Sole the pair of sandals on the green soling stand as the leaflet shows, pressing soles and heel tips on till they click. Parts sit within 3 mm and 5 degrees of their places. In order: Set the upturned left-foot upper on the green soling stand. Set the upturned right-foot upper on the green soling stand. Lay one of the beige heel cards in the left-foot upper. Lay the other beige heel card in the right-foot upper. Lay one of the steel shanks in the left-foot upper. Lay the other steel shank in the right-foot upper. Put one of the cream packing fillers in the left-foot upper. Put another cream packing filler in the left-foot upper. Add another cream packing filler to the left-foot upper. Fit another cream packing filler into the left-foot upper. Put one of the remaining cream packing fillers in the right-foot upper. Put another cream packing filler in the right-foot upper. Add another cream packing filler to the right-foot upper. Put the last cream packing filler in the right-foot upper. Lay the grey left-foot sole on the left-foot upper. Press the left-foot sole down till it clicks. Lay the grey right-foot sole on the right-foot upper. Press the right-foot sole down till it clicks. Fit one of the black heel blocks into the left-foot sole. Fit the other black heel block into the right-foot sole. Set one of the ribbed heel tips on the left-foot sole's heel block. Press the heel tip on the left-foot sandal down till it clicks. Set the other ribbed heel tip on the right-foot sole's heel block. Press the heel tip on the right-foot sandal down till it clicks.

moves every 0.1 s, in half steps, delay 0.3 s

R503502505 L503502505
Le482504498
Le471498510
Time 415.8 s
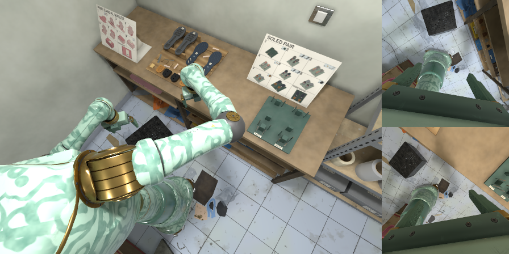C567 R482702365499600500598501521110e514628304 L393705337501600500598499521110e345660285

R502504502 Le464494517
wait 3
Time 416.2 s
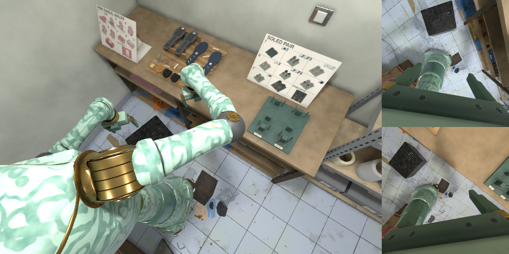C567 R482702365499600500598501521110e514628303 L393705337500600501598499521110e342659288

hold
B502499495
B506495483
B512490467
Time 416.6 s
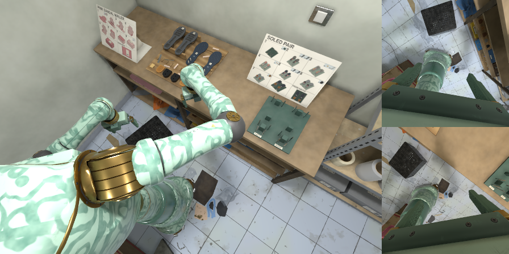C567 R482702365499600500598501521110e514628303 L393705337501600500598499521110e341659288

B517486452
B521482441
L505504505 B523479432
B525478427
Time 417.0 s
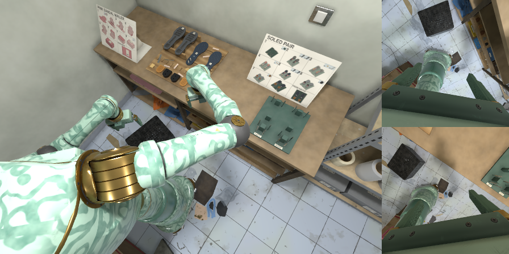C567 R491702363500600500599500515110e518628301 L400705340501600501599499515110e345659294

B525478426
B524479430
B522481436
B519484446
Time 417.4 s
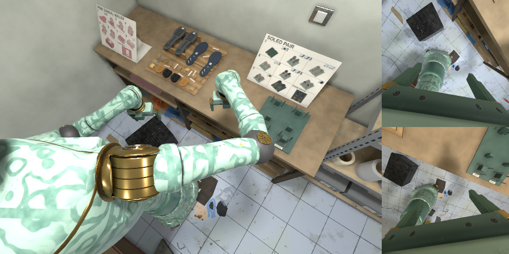C567 R522702351499600500600501492110e535628283 L428705350501600500600499492110e365659318

B515488459
B510492474
B504497488
B503499492
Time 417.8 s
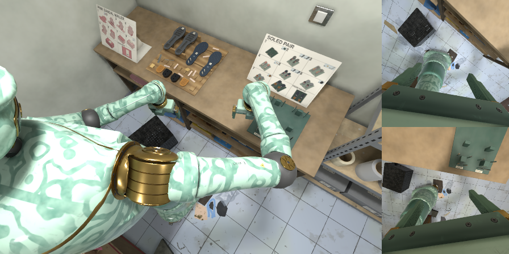C567 R542702339499600501597501477110e544628269 L449706352500600500597500477110e381659331

B508498484
B514497471
B519496461
B523494452
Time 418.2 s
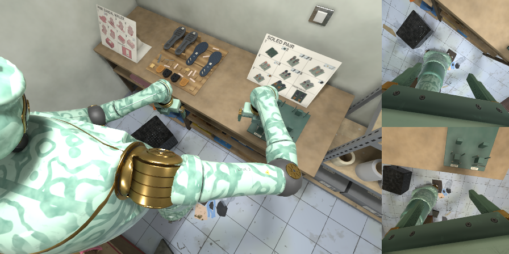C567 R545702335500600501596501473110e545628266 L453705352501600500596499473110e385659334

B527493445
R504502501 B529492440
B529492438
B529492438
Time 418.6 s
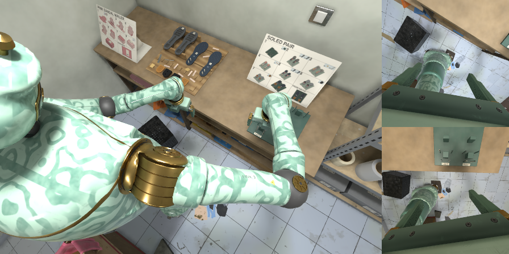C567 R556702327500600501593501462110e547628260 L466706355501600500593499462110e394659342

B528493441
B526493446
B522494453
B518496462
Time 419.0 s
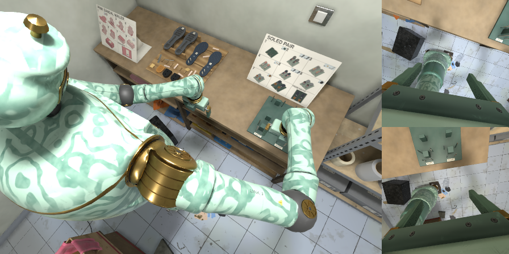C567 R571702310500600501583501444110e549628244 L488705355501600500583499444110e418659358

B513497473
B508498485
B504500493
B504502490
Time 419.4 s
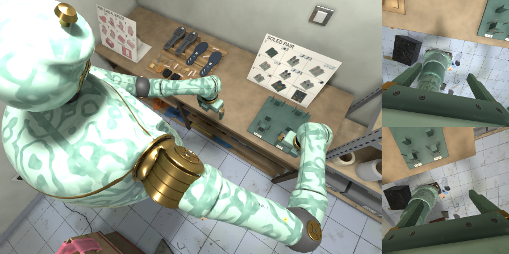C567 R578702299500600501577501436110e548628237 L501705353500600500577499436110e429659363

B509503478
B516503465
B521504454
B525505446
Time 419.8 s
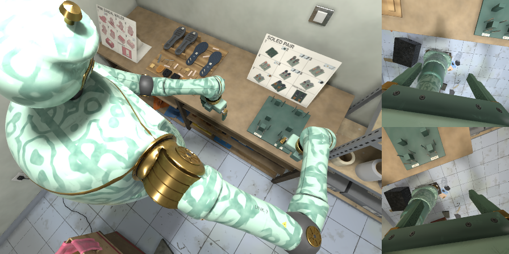C567 R579702295500600501574501432110e547628233 L504705352501600500574499432110e435659366

B528506439
B530506436
B530506435
B529506436
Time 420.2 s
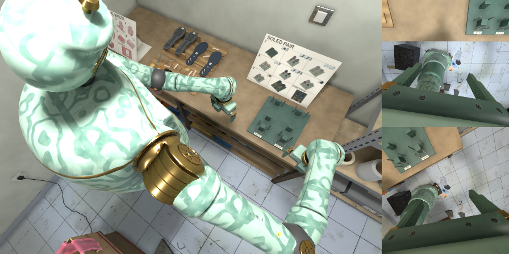C567 R582702282500600501563501422110e541628226 L517705350501600500563499422110e451659374

B526505440
B523505448
B519504458
B515504468
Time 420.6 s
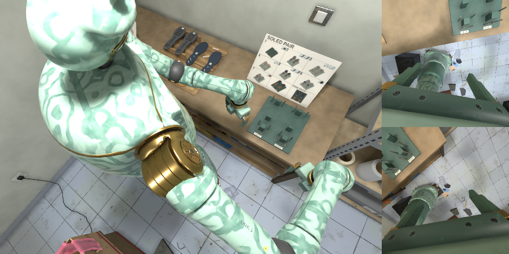C567 R583702268500600501549501413110e534628220 L530705345500600499549499413110e466659379

B509502481
hold
hold
hold
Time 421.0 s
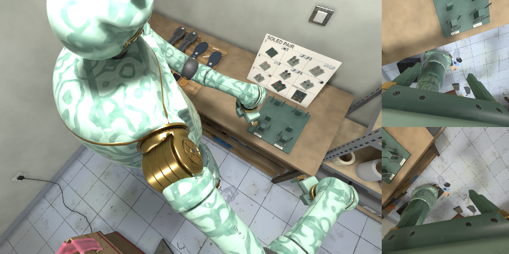C567 R582702257500600501539501408110e527628215 L538705340500600500539499408110e480659382

hold
hold
R487504493 L506502520500500500467
R469502483 L503502542
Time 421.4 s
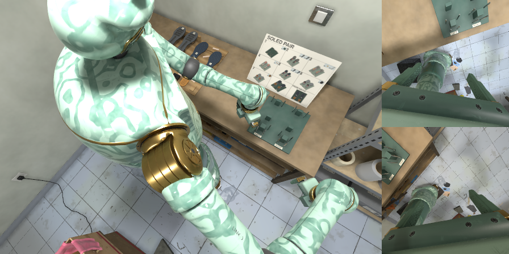C567 R582702257500600501538501408110e527628214 L538705340501600500538499408110e481659382

R456502478 L500502567500496500500
R452502477 L499502590500494500500
R449502479 L500502604500492502500
R452502477 L501502609500490502500
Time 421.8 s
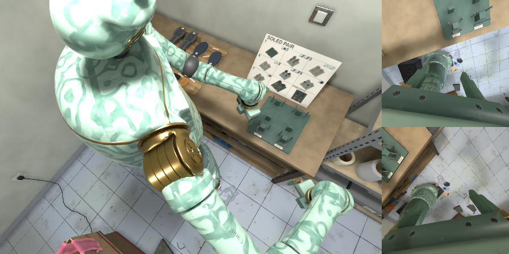C567 R576702254500600501538501408110e524624210 L538705348501600499539499408077e479660388

R452504477 L501502609502488500500
R452504475 L501502609502486500500
R456502478 L499502608502486500500
R463502482 L501500611500488500500
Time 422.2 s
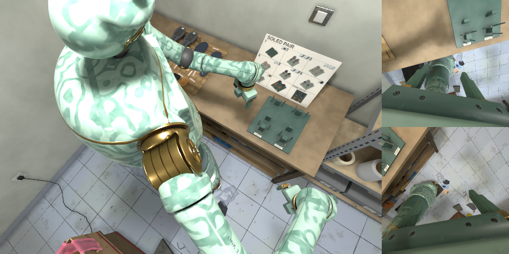C567 R565702250500600501538500408110e519615203 L537705371501600499545499411077e474661401

R480504489 L501502611500488502500
L503502611502488502500
L503502609502488500500
R505502497 L501500609500486500500
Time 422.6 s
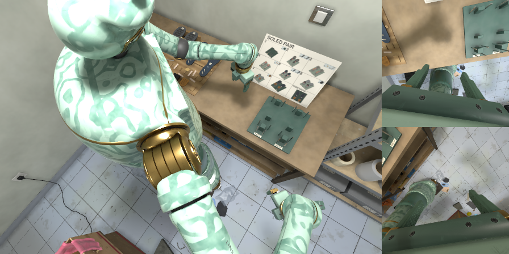C567 R556702246500600501538501407110e517607201 L536705394500600499554499416077e469658414

L499500610500486500500
L501500611502488500500
L501500611502488500500
L501500611502488500500
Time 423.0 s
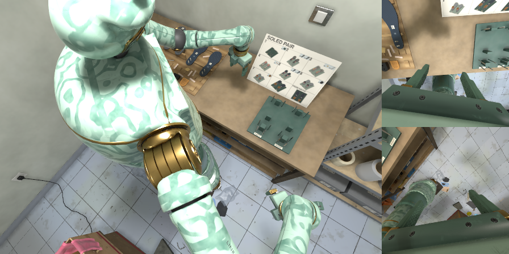C567 R556702246500600501538501407110e517607200 L536705417500600499561499421077e465654423

L501500611500488500500
L499500608500488500500
L500500606502490498500
L502502597502492498500
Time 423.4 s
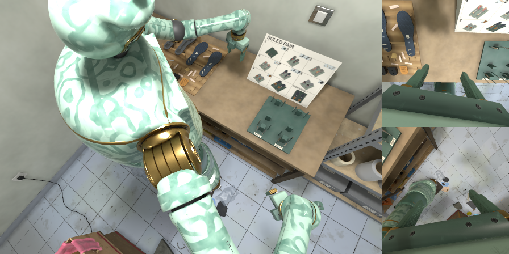C567 R557702246500600501538501407110e517607200 L535706440499600499568500426077e465649430

L502500576
L501500551
L503500525
hold
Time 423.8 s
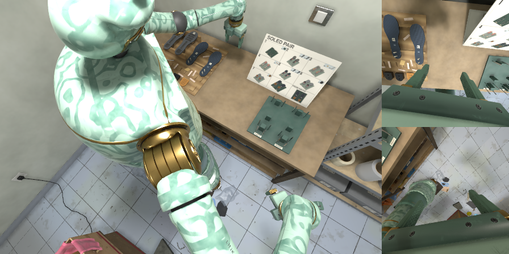C567 R556702246500600501538501407110e517607200 L535706461500600499572500431077e469643434

hold
hold
hold
hold
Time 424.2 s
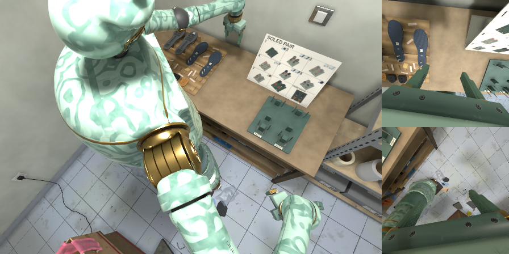C567 R556702246500600501538501407110e517607201 L535705464500600500572500430077e470641434

R505504497 L504502499
R507506495 L507504497
hold
hold
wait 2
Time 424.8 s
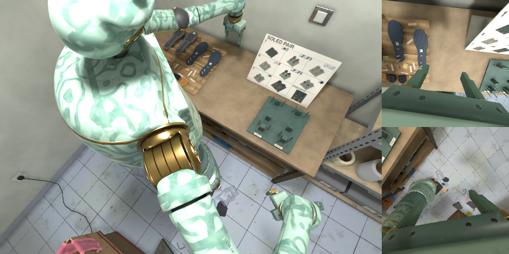C567 R557702246500600501538501407110e517608201 L535706464500600500572500430077e471641434

R504506499 L502506498
R504518499e500512500 L504516499e496520499
R505532497e500526498 L504530499e497538497
R505546497e500538500 L502544498e497548497
R505554497e500544500 L504552499e498546498
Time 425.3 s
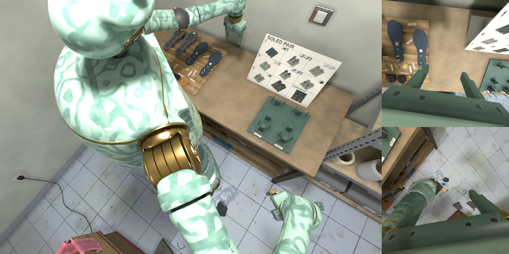C567 R557703246500600501538501407110e517608201 L535706464500600500572500430077e471641434

R502552498e500542500 L502550498e498546500
R502544498e500536500 L502544498e496544501
R504538499e502532498 L502538498e493542503
R504538499e502530498 L502538498e495542505
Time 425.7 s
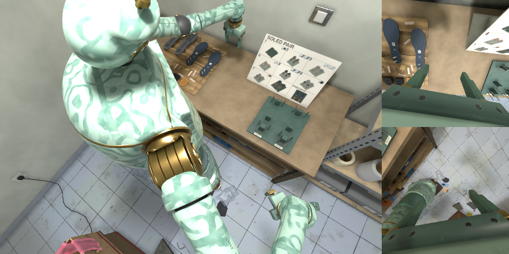C567 R557711246500600501538501407110e517616201 L535714464500600500572500430077e472649432

R504540499e502532498 L502540498e495544503
R502540498e500532498 L504540499e495544503
R502542498e500534498 L504540499e495544503
R504540499e502532498 L502538500e495544505
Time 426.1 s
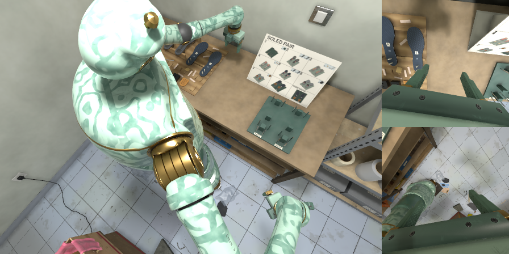C567 R557720246500600501538501407110e517624201 L535723464500600500572500430077e472658431

R504542499e502534500 L502540498e493544503
R502542498e502532500 L502540498e495544503
R502540498e502530498 L502538498e495544503
R505536497e502528498 L502534498e495544503
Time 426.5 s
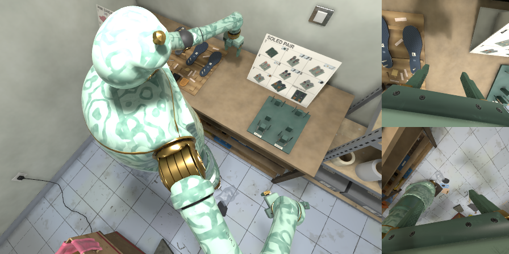C567 R557728246500600501538501407110e518632201 L535731464500600500572500430077e472668431

R505530497e502522498 L504528499e493544505
R504518499 L504516499e493534505
Le493516503
hold
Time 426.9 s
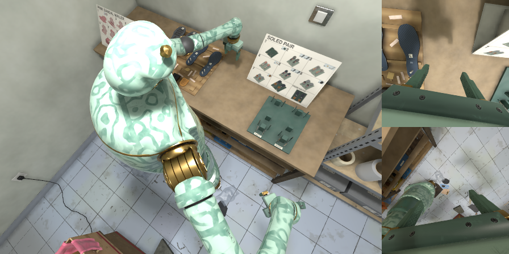C567 R557736246500600501538501407110e518639201 L535739464500600500572500430077e472677431

L500502498
hold
R502504498
R502504498
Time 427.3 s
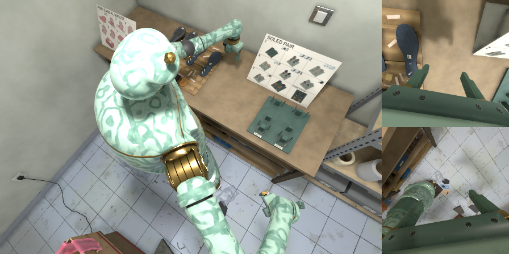C567 R557737246500600501538501407110e519641201 L535741464500600500572500431077e472681431

R502506498
R503510497e500500500 Le495506505
R502512498 L502500498
R504514499e502506500 Le492514507
R504516499e502510498 Le492518509
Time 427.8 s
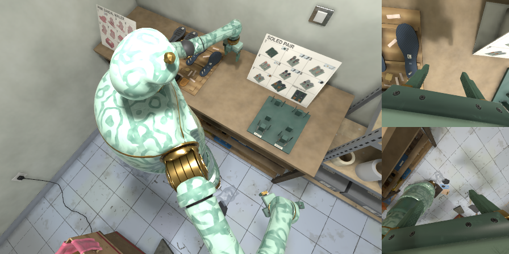C567 R557738246500600501538501407110e518641201 L535741464500600500572500430077e472681431

R502520498e500512498 Le492522509
R502522498e502514500 Le494520509
R504526499e502516500 L504500499e494522509
R504528499e502518500 Le494526509
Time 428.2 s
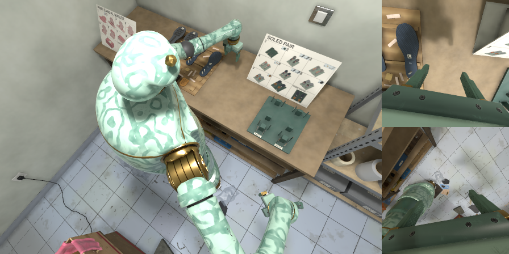C567 R557740246500600501538501407110e519643201 L535741464500600500572500430077e471683431

R504530499e502520500 Le494528509
R502532498e502522500 L502500498e494530509
R502534498e504524501 Le494530511
R502538498e504526501 Le496532511
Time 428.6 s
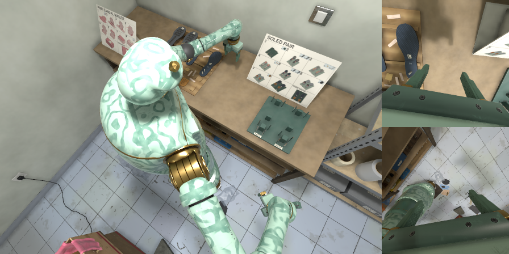C567 R557746246500600501538501407110e519649201 L535741464500600500572500430077e471690432

R505540497e504528501 Le496534511
R505540497e506528501 L503502497e497536512
R502542498e506528501 Le497536514
R504544499e508530502 L502500498e499534514
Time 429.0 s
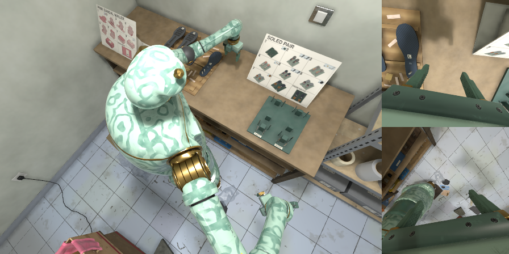C567 R557752246500600501538501407110e520654201 L535740464500600500572500430077e471694434

R502546498e506532501 Le501532515
R504546499e506534501 Le501530516
R500550498e508536502 Le498530518
R504550499e508534502 Le497528522
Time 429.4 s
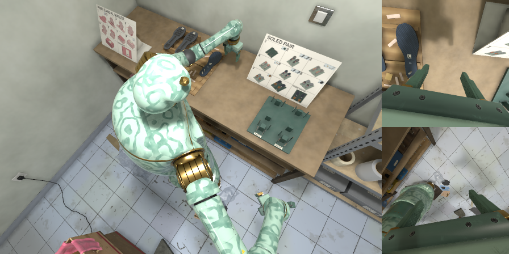C567 R557761246500600501538501407110e521663202 L535740464500600500572500431077e472704436

R504546499500498500500e510532502 Le496524526
R502546498e510530502 Le494522529
R502546498e510530502 Le491518533
R502544498e510528502 Le490514537
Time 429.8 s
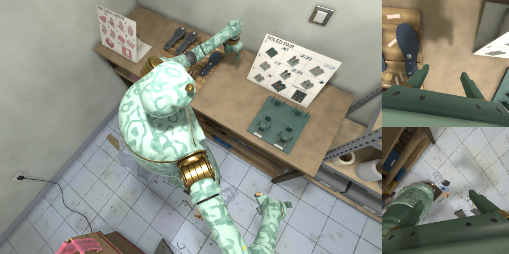C567 R557771246500600501538501407110e523671202 L535740464500600500572500430077e472709440

R502544498e511528504 Le490510539
R504548499e511532504 L503500497e488508538
R502548498e513530505 Le488506536
R502544498e513526505 Le489506532
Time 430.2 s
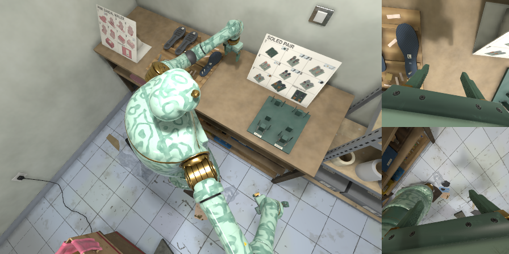C567 R557780246500600501539501408110e525678203 L535740464500600500572500430077e471712447

R502542498e513524505 Le492506529
R504544499e513526505 L502502498e492506527
R502544498e513526505 Le492508527
R502544498e515526505 Le492508527
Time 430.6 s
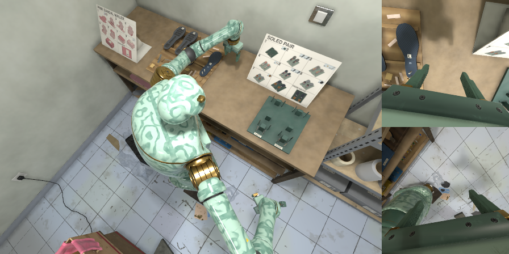C567 R557789246500600501538501408110e528684204 L535740464500600501572500430077e470713453

R504546499e517526508 Le493508525
R502546498e517528508 Le493506523
R502544498e517524508 L502502498e493506521
R504542499e517524508 Le494508519
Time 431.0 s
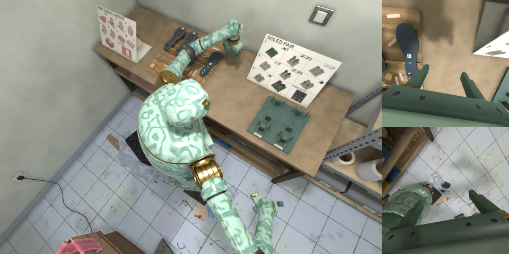C567 R557798246500600501538501408110e531691205 L535740464500600501572500430077e470714459

R502542498e517524508 Le494508517
R504540499e517524508 Le496508518
R502540498e520520511 L502502498498498502500e496510518
R502538500e522516513 Le496512518
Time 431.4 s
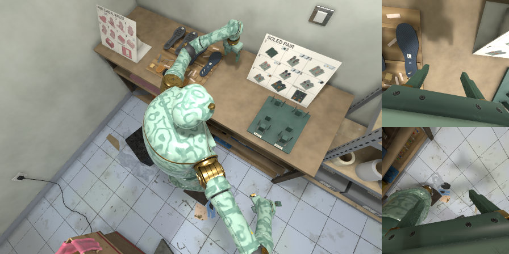C567 R557806246500600501538501408110e533695206 L535740464500600501572500430077e470715462

R502534498e522512513 Le495510515
R502532498e518514510 Le496508511
R502530498e513516507 Le494508509
R502528498e511516506 Le494508507
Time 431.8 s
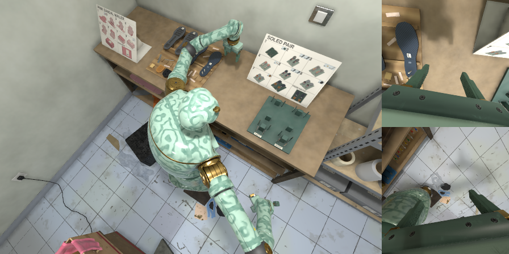C567 R557813246500600501538501408110e537700208 L535741464500600500572500431077e471716465

R504526499e511512506 L504504499e494508507
R502522498e509510506 Le494508507
R502520498e509510506
R502518498e505510503 L502502498
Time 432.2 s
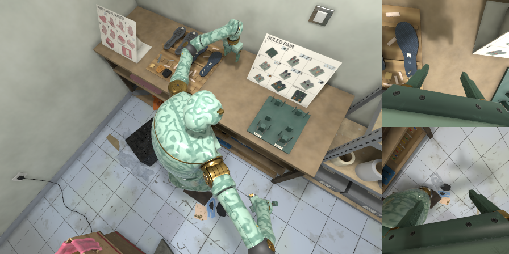C567 R557819246500600501538501408110e540704210 L535740464500600500572500431077e471717467

R502514498e505506503
R502512498e505502503
L504504499
R504506499
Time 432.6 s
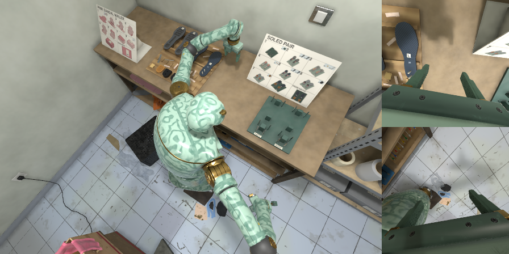C567 R557823246500600501538501408110e542706211 L535741464500600500572500431077e472718468

L502500498
hold
R502504498
hold
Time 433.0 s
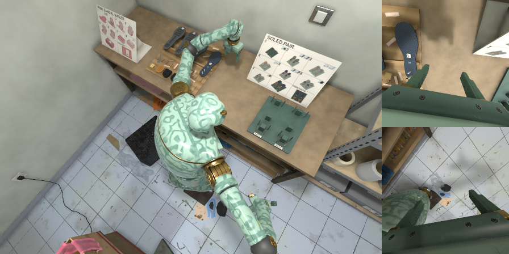C567 R557824246500600501538501408110e543707211 L535741464500600500572500431077e472718468

hold
L492500507
L475500519
L454500535500500498500e433492508
L434502549502498498500e415490506
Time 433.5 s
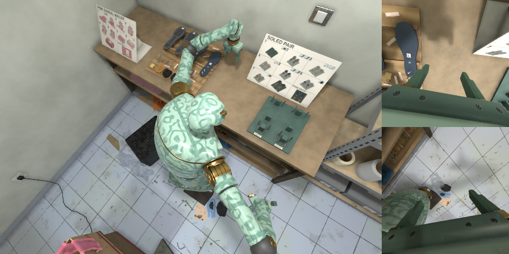C567 R557824246500600501538501408110e542707211 L535741464500600500572500431077e472718468

L422504559505498497500
L417506564505498497500
L414508565505496497500
L416510566505496495500
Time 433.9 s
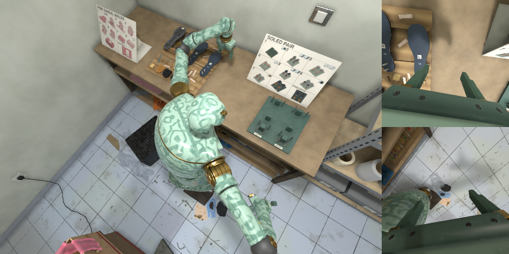C567 R557824246500600501538501408110e543707211 L524741472501600501573500431077e461717469

L416508566507496495500
L414508565507496495500
L415508563507496497500
L417508564507496497500
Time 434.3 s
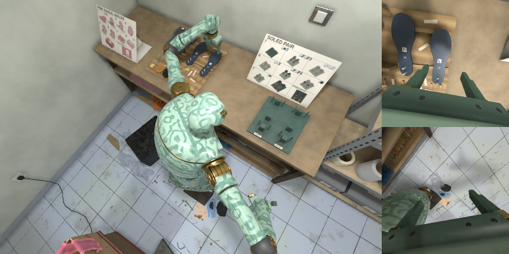C567 R557824246500600501538501408110e543707211 L505743486505600504574499433077e442717467

L416506566507496495500
L414504565505496495500
L414504565505496495500
L416504566507496495500e467506481
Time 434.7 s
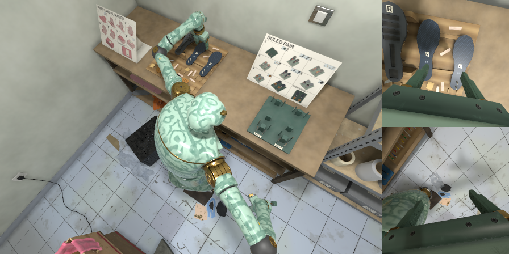C567 R557824246500600501538501408110e543707211 L485745502508599510577500436077e422713460

L416504566507496497500e473512482
L415502563507496497500e484510490
L415500563507496495500e491510496
L414502565507496495500
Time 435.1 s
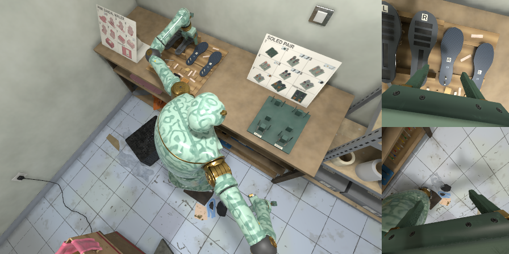C567 R557824246500600501538501408110e543707211 L466745516512598514578499438077e415713456

L416504566507496497500
L419506564507496497500
L426510558
L438518550504498499500
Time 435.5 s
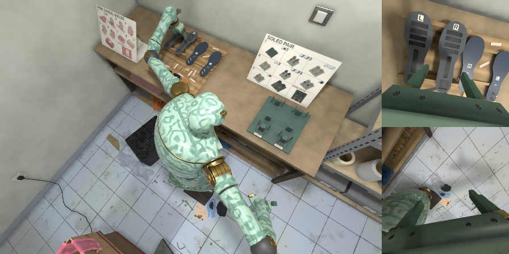C567 R557824246500600501538501408110e543707211 L447746530515597518580499440077e414714455

L460528532
L483532515
L498524502
hold
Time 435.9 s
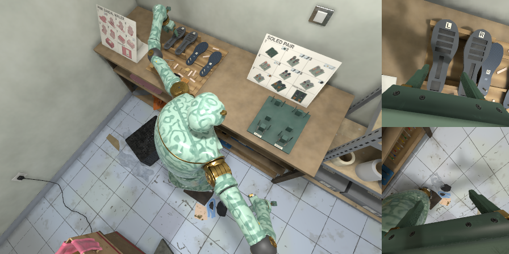C567 R557824246500600501538501408110e543707211 L434749540516597520581499441077e419715458

hold
hold
hold
hold
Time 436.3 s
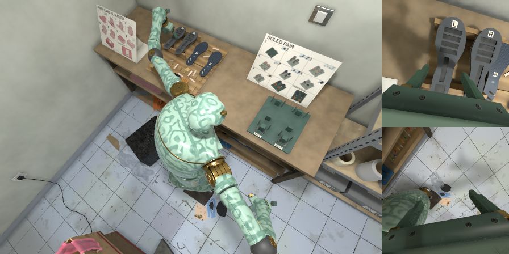C567 R557824246500600501538501408110e543707211 L433753542516597521581500441077e419715458

L505498497
hold
L505498495
hold
L503500497
L502506498
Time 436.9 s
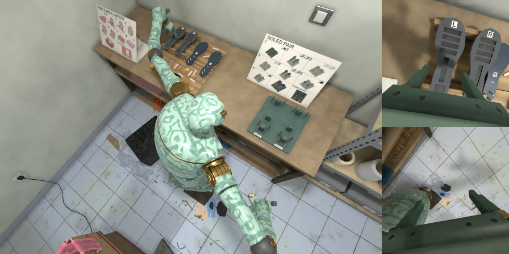C567 R557824246500600501538501408110e543707211 L433753542516597521581500441077e419715458

L505522497
L505538497
L503548497
L503548497502500500500
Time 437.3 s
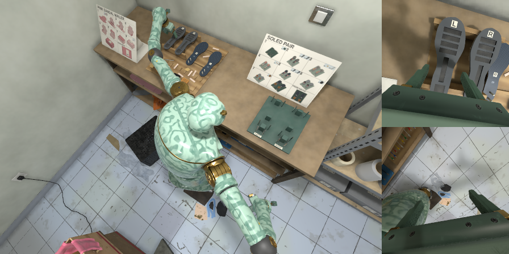C567 R557824246500600501538501408110e543707211 L433754542515597521581500441077e419715458

L503536497
L503522497
L503510497
hold
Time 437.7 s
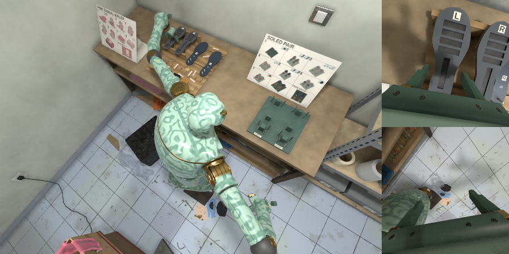C567 R557824246500600501538501408110e543707211 L433763541515596522581500441077e417716457

hold
L503498497500500500476
hold
hold
hold
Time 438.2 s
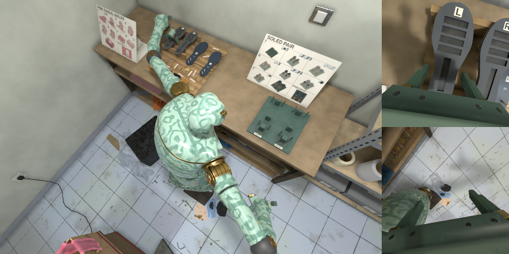C567 R557824246500600501538501408110e543707211 L433765541515596522581500441077e416717456

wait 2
L502480498500500502490
L502456498
L505434497
L508422493e522496513
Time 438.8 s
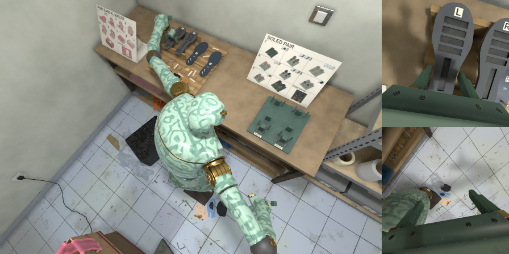C567 R557824246500600501538501408110e543707211 L433765541515596522581500441061e416717456

L522428482
L539442470
L562454452
L579462435
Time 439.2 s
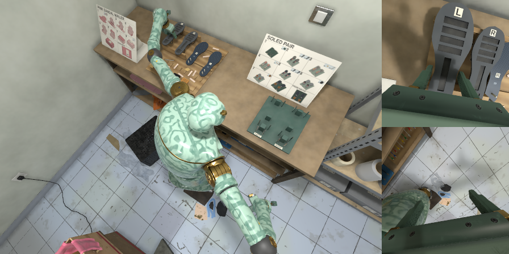C567 R557824246500600501538501408110e543708211 L434751541515597521581501441061e418715458

L588472425
L589480421498502498500e477496483
L589484421e488498491
L589486421e497496497
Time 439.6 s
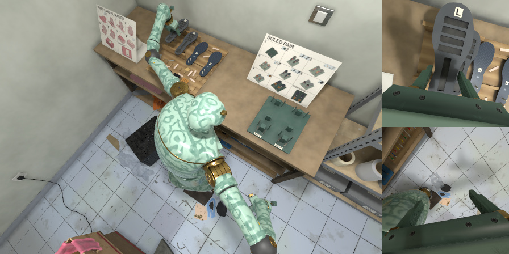C567 R557824246500600501538501408110e543708211 L444743533514596522581502442061e414714455

L589488419
L587492419
L587492419
L586492416e516496512
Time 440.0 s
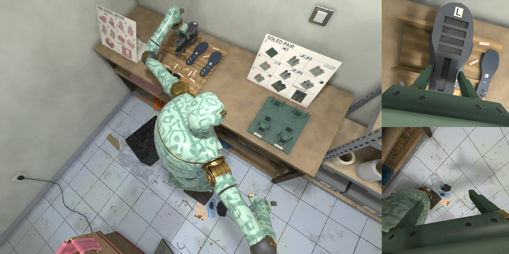C567 R557824246500600501538501408110e543708211 L464739515515596522581501441061e411712452

L586494416e525500518
L586496416e530500521
L586496414e543504528
L586496412
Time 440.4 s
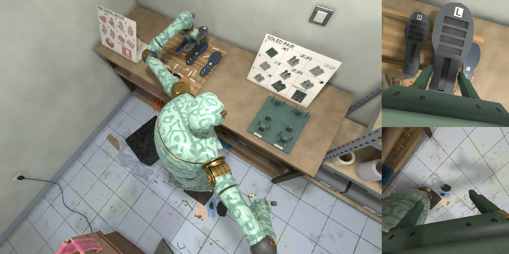C567 R557824246500600501538501408110e543707211 L479737500515596522581501441061e413710453

L584496414
L582498413
L582498413
L581498411e603538533
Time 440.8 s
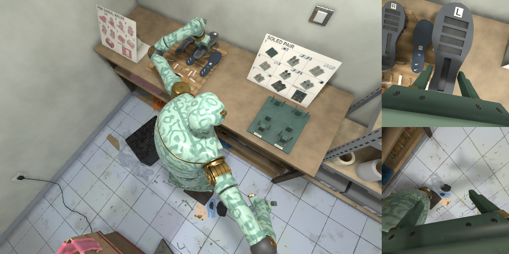C567 R557824246500600501538501408110e543708211 L495736483515596522581501441061e422710460

L581496411e602514522
L581494411e596490512
L579496411498498500500e587472504
L577498410e582464497
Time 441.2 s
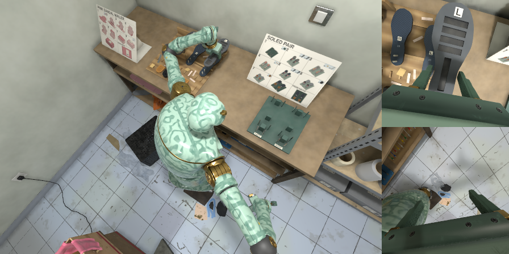C567 R557824246500600501538501408110e543708211 L511736465515596521581500441061e443718467

L575500410e580460491
L575500410e579458484
L575500410e579452476
L575502408e576450469
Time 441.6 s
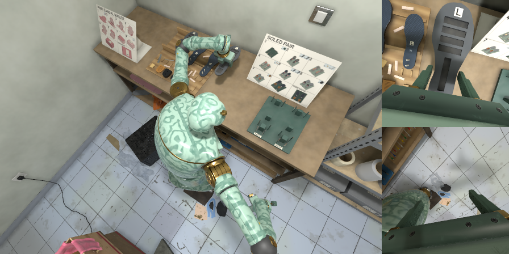C567 R557824246500600501538501408110e543707212 L527735447515596522581501441061e464713469

L575502408e576450461
L573502407e573452454
L573504407
L573504407
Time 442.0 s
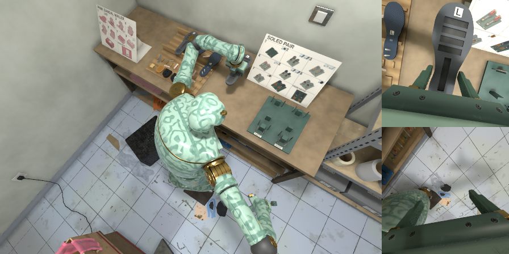C567 R557824246500600501538501408110e543707211 L544735426514596522581502442061e489698460

L574504405
L572506405
L570508403e568504433
L570510403e565510428
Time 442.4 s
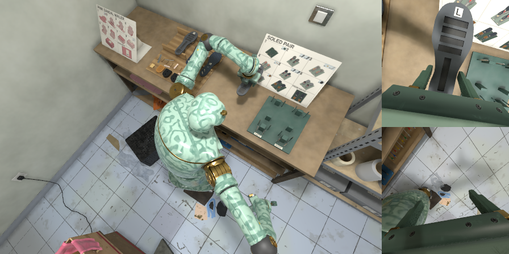C567 R557824246500600501538501408110e543707211 L558736407514596523581502442061e507691447

L570512403e557512426
L568516404e551516423
L561520409
L552524419
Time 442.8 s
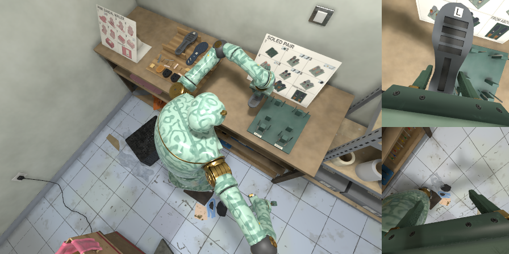C567 R557824246500600501538501408110e543707211 L570737390514596523581502442061e518691433

L539530443
L525532469
L513522488
hold
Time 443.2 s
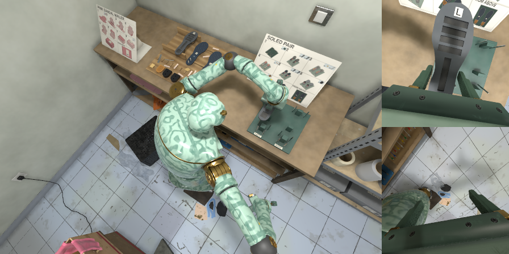C567 R557824246500600501538501408110e543708211 L581741371514596523581502442061e529694415

hold
hold
hold
L502504498
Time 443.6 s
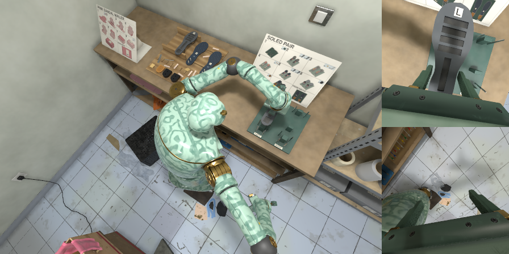C567 R557824246500600501538501408110e543707211 L584745368515596522581500441061e531697411

L502506500
hold
hold
hold
L504518499
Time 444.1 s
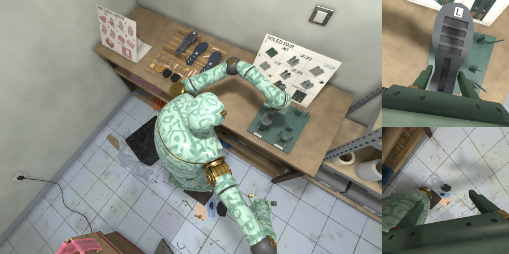C567 R557824246500600501538501408110e543707211 L584745368515597521581500441061e531697412

L504536499
L504552499
L504558499502500498500e505540515
L502550498
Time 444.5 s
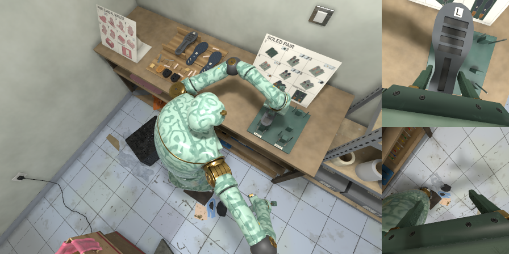C567 R557824246500600501538501408110e543707211 L584749368515597521581500441061e532699412

L502538498
L502528498
L504524499
L504524499
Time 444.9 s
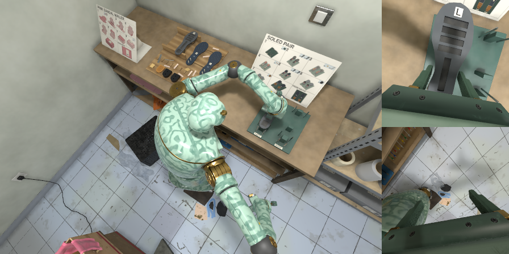C567 R557824246500600501538501408110e543707211 L584758368516596522581500441061e533706413

L502522498
L502514498
hold
hold
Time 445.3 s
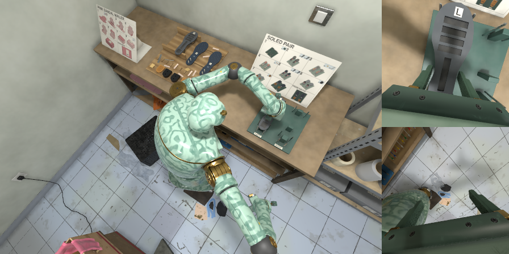C567 R557824246500600501538501408110e543707211 L584763368516596522581500441061e533709413

L502504498500500502512
hold
L504504499500500500500
hold
hold
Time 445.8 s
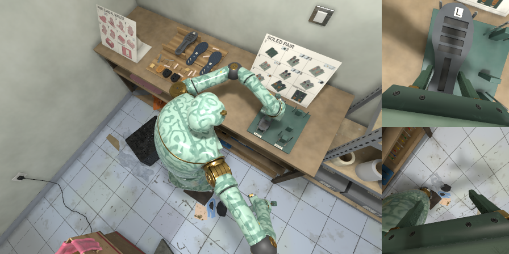C567 R557824246500600501538501408110e543707211 L584763368516596522581500441063e533710413

L502502498
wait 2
L502480498
L502460500500500500504
L499450506
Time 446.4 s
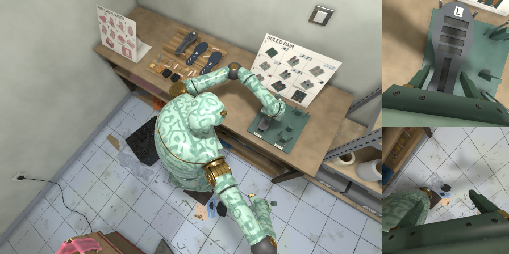C567 R557824246500600501538501408110e543707211 L584764368516596522581500441073e533710413

L494454517
L481462543
L465470568e462478582
L452478588e450486598
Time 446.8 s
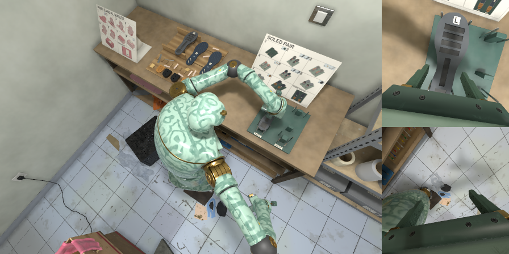C567 R557824246500600501538501408110e543707211 L583754369516596522581500441077e532703415

L446484597e439486601
L442488598e429492603
L440492598e422496598
L440492598e415502592
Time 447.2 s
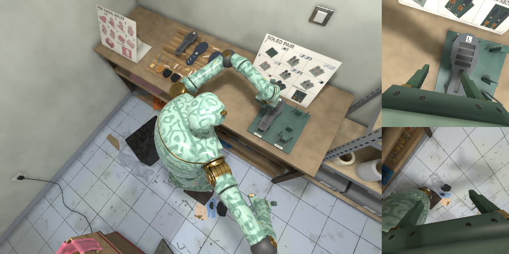C567 R557824246500600501538501408110e543707211 L575749384516596522581500441077e526700427

L438494597e410508585
L436496597e403512579
L436498597e396518574
L435496594
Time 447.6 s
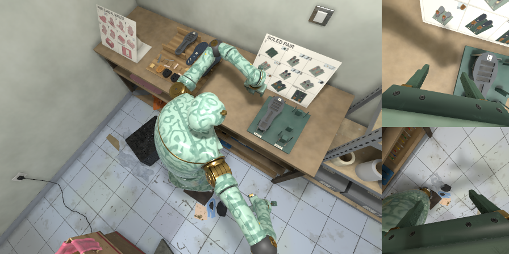C567 R557824246500600501538501408110e543707211 L562747404517596522581499441077e511699446

L433496594
L433498594
L431500593
L431500592
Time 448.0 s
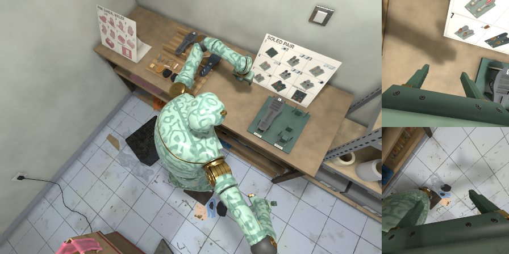C567 R557824246500600501538501408110e543707211 L547745427516596522581499441077e486703463

L429498591
L429498591
L427498591
L427500591
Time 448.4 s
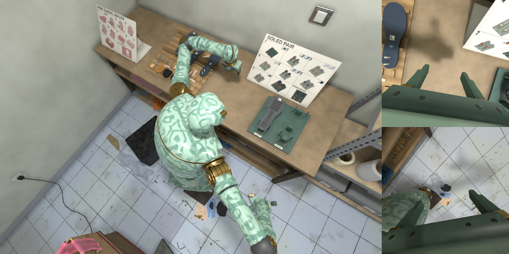C567 R557824246500600501538501408110e543707211 L532745446516596522581500441077e463708468

L425500590
L426500588
L424500586
L424500586
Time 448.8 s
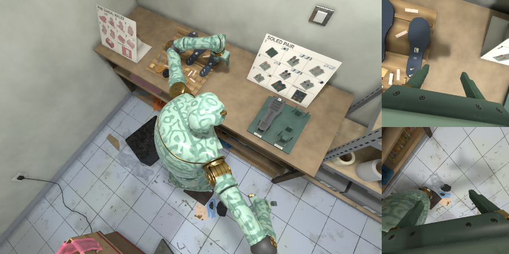C567 R557824246500600501538501408110e543707211 L518744463516596522581500441077e446713468

L424500586
L423502584
L421502583e450522475
L421502581e460524477
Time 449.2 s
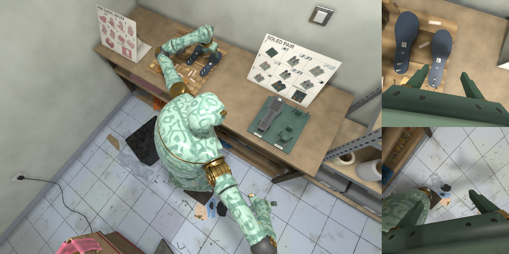C567 R557824246500600501538501408110e543707211 L502744481516596522581500441077e429718463

L421504581500500502500e469520481
L420506579e477516485
L420506579e482516488
L418508578e488516491
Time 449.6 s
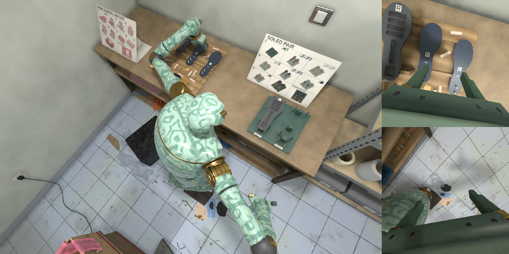C567 R557824246500600501538501408110e543707211 L483745501516596521581500441077e417722457

L418512576e493514494
L424518567e495512497
L434524557e498510498
L457528536e497510497
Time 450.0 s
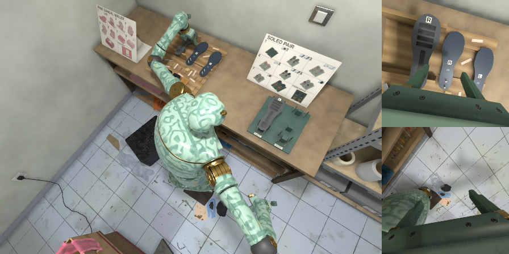C567 R557824246500600501538501408110e543707212 L465746517516597521581499441077e415725455

L482530517e495510497
L497518505e497508497
Le498504500
L504500499
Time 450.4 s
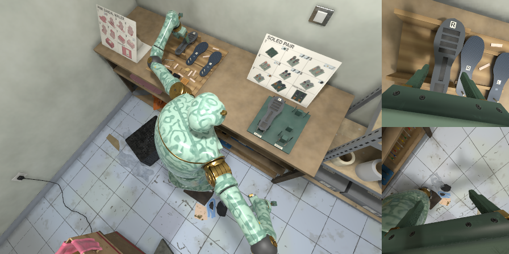C567 R557824246500600501538501408110e543707212 L455751526516597521581500441077e414726455

hold
L502500498
L498498500 B501499499
L489498502500498500500 B502497498
L482500506 B504494497
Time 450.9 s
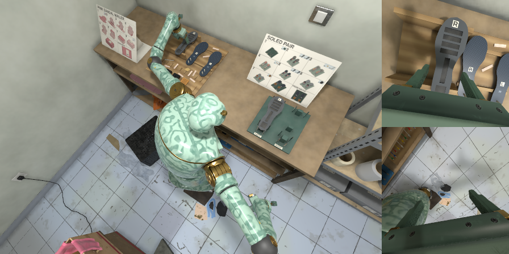C567 R557824246500600501538501408110e543707212 L455753526515597521581500441077e414727455

L474500509 B505492496
L467500509500498500500 B506490494
L461498512502496500500 B507489493
Re500496500 L458498513e502508500 B508488493
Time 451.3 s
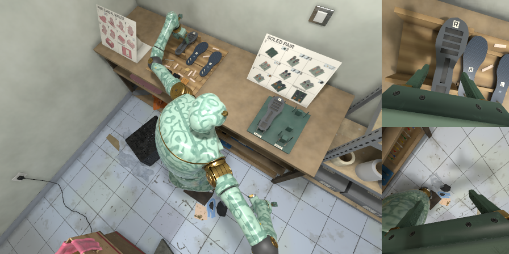C567 R558824244500600501538501407110e544707210 L454753526515597521581500441077e417727453

L458500513500496502500e505506503 B509487493
L458502515e506502501 B509487492
L458500513e507502504 B508487493
L463498512502498500500e503500503 B507489493
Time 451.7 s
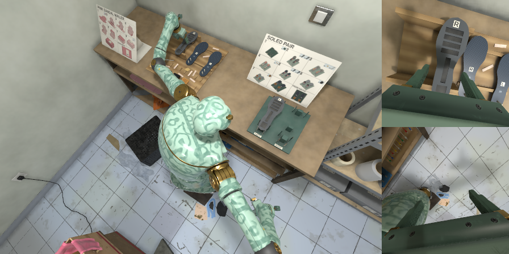C567 R561824239500600501536501407110e547707204 L454753526516596522581500441077e424728450

L465498509502496500500e503500503 B507490494
L472500508e505500503 B506492495
L480500506e505496505 B504494497
L489500506 B502497497
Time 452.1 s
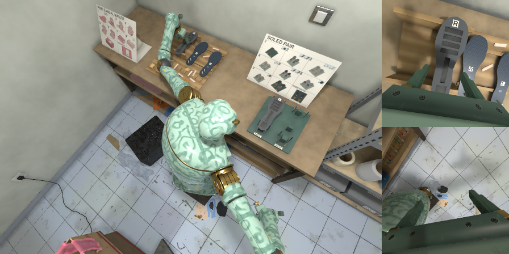C567 R565824233500600501534501406110e549707199 L454753526515596522581500441077e432728448

L491504504
hold
hold
hold
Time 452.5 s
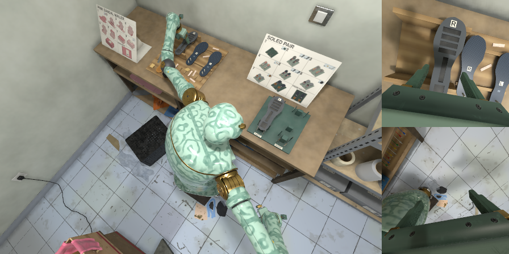C567 R567825230500600501533501406110e550707197 L456753526515596522581501441077e436727447

hold
hold
L500514498
L500532500
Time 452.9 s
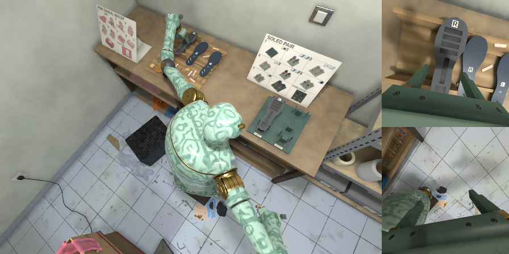C567 R566824231500600501533501406110e550707197 L455753526515596522581501441077e435727447

L498542500
L500540500
L500532498
L500522498
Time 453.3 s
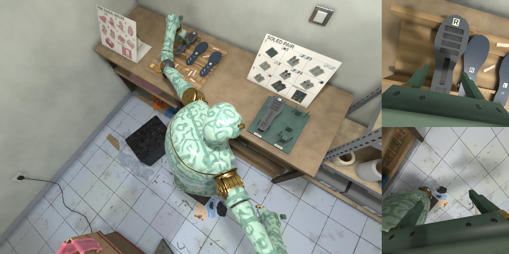C567 R566824231500600501533501406110e550707197 L454758526515596522581501441077e434729446

L500510498
L502502498
hold
L502498498500500500476
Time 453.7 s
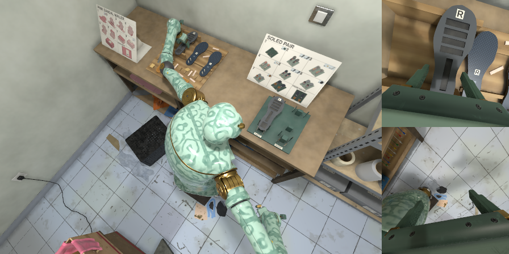C567 R566824231500600501533501406110e550707197 L454764526515596522581501441077e433731445

hold
hold
hold
hold
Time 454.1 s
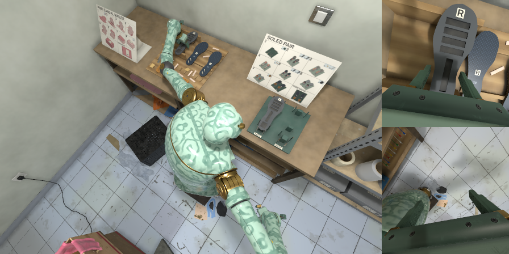C567 R566824231500600501533501406110e550707197 L454764526515596522581501441061e433731445

hold
hold
L500498498
L498496498
L498494498
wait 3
L502478498
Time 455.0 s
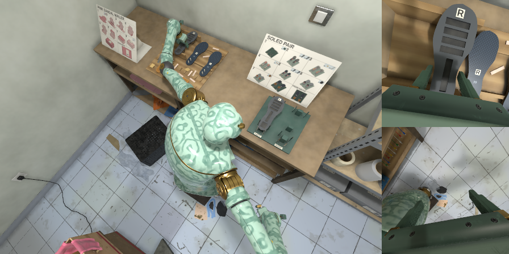C567 R566824231500600501533501406110e550707197 L454764526515596522581501441061e433731445

L502456498
L502436498e515480514
L503426497e517480514
L513432486e510484508
L528446473e500492502
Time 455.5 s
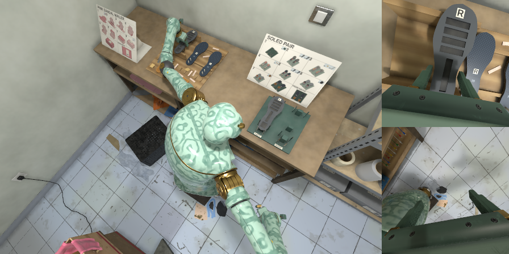C567 R566824231500600501533501406110e550707197 L454758526515596522581501441061e434728447

L549454453
L565456436
L575462426
L580466423498500500500e482488488
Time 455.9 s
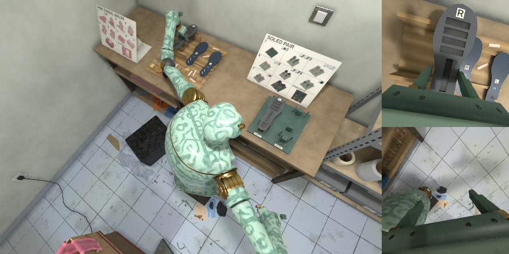C567 R566824231500600501533501406110e550707197 L458745523515596522581501441061e434726447

L580472421e488490491
L579474419e495486497
L579476417
L579478417
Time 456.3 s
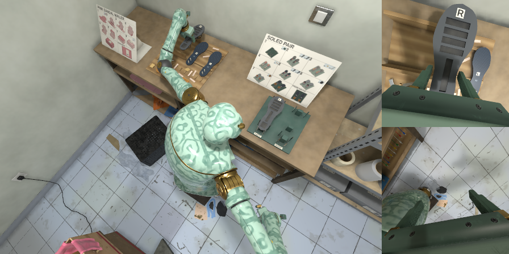C567 R566824231500600501533501406110e550707197 L473738508514596523581502442061e430724444

L581480417
L581482417
L582484415
L580486415
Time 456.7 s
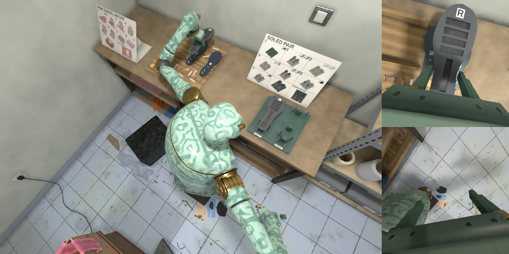C567 R566824231500600501533501406110e550707197 L487734493514596522581502442061e429720444

L580488415e544484526
L580488415e560494533
L580488415e574500536
L575490418e585504535
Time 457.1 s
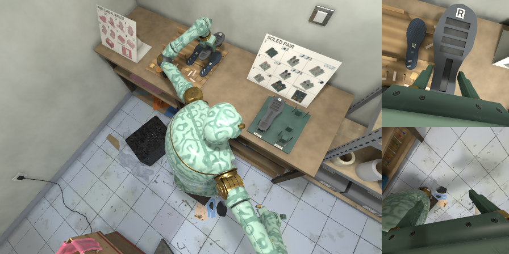C567 R566824231500600501533501406110e550707197 L505731474515596522581501442061e437713448

L559494435
L542498456
L530498466
L528496465
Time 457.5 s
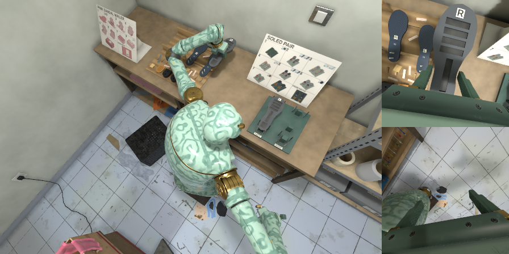C567 R566824231500600501533501406110e550707197 L520729458515596522581501441061e453714456

Re500498502 L530496466e535492508
L541496454
L561496433
L575494418
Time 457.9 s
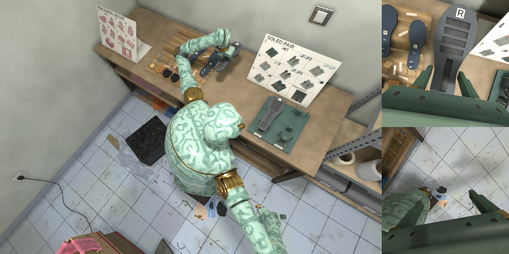C567 R566824231500600501533501406110e550707197 L526729451515597521581500441061e459714457

L576494412
Re500500502 L574498412e571420483
L574500414e561408474
Re498500500 L579496411e572410462
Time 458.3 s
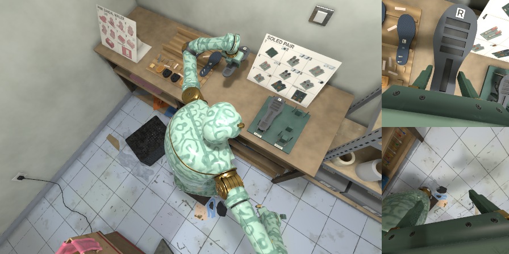C567 R566824231500600501533501406110e550707197 L539728436514596522581501442061e480707458

L579498409
L576500412
L574504412
L575506410
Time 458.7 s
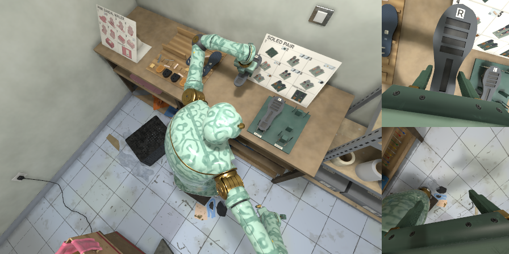C567 R566824230500600501533501406110e550707197 L554728419514596523581502442061e496690451

L575508410
L575510410e590496435
L575510410e584504434
L573512409
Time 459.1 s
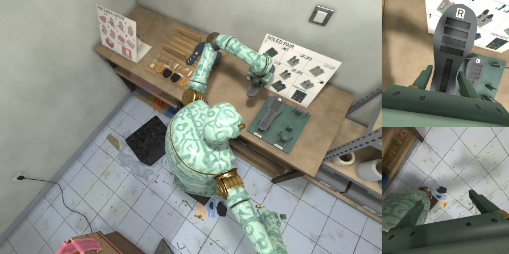C567 R566824231500600501533501406110e550707197 L569729401514596523581502442061e515684440

L573514409
L573516409
L571520409
L571522409e560528413
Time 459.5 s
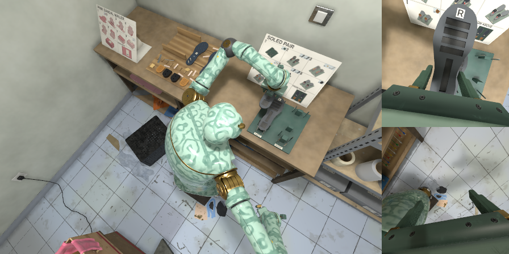C567 R566824231500600501533501406110e550707197 L584731383514596523581502442061e532684424

L569526408
L566532414
L560538419
L546540438
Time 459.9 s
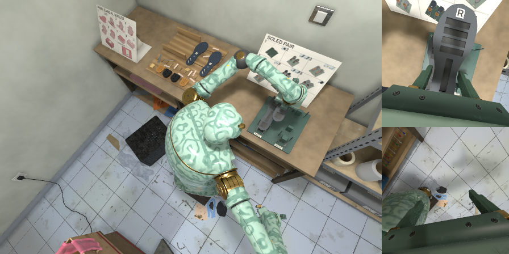C567 R566824231500600501533501406110e550707197 L598735364514596523581502442061e544688404

L527538461
L512528482
L506516493
hold
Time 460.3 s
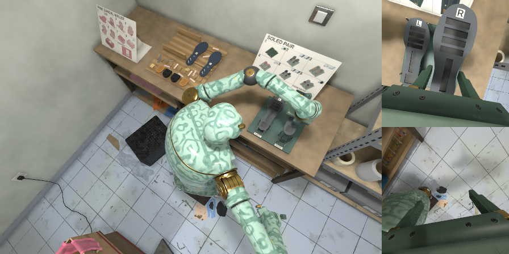C567 R566824230500600501533501406110e550707197 L609742350515596523581501442061e550694389

hold
hold
hold
hold
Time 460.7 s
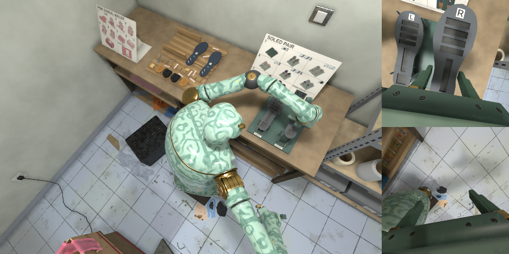C567 R566824231500600501533501406110e550707197 L610745349515596522581501441061e551696389

L500502500
hold
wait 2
L502516498
L502536498
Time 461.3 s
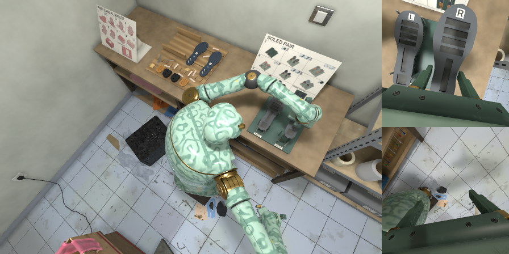C567 R566824231500600501533501406110e550707197 L610745349515596522581501441061e551696389

L502552498
L502556498
L500548498
L500534498
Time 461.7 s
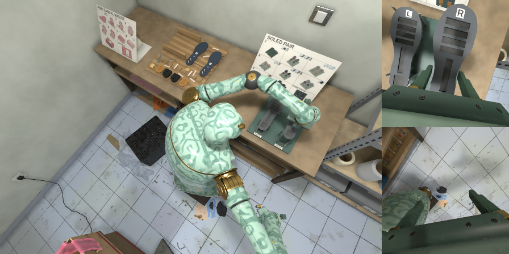C567 R566824231500600501533501406110e550707197 L610750349515596522581501441061e551698389

L500524498
L500522498
L500522500
L502520500
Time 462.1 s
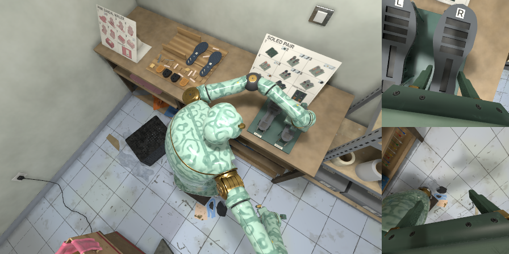C567 R566824231500600501533501406110e550707197 L610760349515596522581501441061e552704391

L502512498
L500504498
hold
hold
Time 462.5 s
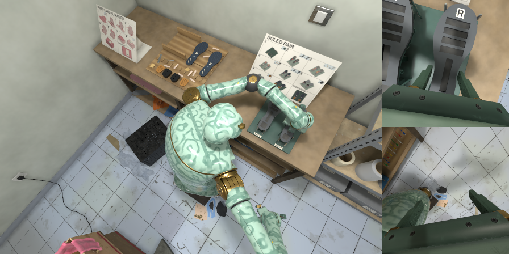C567 R566824231500600501533501406110e550707197 L610763349515596522581500441061e553706391

L500502498500500500512
hold
hold
hold
hold
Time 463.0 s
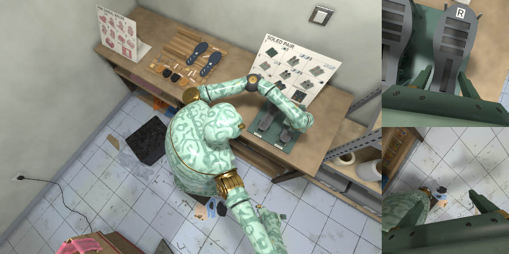C567 R566824231500600501533501406110e550707197 L610764349515596521581500441073e553706391

hold
L502478498
L500458500500500500466
L497448505
L494452519
L482458547e487476548
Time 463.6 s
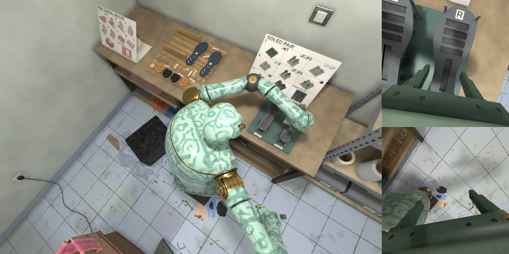C567 R566824231500600501533501406110e550707197 L610761349515597521581500441073e553706391

L468464573
L456470591
L448476597500500502500
L444480598499500504500
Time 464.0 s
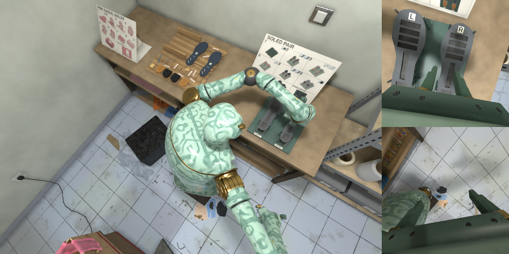C567 R566824230500600501533501406110e550707197 L606750358516596521581500441039e549698401

L442482598
L439484595497500503500e435496594
L435486594e430502589
L431490593497498503500e422506585
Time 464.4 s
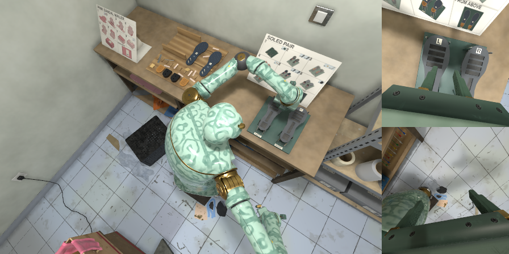C567 R566824231500600501533501406110e550707197 L595746379515597521581500441039e538694422

L429490591497498505500e418506576
L427492591e411512573
L426492588499500504500
L422494585497500503500
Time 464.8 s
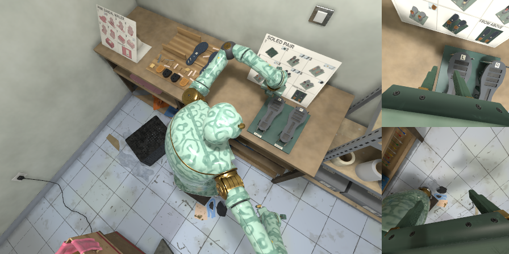C567 R566824231500600501533501406110e550707197 L580743398514597518581499441039e522695440

L422494585497500505500
L419496583
L417498580499500504500
L416498578497500503500
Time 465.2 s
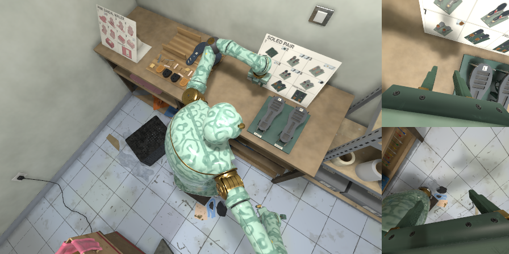C567 R566824231500600501533501406110e550707197 L565741417512598516581499441039e501698452

L414500578497500505500
L410500575
L409502572497500503500
L407502570497500503500
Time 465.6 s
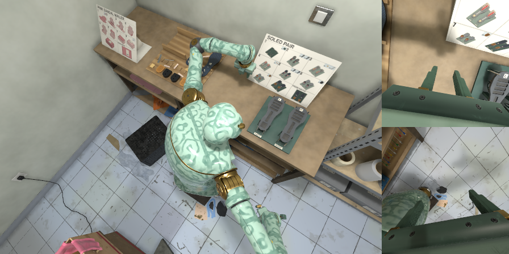C567 R566824231500600501533501406110e550707197 L547741434511598514581500441039e479705458

L407504570
L406504568499500504500
L404506565497500505500
L403506563
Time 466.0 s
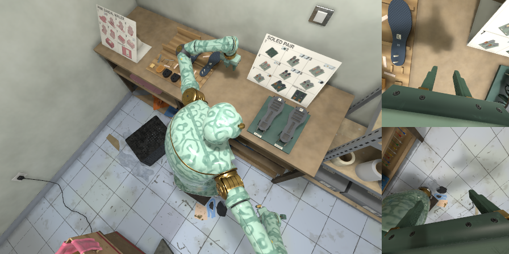C567 R566824231500600501533501406110e550707197 L527741449510599512581499441039e457715457

Re498500500 L399506560497498505500e418522462
L398506556e419510456
L396506555e421500450
L394508553499500504500e429496450
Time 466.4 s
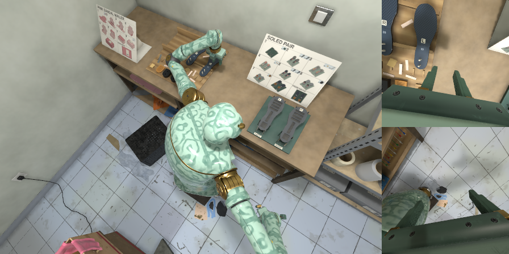C567 R566824231500600501533501406110e550707197 L507742462508599509581499441039e440723450

L393510551497500505500e435494449
L394510547e442492448
L392510544499500504500e447488450
L393512542499500504500e455486453
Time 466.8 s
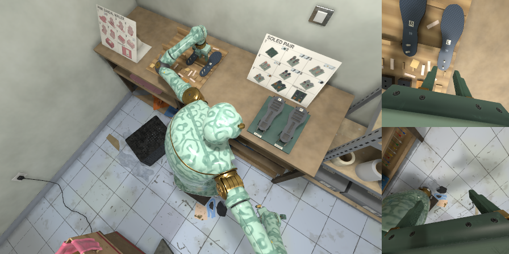C567 R566824231500600501533501406110e550707197 L485744473506600507581500441039e425723440

L393514538497500503500e462486457
L392514536e468486460
L390514534499500504500e473484463
L389516531499498504500e480490471
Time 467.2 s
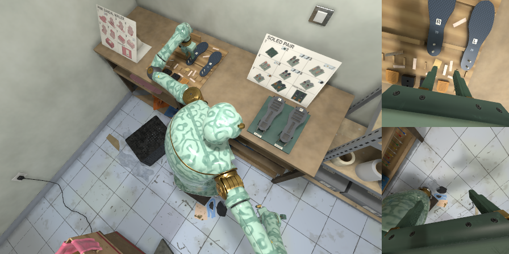C567 R566824231500600501533501406110e550707197 L465746481504600506581500441039e417721432

L389518529497498503500e488508481
L390520525497500503500e494522490
L389522521e497524495
L389522519499500504500e499518496
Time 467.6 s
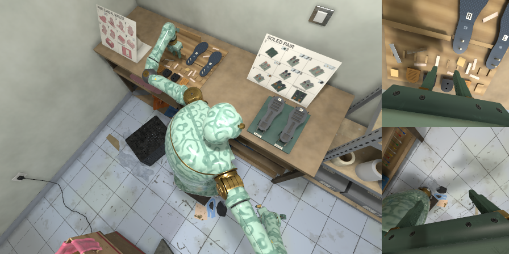C567 R566824230500600501533501406110e550707197 L439750489503600503581500441039e410719424

L390524517499500504500
L388528515499500504500
L391532511
L400534507e519530525
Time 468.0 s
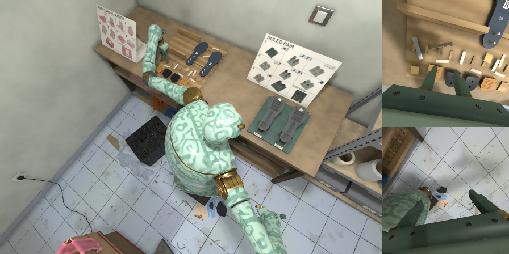C567 R566824231500600501533501406110e550707197 L419754493501600502581500441039e410722423

L414538502
L445538500499500504500
L473534500
L494520501
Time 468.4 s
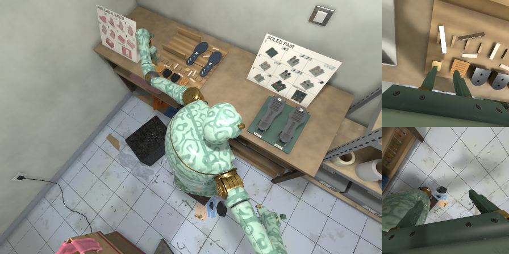C567 R566824231500600501533501406110e550707197 L394762495501600501581500441039e413728427

hold
hold
hold
hold
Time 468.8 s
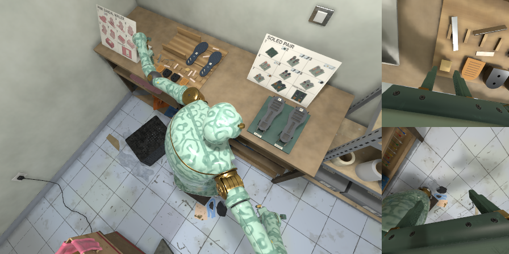C567 R566824231500600501533501406110e550707197 L390767495500600501581501441039e414730428

hold
L502496498
hold
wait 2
L502512498
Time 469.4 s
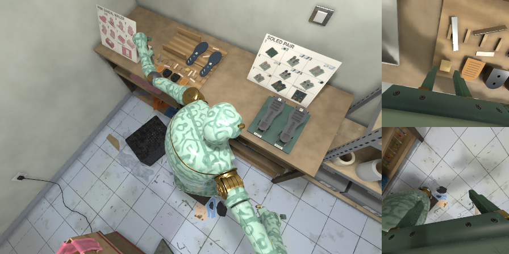C567 R566824231500600501533501406110e550707197 L390767495499600501581501441039e414730428

L504524499
L504532499
L502530498
L502524498
L502518498
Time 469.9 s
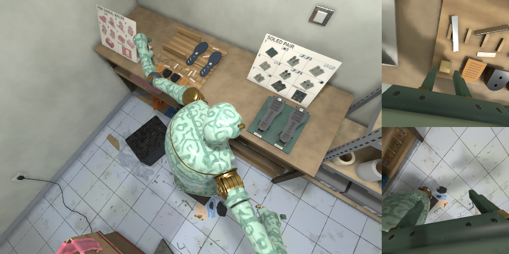C567 R566824231500600501533501406110e550707197 L391770495499600501581501441039e415733427

hold
L500502498
hold
L502498498500498500487
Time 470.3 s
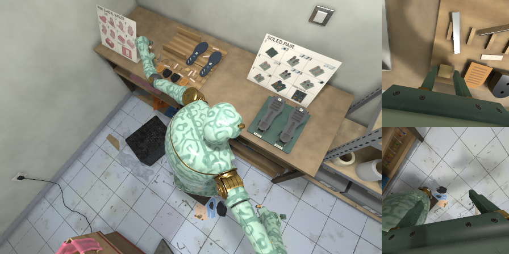C567 R566824231500600501533501406110e550707197 L391775495499600501581501441039e415735427

L502498498
L502498498500500500500
L500498498500500500495
hold
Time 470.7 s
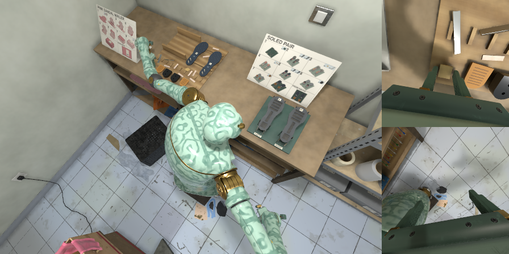C567 R566824231500600501533501406110e550707197 L391775495500600501581501442029e415735427

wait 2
L508484500
L518470502
L545462501
L571462503
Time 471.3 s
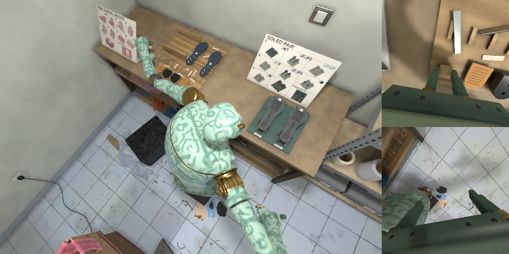C567 R566824231500600501533501406110e550707197 L391775495500600501581501442029e415735427

L593462504e495492493
L608464503e496482499
L615468500e498478502
L615470498e501472506
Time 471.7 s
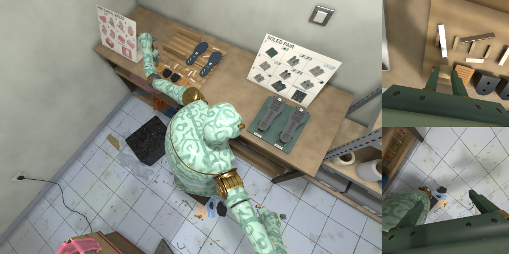C567 R566824230500600501533501406110e550707197 L404767496499600501581502442029e413732426

L615472496e504468511
L616472492e508464518
L617474490e514468521
L617474488e519468527
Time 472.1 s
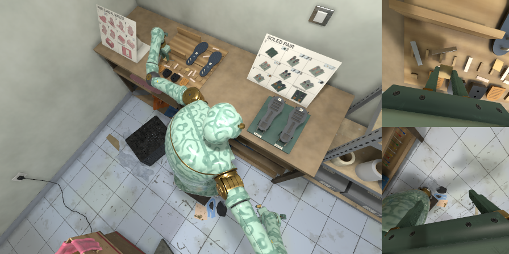C567 R566824231500600501533501406110e550707197 L427761496499600501581502442029e413727427

L616476486e523474527
L616476482500500498500e526474530
L617478480e532474533
L616478476e539474539
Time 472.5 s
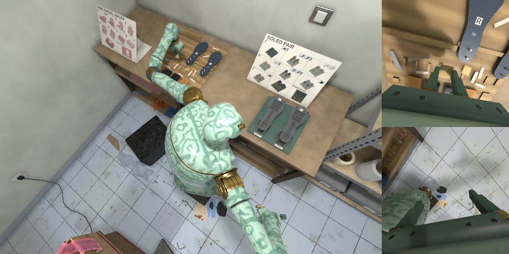C567 R566824231500600501533501406110e550707197 L448757494499600501581501442029e415721430

L614480474e541478538
L613480471e545482538
L612480467e551486540
L610480464e557490541
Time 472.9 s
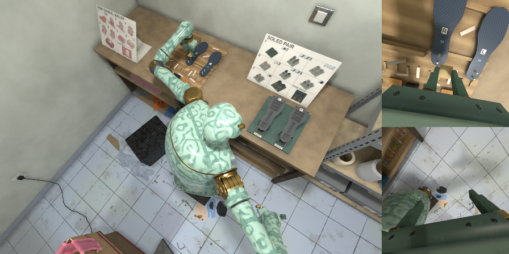C567 R566824231500600501533501406110e550707197 L474752489499600501581501442029e424715439

L609482460e561496540
L607484458e567502539
L606486453
L605486449
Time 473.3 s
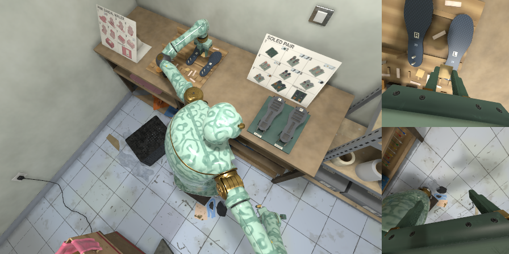C567 R566824231500600501533501406110e550707197 L494749483500600501581501442029e432712446

L602486444
L599486440
L598488435
L594490432e595514516
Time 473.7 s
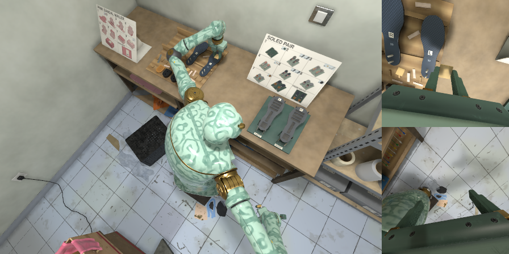C567 R566824231500600501533501406110e550707197 L519745472500600501581501442029e452715456

L591492428e588494509
L586492422e581480503
L583492418e578472498
L580494413e575470494
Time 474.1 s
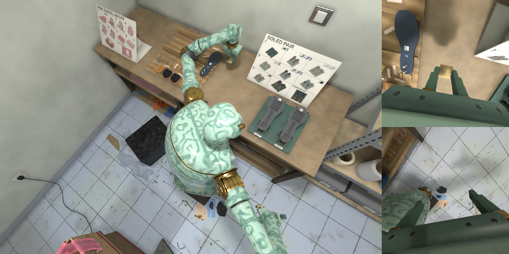C567 R566824231500600501533501406110e550707197 L536744460500600501581501442029e467718459

L573496409
L567498406
L562502401
L559504398
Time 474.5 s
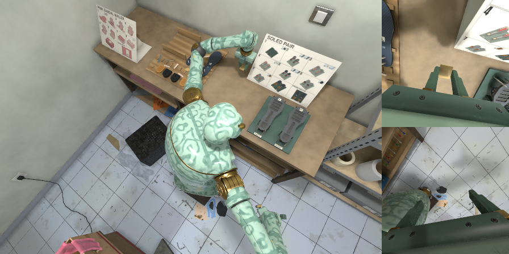C567 R566824231500600501533501406110e550707197 L555742440499600502581501442029e489711458

L551504394
L546504393
L540506390e576498461
L534510389
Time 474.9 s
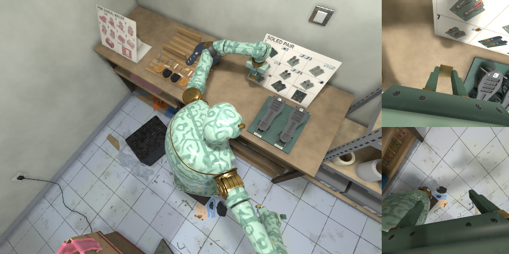C567 R566824231500600501533501406110e550707197 L567743419499600502581501442029e506708453

L526512387
L521512386
L515516385e559480445
L511518384
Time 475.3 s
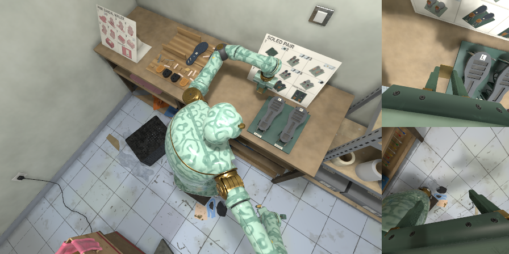C567 R566824231500600501533501406110e550707197 L574744396500600502581501442029e522706443

L504520386
L498524387
L493530398e541490441
L490532414
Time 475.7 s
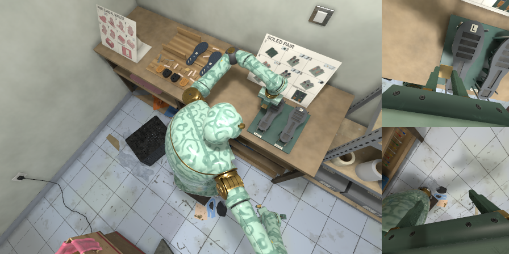C567 R566824230500600501533501406110e550707197 L575748372500600502581501442029e534702431

L494534443
L496532471
L500522490
L500508498
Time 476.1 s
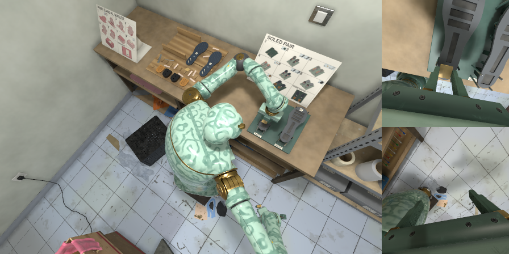C567 R566824230500600501533501406110e550707197 L574753356500600502581501442029e541701421

hold
hold
hold
hold
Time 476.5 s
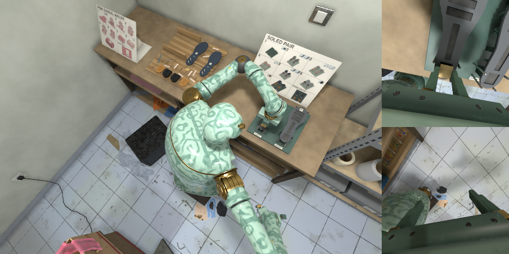C567 R566824231500600501533501406110e550707197 L573757354500600501581501442029e543703419

hold
L500502498
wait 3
L502508500
L502516500
L500518500
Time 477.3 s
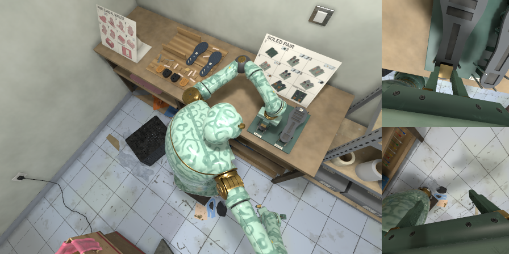C567 R566824231500600501533501406110e550707197 L573757354500600501581501442029e543703419

L500516498
hold
hold
hold
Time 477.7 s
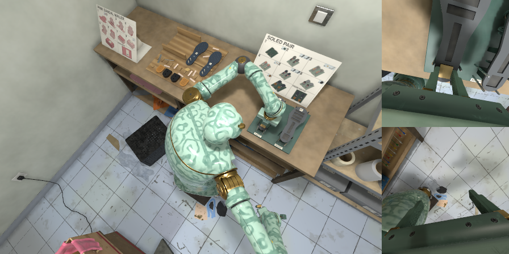C567 R566824231500600501533501406110e550707197 L573761354500600501581501442029e543706420

hold
L502498498500500500510
L502498498500500500506
hold
hold
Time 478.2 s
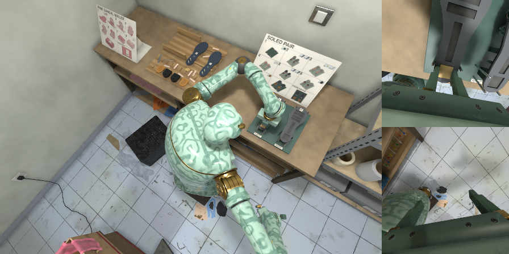C567 R566824231500600501533501406110e550707197 L573761354500600501581500442029e543706420

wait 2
L500482498
L500464502500500500503
L500460518
L499468543e476488534
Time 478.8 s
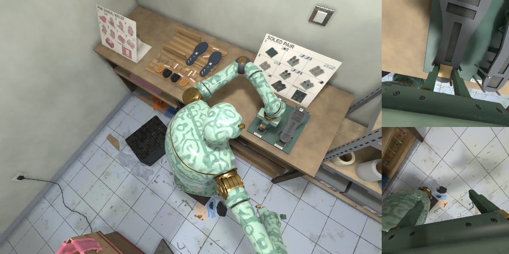C567 R566824231500600501533501406110e550707197 L573761354500600501581500442035e543706420

L493476572498502502500e461500557
L488482596497502503500e445506574
L481488606497502503500e434512580
L475496607497504505500e431518575
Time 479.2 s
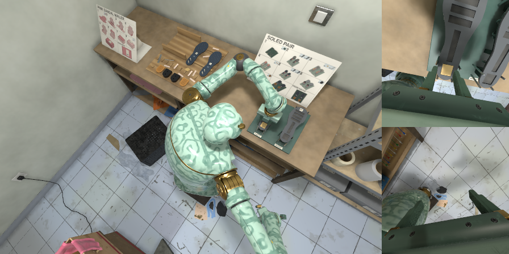C567 R566824230500600501533501406110e550707197 L573753358500600501581500442038e540701423

L469500606495504505500
L465502607495504505500
L461500606495504505500
L455502603494504507500
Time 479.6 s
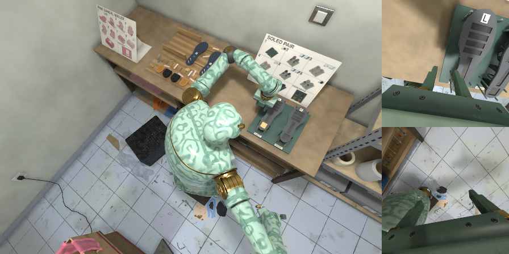C567 R566824231500600501533501406110e550707197 L568751382498600497580500440038e523705442

L452504600494506507500
L448506599496506507500
L442506598496504507500
L439506595494504507500
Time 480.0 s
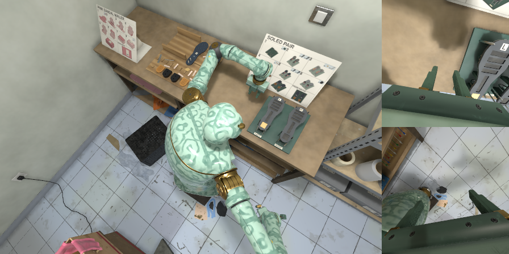C567 R566824231500600501533501406110e550707197 L560751404495600492578499437038e504708454

L435508592494504507500
L432508590497504505500
L428508587497504505500
L425508584494506507500
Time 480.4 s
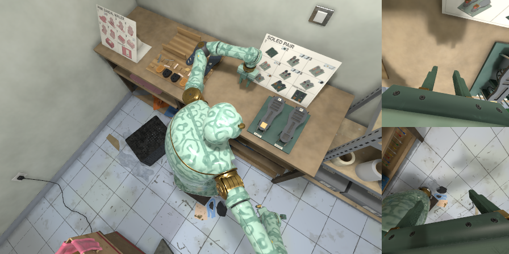C567 R566824231500600501533501406110e550707197 L548752425490599488576500435038e485712459

L421508581494506507500
L423508573496504507500
L440506552497502505500
L463506531
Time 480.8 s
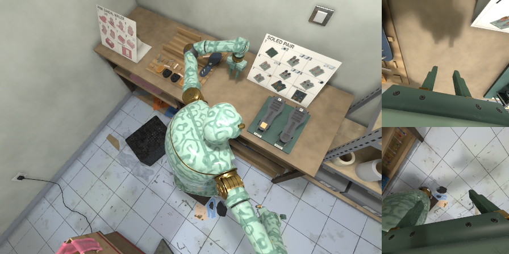C567 R566824231500600501533501406110e550707197 L532753443486598485574500432038e467715459

L475504519499502504500
L478502516
L478502516500502502500
L478504518500502502500
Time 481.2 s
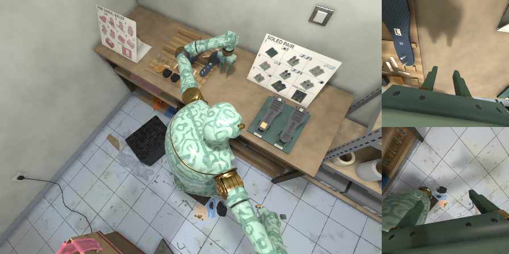C567 R566824231500600501533501406110e550707197 L521755453484597482573500431038e459717457

L478504518
L468502524499502504500e477498495
L440502540497502505500
L415506553495504505500
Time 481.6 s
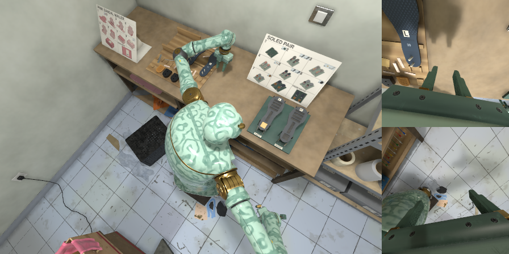C567 R566824231500600501533501406110e550707197 L516755457482597482572500430038e455717456

L402510557494504507500e438474472
L402510555496504507500e439448468
L399512550496504507500e448446468
L396512545497506505500e452454467
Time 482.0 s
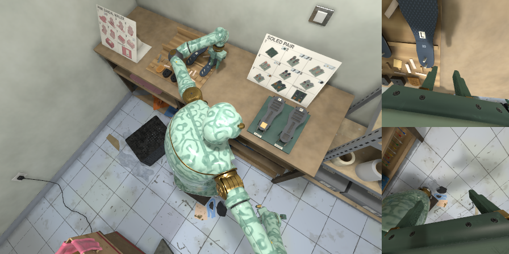C567 R566824231500600501533501406110e549707197 L505756464479596480570500429038e448716454

L395516539497504505500e456468468
L399522533
L408528527499502504500
L424532518
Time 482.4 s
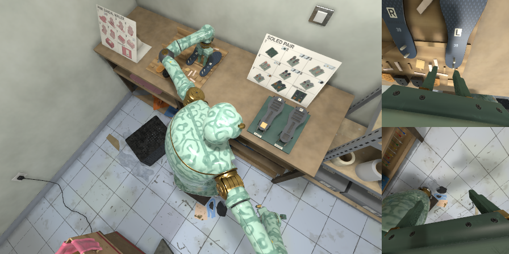C567 R566824231500600501533501406110e550707197 L481760476475594477568500427038e434705446

L455532509500502502500
L481528502
hold
L500504498
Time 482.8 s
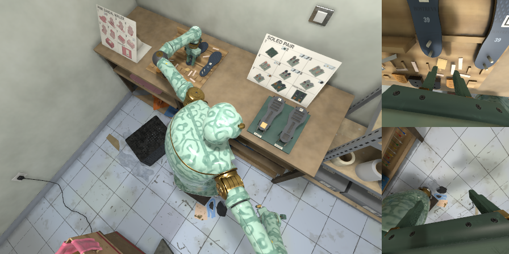C567 R566824231500600501533501406110e550707197 L463766481473593476567501426038e428706442

hold
hold
L499510494
L496522489
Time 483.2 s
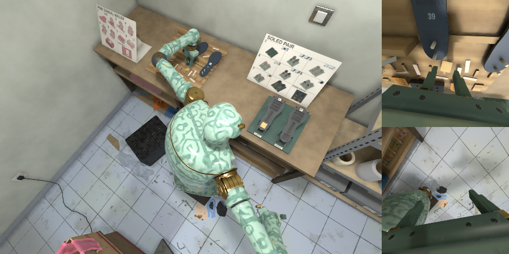C567 R566824231500600501533501406110e550707197 L461769482472593476567501426038e428707442

L493530486498502498500
L494530489e489516494
L496524491e493516496
L497516493
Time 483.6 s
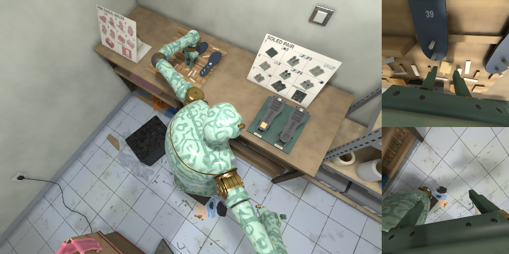C567 R566824231500600501533501406110e550707197 L461771481472593476567501426038e427707441

L499508496
hold
L500500498
L500500500500500500488
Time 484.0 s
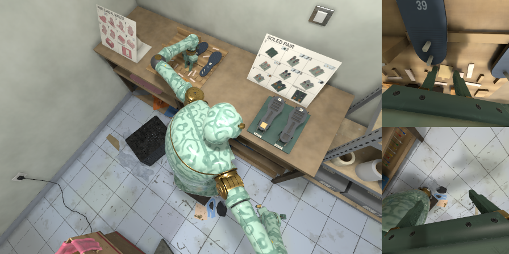C567 R566824231500600501533501406110e550707197 L460777479473593476566500425038e425710440

hold
L502498498
L502498498502500500495
hold
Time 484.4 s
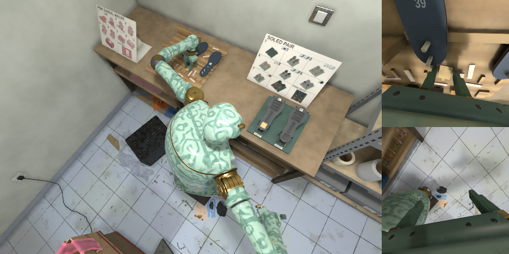C567 R566824231500600501533501406110e550707197 L459777479473593475566500425029e425710440

hold
L502480498
L507460495
L529448488
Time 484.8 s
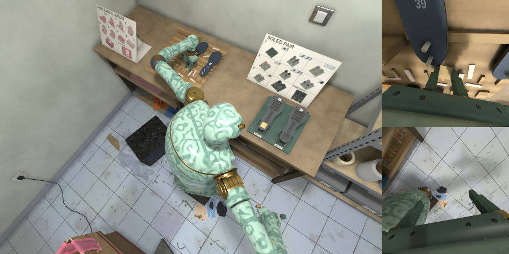C567 R566824231500600501533501406110e550707197 L459777479473593476566500425029e425710440

L555446481e518482512
L580452470500498500500e528486520
L594460461500498498500e534490524
L602470453503498497500e539496527
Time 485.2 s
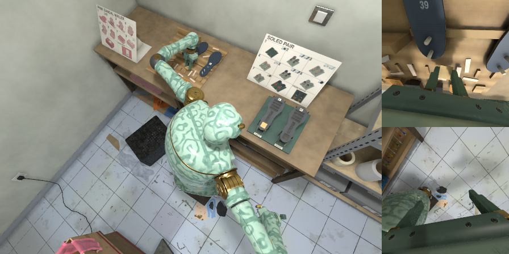C567 R566824230500600501533501406110e550707197 L463769477473593477566500425029e427706441

L605476449503496495500e541500527
L604478447503496495500e547508531
L604480445503496495500e549516531
L603484440503496495500e554524532
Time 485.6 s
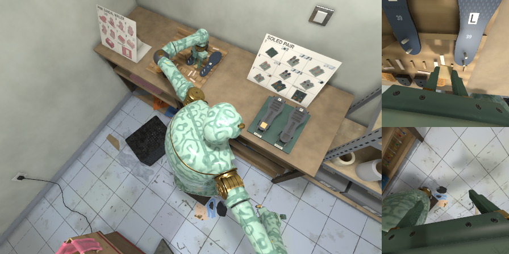C567 R566824231500600501533501406110e550707197 L483761469475594478567501426029e434704446

L599486438505496495500e562536534
L598486435505496495500e570550534
L594488436504496493500
L577494445501496494500
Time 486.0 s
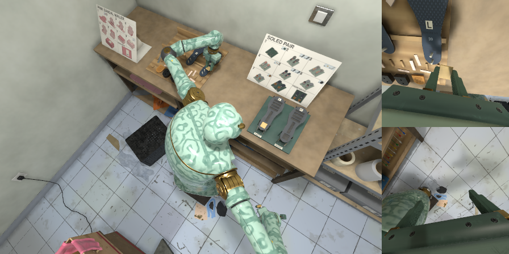C567 R566824231500600501533501406110e550707197 L503758458479596480570501428029e446709453

L561494454501496496500e560534515
L550492460503496497500e549512511
L554492457e558502508
L570494443503498497500e572504507
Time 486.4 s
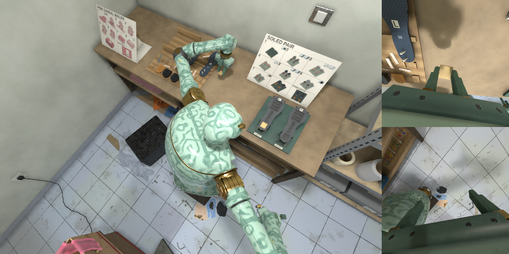C567 R566824231500600501533501406110e550707197 L521756446483597482571500430029e461720458

L583492430505496495500e585496504
L585490420505496495500e595490498
L583490418505496495500e600486491
L583492418503496495500e599490485
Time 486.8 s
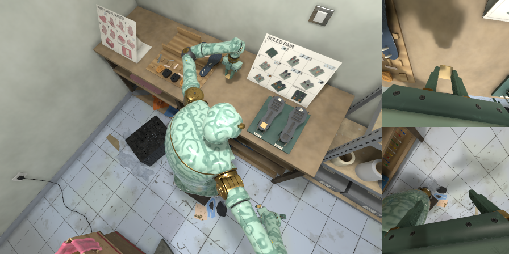C567 R566824231500600501533501406110e550707197 L534754435485598484573500431029e476720459

L582494415504496493500
L580494413504496493500
L577494410504494493500
L575494410505496495500
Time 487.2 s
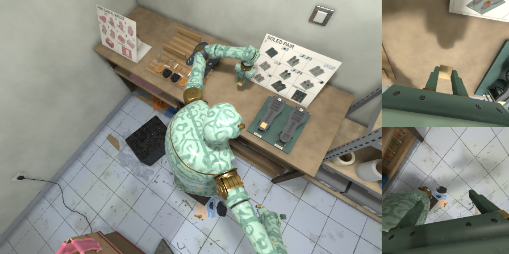C567 R566824231500600501533501406110e550707197 L549753421488598488574501433029e492718458

L573494407505496495500e593496448
L570496405503496495500
L568498404503496495500
L566498402503496495500
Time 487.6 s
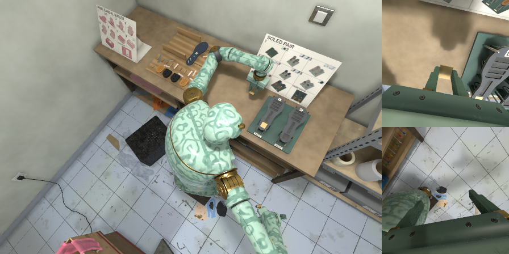C567 R566824231500600501533501406110e550707197 L564751403492599492576501435029e513715450

L563498399503496495500e574494422
L561498399504496493500e567498418
L557500398504496493500e562498411
L555502395503496495500e555496406
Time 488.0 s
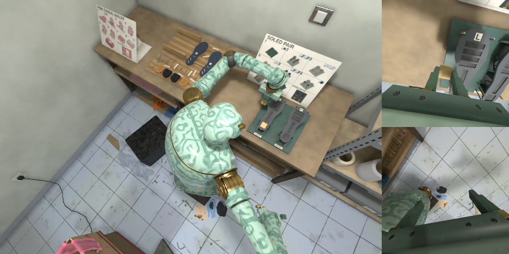C567 R566824231500600501533501406110e550707197 L580750380495600496578502438029e535712432

L551506394503496497500e551498398
L548508392503498497500e541502396
L541512394501498496500e535506397
L535518405e524512407
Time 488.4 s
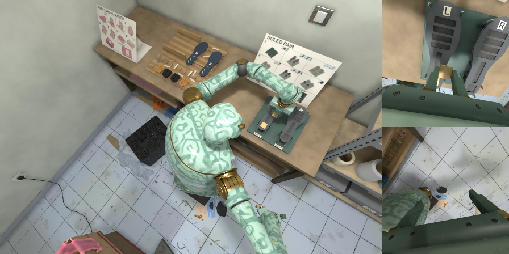C567 R566824231500600501533501406110e550707197 L590750362498600499580501440029e545710417

L527526424498500498500e516520424
L514532452
L507532477
L504520493
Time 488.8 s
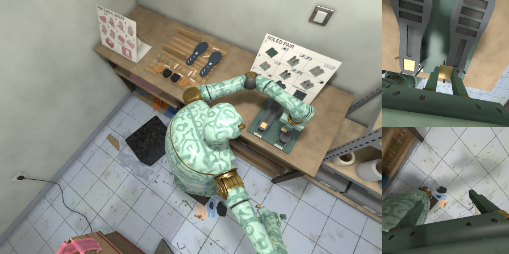C567 R566824230500600501533501406110e550707197 L599753339500600502581501441029e553711391

hold
hold
hold
L500508500
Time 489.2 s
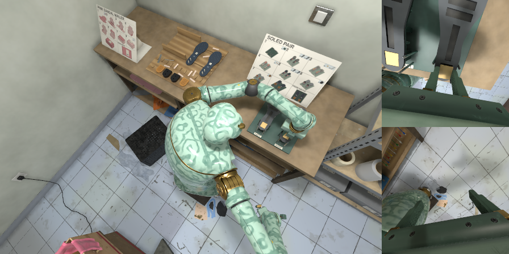C567 R566824231500600501533501406110e550707197 L600758335500600501581500441029e554715389

L500514498
L500516498502498500500
L500514498
L500508498
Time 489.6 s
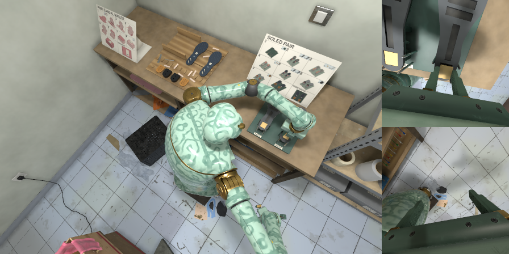C567 R566824231500600501533501406110e550707197 L600758335500600501581500441029e554715389

hold
hold
hold
hold
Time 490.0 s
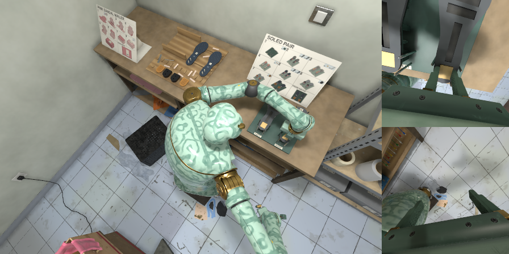C567 R566824231500600501533501406110e550707197 L600761335500600501581500442029e554716389

L500500498500500500510
L500500498500500500506
hold
hold
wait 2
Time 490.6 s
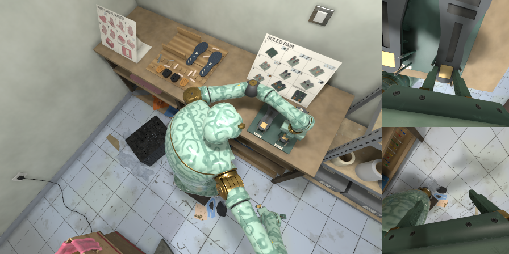C567 R566824231500600501533501406110e550707197 L600761334501600501581500442035e554716389

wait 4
L502482500
L501464504500500500488
L498460520
L493466543
L484474572500500502500
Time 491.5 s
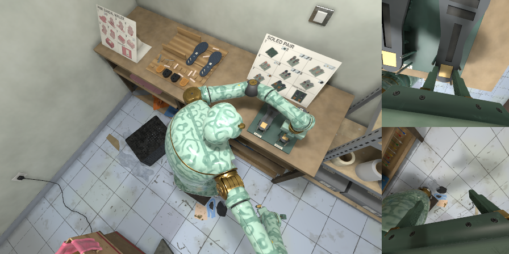C567 R566824231500600501533501406110e550707197 L600758335501600501581500442035e554715389

L477478595502500502500e479490590
L471484606502498502500e471494596
L467486607502496502500e463490596
L463488607503496503500e453476594
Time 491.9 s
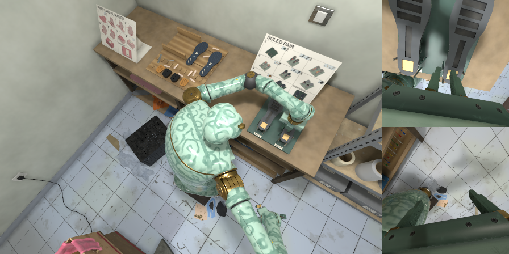C567 R566824231500600501533501406110e550707197 L597751349500600501581500442023e551710403

L459492606503496505500
L457494605503496505500
L455494605503496505500
L451496604505496505500
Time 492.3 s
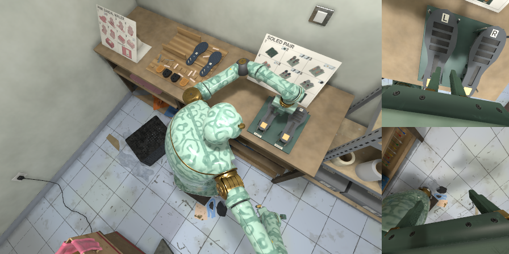C567 R566824230500600501533501406110e550707198 L589749371499600503583502444023e541707423

L447496601505494503500
L445498601505494503500
L442498600503496505500
L440500598503496505500
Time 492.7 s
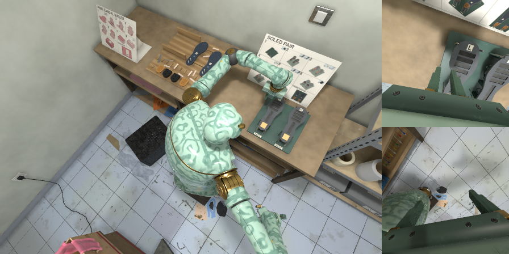C567 R566824231500600501533501406110e550707198 L579747393498600505585505447023e527705439

L438500597503494505500
L435500594505494505500
L431500592
L429502591503496503500
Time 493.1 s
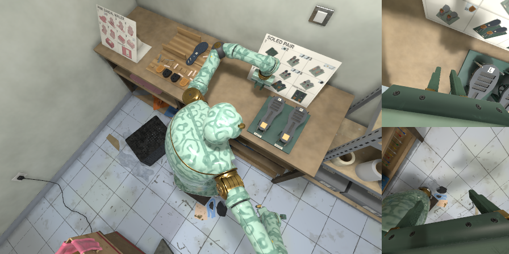C567 R566824231500600501533501406110e550707198 L568747411496600507586507449023e514705448

L428502589503494505500
L426504586505494505500
L424504586505496505500
L421504583503496505500
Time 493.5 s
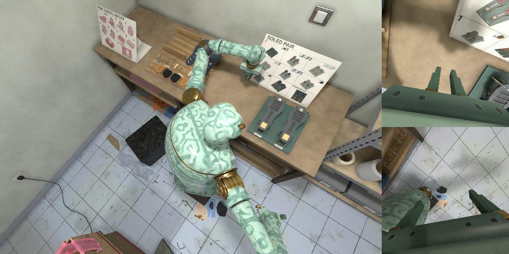C567 R566824231500600501533501406110e550707198 L552747433493599508588510453023e490707457

L419504581503496505500
L418504578505494503500
L414506578505494503500
L412506575503494505500
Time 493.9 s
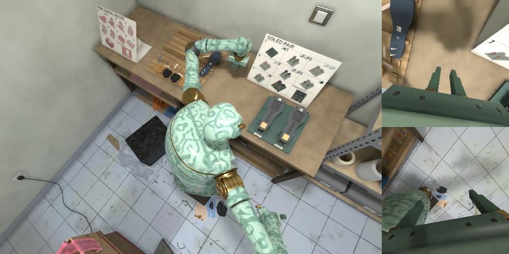C567 R566824231500600501533501406110e550707197 L535748451491599510589513456023e471712459

L411506573503496505500
L409506570503496505500
Re498500500 L406506568505494505500e426512474
L404506565e427500468
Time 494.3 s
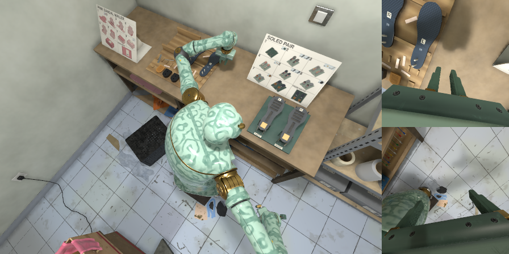C567 R566824231500600501533501406110e550707197 L517749466488599512590515460023e454717456

L403506563505496505500e430494466
L401508558505494505500e436496466
L402508557e442492465
L400508554503496503500e444492463
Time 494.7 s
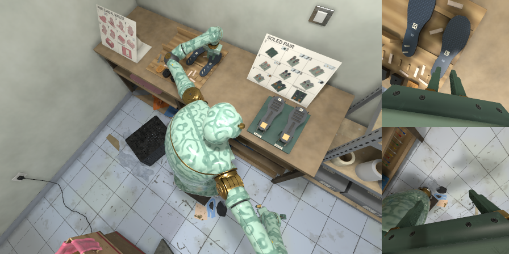C567 R566824230500600501533501406110e550707198 L497751480486598513591518463023e439719450

L399508552503494505500e456504468
L398510547503494505500
L397512543503496503500
L395512541505496503500
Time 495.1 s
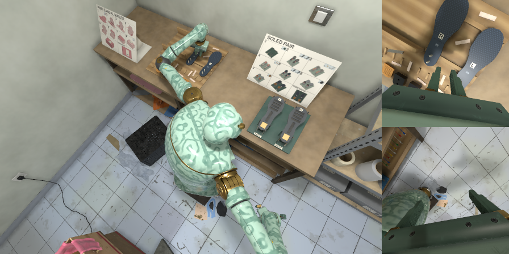C567 R566824230500600501533501406110e550707197 L476753492483597515592521467023e428718443

L395512539503494505500e480536479
L394514536503494505500e485540483
L395518532503496505500e489544483
L394518528503496505500
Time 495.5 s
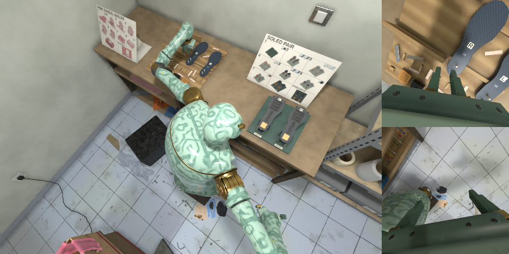C567 R566824230500600501533501406110e550707198 L454755501480597516593524471023e422724437

L394518526
Re500500500 L393520524503498503500e502538492
L393522520503498503500e505536495
L405526514e506528499
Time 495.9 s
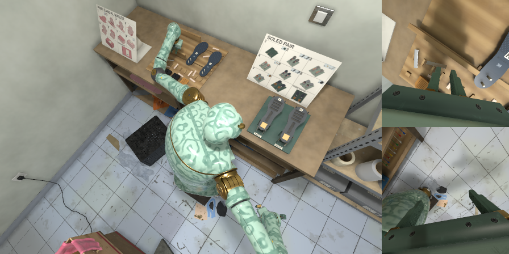C567 R566824231500600501533501406110e550707198 L431759508478596516593526474023e420731434

L418530509e504518501
L446532505e501516496
L473528502e501514496
L493516503
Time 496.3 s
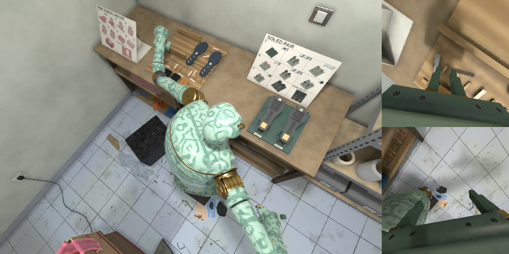C567 R566824231500600501533501406110e550707197 L410765511477596517593526475023e420737433

L502504500
hold
hold
hold
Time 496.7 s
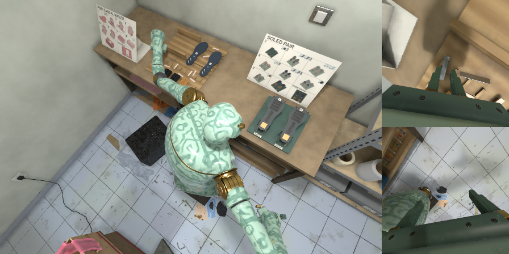C567 R566824231500600501533501406110e550707197 L406769511477596517593527475023e420739432

hold
hold
L502496498
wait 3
L497508503500500502500
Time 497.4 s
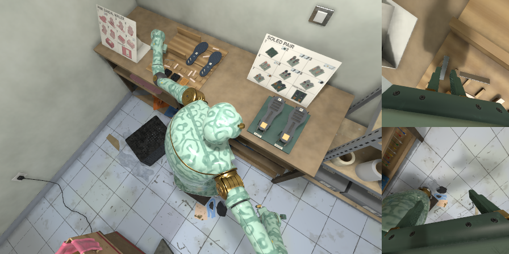C567 R566824231500600501533501406110e550707197 L406769511477596517593527475023e420739432

L494520507
L494524507502498502500
L495522505
L496518501
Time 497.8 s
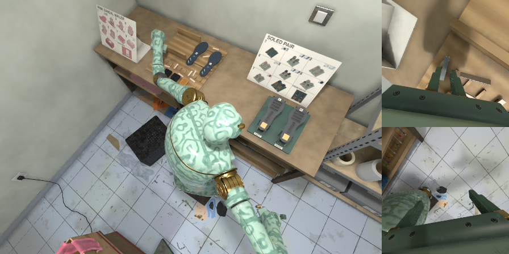C567 R566824230500600501533501406110e550707197 L405771512476596517593528475023e421739433

L496514501
L498508500
hold
L502500498
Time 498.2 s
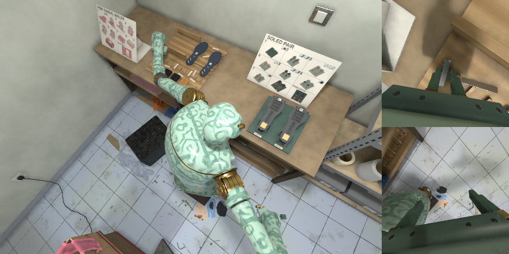C567 R566824231500600501533501406110e550707197 L404775513475595518593529476023e421740433

hold
L502498500500500500487
hold
L502498498
L500498498500500500495
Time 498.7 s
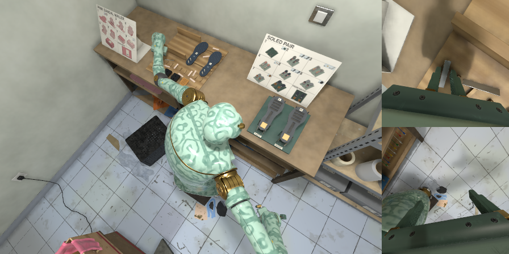C567 R566824231500600501533501406110e550707197 L404776513475595518593529476020e421740433

L500498498
hold
hold
hold
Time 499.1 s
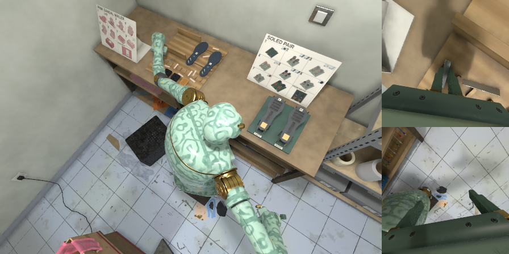C567 R566824231500600501533501406110e550707197 L404776513475595517593529476013e421740433

L504480499
L511460498
L534448495e505492507
L561446493
L586450488498502500500
L600454483
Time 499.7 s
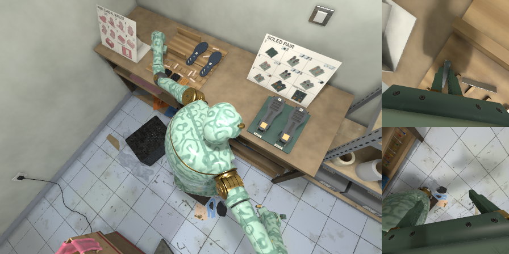C567 R566824231500600501533501406110e550707197 L405772513475595518593528476013e421739433

L607462476498504498500
L610466475497504495500
L611472471497504495500
L610474466495506495500
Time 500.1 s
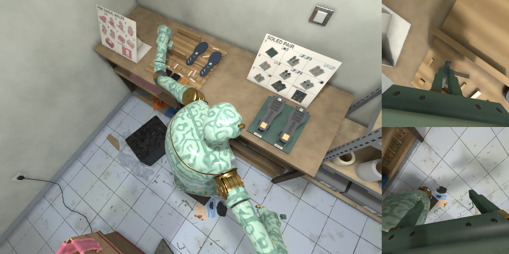C567 R566824230500600501533501406110e551706198 L423761511475595518592529475013e421734434

L610478462495506495500
L611480461495506495500
L610480456497506495500e522466523
L608482454497504495500e526472524
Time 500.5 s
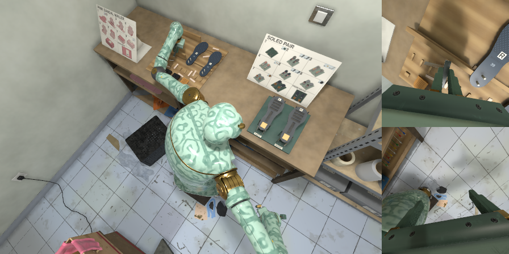C567 R566824231500600501533501406110e550707198 L446756505479596517592526470013e421725437

L607484451497504495500e527474524
L605486449495506495500e535474528
L604484445495506495500e535472526
L602486442497506497500e541470527
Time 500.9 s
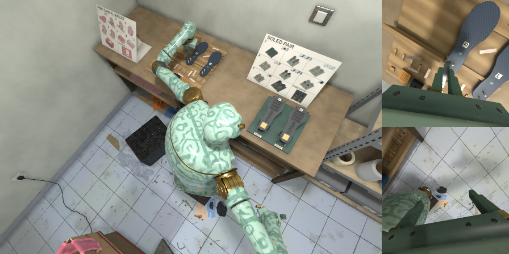C567 R566824230500600501533501406110e550707198 L468752496482597516592523467013e426718441

L603488440497506497500e551480531
L601490438497506495500e554492532
L598490435497506495500e562502534
L596490433495504497500
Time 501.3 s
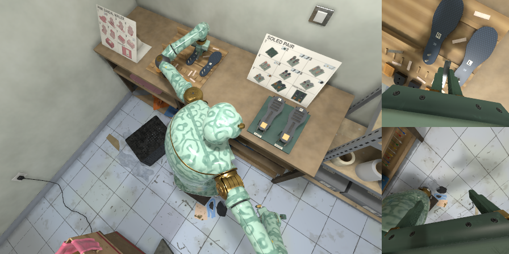C567 R566824230500600501533501406110e550707198 L489750485485598514590520462013e435712447

L595490430495504497500
L591494428497506495500
L590494425497506495500
L588494423495506497500
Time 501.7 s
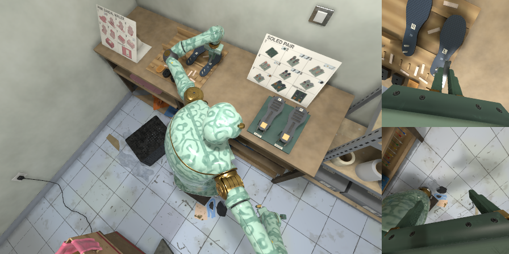C567 R566824231500600501533501406110e550707197 L506748473487598512590517459013e445713453

L586496422495506497500e588510517
L585496420497504495500e586492508
L581494417497504495500e583484504
L578498413495504497500e584478498
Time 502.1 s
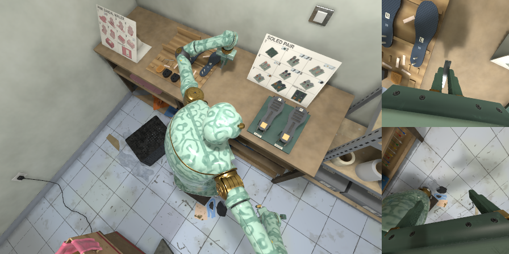C567 R566824231500600501533501406110e550707197 L527747456491599510588513454013e467718459

L576500412495506497500e584470491
L576498412495506495500e583466485
L573500409495506495500e580464480
L571502407495504495500e581466475
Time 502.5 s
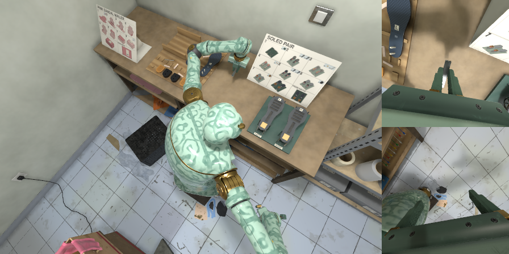C567 R566824230500600501533501406110e550706198 L544746438493599508586510451013e485713459

L569504407497504495500e584478469
L566504404495506495500
L562506401495506495500
L560506401495504495500
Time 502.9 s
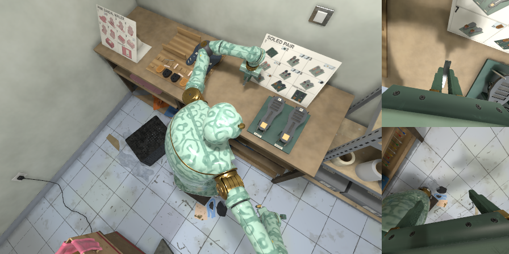C567 R566824231500600501533501406110e550707198 L559746420495600506585507447013e503706453

L559510398495504497500
L555512397495504497500e577508445
L551516396497504497500e574514440
L547518398e569512435
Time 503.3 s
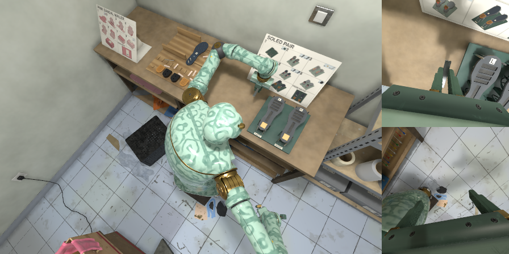C567 R566824231500600501533501406110e550707198 L571747399498600503583504444013e521704444

L539522406498502498500
L531528421
L521532449
L511532476
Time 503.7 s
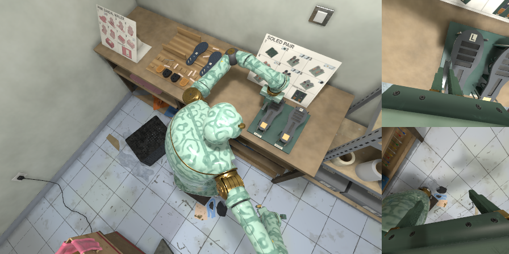C567 R566824231500600501533501406110e550707198 L580750381498600502581503442013e533706433

L504522493
hold
hold
hold
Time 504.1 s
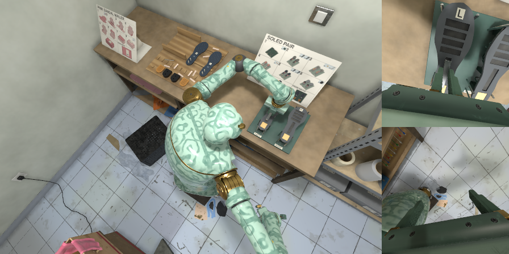C567 R566824231500600501533501406110e550707198 L584757369499600502581502441013e540709425

hold
hold
L502502500
hold
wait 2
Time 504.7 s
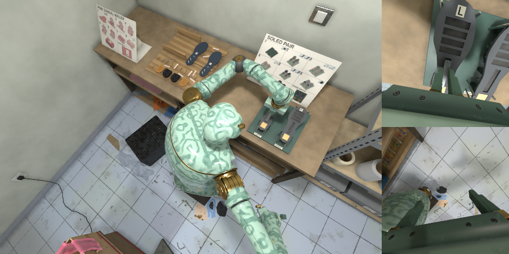C567 R566824230500600501533501406110e550707198 L584757369499600501581501441013e540710425

L502508498498500500500
L502516498
L502518498
L500514498
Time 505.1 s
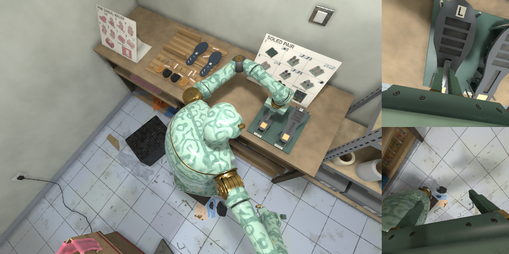C567 R566824230500600501533501406110e550707198 L584758369499600501581501441013e540710425

hold
hold
hold
L500498498500502500510
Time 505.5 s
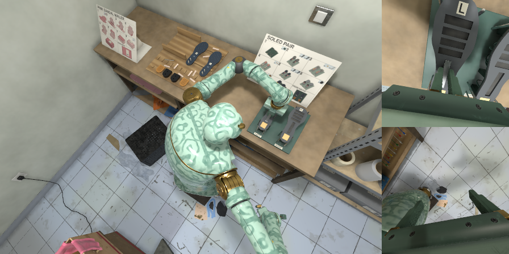C567 R566824230500600501533501406110e550707198 L584761369500600500581500441013e540712426

L500498498500502500505
hold
hold
hold
hold
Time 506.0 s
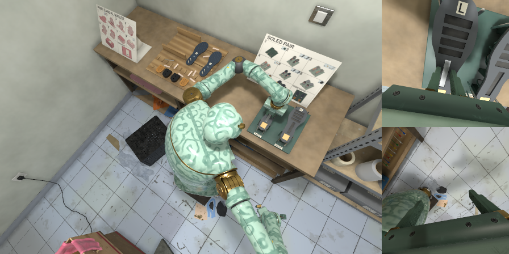C567 R566824231500600501533501406110e550707198 L584761369500600500581500441018e540712426

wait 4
L500482498
L500464502500500500540e498480502
L494458519500498500540e487478514
L486462544500498500540e472480533
L474468572500498500534e451482555
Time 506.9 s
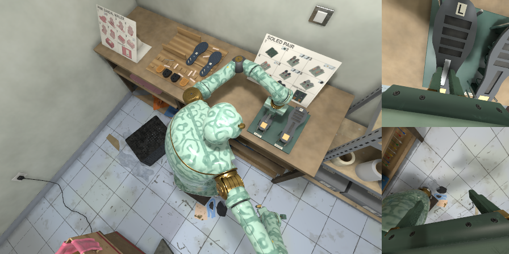C567 R566824230500600501533501406110e550707198 L584757369500600500581500441020e540710426

L464474592e439488565
L456478599502496500500e426492570
L450482600502496500500e420498567
L447484601502494502500e415498561
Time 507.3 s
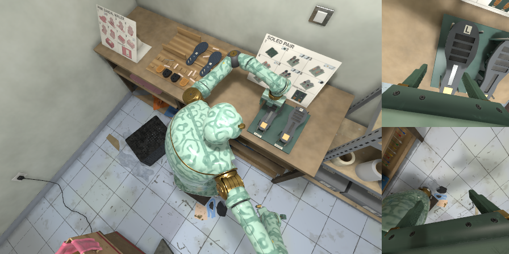C567 R566824231500600501533501406110e550706198 L579750383500600500581500442085e530707436

L444488600500494502500e410502556
L440492598500492502500e403506553
L438492597502492502500e402508544
L435492594502492500500e402512536
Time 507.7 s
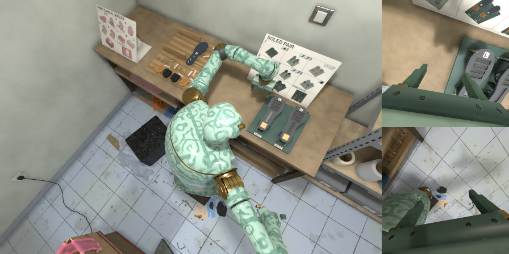C567 R566824231500600501533501406110e550707198 L569747401500600500583500445085e518706446

L431494592502494500500
L429498591502494502500
L427498591502492502500
L424498588502492502500
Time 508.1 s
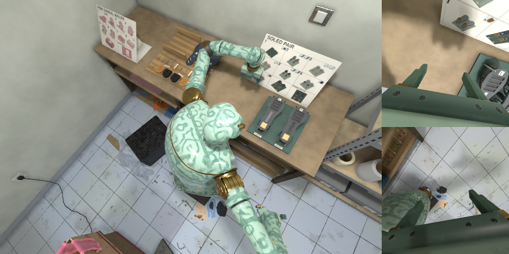C567 R566824230500600501533501406110e550707198 L556745422501600500586499449085e497708456

L422498585502494502500
L421500583500494502500
L417502580500492502500
L414504578502492500500
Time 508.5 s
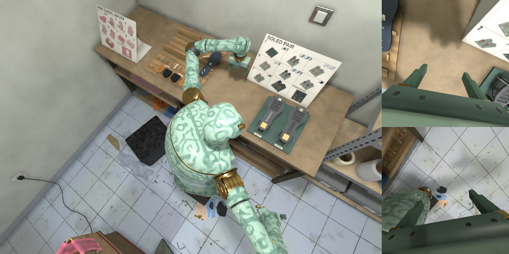C567 R566824231500600501533501406110e550707198 L540745440500600501589500454085e476711459

L412504575502492500500
L411504573502494502500
L411504573502494502500
L407506570502492502500e431506469
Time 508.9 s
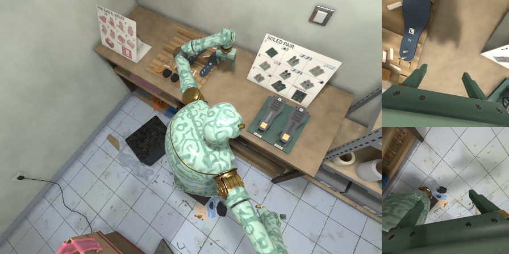C567 R566824231500600501533501406110e550707198 L523745457501600500591500458085e457716457

L406506566502492502500e433498467
L403508563502492502500e436486464
L401508560502492500500e441486463
L399508558502494500500e445486461
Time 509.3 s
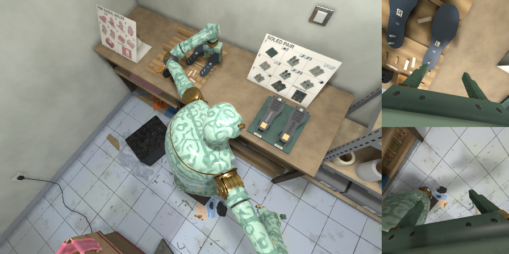C567 R566824231500600501533501406110e550707198 L504746472500600500593500463085e441719451

L400510554502494500500e454486466
L399512550502492502500e460492467
L398514547502492500500e471506475
L396516545500494500500e476518478
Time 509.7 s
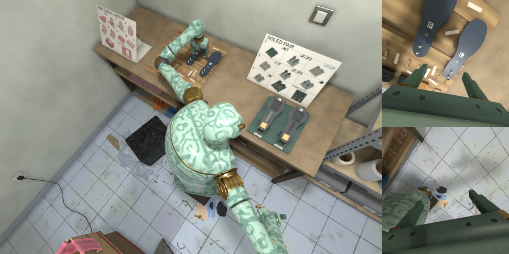C567 R566824231500600501533501406110e550707198 L480749486500600501595500468085e426715442

L395518541500494500500e479524481
L396522537502492502500e485524486
L394526534502492502500e488530487
L395530531e494534490
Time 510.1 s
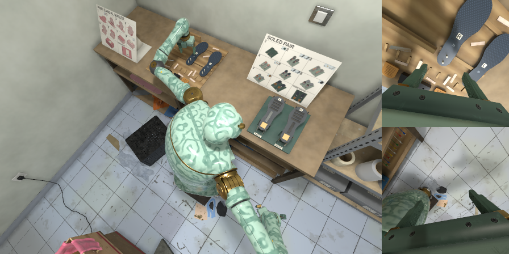C567 R566824231500600501533501406110e551706198 L458752496500600500596500472085e421718436

L398534527502496500500e498534498
L406544521e501542496
L417550515502498502500e504542499
L447550507e506538501
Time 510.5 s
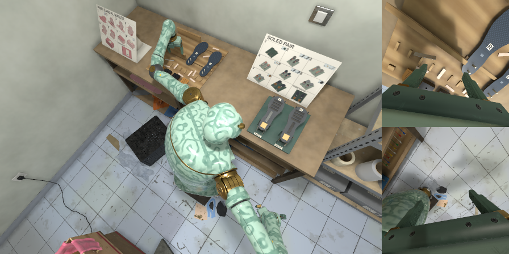C567 R566824231500600501533501406110e551707198 L436758503500600501597500476085e419724434

L479542504
L498524502
L500508500
L502500498500500500500
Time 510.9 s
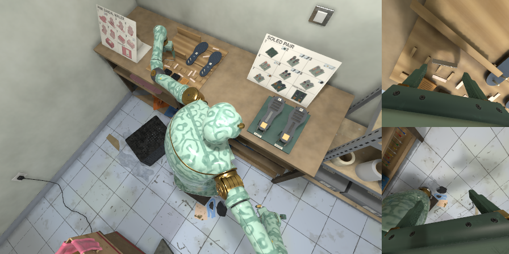C567 R566824231500600501533501406110e550707198 L423767505500600501597500477085e419730434

hold
hold
hold
hold
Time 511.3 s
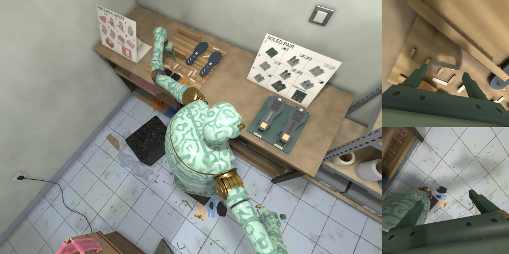C567 R566824230500600501533501406110e550707198 L423769505499600501597501477085e420733434

L502496500
hold
L502496498
hold
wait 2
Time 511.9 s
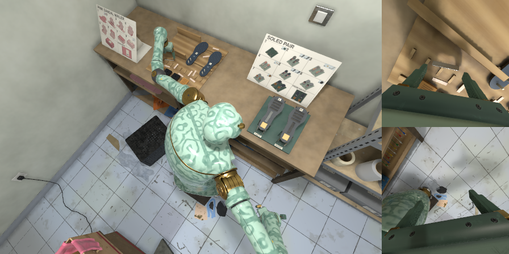C567 R566824231500600501533501406110e550707198 L423769505499600501597501477085e420732434

L502516498
L502532498
L502534498
L502524498
L500512498
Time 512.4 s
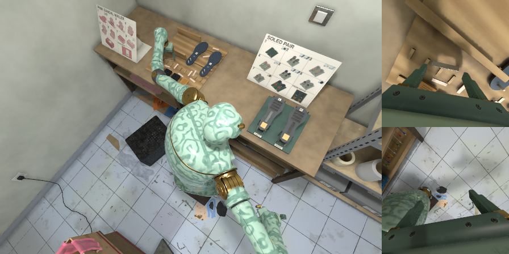C567 R566824230500600501533501406110e550707198 L423772505499600501597501477085e420734433

hold
hold
L502498498500500500486
hold
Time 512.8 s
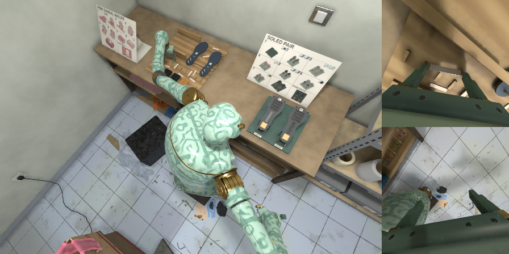C567 R566824231500600501533501406110e550707198 L423776505499600501597501477085e420736433

hold
L502498500500500500494
hold
L506498501
L512498503
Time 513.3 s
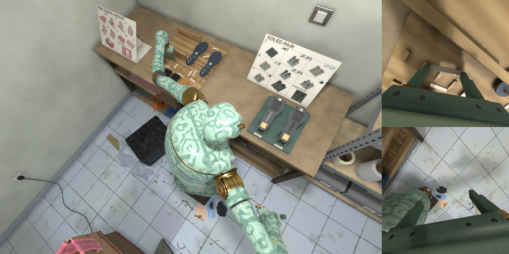C567 R566824230500600501533501406110e550707198 L423776505499600501597501477075e420735433

L515498505
L515498505
L515498505
L515498505
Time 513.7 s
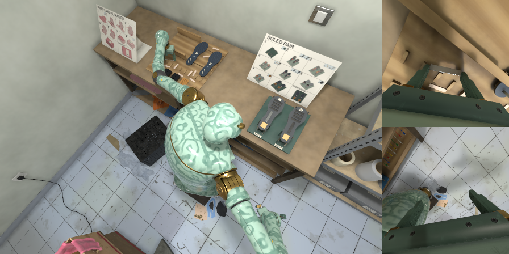C567 R566824230500600501533501406110e550707198 L425776506499600501597501477075e421735434

hold
L504498501500500500510
L500498498
hold
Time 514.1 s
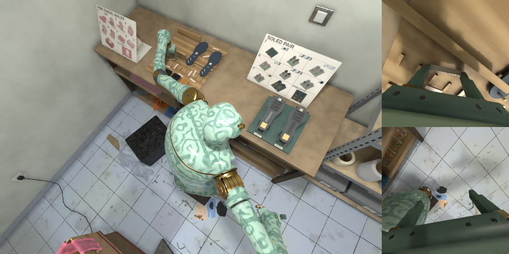C567 R566824231500600501533501406110e550707198 L427776507499600501597501477075e422735435

hold
hold
hold
L502506500e506510501
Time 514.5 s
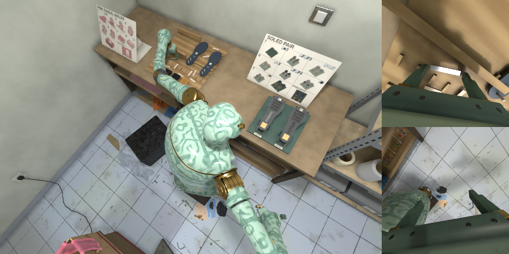C567 R566824230500600501533501406110e550707198 L428776507500600501597501477085e422734435

L502512500502500500500
L502508500
hold
hold
L502498498500500500486
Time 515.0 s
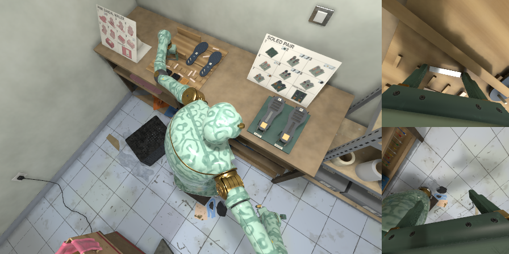C567 R566824231500600501533501406110e550707197 L428778508499600501597501477085e422736435

hold
hold
hold
L500498498500500500494
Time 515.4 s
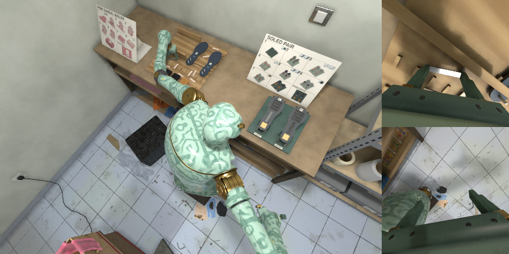C567 R566824231500600501533501406110e550707197 L428777508500600501597501477075e422736435

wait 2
L502478498
L507454497
L523428489500502500500
L542414478500506502500e490460498
L562416466500510502500e489460496
L581428458500514500500e487456493
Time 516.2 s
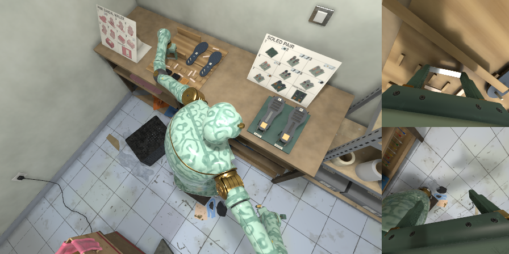C567 R566824231500600501533501406110e550707197 L428771507500600501597501477075e421732435

L591442450498520500500e484444488
L596454445498524500500
L599464442498528498500
L601472438498530498500
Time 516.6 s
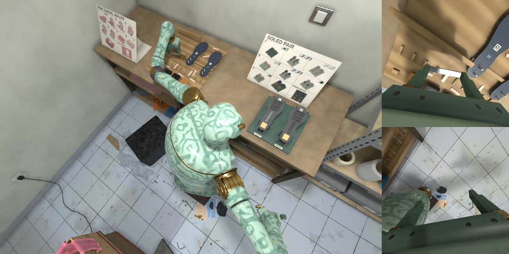C567 R566824230500600501533501406110e551706198 L442756500499600502595502469075e418722434

L600476436498530498500
L598478435498530500500
L598482433498530500500
L601486432498530500500
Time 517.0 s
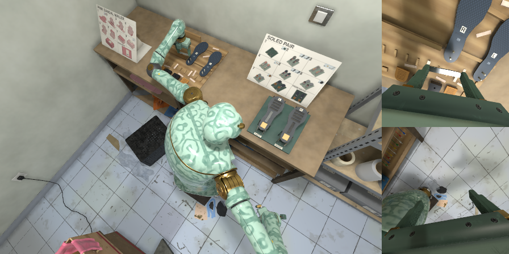C567 R566824231500600501533501406110e550707198 L462749488499600502587502451075e418714434

L599488431498530498500e534490530
L599490431498532498500e541498536
L597492429500532500500e552500542
L598492427500530500500e560502546
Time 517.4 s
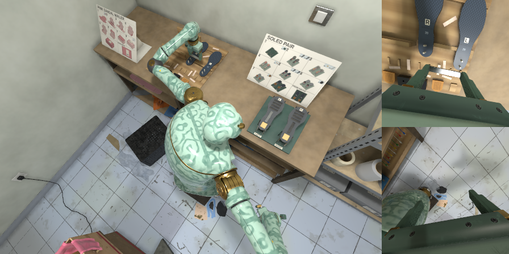C567 R566824230500600501533501406110e550707198 L482746475499600501575502434075e423710438

L596492427498530500500
L594494424498530500500
L594498424500530498500
L594498424498530498500
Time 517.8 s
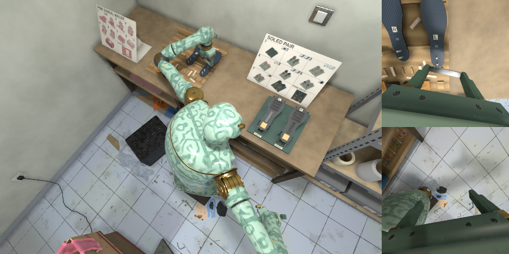C567 R566824230500600501533501406110e551706198 L499744462499600502561502420075e432710445

L593498422498530500500
L591500421498530500500e626534531
L591500421500530500500e623508516
L589496421500530498500e613488506
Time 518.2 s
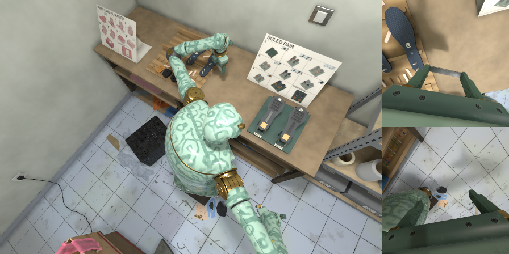C567 R566824230500600501533501406110e550707198 L518743447500600501542501409075e451713455

L587500419498530500500e613484496
L587502419498530500500e609482489
L587502419498530498500e605474480
L586502416498530498500e600468471
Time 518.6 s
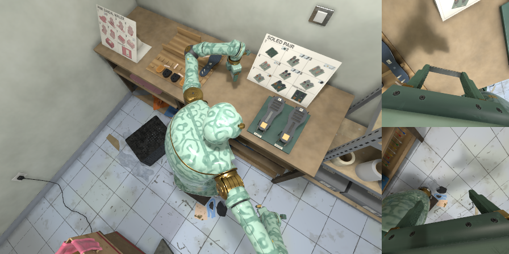C567 R566824230500600501533501406110e551706198 L539743428500600501518501402075e483716459

L586504416498530498500
L583504418500530498500
L584508416500530500500
L584506416498530500500
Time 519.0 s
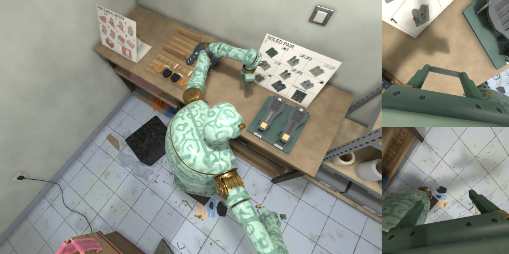C567 R566824231500600501533501406110e551706198 L556744411500600501497501400075e506710453

L582508413498530498500e592516434
Re496502499 L580508413498528498500e588520425
L578510413500528498500e581520419
L579508411500530498500
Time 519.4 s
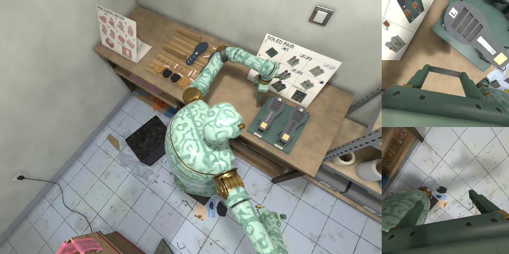C567 R566824231500600501533501406110e551707198 L571745396499600501478501403075e522710444

L577512410498528498500
L577514410498524498500
L575518410500518498500e552524393
L572520411500514498500
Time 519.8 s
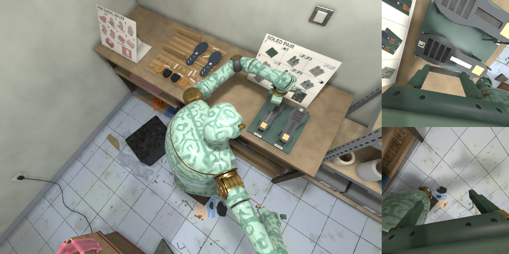C567 R566824231500600501533501406110e550707197 L589747375499600501455500411075e543714422

L565526418500510498500
L554530430498506498500
L536534455
L519534479501500496500
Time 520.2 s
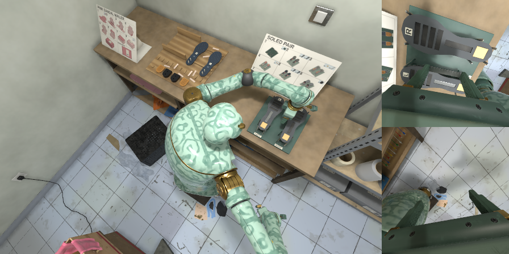C567 R566824230500600501533501406110e550707197 L602750358499600501445500417075e551717404

L509522496
hold
hold
hold
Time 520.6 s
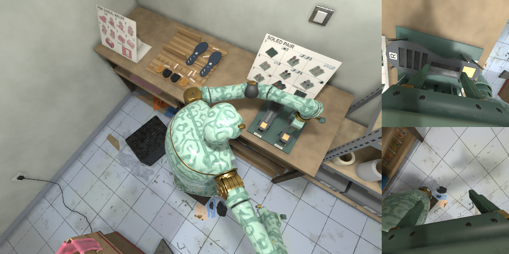C567 R566824231500600501533501406110e550707197 L609757347500600501442501418075e554721390

hold
L502502500
L502504500
hold
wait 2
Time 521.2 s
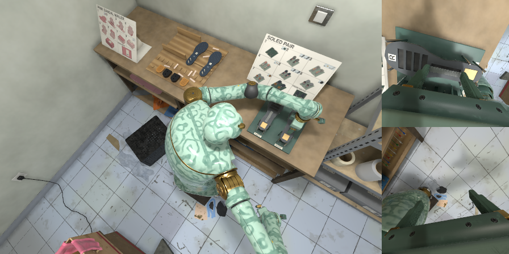C567 R566824231500600501533501406110e550707197 L610758348501600501443501418075e554722390

L500506498
L501512496498500500500
L501516496
L500514498
hold
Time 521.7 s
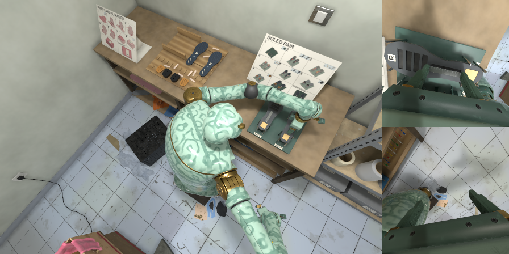C567 R566824231500600501533501406110e550707197 L610759348501600500443501418075e554723390

hold
hold
hold
L500500498
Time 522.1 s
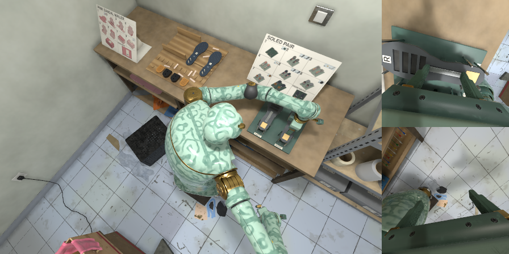C567 R566824231500600501533501406110e550707197 L610761348501600499443500418075e554724391

L500498498500502500510
L502498498500502500506
hold
hold
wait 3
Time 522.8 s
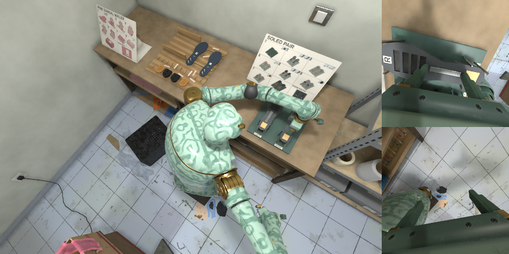C567 R566824231500600501533501406110e550707197 L610760348501600499442500419081e554724391

hold
L499500496
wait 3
L500484498
L500466502500500500460
L487460514500500500460
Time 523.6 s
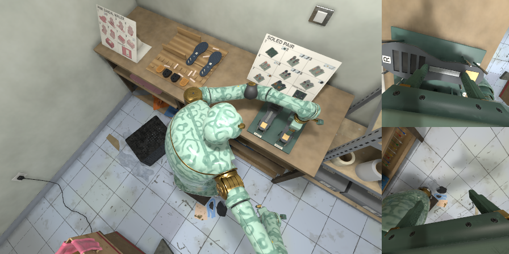C567 R566824231500600501533501406110e550707197 L609760347501600499442500419081e554724391

L473468531500498500460
L455478556500498500479e485492581
L441484573e472498600
L433490584502500502500e462498608
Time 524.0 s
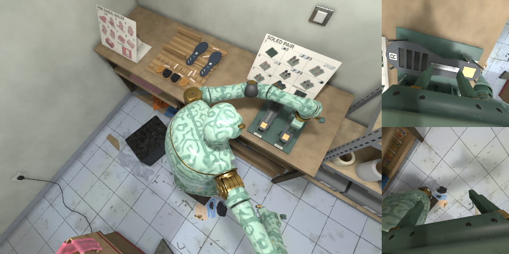C567 R566824230500600501533501406110e550707197 L607754349501600499442500419041e553719396

L430494587502498502500
L433498590e445484605
L433500590
L433500590499498504500
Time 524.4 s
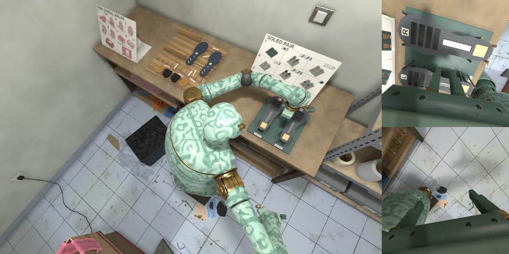C567 R566824231500600501533501406110e550707198 L595751365502600500443501418021e546719417

L435502592501496504500
L437504593
L439504593502498502500e417510570
L439504593500498502500e415516561
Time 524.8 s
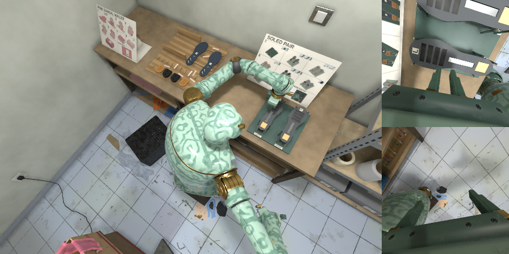C567 R566824231500600501533501406110e550707198 L582751384501600500444500417021e531717436

L441506594e408504558
L441506594502498502500e405496551
L442506596502496502500e403496542
L444506596e405504535
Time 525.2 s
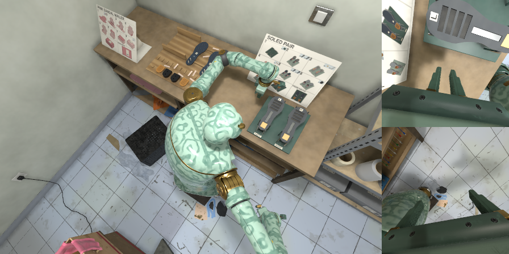C567 R566824231500600501533501406110e550707197 L570751401501600500445501416021e518719447

L444506596e406508527
L446506597502498502500
L448506597502496500500
L449506595
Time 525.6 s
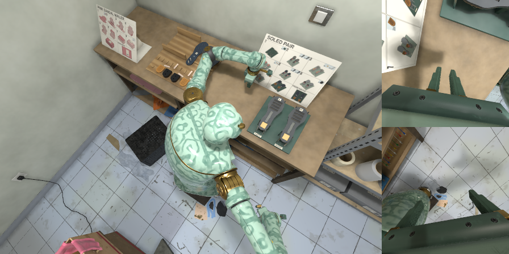C567 R566824231500600501533501406110e550707197 L557753423501600500447500415021e493719457

L448506597502498500500
L450508598502498502500
L452508598502496502500
L454508599
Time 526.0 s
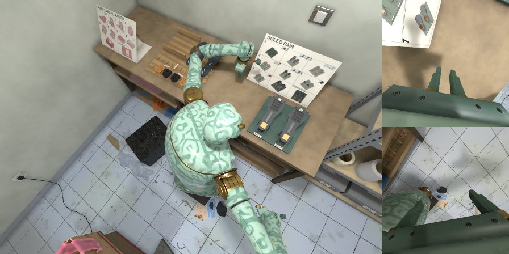C567 R566824231500600501533501406110e550707197 L547754441501600500448500414021e479720459

L454508599502498500500
L456508599502498500500
L456508601
L458510599502498500500
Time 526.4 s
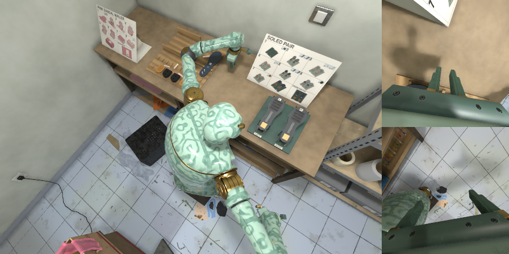C567 R566824231500600501533501406110e550707197 L535756465500600500450500413021e464719458

L460510600502496500500
L462512600
L463514603502498500500
L465516603502498500500
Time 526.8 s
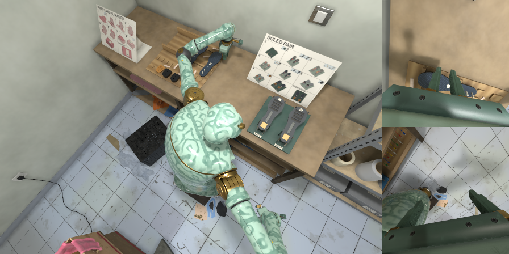C567 R566824231500600501533501406110e550707197 L526758486500600500451500413021e461718458

L468520601
L472524592
L479530577
L489532549
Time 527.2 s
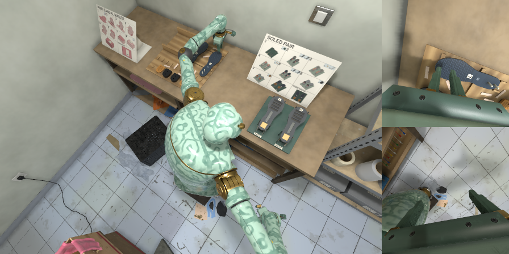C567 R566824231500600501533501406110e550707197 L517761508499600500453499412021e468720459

L497532522
L501520506504498501500
L504506501
hold
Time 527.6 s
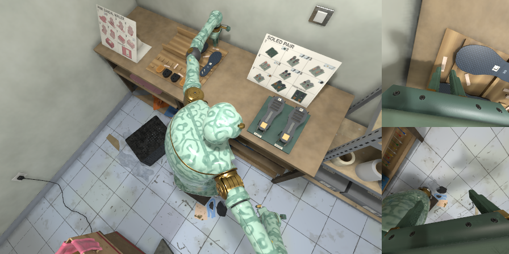C567 R566824231500600501533501406110e550707197 L513768522499600500453499412021e477722459

hold
hold
hold
hold
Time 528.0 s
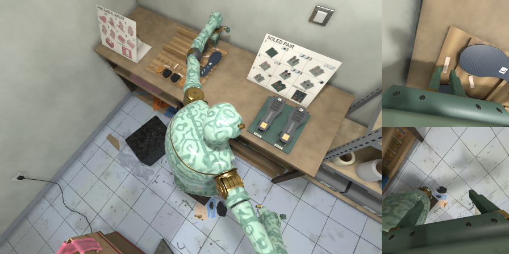C567 R566824231500600501533501406110e550707197 L513770522499600501454500411021e477723459

L502498498
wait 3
L501512496
L501526494
L501534496498502502500
L503532497
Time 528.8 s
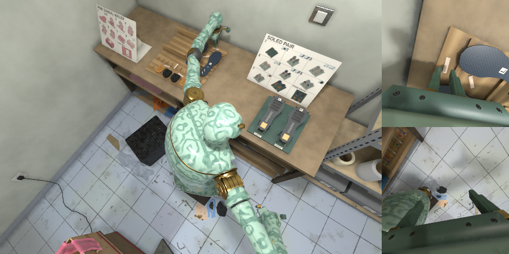C567 R566824231500600501533501406110e550707197 L513770522499600501454501411021e477723459

L503526497
L500518498
L500508500
hold
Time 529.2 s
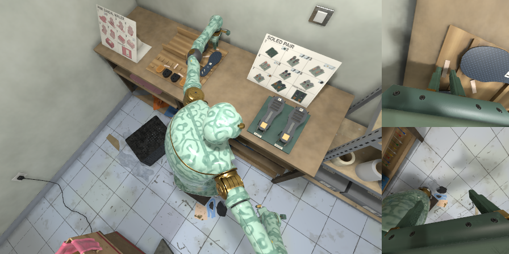C567 R566824231500600501533501406110e550707197 L514777522498600500453499412021e477725459

L500500498
L500500498500500500488
hold
L502498498
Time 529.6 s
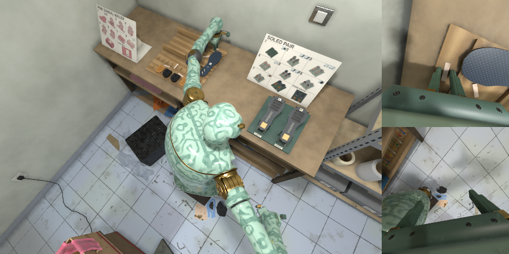C567 R566824231500600501533501406110e550707197 L513779522499600500453499412021e478726459

L502498498500500500497
L500498498500500500497
L500498498500500500497
hold
hold
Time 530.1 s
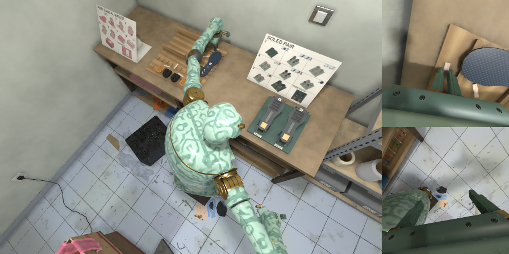C567 R566824231500600501533501406110e550707197 L513779522499600500453499412011e478726459

L501482496
L502464492
L506454471
L514456444
L520462416
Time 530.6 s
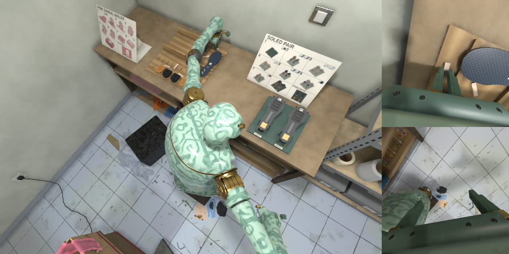C567 R566824231500600501533501406110e550707197 L513775521499600500453499412011e477725459

L528466398500502500500
L534472389
L537476387498504500500
L540480390496504499500
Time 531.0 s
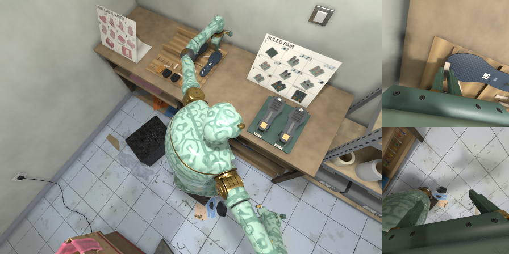C567 R566824231500600501533501406110e550707197 L517767506499600501453500412011e463721458

L544480391496504499500
L550482392
L552482393498504500500
L553484395498504500500
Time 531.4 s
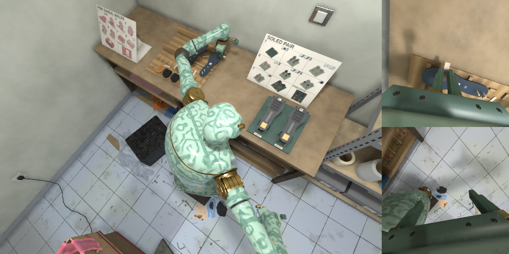C567 R566824231500600501533501406110e550707197 L525762484499600501450500413011e459718457

L555484395498504500500
L559484398e560512507
L563486399498504500500
L564486401
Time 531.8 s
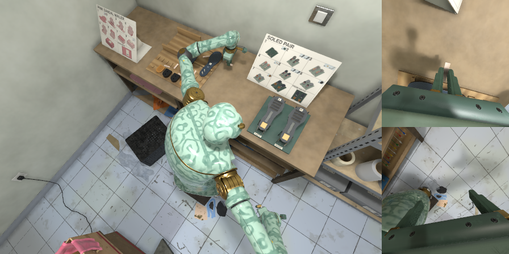C567 R566824231500600501533501406110e550707197 L534759465500600501449500414011e463720458

L566486402498504500500
L568486404
L569488407498504500500
L571488409
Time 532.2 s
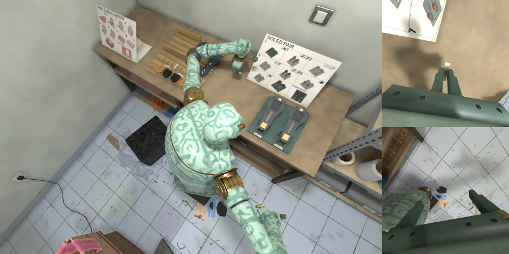C567 R566824231500600501533501406110e550707197 L547756444500600500447500415011e477722459

L575488410500504498500
L576490412500504498500
L578490413
L582492415498504500500
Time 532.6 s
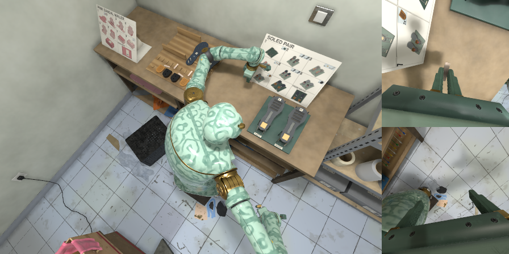C567 R566824231500600501533501406110e550707197 L563753423500600500444500417011e502721455

L583494418e593502440
L586498422498504498500
L588504425
L581510436
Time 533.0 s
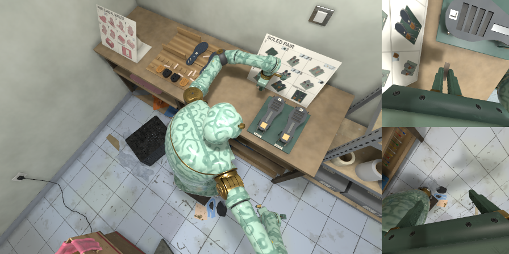C567 R566824231500600501533501406110e550707197 L578752407500600500442500418011e518719447

L569520447
L546528467
L524532485
L509522498
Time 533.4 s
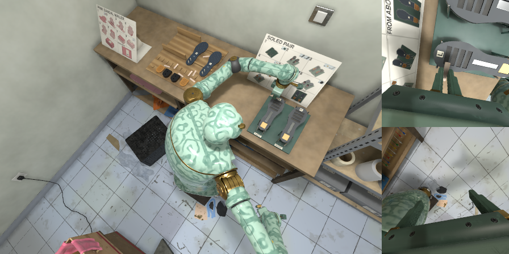C567 R566824230500600501533501406110e550707197 L596753392500600500441500419011e538720429

hold
hold
hold
hold
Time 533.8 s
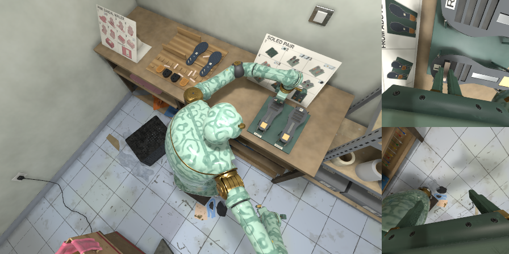C567 R566824231500600501533501406110e550707198 L599758390501600499441500419011e539723427

hold
hold
L502502500
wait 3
L500506498502500500500
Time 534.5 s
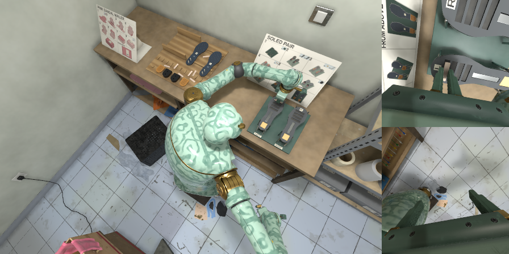C567 R566824231500600501533501406110e550707197 L599758390501600499441500419011e539723427

L501512496e501516496
L501516496
L502514498
hold
hold
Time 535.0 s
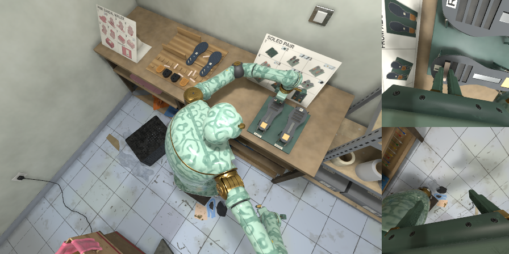C567 R566824231500600501533501406110e550707197 L599760390501600500441500419011e540726426

hold
hold
L500498498500500500505
hold
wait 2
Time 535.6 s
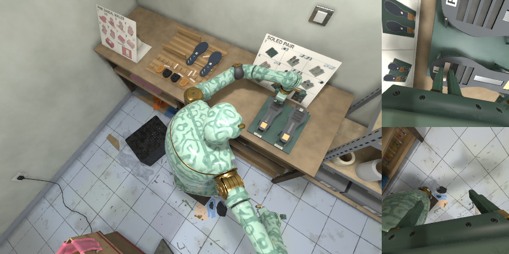C567 R566824231500600501533501406110e550707197 L599761390501600500441500419011e540726426

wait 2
L502482498
L500464502500500500505
L487458514
L471466531
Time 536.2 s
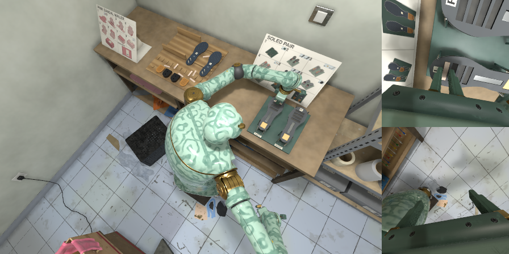C567 R566824231500600501533501406110e550707197 L599760390501600500441500419016e540725426

L452476553500496500500
L436484570500492500500
L425490580502488500500e425494572
L423496582502488502500e418500566
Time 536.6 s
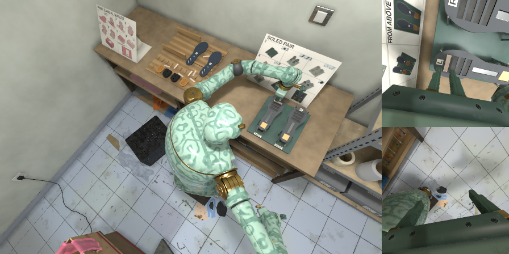C567 R566824230500600501533501406110e550707197 L595753394501600500442501419021e534720433

L423500582499486504500e413502561
L425502582500484502500
L425506584500484502500
L425506584502484502500
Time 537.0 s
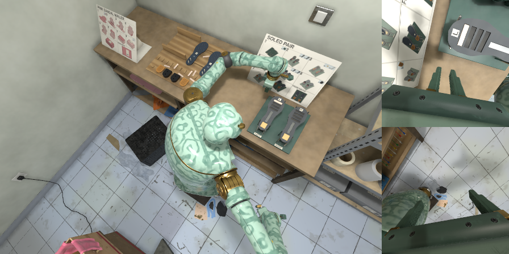C567 R566824231500600501533501406110e550707197 L580751411501600501448501414021e517719447

L423506582502484502500
L423506582500484502500
L425506582500484502500
L427508582500484502500
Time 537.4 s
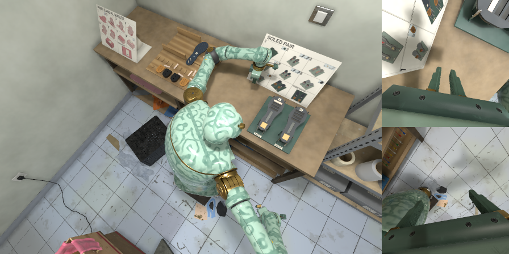C567 R566824231500600501533501406110e550707197 L564752429501600501459501409021e497719456

L425508582502484502500
L425508582502484502500
L425508582502484502500
L425510582502484502500
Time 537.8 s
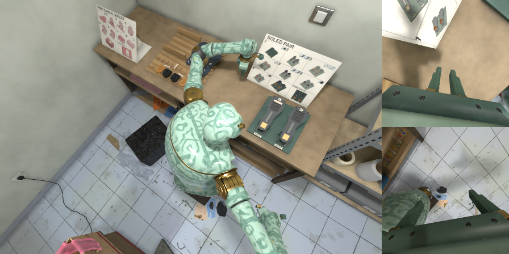C567 R566824231500600501533501406110e550707197 L548753446500600500469500405021e477719459

L427510582500484500500
L427510582500484500500
L425510582502484502500
L425512580502484502500
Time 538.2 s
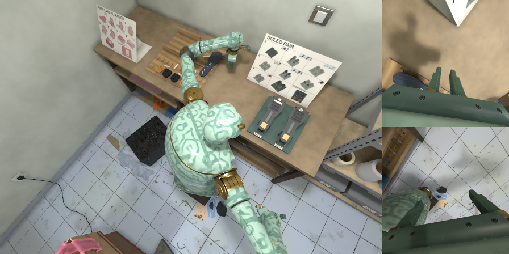C567 R566824231500600501533501406110e550707197 L532755464499600500481500402021e460717458

L427514580502484500500
L427516580502486500500
L425518580502486500500
L428522579500488500500
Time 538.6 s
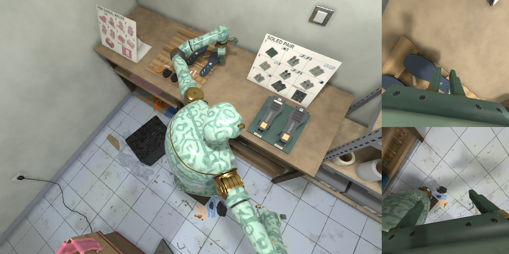C567 R566824231500600501533501406110e550707197 L516758481499600500492500400021e449715454

L435528572500492500500
L446534562502494502500
L465536539
L486532517
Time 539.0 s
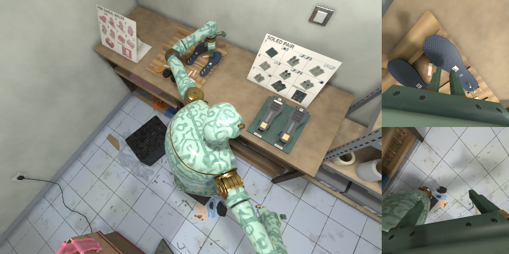C567 R566824231500600501533501406110e550707197 L501763498499600499501499400021e445714453

L497520503
hold
L502500498
hold
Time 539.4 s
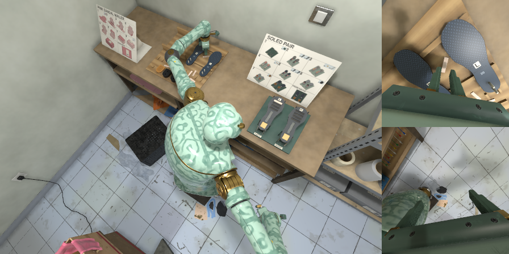C567 R566824231500600501533501406110e550707197 L494770506498600500503500400021e445714453

L502502498
L502512498500500498500
L502524498
L502528500
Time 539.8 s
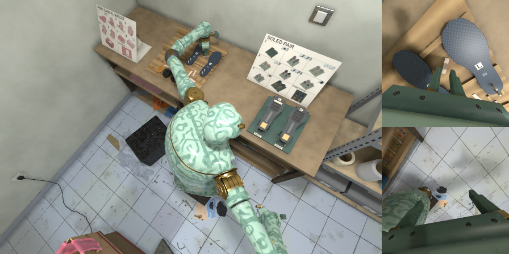C567 R566824231500600501533501406110e550707197 L494770506498600500503500400021e445714453

L502528500500498500500
L502524498
L500518498
L500510498
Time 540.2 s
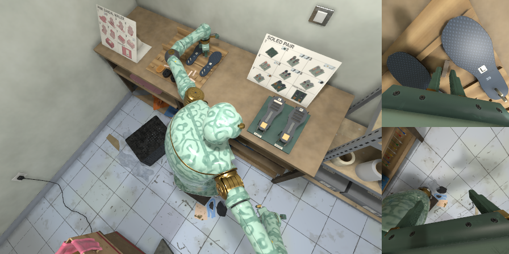C567 R566824231500600501533501406110e550707197 L494776506499600500504500400021e445714453

hold
hold
L502498498502500500488
hold
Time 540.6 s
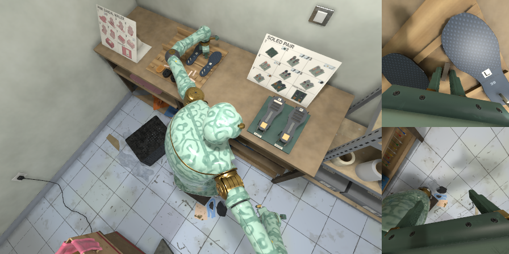C567 R566824231500600501533501406110e550707197 L494779506499600500504500400021e445715453

hold
L500500498500500500497
hold
L500498498500500500497
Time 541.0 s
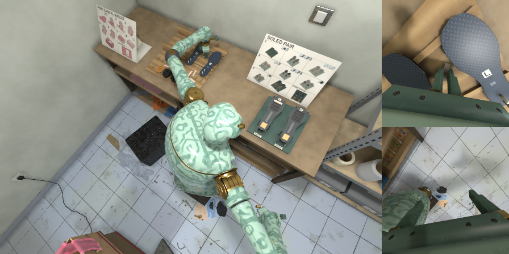C567 R566824231500600501533501406110e550707197 L494779506499600501504501400011e445715453

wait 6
L503478497
L506458491
L521444470500502500500e491502496
L536442446500504500500
L551448427500508500500
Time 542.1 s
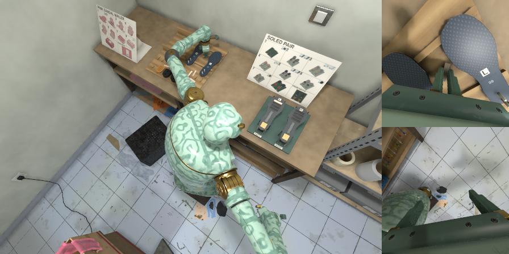C567 R566824231500600501533501406110e550707197 L495776505499600501504501400011e445714453

L559458417498512500500
L564466412498514500500
L567472408498514500500
L569478407498516500500
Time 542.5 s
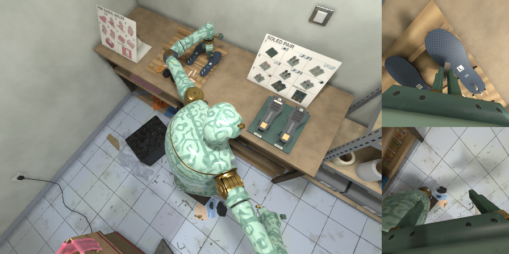C567 R566824230500600501533501406110e550707197 L502765494500600501500501400011e442714452

L569480407498516502500
L571482409500516502500
L573484409500516500500
L573486409498516500500
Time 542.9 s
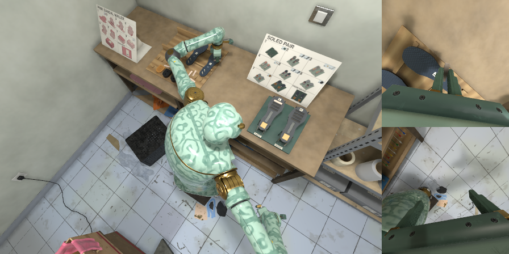C567 R566824231500600501533501406110e550707197 L516759476500600501490501401011e446713453

L572486411498516500500
L572486411498516500500
L572488411498516500500e590512509
L574488414500514500500
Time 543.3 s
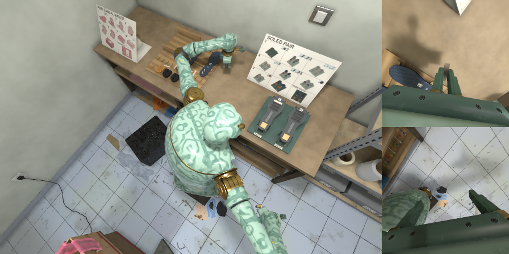C567 R566824231500600501533501406110e550707197 L532755455500600501477501403011e462718458

L576488414500514500500
L576490414498516500500
L576492414498516500500
L576492414498516498500e595488478
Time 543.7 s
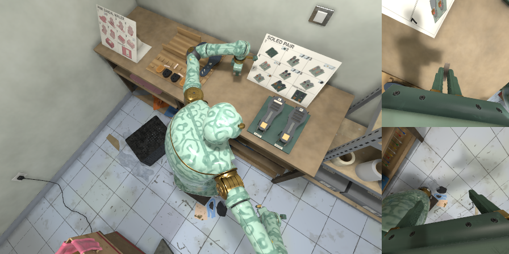C567 R566824231500600501533501406110e550707197 L547753437500600501467501406011e482720459

L577492416500516498500
L579492417500514498500
L579494417498514500500
L579498419498516500500
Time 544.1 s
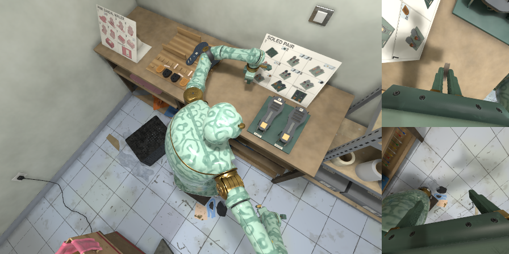C567 R566824231500600501533501406110e550707197 L563751419500600501456501410011e503718454

L581500419498516498500
L583502420500512498500e586510433
L582506422500510498500
L574516432498508498500
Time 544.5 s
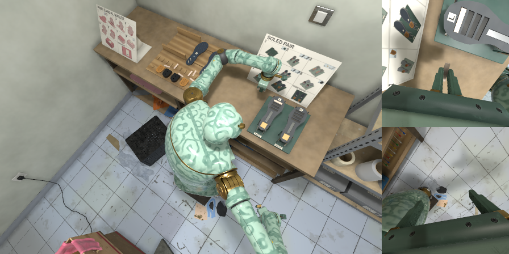C567 R566824231500600501533501406110e550707197 L579750402500600500446501416011e523717443

L561522444
L540530466500502498500
L520532484
L507522497
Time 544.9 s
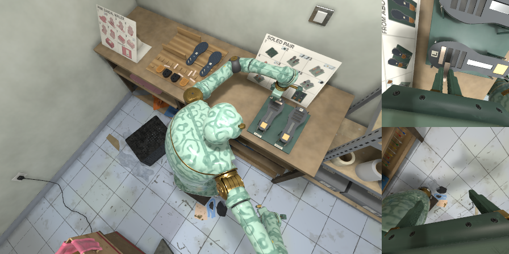C567 R566824230500600501533501406110e550707197 L593752389500600500442500419011e536718432

L502508500
hold
hold
hold
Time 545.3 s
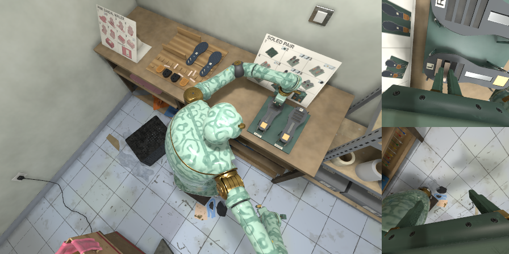C567 R566824231500600501533501406110e550707197 L597757386501600501441501419011e540722426

hold
L502502498
hold
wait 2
L500508498
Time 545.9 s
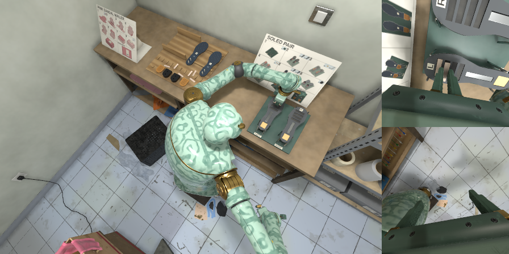C567 R566824231500600501533501406110e550707197 L597758386501600501441501419011e540723427

L500516498
L500518498500500502500
L500514498
hold
hold
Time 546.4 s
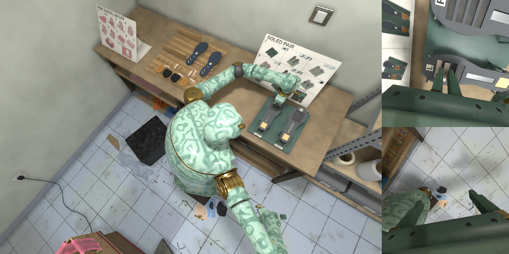C567 R566824231500600501533501406110e550707197 L597760386501600500441501419011e540724427

hold
hold
hold
L500498500500500500505
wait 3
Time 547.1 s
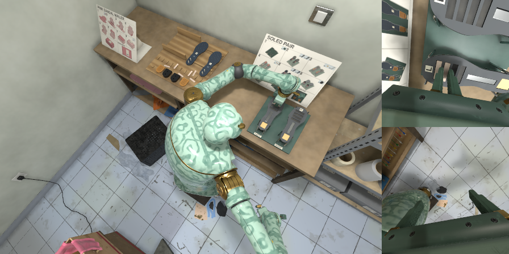C567 R566824231500600501533501406110e550707197 L597761386500600500441501419011e540725426

L502488498
L502474498
L500460498e502478498
L501454496
L502460498
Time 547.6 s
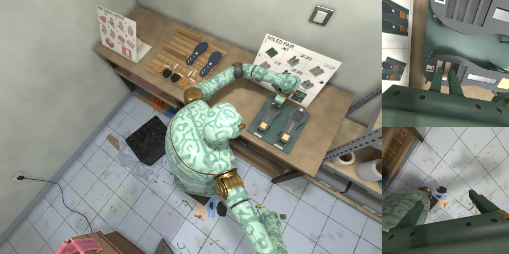C567 R566824231500600501533501406110e550707197 L597759386501600500441501419016e540723427

L502470498500500500500
L500484498
L500494498
hold
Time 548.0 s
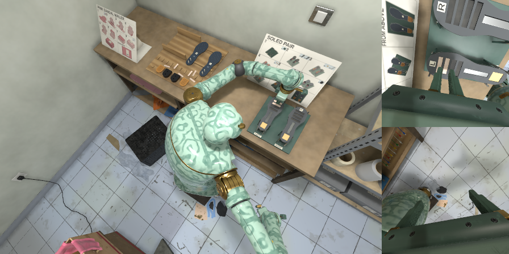C567 R566824230500600501533501406110e550707198 L597751386501600500441501419016e540717426

hold
B501497503
B506490513
B512481526
B517472537
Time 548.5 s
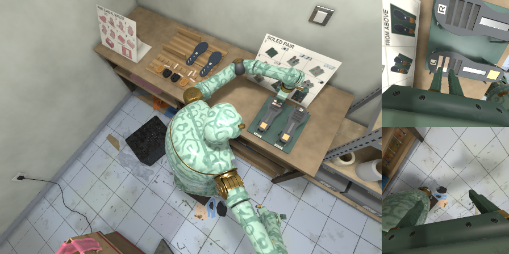C567 R566824231500600501533501406110e551707197 L597749386501600500441501419016e540717426

B520466543
B522465545
B520468542
B515475533
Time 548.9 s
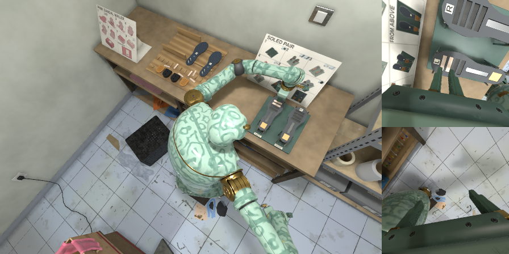C567 R580825233499600501540501408110e570706198 L599750390500600500448500415016e538717425

B509484520
hold
hold
hold
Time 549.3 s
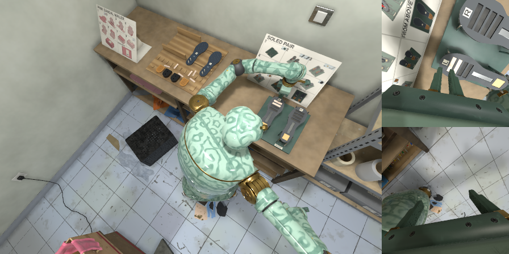C567 R600825237499600501550501414110e591706202 L601749395501600500458501409016e536716424

hold
hold
hold
hold
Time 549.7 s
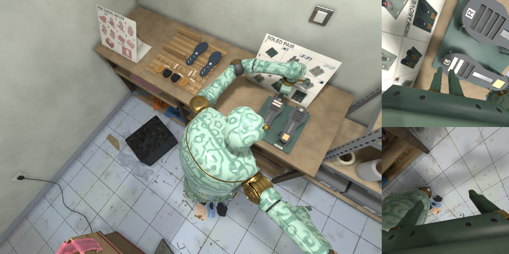C567 R601824237499600501551501414110e591706202 L601749395501600500458501409016e536716424

L479496510
L460492522500498500505
L437488537500496500500
L422488551500492500500
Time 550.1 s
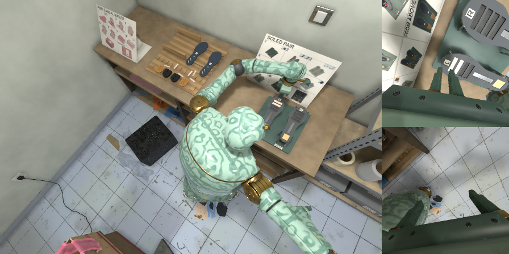C567 R601824237499600501551501414110e591706202 L601749395500600500458500409016e536716424

L411490561500486500500
L408492564500480502500e414502547
L406494566500476502500
L406498566500474502500
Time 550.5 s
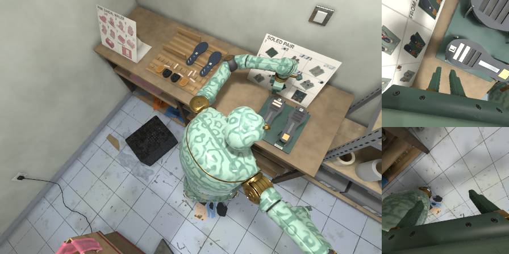C567 R601825237499600501551501414110e591706202 L587747404501600501462501408021e520714436

L406498568500474500500
L408500568500472502500
L406504568500472502500
L406504566500472502500
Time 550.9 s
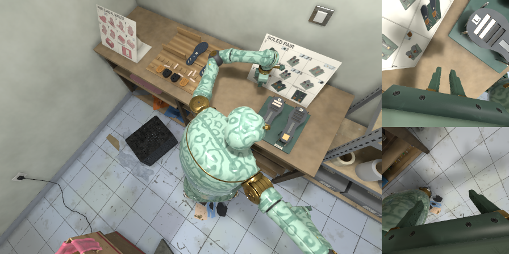C567 R601825237499600501551501414110e591706202 L571746416501600501476501403021e505713442

L404504563500472502500
L404506563500472500500
L404506563502474500500
L404506563502474502500
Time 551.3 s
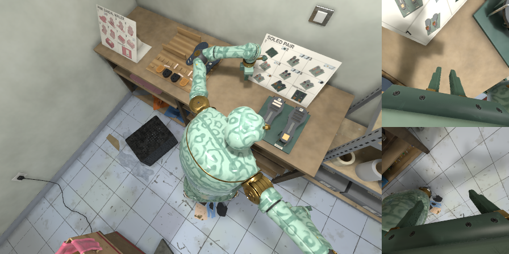C567 R601824237499600501551501414110e591706202 L549747432501600500498500400021e477714445

L405508561500472502500
L403508559500472502500
L402508557500472500500
L402510555502474500500
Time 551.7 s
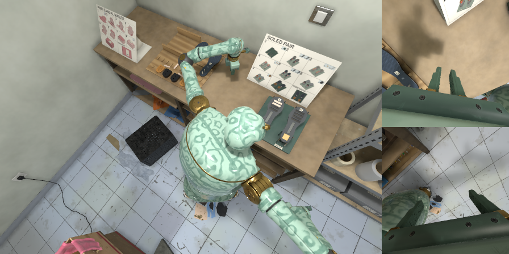C567 R601824237499600501551501414110e591706202 L530748445500600501517501402021e456716441

L400510554502474500500
L400510554500472502500
L401510552500472502500
L399512550502474500500
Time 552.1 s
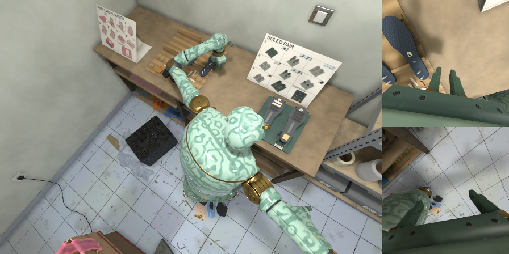C567 R601824237499600501551501414110e591706202 L510750457500600501536501407021e440717433

L398512547502474500500
L398512545500472500500e473508476
L399514544500472502500e478510479
L397516543502474502500e485510484
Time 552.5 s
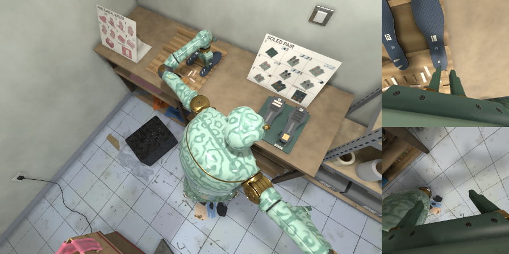C567 R601824237499600501551501414110e591706202 L492752467500600500552500415021e432717426

L397516541502474500500e488512487
L397518539502474500500
L396520537502478500500
L397524533500482500500
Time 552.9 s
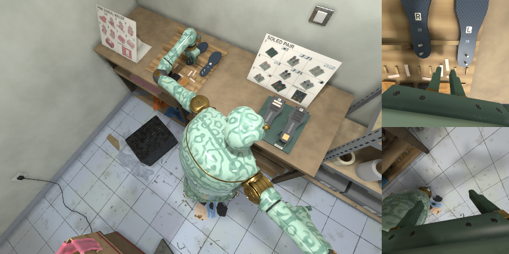C567 R601824237499600501551501414110e591706202 L470755477500600500568500426021e425718420

L404530528500488502500
L420536522502492502500e505520507
L450538514e505524505
L476536507
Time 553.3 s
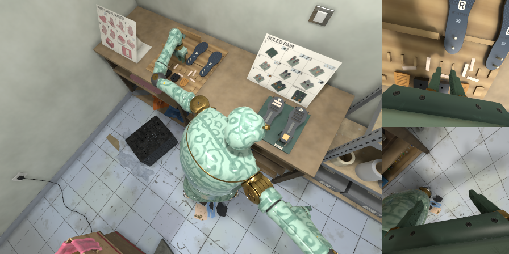C567 R601824237499600501551501414110e591706202 L446760485500600500580500440021e422721417

L493522503
hold
hold
hold
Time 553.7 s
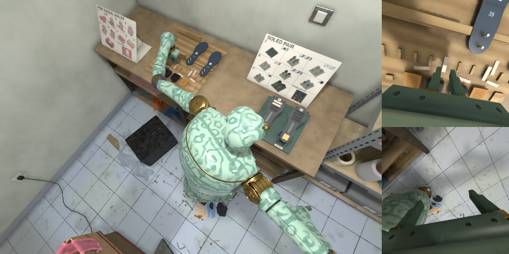C567 R601825237499600501551501414110e591706202 L437768488499600500581501441021e422725416

hold
hold
L498500498
L497500497
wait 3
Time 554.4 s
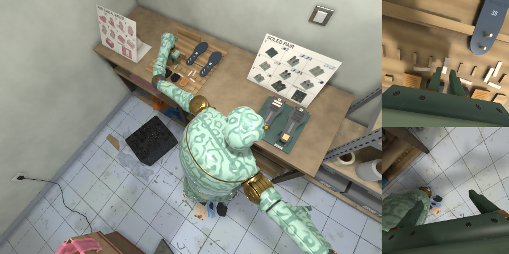C567 R601824237499600501551501414110e591706202 L437768488499600501581501441021e422725416

L500512500
L502526502500500498500
L502532502
L500530502
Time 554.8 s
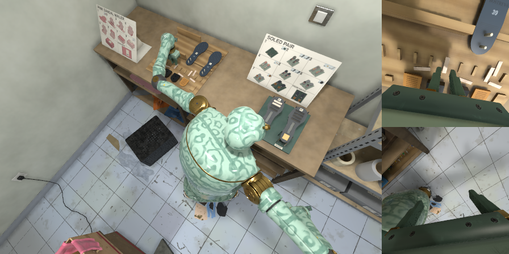C567 R601824237499600501551501414110e591706202 L437768488499600501581501441021e422725416

L498524500
L498516500
L498510498
hold
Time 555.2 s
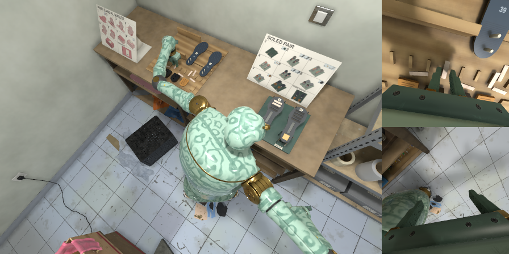C567 R601824237499600501551501414110e591706202 L437774489500600501581501441021e422726416

hold
hold
L498500500500500500488
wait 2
L500500500500500500497
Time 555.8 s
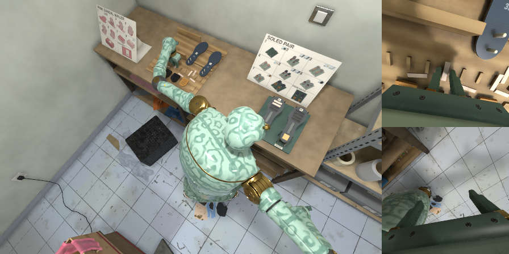C567 R601824237499600501551501414110e591706202 L437776488500600501581501441021e422727416

hold
L498500498500500498497
hold
hold
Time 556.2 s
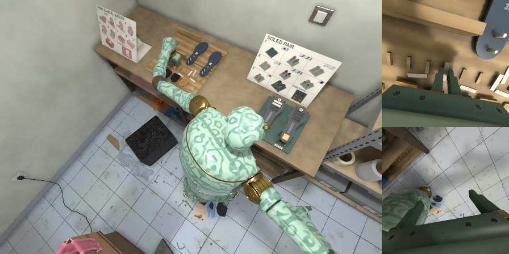C567 R601824237499600501551501414110e591706202 L437776489499600501581501441011e422727416

hold
L502486498
L511470498e508494510
L536462493500502500500e510490512
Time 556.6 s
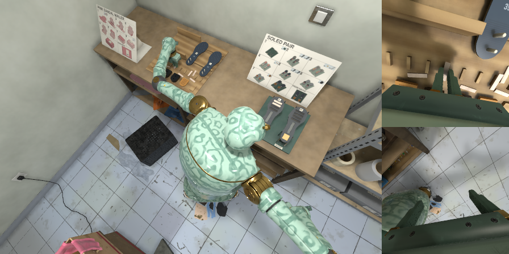C567 R601824237499600501551501414110e591706202 L437776488500600501581500441011e422727416

L564464487500506500500e511488515
L586468480500512502500
L598472472500516500500
L603478467498522500500
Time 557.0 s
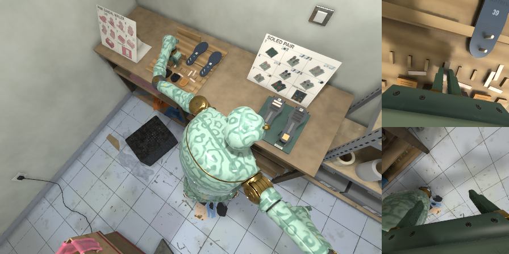C567 R601824237499600501551501414110e591706202 L442770488500600501580500441011e422725416

L606480466498526500500
L604482463500528498500e528492531
L603484459500530498500e535496536
L601484456498530498500e541494539
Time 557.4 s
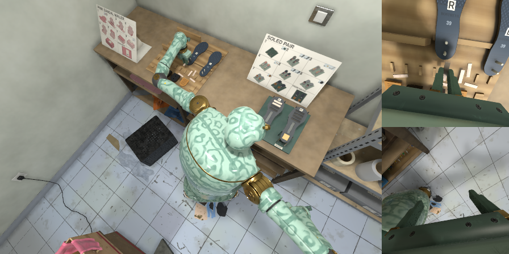C567 R601824237499600501551501414110e591706202 L463764482499600501572501430011e425721420

L602486455498530500500
L600488452498530500500
L599488450500530498500
L597486447500530498500
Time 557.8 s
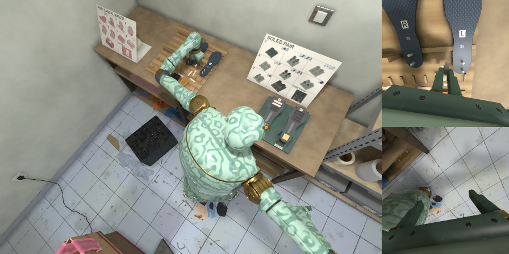C567 R601824237499600501551501414110e591706201 L485761474500600501556501417011e431720426

L598486445498530498500
L596488443498530500500
L594490443500530500500
L593488440500530498500
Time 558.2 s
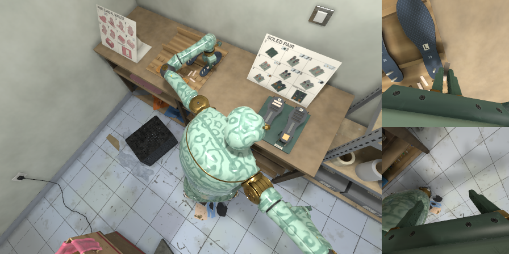C567 R601824237499600501551501414110e591706201 L506758463500600501536501407011e440718433

L591488438498530498500
L588490435498530500500
L588490433500530500500e595484527
L587490431500530498500
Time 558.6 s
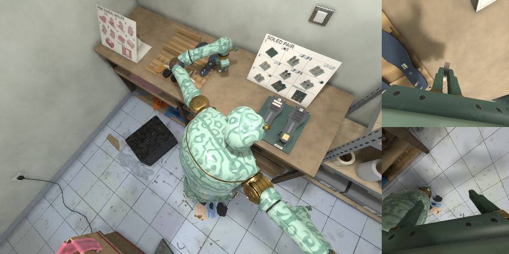C567 R601824237499600501551501414110e591706201 L523756453500600501518501402011e451717439

L585488428500530498500
L584490426498530500500
L584492426498530500500
L580492423500530498500
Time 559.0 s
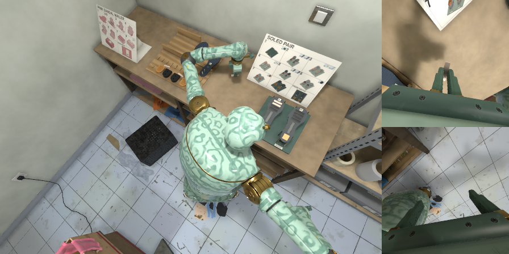C567 R601824237499600501551501414110e591706201 L542754439500600501496501400011e469714444

L578492423500530498500
L577492420498530498500
L575496418498530498500
L573498416500528498500
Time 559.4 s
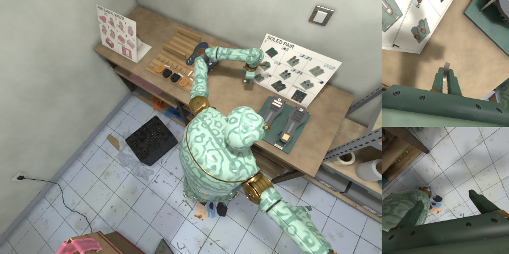C567 R601824237499600501551501414110e591706201 L562752421500600501472501404011e495710444

L572498413500526498500
L568500412500522498500
L564504412500518498500
L554512420498512500500
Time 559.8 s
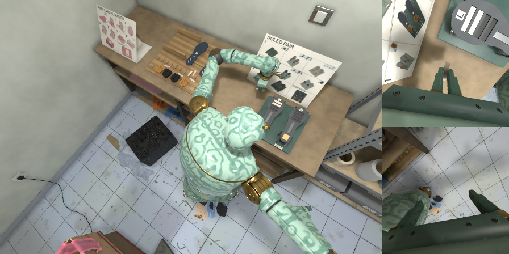C567 R601824237499600501551501414110e591706201 L578752404500600500452501412011e516709437

L543520432498508500500e565524455
L525526458
L511528480
L501518494
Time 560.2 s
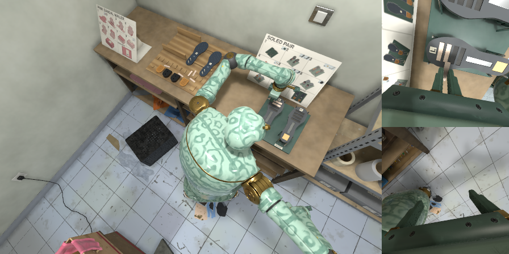C567 R601825237499600501551501414110e591706202 L591753386500600500442500418011e532709427

L498508498500500498500
hold
hold
hold
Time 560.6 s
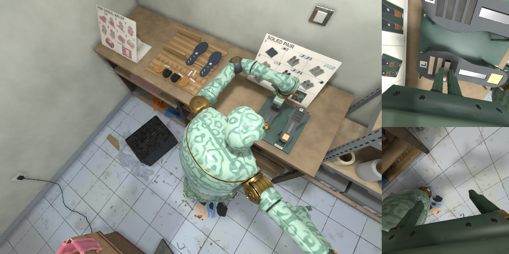C567 R601824237499600501551501414110e591706202 L594758382500600500441500419011e534712426

hold
hold
L496500501
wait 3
L498506498
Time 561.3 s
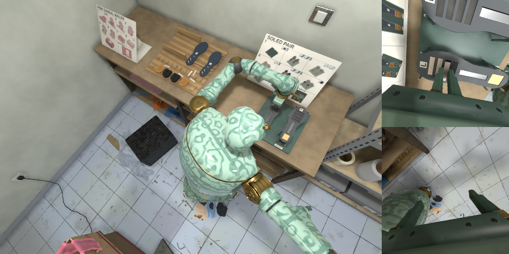C567 R601825237499600501551501414110e591706202 L594758382501600500441501419011e534712426

L497514495
L497516495
L498512498
L498508500
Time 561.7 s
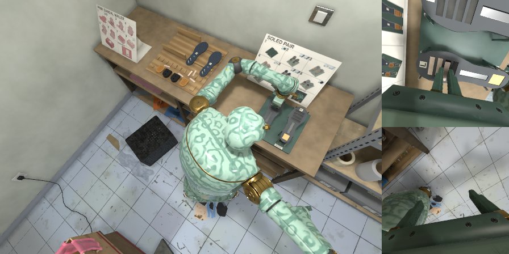C567 R601824237499600501551501414110e591706202 L593759382501600500441500419011e534713426

hold
hold
L498500500
L498498500500500500505
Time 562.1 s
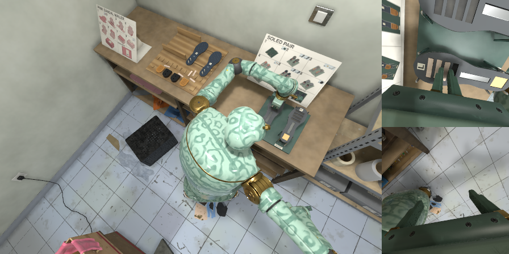C567 R601824237499600501551501414110e591706202 L593761382501600500441501419011e534714426

hold
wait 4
L496480499
L495462503500500500505
L488458520500498500500
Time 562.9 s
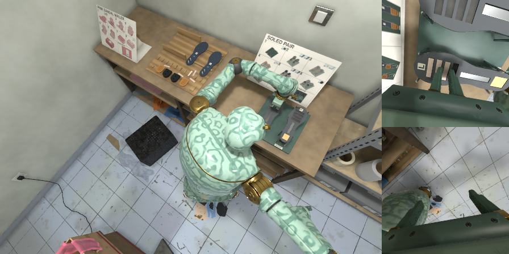C567 R601824237499600501551501414110e591706202 L594761382501600500441501419016e534714426

L475466540500496500500
L457474566500488500500
L443482586500482500500
L433488594500474500500e418506550
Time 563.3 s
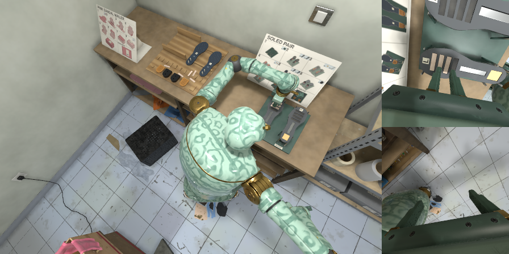C567 R601825237499600501551501414110e591706202 L591753386501600500442501418021e531709428

L427494593500468500500
L423498590500464500500
L420502587500462502500
L418502585500462502500
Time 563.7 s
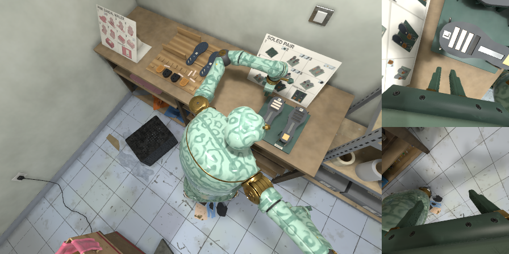C567 R601824237499600501551501414110e591706202 L580750402501600500455501411021e518708436

L415504582502462502500
L412504577502462500500
L408506574500462500500
L407506572500464502500
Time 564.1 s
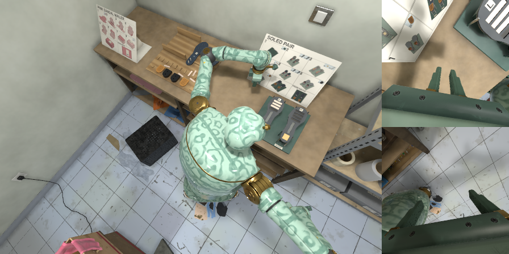C567 R601825237499600501551501414110e591706201 L564750421501600500480500402021e497708443

L403506569500464502500
L402506565502462502500
L400508564502462502500
L399508560500462500500
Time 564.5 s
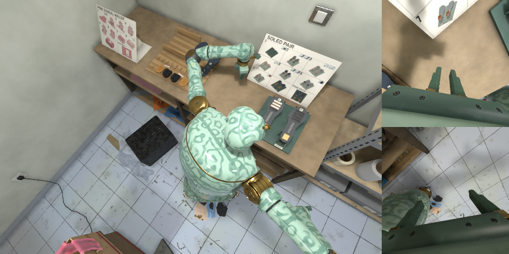C567 R601824237499600501551501414110e591706201 L546752436501600500506500400021e475711445

L396510555500464500500
L394510553502464502500
L393510549502462502500
L392510544500462500500
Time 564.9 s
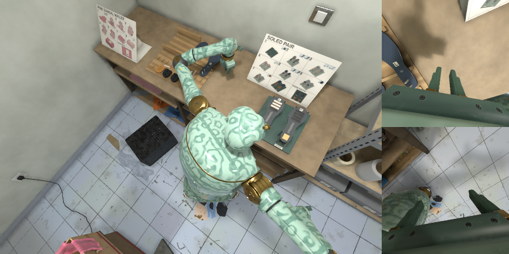C567 R601824237499600501551501414110e591706201 L522754451501600500536500407021e450716438

L389512541500464500500e443520461
L390514538500464502500e447522460
L390516534500464502500
L390518527502466502500
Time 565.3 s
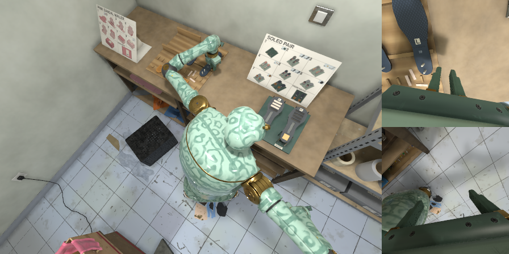C567 R601824237499600501551501414110e591706202 L500756461501600501560500420021e434720429

L388520525502470502500
L396526518500480500500e469524463
L412532512500488500500e478530469
L441536506
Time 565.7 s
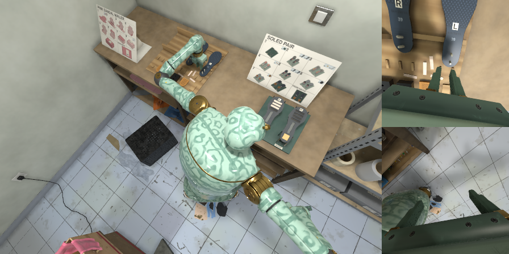C567 R601824237499600501551501414110e591706202 L477759467500600501578501437021e424724418

L471534502
L490522498
hold
hold
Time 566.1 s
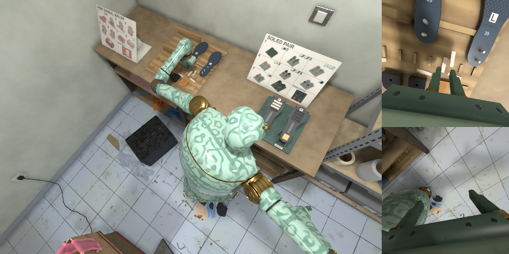C567 R601824237499600501551501414110e591706202 L464766469500600501581500441021e419730412

L500500500
L500502500
L500512500
L498524500
L498530500
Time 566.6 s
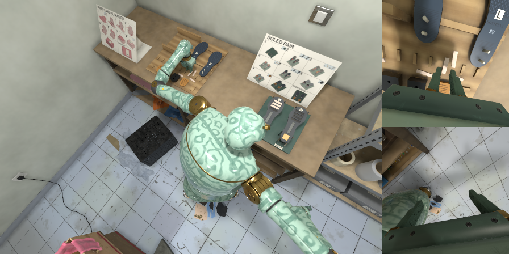C567 R601824237499600501551501414110e591706202 L464768469500600501581501441021e419730411

L498530500500498500500e505516505
L498524500e509518504
L500518500e507512506
L498510498e507504508
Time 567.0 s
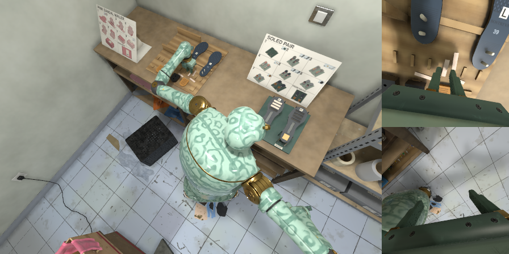C567 R601824237499600501551501414110e591706202 L464772469500600501581501441021e419732411

Le506498510
hold
L500500500
hold
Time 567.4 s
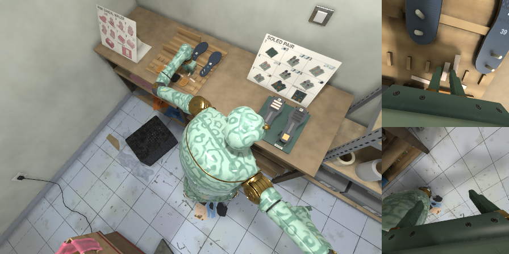C567 R601824237499600501551501414110e591706202 L464776469500600501581501442021e419735410

L498500500500500498488
hold
hold
L498500498500500500497
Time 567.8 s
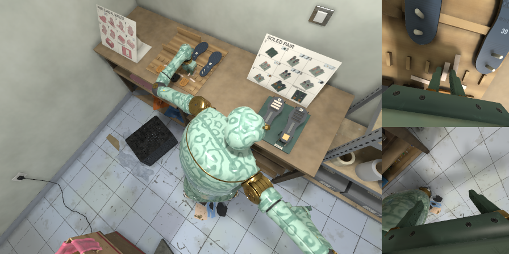C567 R601824237499600501551501414110e591706202 L464776469500600501581501442021e419735410

hold
L498500500500500500497
L498500500
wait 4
L498502498
hold
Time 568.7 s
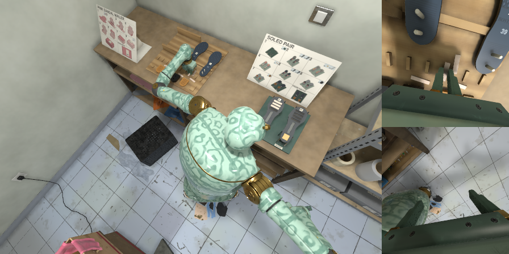C567 R601824237499600501551501414110e591706202 L464776469500600501581501442011e419735410

hold
L502484498
L513464497500502500500
L538448494500504500500
L564444489500508500500e526464542
L586446482500516500500e540468554
L597450476500524500500
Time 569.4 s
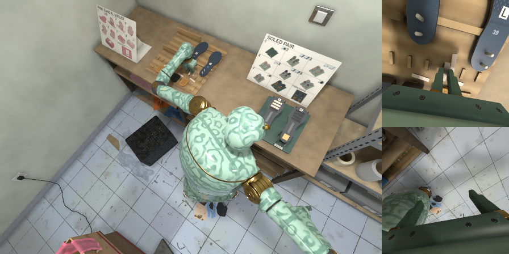C567 R601824237499600501551501414110e591706202 L467769469500600501581501441011e420730413

L602456471500530500500
L603460467500534500500
L602464463500536500500
L601466458498536498500
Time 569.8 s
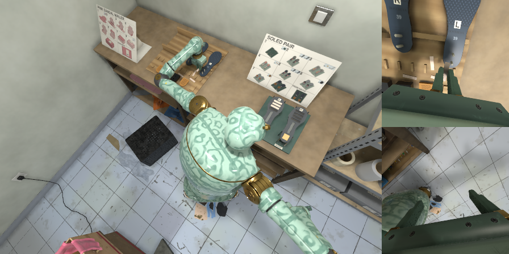C567 R601824237499600501551501414110e591706202 L487759464500600501570501429011e428724423

L600470454498536498500
L598472452500536498500
L599474448500536500500
L598476443500536500500e595476543
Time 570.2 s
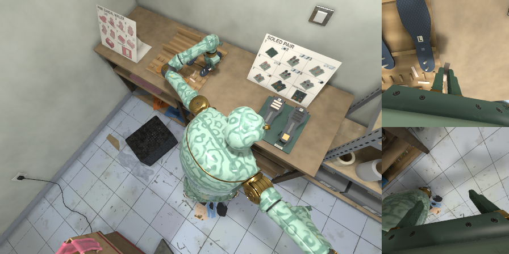C567 R601824237499600501551501414110e591706202 L509752456500600501549501413011e441718433

L597480441498536498500e599472536
L593482438498536498500e598470527
L592486434500536498500
L591486430500536498500
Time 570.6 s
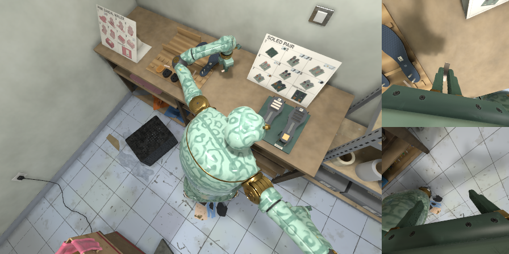C567 R601824237499600501551501414110e591706202 L527748446500600501528501404011e454715440

L589488427500534498500
L586492424500534500500
L584498422498536500500
L581500419498536498500
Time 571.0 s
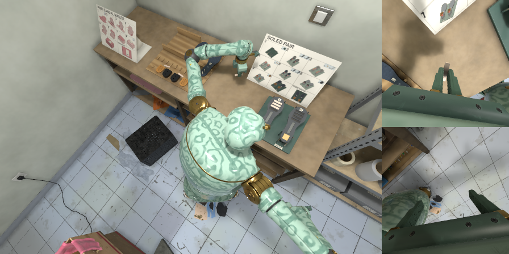C567 R601824237499600501551501414110e591706202 L547745432500600501502501400011e473710444

L579502417498536498500
L576504414500536498500
L572510411500536498500
L569516408498534498500
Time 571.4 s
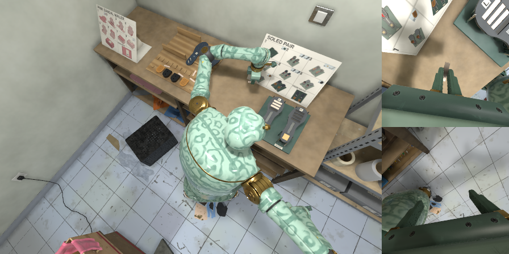C567 R601824237499600501551501414110e591706202 L567744413500600500473500404011e501706442

L565520408498530498500e600526454
L561526407498526498500e595530449
L552534413500520498500e583532448
L541540423500512498500e565534453
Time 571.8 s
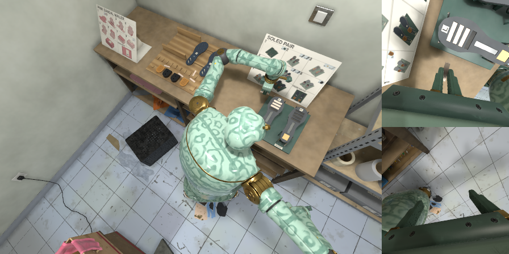C567 R601824237499600501551501414110e591706202 L582747394500600500451500413011e521707434

L525540450e542538468
L511538478
L501526494498500500500
hold
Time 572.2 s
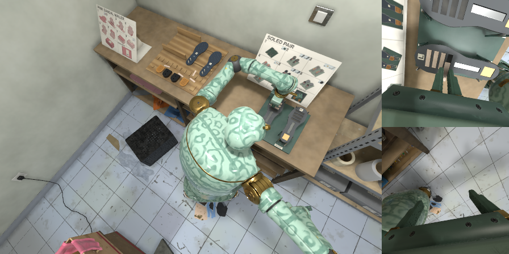C567 R601824237499600501551501414110e591706201 L591754378501600501442501419011e535712425

hold
hold
hold
hold
L498498502
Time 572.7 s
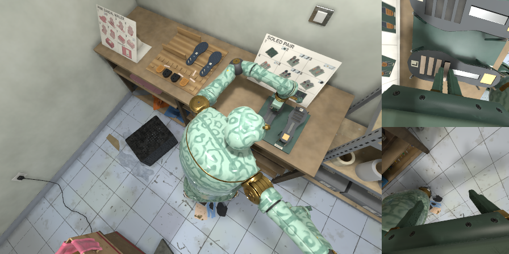C567 R601824237499600501551501414110e591706201 L591758378501600500442500419011e535715425

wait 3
L496508499
L496516499
L498518500
L498514500
hold
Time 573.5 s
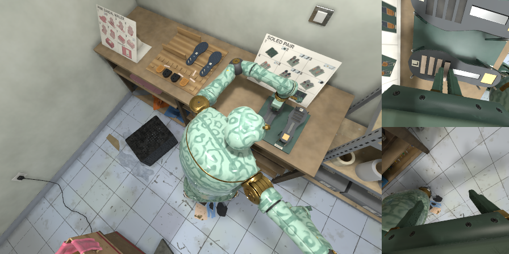C567 R601824237499600501551501414110e591706201 L591758378501600500442500419011e535715425

hold
L498502500
hold
hold
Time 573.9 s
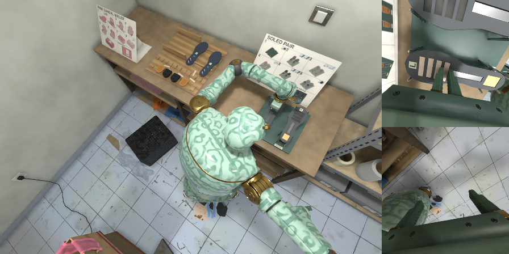C567 R601824237499600501551501414110e591706201 L591761378501600500442500419011e535717425

L498500500
L498498500502500498505
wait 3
L498482498
L498464502498500500540
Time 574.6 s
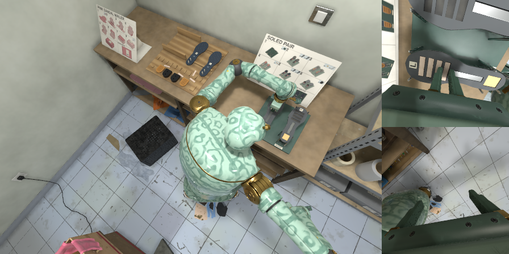C567 R601825237499600501551501414110e591706201 L591761378501600501442501419016e535717425

L491460521500500500540
L482468543500498500513
L471480569500492500500
L462486592500484500500e441508545
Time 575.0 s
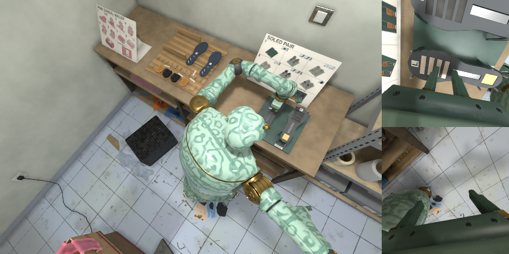C567 R601824237499600501551501414110e591706201 L591757378501600500442501419046e535714425

L451492602500478500500
L445498601500472500500
L438500597500468500500
L433502594500466502500
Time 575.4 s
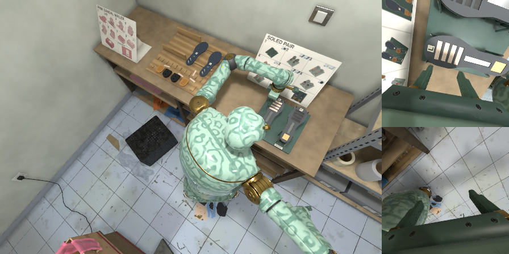C567 R601825237499600501551501414110e591706202 L585752395501600500448501414059e521712435

L427504591502468502500
L424504588502468500500
L419504583502466500500
L416504578500466500500
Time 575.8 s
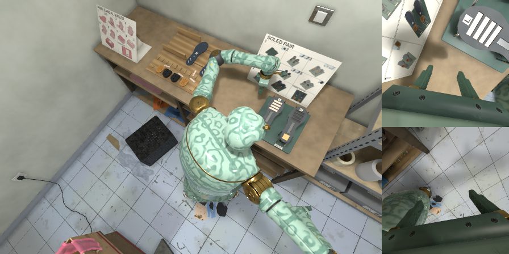C567 R601824237499600501551501414110e591706202 L572752415501600500469500405059e502712443

L411504573500468502500
L408504568500468502500
L403504563502468500500
L399506558502468500500
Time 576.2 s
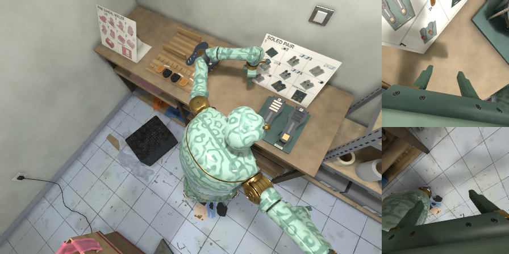C567 R601824237499600501551501414110e591706202 L558753431501600501490501401059e485713445

L397506551500468502500
L394506547500466502500
L391506540500466500500
L388506533500468500500
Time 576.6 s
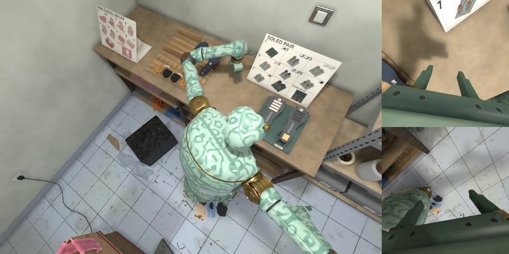C567 R601824237499600501551501414110e591706202 L535754446501600501516501401059e459716442

L388506527502468502500
L387508521502468502500
L386510516500468502500
L383514510500468500500
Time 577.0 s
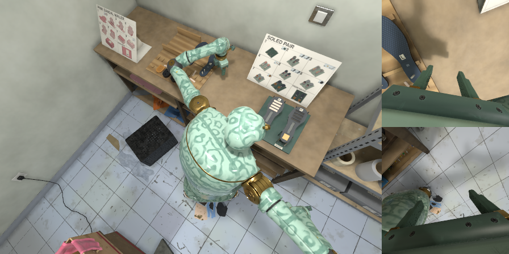C567 R601824237499600501551501414110e591706202 L513755454501600501539500408059e440718432

L385518504500470500500e438514437
L388522496500474500500e446520437
L399532493500482502500e455524441
L414542490500488502500e466526448
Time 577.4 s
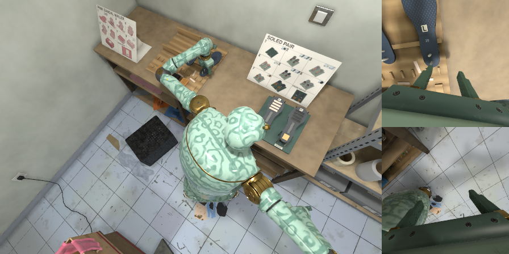C567 R601824237499600501551501414110e591706202 L492757457500600501557501418059e427719422

L444546492e482528468
L474542496
L492524498
L498508498500498500500
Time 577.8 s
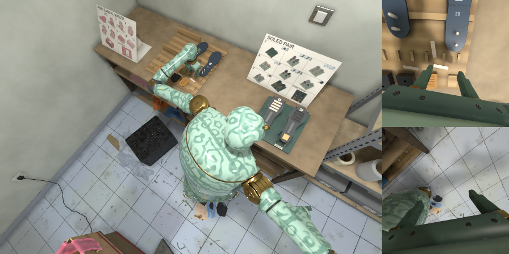C567 R601825237499600501551501414110e591706202 L469765456500600501569501428059e415726405

hold
hold
L498514500
L498526500
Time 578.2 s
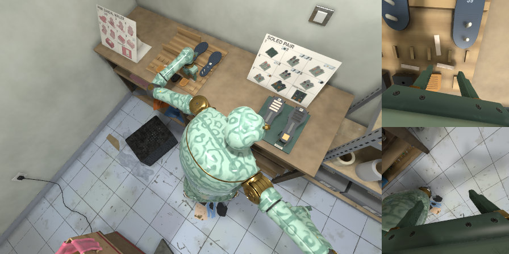C567 R601824237499600501551501414110e591706202 L468769456500600501569501428059e414728404

L498532500
L498530500e507516508
L498526498e505518505
L498520498500502500500
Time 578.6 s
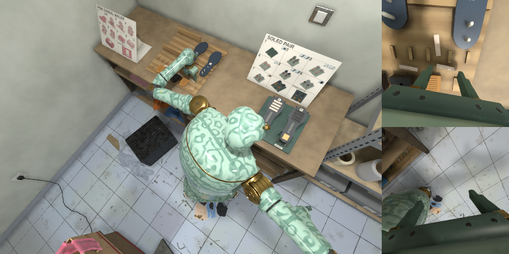C567 R601824237499600501551501414110e591706202 L468773456500600501569501428059e414729404

L498510500
L498504500
hold
L498500500500500500486
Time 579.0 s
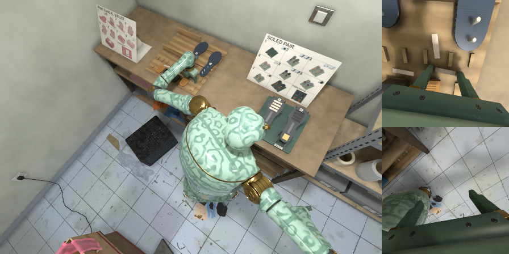C567 R601824237499600501551501414110e591706202 L467778455500600501569501428059e415732403

hold
hold
hold
hold
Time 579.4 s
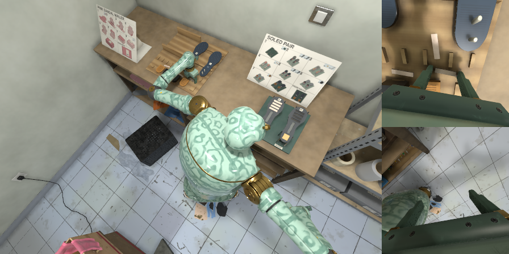C567 R601824237499600501551501414110e591706202 L467778456499600501569501428049e415732403

L498500498500500500495
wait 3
L500482500
L506462501
L530448502e516468538
L556444506500498500500e530464558
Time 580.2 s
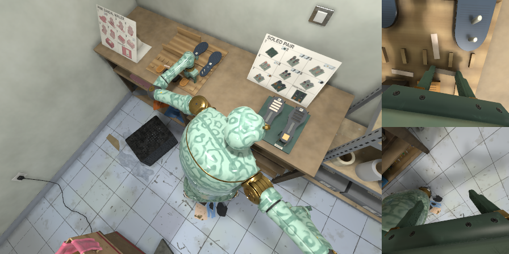C567 R601824237499600501551501414110e591706202 L468777456499600501569501428049e415731404

L582446508e547462576
L598454503500498500500e560464583
L605460498500498498500e572468583
L606466494500496498500e577476578
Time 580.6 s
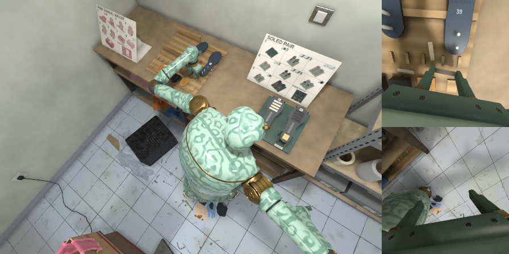C567 R601824237499600501551501414110e591706202 L476767457499600501570501428049e417726409

L606472490
L607474486500498498500
L609476480500496498500
L607476476
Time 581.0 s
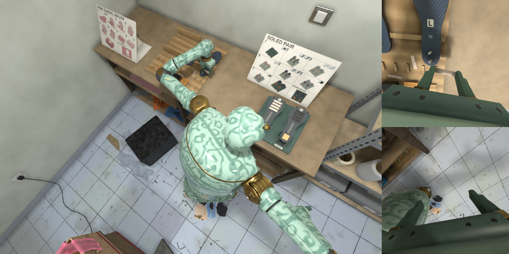C567 R601824237499600501551501414110e591706202 L501758456499600501571501430049e433719428

L606480472500496500500
L605482468
L604482463498496498500e607484533
L603484459e608480523
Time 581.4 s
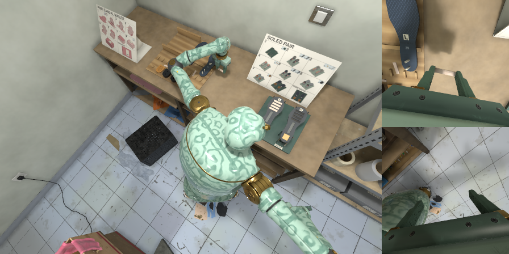C567 R601824237499600501551501414110e591706202 L524754451499600501573501432049e453717439

L600484454500496498500e611480516
L599488448e615484508
L598488445500496498500e610488501
L595490441500496498500
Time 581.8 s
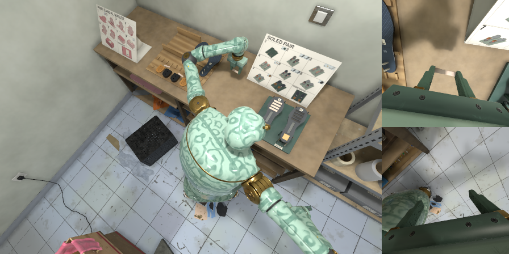C567 R601824237499600501551501414110e591706202 L546750443499600501575501433049e474713445

L592490436500496498500
L588492433500496498500
L587494429
L584496426498498498500
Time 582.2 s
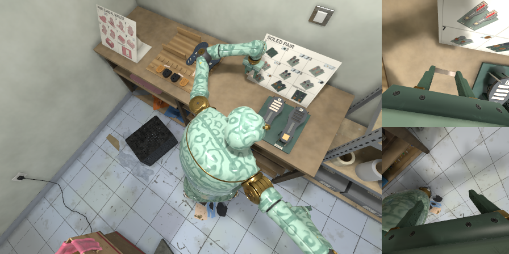C567 R601824237499600501551501414110e591706202 L566748431499600501576501436049e496709444

L580498421498496498500
L577498418500496498500
L574498414500496498500e589500448
L568500410e588504441
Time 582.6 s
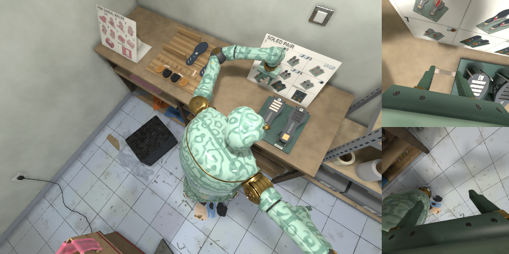C567 R601824237499600501551501414110e591706202 L582747417499600500578501437049e510706439

L565504408498496498500e583504436
L561506407e580506431
L557508406500496498500
L554510403
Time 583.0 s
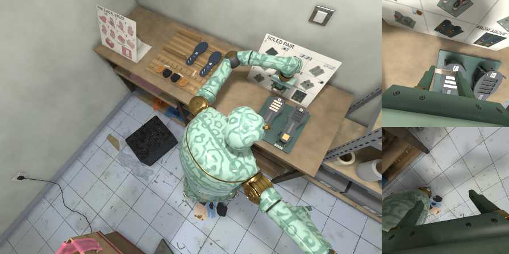C567 R601824237499600501551501414110e591706202 L600747397499600500580501440049e533704425

L550512400500498498500
L544516399498498498500
L536524408
L527530424
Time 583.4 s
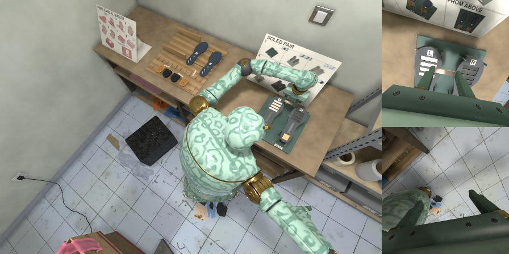C567 R601824237499600501551501414110e591706202 L611749376499600501581501441049e547703410

L515534450500500498500
L505532477
L499520494
hold
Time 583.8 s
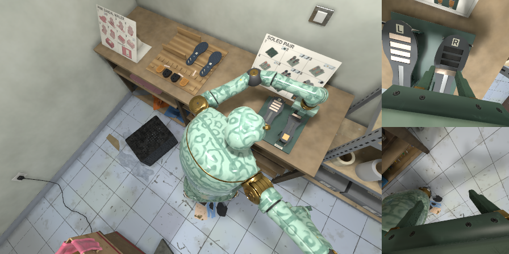C567 R601825237499600501551501414110e591706202 L618755360500600501581501442049e554706397

hold
hold
L496508501
L496514501500500502500
L496516501
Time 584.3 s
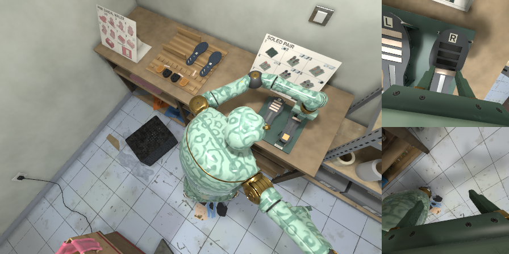C567 R601824237499600501551501414110e591706202 L618758359500600500581500442049e555708396

L496512499
L496508499
hold
hold
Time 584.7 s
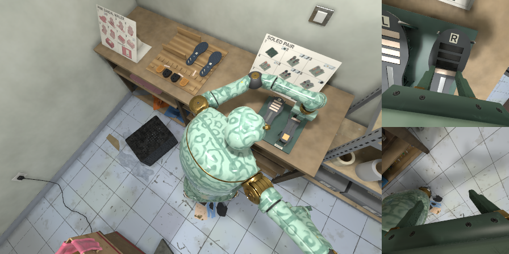C567 R601825237499600501551501414110e591706202 L618761359499600500581501442049e555710397

L496500499
L496498499500500500510
L496498499500500500506
hold
hold
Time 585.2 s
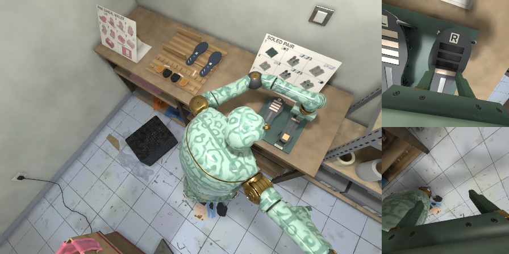C567 R601824237499600501551501414110e591706202 L618761359500600500581501442049e555710397

hold
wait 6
L496482499
L496464501500500500466
L488460516
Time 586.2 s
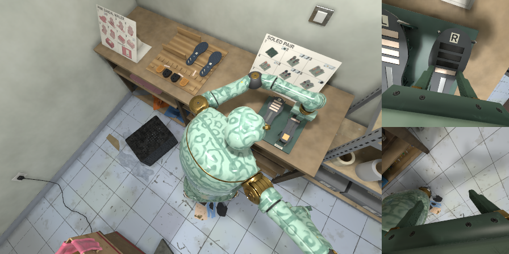C567 R601824237499600501551501414110e591706202 L618761359499600500581501442055e555710397

L477466538
L461476565
L447482583500498500500
L440490589e447508583
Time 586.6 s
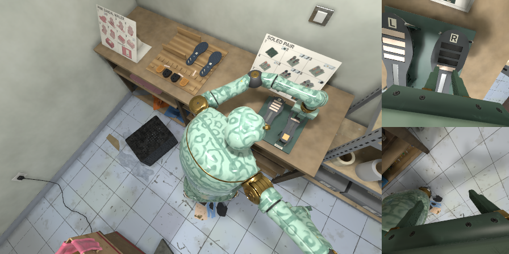C567 R601825237499600501551501414110e591706202 L616754361499600500581501442021e553705400

L435494590500498500500e441514581
L431498592
L428500589502498502500
L426500586502496502500
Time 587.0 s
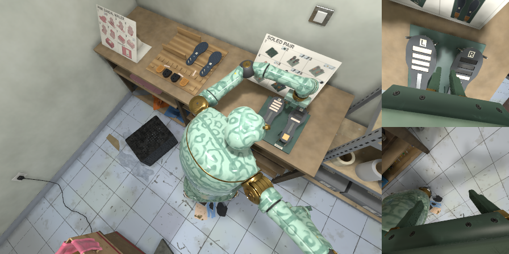C567 R601824237499600501551501414110e591706202 L608751376500600500582500443021e544704413

L425502584
L423504584
L421504583500498502500e418522548
L419504581
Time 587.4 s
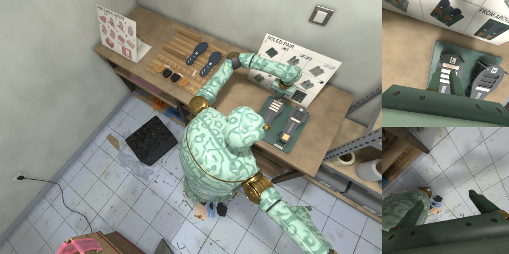C567 R601824237499600501551501414110e591706202 L594751395500600501583500444021e529705429

L416506578500498500500
L414508576502498500500
L413506573502496502500
L411506571
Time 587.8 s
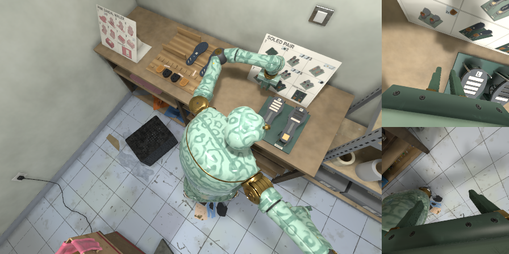C567 R601824237499600501551501414110e591706202 L578751412500600500584500445021e510707440

L411508571500498502500
L409508570500498500500
L408508566500498500500
L404508563
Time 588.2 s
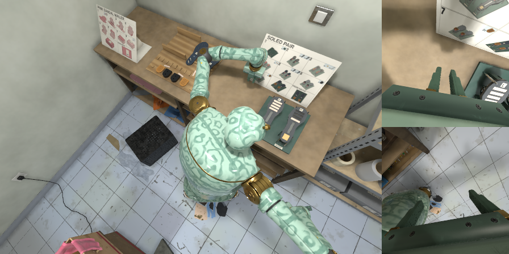C567 R601825237499600501551501414110e591706201 L558753429500600501585500447021e484711445

L405508561502496502500
L403508559
L402510555
L401510552500498500500
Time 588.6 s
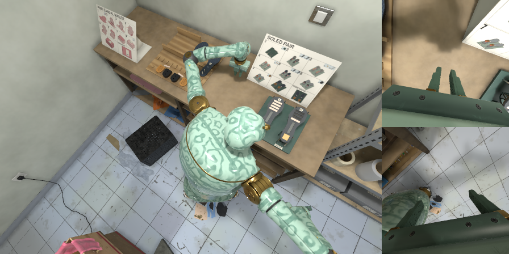C567 R601824237499600501551501414110e591706202 L539755443500600501585500448021e463715443

L401510552
L399512550500496500500
L398512545
L397512543
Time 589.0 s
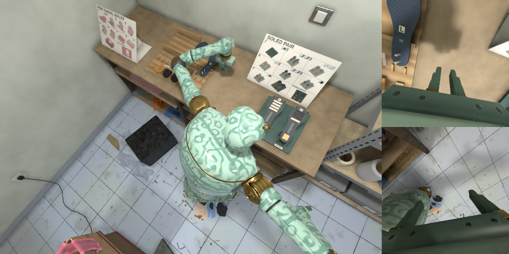C567 R601824237499600501551501414110e591706202 L522756454500600501586500449021e450717438

L397514541502498502500e456514468
L396518537
L399522533500498500500
L404526526
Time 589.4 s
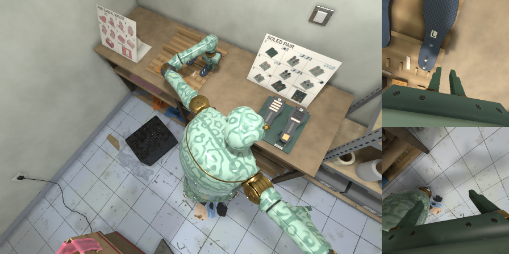C567 R601824237499600501551501414110e591706202 L498759465500600500587500451021e432719427

L418532519
L446534513
L474532507e498512498
L492520500e503510503
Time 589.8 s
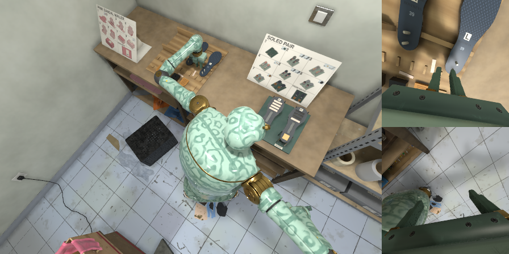C567 R601824237499600501551501414110e591706202 L477764472500600500588500452021e424722419

Le505504505
hold
hold
hold
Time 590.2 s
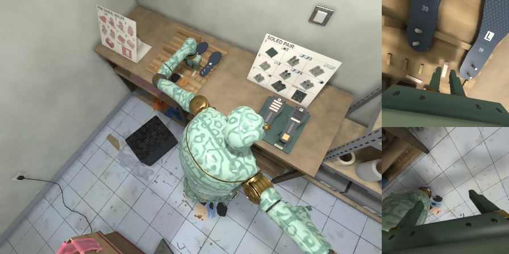C567 R601825237499600501551501414110e591706202 L472769473500600501588500452021e423724417

hold
L500500500
L502500500
hold
hold
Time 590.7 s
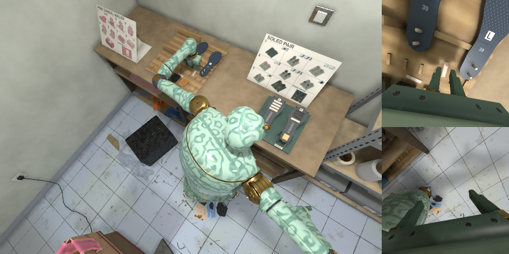C567 R601824237499600501551501414110e591706202 L472769473500600501588500452021e423724417

L498500498
hold
L498508498
L498520500
L498530500500500502500
L498534500
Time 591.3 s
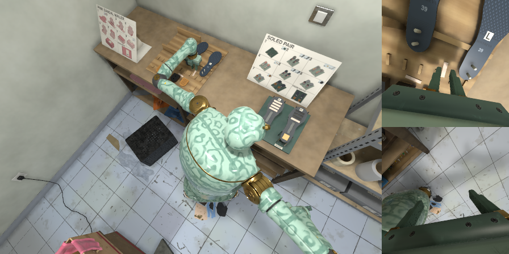C567 R601824237499600501551501414110e591706202 L473770473500600501588500452021e423724417

L498530498
L498522498
L498514500e507506508
L498506500e510506510
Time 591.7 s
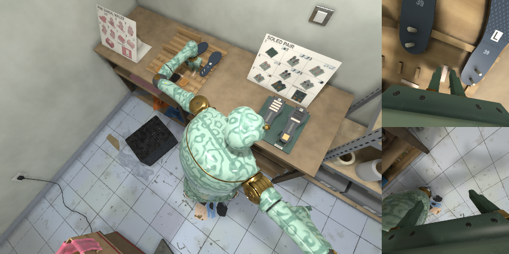C567 R601824237499600501551501414110e591706202 L473776473499600500588501452021e423725418

L498502500
hold
hold
L498500498500500500488
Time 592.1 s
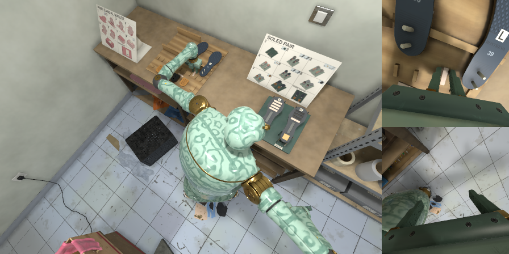C567 R601825237499600501551501414110e591706202 L473778473499600500588501452021e423726417

hold
hold
L498500500500500500497
hold
L498500500500500500497
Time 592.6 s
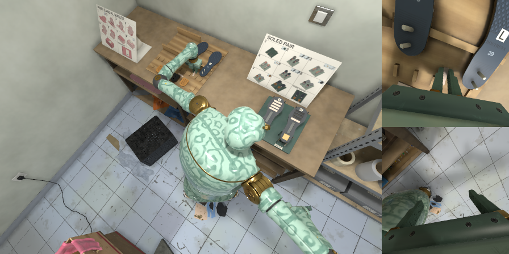C567 R601824237499600501551501414110e591706202 L473778473499600500588501452011e423726417

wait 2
L498480498
L503458497
L521442490500502500500
L544434485500506500500e526484530
L569440476500512500500
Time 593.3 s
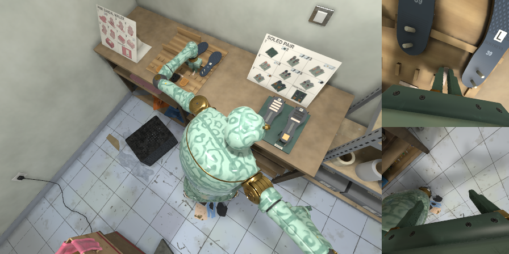C567 R601824237499600501551501414110e591706202 L473775473499600500588501452011e423726418

L585450467500518500500
L595464459500524500500
L598472456498528500500
L598478454498530500500
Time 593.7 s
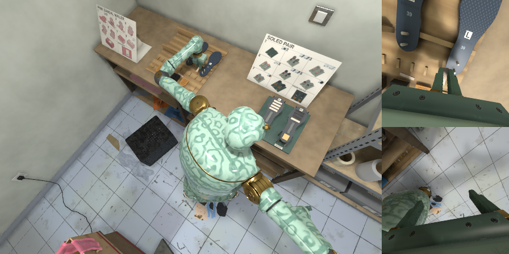C567 R601824237499600501551501414110e591706202 L486762468499600501584502445011e428721423

L598482452500532498500
L597486447500532498500
L598488445498532500500
L596490445498532500500
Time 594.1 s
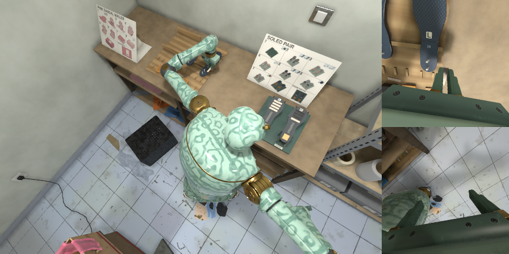C567 R601824237499600501551501414110e591706202 L507757459499600501570502429011e440718432

L594492443498532498500e592490538
L592492442500532498500e598484531
L593490440500532498500
L593492438500532500500
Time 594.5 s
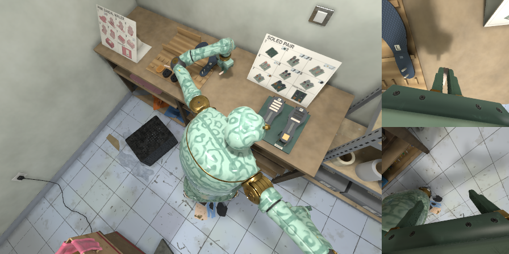C567 R601824237499600501551501414110e591706202 L528755447499600500551501414011e456716441

L592494436500532500500
L590496435500532498500
L588494433498532498500
L586494433498532498500
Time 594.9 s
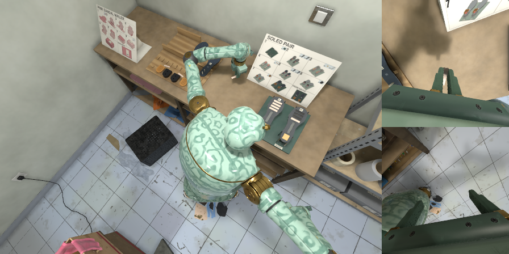C567 R601825237499600501551501414110e591706201 L548753435498600501530502405011e476713445

L587496431498532498500
L585496428500532498500
L583496428500532500500
L582496426500532500500
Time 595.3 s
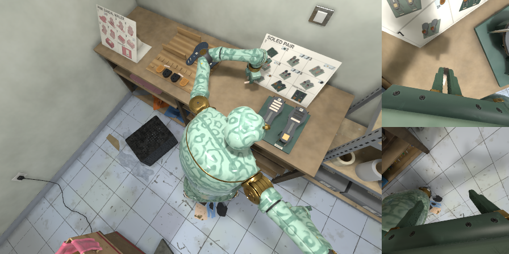C567 R601824237499600501551501414110e591706201 L564752422499600501510501400011e492712444

L582496426498532498500
L582496426498532498500
L580496423500532498500
L579498421500532498500e592516432
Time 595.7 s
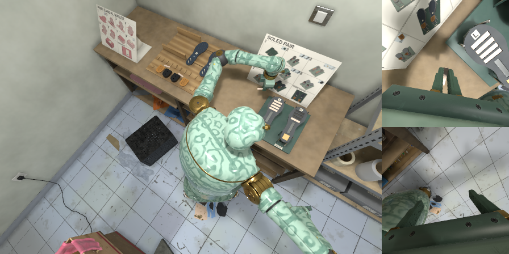C567 R601824237499600501551501414110e591706201 L582752407498600501487501401011e514710438

L577498420500532498500e588518425
L573500420500530498500e581518419
L571500417500528498500
L570502415498524498500
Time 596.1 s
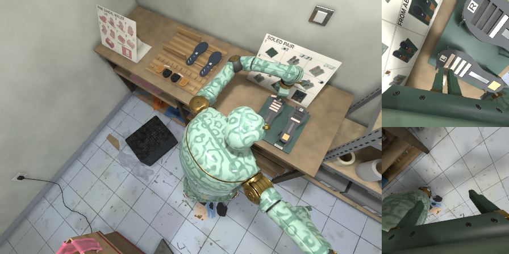C567 R601825237499600501551501414110e591706202 L601751388499600501461500408011e538711422

L569506417498520498500
L560512423500514498500
L546520436500508498500
L527526461
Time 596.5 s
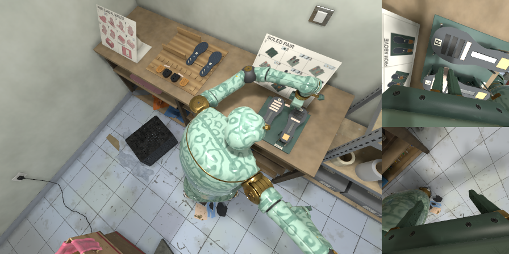C567 R601824237499600501551501414110e591706202 L616752371499600500445500416011e552712403

L510530484
L501520496
hold
hold
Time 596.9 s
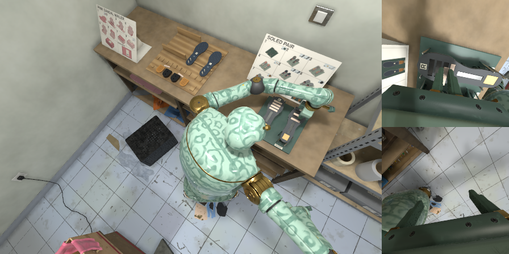C567 R601825237499600501551501414110e591706202 L623756361499600501442500418011e557714391

hold
hold
hold
L496498501
L493498503
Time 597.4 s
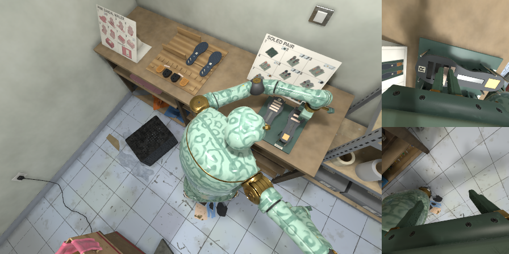C567 R601824237499600501551501414110e591706202 L623758361500600501442500418011e557716391

hold
hold
hold
L497508497500500498500
L497514495
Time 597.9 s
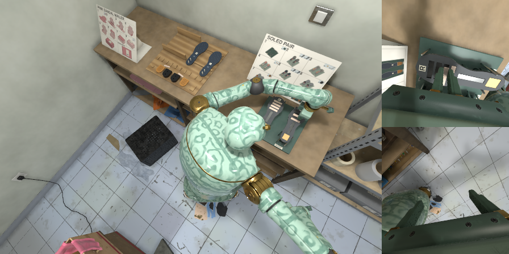C567 R601824237499600501551501414110e591706202 L623758361500600501442500418011e557716392

L497516497
L498514500
L496508499
L496502499
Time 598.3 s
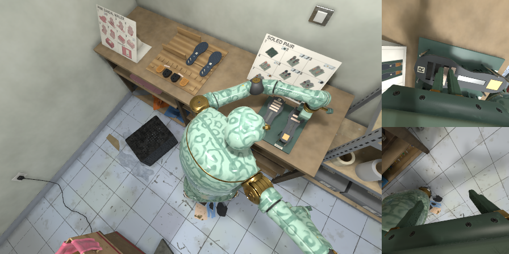C567 R601825237499600501551501414110e591706202 L623760361500600501442501418011e557717392

hold
hold
L496500499
L496498499500500500505
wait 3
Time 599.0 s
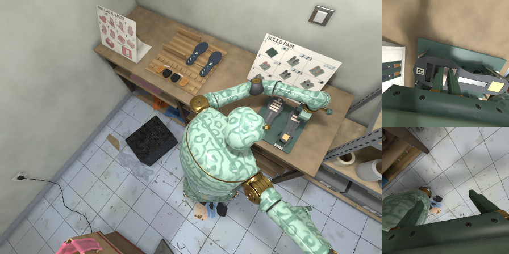C567 R601825237499600501551501414110e591706202 L623761361500600501442501418011e557718392

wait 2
L496482499
L493464503
L484460519
L468468542
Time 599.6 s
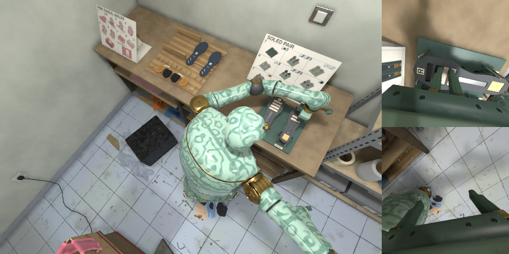C567 R601825237499600501551501414110e591706202 L623761361500600501442501418016e557717392

L451476567
L437482583
L428488589
L423494590500498500500e438512589
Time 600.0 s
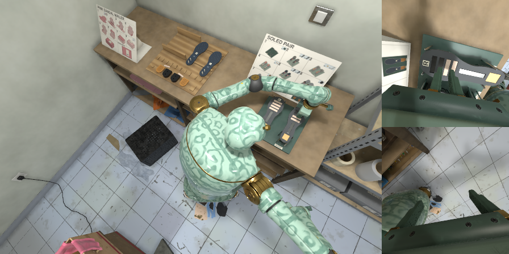C567 R601825237499600501551501414110e591706202 L619753367501600501442501418016e553713401

L421496589500496502500e433514582
L419498589
L418500587500498502500
L414500584500498502500
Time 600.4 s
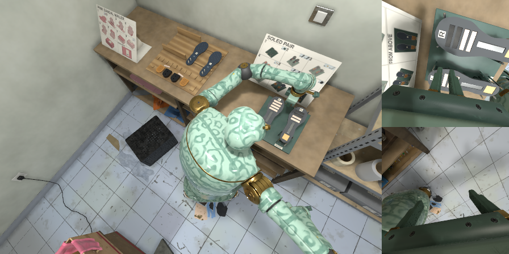C567 R601824237499600501551501414110e591706202 L605751385502600501443501418016e539714421

L413502581500496502500
L411502579e412514548
L412502577e413518541
L410502577502498502500
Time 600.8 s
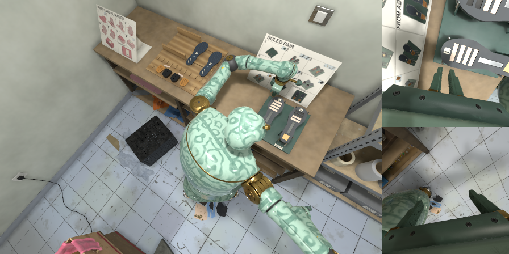C567 R601824237499600501551501414110e591706202 L588751403501600500445501417016e521714436

L408504576502496502500
L406504574500496502500
L405504571
L405504571500498500500
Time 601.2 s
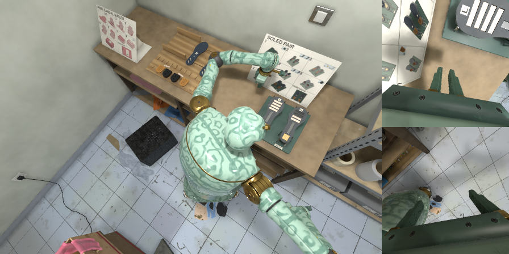C567 R601825237499600501551501414110e591706202 L570751419501600501446501416016e500716443

L403504569502496500500
L402504567502496502500
L402506565
L400506564500498502500
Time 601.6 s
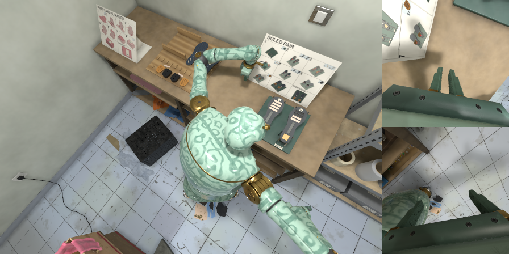C567 R601824237499600501551501414110e591706202 L553752432501600500448500415016e483717445

L399506562500496500500
L399504560
L398506558
L398506556502496502500
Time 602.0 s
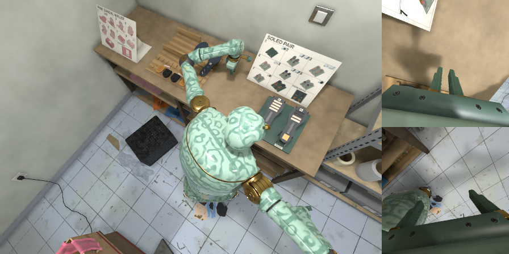C567 R601824237499600501551501414110e591706202 L533753446500600500449500414016e461718442

L396506553
L395506551
L395508549500498500500
L394508547500496500500
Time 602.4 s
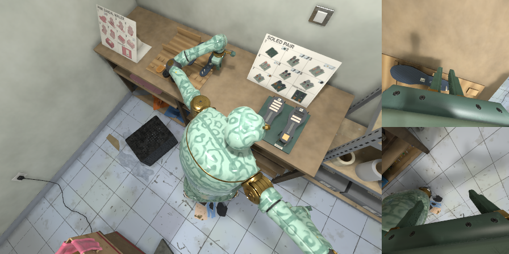C567 R601824237499600501551501414110e591706202 L512754459500600500451500413016e443716435

L394508547
L392508544500496500500e476506478
L391508542
L391510540502498502500
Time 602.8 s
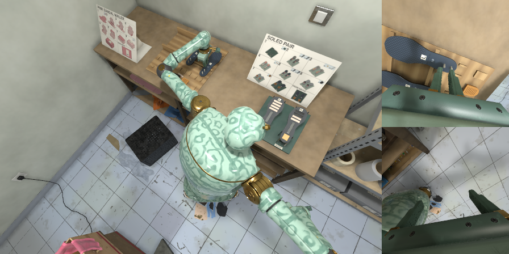C567 R601824237499600501551501414110e591706202 L488756471500600500454500411016e429713424

L390510538502498502500
L390512536e491512492
L390512534502496500500e493516492
L389514531e500516502
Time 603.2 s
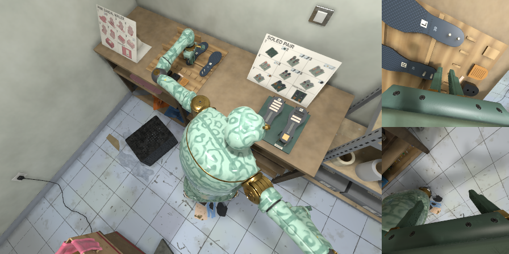C567 R601824237499600501551501414110e591706202 L468758479500600500455500411016e424715419

L390516527e503516505
L390520525
L397524521
L413528516500498502500
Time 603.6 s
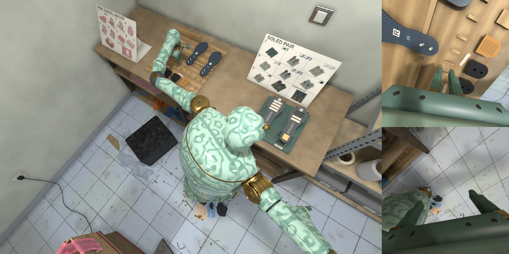C567 R601825237499600501551501414110e591706202 L445760486500600500457500410016e422717416

L443530510
L472530506
L491520502
hold
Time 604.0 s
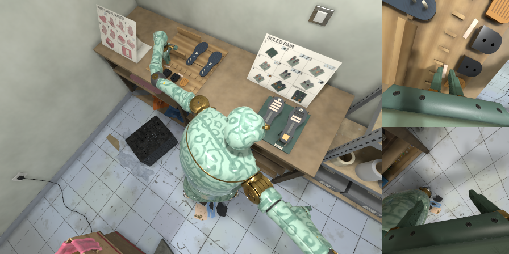C567 R601824237499600501551501414110e591706202 L422766490500600499458499409016e423721418

L498500500502500500500
hold
L500502500
L502514500
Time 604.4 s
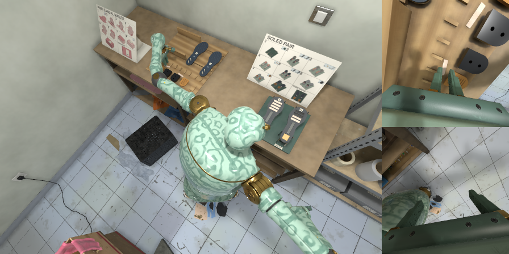C567 R601824237499600501551501414110e591706202 L420769491499600500458499409016e423721418

L502526500500502498500
L500532500
L500532500500500498500
L500526500500500498500
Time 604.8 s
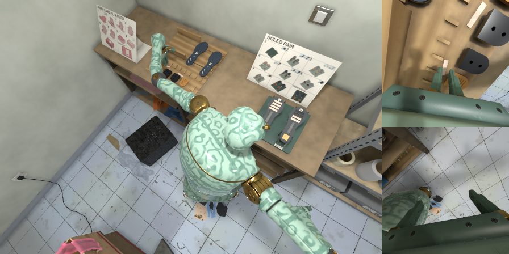C567 R601824237499600501551501414110e591706202 L421771491499600500458500409016e423722417

L498520500
L498512498
hold
hold
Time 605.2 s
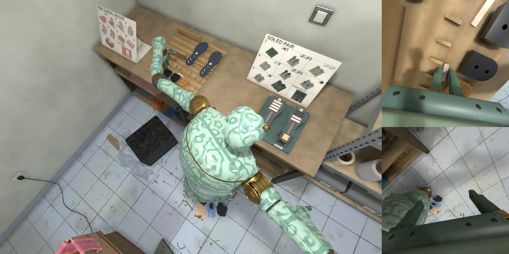C567 R601824237499600501551501414110e591706202 L421777491501600500457501410016e423724417

hold
L498500500500500500493
hold
L500500500500500500497
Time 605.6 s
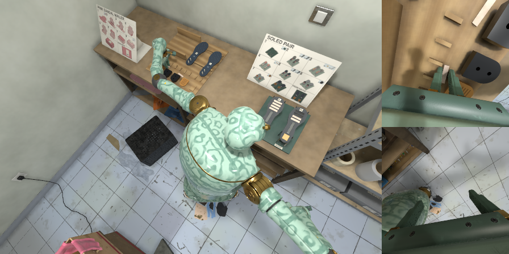C567 R601824237499600501551501414110e591706202 L421778491501600501457501410016e423724417

hold
hold
hold
hold
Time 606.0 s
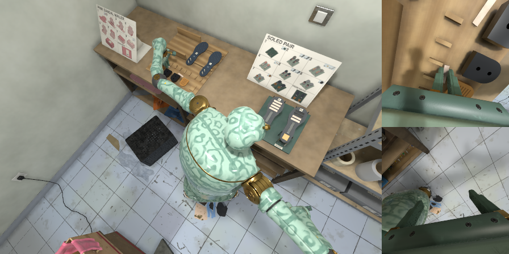C567 R601824237499600501551501414110e591706202 L421778491501600501457501410011e423724417

hold
L500500498
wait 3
L498482498e505504505
L502464498e505496505
L520456494
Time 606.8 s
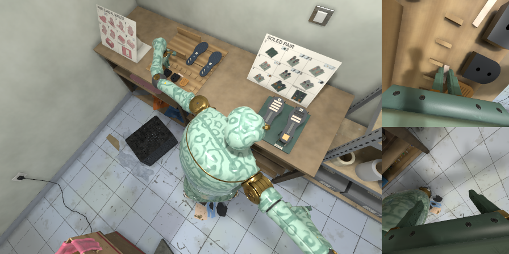C567 R601824237499600501551501414110e591706202 L421778491501600501457501410011e423724417

L543458489
L569462482
L591466477
L603470469
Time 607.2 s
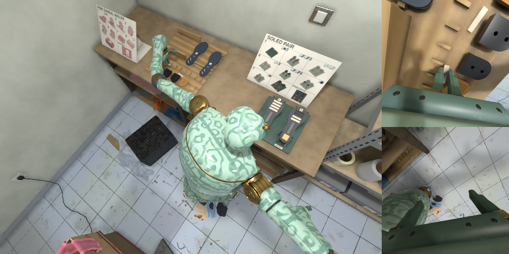C567 R601824237499600501551501414110e591706202 L426770490501600501457501410011e422722416

L606474466498502498500e505486505
L608476464498504498500e512488513
L608478464e516486520
L607480460498504500500e521484525
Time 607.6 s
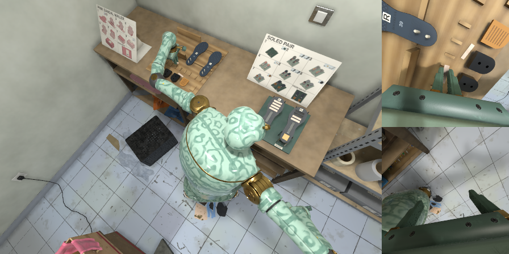C567 R601824237499600501551501414110e591706202 L446763485500600501457501410011e421718415

L605482457e526486530
L608484456e530492533
L608484456500502498500
L604486453500504498500
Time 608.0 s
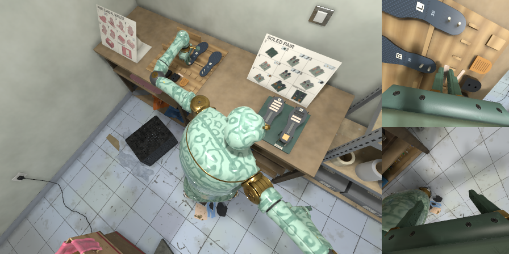C567 R601825237499600501551501414110e591706202 L465759478500600501454501411011e422716417

L605486451
L603488449498502500500
L601488448498504500500
L601488448
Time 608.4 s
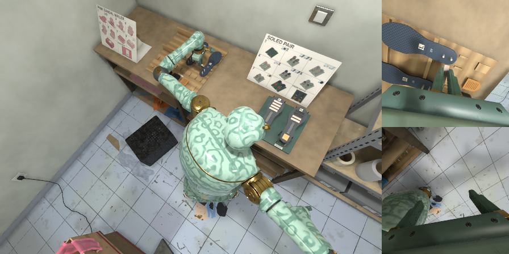C567 R601824237499600501551501414110e591706202 L488756468500600501453501412011e427714422

L602488446
L600490444500502498500
L599490442500504498500
L597492441
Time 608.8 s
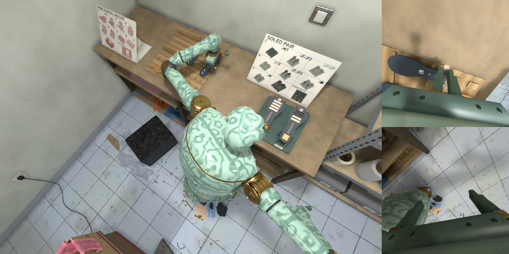C567 R601824237499600501551501414110e591706202 L509753458500600501451501413011e438714432

L597492441498502500500e611510536
L595492439498502500500e611504528
L596490437500504498500
L594494434
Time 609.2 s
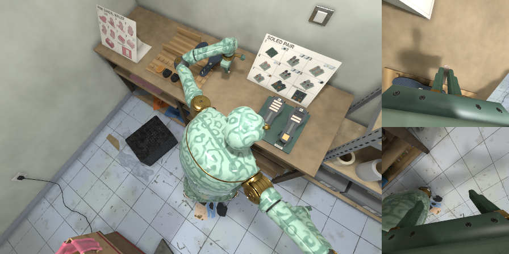C567 R601824237499600501551501414110e591706202 L530751446501600501450501414011e456718441

L594494434
L592494434498502500500
L590494432
L591496430500504498500
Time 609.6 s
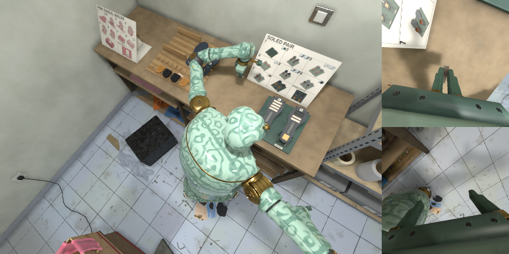C567 R601824237499600501551501414110e591706202 L551750432500600501448501415011e478718445

L589496429
L589496429
L587498427498502498500e606506455
L586500424498504498500e606510447
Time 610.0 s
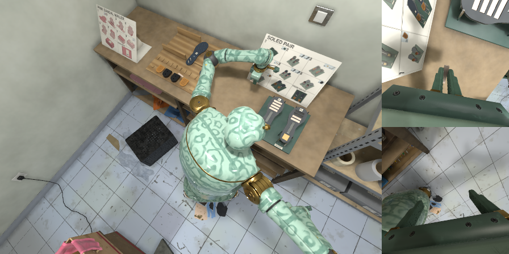C567 R601824237499600501551501414110e591706202 L572749416500600501446501416011e506715442

L586502424e601508440
L584502424500502498500e594504432
L582502422500502498500e588506425
L580504421500504498500e586510416
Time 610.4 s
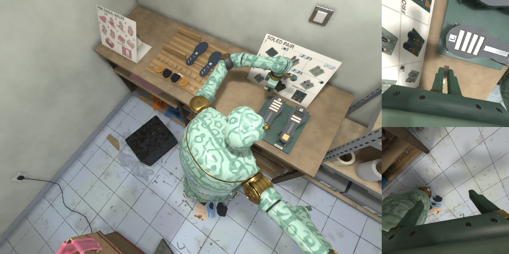C567 R601825237499600501551501414110e591706202 L591748401500600501444501417011e527714432

L581508419
L579512419498502498500
L575514418
L566522424
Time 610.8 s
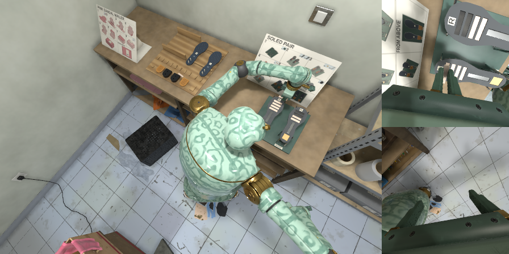C567 R601825237499600501551501414110e591706202 L606749386500600501443501418011e541714420

L553528434
L532532458
L514532481
L503520497
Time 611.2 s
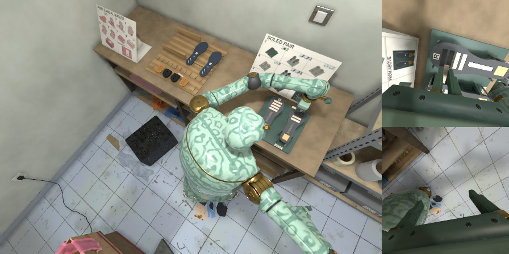C567 R601825237499600501551501414110e591706202 L621753369500600501442501418011e554714399

L498508500
hold
hold
hold
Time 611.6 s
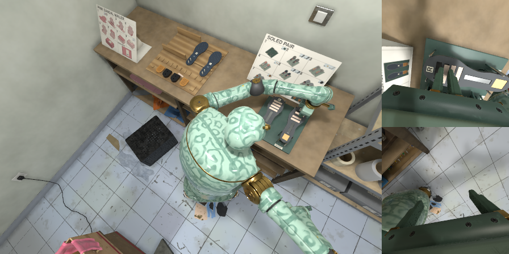C567 R601824237499600501551501414110e591706202 L625758365501600501442501418011e557717391

hold
L494498501
hold
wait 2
L494508499
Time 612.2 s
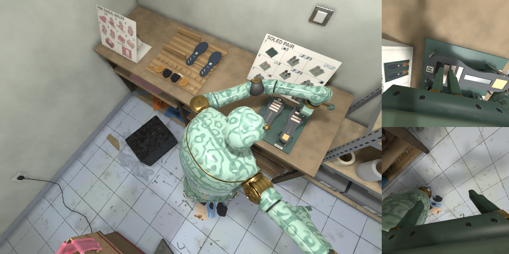C567 R601825237499600501551501414110e591706202 L625758365501600500442501418011e557718392

L494516499500502500500
L494516501
L496512499
L496508499
hold
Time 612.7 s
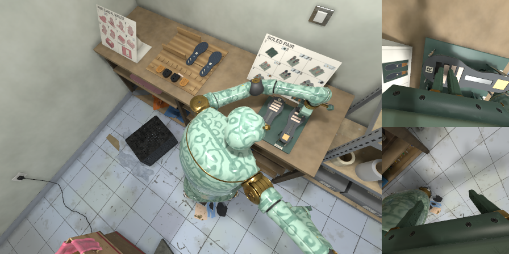C567 R601825237499600501551501414110e591706202 L625760365501600500442501419011e557719392

hold
L496500499
L496498499500500500505
hold
hold
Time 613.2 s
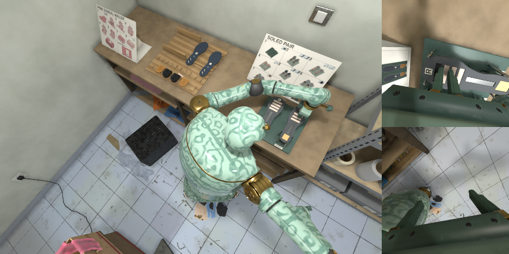C567 R601825237499600501551501414110e591706202 L625761365501600500442501419011e557720392

hold
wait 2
L494482501
L493464503500500500540
L484460517500498500540
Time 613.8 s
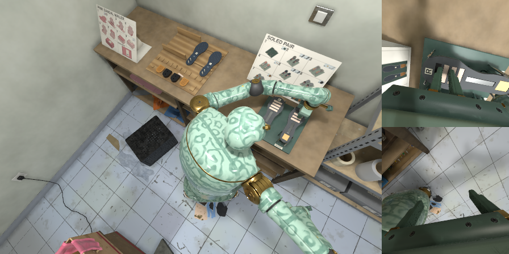C567 R601824237499600501551501414110e591706202 L625761365501600500442501419016e557720392

L472468535500498500534
L456476562500494500500
L442482580500492500500
L430488585500488500500
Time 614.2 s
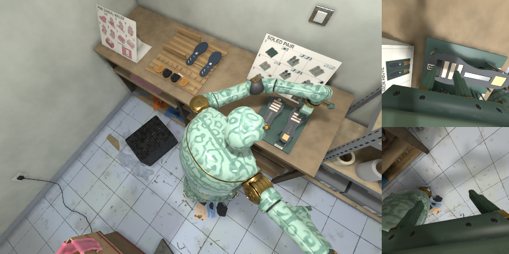C567 R601825237499600501551501414110e591706202 L623755368500600500442501418059e555716396

L426492586500484500500e443508586
L425496584500478502500
L421500583500476502500
L419500581500476502500
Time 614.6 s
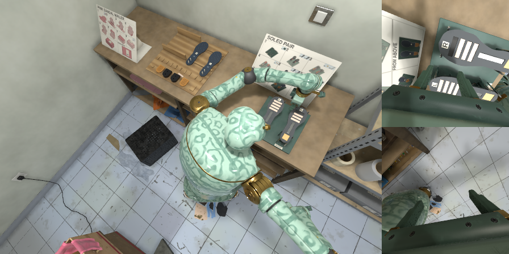C567 R601824237499600501551501414110e591706202 L611751384501600501448501415059e544715416

L418500578500476502500
L416500576500474502500e418506556
L412502575500474502500e413510551
L411504573500476502500e413510545
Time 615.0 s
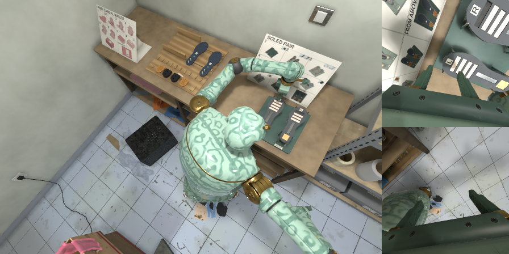C567 R601825237499600501551501414110e591706202 L598751399501600501461501408059e532715428

L411504571500476500500
L410504568500474500500
L406504568500474502500
L404504565500476502500
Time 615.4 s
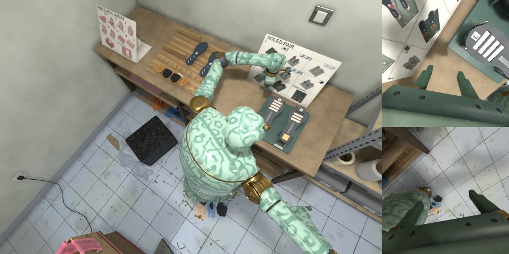C567 R601824237499600501551501414110e591706202 L580751415501600500478501403059e513715439

L404506563500476502500
L403506559500474500500
L402506557500474500500
L400506556500476502500
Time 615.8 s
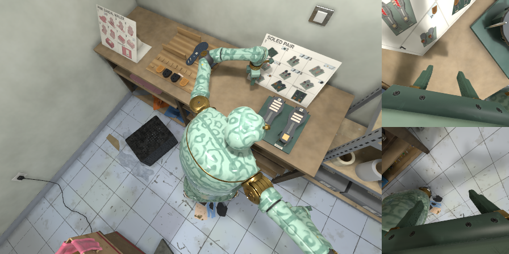C567 R601824237499600501551501414110e591705202 L562752429501600500495500400059e491715445

L400506554500476502500
L399508550500476502500
L398508547500476500500
L396506545502474500500
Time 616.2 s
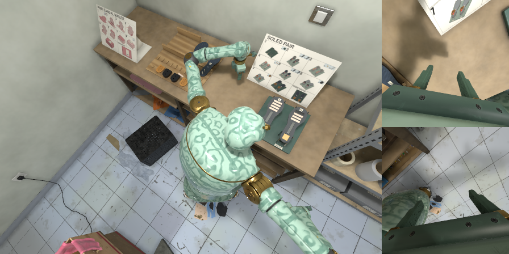C567 R601824237499600501551501414110e591705202 L539754443501600500516500401059e464717443

L397506543502474500500
L395508541500476502500
L393510538500476502500
L392510536500476500500
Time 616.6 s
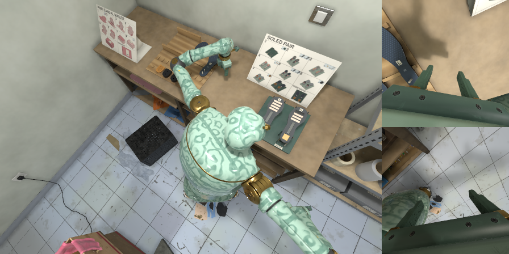C567 R601824237499600501551501414110e591705202 L518755453501600501533500406059e444717435

L393510532500476500500
L393510530500476500500
L392512528500476500500e461506461
L391514523502476500500e464512459
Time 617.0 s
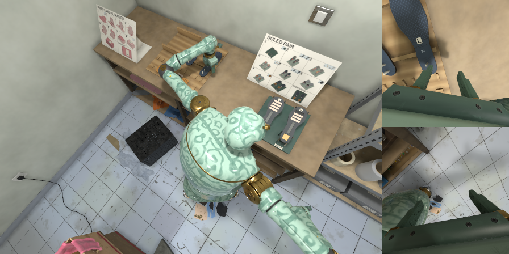C567 R601824237499600501551501414110e591705202 L496757461501600500549500413059e429716424

L389514521502478502500e468510460
L390518517500482502500e473512463
L392520516500486500500e477516466
L402526509500490500500e482518471
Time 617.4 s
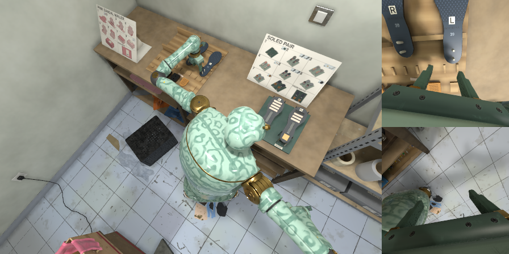C567 R601824237499600501551501414110e591706202 L473760467501600501564500423059e419718413

L417530507e487520477
L446532503e494520489
L473530500e500518498
L490520500
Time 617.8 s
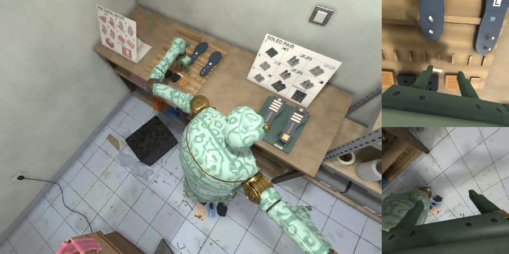C567 R601824237499600501551501414110e591706202 L452764470501600500570499429059e414722405

L496508499502498500500
hold
hold
hold
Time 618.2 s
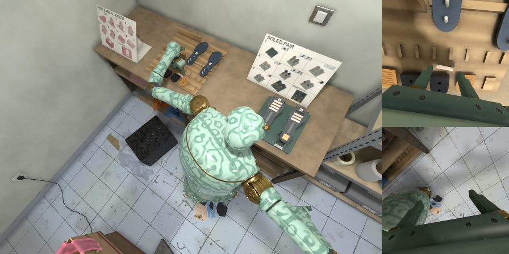C567 R601824237499600501551501414110e591705202 L447769470501600500570500429059e414725403

hold
L502500498
hold
hold
hold
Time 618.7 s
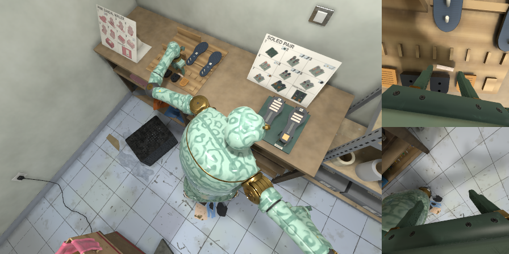C567 R601824237499600501551501414110e591706202 L447769470500600501571500430059e414725403

L498514500
L498526500
L498532500
L498532498
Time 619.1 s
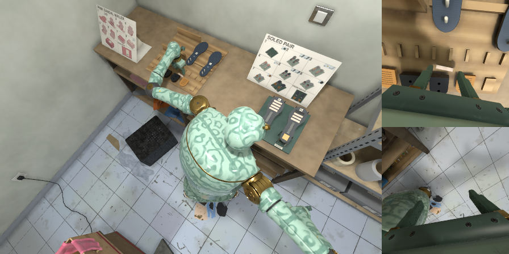C567 R601824237499600501551501414110e591705202 L447770470500600501571500429059e414725403

L498526498
L500518500
L498510500
hold
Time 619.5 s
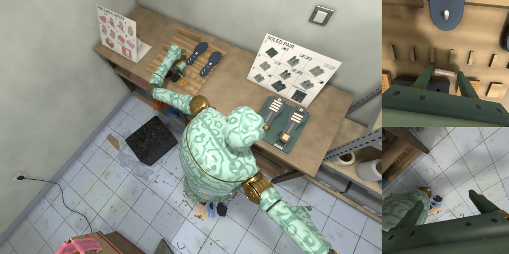C567 R601824237499600501551501414110e591706202 L447777470500600501571500430059e414728403

L498502498
L500502500500500502487
Le507502514
L498500500500500500500
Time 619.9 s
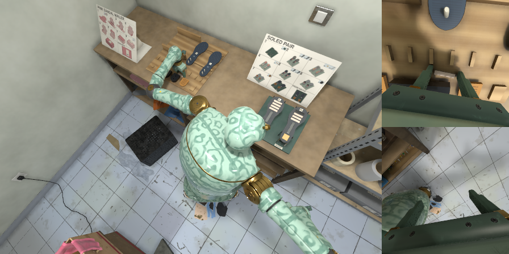C567 R601824237499600501551501414110e591705202 L447778470500600501571500429059e414728403

L497500497500500498495
hold
L500500500500500500500
hold
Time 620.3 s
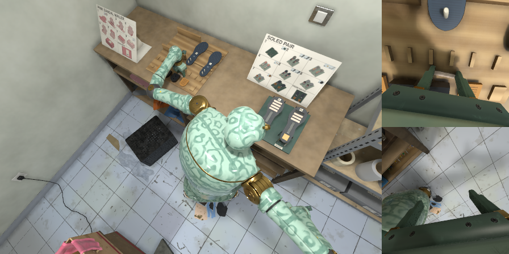C567 R601824237499600501551501414110e591706202 L447778470500600501571501430049e414729403

hold
hold
L498480500
L498460498
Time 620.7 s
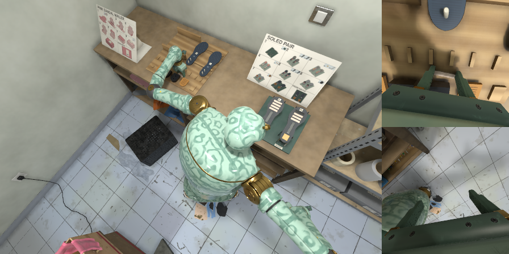C567 R601824237499600501551501414110e591706202 L447778470500600501571501430049e414729403

L507450497e507478516
L519452498
L545460500
L573466495
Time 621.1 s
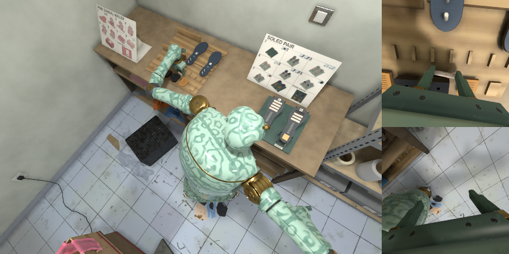C567 R601824237499600501551501414110e591706202 L448771470500600501571501430049e414726404

L596472492e532474552
L607478488500498500500e539480557
L610482485e543482558
L609484479500498498500e550482560
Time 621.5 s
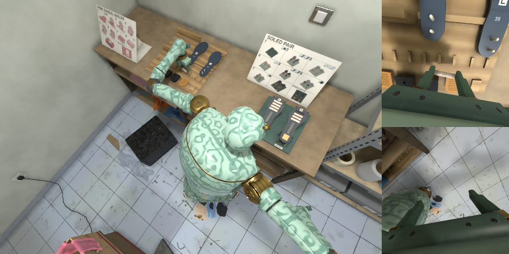C567 R601824237499600501551501414110e591706202 L462764469500600501571501430049e417720410

L609484477500496498500e556486561
L608486474e562494563
L606488472498498500500e570502564
L607488468498498498500
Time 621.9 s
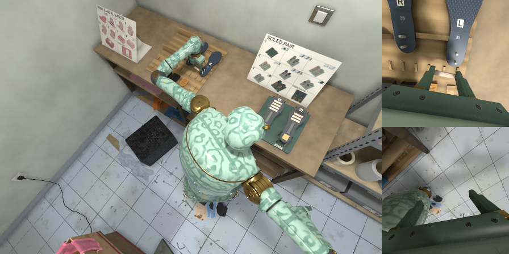C567 R601825237499600501551501414110e591706202 L485760465499600501573501431049e426716421

L608490466500496498500
L607490462
L603490459500498500500
L603490457498498500500
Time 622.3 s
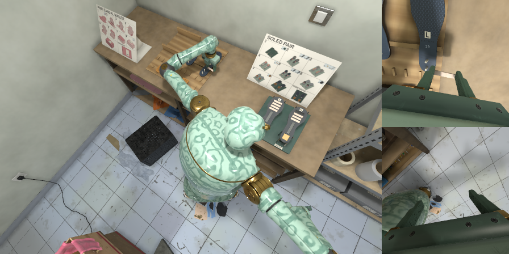C567 R601824237499600501551501414110e591706202 L505758460500600501574501432049e436716430

L604490455498496498500
L602492455500496498500
L599492450
L599492448500498498500
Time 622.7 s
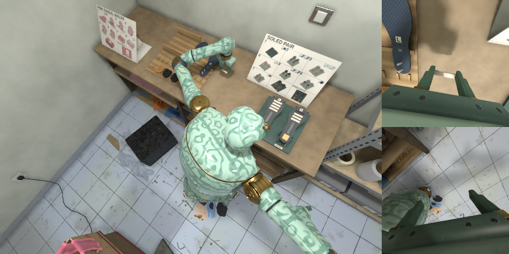C567 R601824237499600501551501414110e591706202 L530756450500600500575500434049e458718441

L598490445
L596490443500496498500
L595492439
L593494438
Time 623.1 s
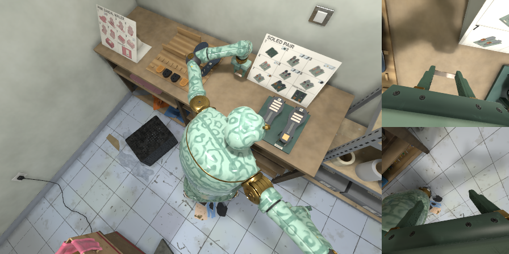C567 R601824237499600501551501414110e591706202 L552754440500600501576500436049e480717445

L594494436498498498500
L592494434498496498500
L590494432500496498500
L587494429
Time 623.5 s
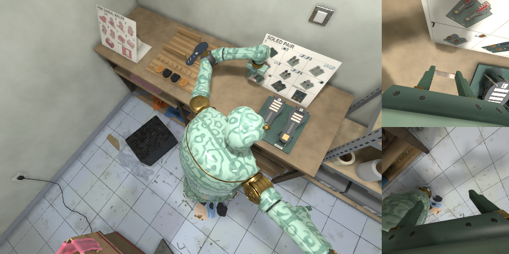C567 R601824237499600501551501414110e591706202 L569753429500600501577501437049e496715444

L585494426500498498500
L584496426498496498500
L582498424e594504434
L580498421500498498500e587506427
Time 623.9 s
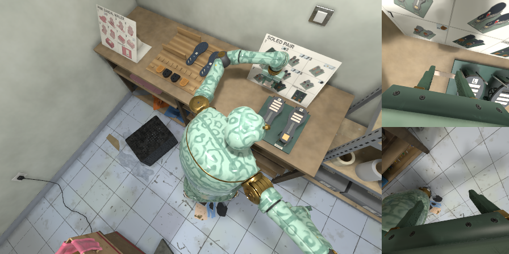C567 R601824237499600501551501414110e591706202 L588752414500600501579501439049e517712437

L579500419500498498500e585504418
L575500418500496498500e579502411
L572504415
L570506415
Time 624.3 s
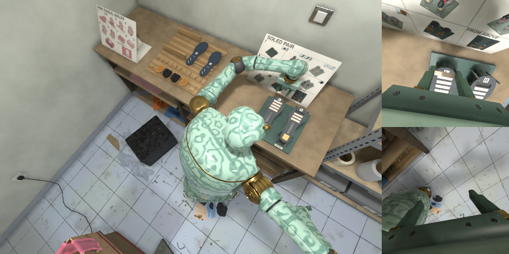C567 R601824237499600501551501414110e591706202 L608751395499600500580501441049e540710420

L560514421
L548520431
L528528455
L512530480
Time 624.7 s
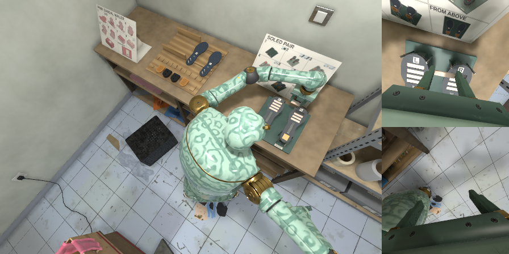C567 R601825237499600501551501414110e591706202 L623753378499600501581501442049e553710400

L501520496498498498500
hold
hold
L496500501
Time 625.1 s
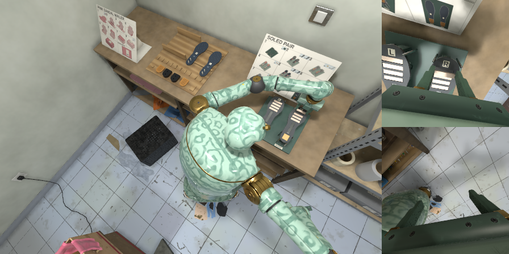C567 R601825237499600501551501414110e591706202 L627758371500600500581500442049e557712392

hold
L494504501
L494510501502502500500
L494514501
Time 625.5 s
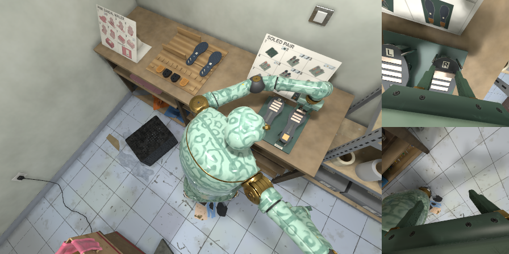C567 R601825237499600501551501414110e591706202 L627758372500600500582500442049e557713392

L494516499
L494510501
L496504501
hold
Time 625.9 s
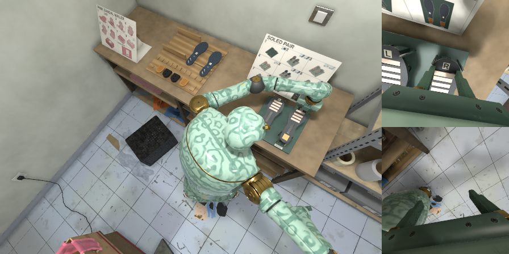C567 R601825237499600501551501414110e591706202 L627761372500600501581500442049e557714393

hold
L496500499
L496498499500500500510
L496498499500500500506
hold
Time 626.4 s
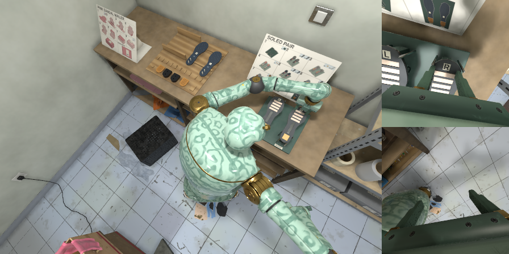C567 R601824237499600501551501414110e591706202 L627761372500600501581501442049e557714393

hold
hold
hold
L494500499
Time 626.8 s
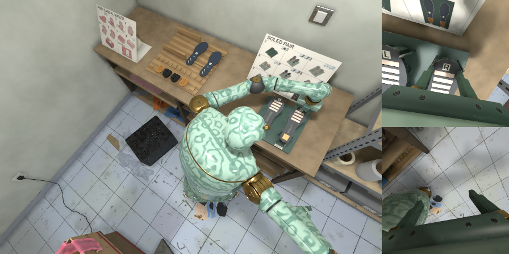C567 R601824237499600501551501414110e591706202 L627761372500600501581501442055e557714392

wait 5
L492498498
hold
hold
hold
L494482499
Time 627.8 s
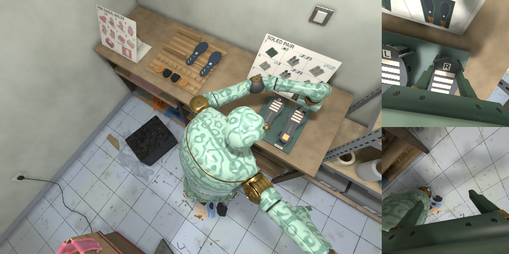C567 R601824237499600501551501414110e591706202 L627761372500600501581501442055e556714393

L491464502500500500523
L479458514
L463464529
L442472549
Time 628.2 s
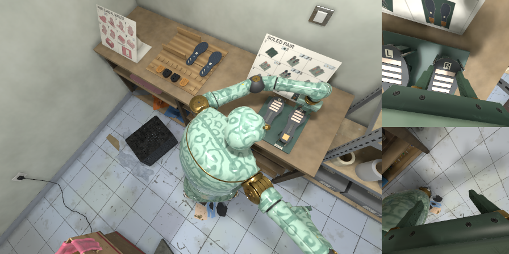C567 R601825237499600501551501414110e591706202 L626758372500600501581501442055e556714393

L424480566
L415488574
L412492575
L412496575
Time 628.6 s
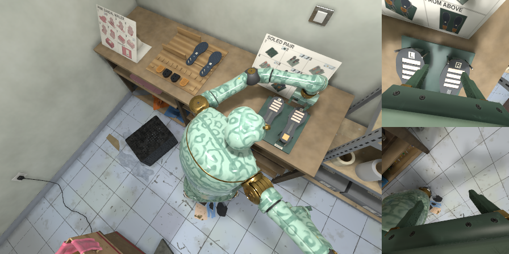C567 R601825237499600501551501414110e591706202 L616751381500600501581500442078e548709409

L410498575e425512574
L412500575e420516567
L412500575e420514558
L412500577e417514552
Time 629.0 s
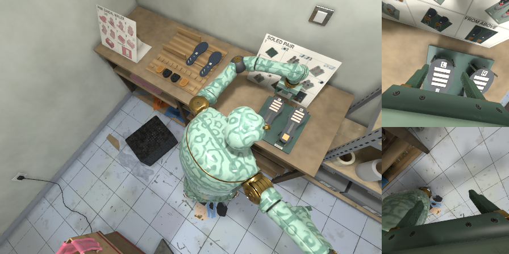C567 R601825237499600501551501414110e591706202 L599750397501600501581500442078e532709427

L412502575
L412504575
L412504575
L412504577
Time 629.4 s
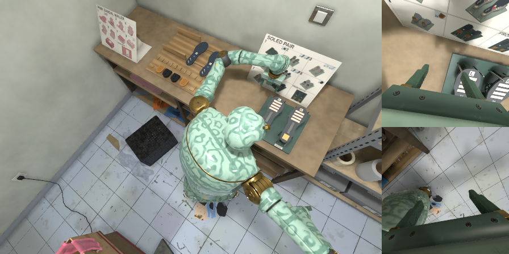C567 R601825237499600501551501414110e591706202 L583750411501600501581500442078e518710436

L414504578
L414504576
L412506575
L412506575
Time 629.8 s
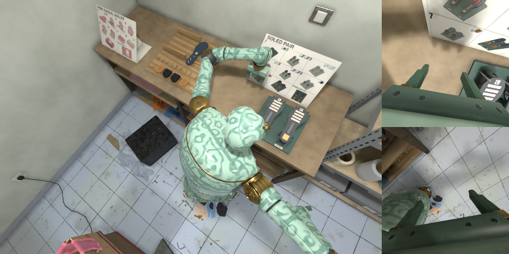C567 R601824237499600501551501414110e591705202 L563751429500600501581500442078e493713445

L414506576
L415506574
L415508574
L414508576
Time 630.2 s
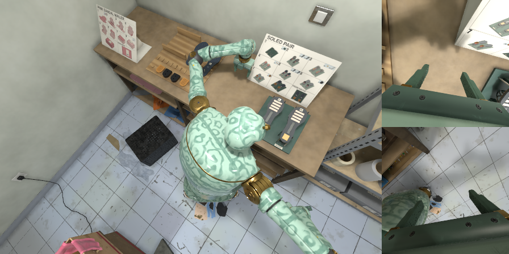C567 R601824237499600501551501414110e591706202 L546752445500600501581500441078e473715445

L414508576
L415510574
L416512574
L416516574
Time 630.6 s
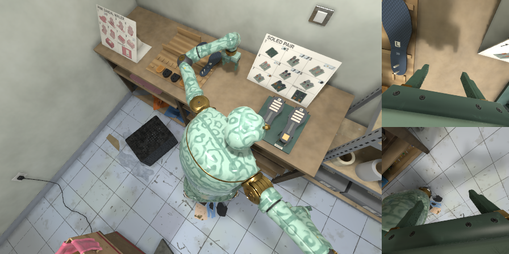C567 R601824237499600501551501414110e591706202 L530753459500600500581500442078e462717442

L417518572
L424524566
L437530556
L459534536
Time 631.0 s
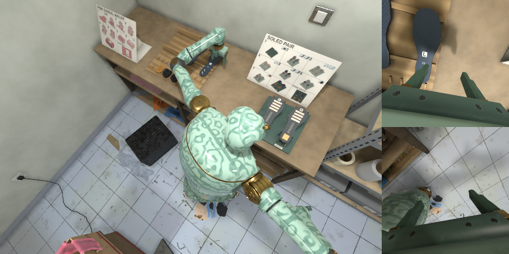C567 R601824237499600501551501414110e591706202 L513756475500600500581500442078e451717439

L480534516
L493520503
hold
L498500498
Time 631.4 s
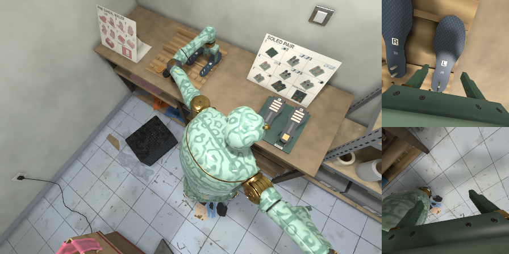C567 R601824237499600501551501414110e591706202 L502764485500600500581500442078e446717436

hold
L500504498
L500518498
L500532498
L498542498502500498500
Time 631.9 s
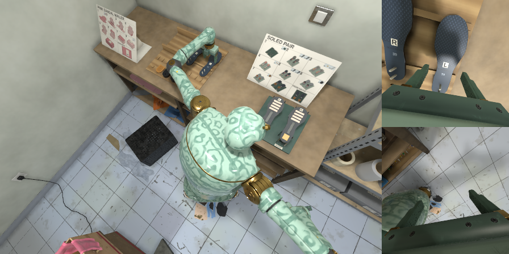C567 R601824237499600501551501414110e591706202 L502764485500600501581501442078e445717436

L500546498
L498536498
L498526498
hold
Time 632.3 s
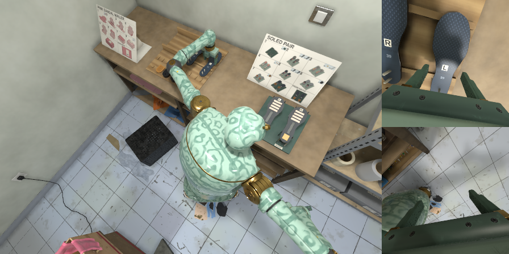C567 R601824237499600501551501414110e591706202 L502771485500600501581501442078e445718436

hold
hold
L498500500500500500497
hold
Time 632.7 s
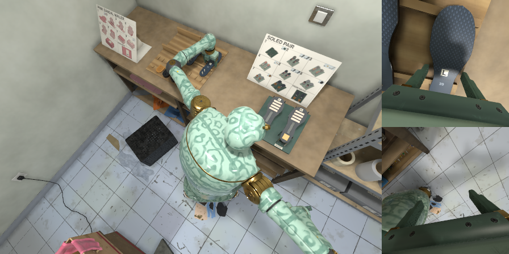C567 R601824237499600501551501414110e591706202 L502776485500600501581501442078e445718436

L498500498500500500497
hold
L498500498500500500497
hold
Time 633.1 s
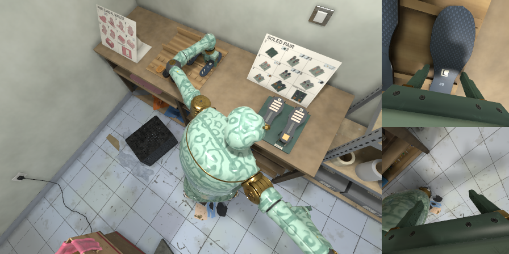C567 R601824237499600501551501414110e591706202 L502776485500600501581501442072e445718436

L498500500500500500497
hold
L498500500500500500497
hold
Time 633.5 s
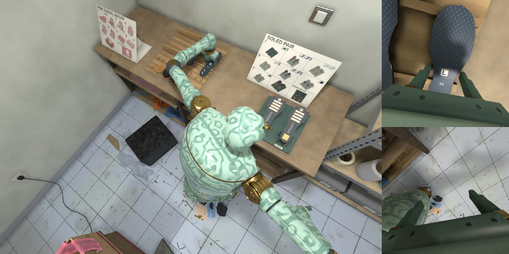C567 R601824237499600501551501414110e591706202 L502776485500600501581501442066e445718436

L498500498500500500497
hold
hold
L498500500500500498497
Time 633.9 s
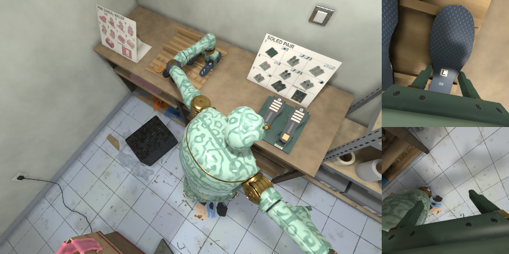C567 R601824237499600501551501414110e591706202 L502776485500600501581501442062e445718436

hold
hold
hold
L498500498500500500497
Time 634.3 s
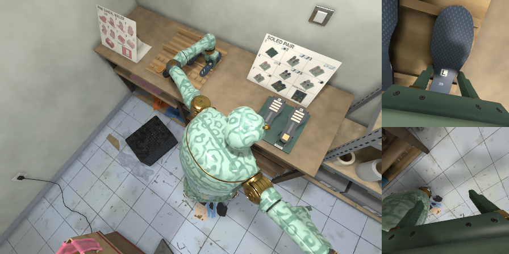C567 R601824237499600501551501414110e591706202 L502776485501600501581500442059e445718436

L498500498500500500496
hold
hold
hold
hold
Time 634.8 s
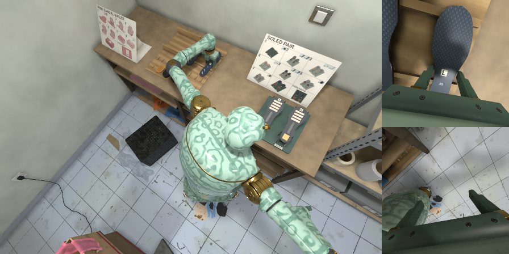C567 R601824237499600501551501414110e591706202 L502776485501600501581500442055e445718435

L502502498500500500497
L502502498500500500496
L500502498500502500508
hold
L500502498500500500508
hold
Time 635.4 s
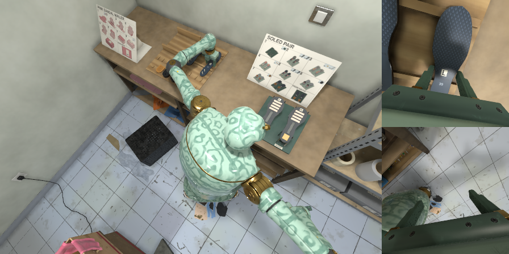C567 R601824237499600501551501414110e591706202 L502776485500600501581500442053e445718436

hold
L498500500500500500508
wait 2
L501482496
L508460490
L524440474
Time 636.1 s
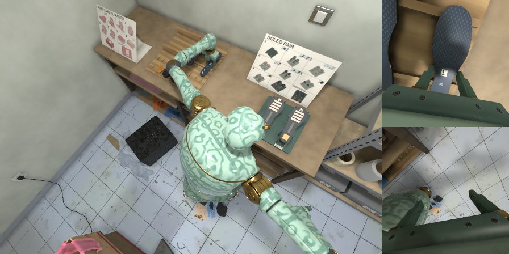C567 R601824237499600501551501414110e591706202 L502776485500600501581501442054e445718436

L538430457
L551428444
L559430435
L562436430
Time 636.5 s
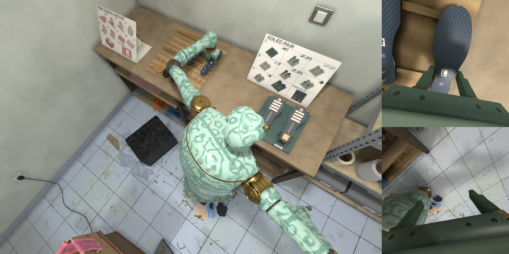C567 R601824237499600501551501414110e591706202 L506767481500600502581501442053e446717436

L565442426
L566448422
L567452418
L567458416e567484521
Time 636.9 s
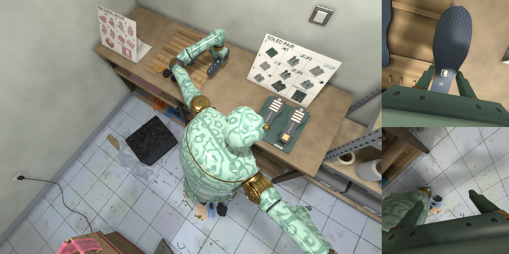C567 R601824237499600501551501414110e591706202 L518753468500600502581501442053e453717439

L568462414
L568464412498500498500
L566470412e576464510
L567474410e579456505
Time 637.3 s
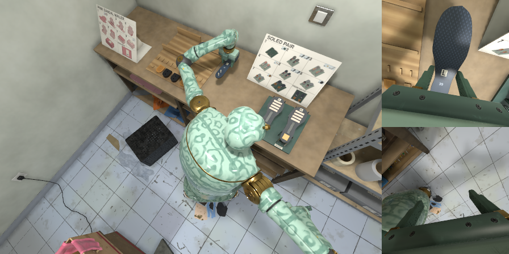C567 R601824237499600501551501414110e591706202 L531745454500600502581501442053e461716442

L565476410
L565482408
L565490408
L565494406
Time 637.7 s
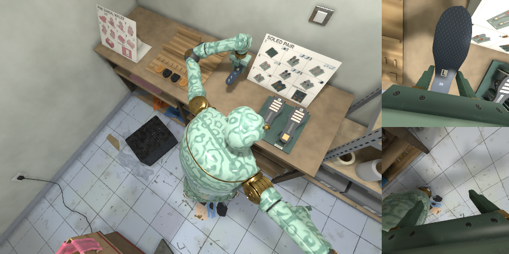C567 R601824237499600501551501414110e591706202 L547737433500600502581501442053e479706444

L563498405
L564504403
L562510403500502498500e601494469
L561518405e602502463
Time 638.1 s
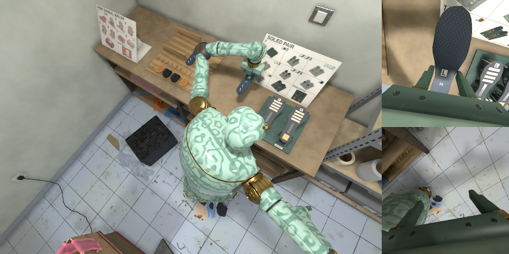C567 R601824237499600501551501414110e591706202 L559735417500600502581501442053e493701443

L560524404e597510460
L557532406e594516455
L553536407e588524452
L547548414
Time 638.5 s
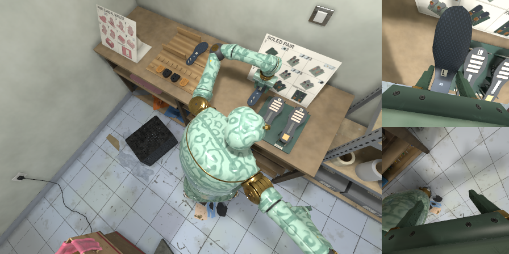C567 R601825237499600501551501414110e591706202 L572737397500600503581502441053e512697436

L540556427
L527554451
L514544474
L504526491
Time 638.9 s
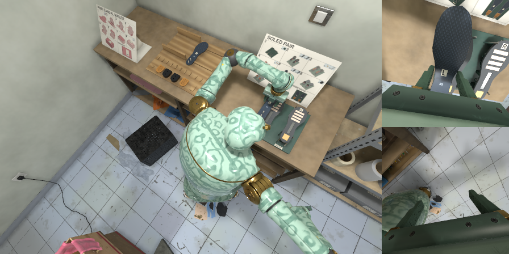C567 R601825237499600501551501414110e591706202 L584747376500600503581502441053e533702425

L498510498
hold
L498500500500500500508
L498502500500498500508
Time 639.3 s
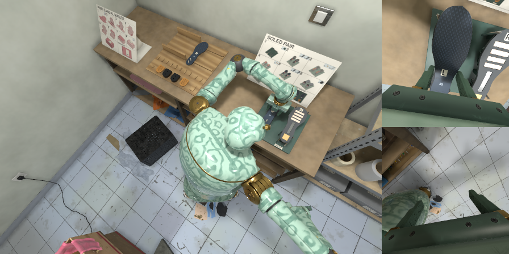C567 R601824237499600501551501414110e591706202 L587754371501600502581501441053e536705423

L498514500500498500508
L500526502500500500508
L498530502500500500508
L498526500500500500508e503532503
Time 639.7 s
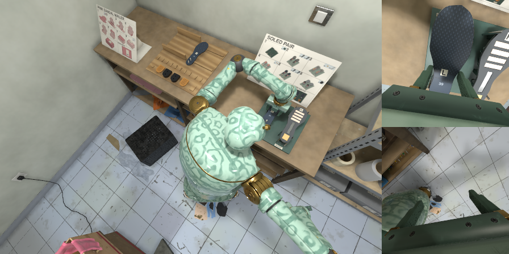C567 R601824237499600501551501414110e591706202 L587755371501600502581501441059e536706423

L496514499500500500508e504526501
L498504500
L498502500500500500508
hold
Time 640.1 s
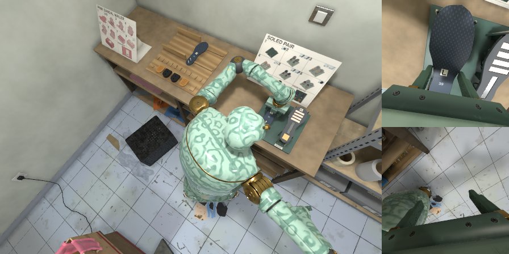C567 R601825237499600501551501414110e591706202 L587760371501600502581501442062e536711424

L498502500500500500510
hold
hold
L498490498498500500500
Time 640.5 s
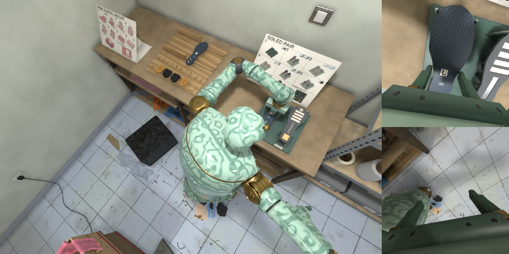C567 R601824237499600501551501414110e591706202 L587760372501600502581501442072e536711424

L498480498496500501500
L498480500
L498488500500500500460
L498496500500500500460
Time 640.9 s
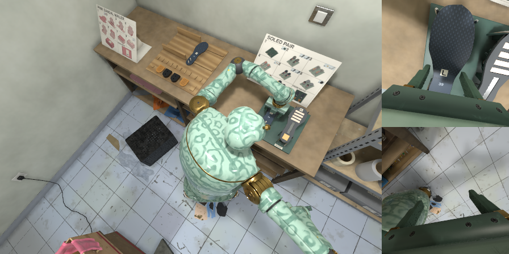C567 R601825237499600501551501414110e591706202 L587760371501600501581500442072e536710424

L496502499500500500465
L496506499
L498510500
L498510500
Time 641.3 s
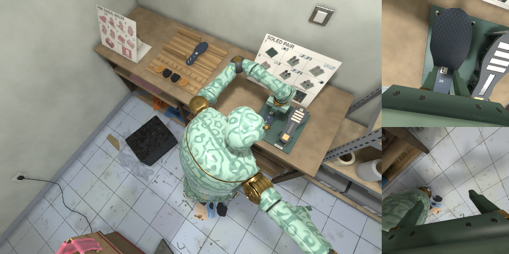C567 R601824237499600501551501414110e591706202 L587757371500600500581500442032e536709424

L498508500
hold
hold
L498510498
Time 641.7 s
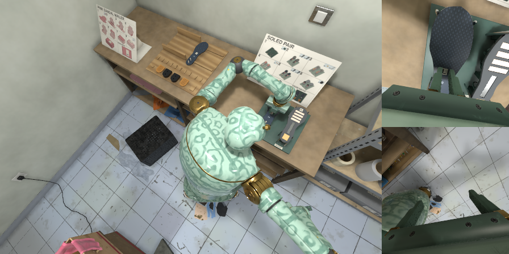C567 R601824237499600501551501414110e591706202 L587759372500600500581500442016e536710424

L498516500
L498522500
L498526500
L498530500
L498530500
hold
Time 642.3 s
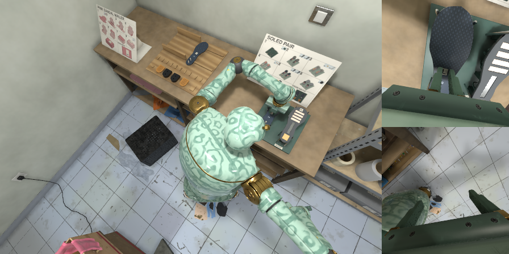C567 R601824237499600501551501414110e591706202 L587759372501600500581500442016e536710424

hold
L502522502
L502516502
L502508502
L502504502
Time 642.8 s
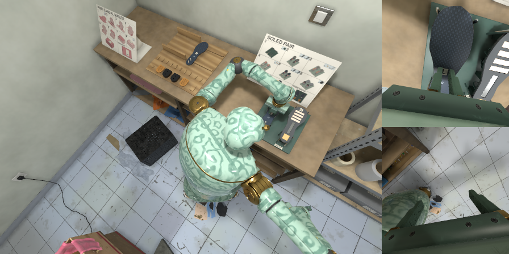C567 R601825237499600501551501414110e591706202 L587759371500600500581500442016e536710424

L500502500
hold
L498502500
hold
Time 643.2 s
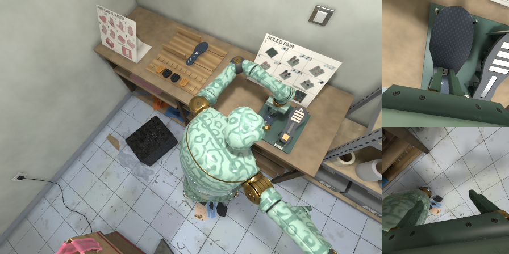C567 R601824237499600501551501414110e591706202 L587759371500600500581500442016e536710424

L498500500
L498486502
L495470505500500500540
L487464524500500500540
L475468548500500500540e465496529
L462476574500500500523e445506545
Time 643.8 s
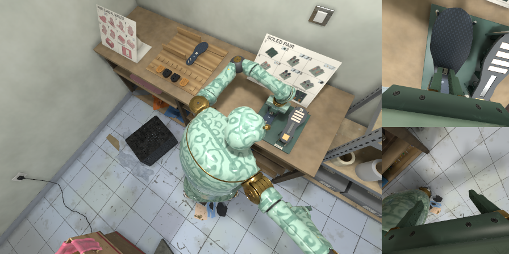C567 R601824237499600501551501414110e591705202 L587756372500600500581500442025e535708424

L452484590e429508552
L444490596e419510552
L442492598e416516547
L440496598
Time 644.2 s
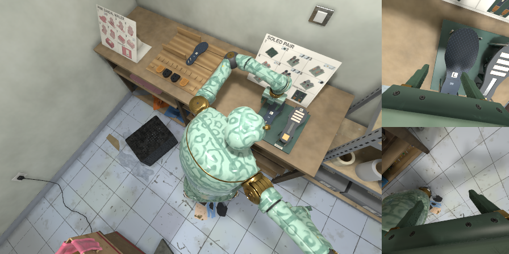C567 R601824237499600501551501414110e591705202 L580751386500600500581500442077e524706433

L440498596
L437500595
L437500595
L435502594
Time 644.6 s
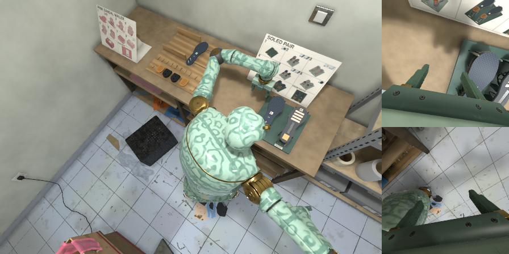C567 R601824237499600501551501414110e591705202 L570750404501600500581500441077e510708440

L435502592
L433502592
L432502590
L432504590502500500500
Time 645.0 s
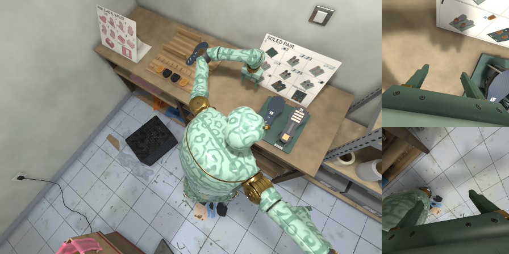C567 R601824237499600501551501414110e591705202 L555750426500600500581500441077e485711445

L430504589
L430504589
L428504587
L428504585
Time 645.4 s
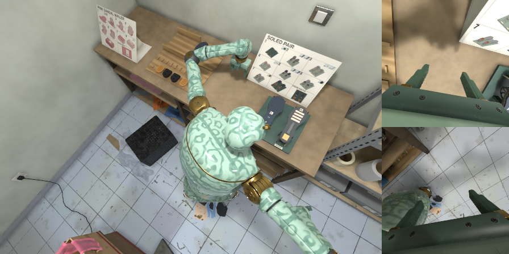C567 R601824237499600501551501414110e591705202 L543751443501600500581500441077e473714445

L427504584
L425506584
L425506584
L423506582
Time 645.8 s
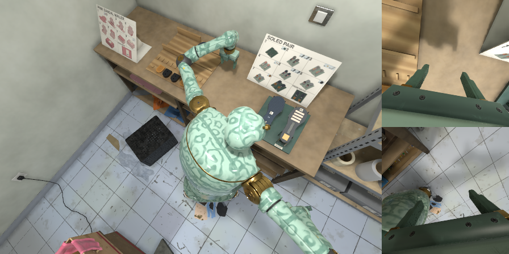C567 R601824237499600501551501414110e591705202 L527751463500600500581500441077e458716441

L423508580
L421508579
L421508579
L421510579
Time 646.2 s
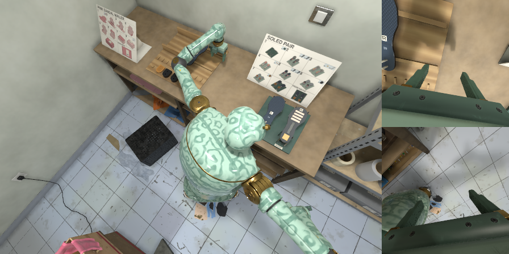C567 R601824237499600501551501414110e591705202 L511753481500600500581500441077e452717439

L420514577
L418516574504500501500
L421518571
L427524564
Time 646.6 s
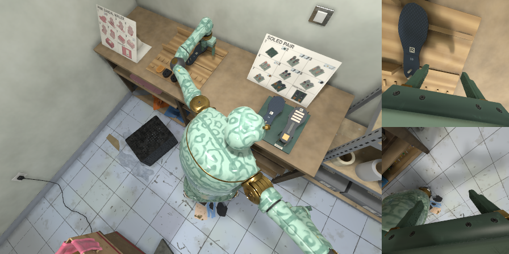C567 R601824237499600501551501414110e591705202 L494755498500600500581499441077e451717439

L437530554
L458534534
L481532514
L495520503
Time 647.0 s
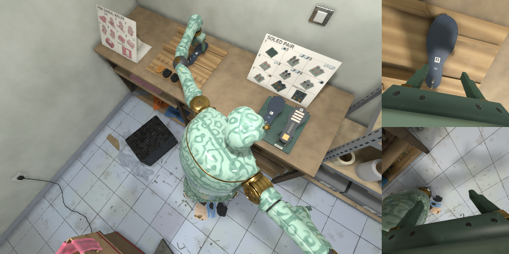C567 R601824237499600501551501414110e591705202 L480759510501600500581500441077e455717440

hold
hold
hold
hold
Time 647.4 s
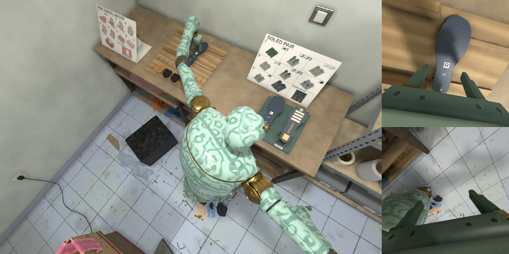C567 R601824237499600501551501414110e591705202 L476765513500600501581501441077e458718441

hold
hold
L501500496
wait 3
L498518498
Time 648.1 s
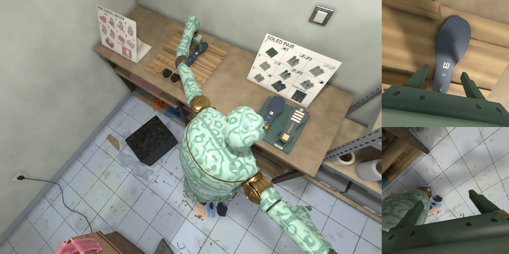C567 R601824237499600501551501414110e591705202 L476764513500600501581501441077e458718441

L497534497498500500500
L496544499
L498544500
L498536498
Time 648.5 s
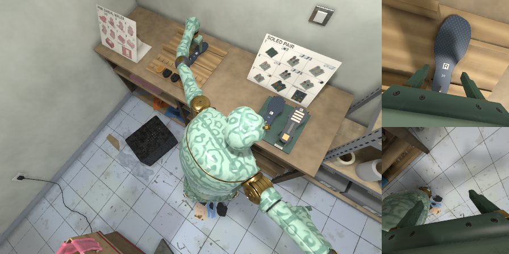C567 R601824237499600501551501414110e591705202 L476768513500600501581500441077e458719441

L497524497500500500500
L497512497
hold
hold
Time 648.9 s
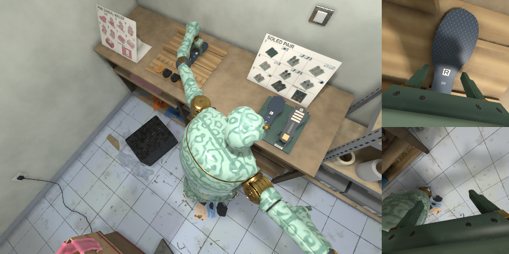C567 R601824237499600501551501414110e591705202 L476776514500600500581500441077e459721442

L499500496500500500497
L499500496500500500496
hold
L498500498500500500497
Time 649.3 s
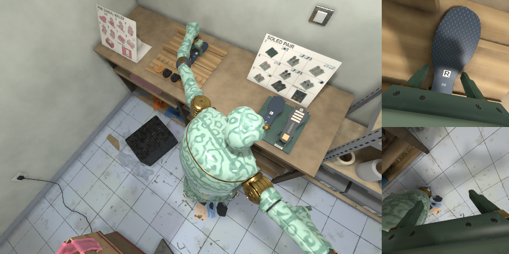C567 R601824237499600501551501414110e591705202 L476776514500600500581500441075e459721442

hold
L498500498500500500497
hold
L499500496500500500497
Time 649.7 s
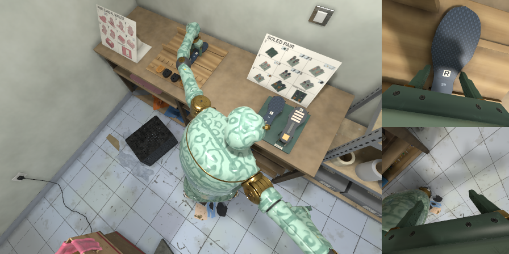C567 R601824237499600501551501414110e591705202 L476776514500600500581500441070e459721442

hold
L498500498500500500497
hold
hold
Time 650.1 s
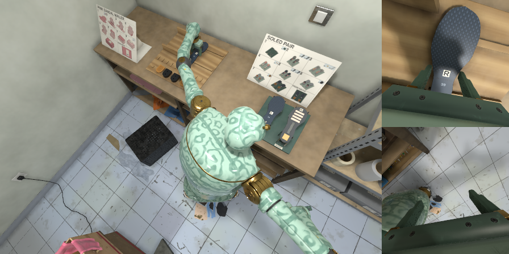C567 R601824237499600501551501414110e591705202 L476776514500600500581500441064e459721442

L499500496500500498497
hold
hold
L498500498500500500497
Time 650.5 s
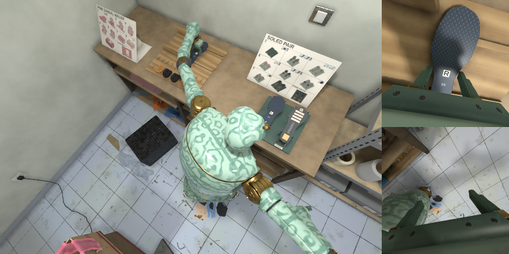C567 R601824237499600501551501414110e591705202 L476776514500600500581500441061e459721442

hold
hold
hold
L501480494500500500497
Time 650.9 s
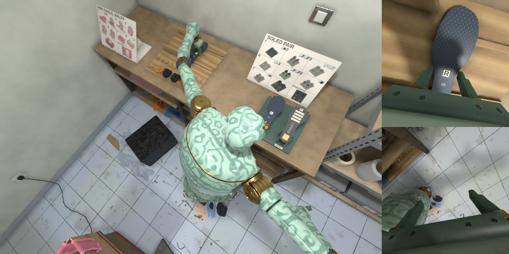C567 R601824237499600501551501414110e591705202 L476776514500600500581500441058e459721442

L507458487500500500496
L523440468500500500508
L540436447
L554438430500500500508
L564446422
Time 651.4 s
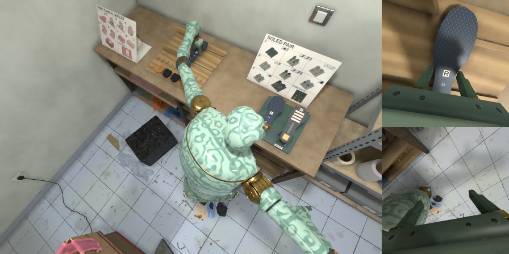C567 R601824237499600501551501414110e591705202 L477772513500600500581500441056e458720441

L569454417
L570460415
L570464413
L572466411
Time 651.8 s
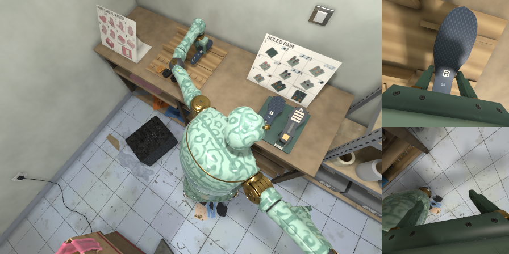C567 R601824237499600501551501414110e591705202 L489758498499600501581501441055e447717437

L574470412
L574474412
L574476412
L575478410
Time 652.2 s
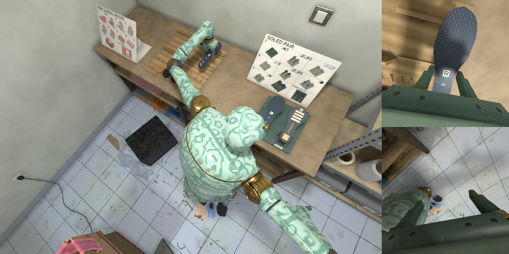C567 R601824237499600501551501414110e591705202 L504751481500600501581501441054e447716437

Re500508500 L575480410e555494522
L575482410
L575482410
L575486408
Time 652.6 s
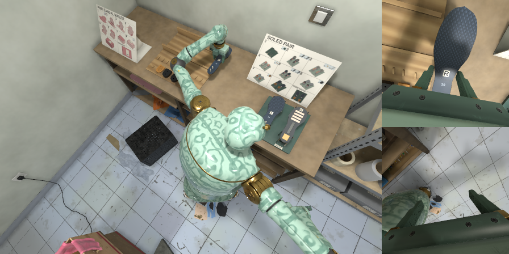C567 R601824237499600501551501414110e591705202 L518746465500600501581501441054e452717439

L575486408
L575486408e583474514
Re497508497 L575488410e591474507
L574490412e598474503
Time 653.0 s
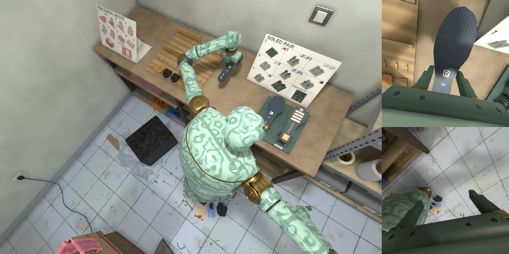C567 R601825237499600501551501414110e591706202 L533743447500600501581501441054e464715443

L573492407e601478497
L573494407e604486492
L575496410e608488484
L577498410
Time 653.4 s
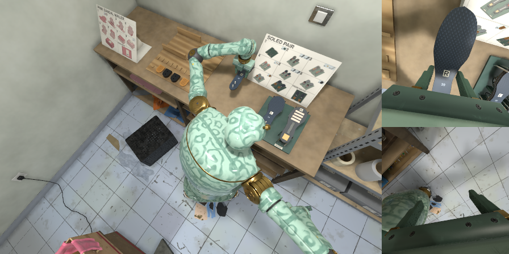C567 R601824237499600501551501414110e591706202 L551741426499600501581501441054e486708445

L575500410
L575500408
L575502410e606500453
L575506410
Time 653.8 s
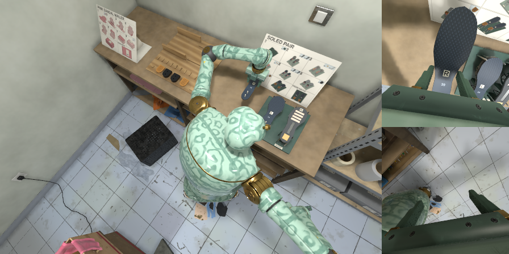C567 R601825237499600501551501414110e591706202 L565740410499600501581501441054e501705442

L575510410
L575510410
L575512410e590512425
L575514410e585520420
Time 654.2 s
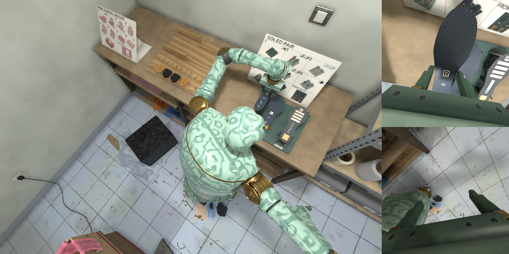C567 R601825237499600501551501414110e591706202 L582741389499600501581501441054e527702430

L572520411
R496500499 L572524413
L569532419
L559538427
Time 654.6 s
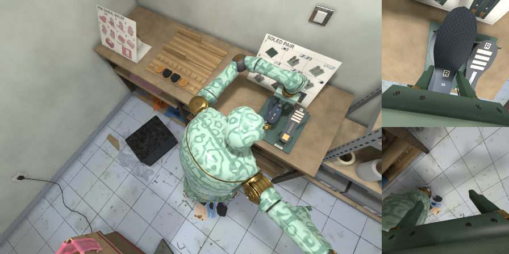C567 R601824237499600501551501414110e591706202 L598744371499600501581501441054e544703414

L540540449
L522536474e519540467
L508522491
hold
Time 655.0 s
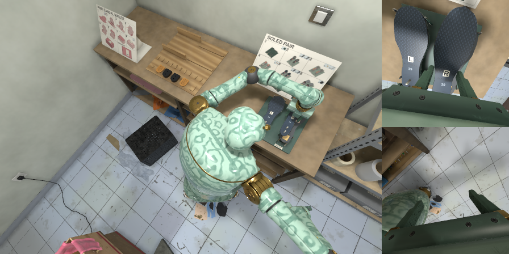C567 R601825237499600501551501414110e591706202 L611750355499600500581501441054e554707398

L497500497
L496500499500500500508
L498500500500500500508
L498500500500500500508
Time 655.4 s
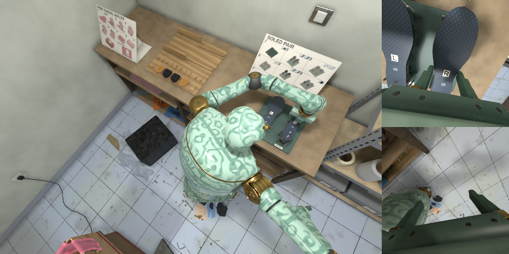C567 R601824237499600501551501414110e591706201 L613754353500600500581500441056e555710396

L496506499500500500508
L494520501500500498508
L493528503500500498508
L496528501500500500508
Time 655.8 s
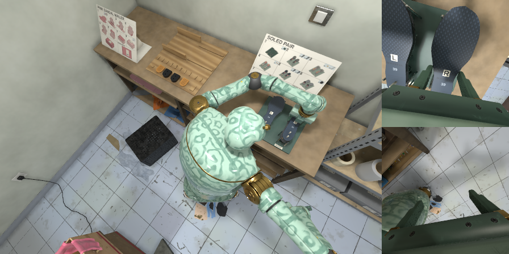C567 R601824237499600501551501414110e591706201 L613755353500600500581500441061e555710396

L498518500
L497508497500500500508
L496502499
hold
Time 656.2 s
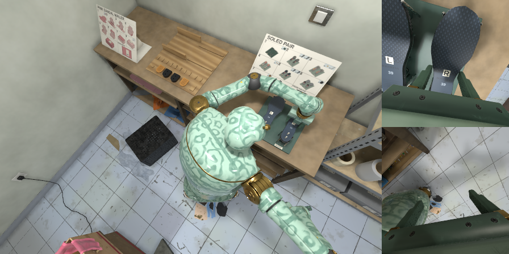C567 R601824237499600501551501414110e591706201 L613760353500600500581500441062e555714397

hold
L498502500502500500510
hold
hold
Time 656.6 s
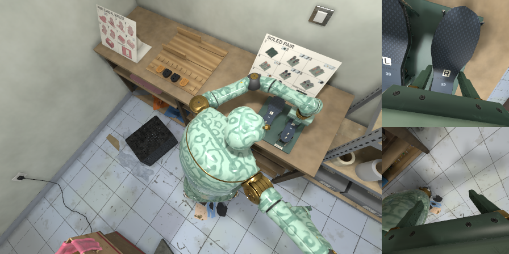C567 R601824237499600501551501414110e591706201 L613760353500600500581500441062e555714398

hold
L496494499
L496484499498500500500
L498480500
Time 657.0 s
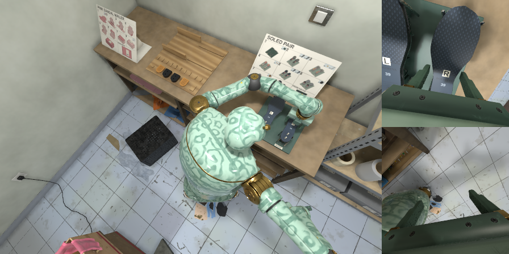C567 R601824237499600501551501414110e591706201 L613761353500600501581501441072e555714397

L498484502
L498492500500500500460
L498500500500500500460
L496506499500500500460
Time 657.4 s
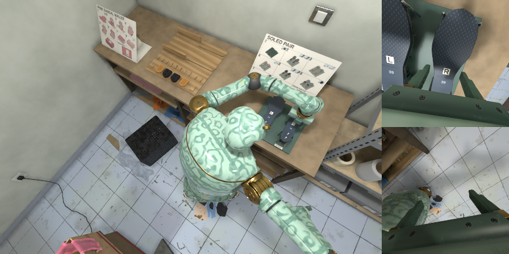C567 R601824237499600501551501414110e591706201 L613758353500600500581500441072e555712397

L496508499500500500483
L498508500
L498508500
L496508499
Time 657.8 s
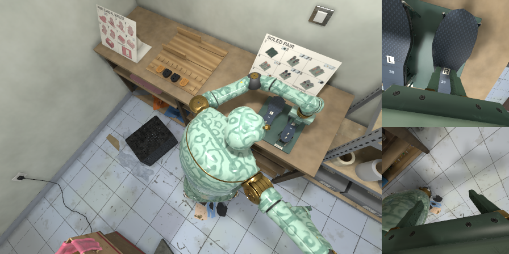C567 R601824237499600501551501414110e591706201 L613758353500600500581500441016e555712397

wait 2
L496510499
L496516499
L496522499
L496526499
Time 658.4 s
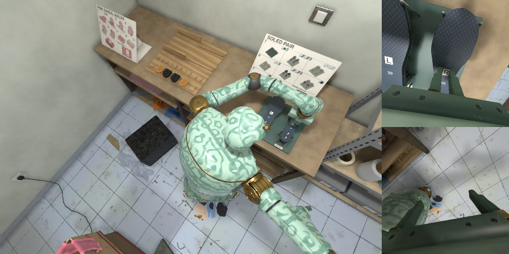C567 R601824237499600501551501414110e591706201 L613759353500600500581500441016e555713398

L496530499
hold
L496530499
L496528499
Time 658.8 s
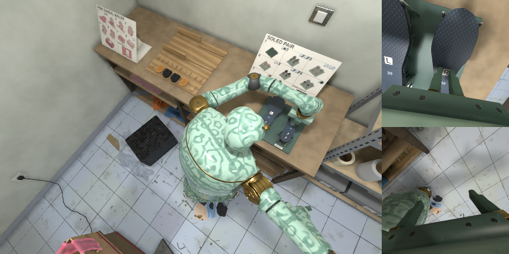C567 R601824237499600501551501414110e591706201 L613759353501600500581500441016e555713398

L496522499
L496516499
L496508499
L496504499
L496502499
hold
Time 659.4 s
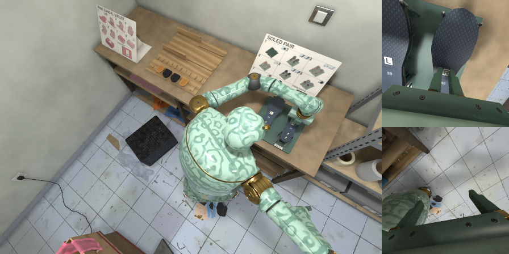C567 R601825237499600501551501414110e591706201 L613759353500600500581500441016e555713397

hold
L496486501
L493470505500500500540
L481464522500500498540
L466470546500500500534e478494546
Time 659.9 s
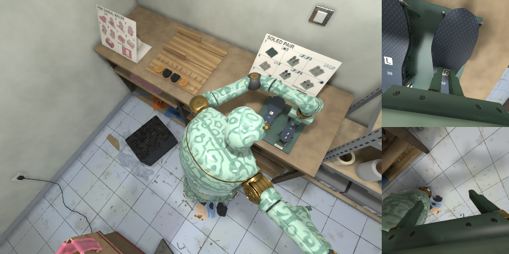C567 R601824237499600501551501414110e591706202 L613759353500600500581500441016e555713398

L450478571e462500570
L439484585e447502585
L430486589e439502585
L426492588
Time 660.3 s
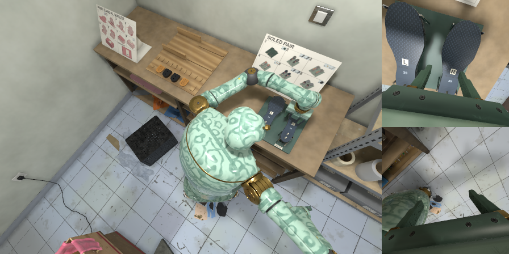C567 R601824237499600501551501414110e591706202 L608753360500600500581500441065e552709403

L422496585
L420498585
L419498583e416510566
L417498582e414516559
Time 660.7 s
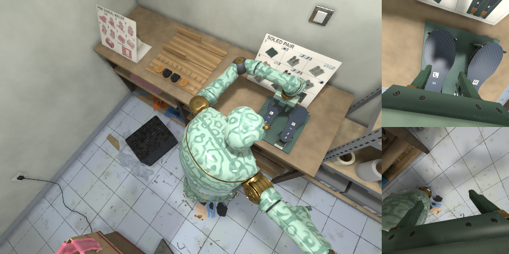C567 R601824237499600501551501414110e591706201 L592750380501600500581499441065e534708425

L413500579e409518552
L414500578e404514545
L412500575e404514537
L410502575
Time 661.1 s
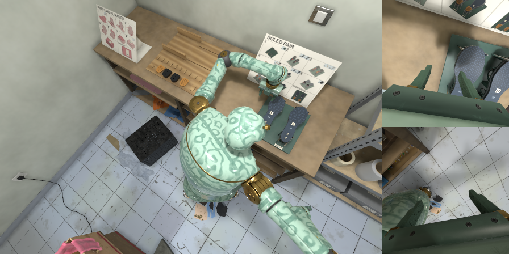C567 R601824237499600501551501414110e591706202 L576750398501600500581499441065e515710438

L408502574
L407500572
L405500570
L404502567
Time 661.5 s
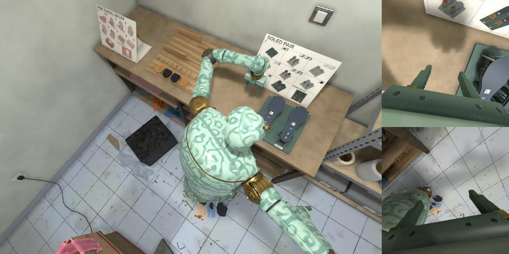C567 R601824237499600501551501414110e591706202 L558750413501600500581499441065e492712445

L404504565
L402504565
L401504562
L399504560
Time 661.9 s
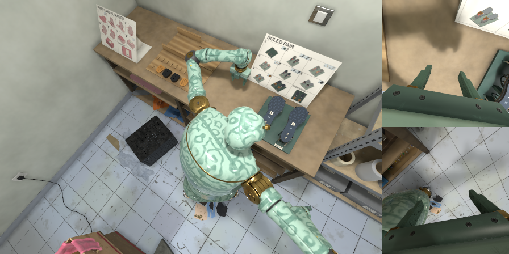C567 R601824237499600501551501414110e591706202 L538750427501600500581499441065e468715444

L398504558
L398504556
L396504555
L394504553
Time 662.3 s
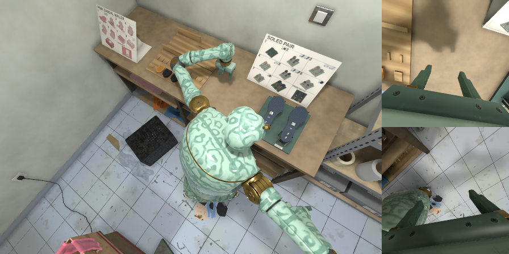C567 R601824237499600501551501414110e591706202 L518751440501600500581499441065e446717436

L393504549
L394506547
L394506547
L392506544
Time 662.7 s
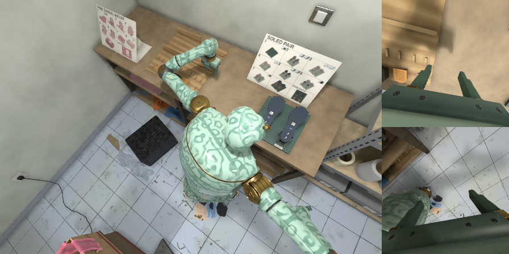C567 R601824237499600501551501414110e591706202 L497752451500600500581499441065e430718425

L391508540
L390508538
L390508538
L390510536
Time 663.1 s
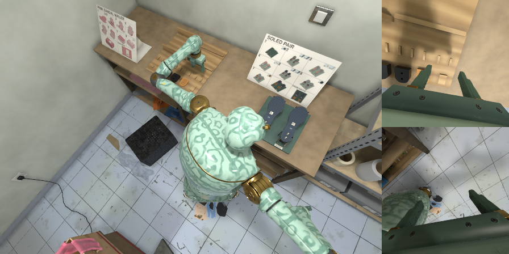C567 R601824237499600501551501414110e591706202 L475753460500600500581500441065e420719414

L389512531e488504481
L389512529e491500486
L388514525e493508486
L389518523e499520496
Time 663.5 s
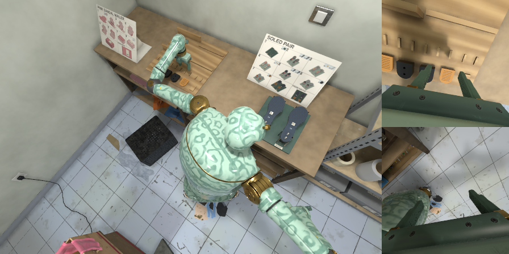C567 R601824237499600501551501414110e591706202 L455755467500600500581499441065e416721408

L398522519e503528503
L413528514e507530508
L443532508
L471530504
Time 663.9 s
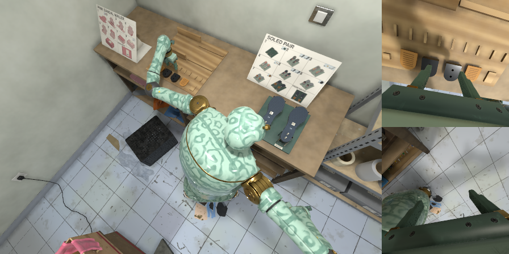C567 R601824237499600501551501414110e591706202 L432758472501600500581499441065e414724404

L489520502
L498508500500500500500
L500500500
hold
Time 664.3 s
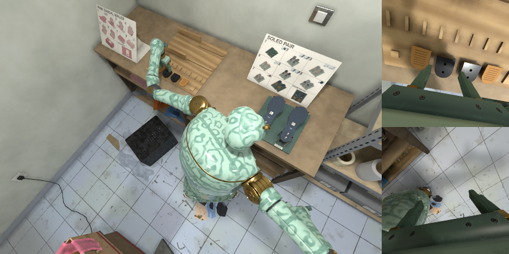C567 R601824237499600501551501414110e591706202 L421764474500600500581500441065e414730403

L498502500
L498516500
L498528502502500500500
L500536502
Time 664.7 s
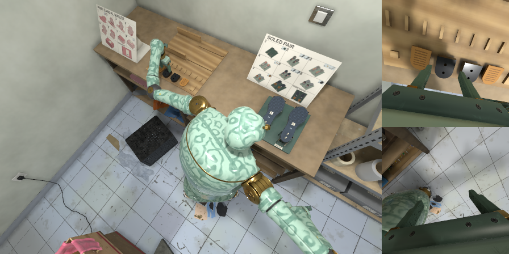C567 R601824237499600501551501414110e591706202 L422764474500600500581500441065e414730403

L500536500e507530504
L498530500
L498522500
L498512500
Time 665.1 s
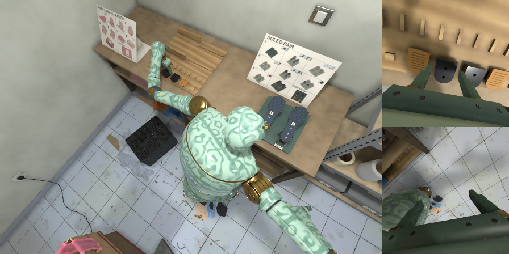C567 R601824237499600501551501414110e591706202 L422771474500600500581500441065e415735403

hold
hold
L498500498500500500483
hold
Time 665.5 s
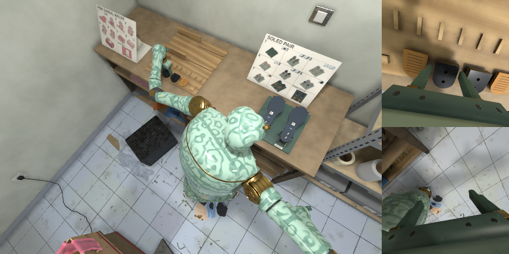C567 R601824237499600501551501414110e591706202 L422774474500600501581500441065e415737402

hold
hold
hold
L498500500500500500493
L498500500500500500504
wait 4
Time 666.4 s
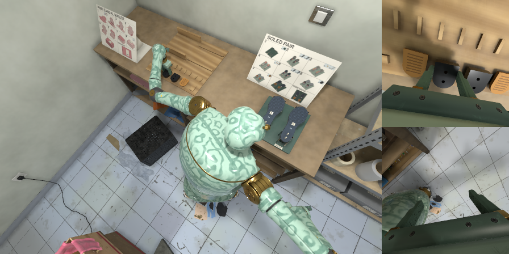C567 R601824237499600501551501414110e591706202 L421774474500600500581500441052e415737402

hold
hold
L498500500
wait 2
L502482500
L510462500
L535448499
L562444497e502460517
L585448494500500500500e507460524
L598454491e511460527
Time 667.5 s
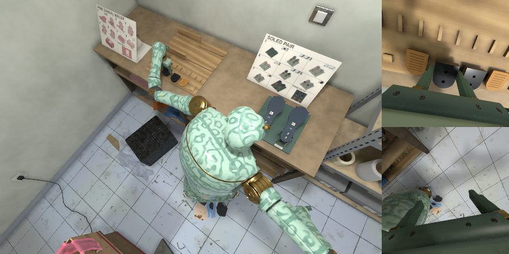C567 R601824237499600501551501414110e591706202 L425767474500600501581501441052e414732403

L605460486
L606466482
L607470478
L606472474e528472541
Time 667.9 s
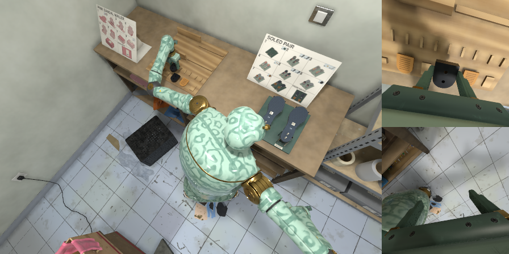C567 R601825237499600501551501414110e591706202 L444757473499600501581501441052e416723407

L605474469e531478544
L606476466500500498500e537476547
L605478461e539480547
L603478457e546482551
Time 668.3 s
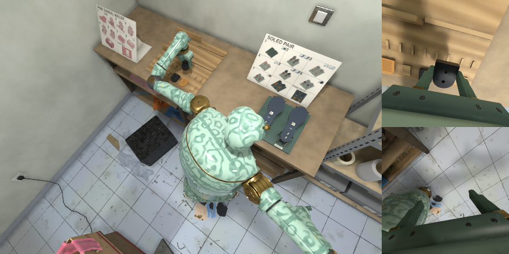C567 R601824237499600501551501414110e591706202 L464752468499600501581501441052e418718411

L602480455e554486555
L601482450e558490555
L598484445e569502560
L596484443
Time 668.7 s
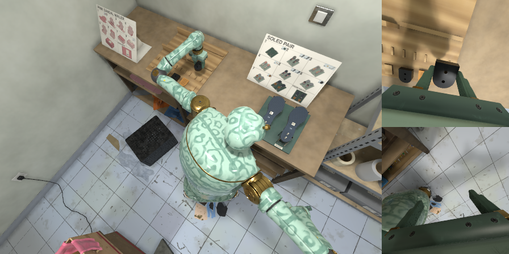C567 R601824237499600501551501414110e591706202 L489747459499600501581501441052e427713422

L595484441
L589488437
L576490443
L562492450
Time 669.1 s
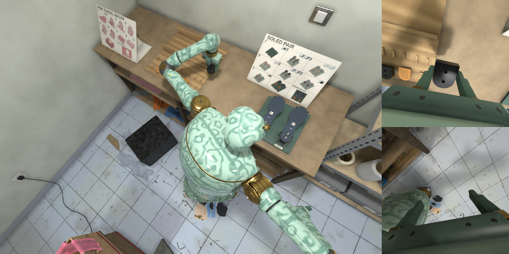C567 R601824237499600501551501414110e591706201 L509744447500600501581501441052e440713433

Re500508500 L555494455e573506530
L561494444e578490527
L572490432e591480526
L579492421e600472522
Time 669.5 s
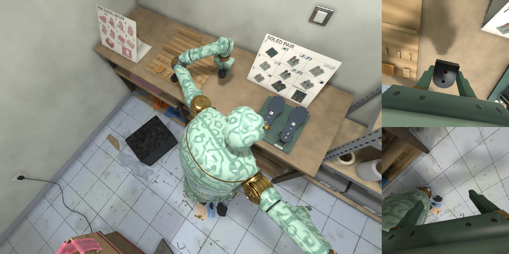C567 R601824237499600501551501414110e591706202 L524742436500600501581501441052e456716440

L577492416e599462513
L574492412e599456505
L571494409e603462498
L567498408
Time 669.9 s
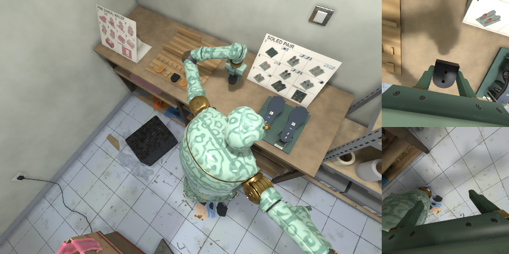C567 R601824237499600501551501414110e591706202 L540741421499600502581502441052e474710444

L565498406
L562498403497500497500
L558502400
L553504399
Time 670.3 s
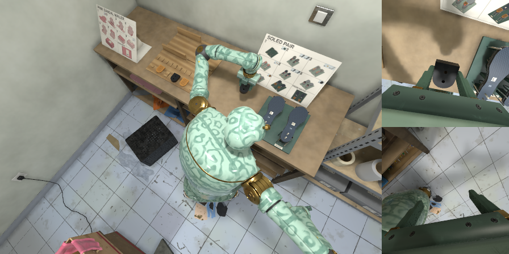C567 R601824237499600501551501414110e591706202 L554740402499600502581502441052e496702442

L551506396e602494455
L546508393e596484443
L544512393
L536516399
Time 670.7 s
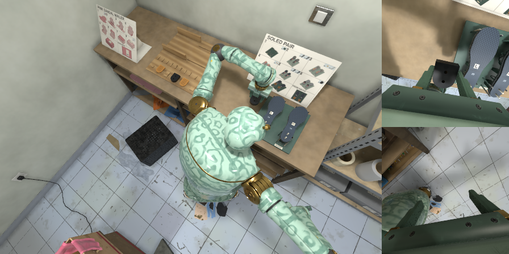C567 R601824237499600501551501414110e591706202 L565741382500600502581501441052e517697434

L528524408
L519530432
L509530459
L502520482
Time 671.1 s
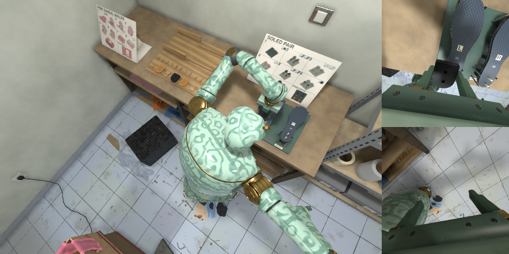C567 R601824237499600501551501414110e591706202 L573744361500600502581501441052e533693421

hold
hold
L498500500
L498502500
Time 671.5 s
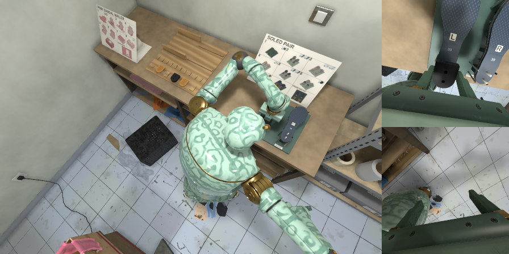C567 R601824237499600501551501414110e591706202 L574748356500600501581500441052e537695418

L498512500
L500524500
L500528500
L498528500e510534502
L497526497
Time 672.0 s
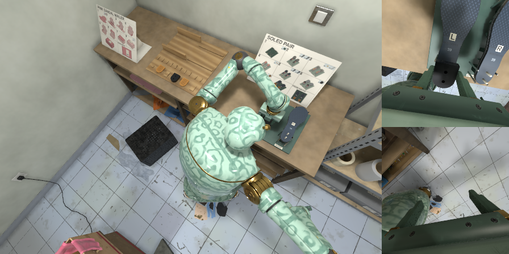C567 R601824237499600501551501414110e591706202 L575750356500600501581500441052e537697419

L498524500
L498516500
hold
hold
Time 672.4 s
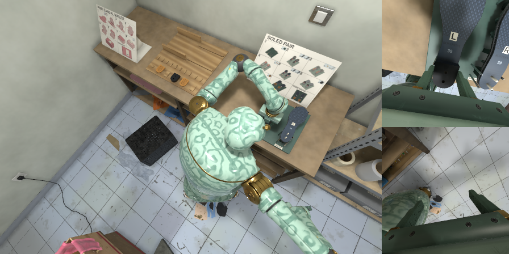C567 R601825237499600501551501414110e591705202 L575756356500600500581500441052e539702419

L496502499500500500512
hold
hold
hold
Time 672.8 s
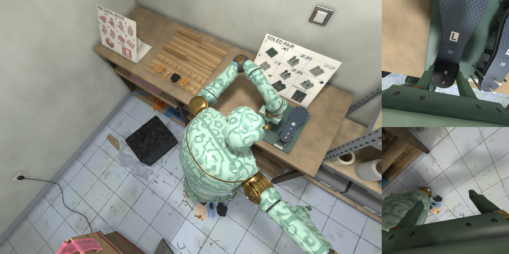C567 R601824237499600501551501414110e591705202 L575757356500600501581500441052e539702419

L498498498
hold
hold
L498500500
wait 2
L498486500
L498470502
L494462517
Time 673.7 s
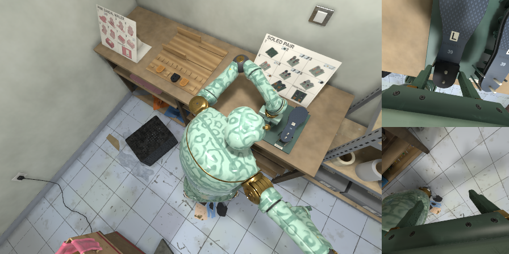C567 R601824237499600501551501414110e591705202 L575757356500600500581500441064e539702419

L490464539
L481468568e451500545
L472472590e435506555
L464478601e421514563
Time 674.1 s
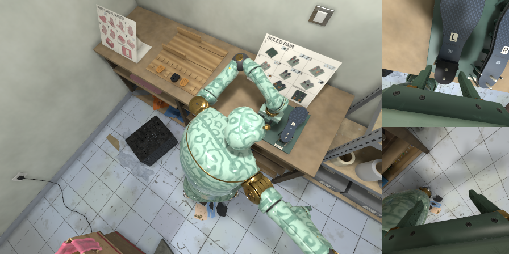C567 R601825237499600501551501414110e591705202 L574752358500600501581500441064e535697422

L460484602
L455490603
L449490602
L444492598
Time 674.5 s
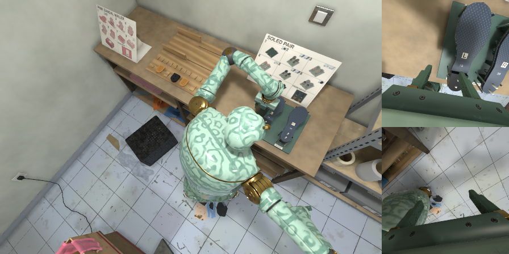C567 R601825237499600501551501414110e591706202 L569746377501600500581500441064e519699434

L440494596
L437498595e405528524
L433498592e408532517
L430500589
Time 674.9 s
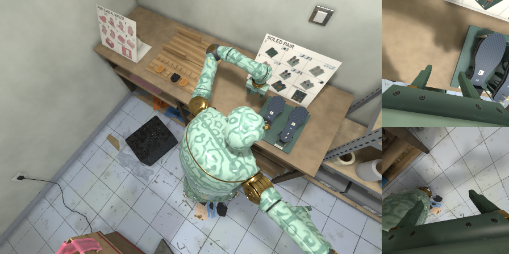C567 R601824237499600501551501414110e591705202 L560744395501600500581499441064e503701441

L426500586
L421502583
L418504578
L415504574
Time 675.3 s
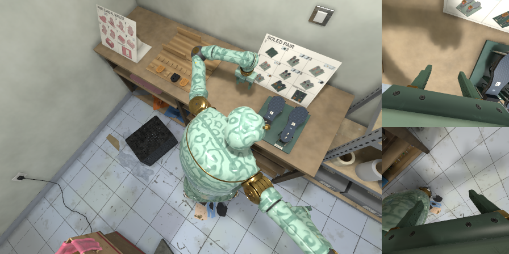C567 R601824237499600501551501414110e591705202 L547744415501600500581499441064e481706444

L411504571
L408506568
L404508565
L401510558
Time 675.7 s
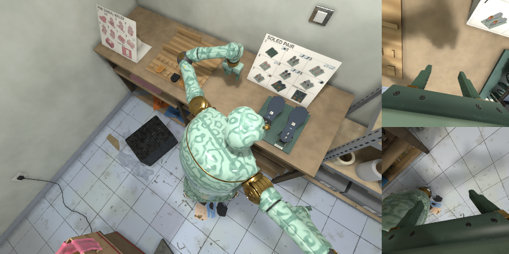C567 R601824237499600501551501414110e591705202 L528744433501600500581499441064e455714440

L398510554
L397512549e438510456
L396512547e439498452
L393512540e442490448
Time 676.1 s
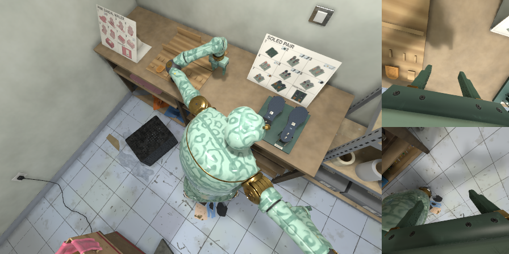C567 R601824237499600501551501414110e591705202 L509746446501600500581499441064e438720432

L392514536e448488448
L391514532e452488447
L390516527e458486448
L391518521
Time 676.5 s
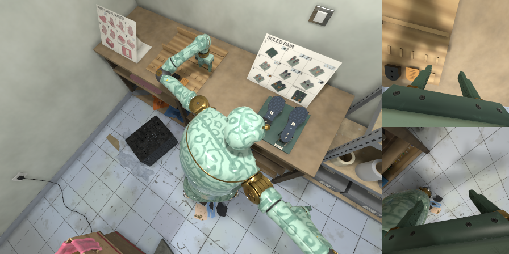C567 R601824237499600501551501414110e591705202 L487749455501600500581499441064e424719419

L390522517
L391526513
L392528507
L399532503
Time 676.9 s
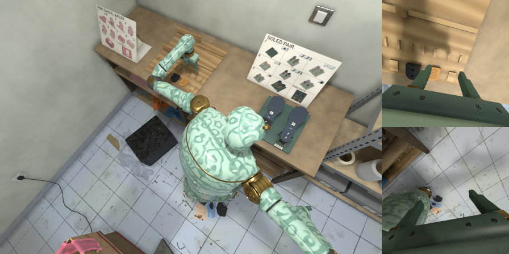C567 R601824237499600501551501414110e591706202 L467752461501600500581500441064e417718409

L413536497
L441538498
L470534498
L488522497
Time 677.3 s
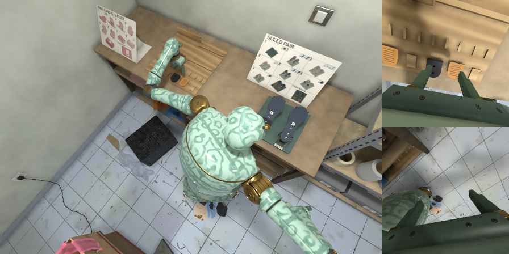C567 R601824237499600501551501414110e591706202 L443758463501600500581500441064e411725397

L496510499
hold
hold
L498516498
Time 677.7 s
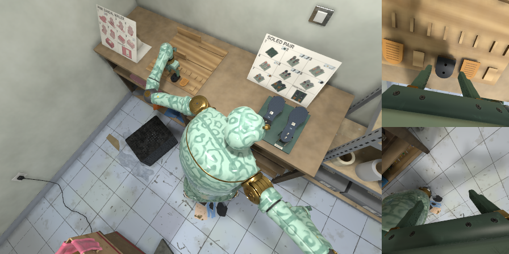C567 R601824237499600501551501414110e591706202 L437764462500600500581500441064e410729395

L498530498
L498538498502500500500
L498538500e507530504
L500532500e509526508
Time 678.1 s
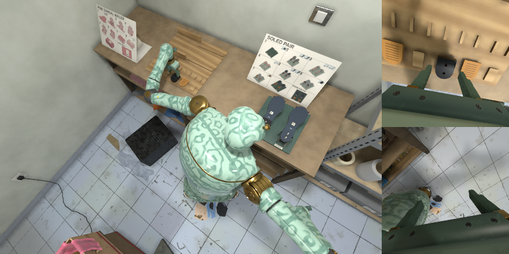C567 R601824237499600501551501414110e591706202 L437766462500600500581500441064e410731395

L500522500e507516508
L498512498
hold
hold
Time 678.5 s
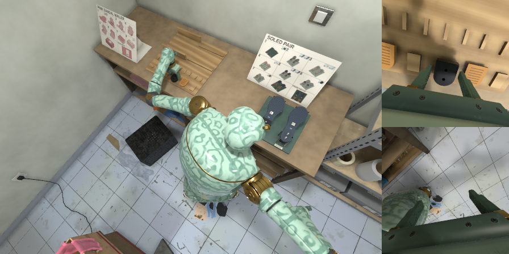C567 R601824237499600501551501414110e591705202 L437773462500600501581501441064e411735394

L498500500500500500484
hold
hold
L498500500500500500493
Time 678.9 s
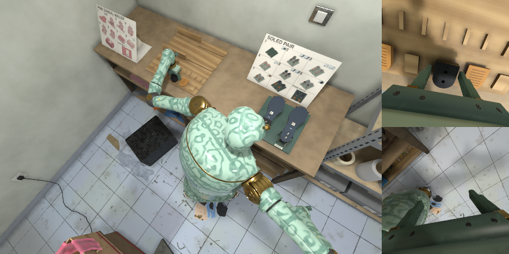C567 R601824237499600501551501414110e591705202 L437774462499600501581501441064e411736394

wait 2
L504486499500500500504
L513470499
L539466500e504466528
L567470500e512466541
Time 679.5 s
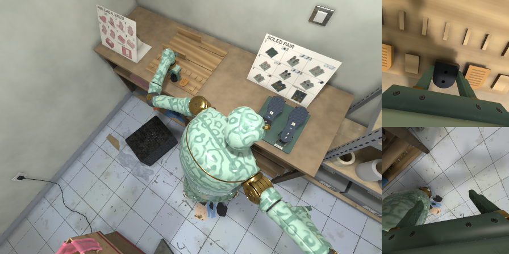C567 R601824237499600501551501414110e591705202 L437774462499600501581501441052e411736394

L592474499e518466551
L606478494e524466558
L611482489e528470559
L610484485e537470565
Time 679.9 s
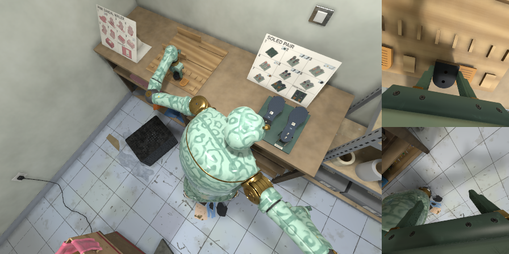C567 R601824237499600501551501414110e591706202 L448767463499600501581502441052e412729400

L611484481e541474566
L609486477e547476567
L608486472e555478569
L609486468e564480571
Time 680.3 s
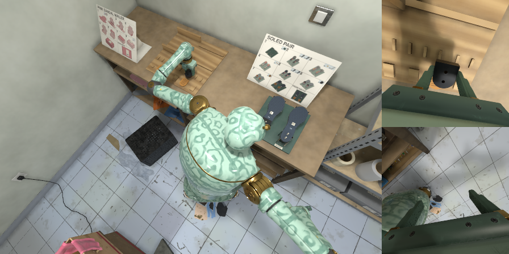C567 R601824237499600501551501414110e591706202 L471764460499600501581502441052e418723411

L608486466e571484571
L605488461e577490568
L603486457
L602486453
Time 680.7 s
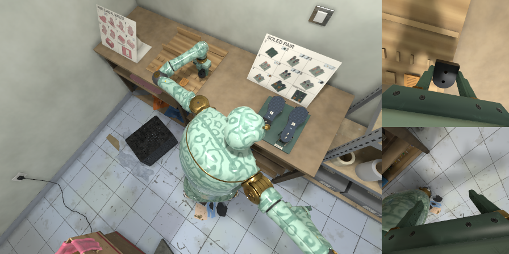C567 R601824237499600501551501414110e591706202 L494761454499600501581502441052e429719424

L601488450
L600488446
L597486441
L593486438
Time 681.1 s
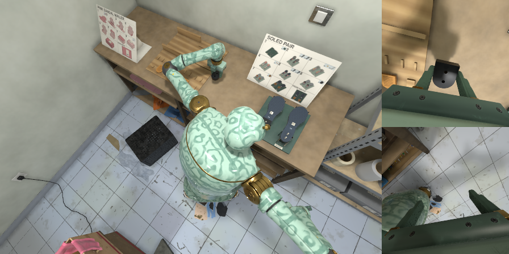C567 R601824237499600501551501414110e591706202 L516758445499600501581502441052e446717436

L592486434
L590486432
L587486429
L584486426
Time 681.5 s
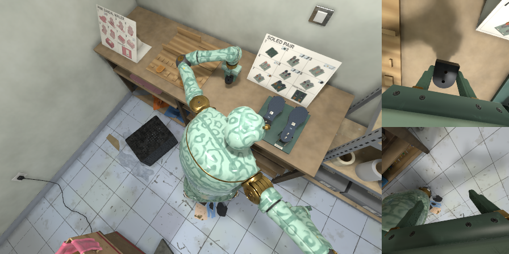C567 R601824237499600501551501414110e591706202 L537756433499600501581502441052e468716444

L582484424
L579486419
L575486416
L574486414
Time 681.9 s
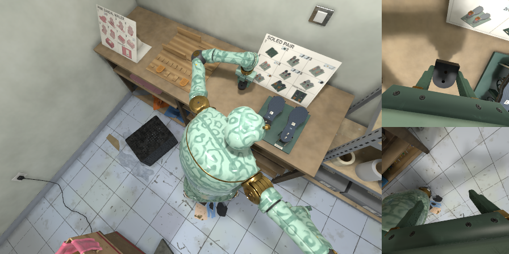C567 R601824237499600501551501414110e591706202 L555753418499600501581502441052e492712445

L570484411
L567486410
L563486407
L560488404
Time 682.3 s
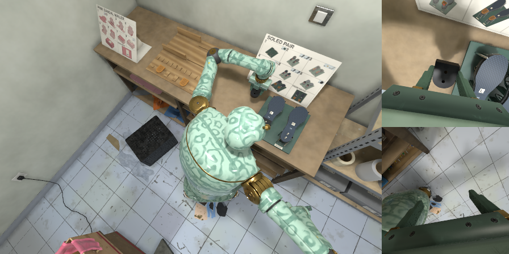C567 R601824237499600501551501414110e591706202 L569750402499600501581502441052e508708440

L558488402e589492431
L555488399e581496428
L551488398e577494420
L545488395e567492418
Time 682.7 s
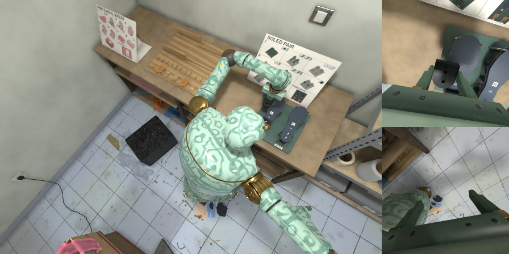C567 R601824237499600501551501414110e591706202 L584748380499600502581502441052e532701425

L541492394e562494413
L539496396e556500410
L532502400e547506414
L525508411e537510424
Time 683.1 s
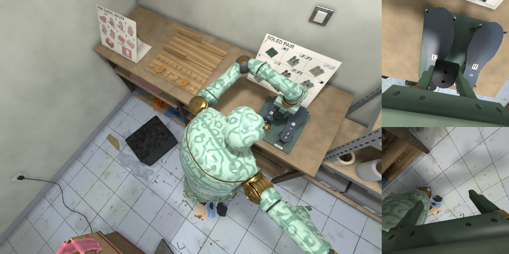C567 R601825237499600501551501414110e591706202 L595745358499600502581502441052e546698408

L515516440e525518450
L506522471
L502516492
hold
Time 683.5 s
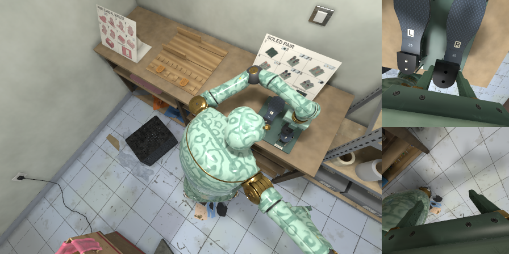C567 R601825237499600501551501414110e591706202 L601746338499600502581502441052e554699392

hold
hold
hold
hold
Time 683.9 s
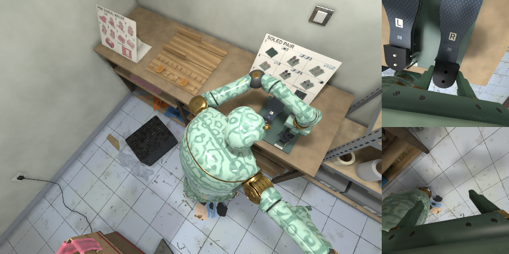C567 R601824237499600501551501414110e591705202 L601749336499600501581501441052e555700392

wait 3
L498512500
L498524500
L496528499
L496526499
L496526499
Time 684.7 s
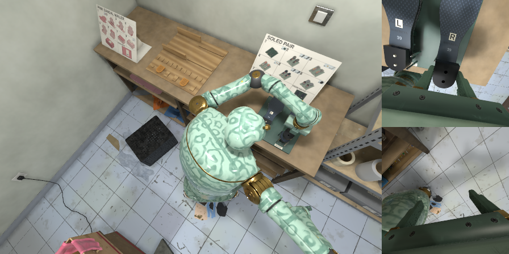C567 R601824237499600501551501414110e591705202 L601750336499600501581501441052e555701392

L498522500
L498514500
hold
hold
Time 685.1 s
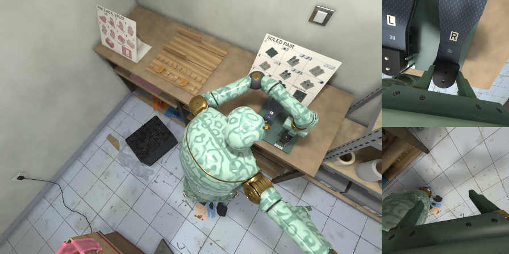C567 R601824237499600501551501414110e591705202 L601756336499600501581501441052e555705393

L496502499500500500512
hold
hold
L498498500
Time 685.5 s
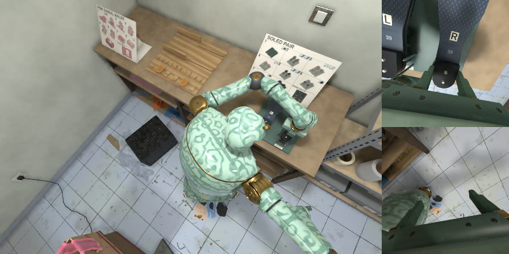C567 R601824237499600501551501414110e591705202 L601757336500600501581501441052e556705393

L498498500
hold
hold
L498482500
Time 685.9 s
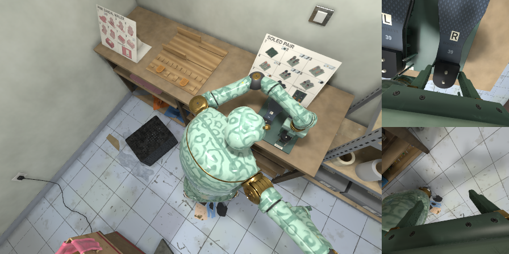C567 R601824237499600501551501414110e591705202 L601758336500600501581501441064e555705393

L497464503
L489460522
L480466547
L466472574e469496567
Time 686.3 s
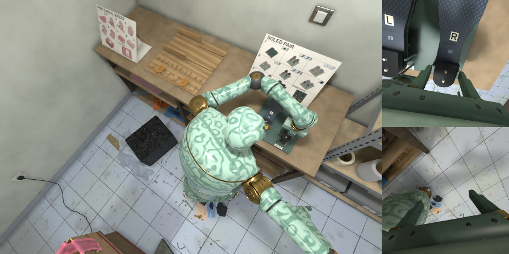C567 R601825237499600501551501414110e591705202 L601755337500600501581501441064e555705393

L456476591
L448482599
L445486601
L442490600502502502500e435510582
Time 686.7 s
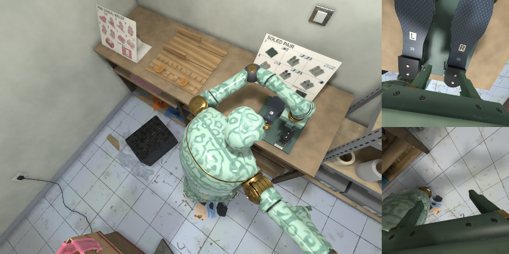C567 R601824237499600501551501414110e591705202 L597748348500600501581501441064e551700401

L438492599
L434494598
L432496596
L431498593500502500500e413520561
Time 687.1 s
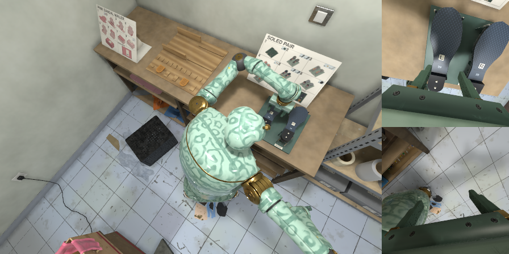C567 R601825237499600501551501414110e591706202 L586746369500600501580501440064e538699419

L429498593e411526554
L425498590e406524547
L422500587e402518538
L422500587502502502500e399520531
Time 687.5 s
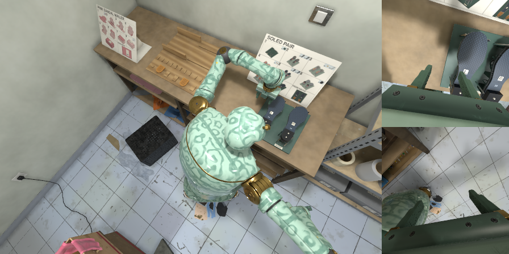C567 R601824237499600501551501414110e591706202 L570745391501600501580500440064e514702437

L420500587e399524523
L416502584e399526515
L415502580
L413504579
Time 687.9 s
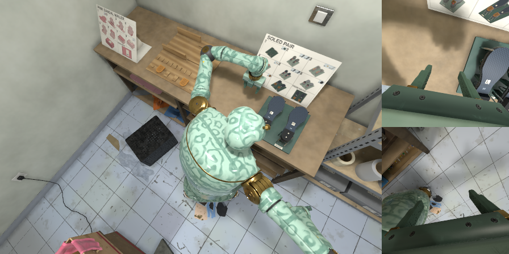C567 R601824237499600501551501414110e591705202 L555744410500600501579500439064e491706444

L412504577
L410504577500502502500
L408504574
L407506572
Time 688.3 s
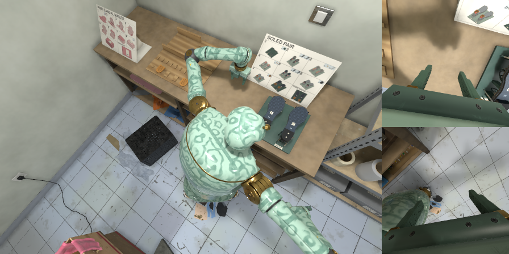C567 R601824237499600501551501414110e591706202 L537745426500600501579500439064e468711444

L403506569502500500500
L402508567
L400508564
L401508562
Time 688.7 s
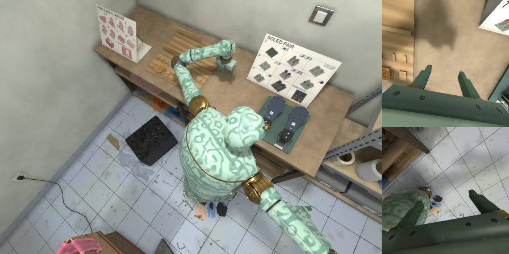C567 R601824237499600501551501414110e591706202 L518746441500600501579500438064e448716437

L399508560500502502500
L397510560e451498461
L396510557e454486459
L394510553e459482461
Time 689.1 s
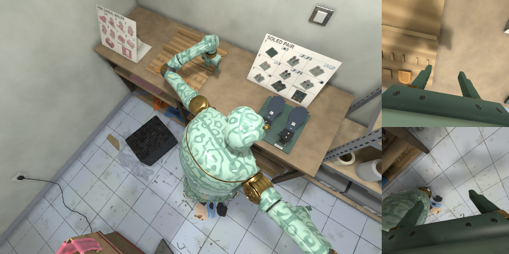C567 R601824237499600501551501414110e591706202 L501747453500600501579500438064e436719430

L393510551502502500500e468490467
L391512548e475504472
L392514546e484508480
L393514542e487506483
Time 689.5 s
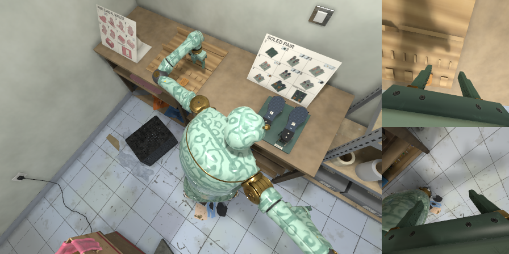C567 R601825237499600501551501414110e591706202 L480750464500600500578500437064e425718420

L391514540e490510488
L388516537e494518490
L386518535502502502500e502522502
L387522531
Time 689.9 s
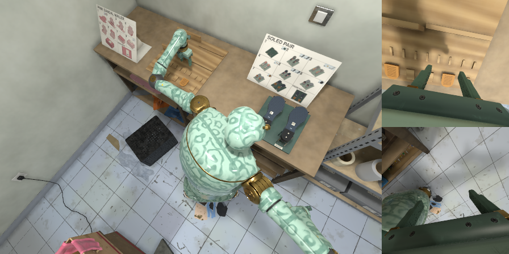C567 R601824237499600501551501414110e591705202 L458752474500600500577500437064e420719414

L387522529
L386524525
L389528521e518528520
L398532517
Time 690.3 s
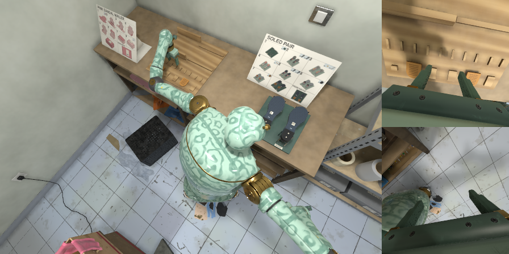C567 R601824237499600501551501414110e591705202 L435756481500600501577500436064e418723411

L414536512
L441536506
L469532503
L487520501
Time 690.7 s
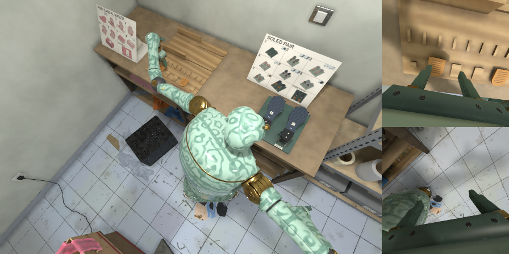C567 R601824237499600501551501414110e591706202 L413761485500600501577500436064e421728414

hold
hold
L498500500
L498502500
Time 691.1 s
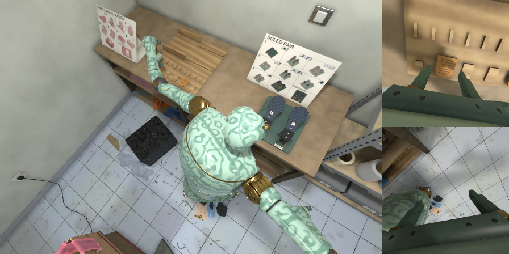C567 R601824237499600501551501414110e591705202 L407767485500600501577501436064e422730415

L498514500
L498526500
L498532500
L498532500
L498526500
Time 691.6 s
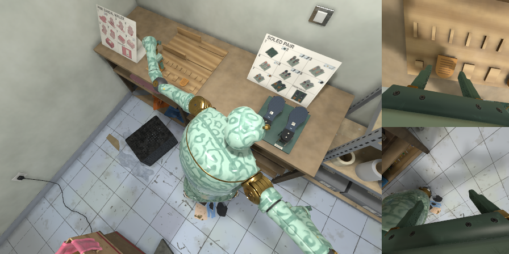C567 R601824237499600501551501414110e591705202 L407768485499600501577501436064e422731415

L498520500
hold
L498504498
hold
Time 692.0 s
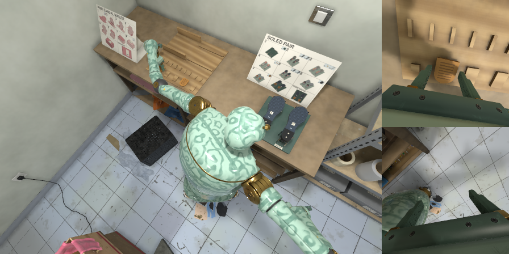C567 R601824237499600501551501414110e591705202 L407775486499600501577501436064e422734414

L500500500500500500497
L498500500
L498500500500500500497
hold
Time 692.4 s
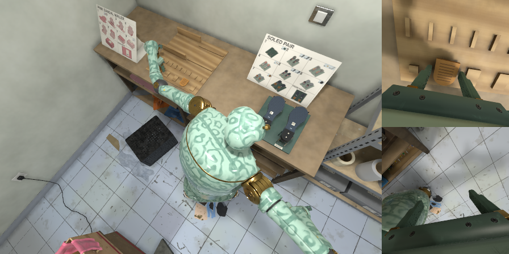C567 R601824237499600501551501414110e591705202 L407775486499600501577501436064e422734414

L498500500500500498497
Le507504508
L498500498500500500497
hold
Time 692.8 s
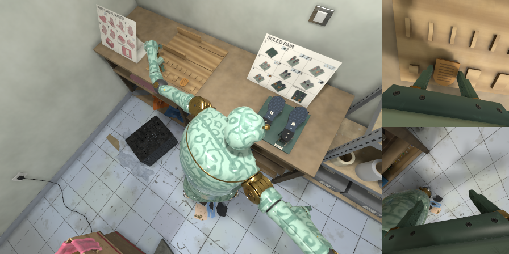C567 R601824237499600501551501414110e591705202 L407775486499600501577501436055e422734414

L498500500500500500497
hold
hold
hold
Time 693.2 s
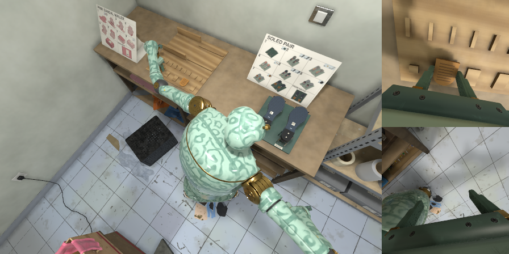C567 R601824237499600501551501414110e591705202 L407775485499600501577501436052e422735414

L504486499
L512472501
L537464500
L564466499
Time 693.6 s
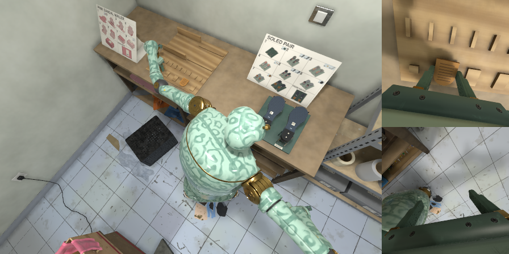C567 R601824237499600501551501414110e591705202 L407775486500600501577501436051e423735415

L587468496e496488499
L600472491e500484502
L605476486e499480504
L606480482e504478511
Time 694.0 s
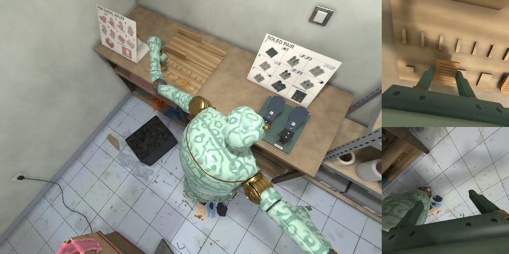C567 R601824237499600501551501414110e591705202 L419767486499600501577502436051e421731414

L609480480498498498500e509478516
L607482476e512480519
Re497508495 L606482472
L607484468
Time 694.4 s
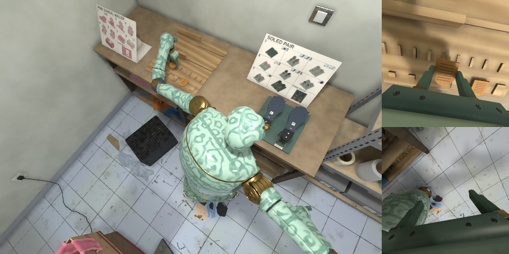C567 R601824237499600501551501414110e591705202 L442763483499600501577502436051e420728414

L606482466500498498500
L605484461e526480532
L603484459e531484535
L601484456e537482539
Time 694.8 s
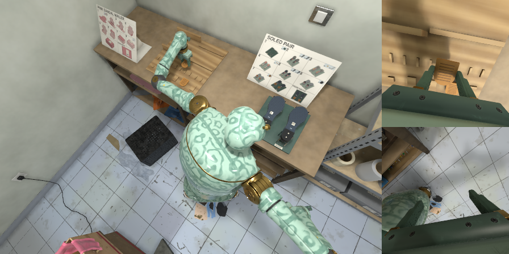C567 R601824237499600501551501414110e591706202 L461759477499600501577502437051e422724416

L600484452498498498500e542482542
L599484448e544486542
L596484443e553490546
L595486441
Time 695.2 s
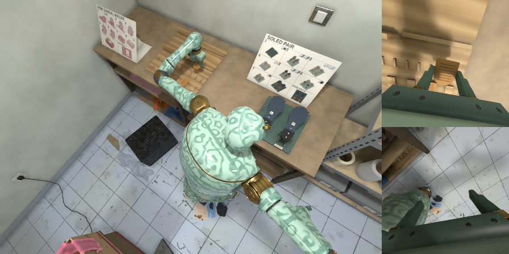C567 R601825237499600501551501414110e591706202 L483756469499600502578502437051e426720421

L593486438
L590486435498498500500
L587486431
L585486428
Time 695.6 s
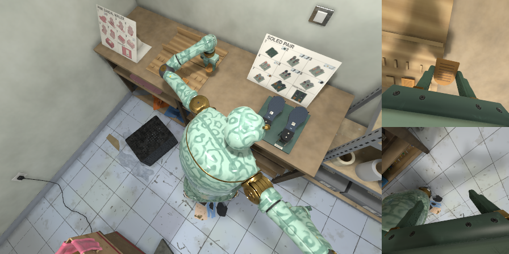C567 R601825237499600501551501414110e591706201 L506753456500600501579501438051e437717431

L584486426
L580486423500498498500
L579488421
L575488418
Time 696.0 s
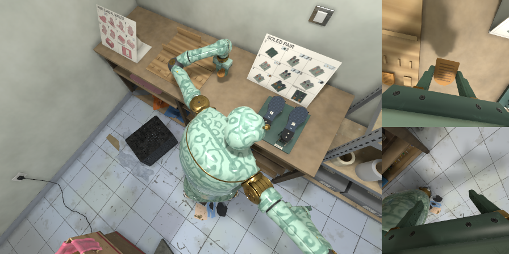C567 R601824237499600501551501414110e591706201 L521751443499600501579501439051e448716437

L572488415e602478518
L568488412e604474510
L565488410498498498500e608480503
L563488407
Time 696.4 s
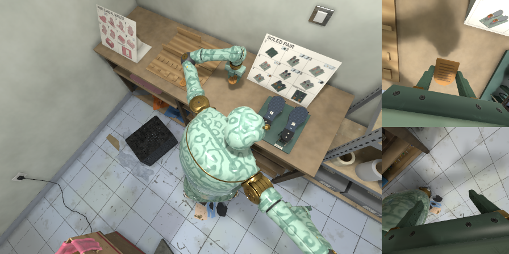C567 R601824237499600501551501414110e591706202 L540748424500600501580501440051e472714444

L561490407
L558490404
L554492403500498500500
L550494400
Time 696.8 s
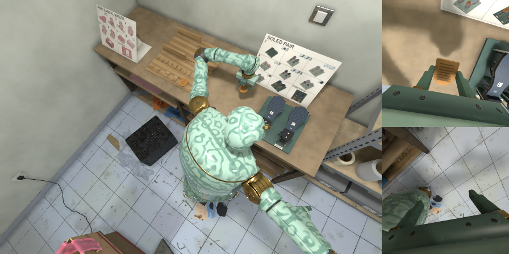C567 R601824237499600501551501414110e591706202 L553746405500600501580501440051e494708444

L549494398498498498500
L545496397
L541498396e586470441
L537502395e578462435
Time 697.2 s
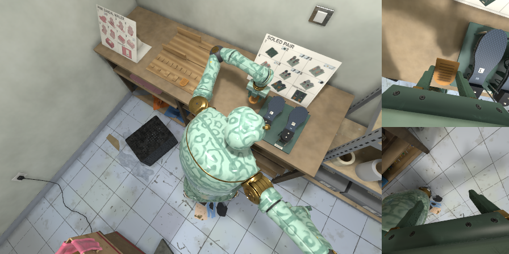C567 R601824237499600501551501414110e591706202 L564744384499600502581502441051e515701436

L532506400e571476436
L523512413e563500444
L515520442
L507524469
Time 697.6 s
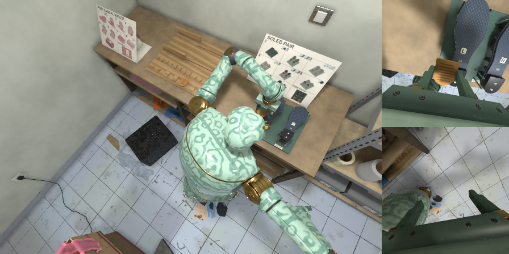C567 R601824237499600501551501414110e591706201 L572745363500600502581501441051e531693423

L503516488
hold
hold
L498500500
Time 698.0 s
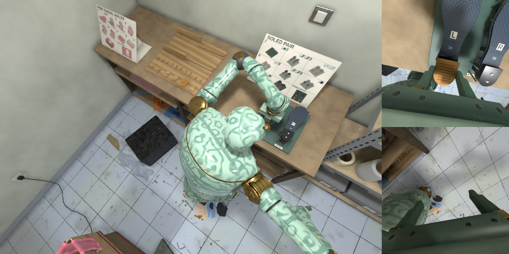C567 R601824237499600501551501414110e591706202 L574749355500600501581501441051e538695418

L498502500
L498512500
L498522500
L498524500
L498520500
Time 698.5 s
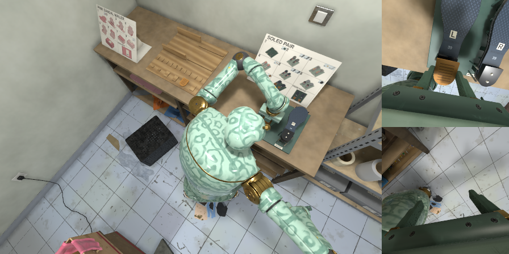C567 R601824237499600501551501414110e591706202 L574749355500600501581500441051e538696418

L496512499
hold
L498502500
hold
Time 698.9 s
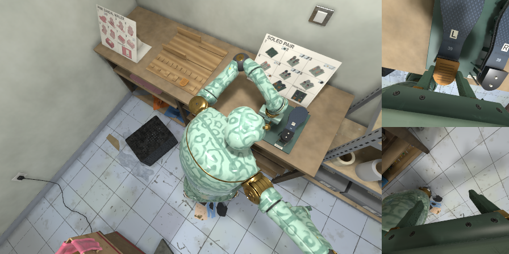C567 R601824237499600501551501414110e591706202 L574754355500600501581500441051e539699418

L498502500500498500509
hold
hold
hold
L498496498
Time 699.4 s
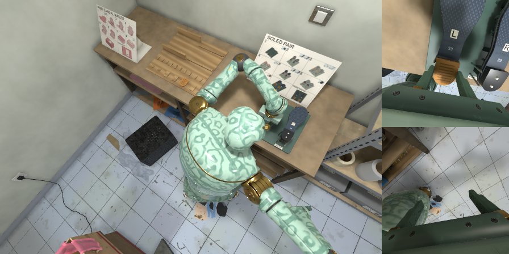C567 R601824237499600501551501414110e591706202 L574754355501600501581500442054e538699418

L498490498
L498482500498500500500
L498484500
L498490500500500500460
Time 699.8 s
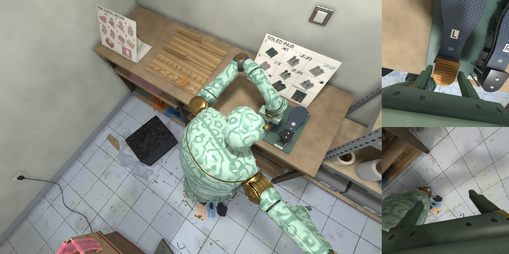C567 R601824237499600501551501414110e591706202 L574754355500600501581500442061e538699418

L498496500500500500460
L498502500500500500467
L498508500
L498510500
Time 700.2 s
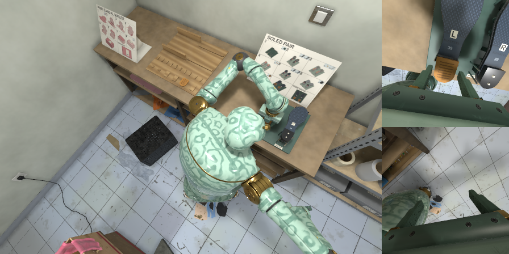C567 R601824237499600501551501414110e591706202 L574751355500600500581500442033e538697418

L497510497
L496508499
hold
L498504500
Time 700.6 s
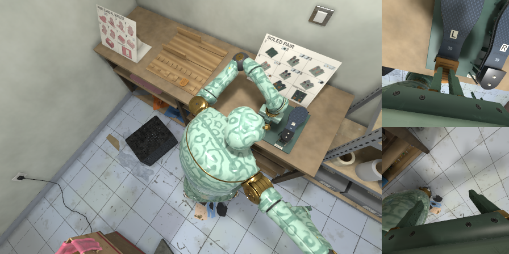C567 R601824237499600501551501414110e591706202 L574753355500600500581500442016e538698418

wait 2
L498510500
L498514500
L498520500
L498524500e507530504
L498524500
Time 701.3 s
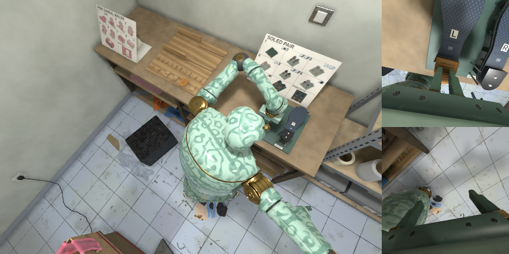C567 R601824237499600501551501414110e591706201 L574753355501600500581499442016e538698418

L498524500
hold
hold
L496518499
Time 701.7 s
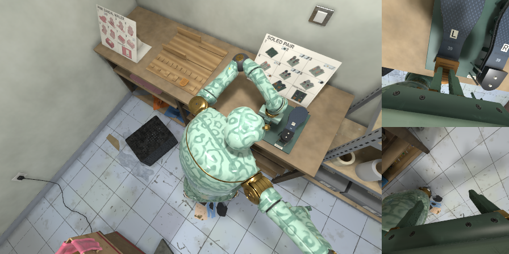C567 R601824237499600501551501414110e591706202 L574753355501600500582499442016e538699419

L496512499
L496508499
L496504499
L498502500
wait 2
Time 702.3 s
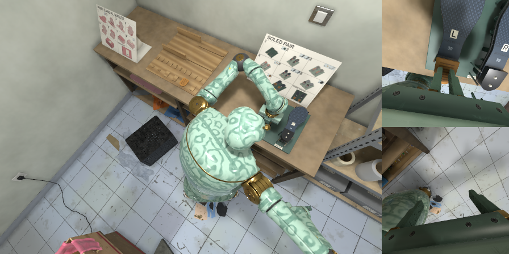C567 R601825237499600501551501414110e591706202 L574753355501600500581500442016e538698418

L497488503
L496472511500500500540
L492464537500500500540
L486468566500500500529e454500543
L479476590e438514558
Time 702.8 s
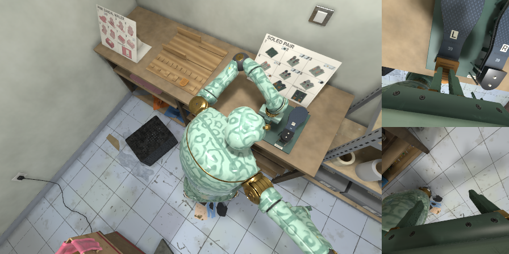C567 R601824237499600501551501414110e591706202 L574751355500600500581500442019e538698419

L472482602
L465486607
L461490606
L453494604
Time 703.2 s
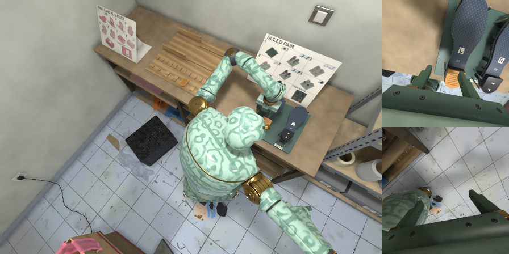C567 R601824237499600501551501414110e591706202 L570745373501600500582499442063e524696430

L447496603e409530542
L442498600
L438502597
L433504592
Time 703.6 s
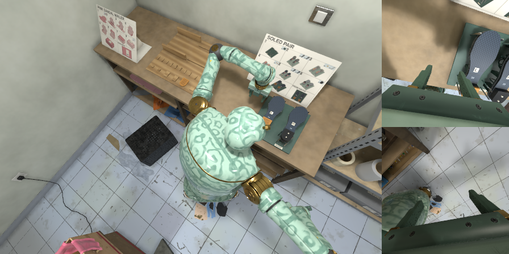C567 R601824237499600501551501414110e591706201 L563743392501600500581499442063e509698438

L428504589
L422506585
L419508581
L414510576502502502500
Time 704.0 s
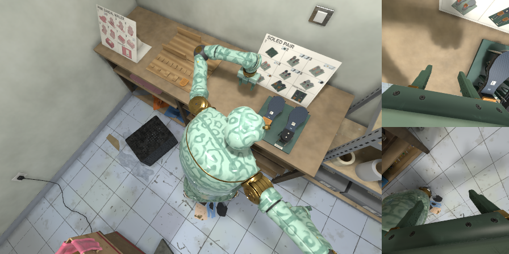C567 R601824237499600501551501414110e591706201 L548743414501600500582499442063e482705444

L409512572
L404512565
L401514560
L400516554
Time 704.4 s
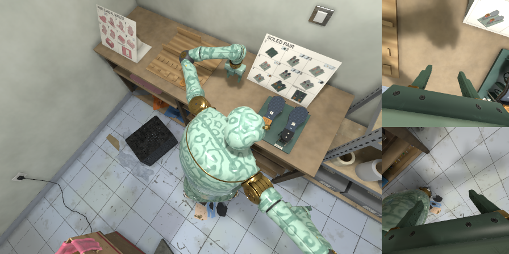C567 R601824237499600501551501414110e591706201 L531745431500600500581500441063e460712442

L397516549
L395518543
L392520538e426518445
L389520531e426502437
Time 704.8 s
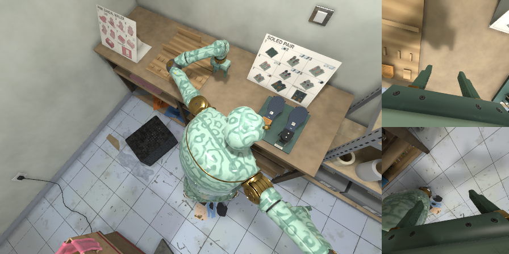C567 R601824237499600501551501414110e591706201 L513748441500600500581500441063e445717436

L388520527e432496434
L387522521e439492432
L388526517502500500500e447500431
L388530508e457514433
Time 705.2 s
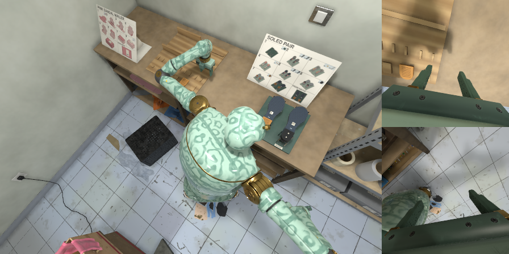C567 R601824237499600501551501414110e591706202 L491752449500600500581500441063e428721423

L393532503e468532440
L402538499e475540445
L415540496e483542453
L444540494
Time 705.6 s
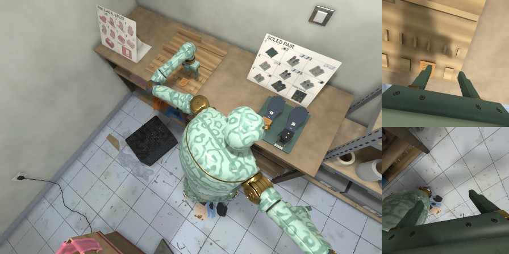C567 R601824237499600501551501414110e591706202 L465759452500600500581500441063e413724402

L472536496
L490522498
hold
hold
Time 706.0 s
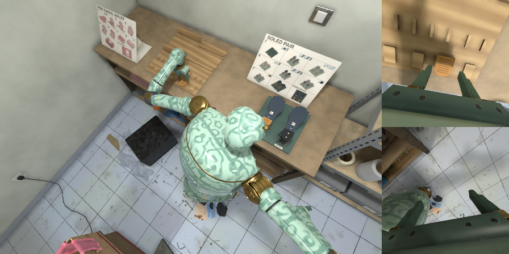C567 R601824237499600501551501414110e591706202 L453767451500600501581500441063e410732393

hold
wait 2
L498512500
L498526500
L498532500e509524508
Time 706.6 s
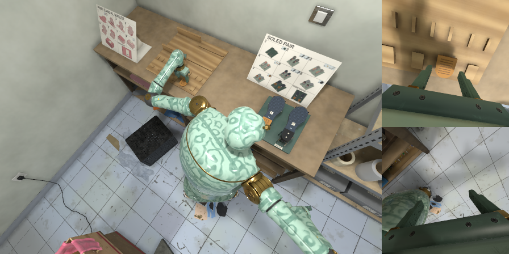C567 R601824237499600501551501414110e591706202 L453768451500600501581501441063e410733393

L498530498e509528506
L498524498
L498518500
L498510500
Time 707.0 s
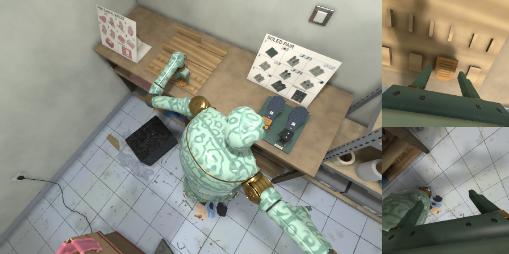C567 R601824237499600501551501414110e591706202 L453772451500600501581501441063e411738392

hold
hold
L498500498500500500497
hold
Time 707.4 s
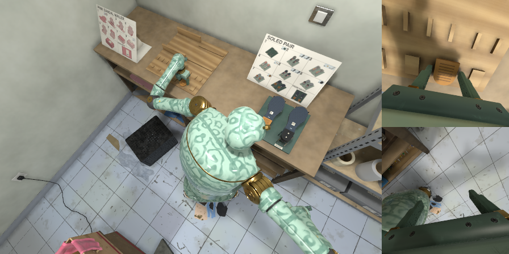C567 R601824237499600501551501414110e591705202 L452776451500600501581501441063e411740392

L498500500500500500497
hold
L500500500500500500497
hold
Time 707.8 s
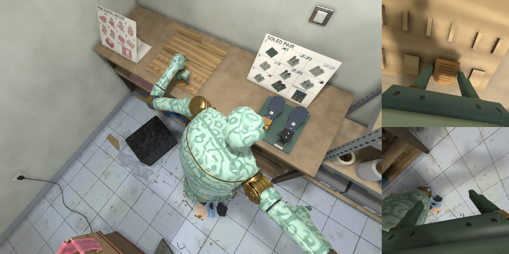C567 R601824237499600501551501414110e591705202 L453776451500600501581501441057e411740391

L498500498500500500497
hold
L498500500500500500497
hold
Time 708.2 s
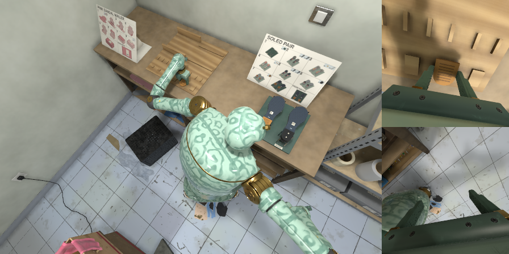C567 R601824237499600501551501414110e591705202 L453776451499600501581501441052e411739392

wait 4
L497502497
hold
hold
hold
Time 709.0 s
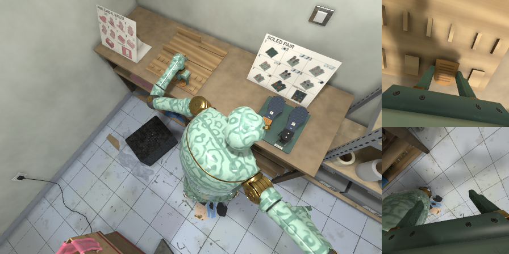C567 R601824237499600501551501414110e591705202 L453776451499600501581501441051e411739392

L502482498
L510464500
L536450504e507456544
L563446503e517452563
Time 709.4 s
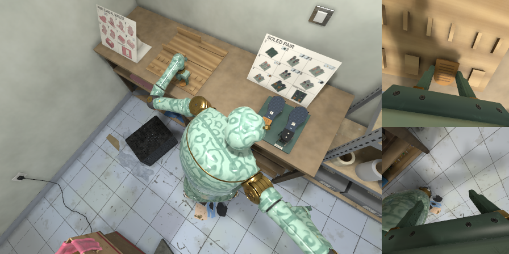C567 R601824237499600501551501414110e591705202 L453774451499600501581501441051e411738392

L585448502e525444575
L598454499e534444581
L604462494e543454583
L605466490e557462586
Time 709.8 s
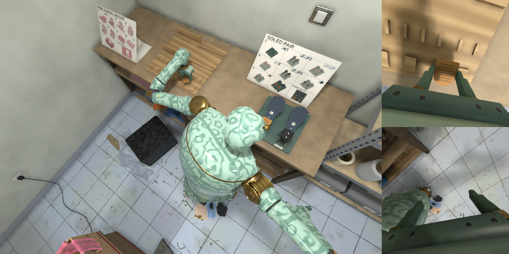C567 R601824237499600501551501414110e591706202 L465764452499600501581501441051e413728401

L605468486e562466583
L606472482e574474584
L606474476e583482581
L604476471e592490577
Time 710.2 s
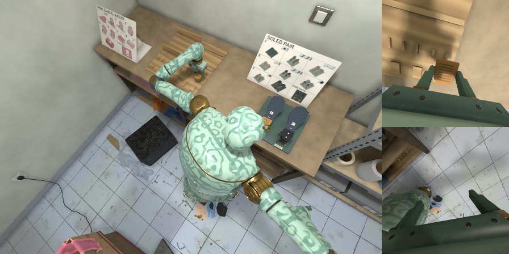C567 R601824237499600501551501414110e591706202 L487756450499600501581501441051e423719417

L603476469
L602478465
L601480458
L600480454
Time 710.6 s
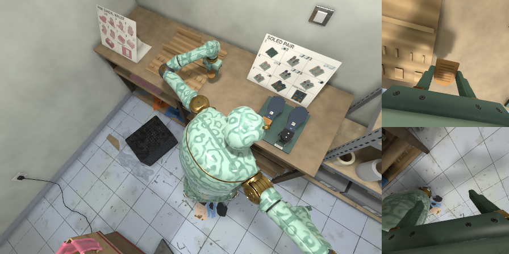C567 R601824237499600501551501414110e591706201 L507752445499600501581501441051e434717429

L599482450
L595482447
L592484442
L591486438e614478510
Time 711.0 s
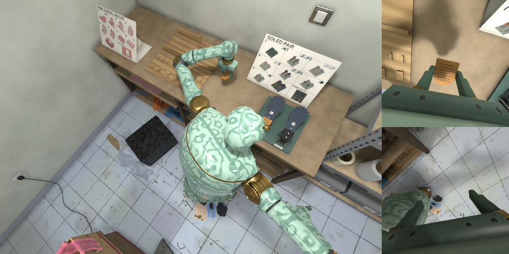C567 R601824237499600501551501414110e591706202 L528747436499600501581501441051e455716440

L589488431500500498500e610470501
L585488428e610474493
L582488426
L580490423
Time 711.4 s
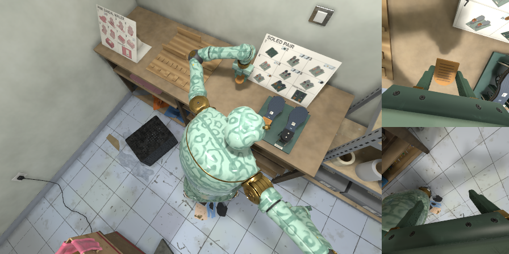C567 R601824237499600501551501414110e591706201 L551744422499600501581501441051e484711445

L577492418
L572494415e604490463
L568494412e599496458
L565496410e595492451
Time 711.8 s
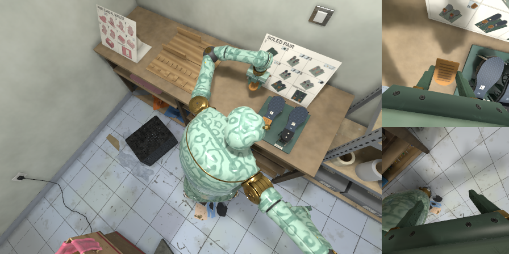C567 R601824237499600501551501414110e591706201 L568742406499600501581502441051e506705441

L561496405e590490444
L558498404e587498439
L554500403e582500434
L550502400e577500429
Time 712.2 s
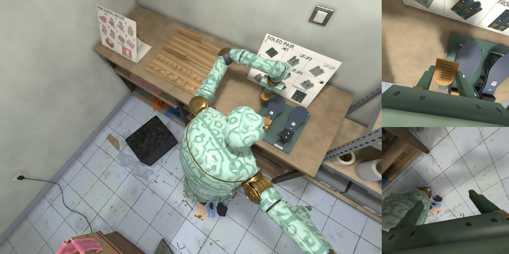C567 R601824237499600501551501414110e591706202 L580741390499600501581502441051e521703434

L545504397e569500425
L541506396e564504422
L535508395e559508419
L533514395e553512417
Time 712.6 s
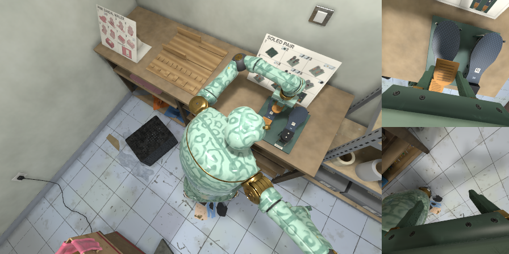C567 R601824237499600501551501414110e591706202 L592742366499600501581502441051e541700416

L525520401e546516420
L519524414e535520432
L511528441e524526454
L505528468e515528477
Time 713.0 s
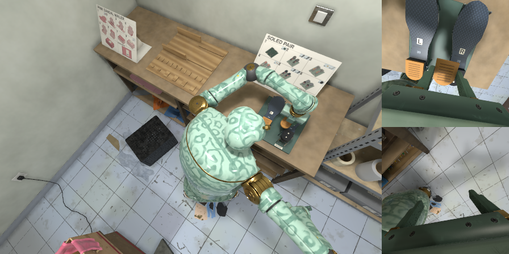C567 R601825237499600501551501414110e591706202 L599744347499600501581502441051e550700402

L502520490
hold
hold
hold
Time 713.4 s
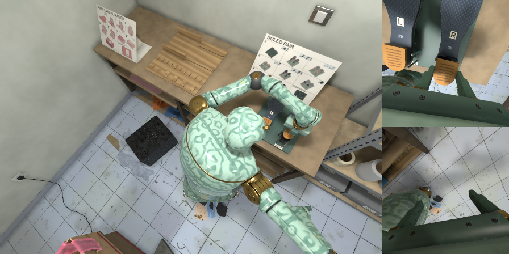C567 R601825237499600501551501414110e591706202 L601750336499600501581501441051e556703392

hold
L496510499
L496520499500500498500
L496522499
L496518499
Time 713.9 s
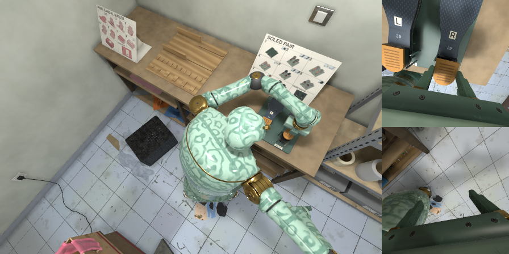C567 R601824237499600501551501414110e591706202 L601750336500600501581501441052e556704392

L498510500
L498504500
L498502500500500500508
hold
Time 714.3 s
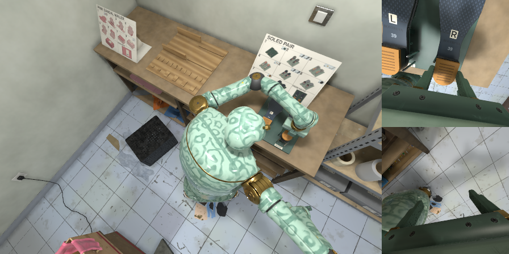C567 R601824237499600501551501414110e591706202 L601754336500600501581500441052e556706393

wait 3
L498502500500500500510
L498502500500500500509
hold
hold
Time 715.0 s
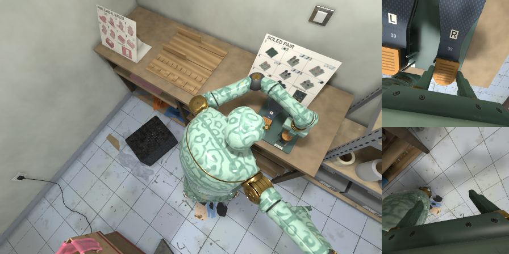C567 R601825237499600501551501414110e591706202 L601754336500600501581500441062e556706393

L496494499
L498486500
L498482500
L498484500498500500500
L498492500498500500460
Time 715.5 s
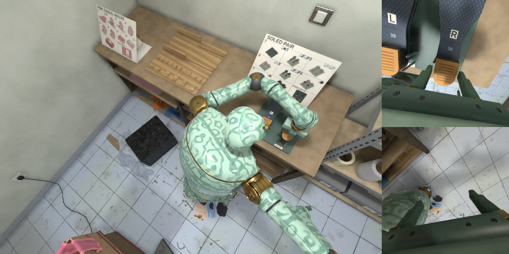C567 R601824237499600501551501414110e591706202 L601753336500600501581500441061e556706392

L498500500500500500460
L496504499500500500472
L496508499
L498510500
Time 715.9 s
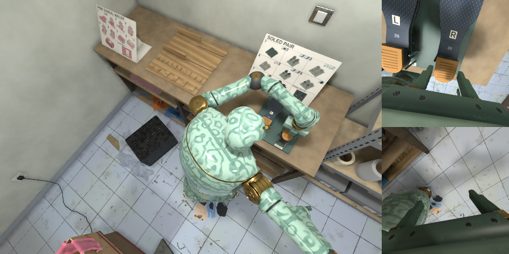C567 R601824237499600501551501414110e591706202 L601751336500600500581500441028e555704392

L498510500
L498506500
hold
hold
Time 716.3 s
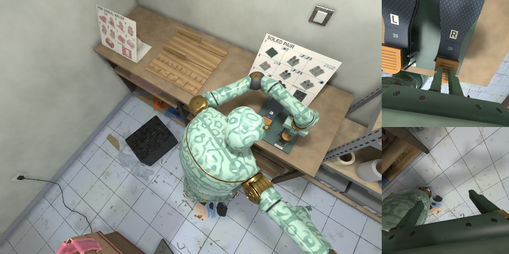C567 R601824237499600501551501414110e591706202 L601753336500600500581500441015e556706393

L498510500
L498514500
L498518500
L498524500
L498526500
hold
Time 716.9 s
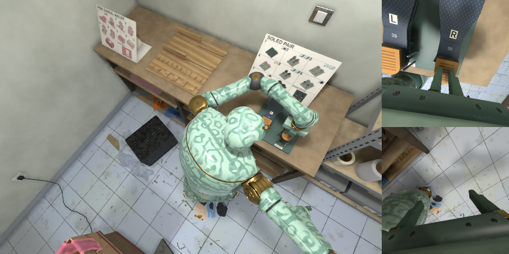C567 R601824237499600501551501414110e591706202 L601753336501600500581500441015e556706393

L498526500
L498524500
L498518500
L498512500e504520499
L498506500
L498502500
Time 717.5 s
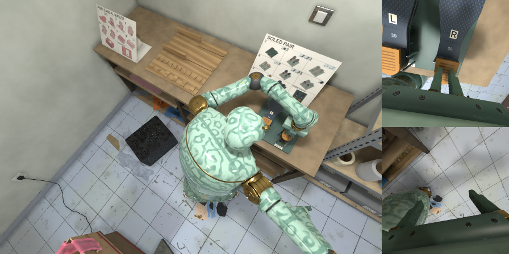C567 R601824237499600501551501414110e591706202 L601753336501600500581499441015e556706393

hold
hold
L498480500
L498458500
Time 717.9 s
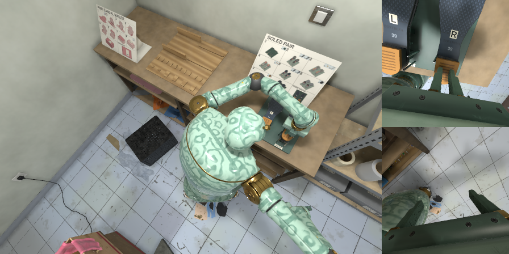C567 R601824237499600501551501414110e591706202 L601753336500600500581500441015e556706393

L497434497
L496426501500500500540
L490432508500500500540
L482444519500500500540e487476514
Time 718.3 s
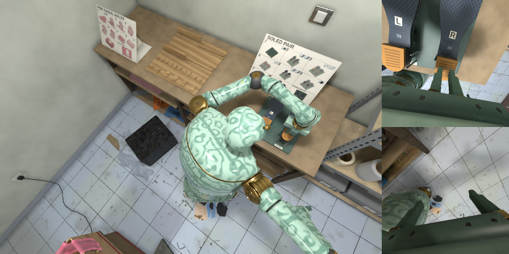C567 R601824237499600501551501414110e591705202 L601747336500600500581500441015e555703392

L468456534500500500531
L457464548
L445472564
L434480576e446476580
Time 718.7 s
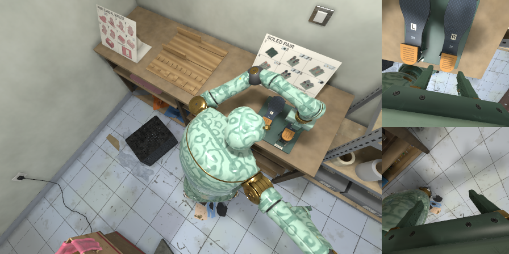C567 R601824237499600501551501414110e591706202 L597733339500600500581500441080e551692395

L427486582e430478587
L424490586e421476583
L424492588
L422492587
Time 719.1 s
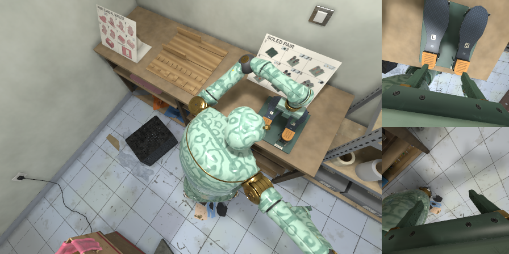C567 R601824237499600501551501414110e591706202 L585728354501600500581499441080e539686410

L425492584
L432494579
L446496562
L460496543
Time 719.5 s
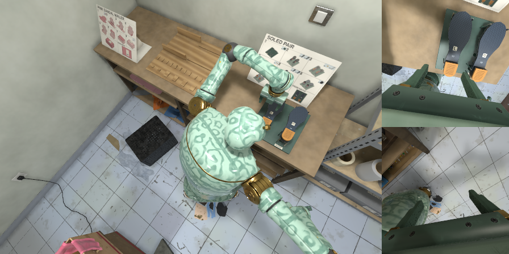C567 R601824237499600501551501414110e591706202 L570726372501600500581499441080e521684426

L479498520
L492500507
hold
hold
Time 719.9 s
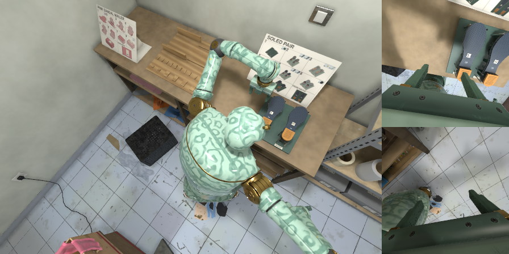C567 R601824237499600501551501414110e591706202 L562725382501600500581499441080e511685432

hold
hold
hold
hold
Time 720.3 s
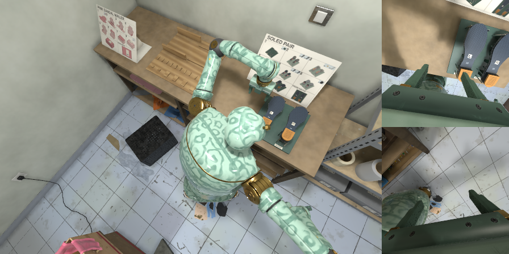C567 R601824237499600501551501414110e591706202 L562725382500600500581500441080e510685432

hold
hold
hold
hold
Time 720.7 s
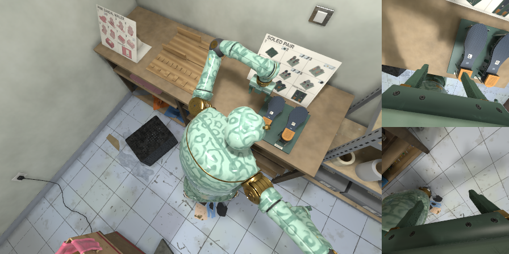C567 R601824237499600501551501414110e591706202 L562725382500600500581500441080e510685432

hold
hold
hold
hold
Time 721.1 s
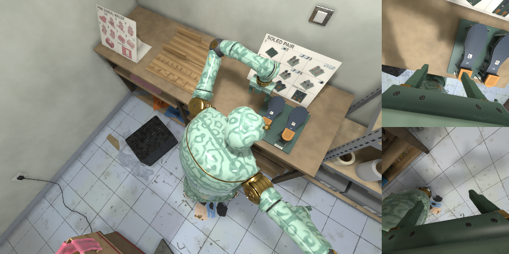C567 R601824237499600501551501414110e591706202 L562725382500600500581500441080e510685432

done
